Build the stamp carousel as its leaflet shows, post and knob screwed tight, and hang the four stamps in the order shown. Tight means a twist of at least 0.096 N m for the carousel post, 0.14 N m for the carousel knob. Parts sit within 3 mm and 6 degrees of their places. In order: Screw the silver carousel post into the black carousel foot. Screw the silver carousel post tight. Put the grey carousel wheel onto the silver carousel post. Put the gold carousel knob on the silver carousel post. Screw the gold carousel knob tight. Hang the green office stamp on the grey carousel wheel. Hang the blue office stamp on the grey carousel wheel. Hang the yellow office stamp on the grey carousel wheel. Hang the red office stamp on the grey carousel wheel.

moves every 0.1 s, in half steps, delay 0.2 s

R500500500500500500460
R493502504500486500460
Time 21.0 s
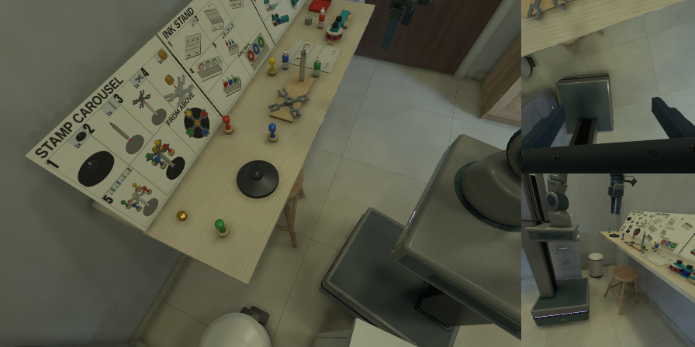C558 R579604412500600500560500580105e605502341

R479506513500464500460
R457514526500444500474
R434522540500428500500
R418526549500418500500
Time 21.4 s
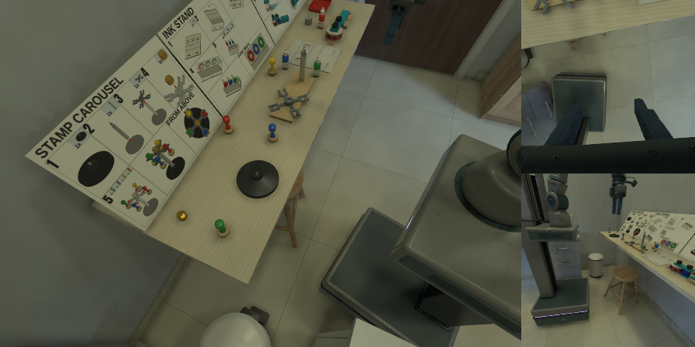C558 R574606415500600500539500592044e603504345

R409528554500412500500
R408530555500408500500
R408530555500404500500
R408530555501404502500
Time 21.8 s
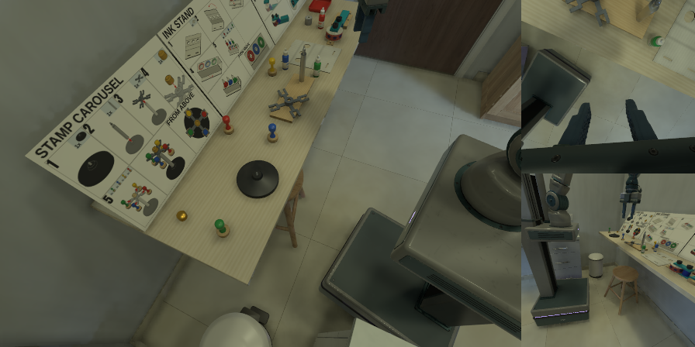C558 R555612426500600499475501597044e594512360

R408530555501406502500
R417526550501410502500
R429522543501416502500
R448516531501426502500
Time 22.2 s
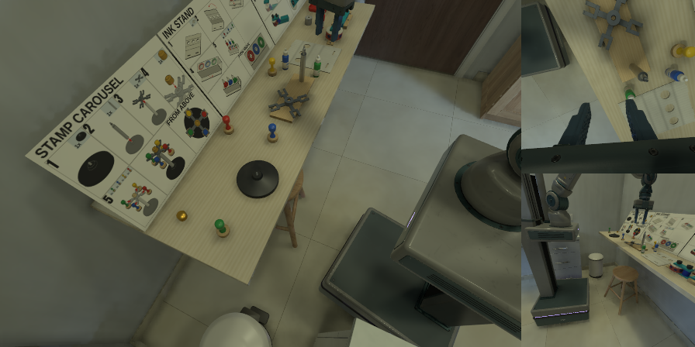C558 R535618438500600499418501557044e586526375

R466510521501438502500
R483506511501458502500
hold
hold
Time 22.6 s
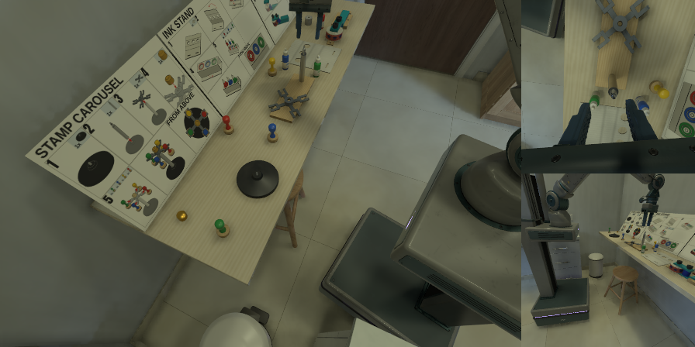C558 R527621443500600500401500513044e583534382

R498500501500500500500
R496510501
R491524502
R493542504
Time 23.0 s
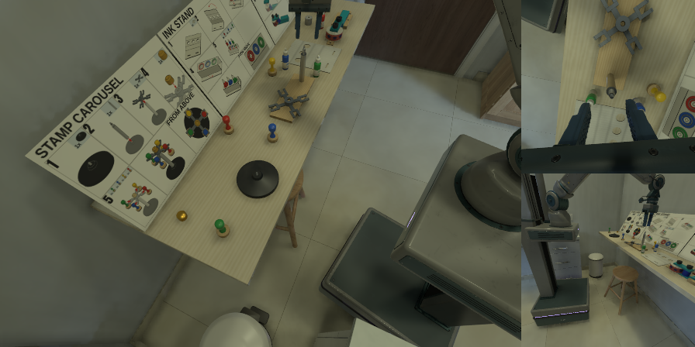C558 R526622443500600500401500513044e583534382

R497556503
R498562501
R499560498
R499556498
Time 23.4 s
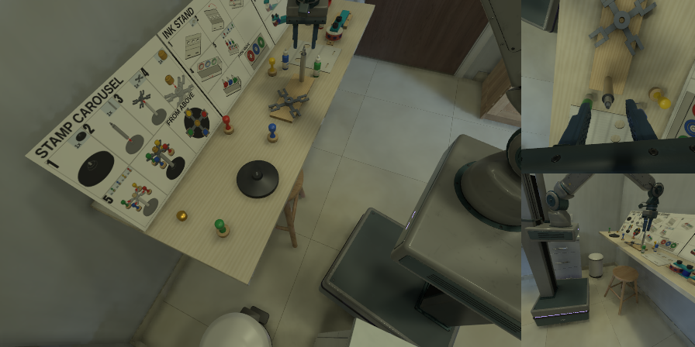C558 R525634443500600500401500513044e581539385

R500550500
R501536502
R502522499
hold
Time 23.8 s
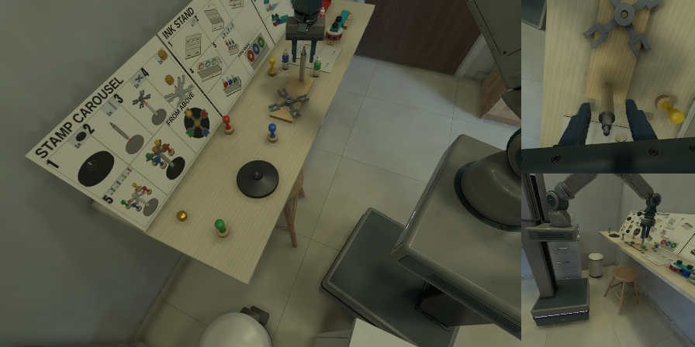C558 R525643443500600500401500513044e579544388

R500502500
hold
hold
R500498500500500500460
R500498500500500500460
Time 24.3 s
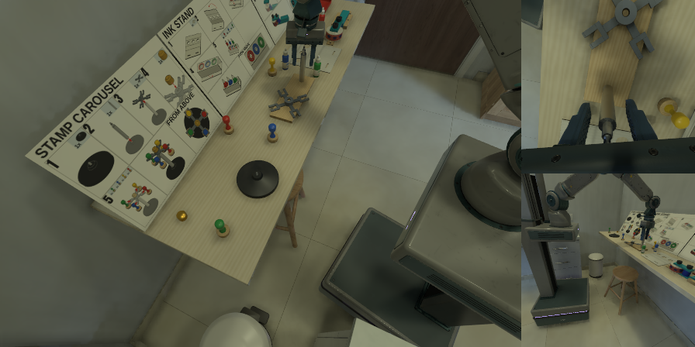C558 R525644443500600500401500513044e579544388

R500500500500500500460
R500500500500500500483
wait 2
R500492500
R500478500
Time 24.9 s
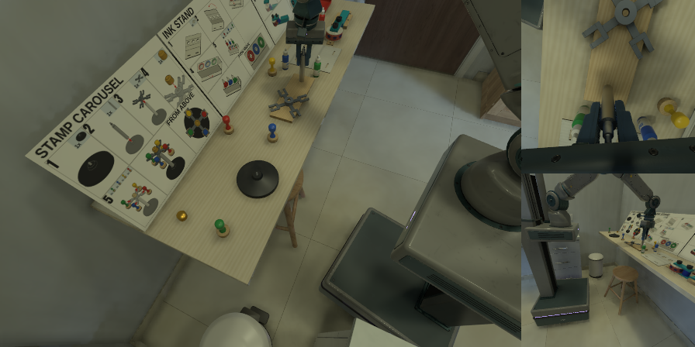C558 R525644443500600500401500513017e579544388

R500456500
R500436500
R500426500
R500422500
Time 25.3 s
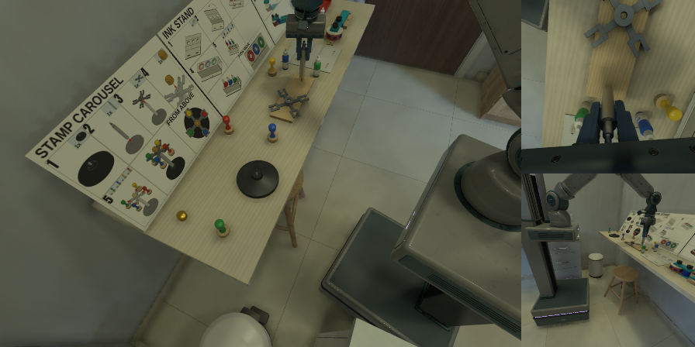C558 R525636443500600500401500513017e581540386

R500422500500496500500
R500422497500490500500
R497422490499482498500
R492420478499476498500
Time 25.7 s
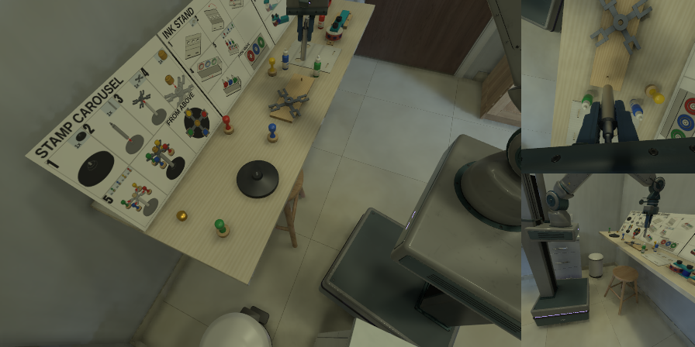C558 R525617443500600500400500508017e583534382

R482436457500472500500
R473462431500468500500
R466492411500464500500
R462514403500464500500
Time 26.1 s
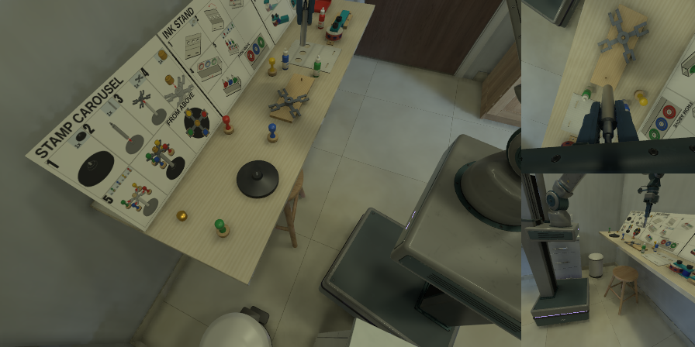C558 R521606431500600500401500485017e584527376

R463528401498462501500
R460532400497460500500
R461530402499458498500
R463530401500456500500
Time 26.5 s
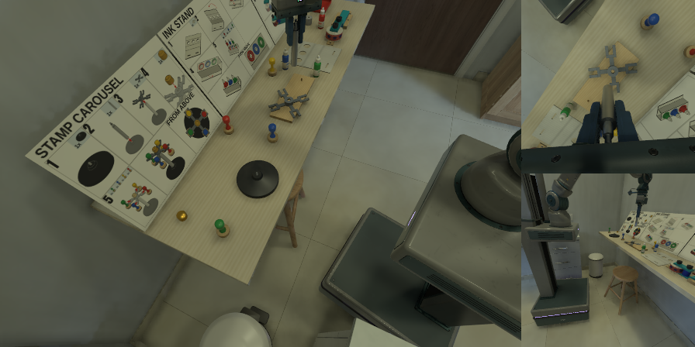C558 R514611413500600500408500461017e583522369

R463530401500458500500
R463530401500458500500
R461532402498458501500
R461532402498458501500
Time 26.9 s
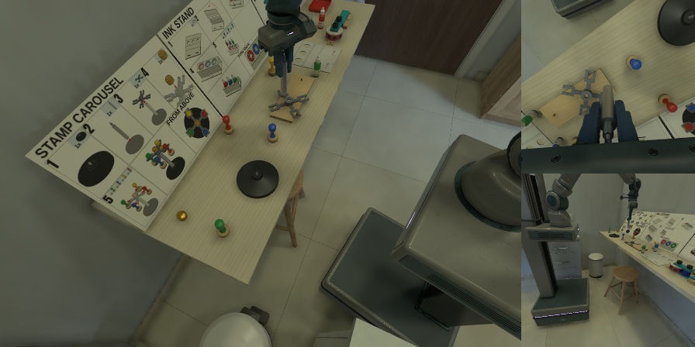C558 R506617391501600500425501433017e580520364

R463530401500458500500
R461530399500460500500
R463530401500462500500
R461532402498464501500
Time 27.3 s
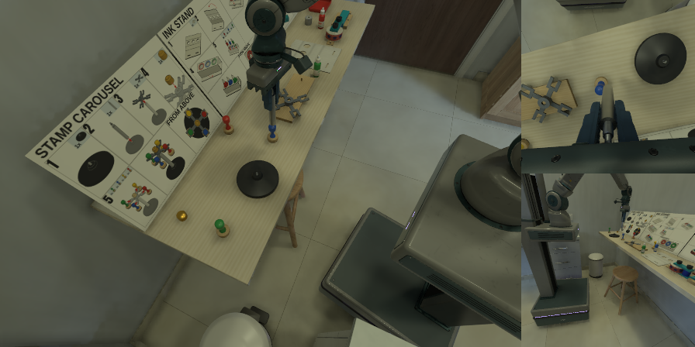C558 R497624369500600500450500414017e573522360

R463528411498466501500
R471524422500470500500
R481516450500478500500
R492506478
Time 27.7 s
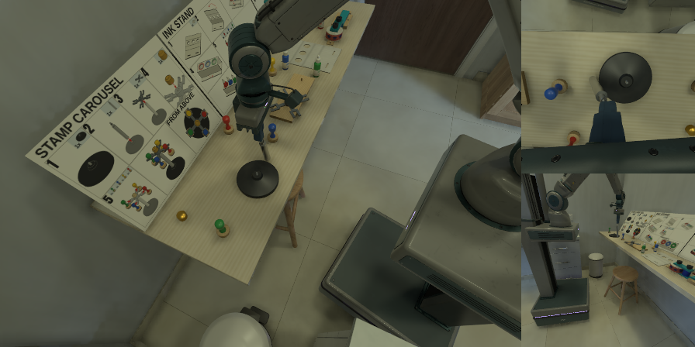C558 R490631348500600500476500403000e564525357

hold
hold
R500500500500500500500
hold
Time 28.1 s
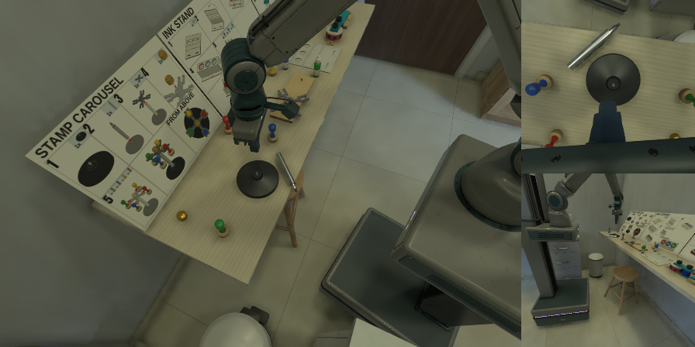C558 R489631347500600500478500403000e563526356

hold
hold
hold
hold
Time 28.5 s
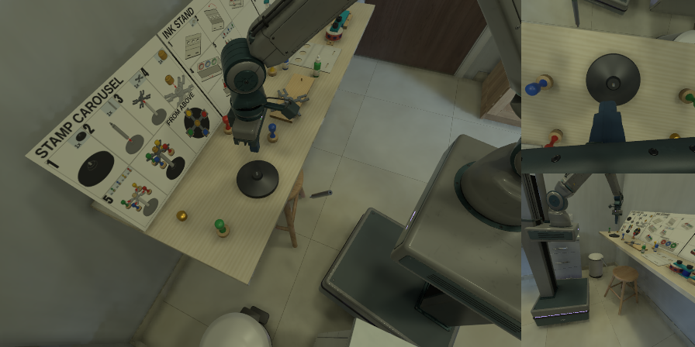C558 R489631347500600500478500403000e563526356

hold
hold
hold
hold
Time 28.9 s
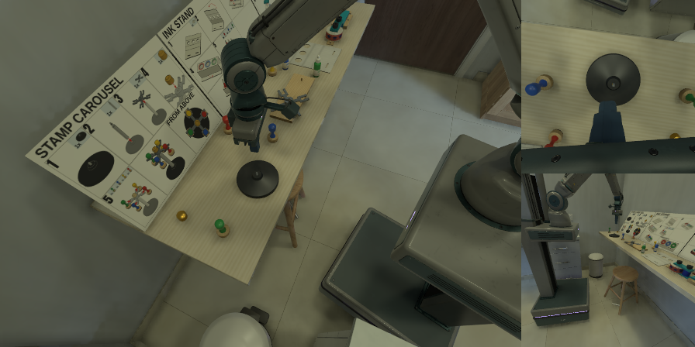C558 R489631347500600500478500403000e563526356

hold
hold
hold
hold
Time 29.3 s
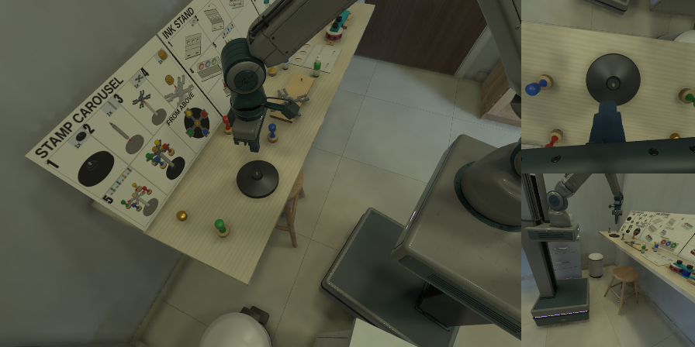C558 R489631347500600500478500403000e563526356

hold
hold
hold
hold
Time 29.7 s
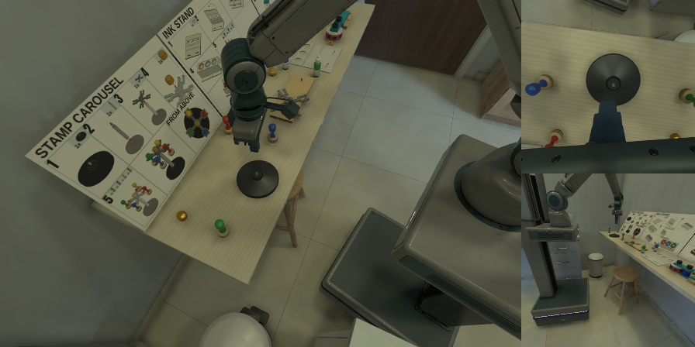C558 R489631347500600500478500403000e563526356

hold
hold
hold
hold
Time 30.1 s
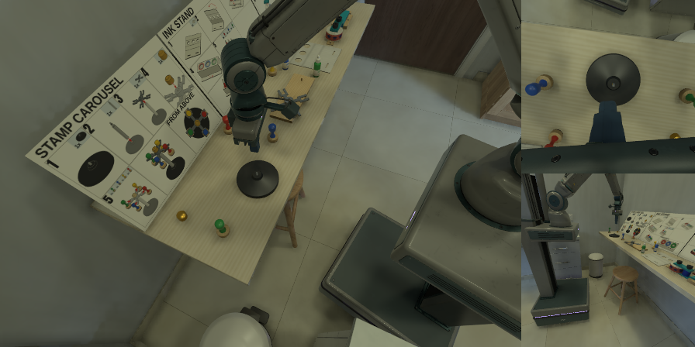C558 R489631347500600500478500403000e563526356

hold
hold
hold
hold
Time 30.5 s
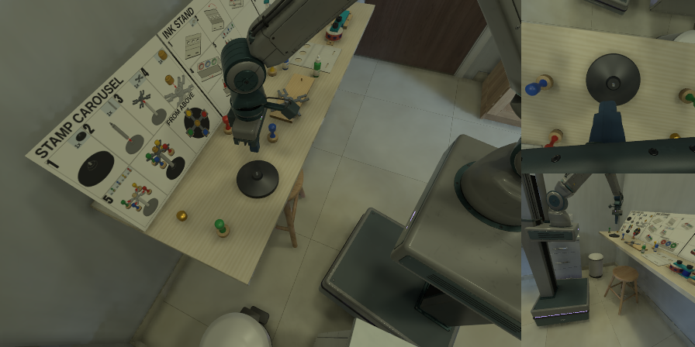C558 R489631347500600500478500403000e563526356

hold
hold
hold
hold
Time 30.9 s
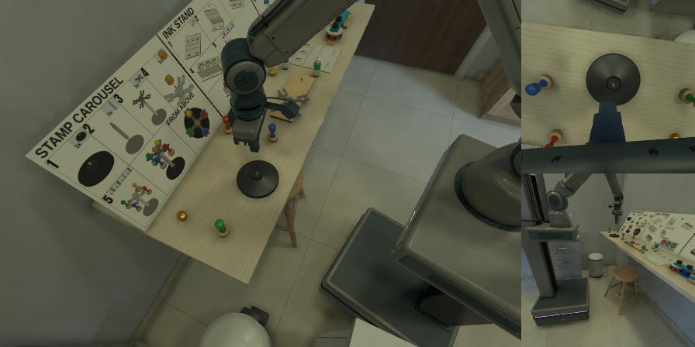C558 R489631347500600500478500403000e563526356

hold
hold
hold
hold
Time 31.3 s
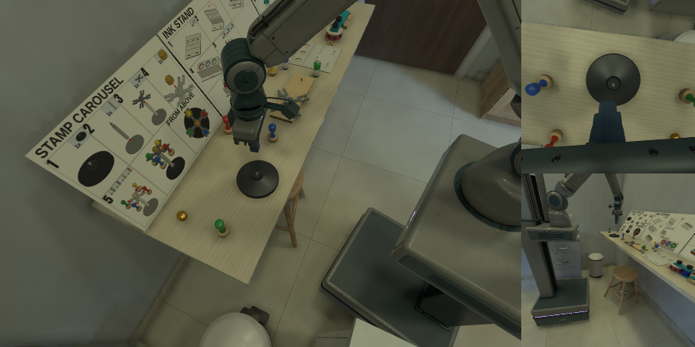C558 R489631347500600500478500403000e563526356

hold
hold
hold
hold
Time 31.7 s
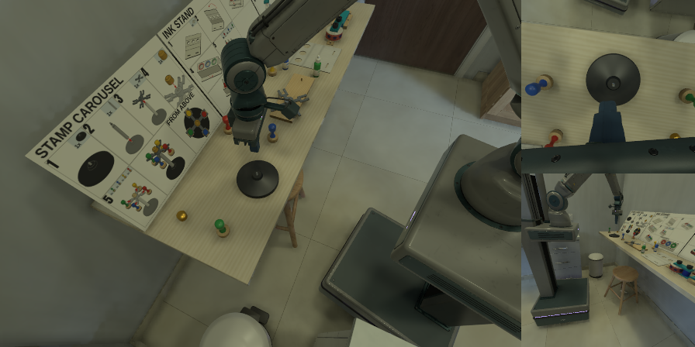C558 R489631347500600500478500403000e563526356

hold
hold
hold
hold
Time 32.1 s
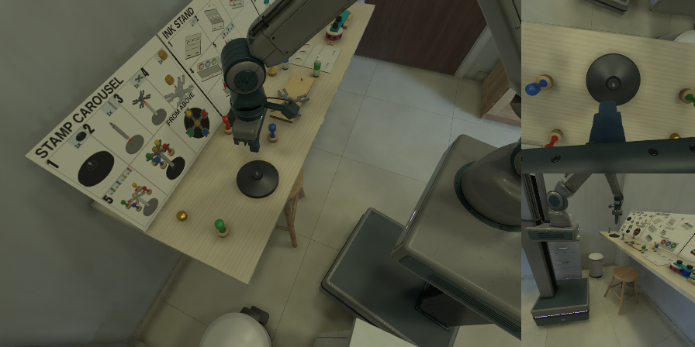C558 R489631347500600500478500403000e563526356

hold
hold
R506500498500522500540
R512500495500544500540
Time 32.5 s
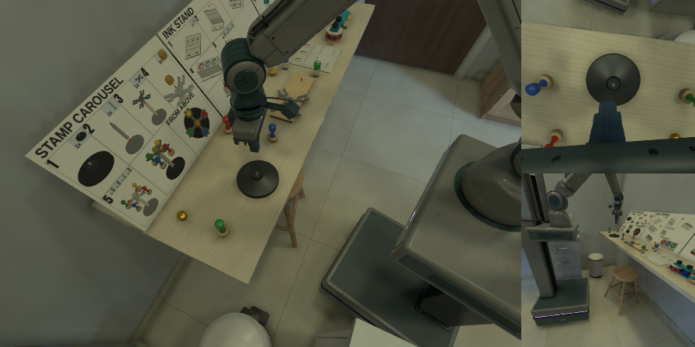C558 R489632347500600500476500403000e563526356

R522500492500558500540
R532502488500568500514
R544502484500576500500
R553502481500582500500
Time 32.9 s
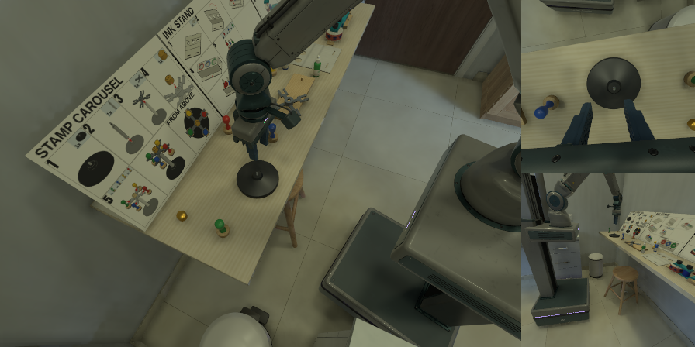C558 R494632345500600500440500420044e565522352

R558502479500588500500
R560502478502592499500
R561502477502596499500
R561502477500600500500
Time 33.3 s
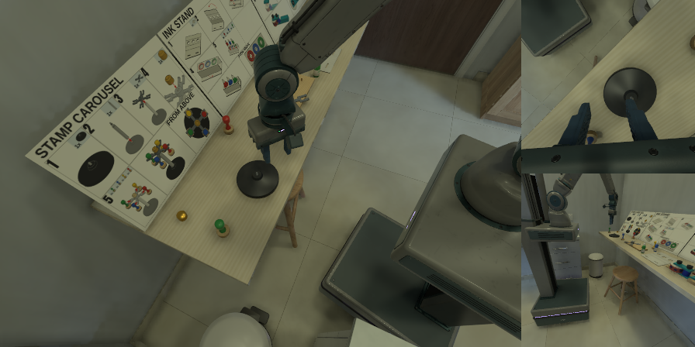C558 R506632341500600500404500473044e570514342

R560502478500602500500
R560502478500602500500
R561502477500602500500
R561502477499602498500
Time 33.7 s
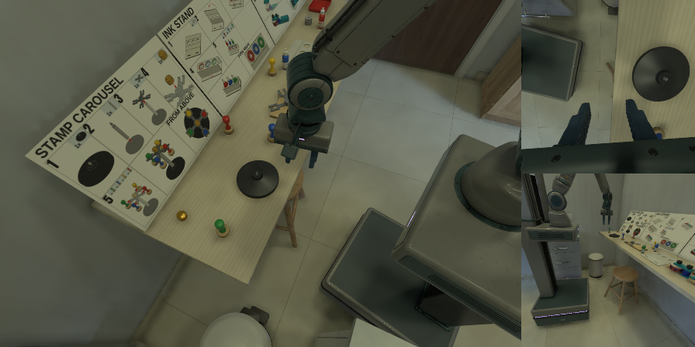C558 R519633336500600500412499547044e577508332

R558502479499598498500
R554504480500594500500
R548502483500590500500
R542502485499586498500
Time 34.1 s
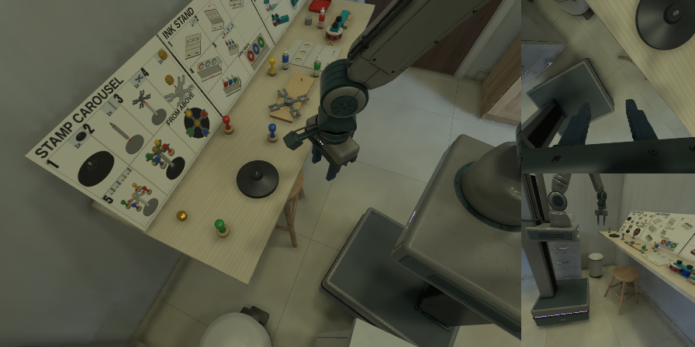C558 R532634331499600500467500594044e583504325

R534502487499580498500
R526500491502572499500
R518500493502562499500
R510500497500550500500
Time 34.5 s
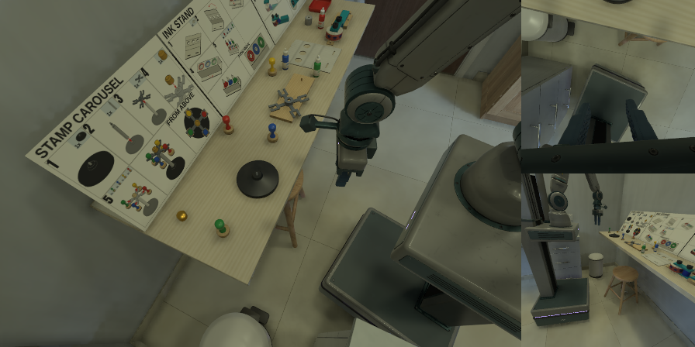C558 R539634329500600500526500596044e587502321

R504500499500530500500
hold
hold
hold
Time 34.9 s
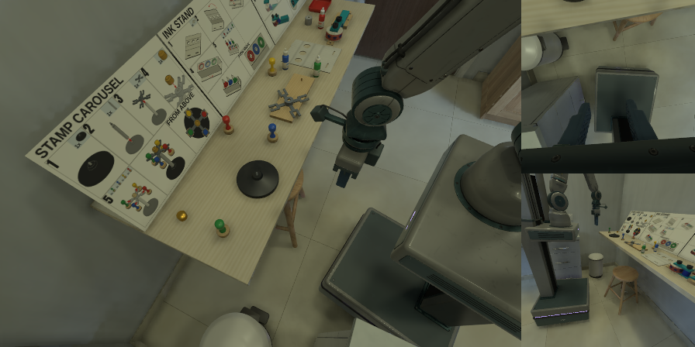C558 R541634328500600500549500587044e588502319

R500502500
R500506500
R500512500e500514497
R501520502e503522497
R500526500e504528499
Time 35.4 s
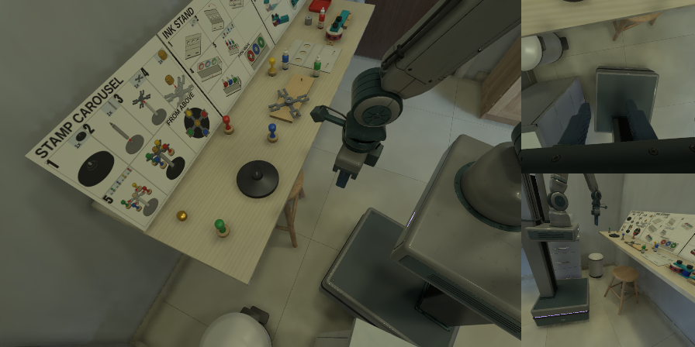C558 R541635328500600500549500587044e587503319

R500530500e503532500
R500536500e502538499
R500542500e497542500
R500550500e491544502
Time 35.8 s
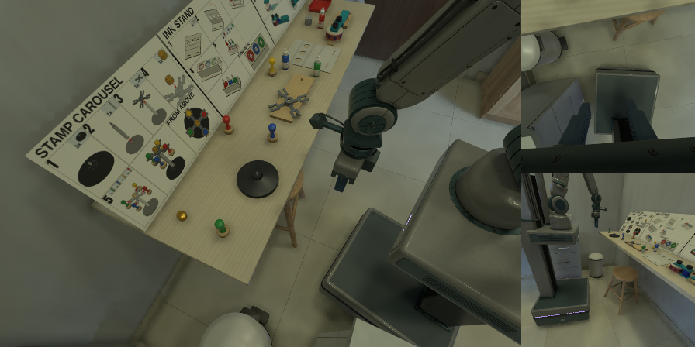C558 R541642328500600500549500587044e588510319

R500552500e490544503
R500546500e494542502
R500540500e500540500
R500538500e502540499
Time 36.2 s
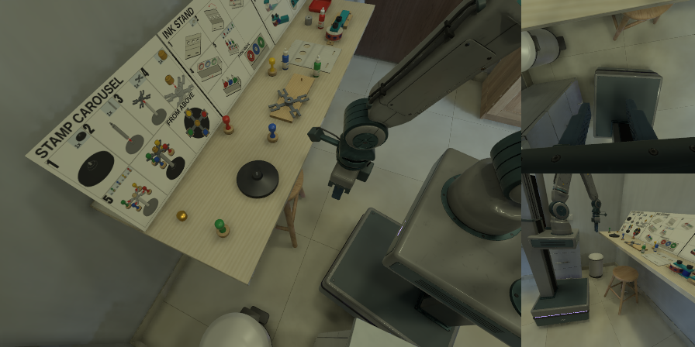C558 R541652328500600500549500587044e586520320

R500540500e502540499
R500542500e500542500
R500542500e500542500
R500540500e503540500
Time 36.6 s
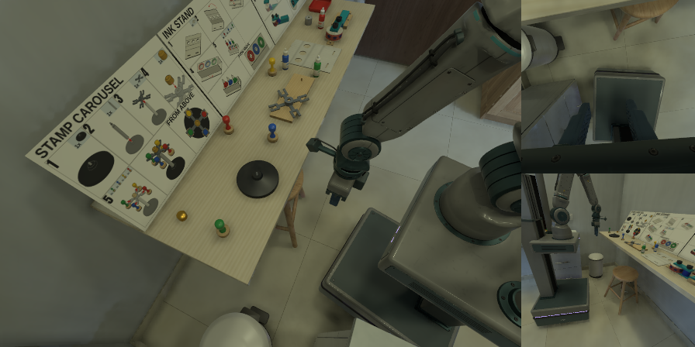C558 R541662328500600500549500587044e586529320

R500540500e500542500
R501540502e502540499
R500538500e503540500
R500542500e500542500
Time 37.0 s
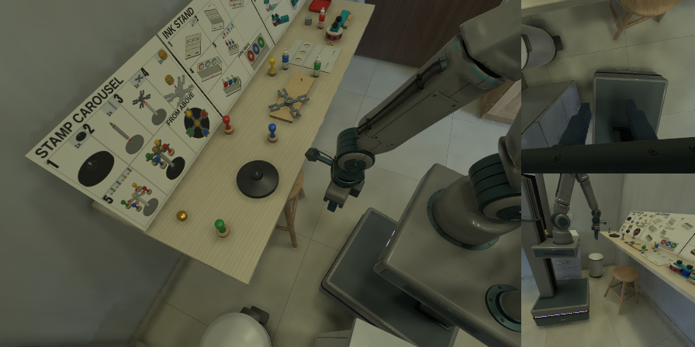C558 R541671328500600500549500587044e586538319

R500542500e500542500
R500540500e502540499
R500542500e498540501
R500542500e498542501
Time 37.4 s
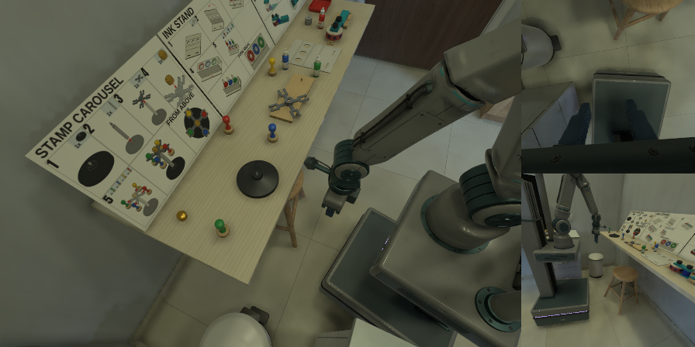C558 R541680328500600500549500587044e586547319

R500540500e502542499
R500538500e504540499
R500542500e500542500
R501542502e500542500
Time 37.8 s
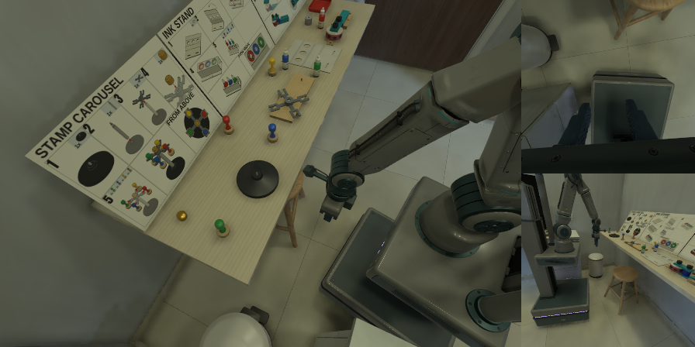C558 R541688328500600500549500587044e586556320

R500540500e502542499
R500542500e500542500
R500544500e498542501
R500542500e500542500
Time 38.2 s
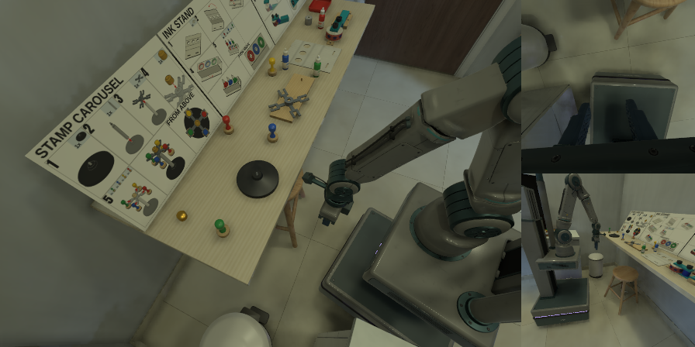C558 R541698328500600500549500587044e586565319

R500540500e502542499
R500542500e500542500
R500542500e500542500
R500540500e503542500
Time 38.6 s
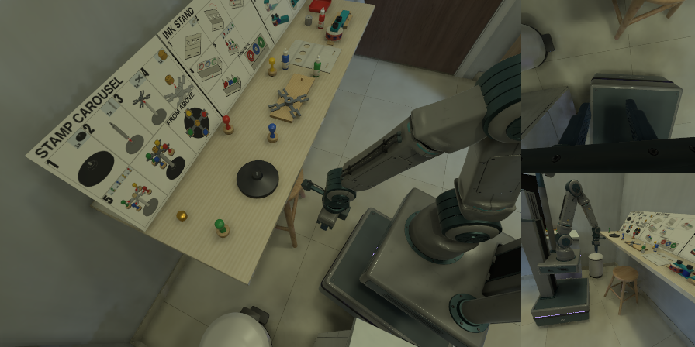C558 R541707328500600500549500587044e586574319

R500540500e503542500
R501542502e500542500
R500542500e498542501
R500542500e497542500
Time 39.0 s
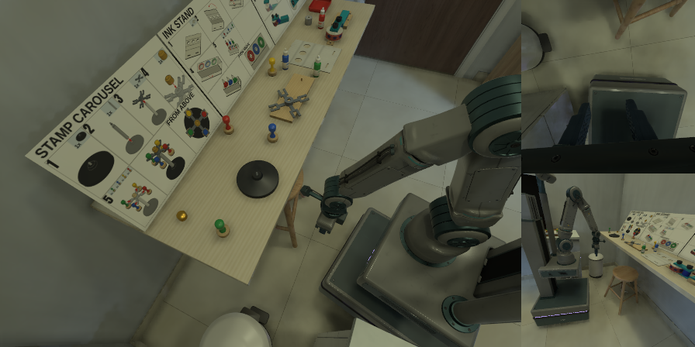C558 R541716328500600500549500587044e586583319

R500542500e499542498
R502542499e500542500
R500540500e501540502
R500536500e504540499
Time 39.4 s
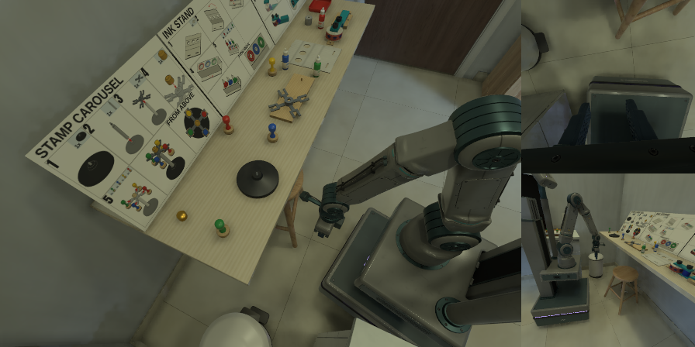C558 R541724328500600500549500587044e586592319

R500532500e510538497
R500524500e512532498
R500518500e506522500
R500512500e500512500
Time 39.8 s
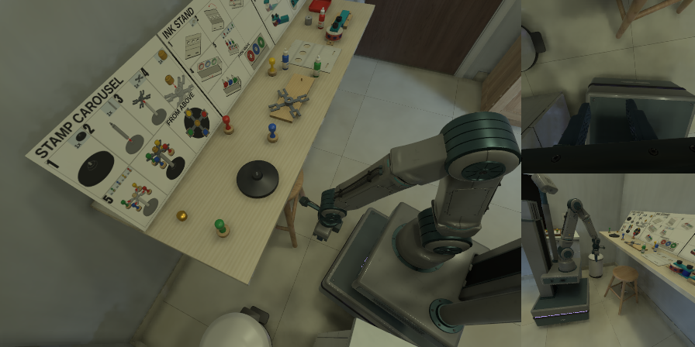C558 R541732328500600500549500587044e588600319

hold
hold
hold
hold
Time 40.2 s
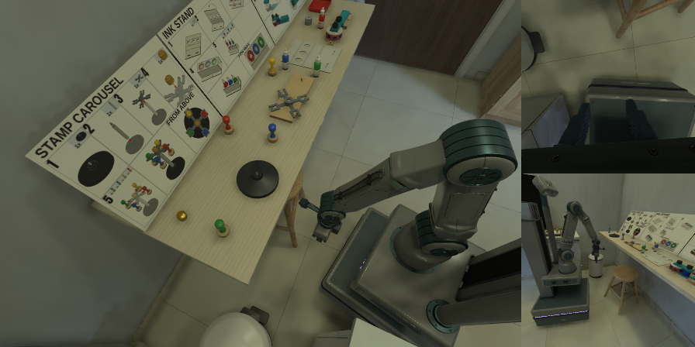C558 R541734328500600500549500587044e588602319

R500504500
R500514500e498514501
R500528500e501528502
R501540502e500540500
R500550500e493544501
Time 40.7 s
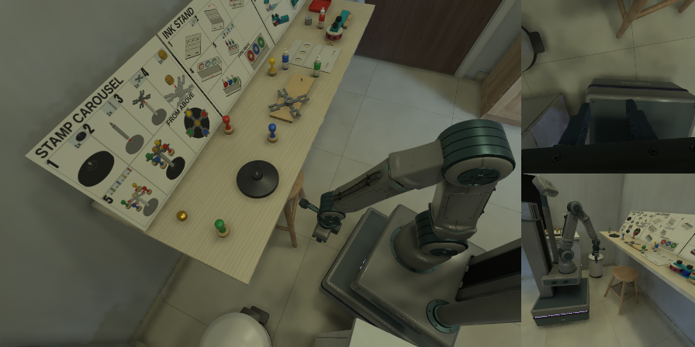C558 R541737328500600500549500587044e588605319

R500554500e488546502
R500546500e496544501
R500540500e502540499
R500538500e503540500
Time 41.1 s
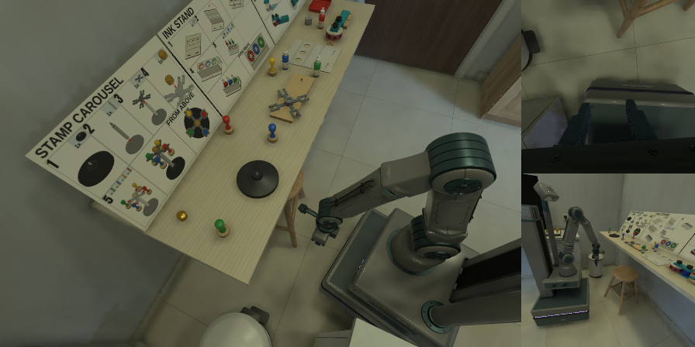C558 R541748328500600500549500587044e586615320

R500540500e500540500
R500540500e500540500
R500540500e502540499
R500540500e502542499
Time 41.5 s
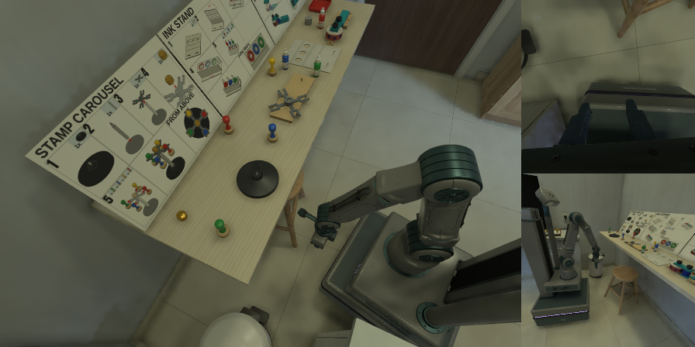C558 R541755328500600500549500587044e586623320

R500536500e507540499
R500524500e513532500
Re509516498
hold
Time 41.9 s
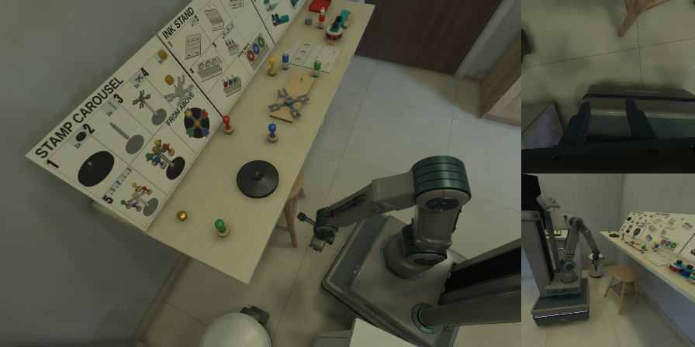C558 R541764328500600500549500587044e588632319

hold
hold
hold
R496514498498486494488
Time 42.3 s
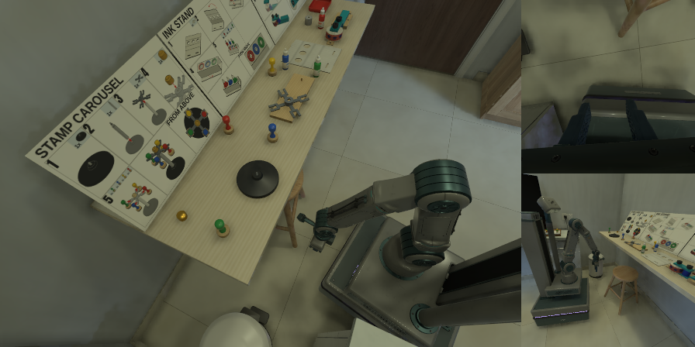C558 R541764328500600500549500587044e588632319

R489528496494470487500
R478550493493458482500
R469566492493454480500
R467574492495448478500
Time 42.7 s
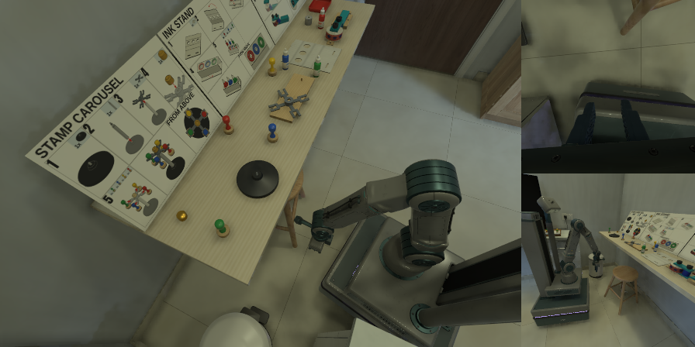C558 R538770327508600498531499595032e578636322

R465574496496444477500
R463576497501438473500
R463574503505436472500
R461572507508434472500
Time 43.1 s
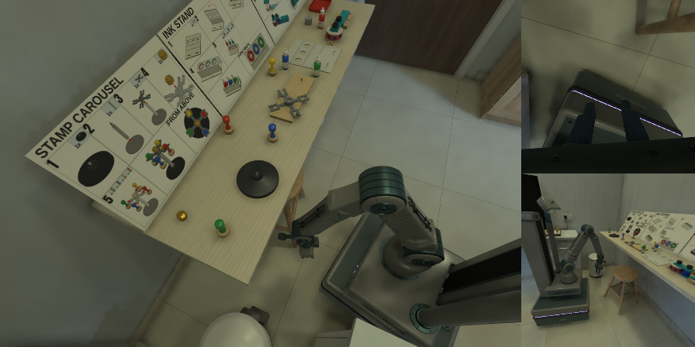C558 R530786326527596503489500599032e554651324

R459572514511432472500
R456570519515430474500
R451568523519428476500
R448566526524426479500
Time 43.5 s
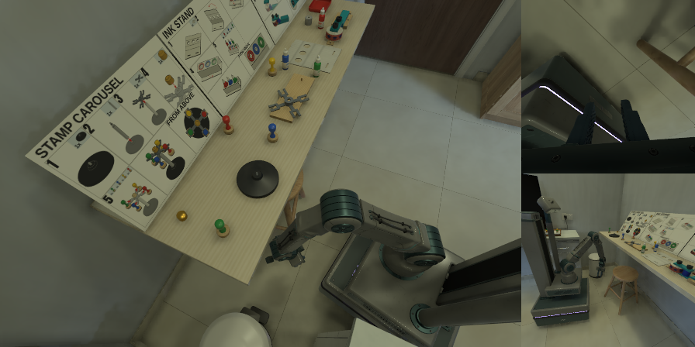C558 R522802329539588528441501581032e536671316

R445564528527428482500
R442562531528430487500
R442562534528430489500
R438560535527432495500
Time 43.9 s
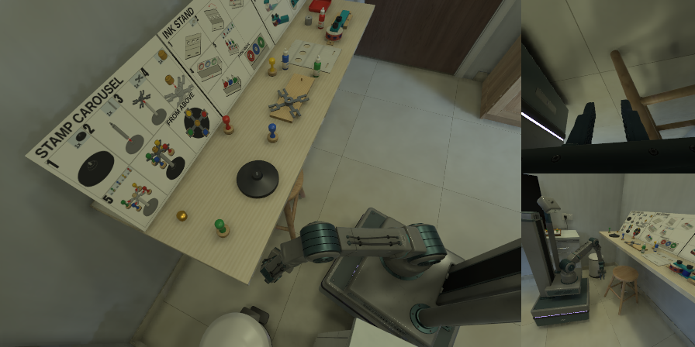C558 R510816335527574562408501539032e528692299

R436558536528434499500
R436554536527438501500
R436554536524442503500
R435554537521448506500
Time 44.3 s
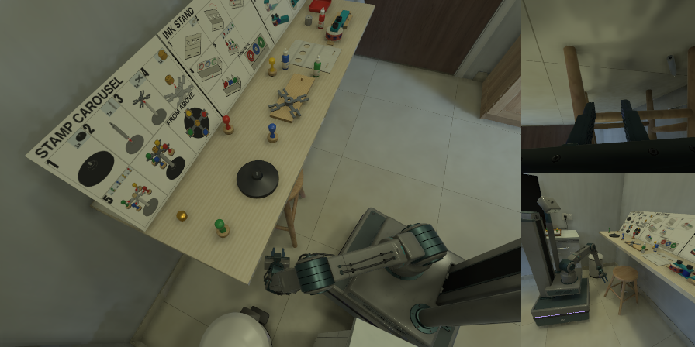C558 R498828341498560580400501497032e527712282

R437554538518454509500
R440554538514464507500
R445554537510474505500
R449550536504486505500
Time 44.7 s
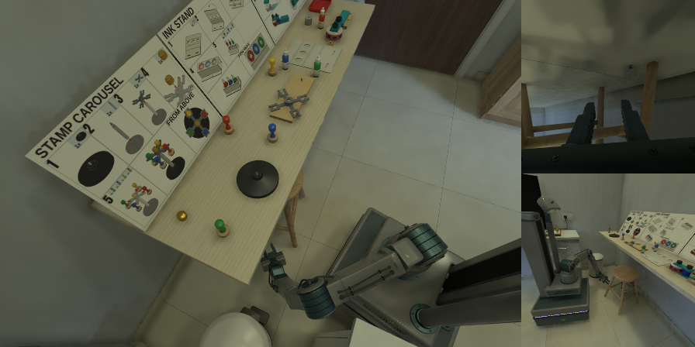C558 R484840349467547582408501462032e531736275

R458546531
R471532525
R483520514
R491508508
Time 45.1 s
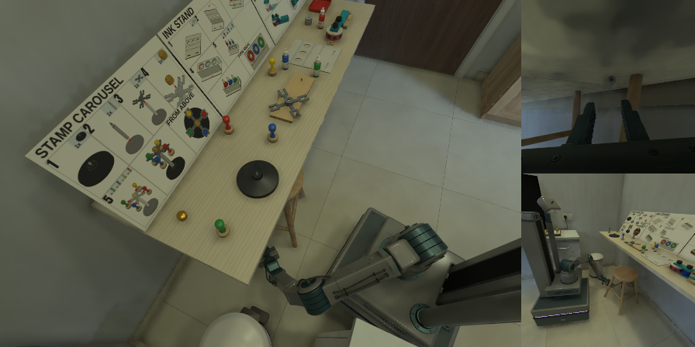C558 R474850356459544580411500454032e530748283

hold
hold
hold
R495504512
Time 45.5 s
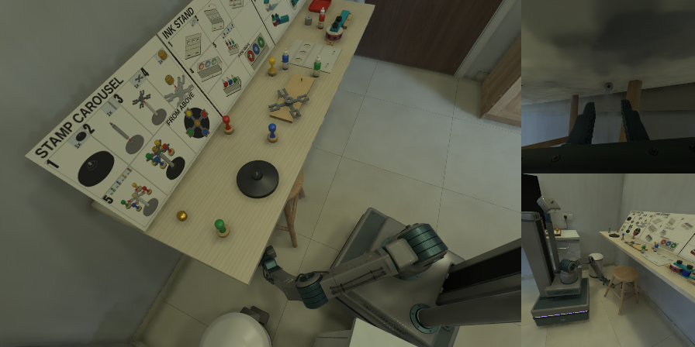C558 R472852358459544580411500454032e530750284

R488512526
R481518540500502500500
R476520546
R476520549500502500500
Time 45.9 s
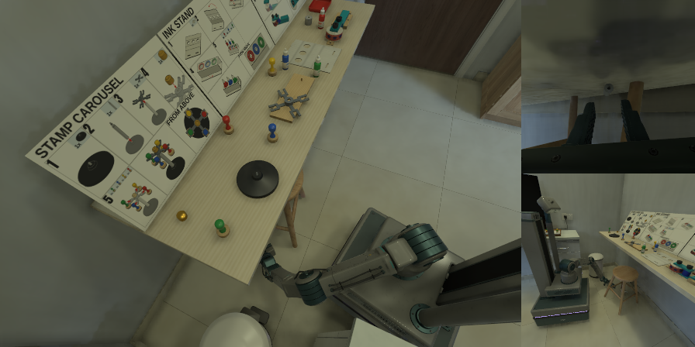C558 R469855364459544580411500455032e529753290

R478522548
R483516538
R490510525500502500500
R495504512
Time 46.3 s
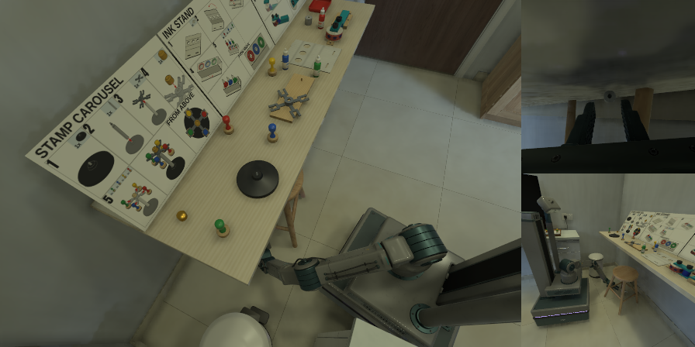C558 R465859373460544581410500455032e529759301

hold
hold
hold
R494502508500500500496
R489506518
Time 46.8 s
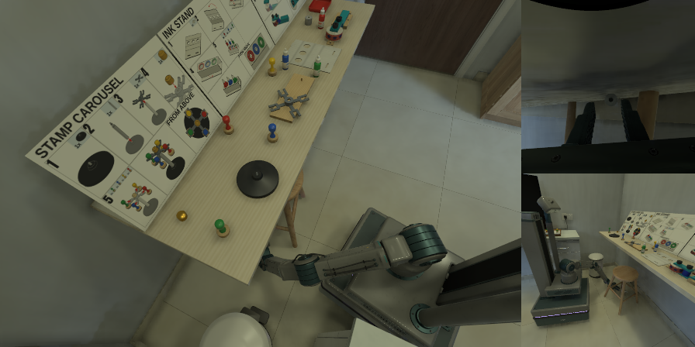C558 R465859374461544581410500456032e529760303

R488508526
R486508527
R486506527
R488504523
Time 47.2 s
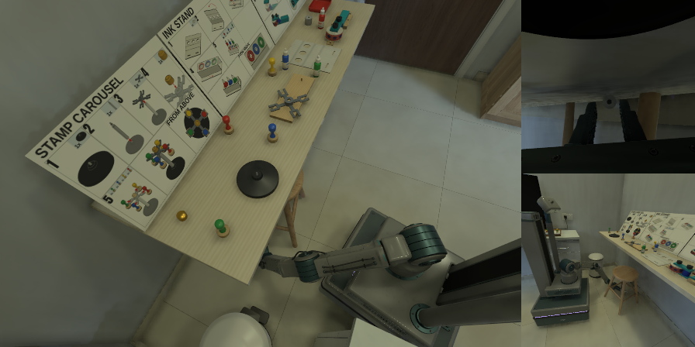C558 R462861379461544581410501456028e530763309

R490502519
R492502515
hold
R500500503
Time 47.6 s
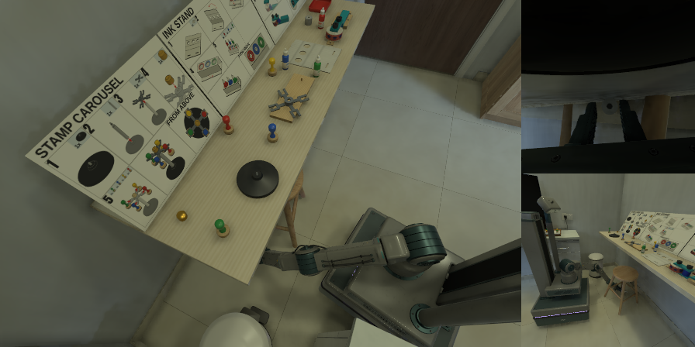C558 R460861383461544581410500456028e531766314

hold
hold
R500500500500500500472
hold
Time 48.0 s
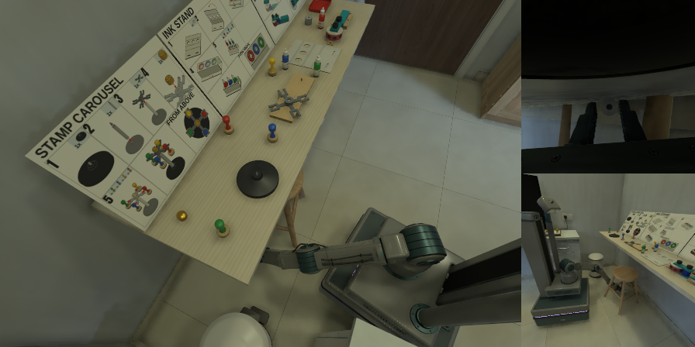C558 R459861384461544581410500456028e531766315

hold
hold
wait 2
R503496492
R509490479
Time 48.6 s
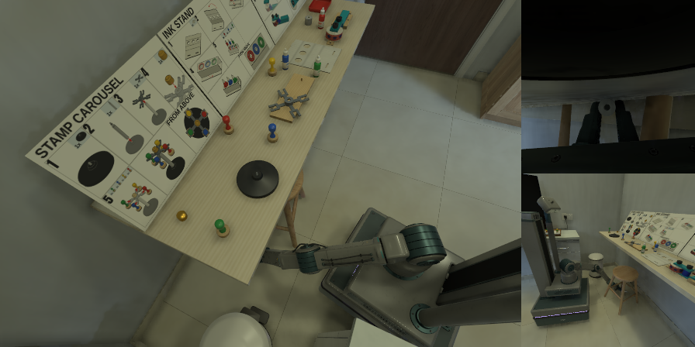C558 R459861384461544581410500456017e531766315

R516484460
R526484444
R534486432
R539486425
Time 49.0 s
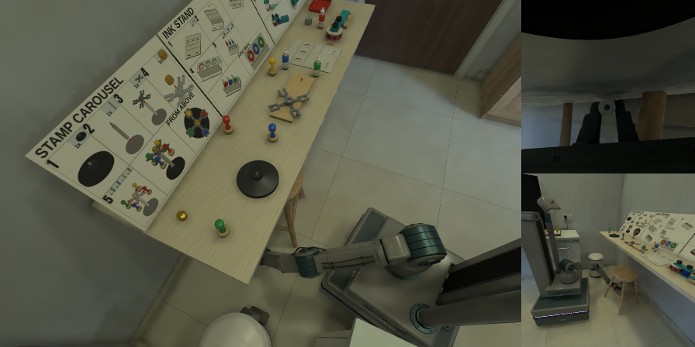C558 R463859376460544581410500456017e529760305

R542482422
R544478426497502500500
R550476429481510493500
R558474429463518484500
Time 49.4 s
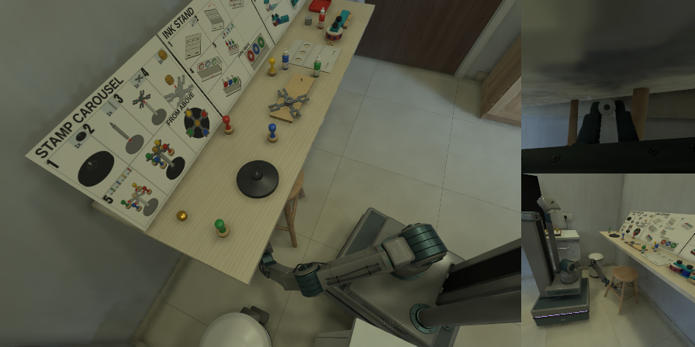C558 R471856361461544581410500456017e530752287

R562468431456524482500
R566464433454532484500
R568460434454538486500
R568458434455540491500
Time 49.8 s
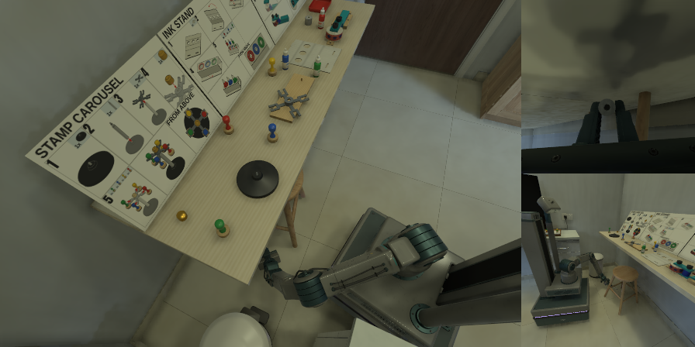C558 R484850346476567570405499469017e525726287

R566458436465542496500
R567458437477544498500
R571466442490546498500
R573478451502546499500
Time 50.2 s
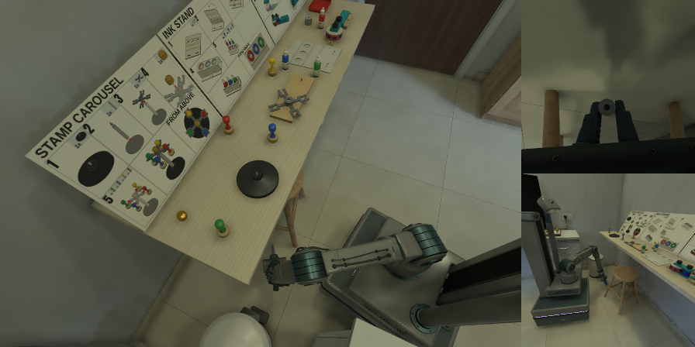C558 R499841332498585552400499498017e524705297

R574504466517546496500
R570524480526544491500
R563540496535540486500
R552548506541538481500
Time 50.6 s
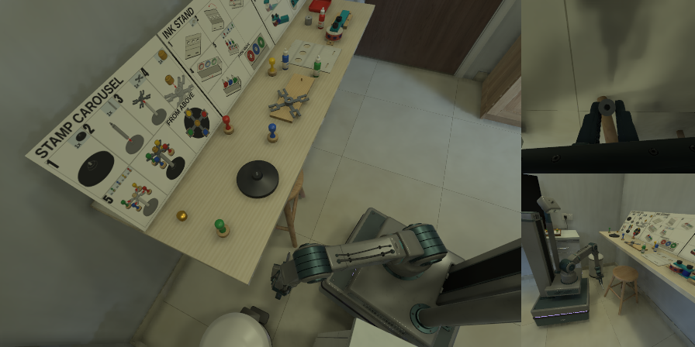C558 R515839323518582554405500532017e525707293

R543552513545534475500
R537548516542526472500
R534548516533516477500
R529550515521508485500
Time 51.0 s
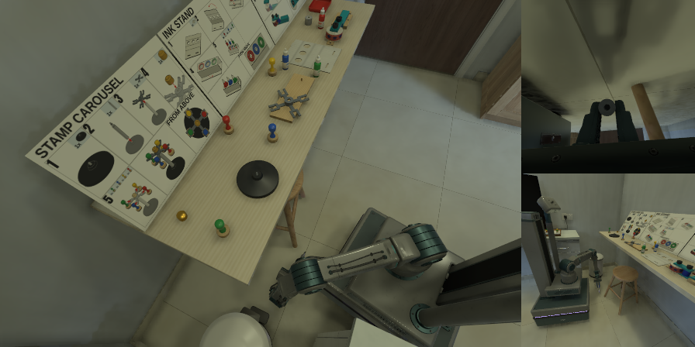C558 R526850325549554569418500558017e525735291

R519542513
R512532508
R505522506501500502500
R503516503
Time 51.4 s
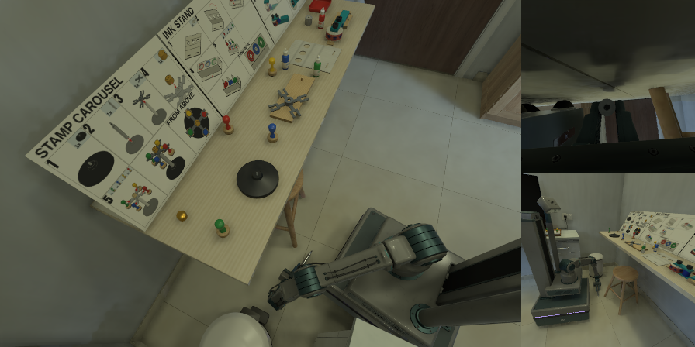C558 R531858328555544571420500561017e528751292

hold
R500500500
hold
hold
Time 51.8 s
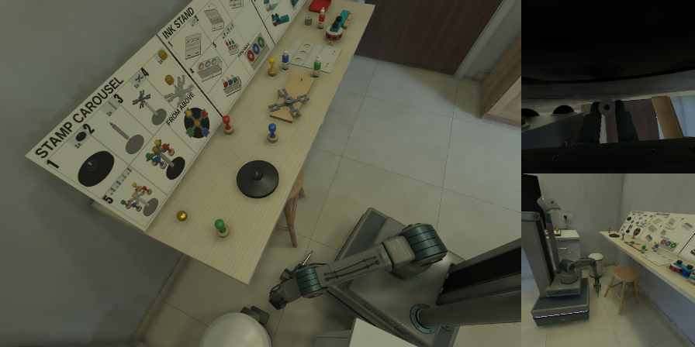C558 R531861328554544572421500561017e529753292

R500500500
R500502500500500500519
hold
hold
hold
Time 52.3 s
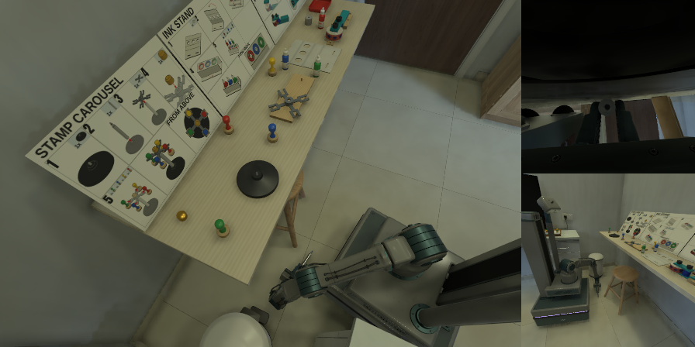C558 R531862328554544572421500561036e529754292

R500498500
R502490499
R505480496498502501500
R508476494496508514500
R509476495493518529500
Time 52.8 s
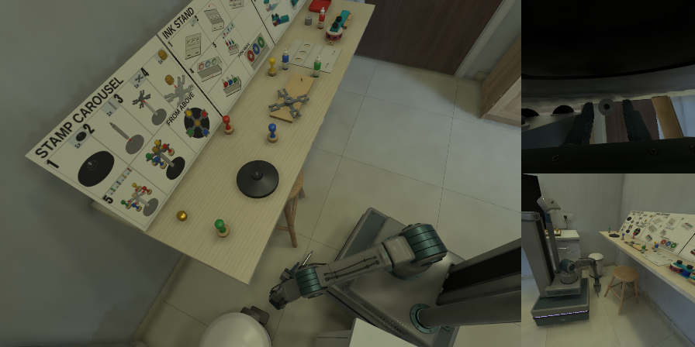C558 R532859328555544571421499561036e528751292

R510478497489530543500
R514480498487542550500
R517480501487552550500
R518482503486560549500
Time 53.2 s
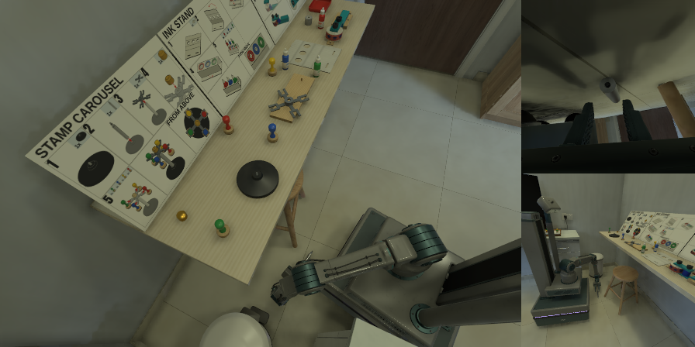C558 R534855327552564556438483577036e524732295

R521484506486570546500
R523484509484578543500
R524486513483584538500
R523490517483590533500
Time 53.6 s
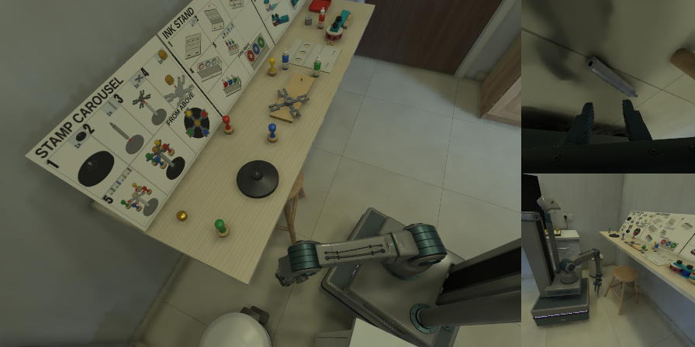C558 R539851328546586523491479597036e522714312

R520494520482596528500
R518496521481598524500
R517498523477594519500
R514500522475590516500e613522698
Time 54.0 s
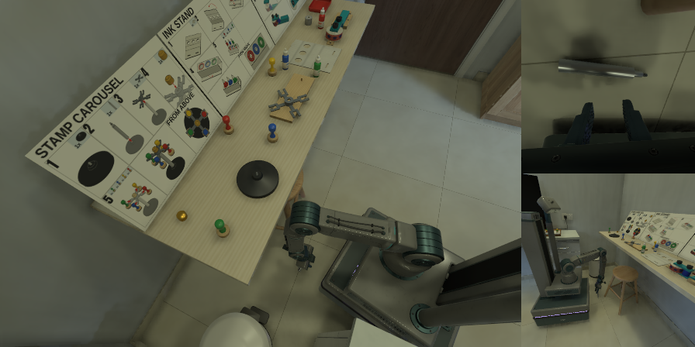C558 R543849332530595489552493585036e529706349

R510502521472586513500e641540687
R507504520469582510500
R501504520465578509500
R497506518460574508500
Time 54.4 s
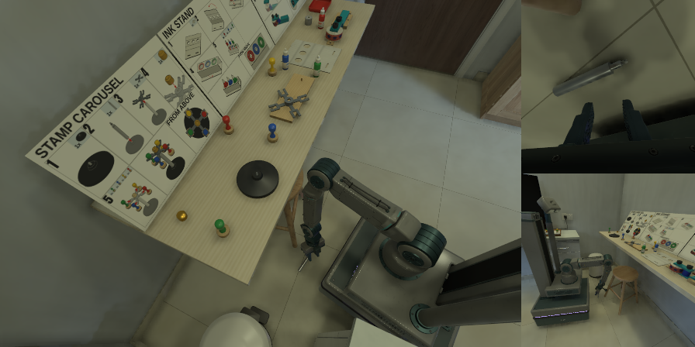C558 R546850338499591458596514526036e558713389

R494506518456568506500
R492508515454562505500
R491508511454554505500
R489508509456544504500
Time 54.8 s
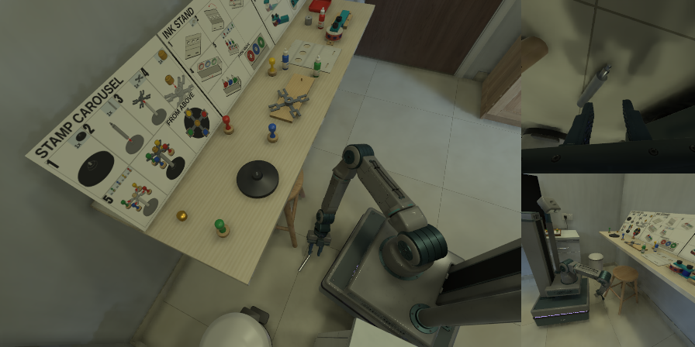C558 R545851341473577442596517477036e596732407

R490508506460536502500
R488506502462528501500
R493504501473518502500
R496502501
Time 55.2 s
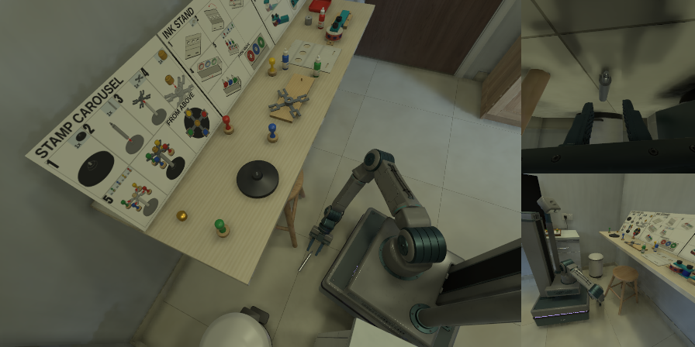C558 R543852343452556433583505444036e613747407

R499500498497502500500
R500500500
hold
R497504497
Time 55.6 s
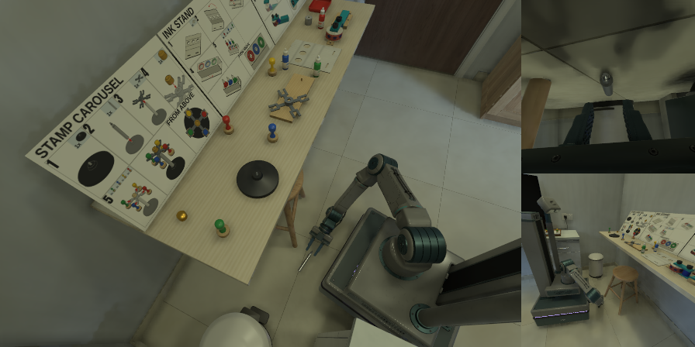C558 R542853343448550431580499439036e615750406

R492510491
R486518483498502501500
R481524477
R482528476
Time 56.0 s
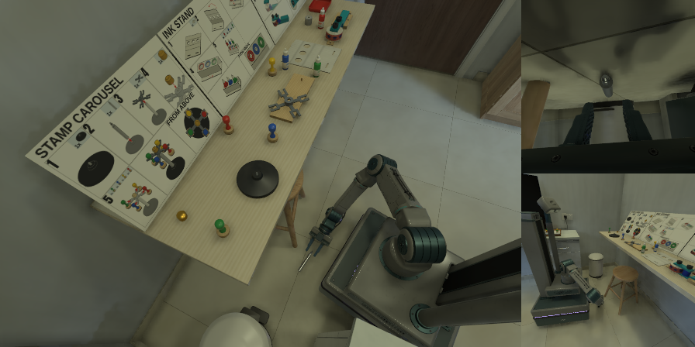C558 R541855341447549431579500439036e614753405

R485528479
R487522485
R491514489
R495508494
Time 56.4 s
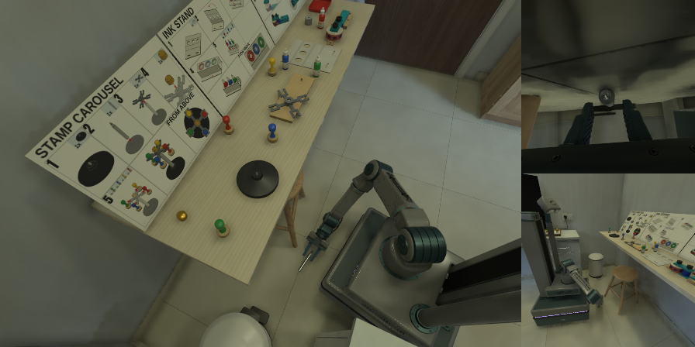C558 R538860337447549431579499439036e611759403

hold
R500500500
hold
hold
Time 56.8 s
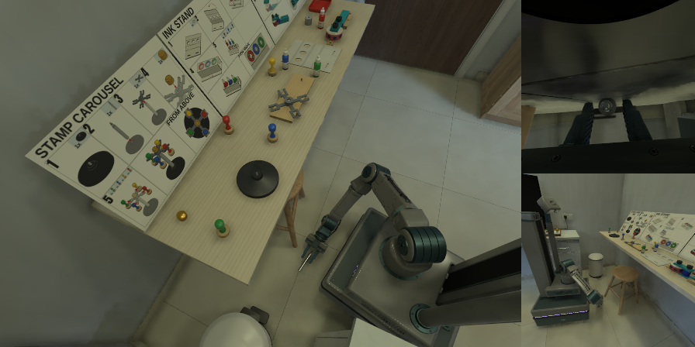C558 R537861336447549431579500439036e610760402

R500500500498500501464
hold
hold
hold
hold
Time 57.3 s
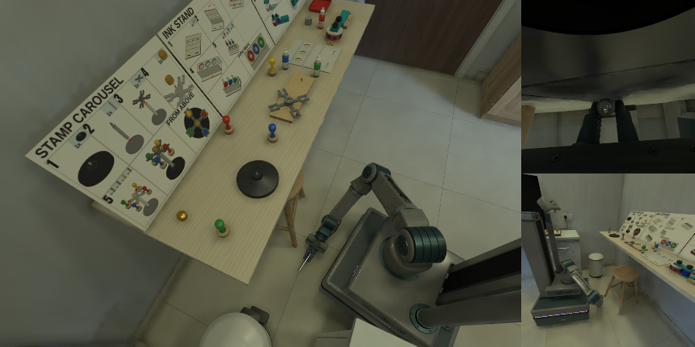C558 R537862336446548431579500439017e611761402

hold
R500486500
R500468500
R500450500503500500500
R499438498507496502500
R500428494518488509500
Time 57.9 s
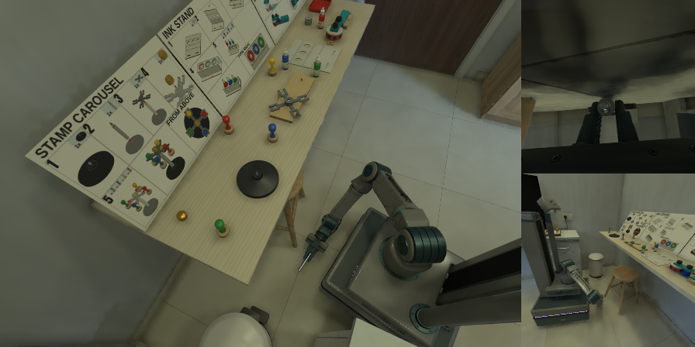C558 R537857336446548431579500439017e612756404

R501422489529482515500
R500416487538476517500
R501414486544470518500
R501414486548462519500
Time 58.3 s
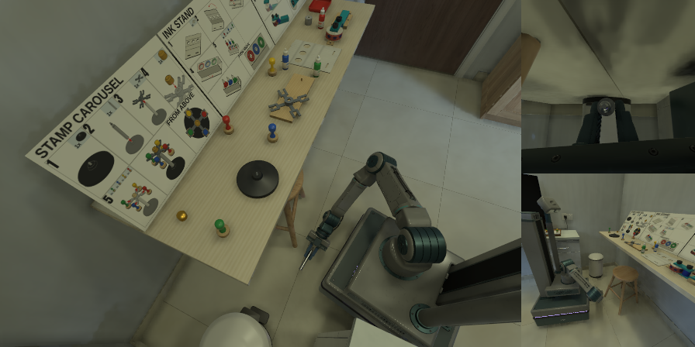C558 R537839334450558436585519451017e613740408

R501414486550458518500
R502414487551452517500
R504412489553448516500
R502412490553444516500
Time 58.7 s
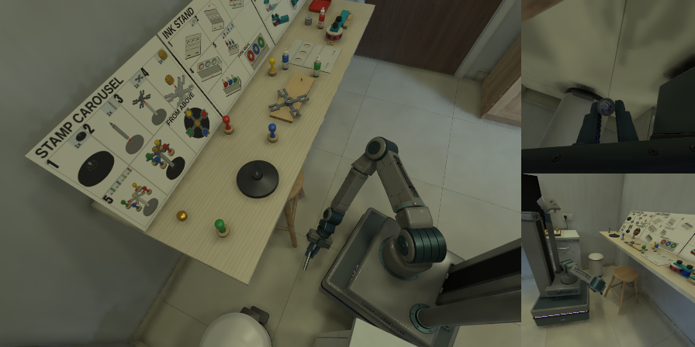C558 R537820331459574446590543491017e600712408

R503412492552440511500
R505410493549436508500
R505408493546434505500
R505408496544434502500
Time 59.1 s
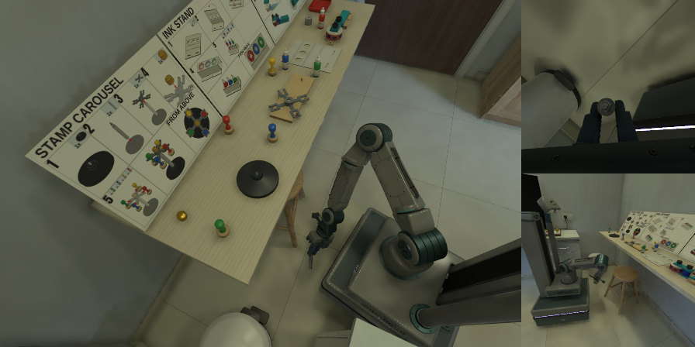C558 R538801329472589463576544547017e580672386

R503406497540436498500
R504404499536438496500
R504404499533438493500
R504414499528442489500
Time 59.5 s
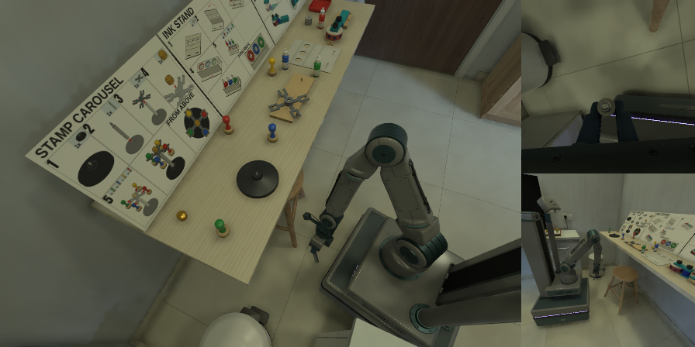C558 R540780328485597481542523588017e579642347

R504426502524448488500
R504448505519456489500
R501468504515464490500
R500486503508478494500
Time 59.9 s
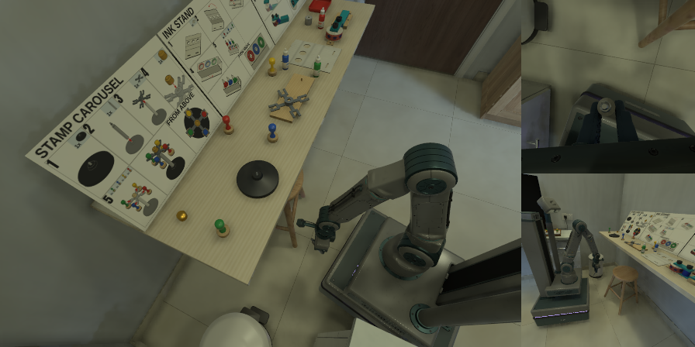C558 R540766328496600495508506599017e590632328

R500496500503492497500
hold
R500500500
hold
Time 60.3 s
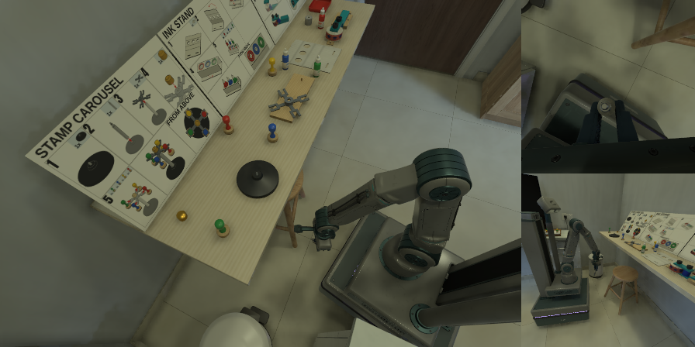C558 R541763328500600500495500600017e591632326

R500496500e498494507
R500490500e498490507
R500484500e498484501
R500478500e499478498
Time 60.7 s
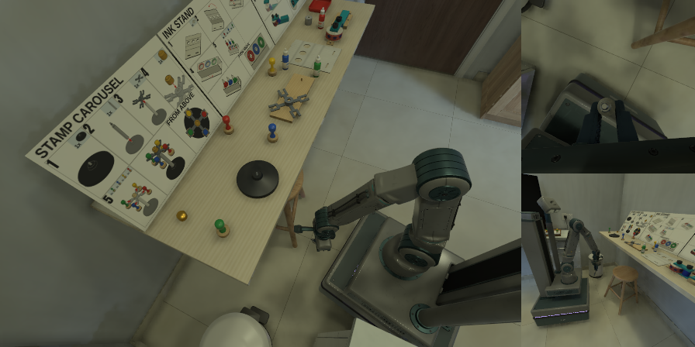C558 R541762328500600500495500600017e591631327

R500470500e500470500
R500464500e498464501
R500460500e500460500
R500454500e504458499
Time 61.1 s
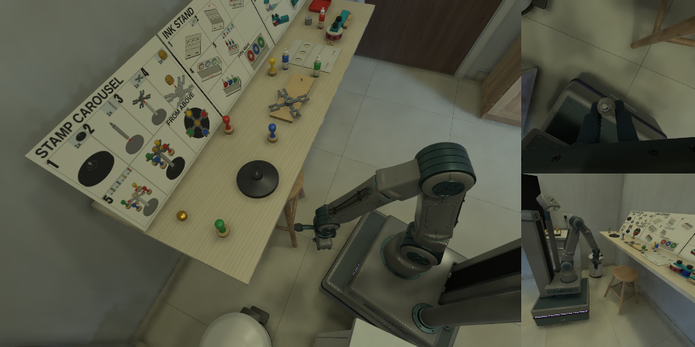C558 R541756328500600500495500600017e591625327

R500448500e510456494
R501452502e507456496
R500456500e502458499
R500458500e498458501
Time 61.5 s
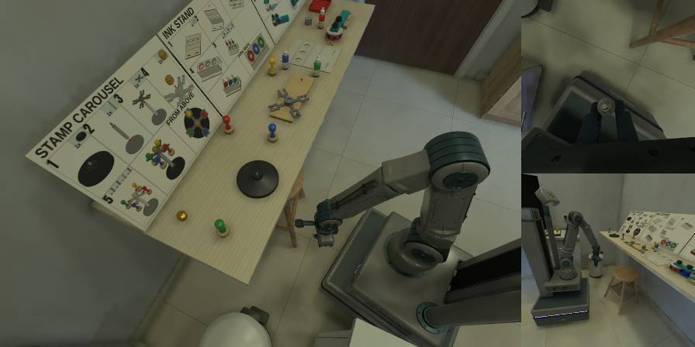C558 R541746328500600500495500600017e592615326

R500456500e500458500
R500458500e502458499
R500460500e500460500
R500460500e500460500
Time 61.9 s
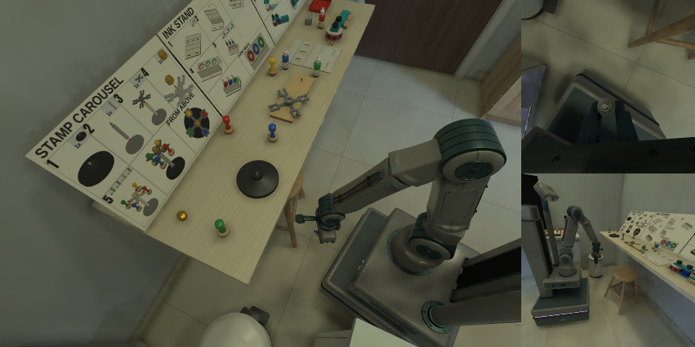C558 R541737328500600500495500600017e592606326

R500460500e500460500
R500460500e498460501
R500458500e500458500
R500458500e500458500
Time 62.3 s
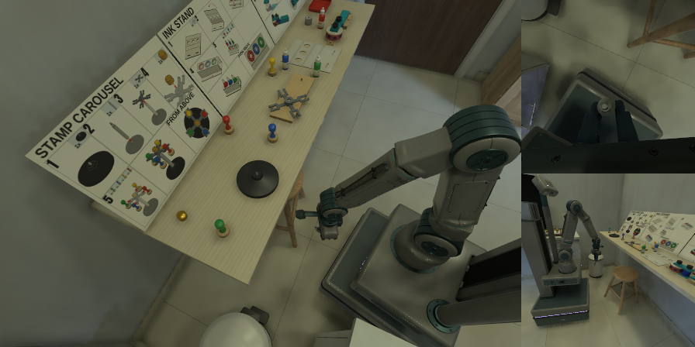C558 R541728328500600500495500600017e592597326

R500456500e502458499
R500458500e500458500
R500460500e498458501
R500462500e498460501
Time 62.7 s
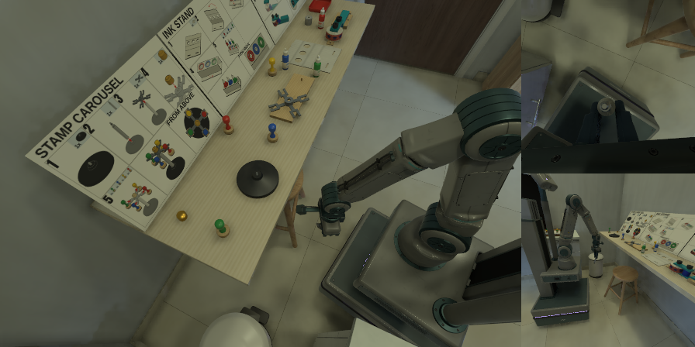C558 R541719328500600500495500600017e592588326

R500460500e500460500
R500460500e500460500
R500460500e500460500
R500460500e500460500
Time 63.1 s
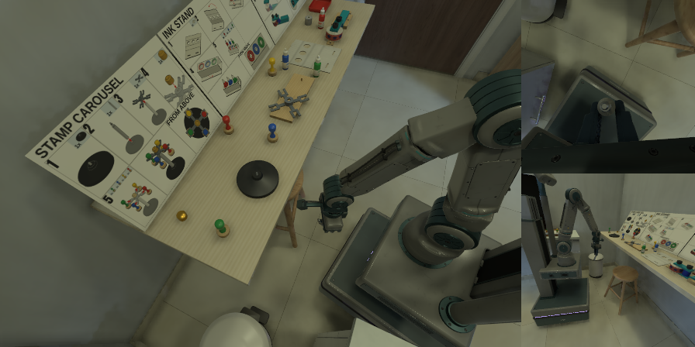C558 R541710328500600500495500600017e592580326

R501456502e502458499
R501458502e500458500
R500458500e500458500
R500460500e500460500
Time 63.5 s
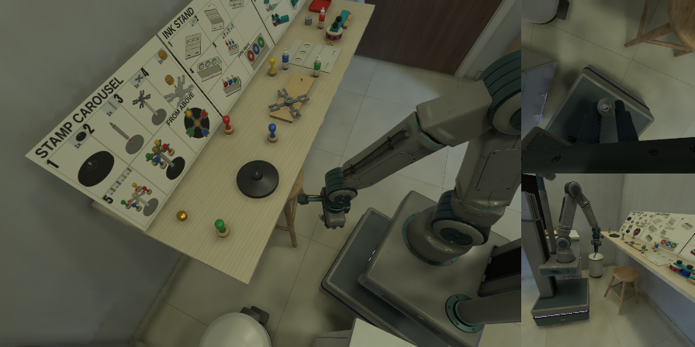C558 R541700328500600500495500600017e592571326

R500458500e502460499
R500460500e500460500
R500458500e500460500
R500458500e500458500
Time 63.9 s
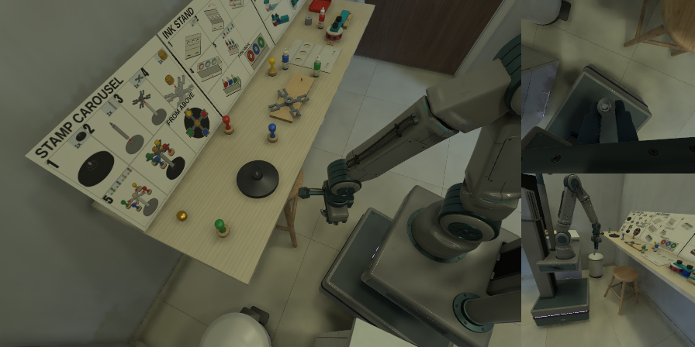C558 R541692328500600500495500600017e592562326

R500458500e498458501
R500458500e498458501
R500458500e500458500
R500458500e500458500
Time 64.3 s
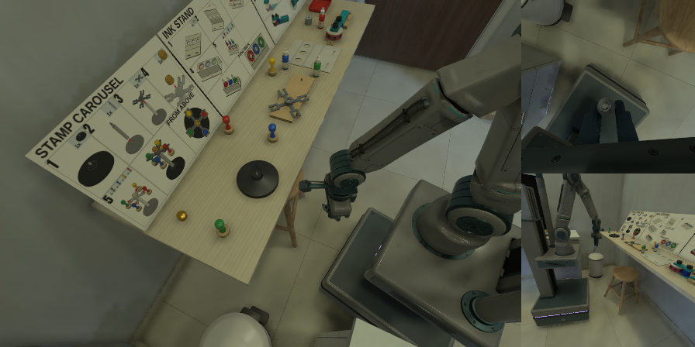C558 R541684328500600500495500600017e592553326

R500458500e500458500
R500458500e500458500
R500458500e502458499
R500458500e502460499
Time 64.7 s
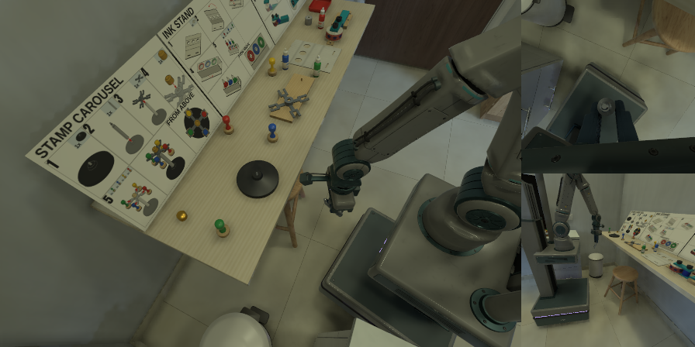C558 R541673328500600500495500600017e592544326

R500462500e498460501
R500468500e491462505
R500476500e490468506
R500484500e494480502
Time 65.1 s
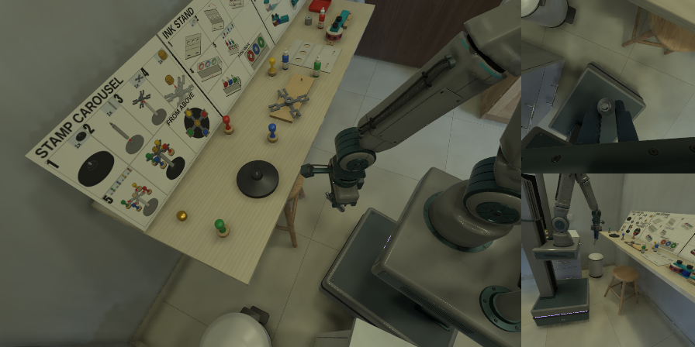C558 R541666328500600500495500600017e591535327

R500490500e500490500
Re502496499
R501496502
hold
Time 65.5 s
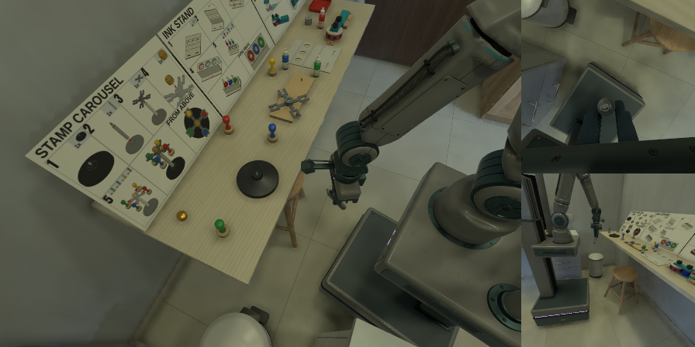C558 R541663328500600500495500600017e590532327

hold
hold
R500498500
R500490500e500490500
R500476500e500476500
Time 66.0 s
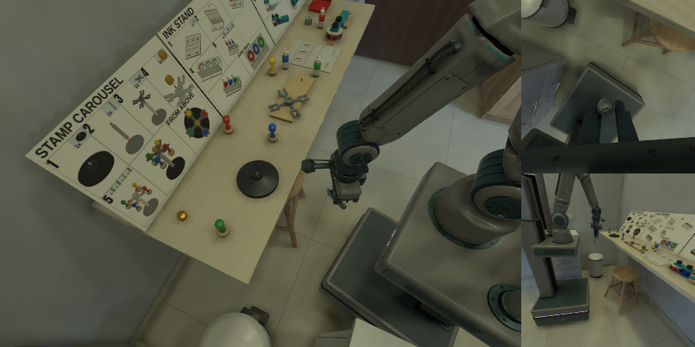C558 R541663328500600500495500600017e590532327

R500462500e500464500
R500452500e506456498
R500446500e510454494
R500452500e507456496
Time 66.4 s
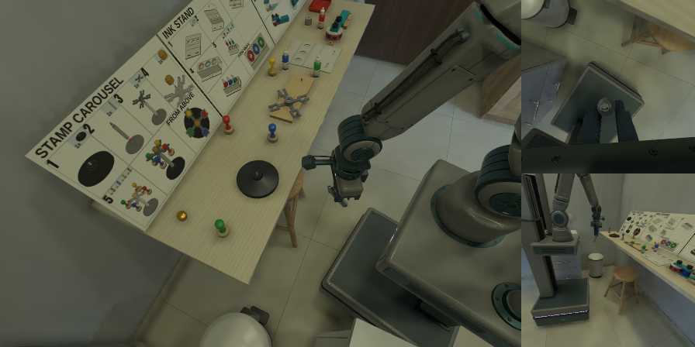C558 R541657328500600500495500600017e591525327

R500458500e502460499
R500460500e500460500
R500458500e500458500
R500458500e500458500
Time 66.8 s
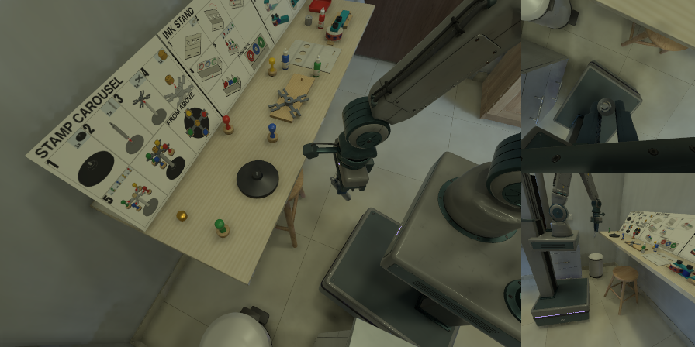C558 R541646328500600500495500600017e592516326

R500460500e500460500
R500462500e498460501
R500464500e497460503
R500470500e490462506
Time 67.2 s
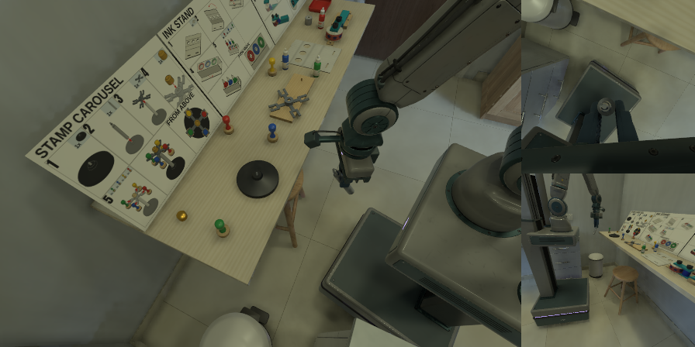C558 R541638328500600500495500600017e592507326

R500484500e491478505
Re496492501
hold
hold
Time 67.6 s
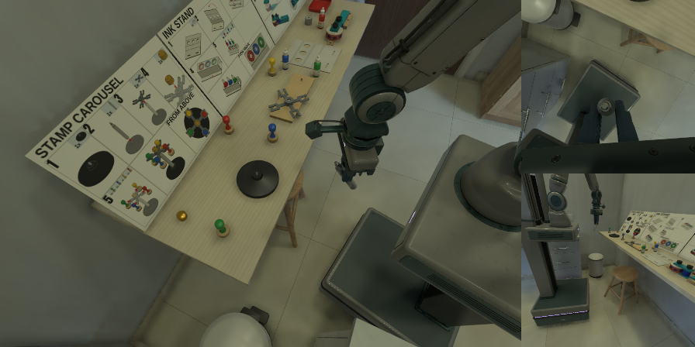C558 R541633328500600500495500600017e590502327

R490494503500482506500
R475492508498464510500
R455486515498450513500
R434482522496442514500
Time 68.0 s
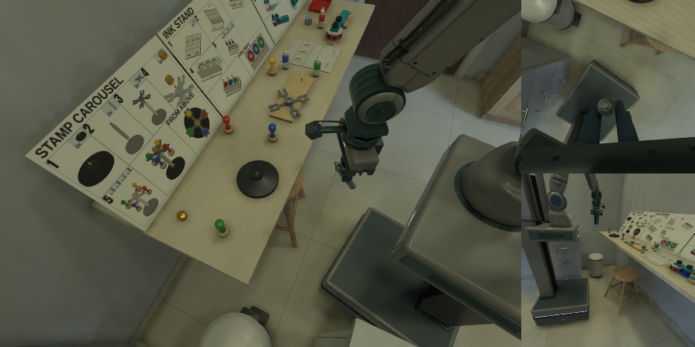C558 R539633329498600499486500599017e591502328

R421480525493436516500
R416482527490430516500
R413486527487426516500
R411492528485424516500
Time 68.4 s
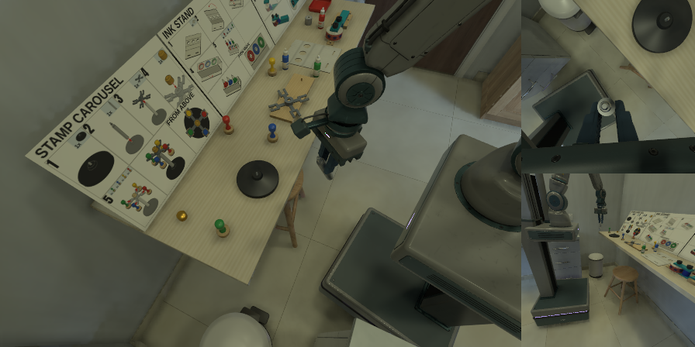C558 R522628334488599490439501579017e587505338

R413500527482422513500
R417506526481422511500
R421512525481424508500
R429516524481428506500
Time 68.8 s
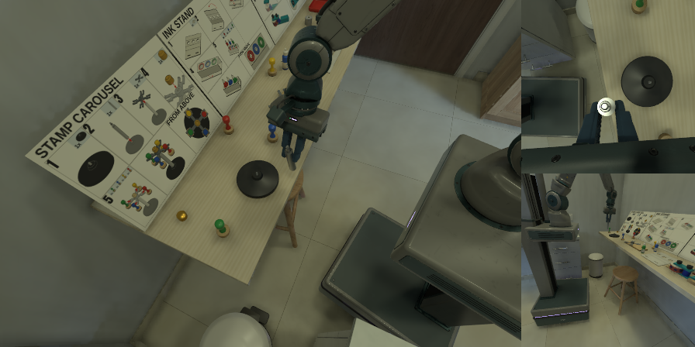C558 R503628339491595471405501532017e578519361

R440516519483434501500
R455512515484440500500
R474508509486448499500
R487504506490458498500
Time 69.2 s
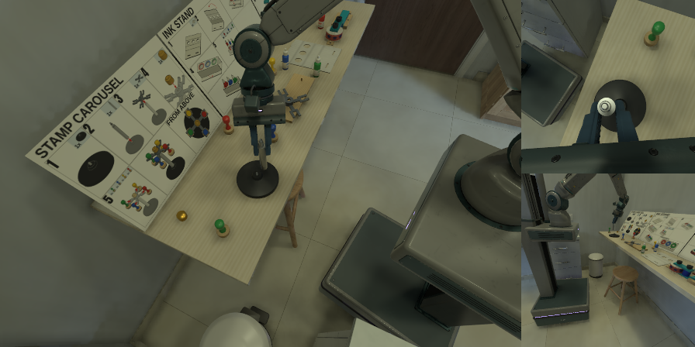C558 R491631344506591458401500487017e564540375

R494502502494474500500
hold
hold
hold
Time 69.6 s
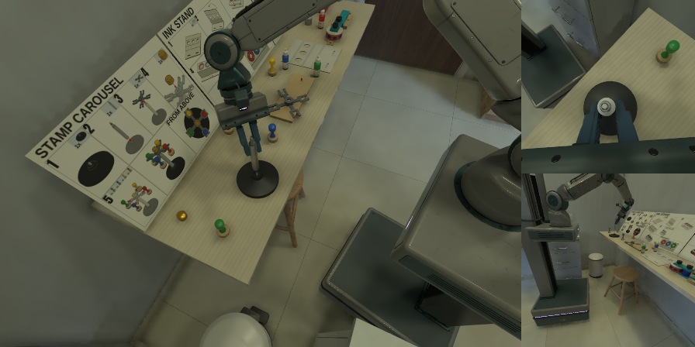C558 R488632345518588456408499461017e559547376

R500508500
R503516500
R503522500
R502522499
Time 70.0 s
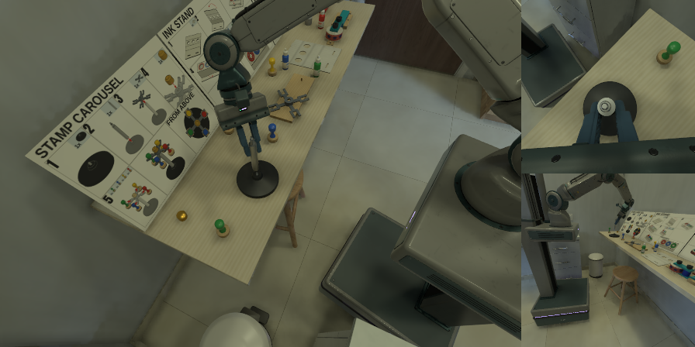C558 R488634345518588456408499461017e559548376

R500520500
R500516500
R500512500
R500510500
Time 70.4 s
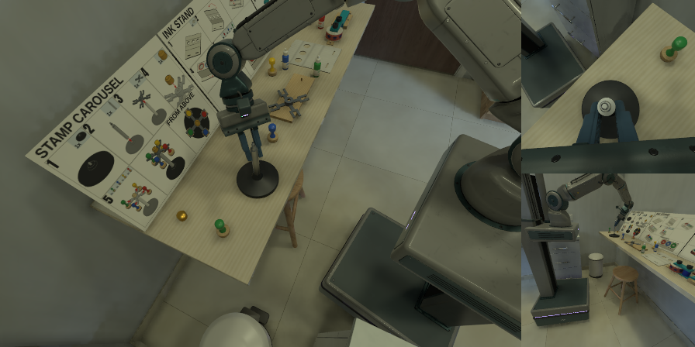C558 R488638344518588456408499461017e558550377

hold
hold
R503500500500500500500
hold
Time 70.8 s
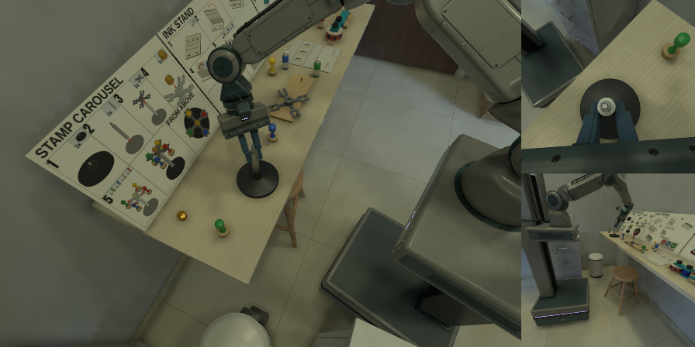C558 R488639344518588456408500462017e557551377

R503500500500500500515
hold
hold
hold
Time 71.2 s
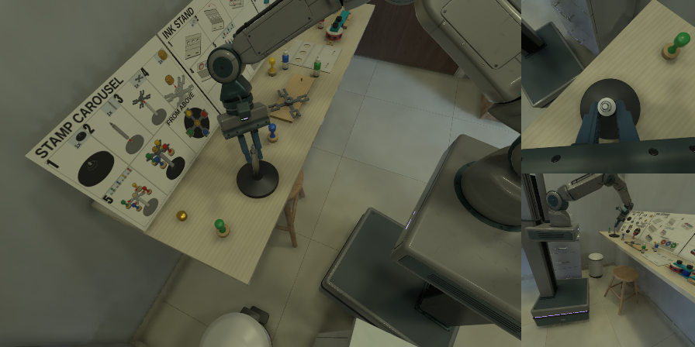C558 R489639345518588456408500462032e557551377

R500500500504500502500
R500502500525500510500
R500504497548500519500e511422448
R500500494560500525500
R499500498558492524500
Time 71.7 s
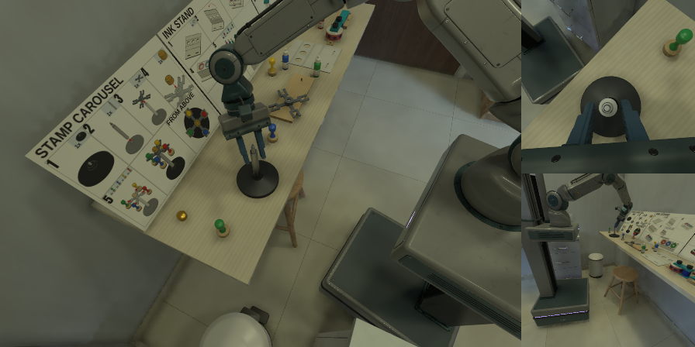C558 R488640345513593467408500462032e559542371

R498498501536460517500
R501498502512428508500
R501500504501412502500
R501500502500410500500
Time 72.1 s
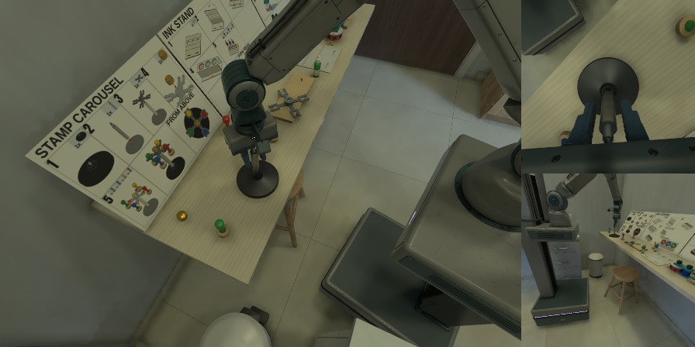C558 R488640344500600500422500437032e560532361

R499500498500410500500
R500500500500416500500
R501500502500446500500
hold
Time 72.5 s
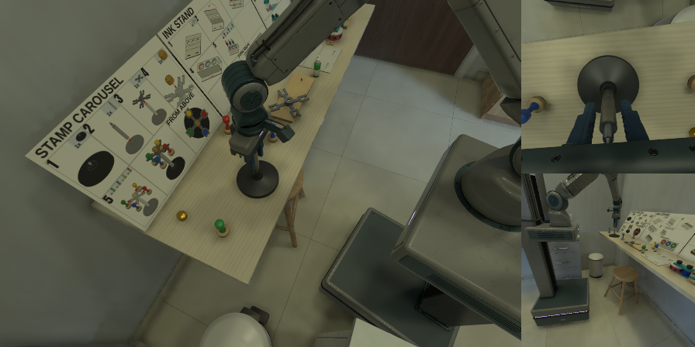C558 R489640344500600500478500403032e561536367

hold
hold
R500498500500500500468
hold
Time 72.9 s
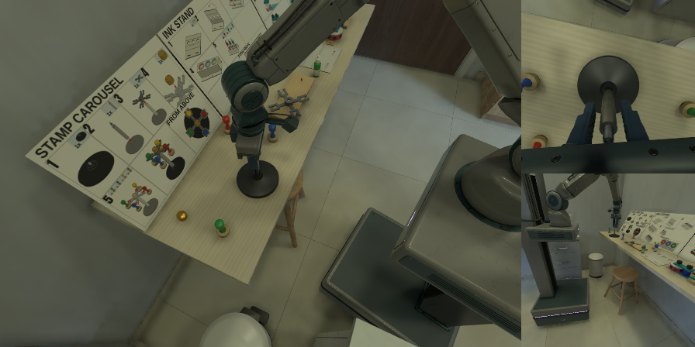C558 R489640344500600500486500401032e561537368

hold
hold
R500500500500508500500
R500500500500548500500
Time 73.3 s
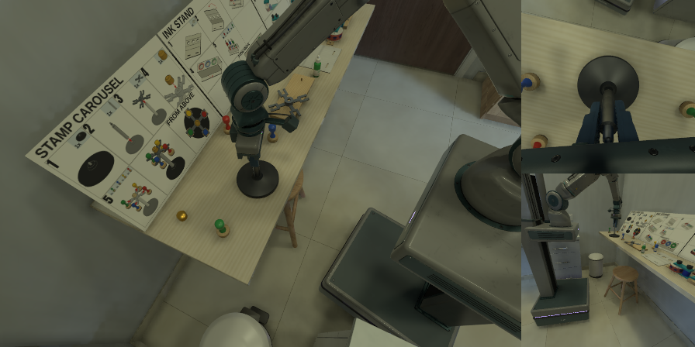C558 R489640344500600500486500401017e561537368

R500500500500588500500
R500500500500608500500
R500500500500612500500
R500500500500610500500
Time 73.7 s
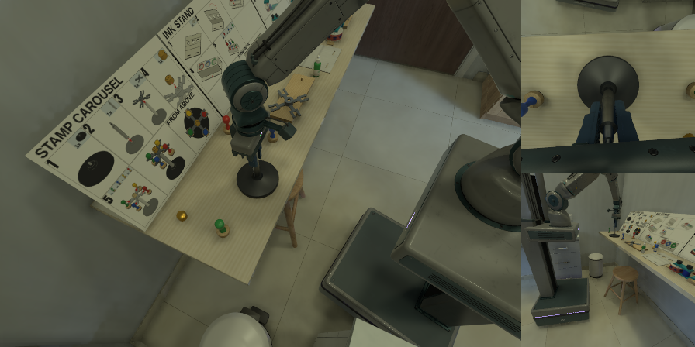C558 R489640344500600500436500423017e560533363

R500500500500610500500
R500500500500612500500
R502500499500612500500e493486467
R502500499500610500500
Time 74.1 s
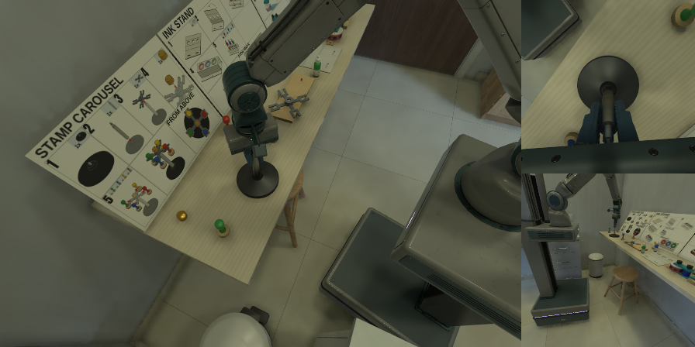C558 R488640344500600500401500485017e558529354

R502500499500610500500
R502500499500610500500
R502500499500612500500
R502500499500612500500
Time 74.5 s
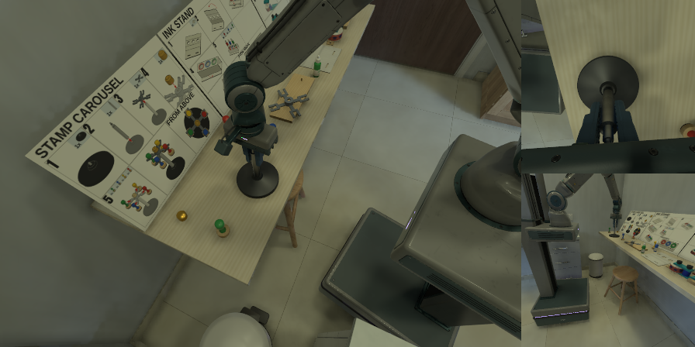C558 R488640344500600500423500564017e556526347

R502500499502610499500
R502500499502610499500
R502500499500610500500
R503500497500610500500
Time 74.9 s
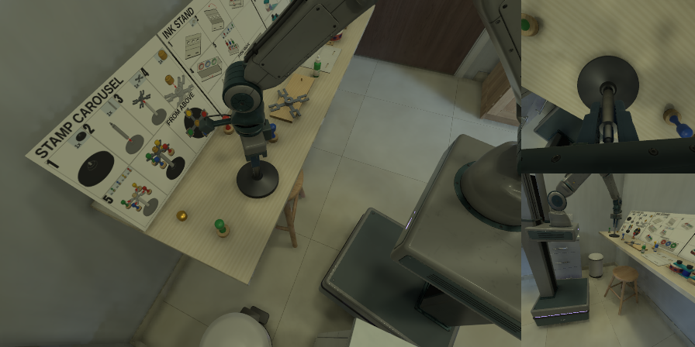C558 R488640344500600500496500600017e554524338

R503500497502612499500
R503500497502612499500
R503500497500610500500
R502500496500610500500
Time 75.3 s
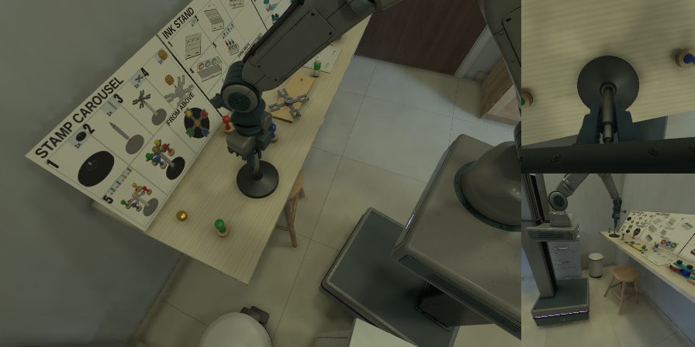C558 R488640345500600500572500570017e553524330

R500500497502610499500
R500500497500610500500
R500500497500610500500
R500500497500612500500
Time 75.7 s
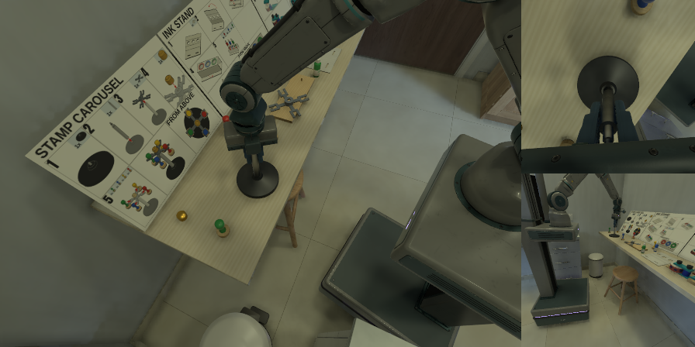C558 R488640345500600500599500484017e551524322

R500500497500612500500
R500500497500610500500
R500500497500610500500
R500500497500610500500
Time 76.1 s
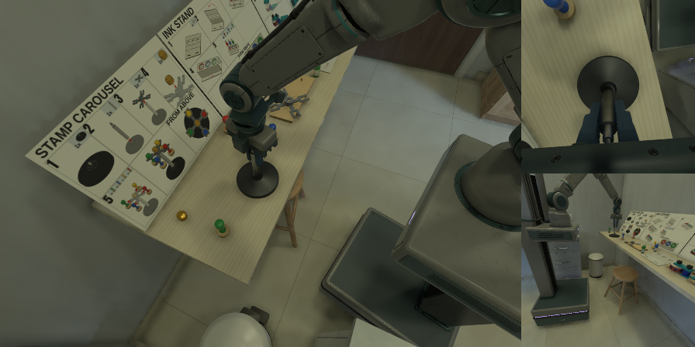C558 R489640345500600500554500416017e549526314

R500500497500604500500
R499500498500564500500
R499500498500522500500
hold
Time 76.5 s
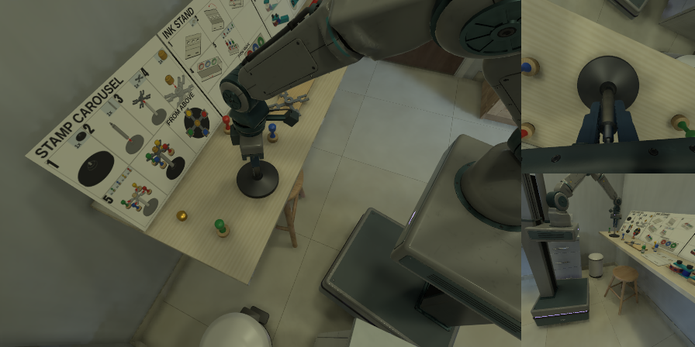C558 R489640344500600500488500401017e547528307

hold
R499500498500500500515
hold
R500500500500498500500
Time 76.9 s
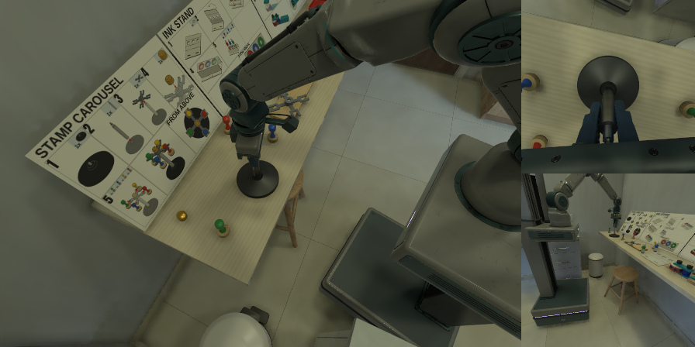C558 R489640344500600500485500401019e547528307

R501500502
R501500502500492500500
R500500500500452500500
R501500502500412500500
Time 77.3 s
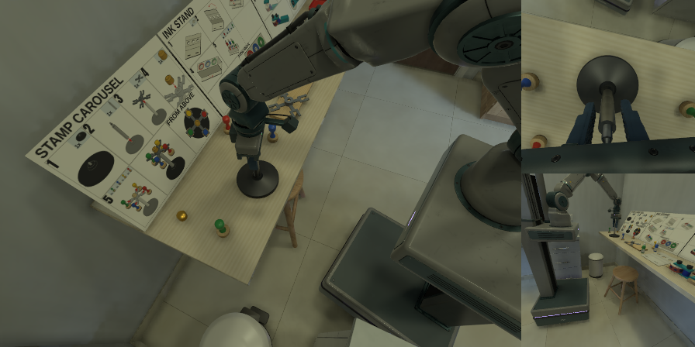C558 R488640344500600500486500401032e547528307

R501500502499392498500
R500498500499388498500
R500498500500388500500
R500500500500390500500
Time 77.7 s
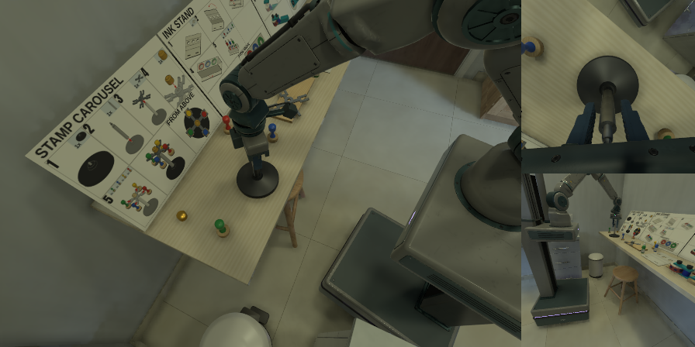C558 R488640344501600500558499419032e549526315

R502500499500390500500
R500500500500390500500
R501500502499390498500
R500500500499388498500
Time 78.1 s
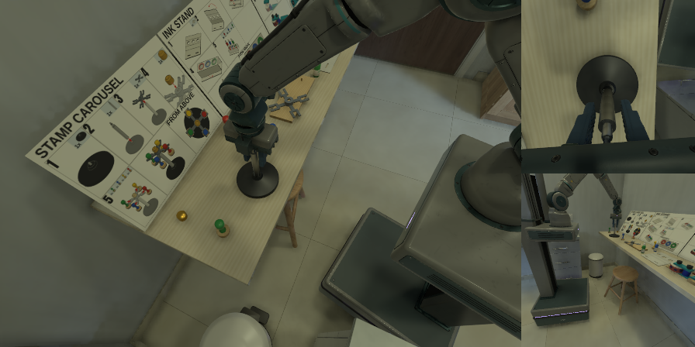C558 R488640344500600501598500478032e551524322

R500500500497388500500
R500498500500390500500
R501498502500390500500
R500500500500390500500
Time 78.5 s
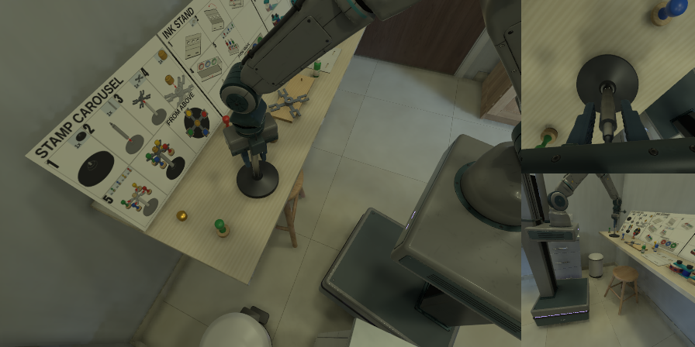C558 R488640344500600500575500566032e553524330

R500500500499390498500e510504546
R500500500499388498500
R501500502500390500500
R500500500500390500500
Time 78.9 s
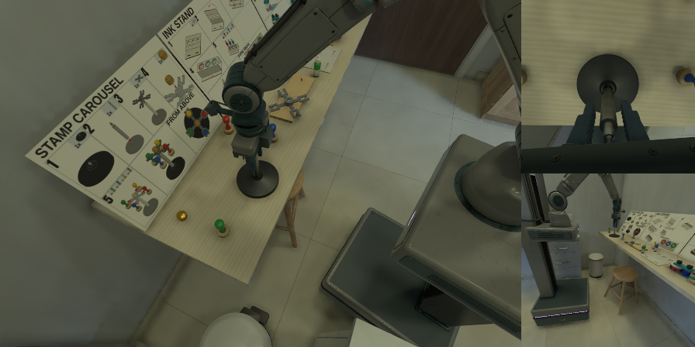C558 R488640344500600500501500600032e555524339

R500500500500390500500
R500500500497390500500
R500500500499388498500
R500500500500388500500
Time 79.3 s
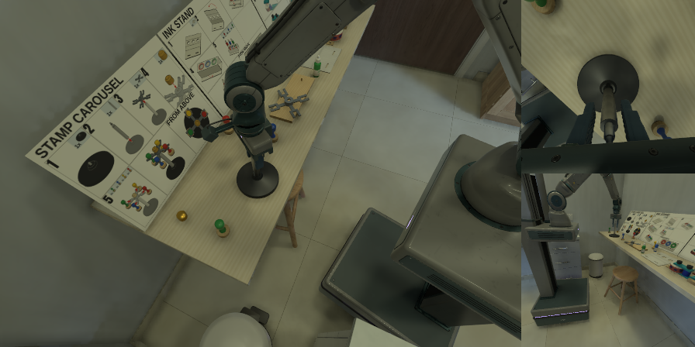C558 R489640344500600500427500568032e557526347

R500500500500390500500
R501500502500390500500
R500500500498390501500
R500500500500388500500
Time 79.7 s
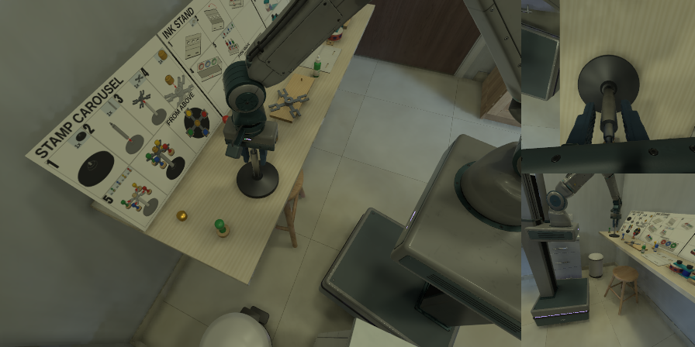C558 R488640344500600500400500491032e558529356

R500500500500388500500
R500500500500390500500
R500500500500390500500
R500500500499396498500
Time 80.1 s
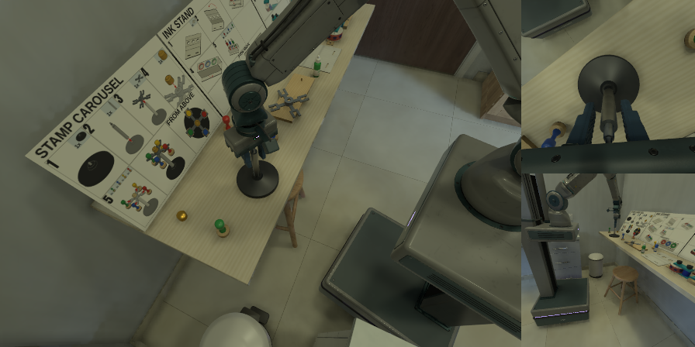C558 R488640344500600500432500426032e560534364

R500500500499436498500
R500500500498478501500
hold
hold
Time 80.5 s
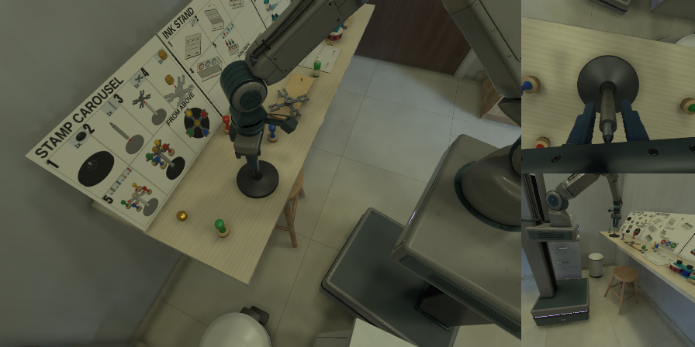C558 R488640344500600500486500401032e561537368

R500500500500500500468
hold
hold
hold
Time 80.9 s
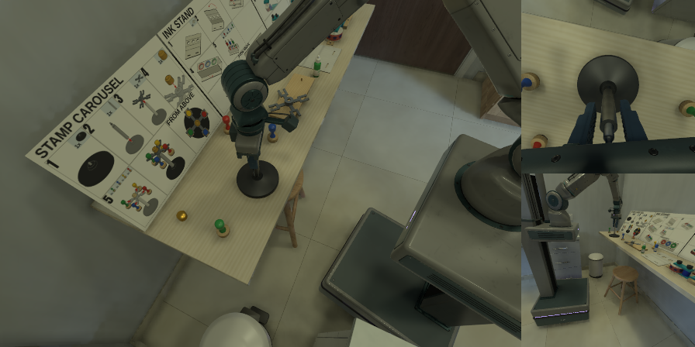C558 R488640344500600500486500401017e561537368

R500500500500508500500
R502500499500548500500
R502500499500588500500
R502500499500608500500
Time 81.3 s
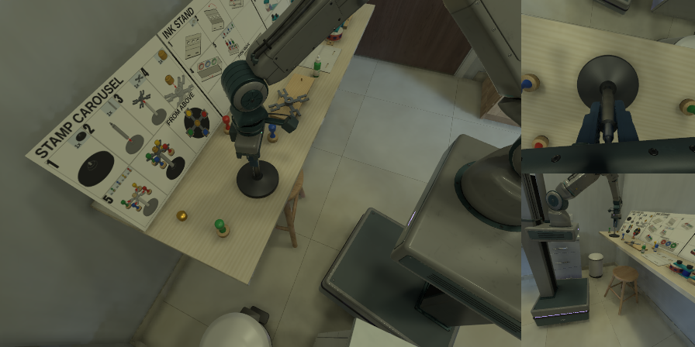C558 R488640344500600500472500404017e561536367

R502500499500612500500
R502500499500612500500
R502500499500610500500e493484467
R502500499500610500500
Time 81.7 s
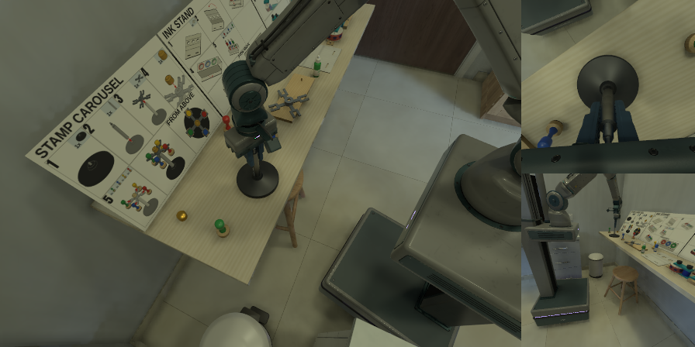C558 R488640344499600500406499465017e559531359

R502500499500612500500
R502500499500612500500
R502500499500610500500
R502500499500610500500
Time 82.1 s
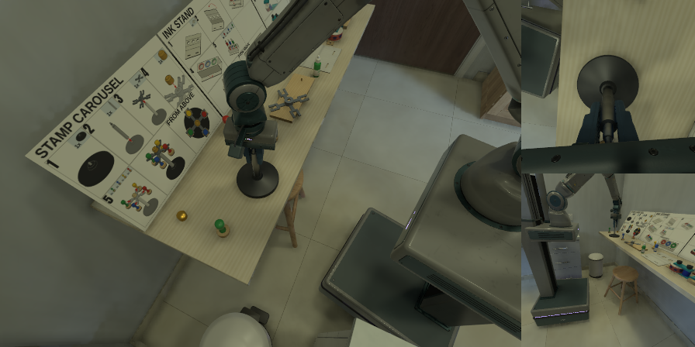C558 R488640344499600500411499546017e558527351

R502500499500612500500
R502502499500612500500
R502502499500610500500
R502500499500610500500
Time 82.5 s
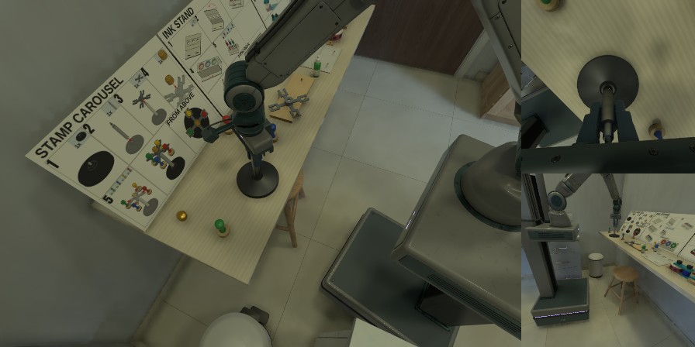C558 R488640344500600500465500594017e556525342

R500500497500612500500
R500500497500612500500
R500500497500610500500
R502500499500610500500
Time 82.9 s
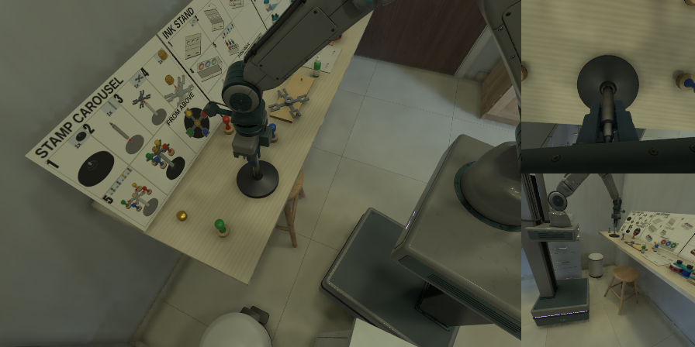C558 R488640344500600500546500589017e554524334

R502500499500610500500
R502502499500612500500
R502502499502612499500
R502502499502610499500
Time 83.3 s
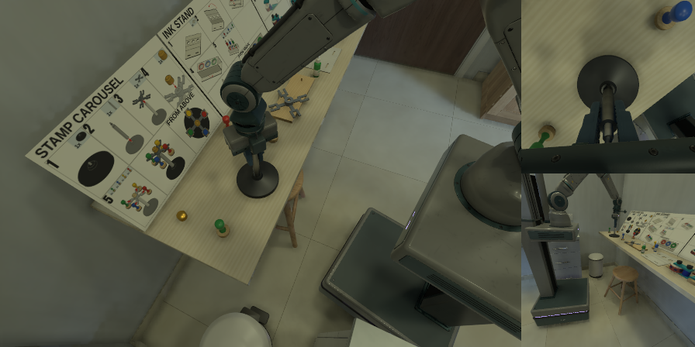C558 R488640345500600500597500525017e552524326

R502502499500610500500
R502502499500612500500
R502500499502612499500
R502500499502610499500
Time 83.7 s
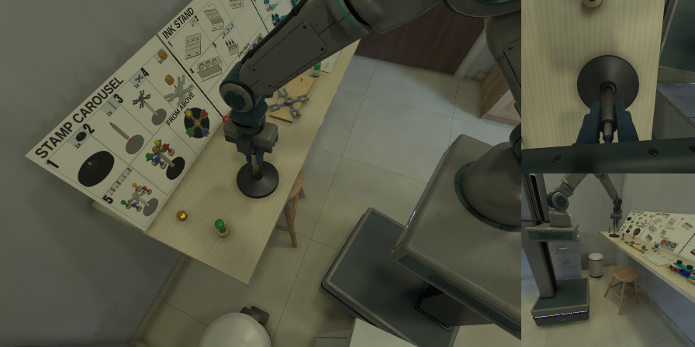C558 R488640345500600500583500445017e550525318

R502500499500610500500
R502500499500610500500
R502500499502604499500
R502500499500564500500
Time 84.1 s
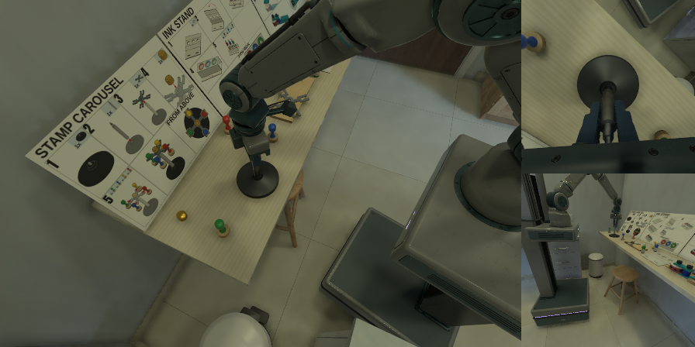C558 R488640344500600500515500401017e548527310

R502500499500522500500
hold
hold
R502500499500500500515
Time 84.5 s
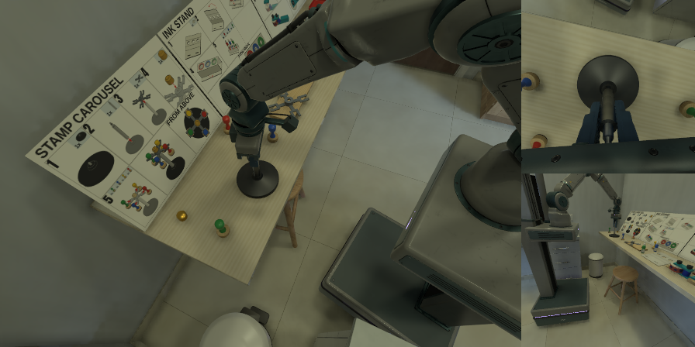C558 R488640344500600500486500401017e547528307

hold
hold
hold
R500500503500490500500
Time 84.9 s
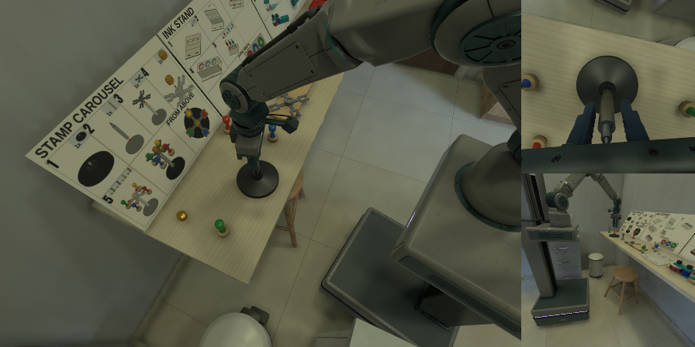C558 R489640344500600500485500401032e547528307

R501500502500452500500
R501500502500412500500
R500500500499392498500
R498500501500390500500
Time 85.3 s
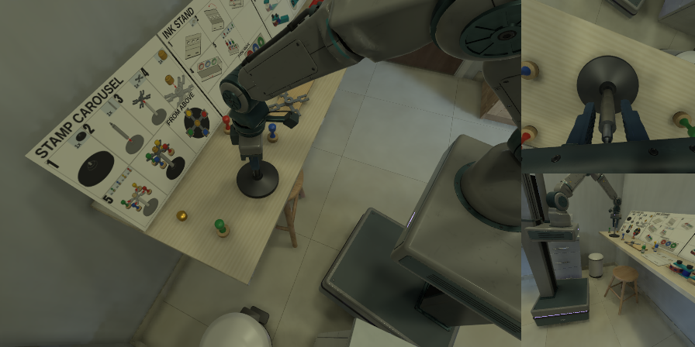C558 R489640344500600500530500405032e548527311

R500500500500390500500
R502498499500388500500
R500498500500388500500
R500500500499390498500
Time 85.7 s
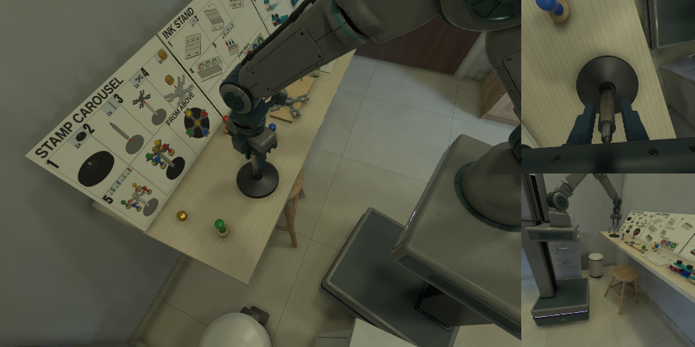C558 R489640344500600500586500449032e550525318

R500500500499390498500
R500500500500390500500
R501500502500390500500
R500500500499388498500
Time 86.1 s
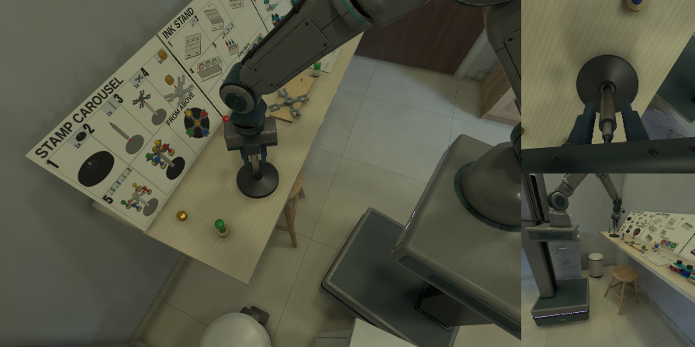C558 R488640344500600500595500530032e552524326

R500500500499388498500
R500500500500390500500e512502545
R500500500500390500500
R501500502499390498500
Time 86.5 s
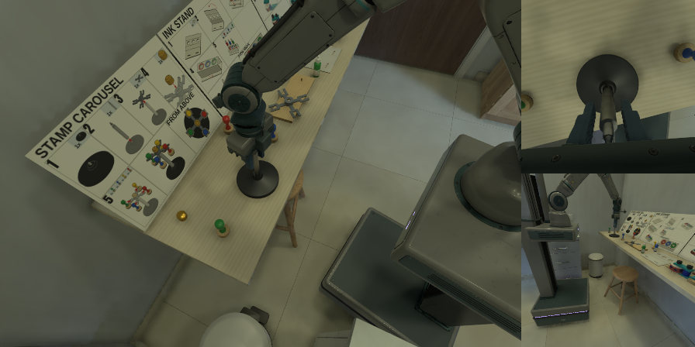C558 R488640344500600501541499591032e554524335

R500500500499390498500
R500500500498390501500
R500500500498388501500
R500498500500388500500
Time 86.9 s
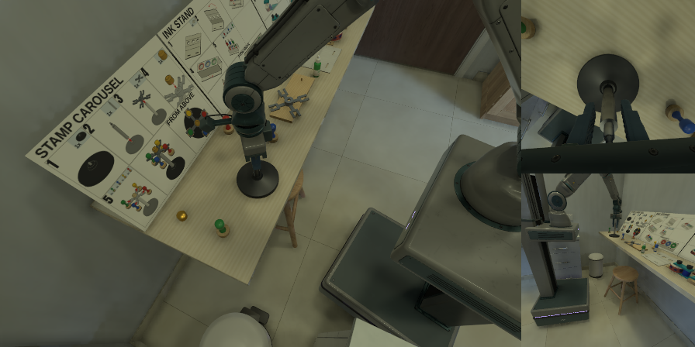C558 R489640344500600500451500587032e556525343

R500498500500390500500
R500500500500390500500
R501502502500390500500
R500500500500390500500
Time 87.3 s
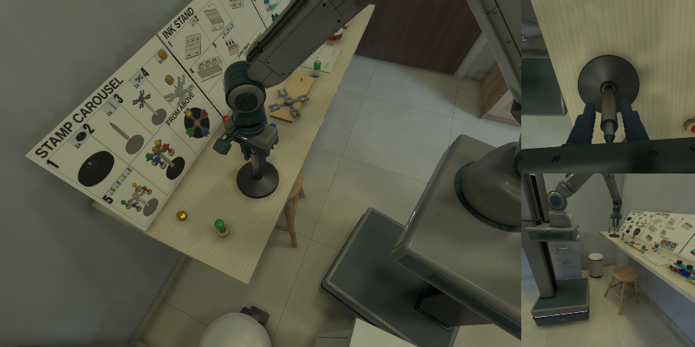C558 R488640344500600500405500532032e558528352

R500500500500388500500
R500500500500388500500
R500500500500390500500
R500500500500390500500
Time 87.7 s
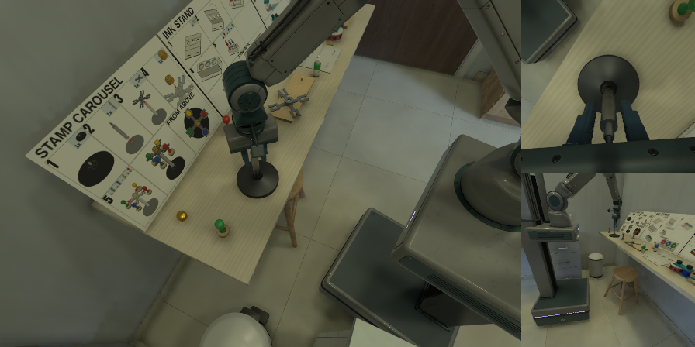C558 R489640344500600500413500451032e559532360

R500500500499390498500
R500500500499396498500
R500500500500436500500
R502500499500478500500
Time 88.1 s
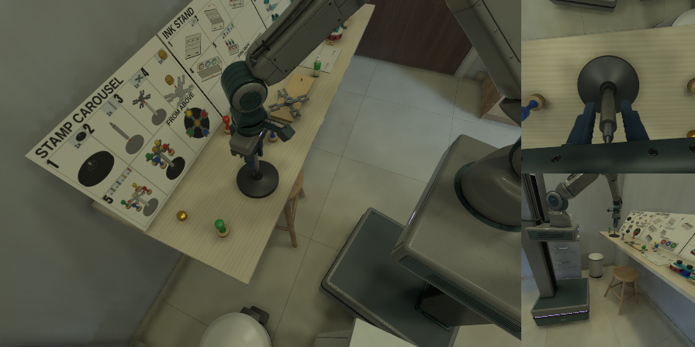C558 R488640344500600500482500402032e560537368

hold
hold
hold
R500502500498500501468
hold
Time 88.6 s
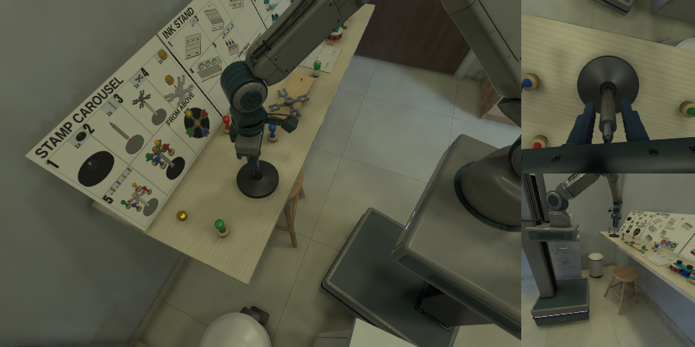C558 R489640344500600500486500401032e561537368

R500502500500500500500
hold
R499502498500508500500
R499502498500546500500
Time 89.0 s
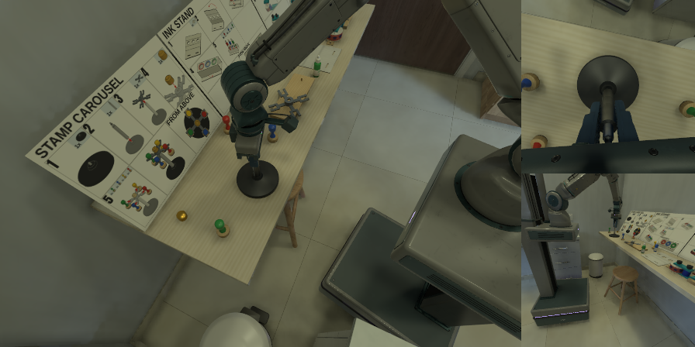C558 R488640344500600500485500401017e561537368

R499502498500588500500
R500502500500606500500
R500502500500610500500
R500502500500610500500
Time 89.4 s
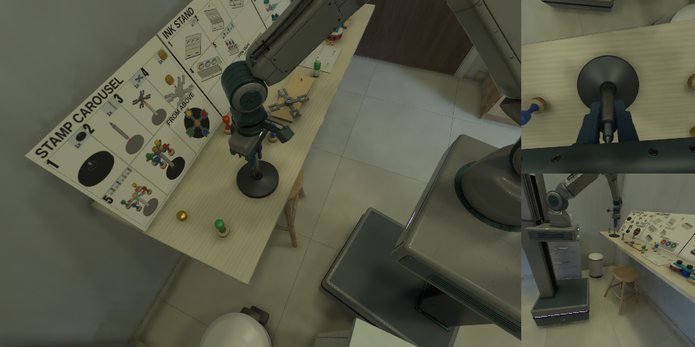C558 R488640344500600500429500429017e560534363

R500502500500610500500
R500502500502610499500
R500502500502610499500
R502502499500610500500e493486467
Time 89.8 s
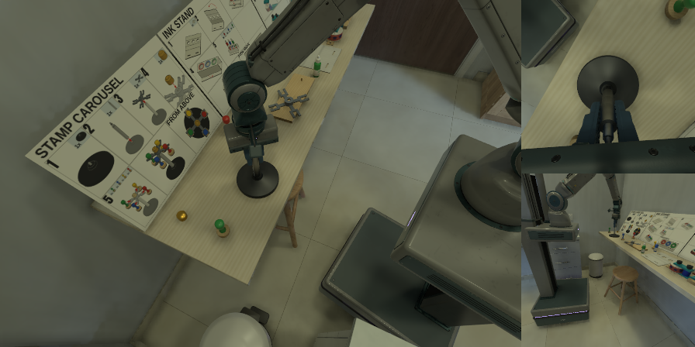C558 R488640344500600500400500505017e558529355

R502502499500610500500
R502502499502610499500
R502502499502610499500
R502502499500610500500
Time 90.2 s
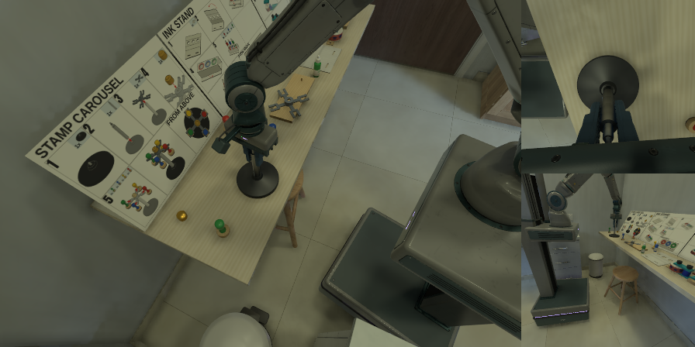C558 R488640344499600500429500570017e556526347

R502502499500610500500
R502502499502610499500
R503502497502610499500
R503502497500610500500
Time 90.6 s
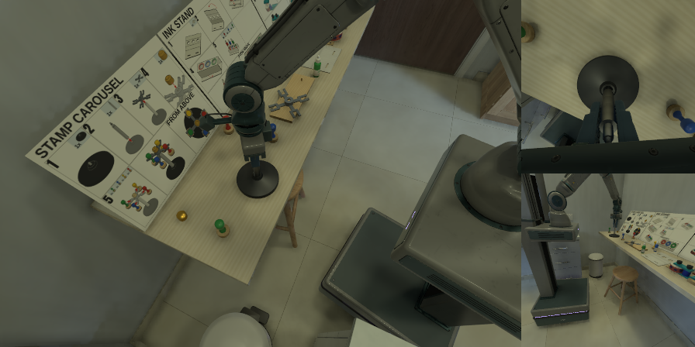C558 R488640344500600500514500599017e555524339

R503502497500610500500
R503502497500610500500
R503502497500610500500
R503502497500610500500
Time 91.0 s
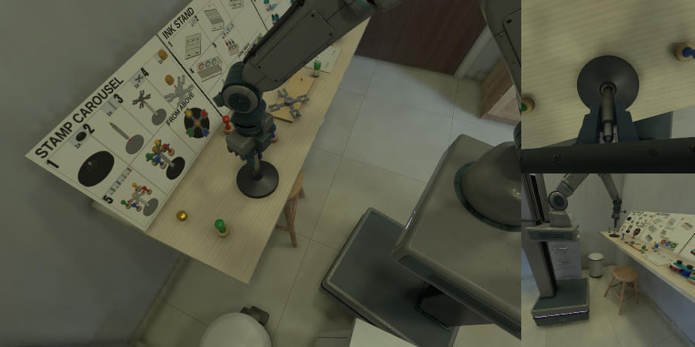C558 R488640345500600500576500565017e553524331

R502502496500610500500
R502502496500610500500
R502504496500610500500
R502504496500610500500
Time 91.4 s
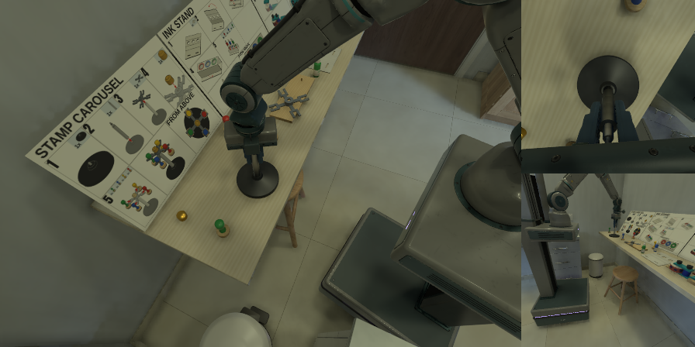C558 R488640345500600500599500487017e551524323

R502504496500610500500
R500504497500610500500
R500504497500610500500
R500504497500610500500
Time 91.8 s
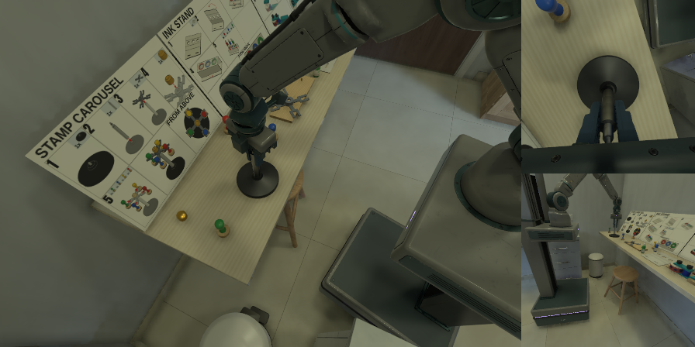C558 R488641345500600500557500418017e549526315

R500506497500610500500
R500506497500610500500
R500506497500602500500e485522455
R500504497500566500500
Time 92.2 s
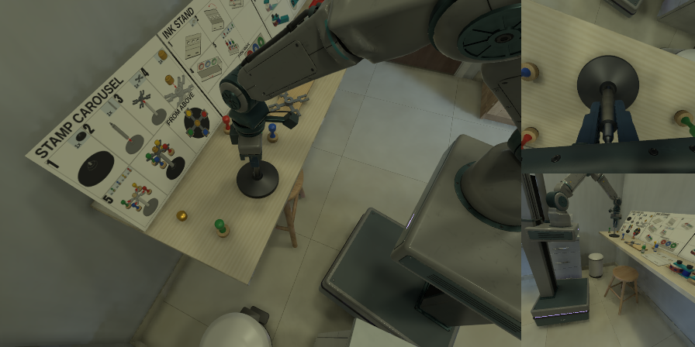C558 R488641344500600500469500405017e546529306

hold
hold
hold
R502504496499500498517
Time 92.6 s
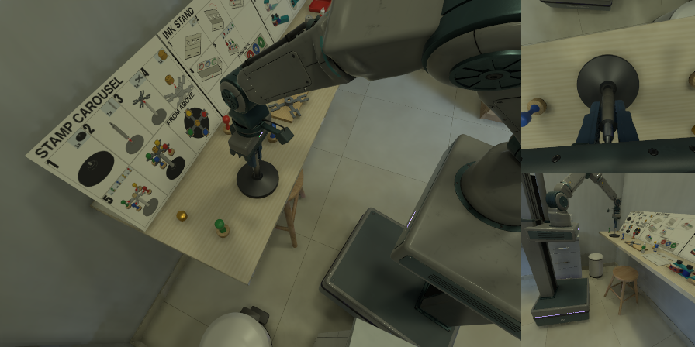C558 R488641344499600500452500413017e545530302

hold
hold
hold
R500494500e499502490
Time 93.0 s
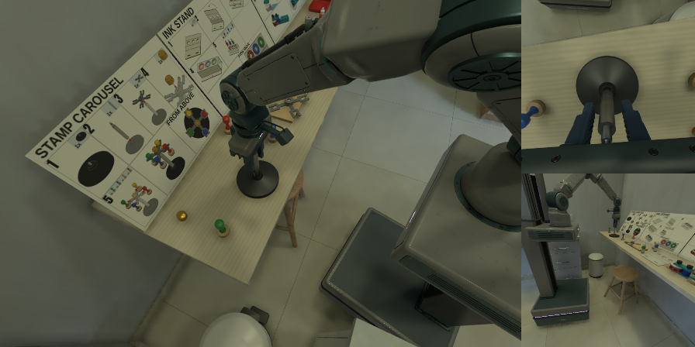C558 R488641344500600499451499413034e545531302

R500480500e503502479
R500458500e512492480
R501436502e523480483
R501420502e524478479
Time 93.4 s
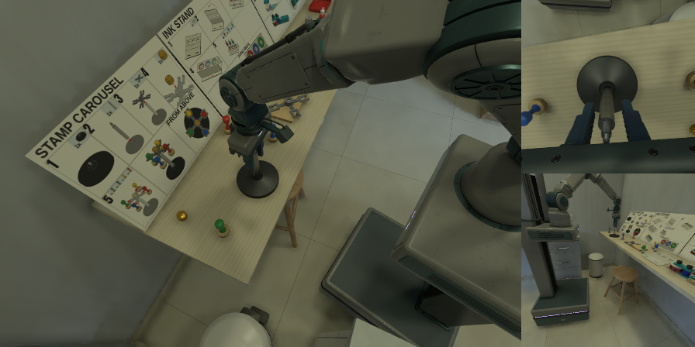C558 R488637344500600499451499413034e546530299

R500416500e526478481
R505422515502494499520
R515434542502484499500
R523452567500472500500
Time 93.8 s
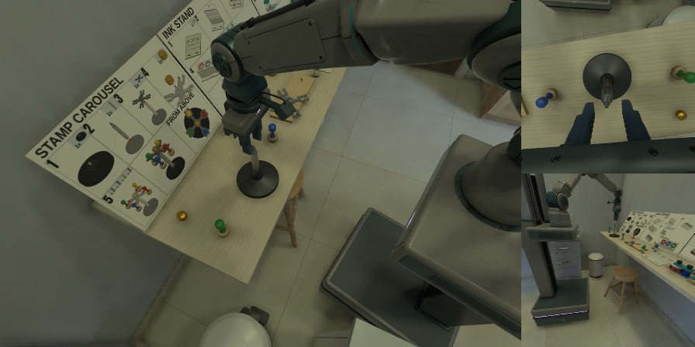C558 R489619345500600500453500412051e552525296

R530474585500462500500
R534496595499456498500
R535512596499450498500
R534528595500446500500
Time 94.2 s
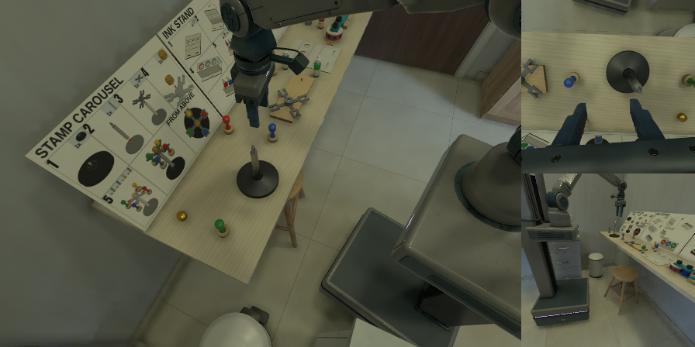C558 R495613365500600500482500402054e554521307

R531542589500444500500
R531552586500442500500
R530556585500438500500
R529558583500438500500
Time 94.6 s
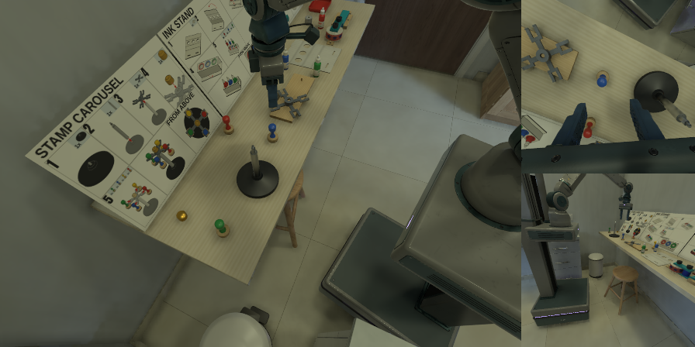C558 R502623384500600500525500403054e552523322

R528558582500440500500
R529560580500442500500
R529558580498444501500
R525552573498448501500
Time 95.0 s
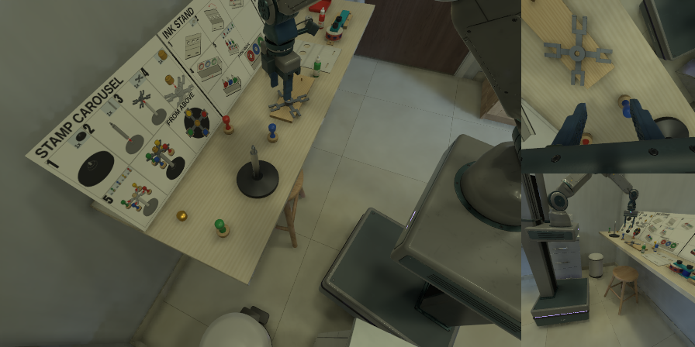C558 R507634400501600500561499421054e549529339

R522544563501452502500
R516532544501456502500
R511520528500462500500
R506510516500474500500
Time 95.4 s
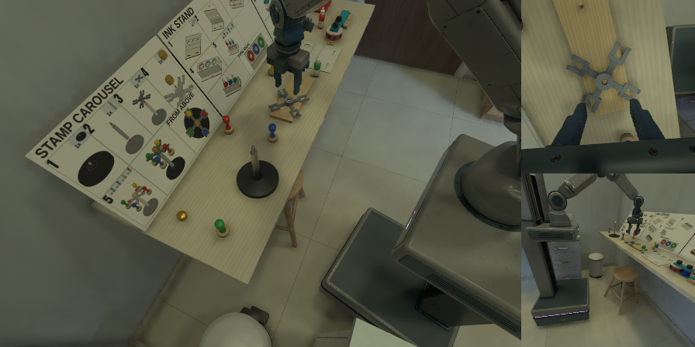C558 R512644414500600500587500451054e550536352

hold
R500500500
R499500498500500500500
hold
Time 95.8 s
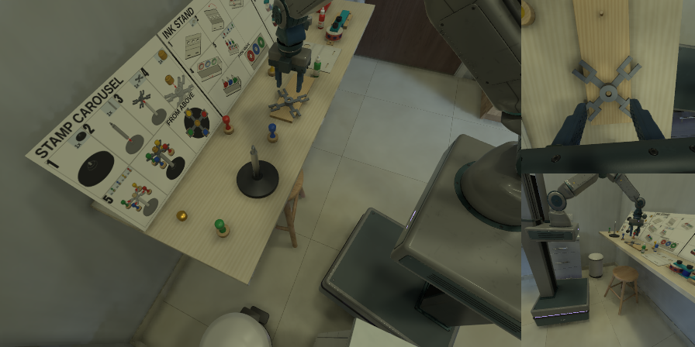C558 R513645416500600500591500458054e551537355

R502504499
R502514499
R502528499
R500542500
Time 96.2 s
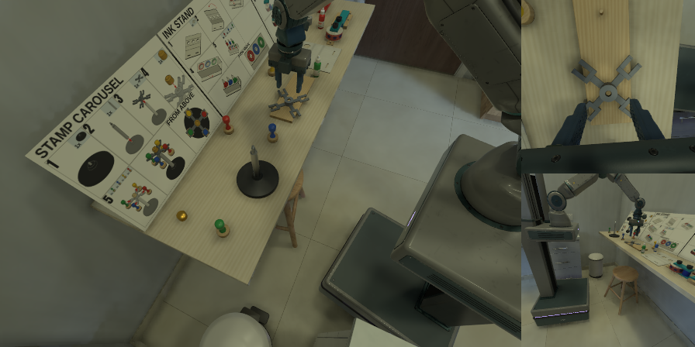C558 R513647415500600500591500459054e550537355

R502548499
R501546502
R501536502
R500522500
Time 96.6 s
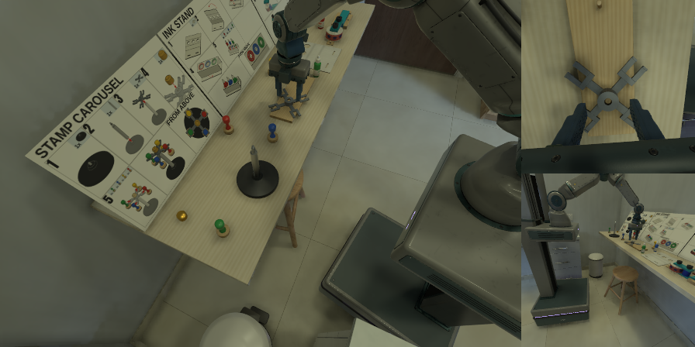C558 R513656415501600500591499459054e548542357

R499512498
R500504500
hold
hold
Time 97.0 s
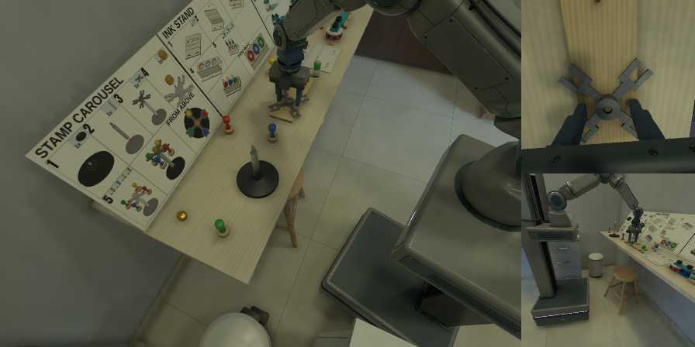C558 R513659415500600500591500458054e547544358

hold
R500500500500500500460
R500500500500500500460
R500500500500500500460
R500500500500500500472
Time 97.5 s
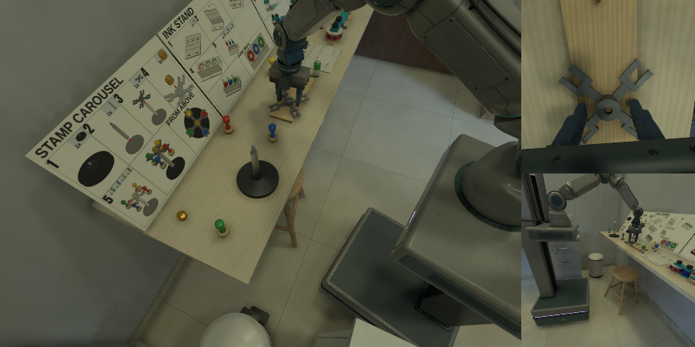C558 R513659415500600500591500458028e547544358

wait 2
R500492500
R500478500
R500458497
R499440493
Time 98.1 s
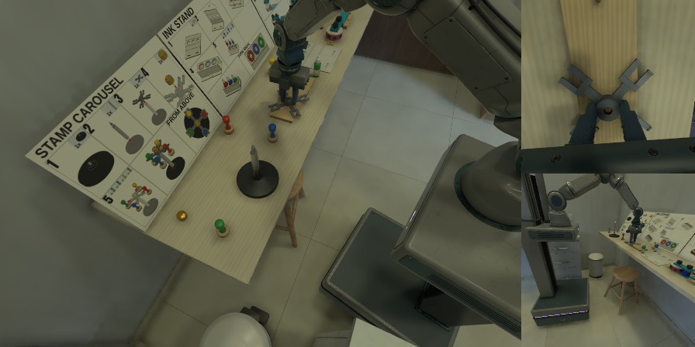C558 R513657416500600500591500458028e548543358

R495426485500494500500
R493424477500482500500
R487426464500466500500
R483432452499450498500
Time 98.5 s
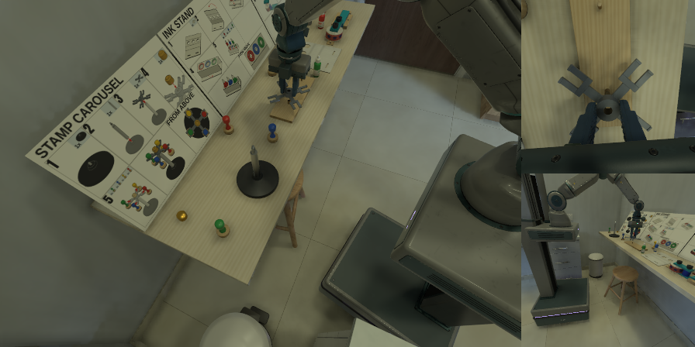C558 R512643412500600500593500464028e552534353

R477438439499438498500e522458458
R475444427500430500500
R472452418500424500500
R470458412499418498500
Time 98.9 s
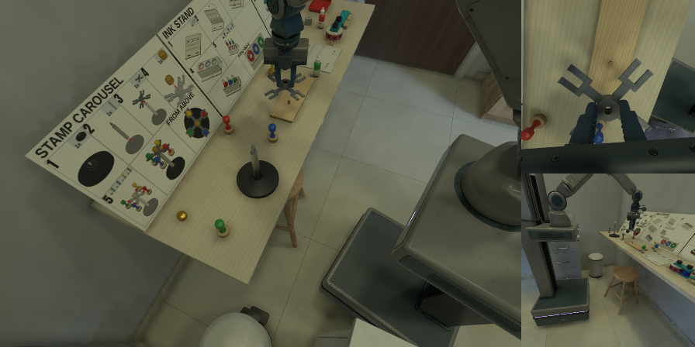C558 R507629399500600500600500508028e557524344

R466464408499414498500
R465466406500412500500
R465468404500412500500
R467474402499412498500
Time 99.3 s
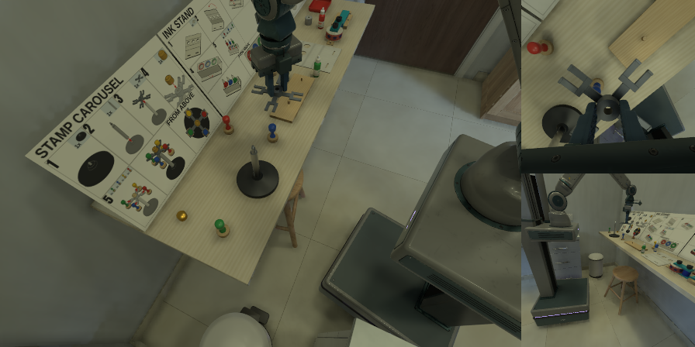C558 R501621380500600501575500566028e563517337

R467480402499414498500
R465486404498418501500
R468494409498424501500
R471500422500428500500
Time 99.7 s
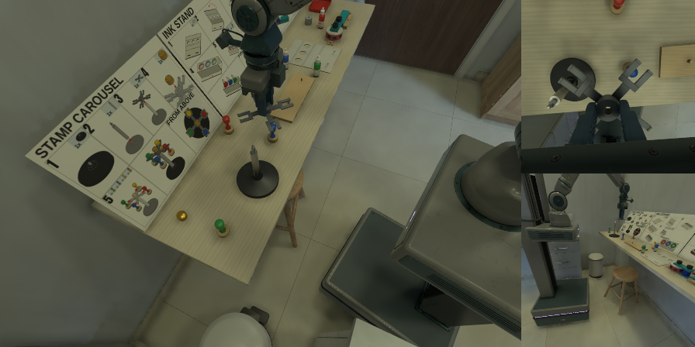C558 R494616361500600501527499596028e565514331

R479504442500436500500
R487504464500446500500
R494502481497462500500
R498500494
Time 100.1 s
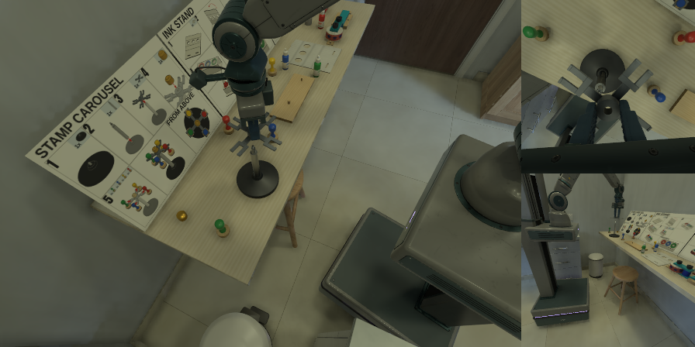C558 R489617345500600501471499596028e564515330

R500500500500498500500
hold
hold
R500512503
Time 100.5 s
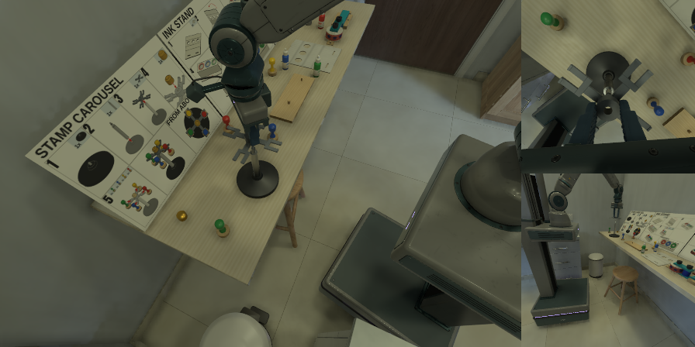C558 R489617344500600500464500593028e564515330

R500526503
R501532502
R501530502
R501532502
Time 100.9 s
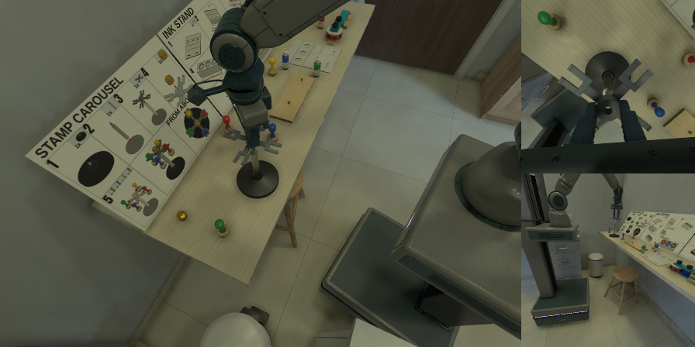C558 R489621344500600500464500593028e562516331

R500534500
R500528500
R500518500
R500510500
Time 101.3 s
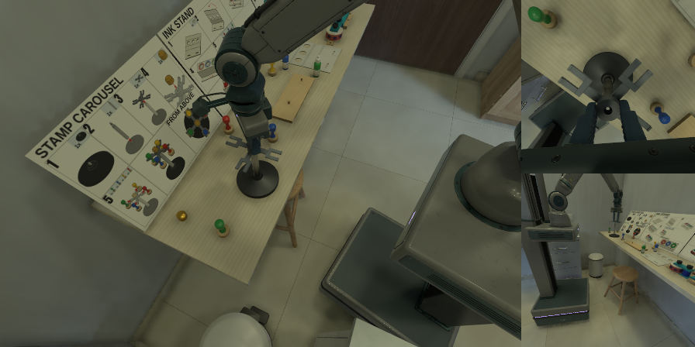C558 R489628345500600500464500593028e559519332

hold
hold
R500500500500500500518
hold
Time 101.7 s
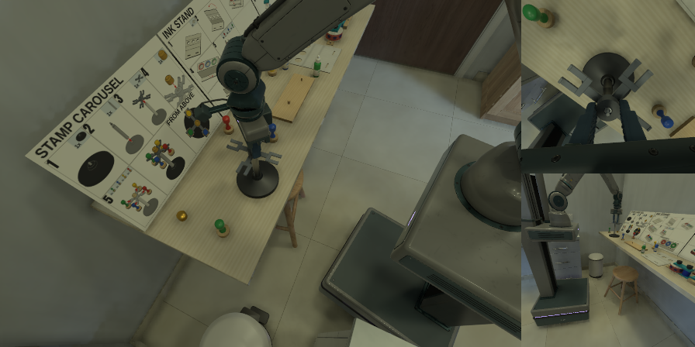C558 R489629345500600500464500593028e559519332

hold
hold
R501498502
R501484502
R499466498
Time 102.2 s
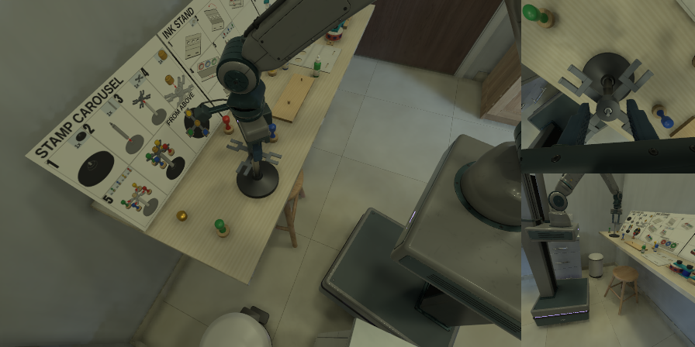C558 R489629345500600500464500593046e559519332

R490444495
R477436488500496500500
R450464472500482500500
R424506457500466500500
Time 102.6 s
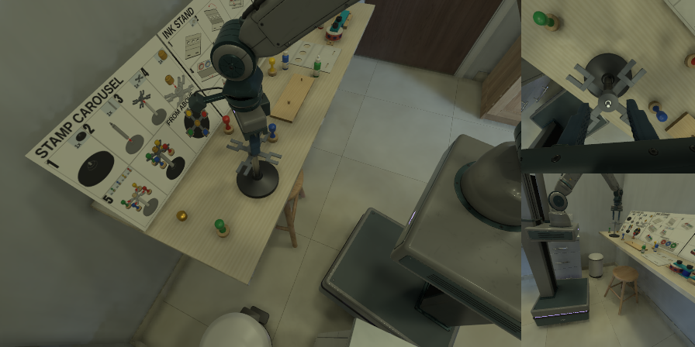C558 R486618343500600500463500593046e562516330

R409536452500452500500
R409544449500442500500
R412546452500436500500
R410548450500430500500
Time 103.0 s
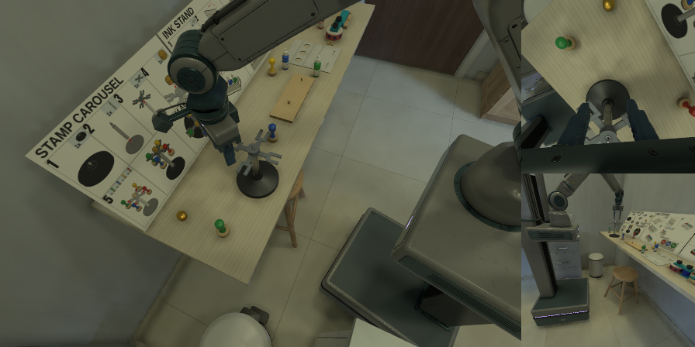C558 R466624332500600500430500572046e548528330

R410550450500428500500
R413548453498430501500
R422542458500434503500
R437534467500438503500
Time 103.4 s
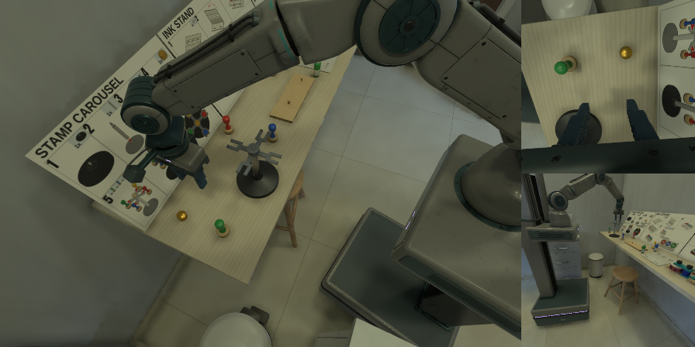C558 R447634321501600500404501527046e533549328

R458524475501446502500
R474514485500456500500
R488506495498476501500
R496502498498492501500
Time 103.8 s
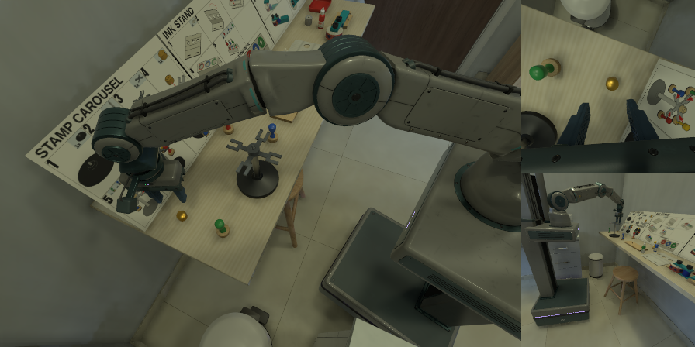C558 R439639317501600500400501492046e526566323

hold
hold
R498510501
R500524503
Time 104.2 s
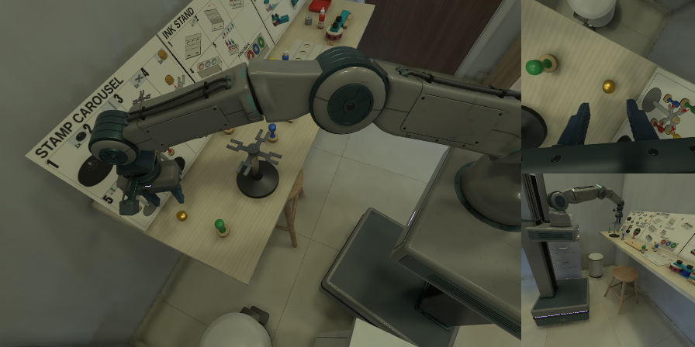C558 R439639316500600500401500488046e525566323

R498546501
R498562501
R500566500
R501562502
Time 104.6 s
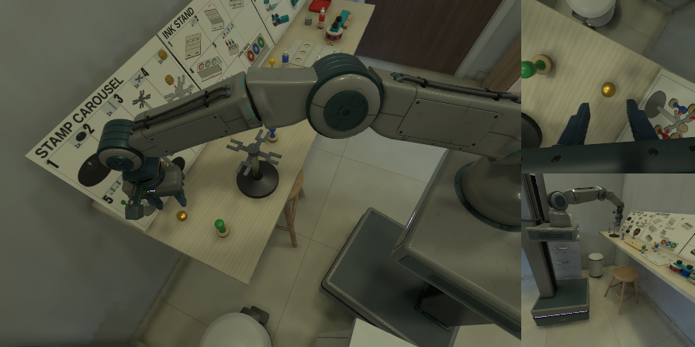C558 R438648317500600500401500489046e524571323

R501556502501500502500
R500548500
R500534500
R500520500
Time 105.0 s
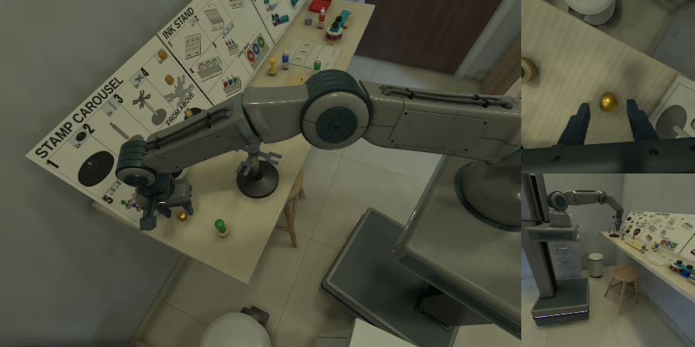C558 R438661317500600500401500489046e523577323

R500508500
R500502500
hold
hold
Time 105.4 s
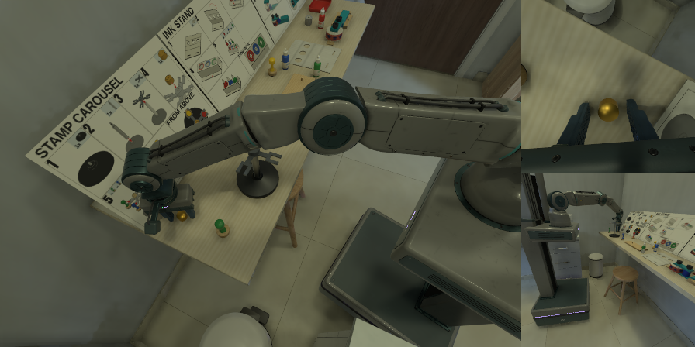C558 R438663317500600500401500489046e523579323

R500500500500500500460
R500500500500500500460
R500500500500500500460
R500500500500500500490
R500490500500500500490
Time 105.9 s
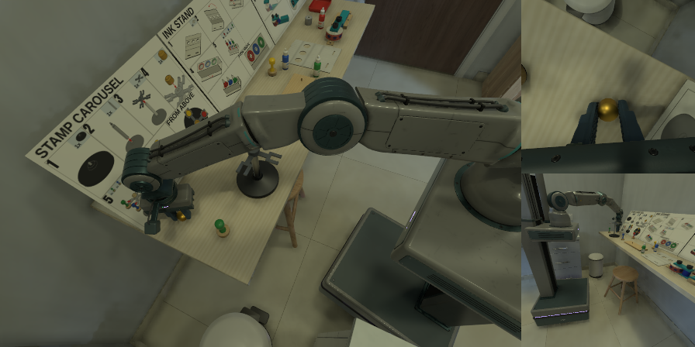C558 R438663317500600500401500489025e523579323

R500476500500500500490
R504454502
R510428505
R519412510500492500500
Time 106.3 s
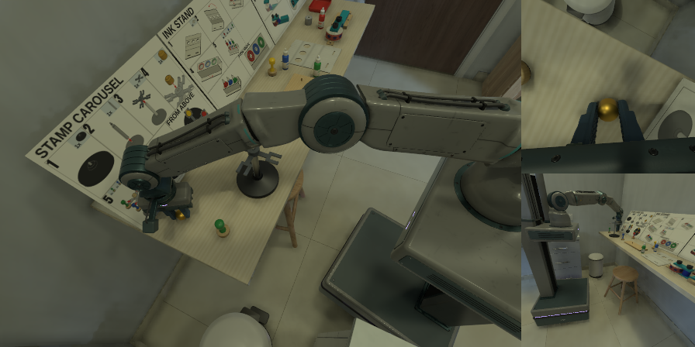C558 R439656317499600500401499489025e523575323

R530410517499480498500
R544414523499468498500
R554418530500458500500
R564424535500450500500
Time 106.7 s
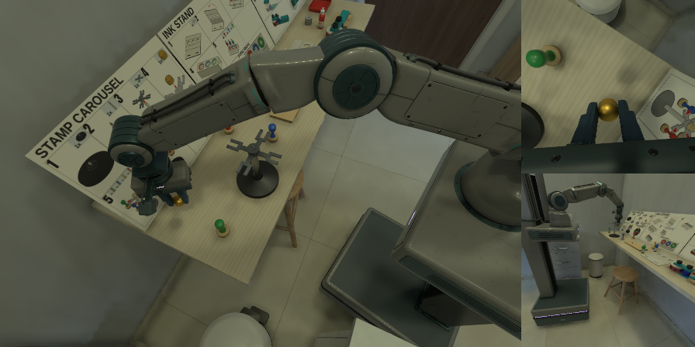C558 R445640320500600500403500475025e529557329

R572432538499444498500
R579442543500440497500
R584450546499438498500
R590460547499438498500
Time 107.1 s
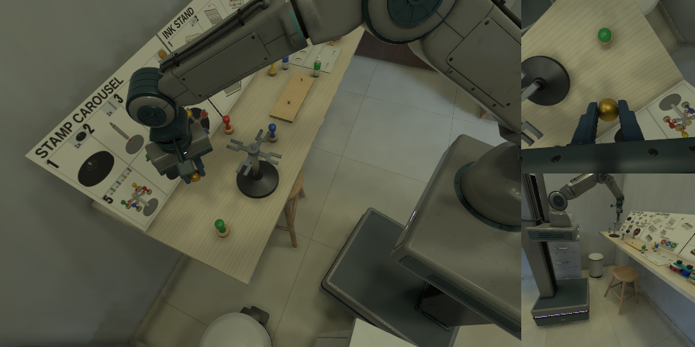C558 R460625329499600500421500438025e543537338

R594472551499440498500
R588484548500444500500
R576494540500446500500e560462525
R557500530500452497500
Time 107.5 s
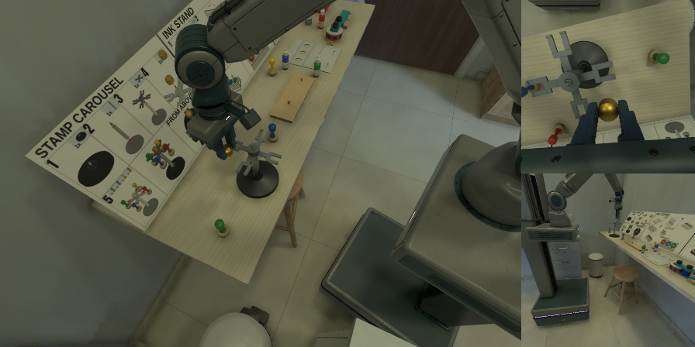C558 R479619339499600500456500410025e559524348

R535502520499460498500
R519504513499472498500
hold
R503500500
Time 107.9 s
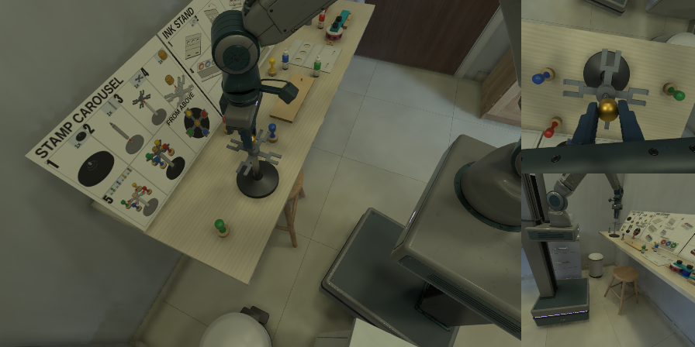C558 R488619344500600499486499401025e566521351

hold
hold
R500508500
R499520498
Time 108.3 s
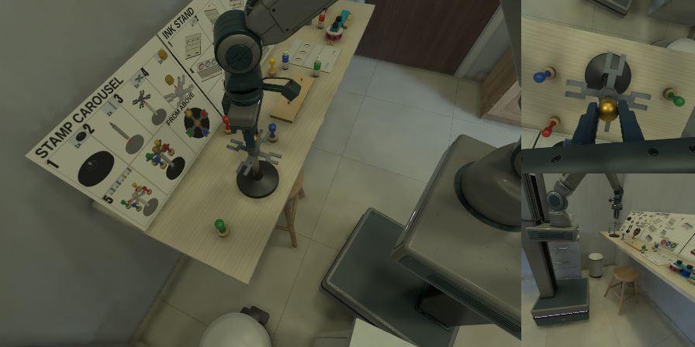C558 R489619344500600500485500401025e566521351

R500524500
R500520500
R500516500
R500512500
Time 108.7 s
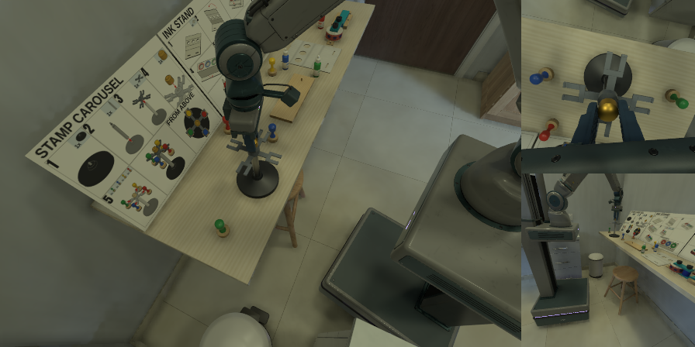C558 R488624344500600499485500401025e565522352

R500508500
hold
hold
R500500500500546500500
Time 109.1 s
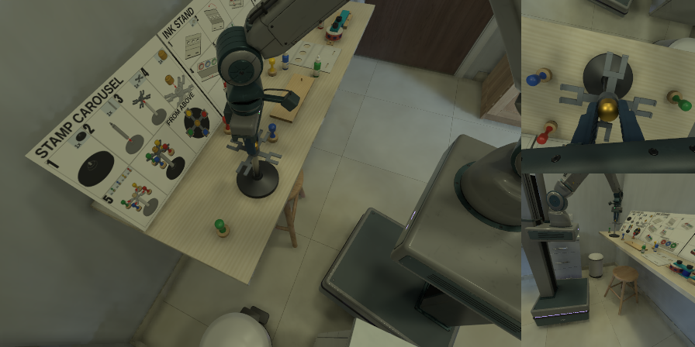C558 R488625344500600500485500401025e564523352

R500500500501592502500
R502500499501610502500
R500500500500610500500
R500500500500610500500
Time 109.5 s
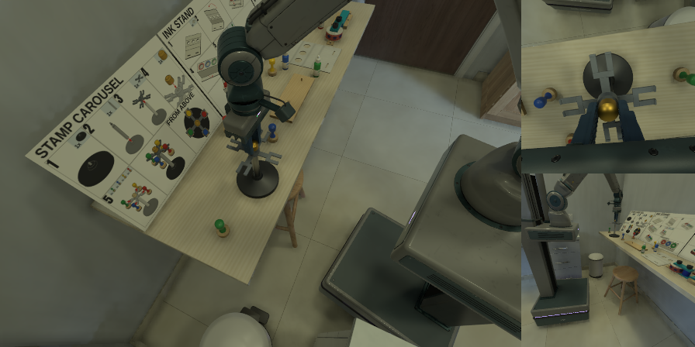C558 R488625344499600500428499430025e564521347

R500500500502612499500
R500500500500612500500
R500500500500610500500
R500500500500610500500
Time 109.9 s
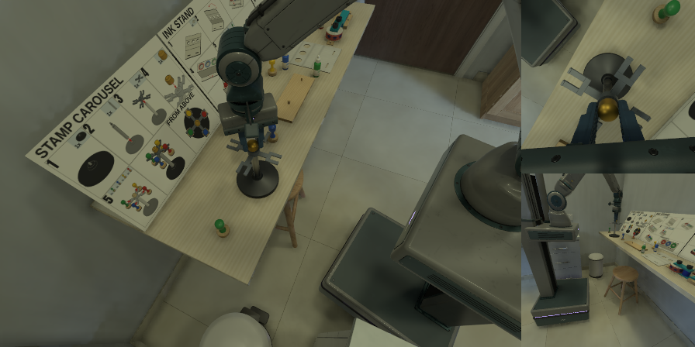C558 R488625344499600500400499506025e562519340

R500500500502612499500
R500500500502612499500
R500500500500610500500
R500500500500610500500
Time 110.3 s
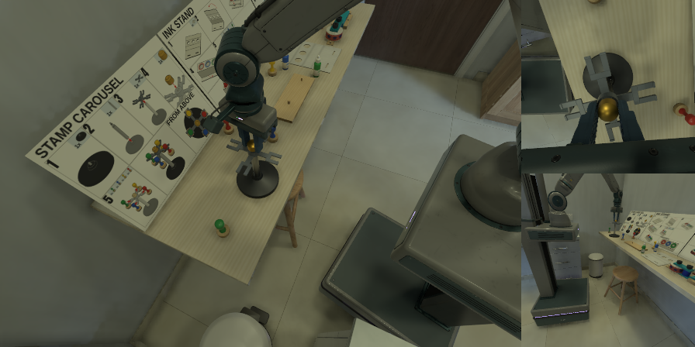C558 R488625344500600500438500578025e561518333

R500500500500612500500e490500464
R500500500500612500500
R500500500500610500500
R500500500500610500500
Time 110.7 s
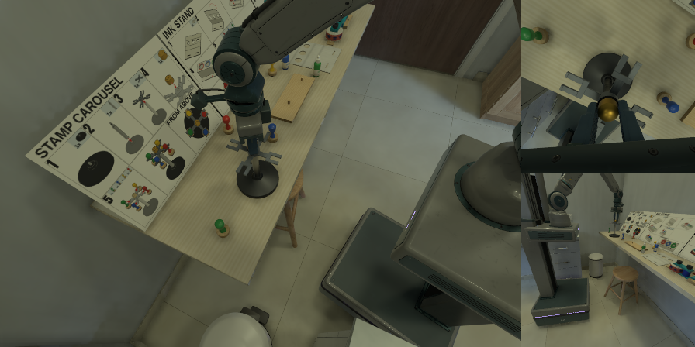C558 R488625344500600500517500599025e559518326

R500500500500612500500
R500500500500612500500
R502500499500610500500
R502500499503610500500
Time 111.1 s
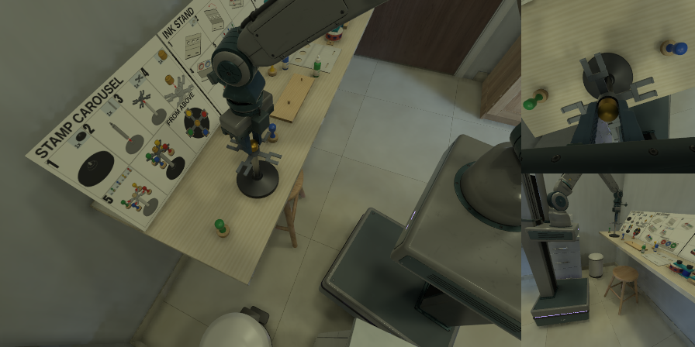C558 R488625344500600500584500554025e557519320

R502500499502612499500
R502500499500612500500
R502500499500610500500
R502500499500610500500e488512461
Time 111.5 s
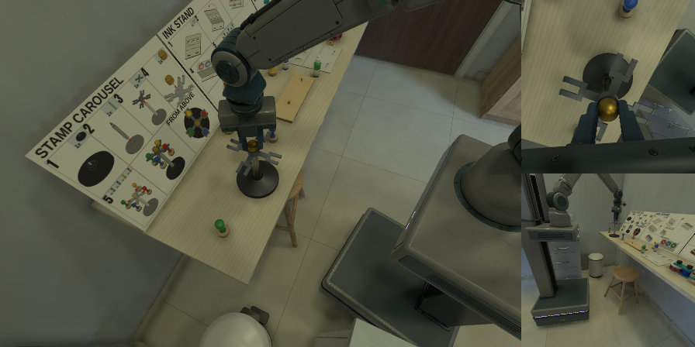C558 R488625344500600500599500483025e555520313

R502500499500612500500
R502500499500612500500
R502500499500610500500
R502500499502610499500
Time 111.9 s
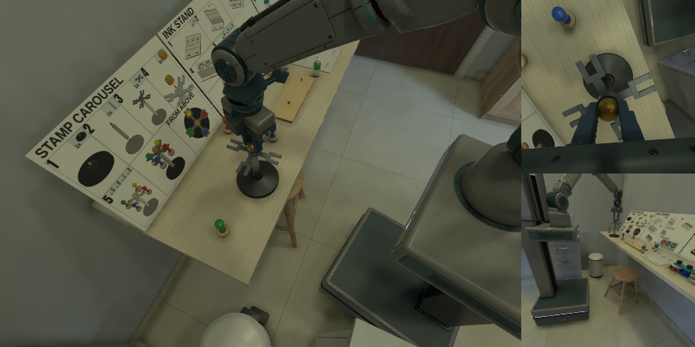C558 R488626344500600499545500410025e553522306

R502500499502604499500
R502500499500564500500
R502500499500522500500
hold
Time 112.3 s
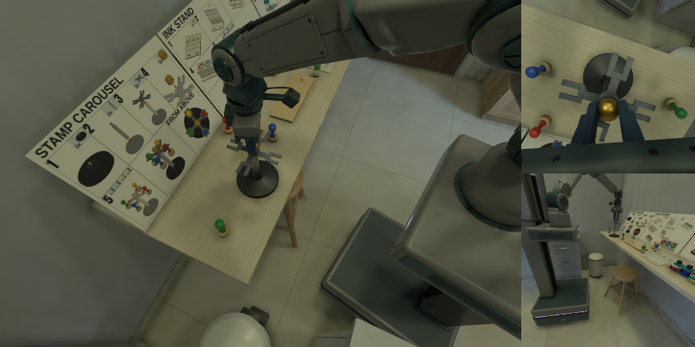C558 R488626344500600499486499401025e551525300

hold
R502500499500500500515
hold
hold
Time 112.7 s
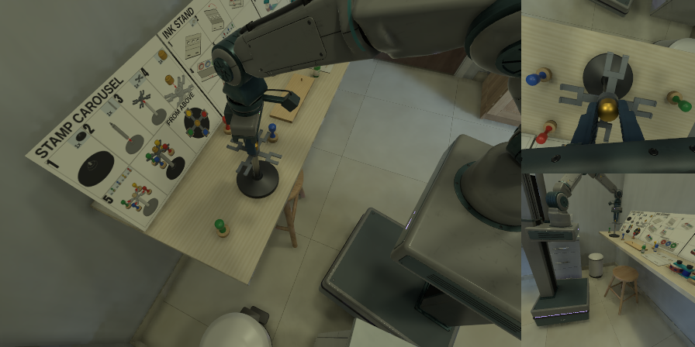C558 R488626344500600499485499401040e551525299

hold
R498500501500492500500
R500500500500452500500
R501500502500412500500
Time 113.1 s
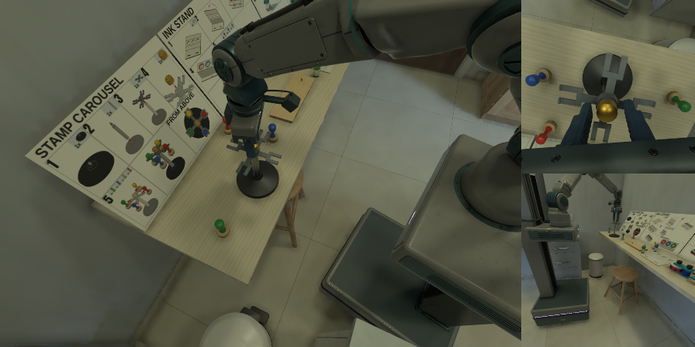C558 R488626344500600500488500401040e551525299

R501500502500392500500
R500500500500388500500
R500500500500388500500
R501498502499390498500
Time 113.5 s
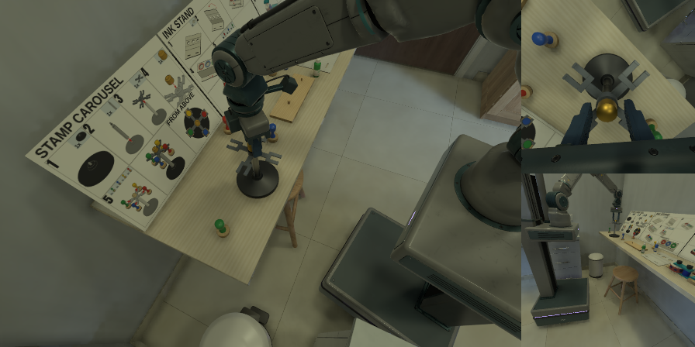C558 R488626344500600500558500419040e553522306

R501498502499390498500
R498500501500390500500
R500500500500388500500
R500500500499388498500
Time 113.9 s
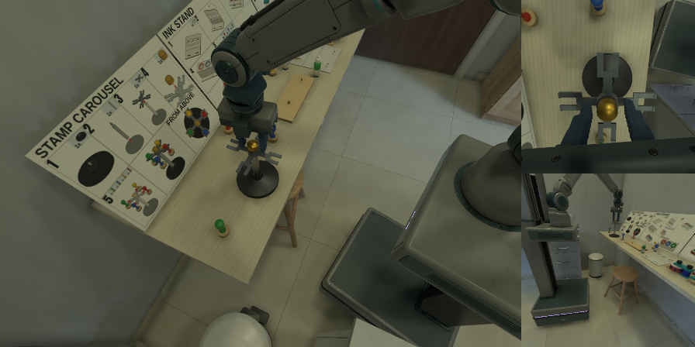C558 R488626344500600500599500488040e555520314

R500498500497390500500
R500500500498390501500e508496525
R501500502500390500500
R502500499500388500500
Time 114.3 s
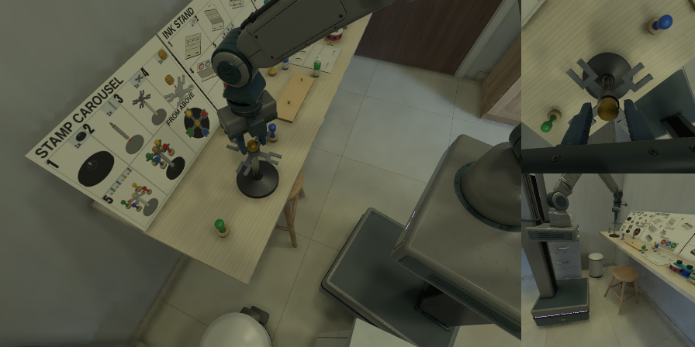C558 R488626344500600500568500574040e557518320

R500500500500388500500
R501500502500390500500
R500498500499390498500
R500498500499390498500
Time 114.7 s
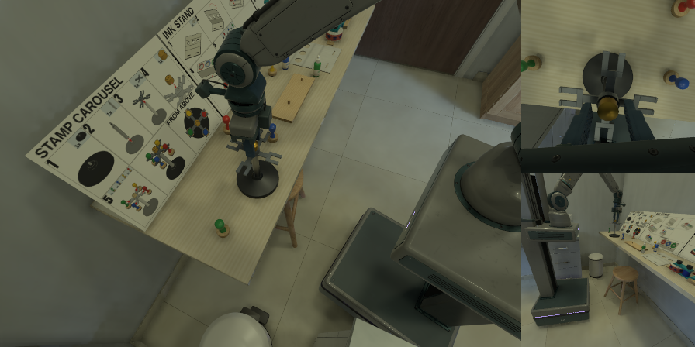C558 R489626344500600500501500600040e559518327

R500500500500390500500
R500500500500388500500
R500500500500388500500
R500500500500390500500
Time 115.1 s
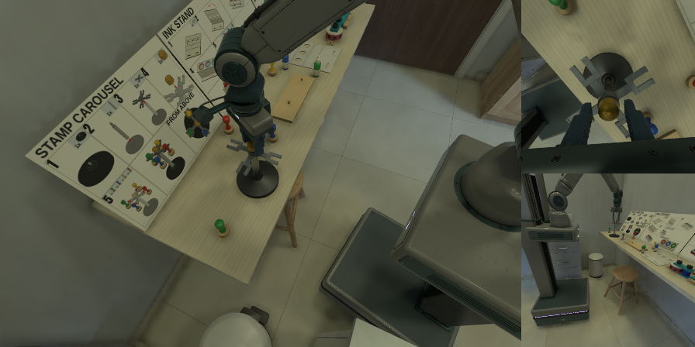C558 R488625344500600500426500568040e561518334

R500500500500390500500
R500500500500390500500
R501500502500390500500
R500500500499388498500
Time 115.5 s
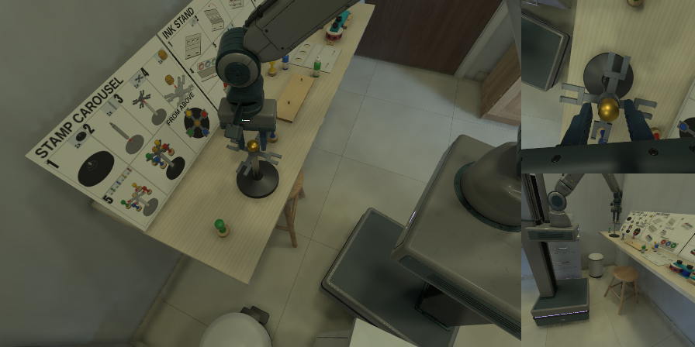C558 R488625344500600501402500481040e562519341

R500500500499388498500
R500500500498390501500e506508529
R500500500498390501500
R500500500500396500500
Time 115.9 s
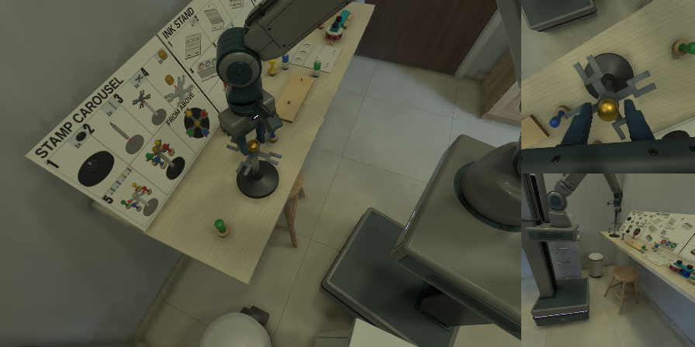C558 R488625344500600500440500420040e563521348

R500500500500436500500
R500500500500478500500
R500498500500496500500
R500500500
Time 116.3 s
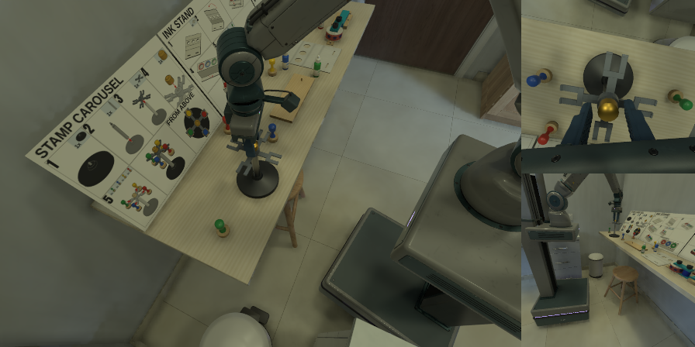C558 R488625344500600500486500401040e564523352

hold
R502500499500500500460
hold
hold
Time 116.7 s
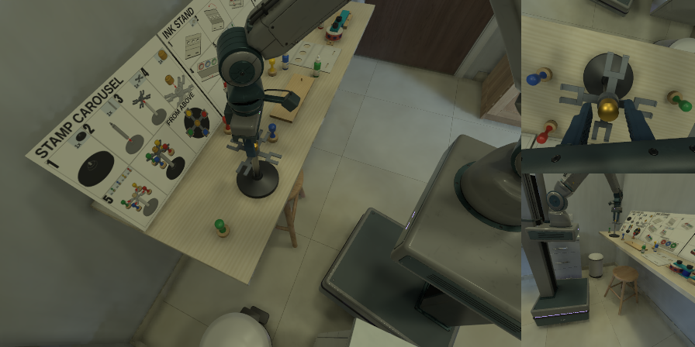C558 R489625344500600500486500401032e564523352

hold
R500500500500508500500
R500500500500548500500
R500500500500588500500
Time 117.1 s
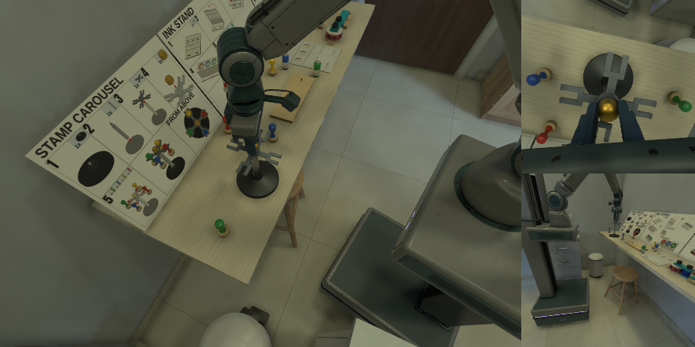C558 R489625344500600500484500401025e564523352

R500500500500608500500
R500500500500612500500
R499500498500612500500
R499500498500610500500
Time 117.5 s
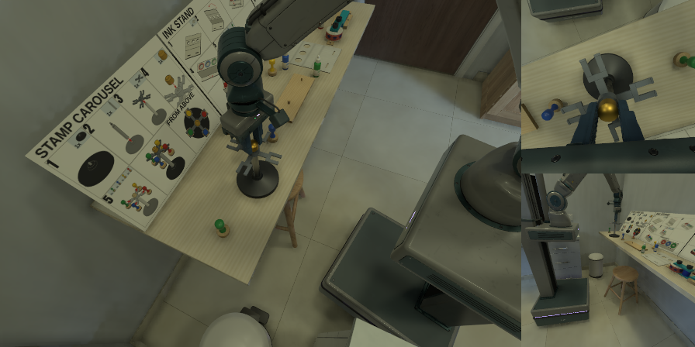C558 R488625344500600500415500447025e563520346

R500500500500610500500
R500500500500610500500
R500500500502612499500
R500500500502612499500
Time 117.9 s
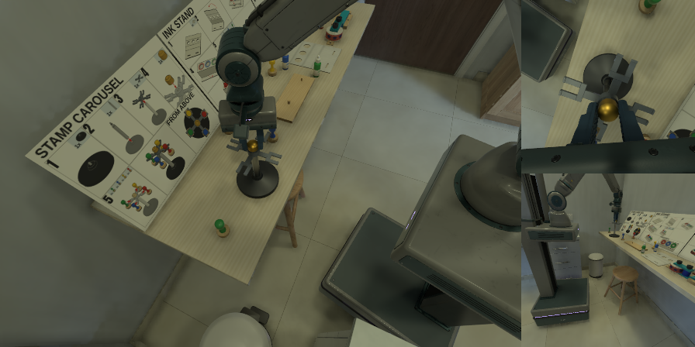C558 R488625344500600500404500527025e562519339

R500500500500610500500
R500500500500610500500
R500500500500612500500
R500500500502612499500e489500462
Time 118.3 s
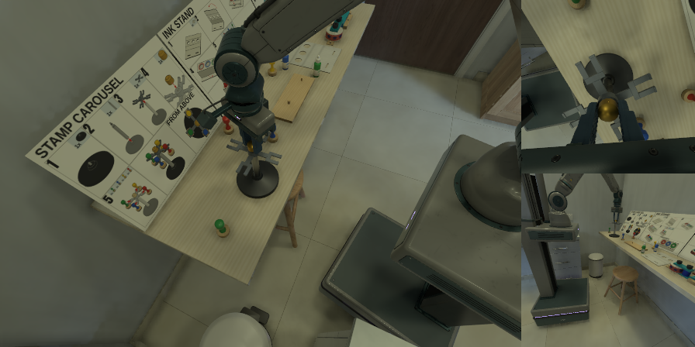C558 R488625344500600500446500584025e560518332

R500500500500610500500
R500500500500610500500
R500500500500612500500
R500500500500612500500
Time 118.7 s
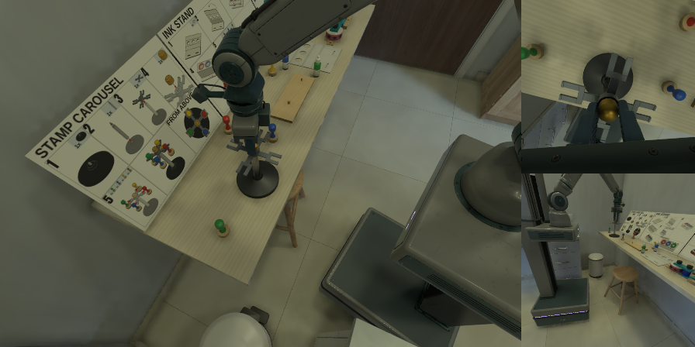C558 R488626344500600500537500593025e558518325

R500500500500610500500
R500500500502610499500
R502500499502612499500
R502500499501612502500
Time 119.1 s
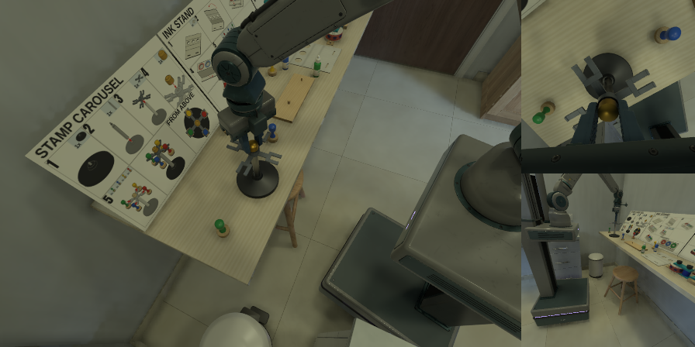C558 R488626345500600500589500545025e556519319

R502500499501610502500
R502500499500610500500
R502500499500612500500e488512461
R502500499500612500500
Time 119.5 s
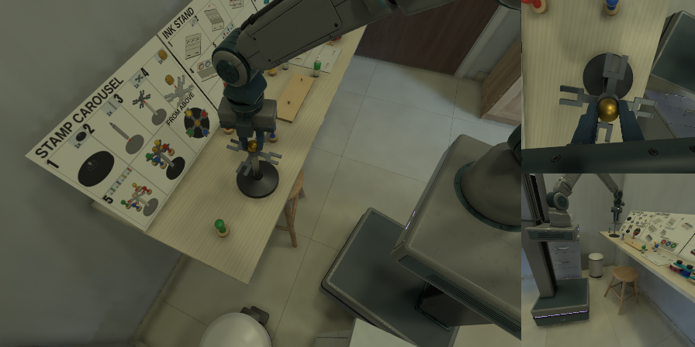C558 R488626345500600500589500454025e555520312

R502500499502610499500
R502500499500610500500
R500500497500612500500
R500500497500604500500
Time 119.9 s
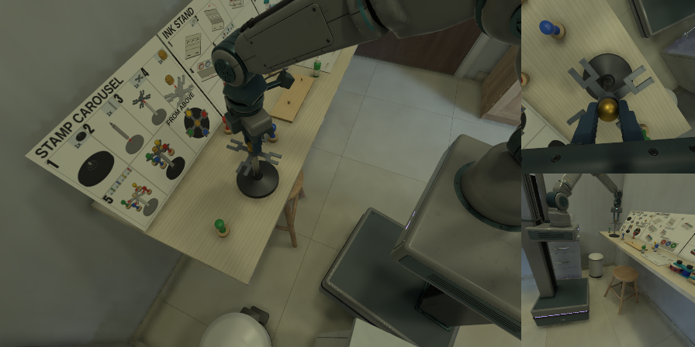C558 R489626344500600500525500403025e552523304

R499500498500564500500
R500500500500522500500
hold
hold
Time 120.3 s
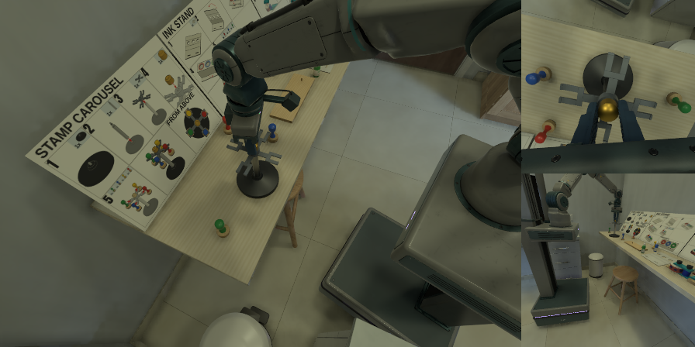C558 R488626344500600499486499401025e551525299

R500500500500500500515
hold
hold
hold
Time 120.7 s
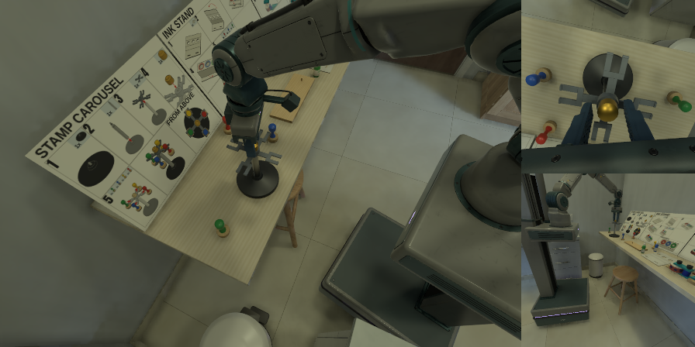C558 R488626344500600499486499401040e551525299

R500500500500474500500
R500500500500430500500
R501498502500400500500
R501498502500390500500
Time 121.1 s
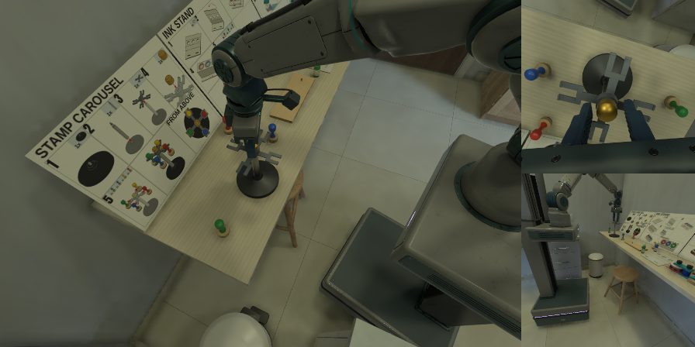C558 R488626344500600500510500400040e552524302

R500500500500388500500
R500500500500390500500
R501500502499390498500
R501498502499388498500
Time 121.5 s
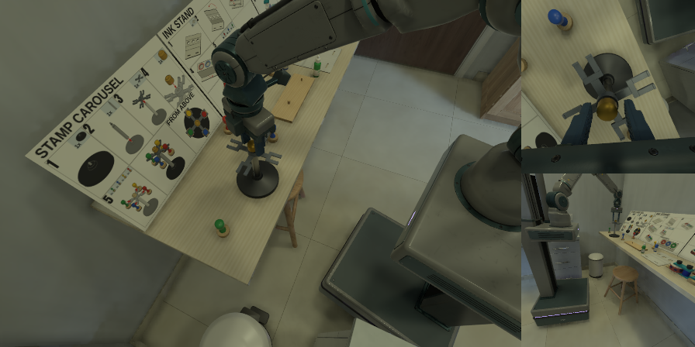C558 R488626344500600500586500449040e554521309

R500498500500388500500
R500500500500390500500
R500500500499390498500e506496526
R500500500499390498500
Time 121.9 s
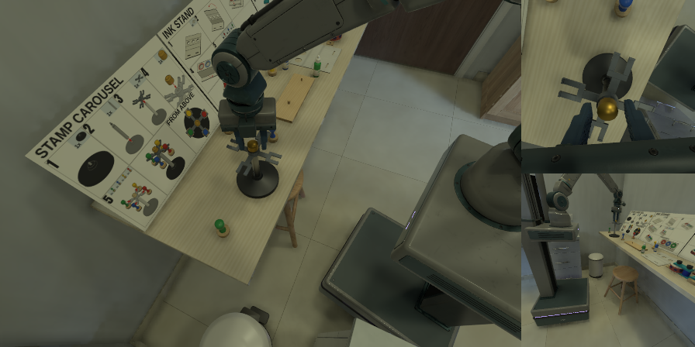C558 R488626344500600501595500530040e556519316

R500500500500390500500
R501500502498388501500
R501500502499388498500
R500500500499390498500
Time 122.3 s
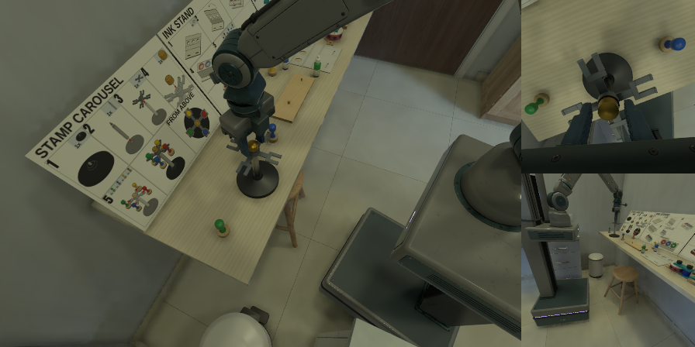C558 R489626344500600500541500591040e558518323

R499500498500390500500
R500498500500390500500
R500498500500388500500
R500500500500388500500
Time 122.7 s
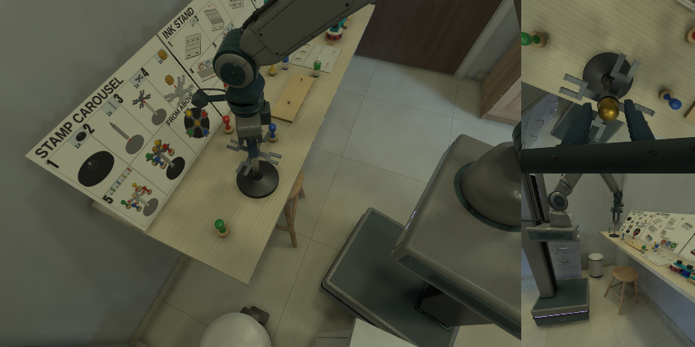C558 R488626344500600501470500596040e560518330

R501500502499390498500
R501500502499390498500
R500500500500390500500e505502525
R500500500498388501500
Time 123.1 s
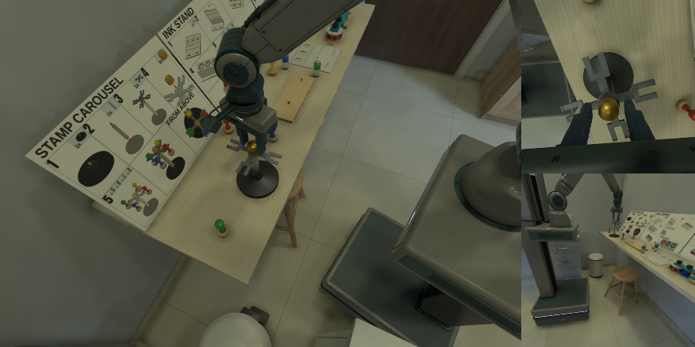C558 R488625344500600500405500532040e561518337

R500500500498388501500
R501500502500390500500
R500500500500390500500
R499500498500390500500
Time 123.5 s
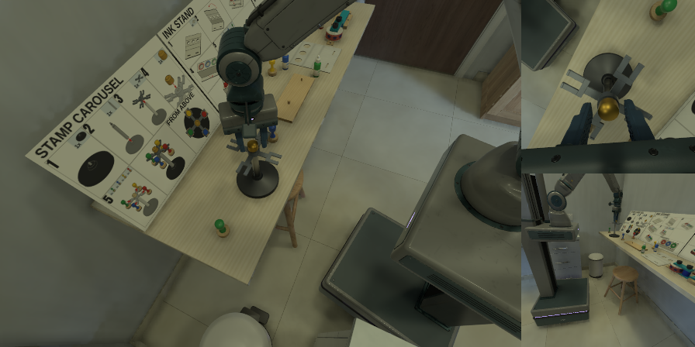C558 R489625344500600500413500451040e563519343

R500500500500390500500
R501500502500388500500
R500500500500414500500
R500500500500458500500
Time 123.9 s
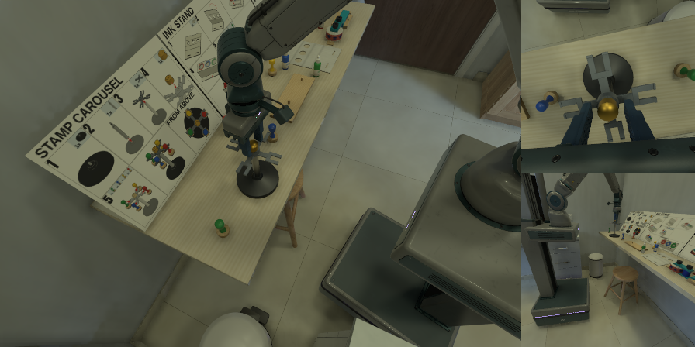C558 R489626344500600500476500403040e564522351

hold
hold
hold
R500500500499502498460
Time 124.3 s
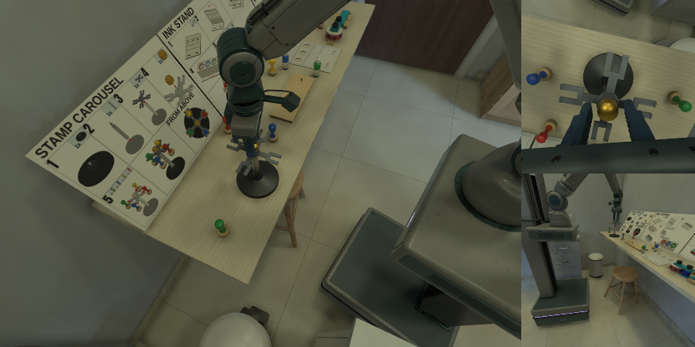C558 R488625344500600500486500401040e564523353

hold
R500500500500500500500
hold
R500500500500524500500
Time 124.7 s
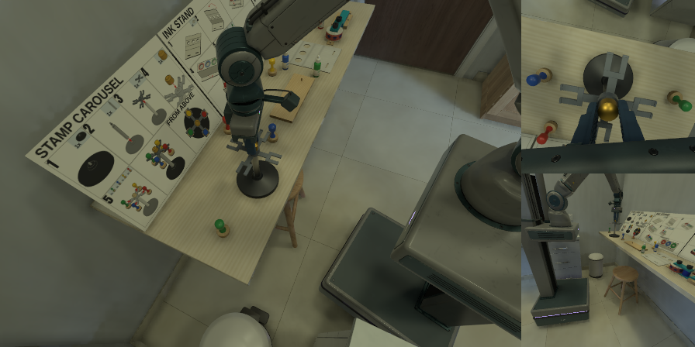C558 R488625344500600500486500401025e564523353

R500500500500568500500
R500500500500600500500
R502500499500610500500
R500500500500610500500
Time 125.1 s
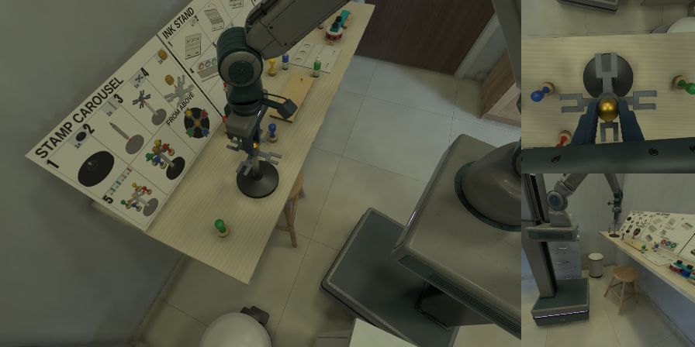C558 R488625344500600500445500417025e563521349

R500500500500610500500e492490457
R499500498502610499500
R499500498503610500500
R500502500501610502500
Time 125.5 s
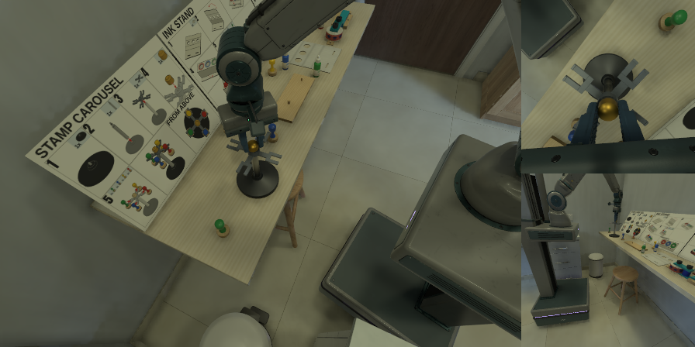C558 R488625344500600500400500495025e562519340

R500502500500610500500
R499502498500610500500
R500500500500610500500
R500500500500610500500
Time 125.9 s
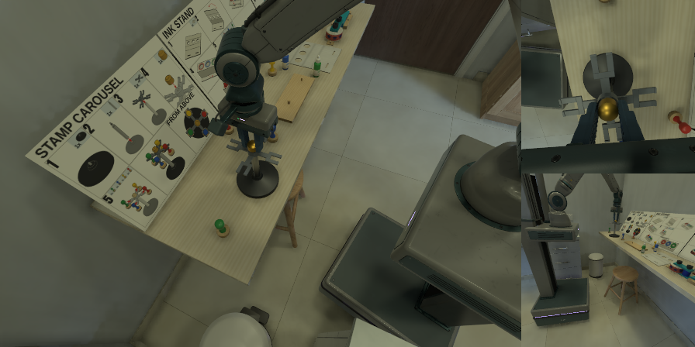C558 R488625344500600500422500562025e560518334

R500500500500610500500
R500500500500610500500
R500500500500610500500
R500500500500610500500
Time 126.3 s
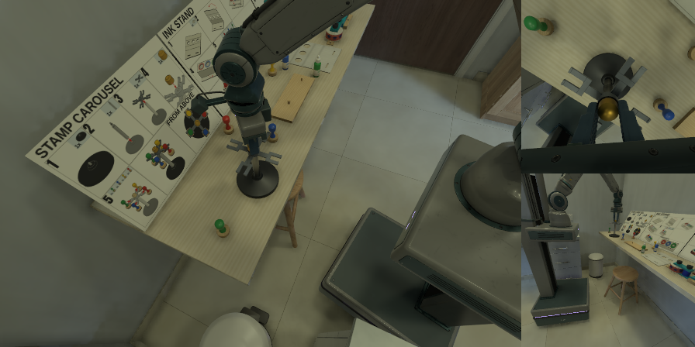C558 R488626344500600500504500600025e559518327

R500500500500610500500
R500500500502612499500
R500500500502612499500
R500500500500610500500
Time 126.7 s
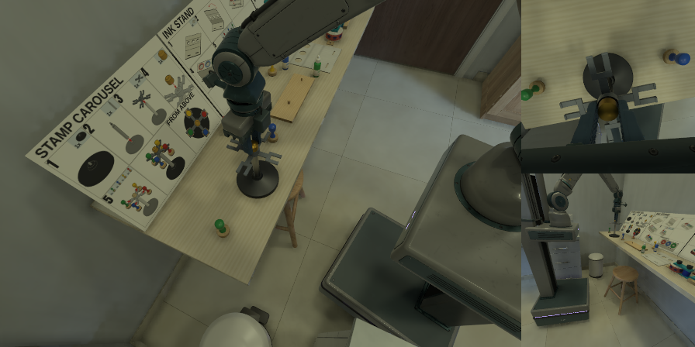C558 R488626344500600500570500572025e557519321

R500500500501610502500
R502502499503610500500
R502502499500610500500e488510461
R502502499500610500500
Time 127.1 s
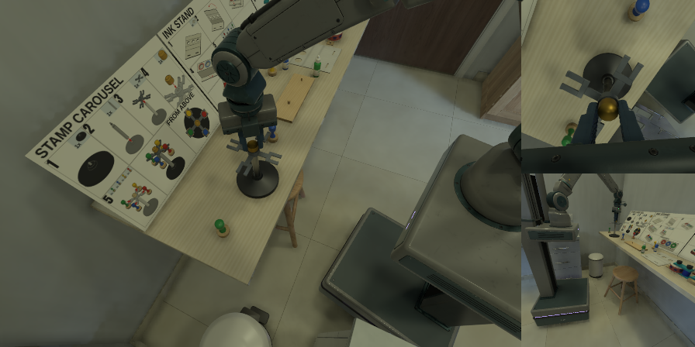C558 R488626345500600500599500487025e556520315

R502502499500610500500
R502502499500610500500
R502502499500610500500
R502504499500610500500
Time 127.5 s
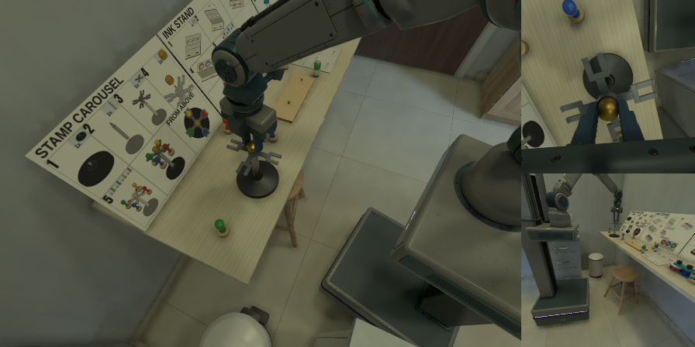C558 R488626344500600500557500418025e553522307

R502504499500610500500
R502504499502610499500
R502504499502610499500
R500504497500586500500
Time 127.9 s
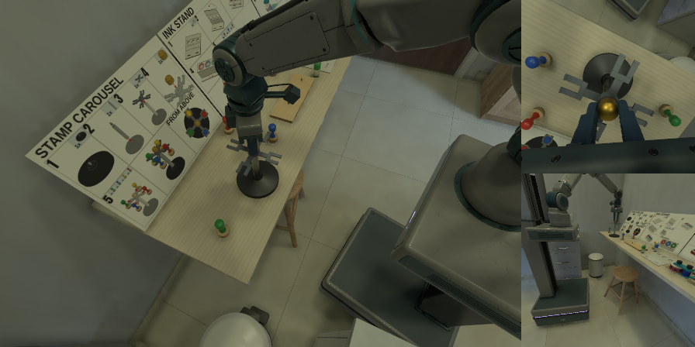C558 R488626344500600500478500402025e551525299

R500504497500544500500
hold
hold
R500502500500500500516
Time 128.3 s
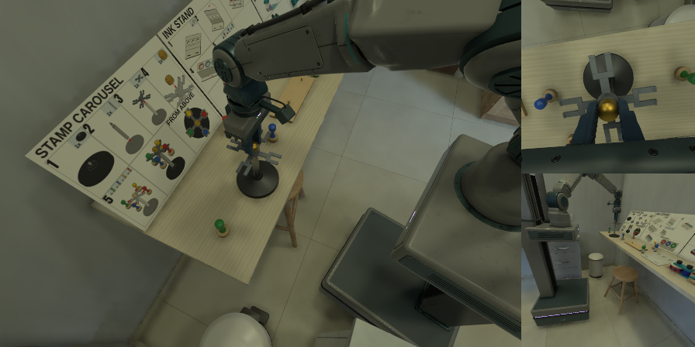C558 R488626344500600500451500413025e550528296

hold
R500502500
hold
R501498502
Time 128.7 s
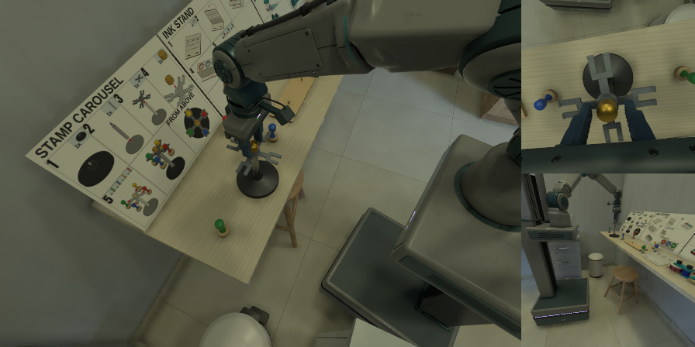C558 R488626344500600500451500413041e550528296

R500486500
R499470498500500500503
R495450488500498500500
R488440473499492498500
R471450451500474500500
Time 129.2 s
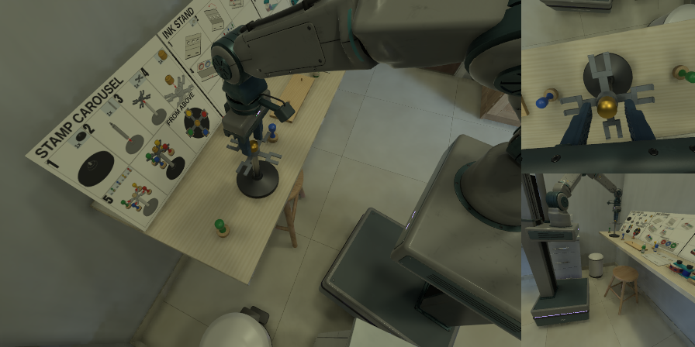C558 R488620343500600500451500413044e552525295

R459472430500456500500
R451494415500440500500
R450514414499428498500
R455538420499420498500
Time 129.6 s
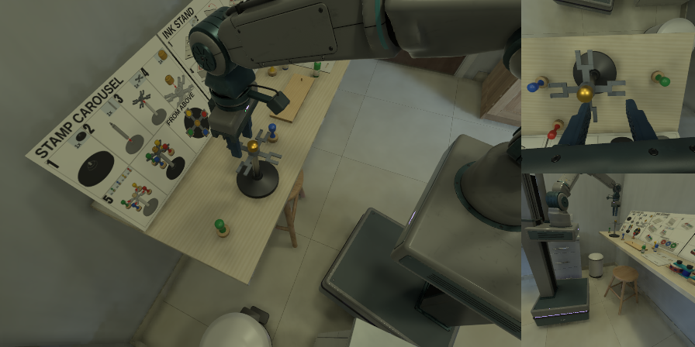C558 R480613329500600500480500402044e554525292

R460560432500416500500
R468576444498416501500
R473580452498416501500e468538496
R478572461498420501500
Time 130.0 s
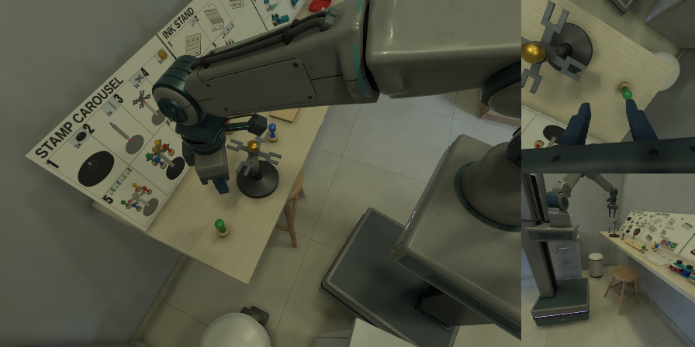C558 R471625314500600500541500409044e548531291

R483558467500426500500
R489540481500438500500
R494524490498450501500
R499510496498470501500
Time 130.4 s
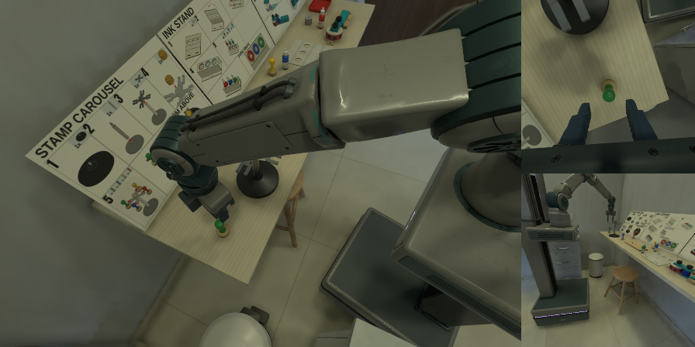C558 R467638307501600500583500444044e543537291

hold
hold
hold
R498514501
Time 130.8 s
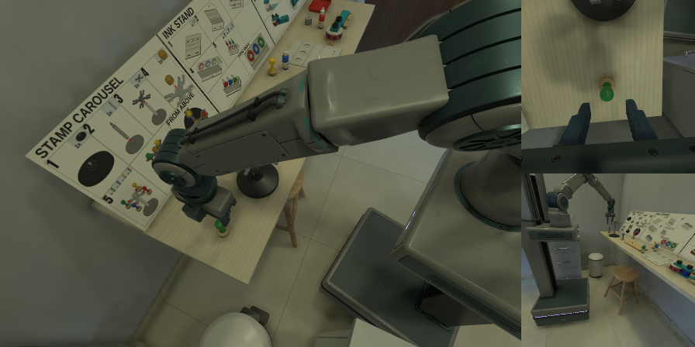C558 R467639306500600500590500455044e542537292

R498530501
R498546501
R500552500
R501544502
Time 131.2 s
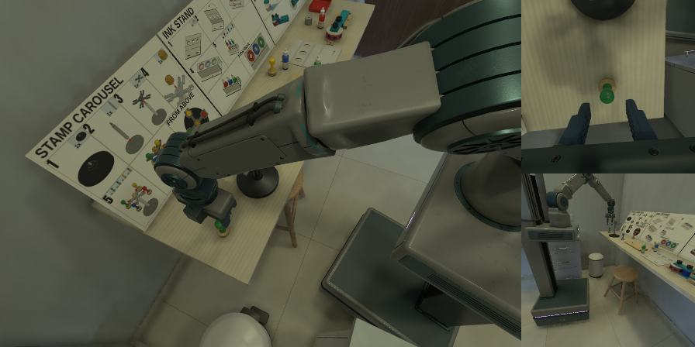C558 R467643306500600500589500455044e540540292

R500528500
R500512500
hold
hold
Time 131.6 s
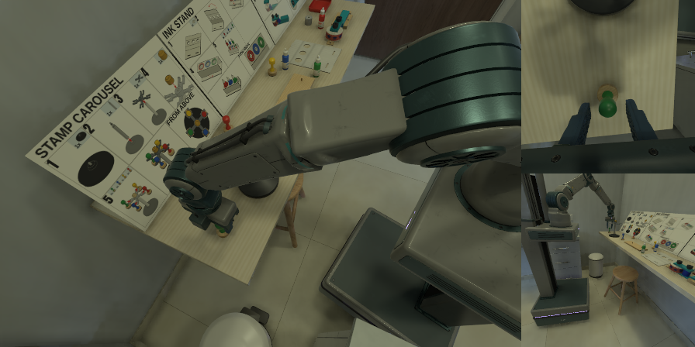C558 R467652306500600500589500455044e538544292

R501498502500500500460
R500498500500500500460
R500500500500500500460
R500500500500500500490
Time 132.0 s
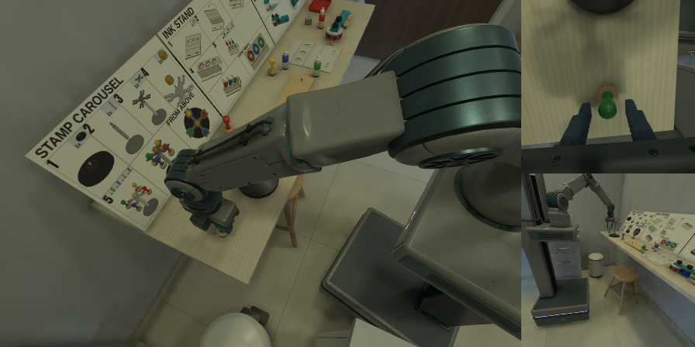C558 R467652306500600500589500455021e538544292

R500498500500500500490
R500488500500500500490
R501474502
R503456503
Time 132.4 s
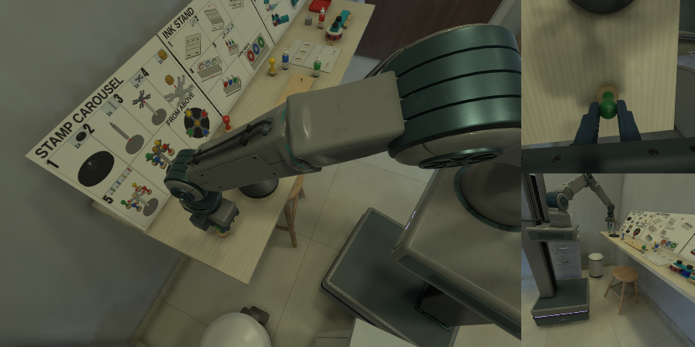C558 R467651306500600500589500455021e538543292

R504446505500498500500
R506440508500482500500
R510442515500464500500
R517448523500440497500
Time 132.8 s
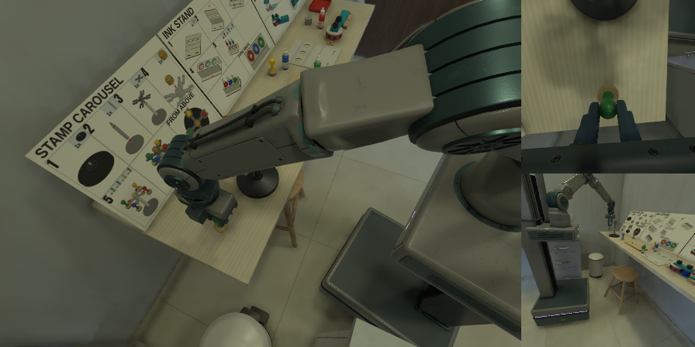C558 R468640307500600500592500460021e542537293

R521454527500422497500
R527462535500410500500
R531470542500402500500
R532480544499402498500
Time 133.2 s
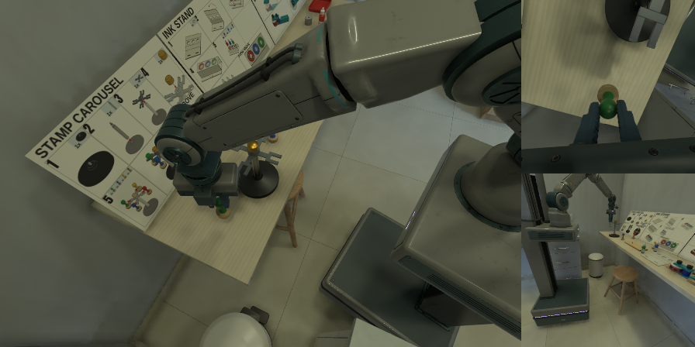C558 R473629314500600500597500523021e548528301

R531490542499408498500
R524498532499420498500
R517500520500436500500
R508500509500462500500
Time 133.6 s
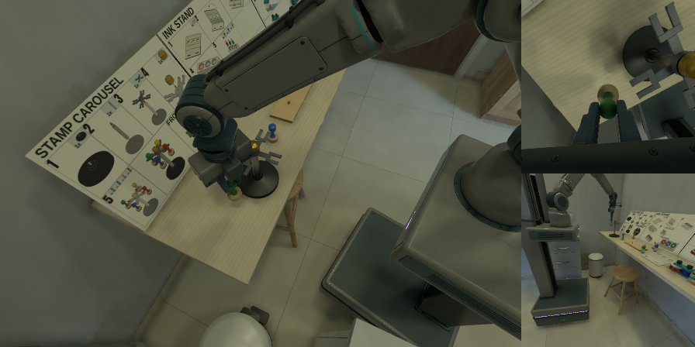C558 R479627322500600500564500577021e552523311

R503500503
hold
hold
R503500510
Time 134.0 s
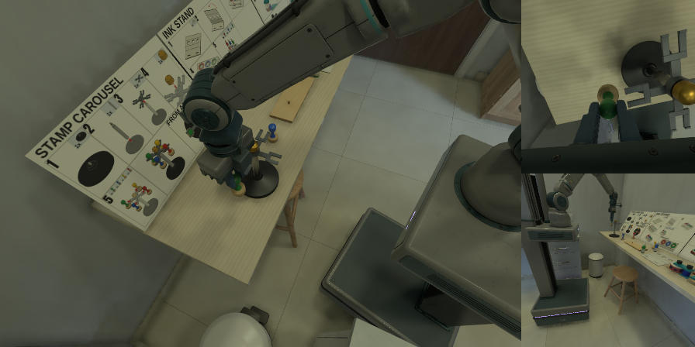C558 R479627323500600500555500584021e553522313

R508502522
R510502531
R513502534
R514502532
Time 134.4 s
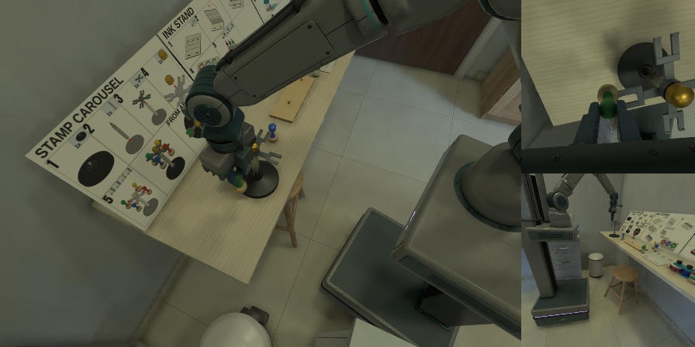C558 R481628328500600500555500584021e553522315

R515502530
R508506519
R504510507
hold
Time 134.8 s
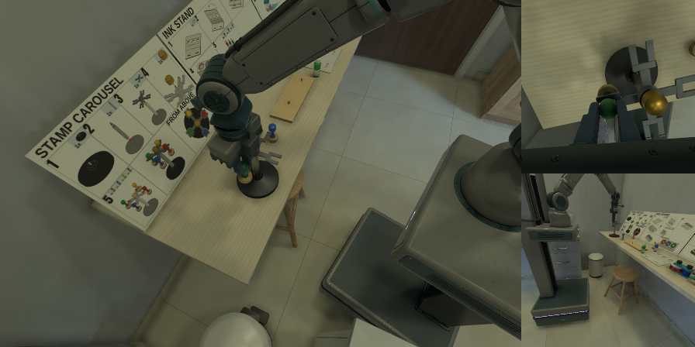C558 R483628333500600500555500583021e554521318

hold
hold
R500502500500498500517
hold
R500500500500500500500
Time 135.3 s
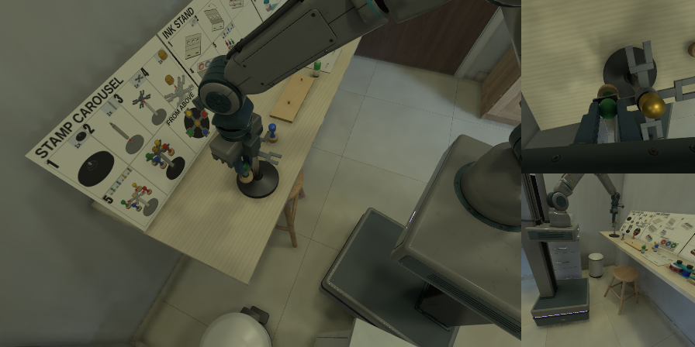C558 R483629333500600500555500584029e554521318

hold
R500496500
R500486500
R501470502
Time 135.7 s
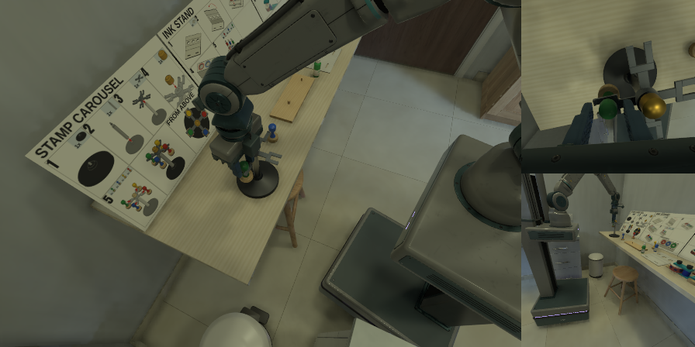C558 R483629333500600500555500584038e554521318

R502448506
R503432513500502500506
R514438541500506500500e528478505
R524456569500512500500
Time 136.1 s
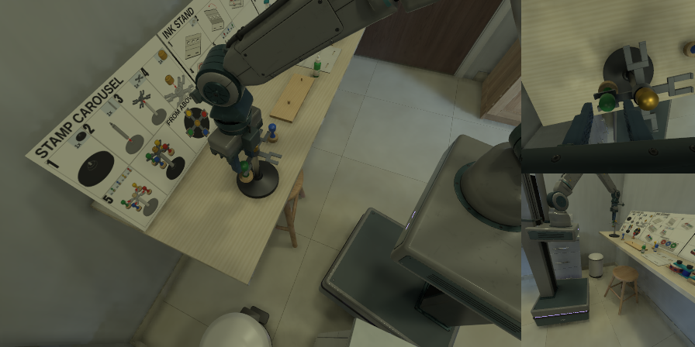C558 R483619334500600500555500584044e558518318

R530476588500518500500
R532490596500522500500
R535500599500526500500
R535508599500530500500
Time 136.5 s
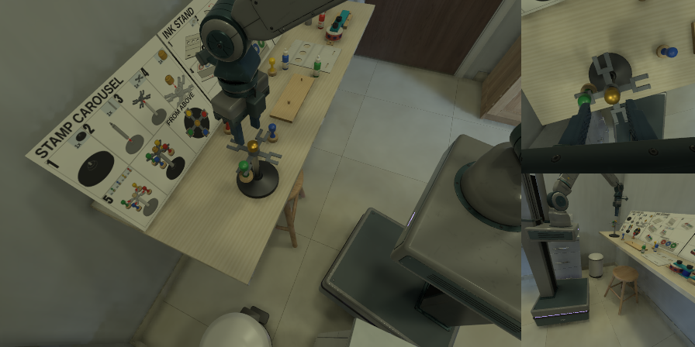C558 R488613349500600500563500578044e562515323

R531530592500530500500
R526554580500530500500
R518574561502530499500
R513584546502530499500
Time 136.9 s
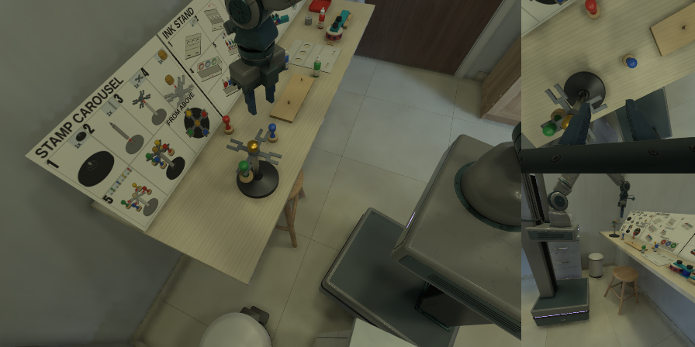C558 R496619371500600500580500560044e561517331

R509580532500528500500
R507566523500526500500
R507544515501522502500
R504526507501518502500
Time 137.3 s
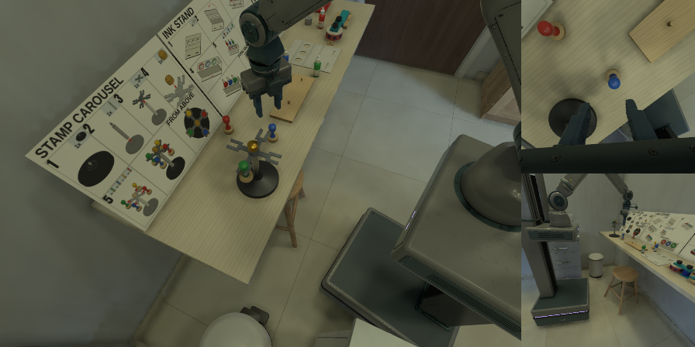C558 R498634379501600500590500543044e553525336

R501510504500510500500
R500502503500504500500
R500500500
R502500499
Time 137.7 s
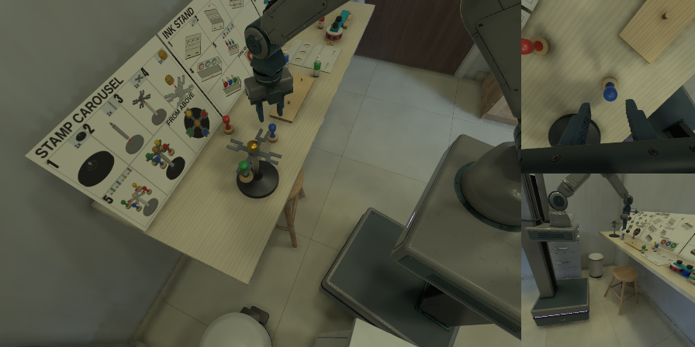C558 R498639380500600500594500533044e552527337

R502502499
R503514500
R507530502
R504546502
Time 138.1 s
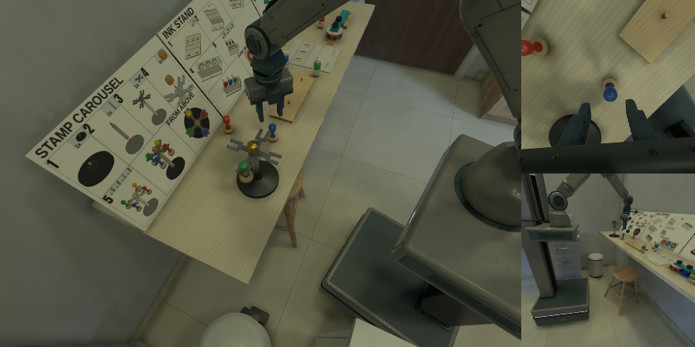C558 R498639380500600500594500533044e551527337

R501552502
R500544500
R500526500
R502512499
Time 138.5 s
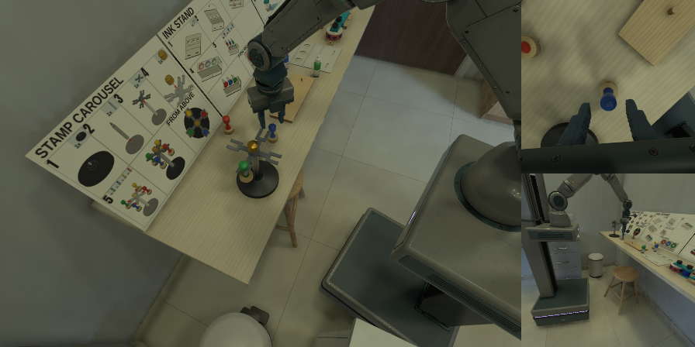C558 R499649381500600500594500533044e548532339

hold
hold
hold
R500500500500500500460
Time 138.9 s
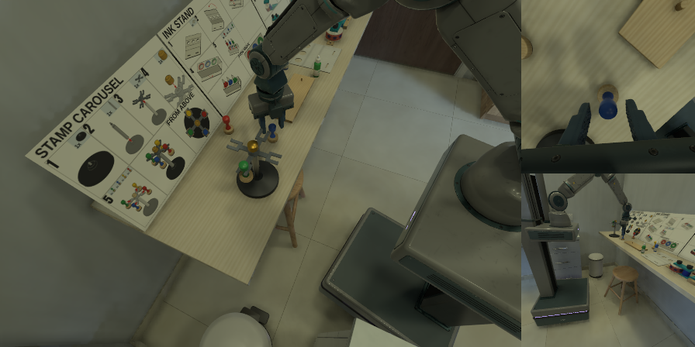C558 R499652381500600500594500533044e547532340

R500500500500500500460
R500500500500500500464
hold
R500492500
R500478500
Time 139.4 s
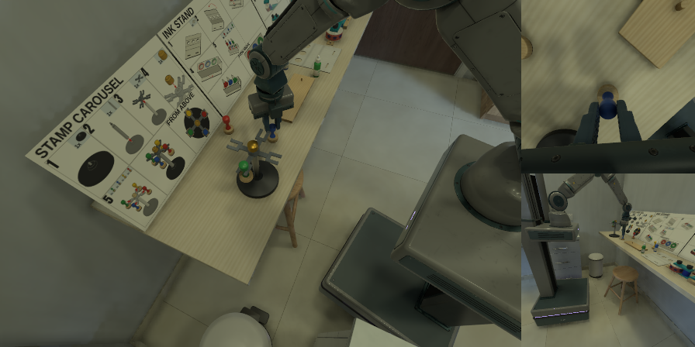C558 R499652381500600500594500533021e547532339

R503456497
R506434492
R510422478500504500500
R520420462500512500500
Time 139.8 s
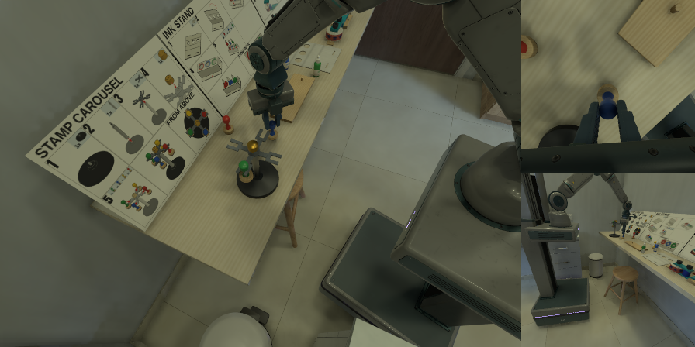C558 R500643380500600500594500533021e551527337

R529432444499520498500
R537450429499528498500
R542468417502532499500
R546482409502534499500
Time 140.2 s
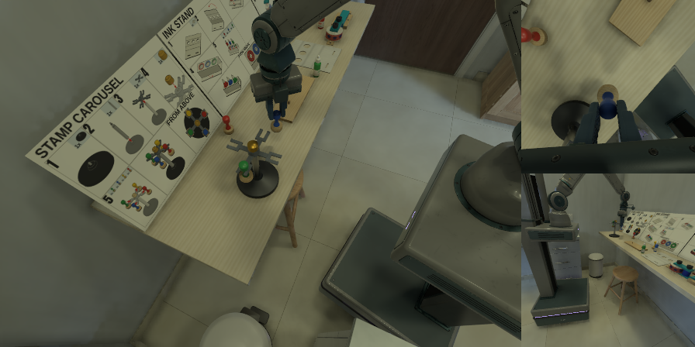C558 R505629371500600500597500522021e561516327

R537494405500534500500
R525502405499534498500
R506506411499534498500e513492450
R486506425500532500500
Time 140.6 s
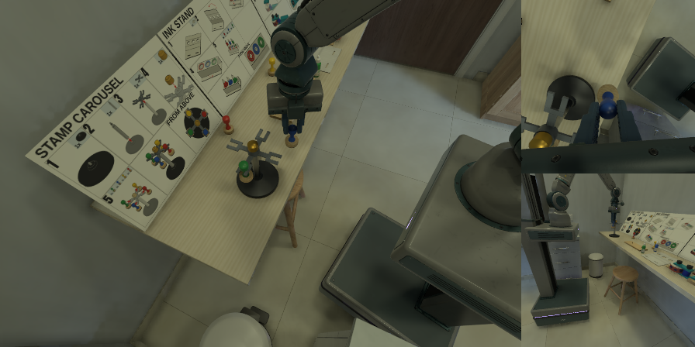C558 R514627348500600500600500494021e570509316

R477504446500528500500
R480502467498524501500
R489502483498518501500
R496500493
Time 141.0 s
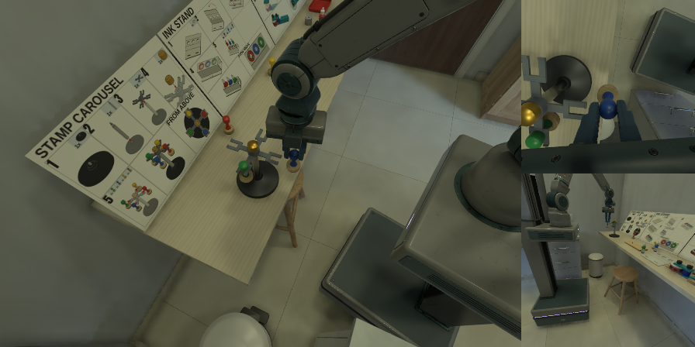C558 R510628336500600500596500472021e569510308

hold
hold
hold
R488500505
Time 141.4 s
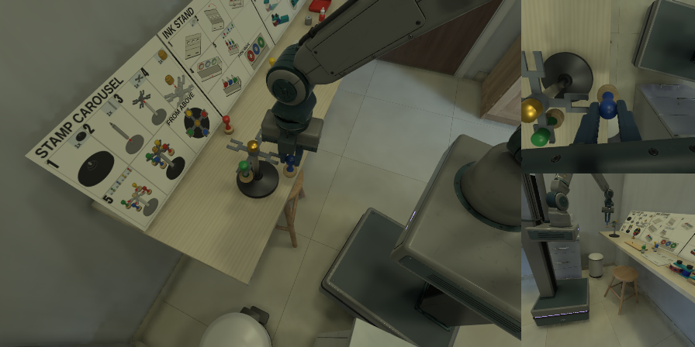C558 R510628335500600500595500469021e569510308

R478500508
R471500512
R468500514
R469500516
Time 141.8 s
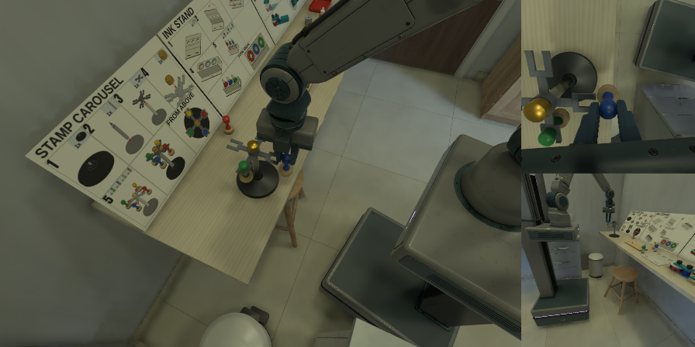C558 R505628337500600500595500469021e566512308

R473504515
R481506508
R493510504
R498506501
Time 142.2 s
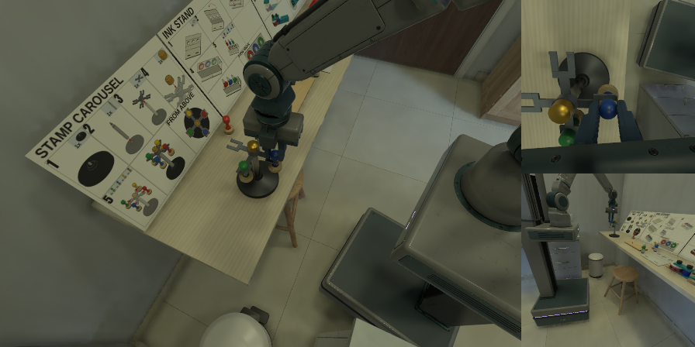C558 R500629339500600500595500469021e562515309

hold
hold
R500500500500500500517
hold
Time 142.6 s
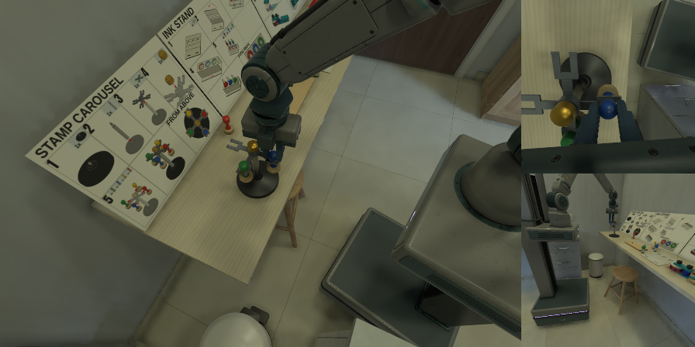C558 R500629339500600500595500469023e561515309

hold
hold
R500492500
R500478500
R501456504
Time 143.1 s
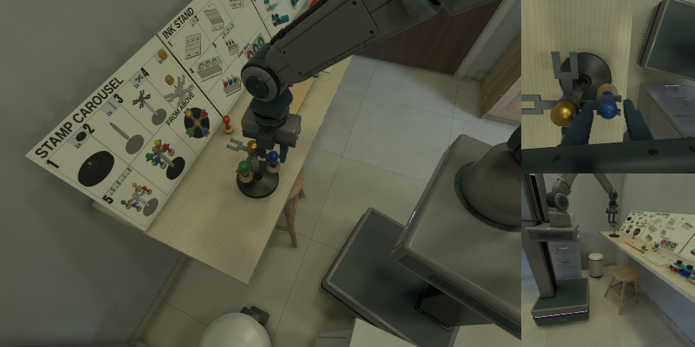C558 R500629339500600500595500469038e561515309

R500436513
R500438537502500499506
R500464571
R501494597502498499500
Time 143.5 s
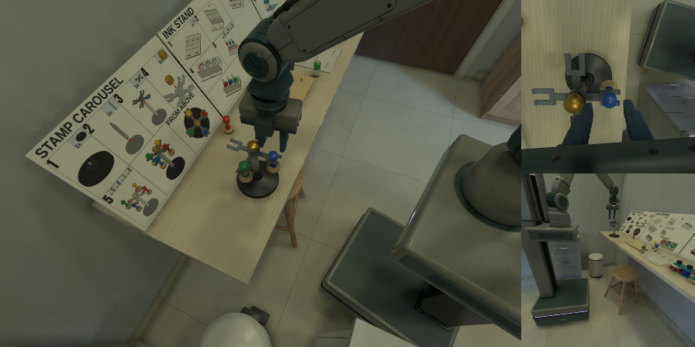C558 R500616344500600500595500469044e566512310

R500514605502498499500
R501522607504498499500
R500524608504498499500
R500524608504496499500
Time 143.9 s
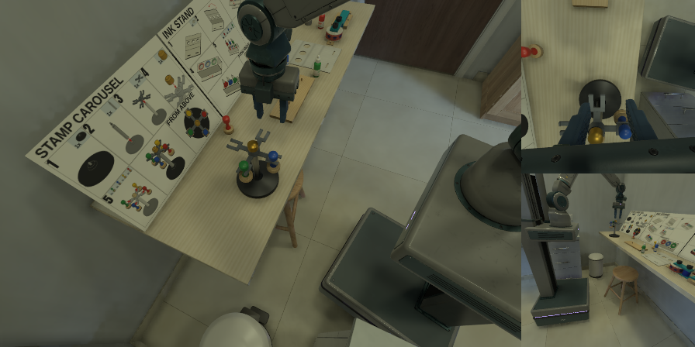C558 R500619367501600502596500470044e561516319

R500526608504496499500
R500524608506496500500
R500524608506496500500
R501524607507496499500
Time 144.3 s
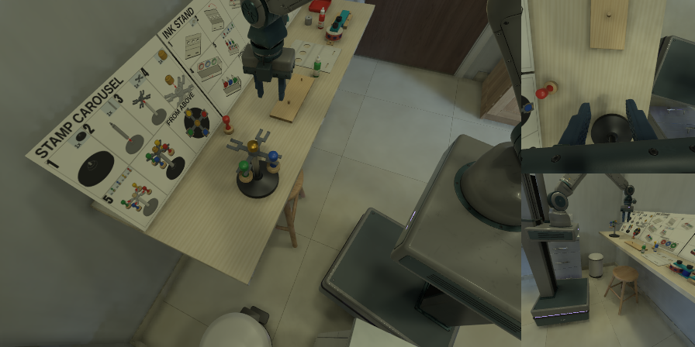C558 R499624391502600505596500473044e553523331

R501524607507496499500
R500524608504496499500
R500524608504496499500
R500526608507496499500
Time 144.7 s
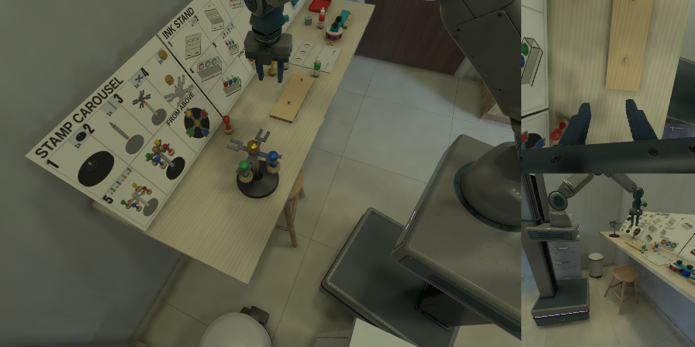C558 R499629411503600509597499476044e548534345

R500524605507496499500
R500524605506496500500
R501524607506496500500
R501522599
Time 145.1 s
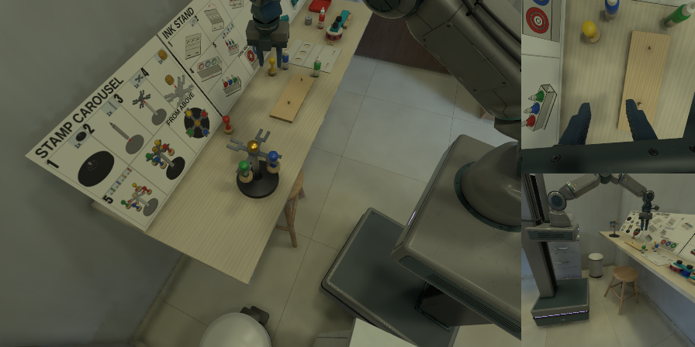C558 R499634435503599513598499479044e546548360

R499520582504498499500
R499516561506498500500
R500508540504498502500
R500502521503498500500
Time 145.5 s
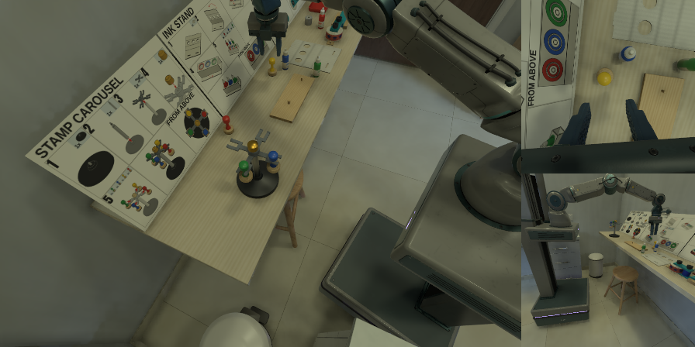C558 R499639453504599516598499480044e548564374

hold
hold
hold
R500500500
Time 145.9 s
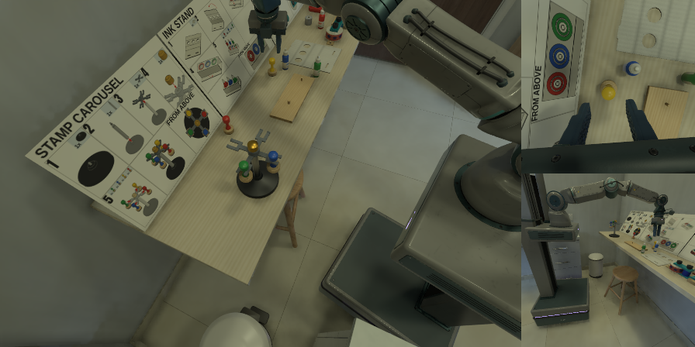C558 R499639456504598517598500481044e548567376

R500508503
R502522506
R503538510
R503550510
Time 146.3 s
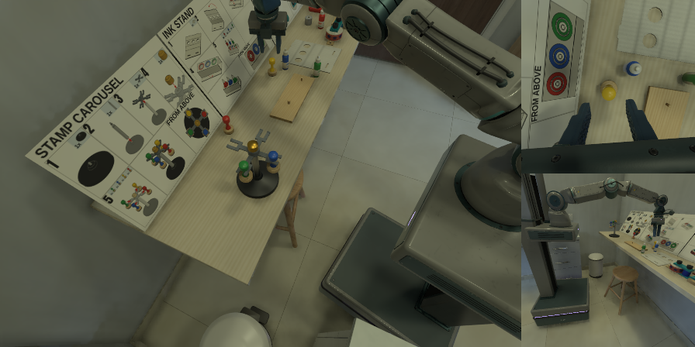C558 R499641456504598517598500481044e548568377

R502548509
R501534507
R501518504
hold
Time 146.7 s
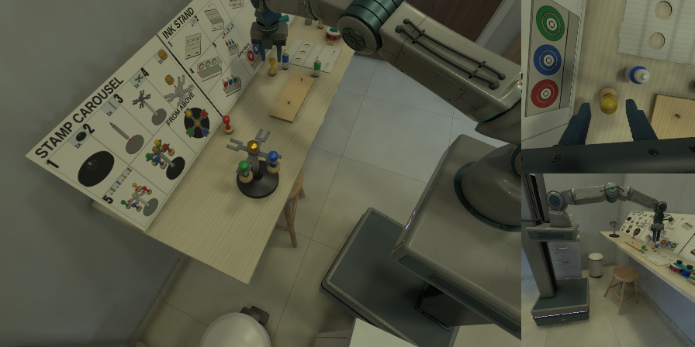C558 R500651458504598517598500481044e548575379

hold
hold
R499500498500500500460
R500500500500500500460
R500500500500500500464
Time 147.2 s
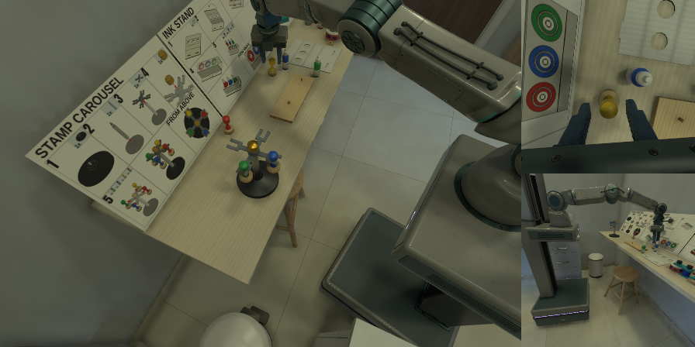C558 R499651458504598517598500481023e548576379

hold
R500492497
R499478496
R497456490
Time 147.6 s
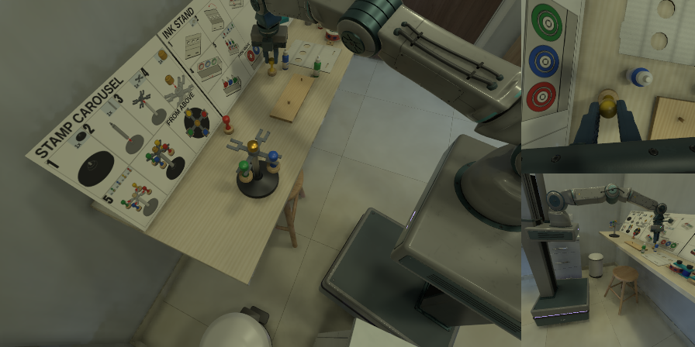C558 R500650458504599517598500481021e548575379

R495434478
R492426462
R486428449e488432452
R481440437e485434442
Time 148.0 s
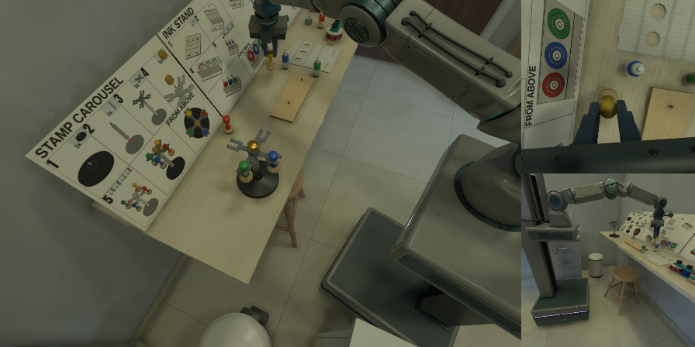C558 R498638453503598517598500481021e548564374

R476452429500498500500e485438439
R475464421
R475476419
R473486416
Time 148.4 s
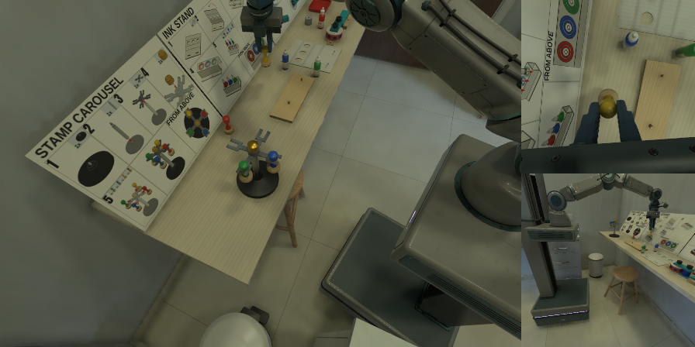C558 R494628438503598517598500482021e545550361

R471494417
R473498416499498498500
R471500414
R471500414500498500500
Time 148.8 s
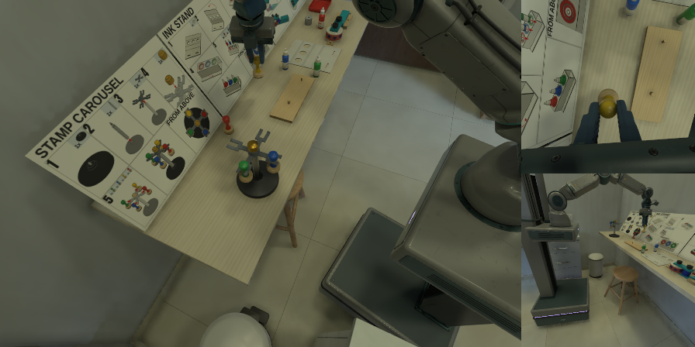C558 R487626418503598517599500483021e543543348

R471500414
R471500414
R471502414
R473500416500498500500
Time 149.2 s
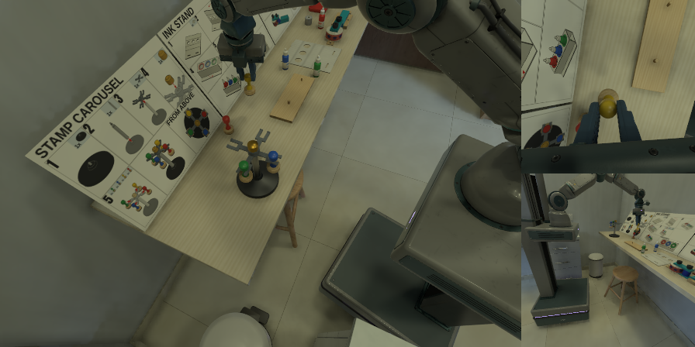C558 R482626401503598517599500484021e541538336

R473500416
R473502416
R471502414
R471500414
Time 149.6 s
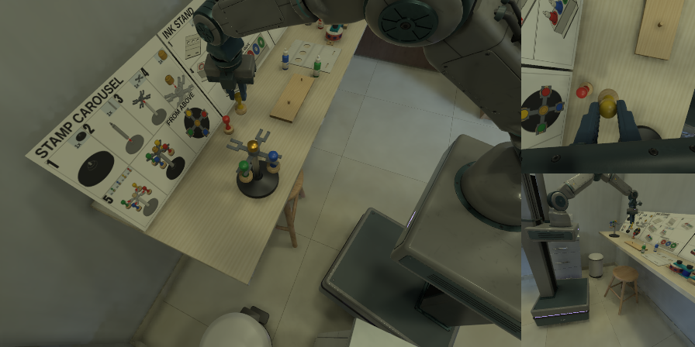C558 R476626382503598518599500484021e541536325

R471500414500498500500
R472500418
R476502426
R481500440e497506466
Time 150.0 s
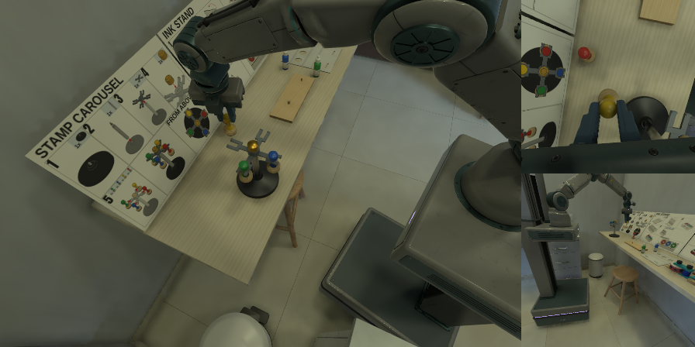C558 R470627364503598518599500485021e540536316

R488500461e498506476
R493500480498498501500e498502488
hold
R500500500500500500500
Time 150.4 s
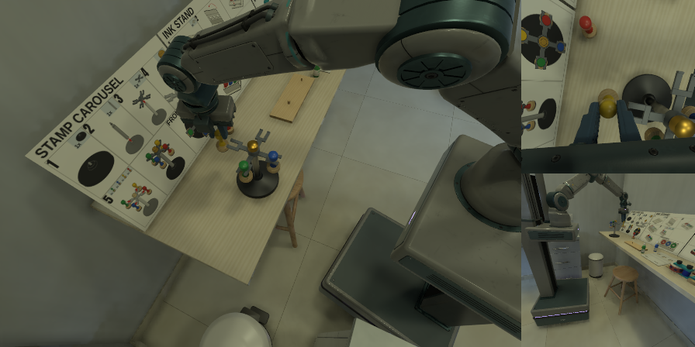C558 R467627354502598517599500486021e540537310

hold
hold
R512500495
R522500489
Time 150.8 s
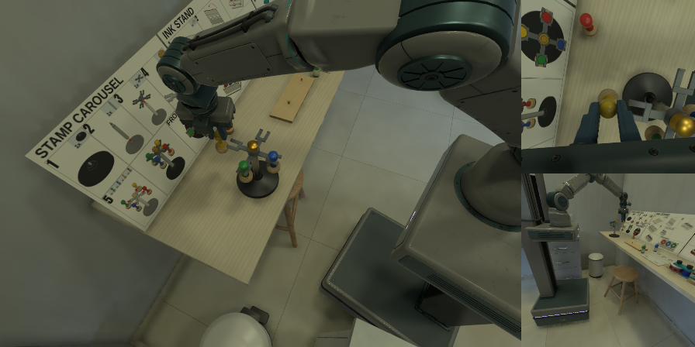C558 R467627354502598517599500486021e539537310

R530498485
R532500486
R534502487
R529502488
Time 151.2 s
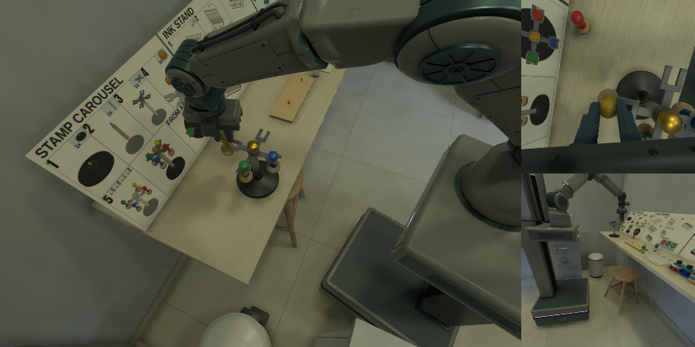C558 R473627351502598517599500486021e543532308

R519506492
R507510496
R502508499
hold
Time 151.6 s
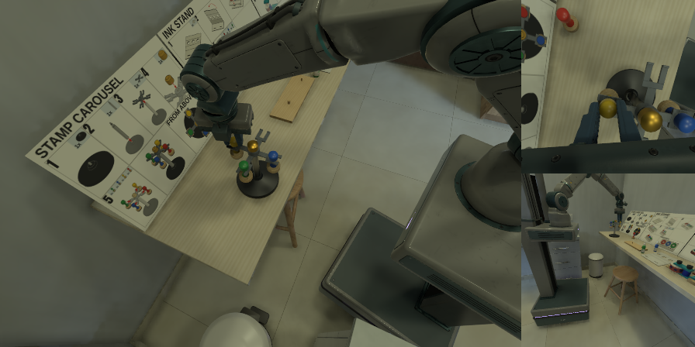C558 R477629350502598517599500486021e545530306

hold
hold
R500500500500500500517
hold
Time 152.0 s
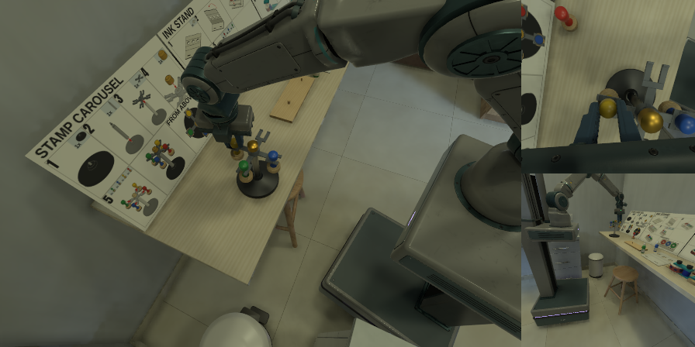C558 R477629350502598517599500486021e545530306

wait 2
R500498500
R500484500
R500468503
R496448514
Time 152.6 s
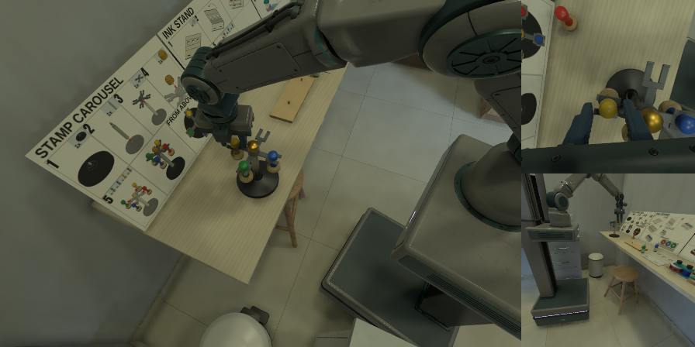C558 R477627350502598517599500486038e546530306

R491440529500498500506
R483474557497496500500
R478518582493494501500
R473548594490490501500
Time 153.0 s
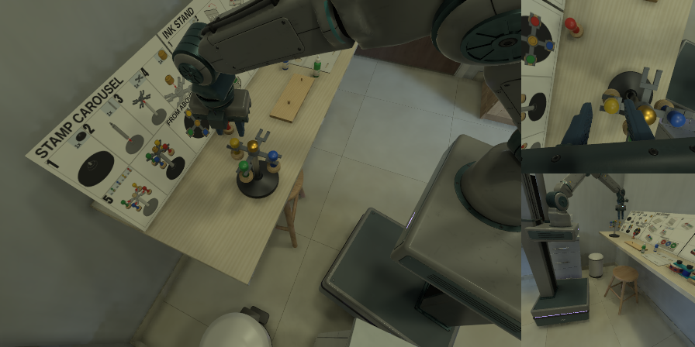C558 R475618356502599517599500487044e546528310

R473556591490488501500
R473558589490486501500
R473558586488486502500
R477552578488486502500
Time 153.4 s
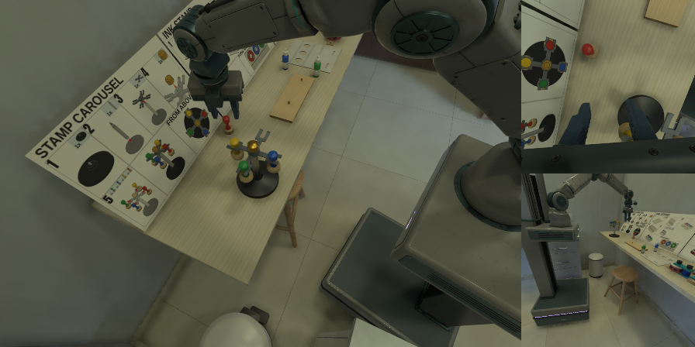C558 R469627373501599511600499494044e538540327

R482542562490488501500
R488528542491490502500
R492516525493492501500
R496506511496494501500
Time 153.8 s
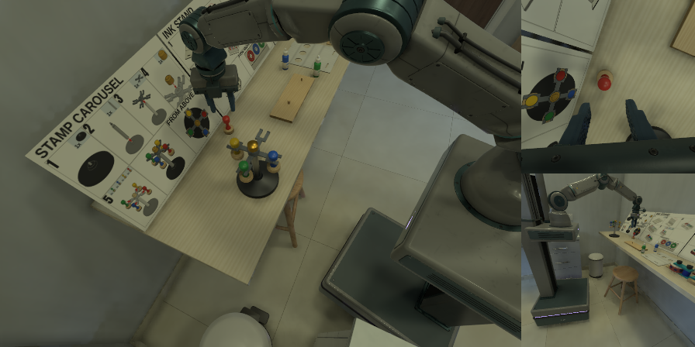C558 R465638389501600503600499504044e534554342

hold
hold
hold
R500514497
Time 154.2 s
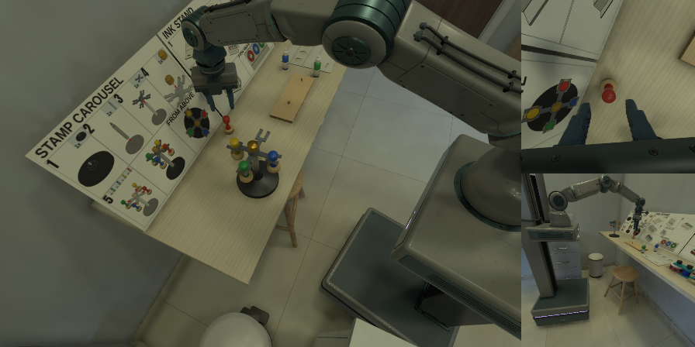C558 R464639391500600500600500508044e534556345

R502532496
R502548496
R502554499
R500542500
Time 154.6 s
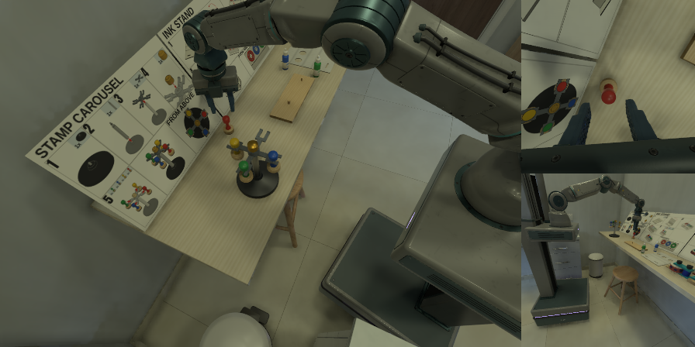C558 R464644390500600500600500508044e533558345

R500526500
R500512500
hold
hold
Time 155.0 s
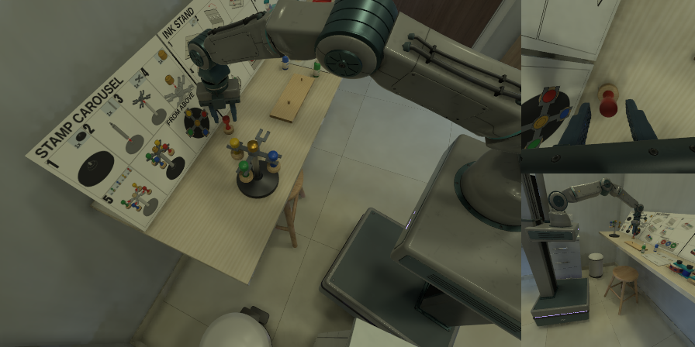C558 R464652390500600500600500508044e532561345

hold
R500498500500500500460
R500498500500500500460
R501500502500500500460
R501500502500500500490
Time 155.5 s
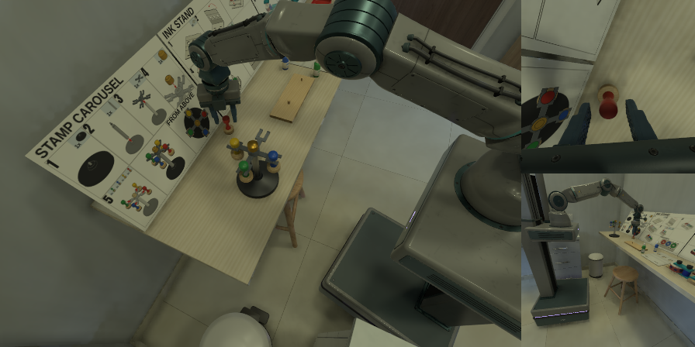C558 R464652390500600500600500508021e532561345

R500492500500500500490
R500480500500500500490
R503460497
R508440494
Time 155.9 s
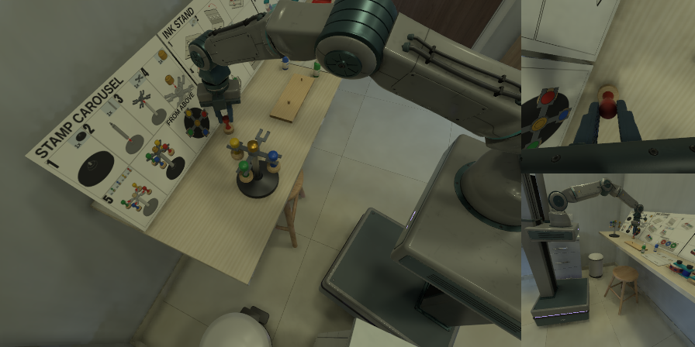C558 R464651390500600500600500508021e532560345

R518430487
R529428478500496500500
R542438469499494498500
R553450460500492497500
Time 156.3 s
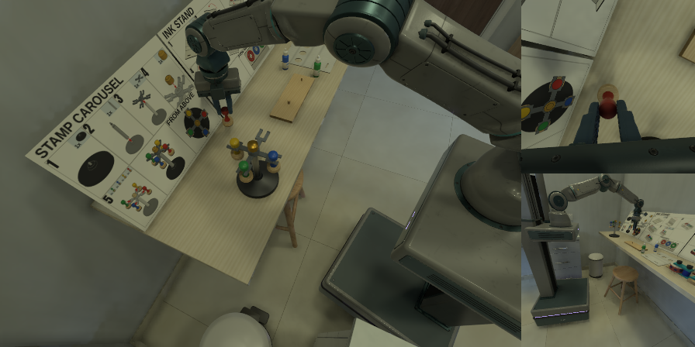C558 R468636388499600500600501509021e537548341

R560466457502490499500
R563476454500488500500e540432458
R565486453499488498500e541440462
R566494451499488498500e544446468
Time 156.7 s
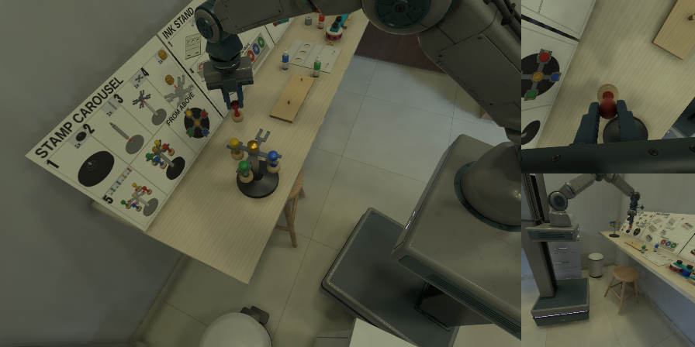C558 R478628380500600501599500515021e545532333

R562500452499488498500
R556502458500490500500
R544502468500490500500
R530502480499492498500
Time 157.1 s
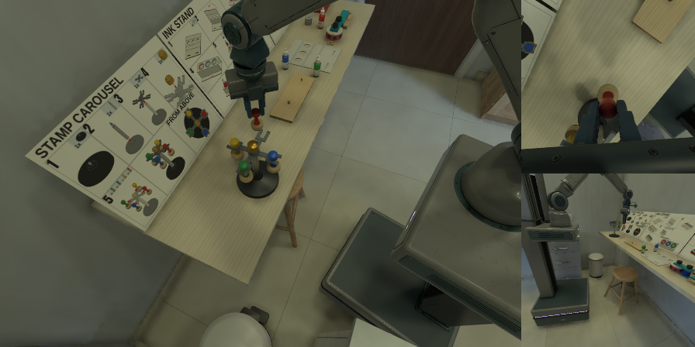C558 R494628369499600500597500525021e555521327

R517500489499494498500
hold
hold
hold
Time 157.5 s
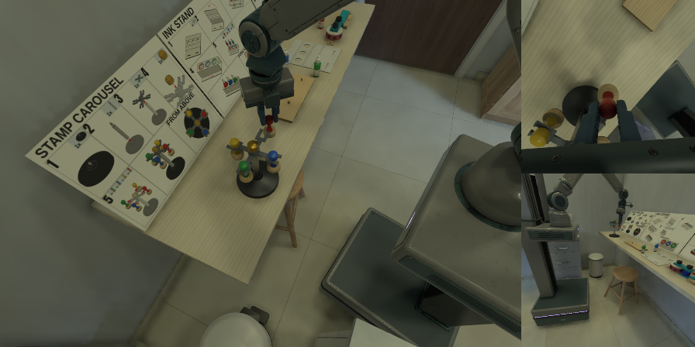C558 R498628365500600500596500529021e558519326

R495498491
R490496479
R485498470
R486500468
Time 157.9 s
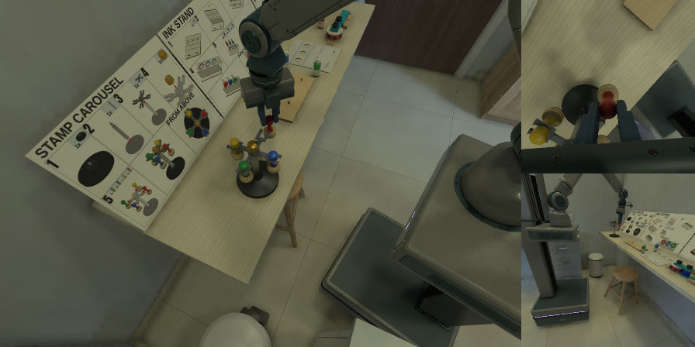C558 R497627363500600500596500529021e557519325

R487502469
R488502471
R492506481
R496510493
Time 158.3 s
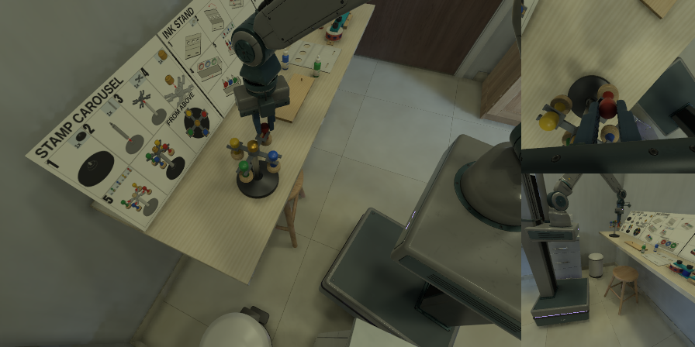C558 R494628357500600500596500529021e557519322

hold
R500502500
hold
hold
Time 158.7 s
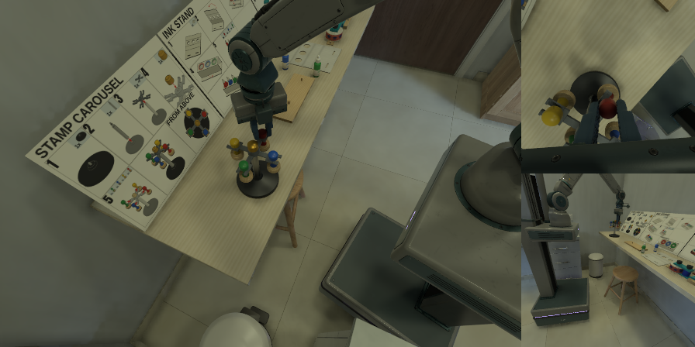C558 R494629356500600500596500529021e556519321

R500500500500500500517
hold
hold
hold
R500498500
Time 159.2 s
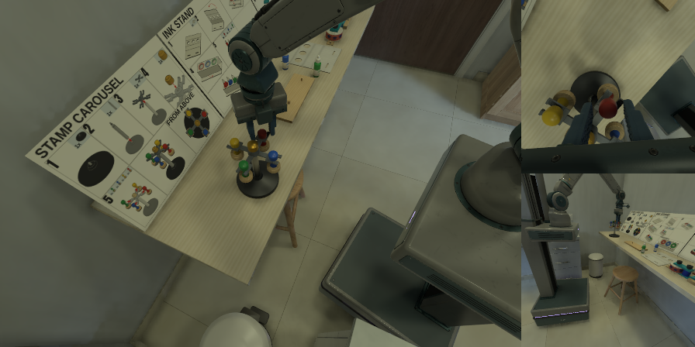C558 R493629356500600500596500529038e556519321

R500488500
R500474500
R502452499
R500434494500500500540
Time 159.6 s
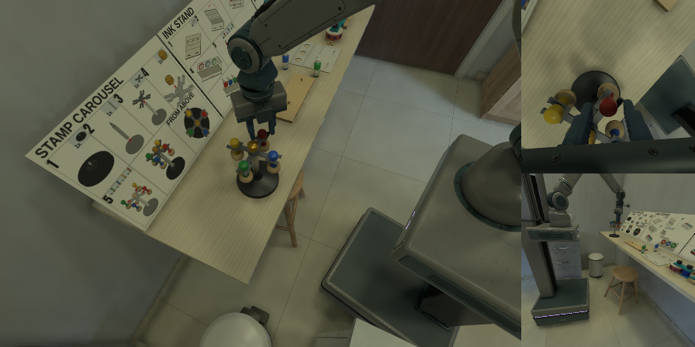C558 R493625356500600500596500529038e557518321

R497424484500500500540
R495422473502500499540
R492426460502500499534
R490430454
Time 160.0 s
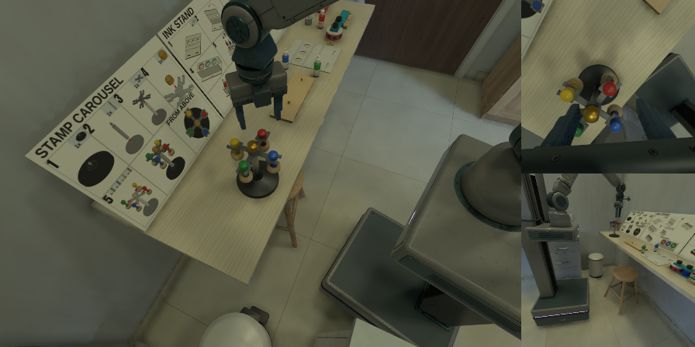C558 R493609351500600500596500529094e564513318

R491442455
R493454461
R495470473
R497482484
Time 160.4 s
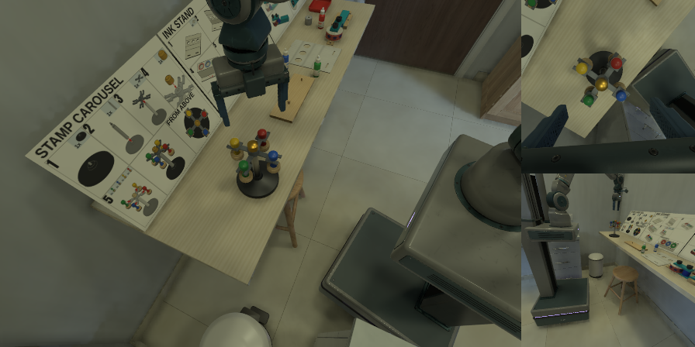C558 R491597342500600500596500529105e569510315

R498492494
hold
hold
hold
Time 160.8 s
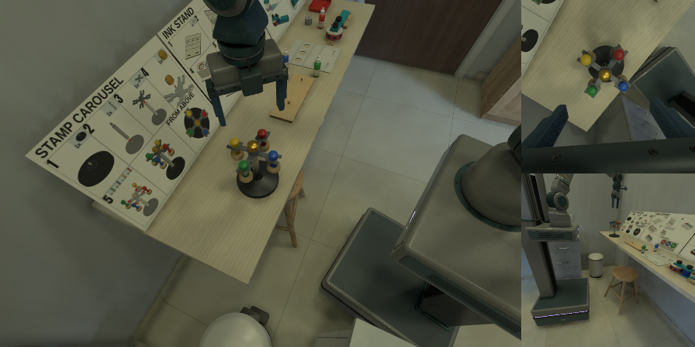C558 R491595341500600500596500529105e570510314

hold
hold
hold
hold
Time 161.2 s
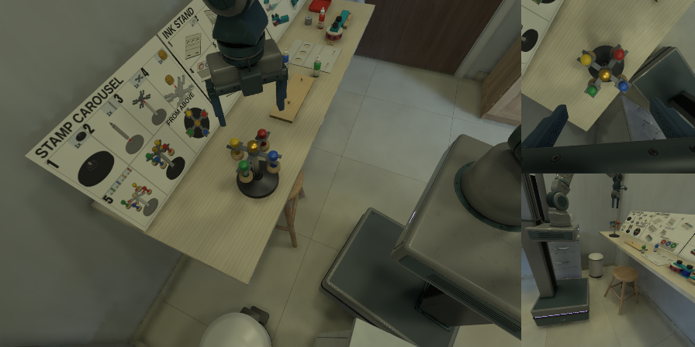C558 R491595341500600500596500529105e570510314

hold
hold
hold
hold
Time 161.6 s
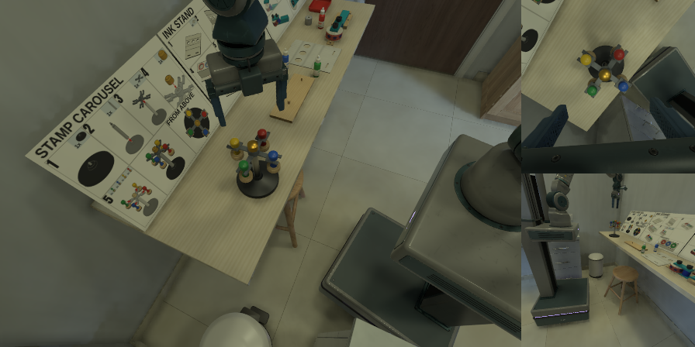C558 R491595341500600500596500529105e570510314

done
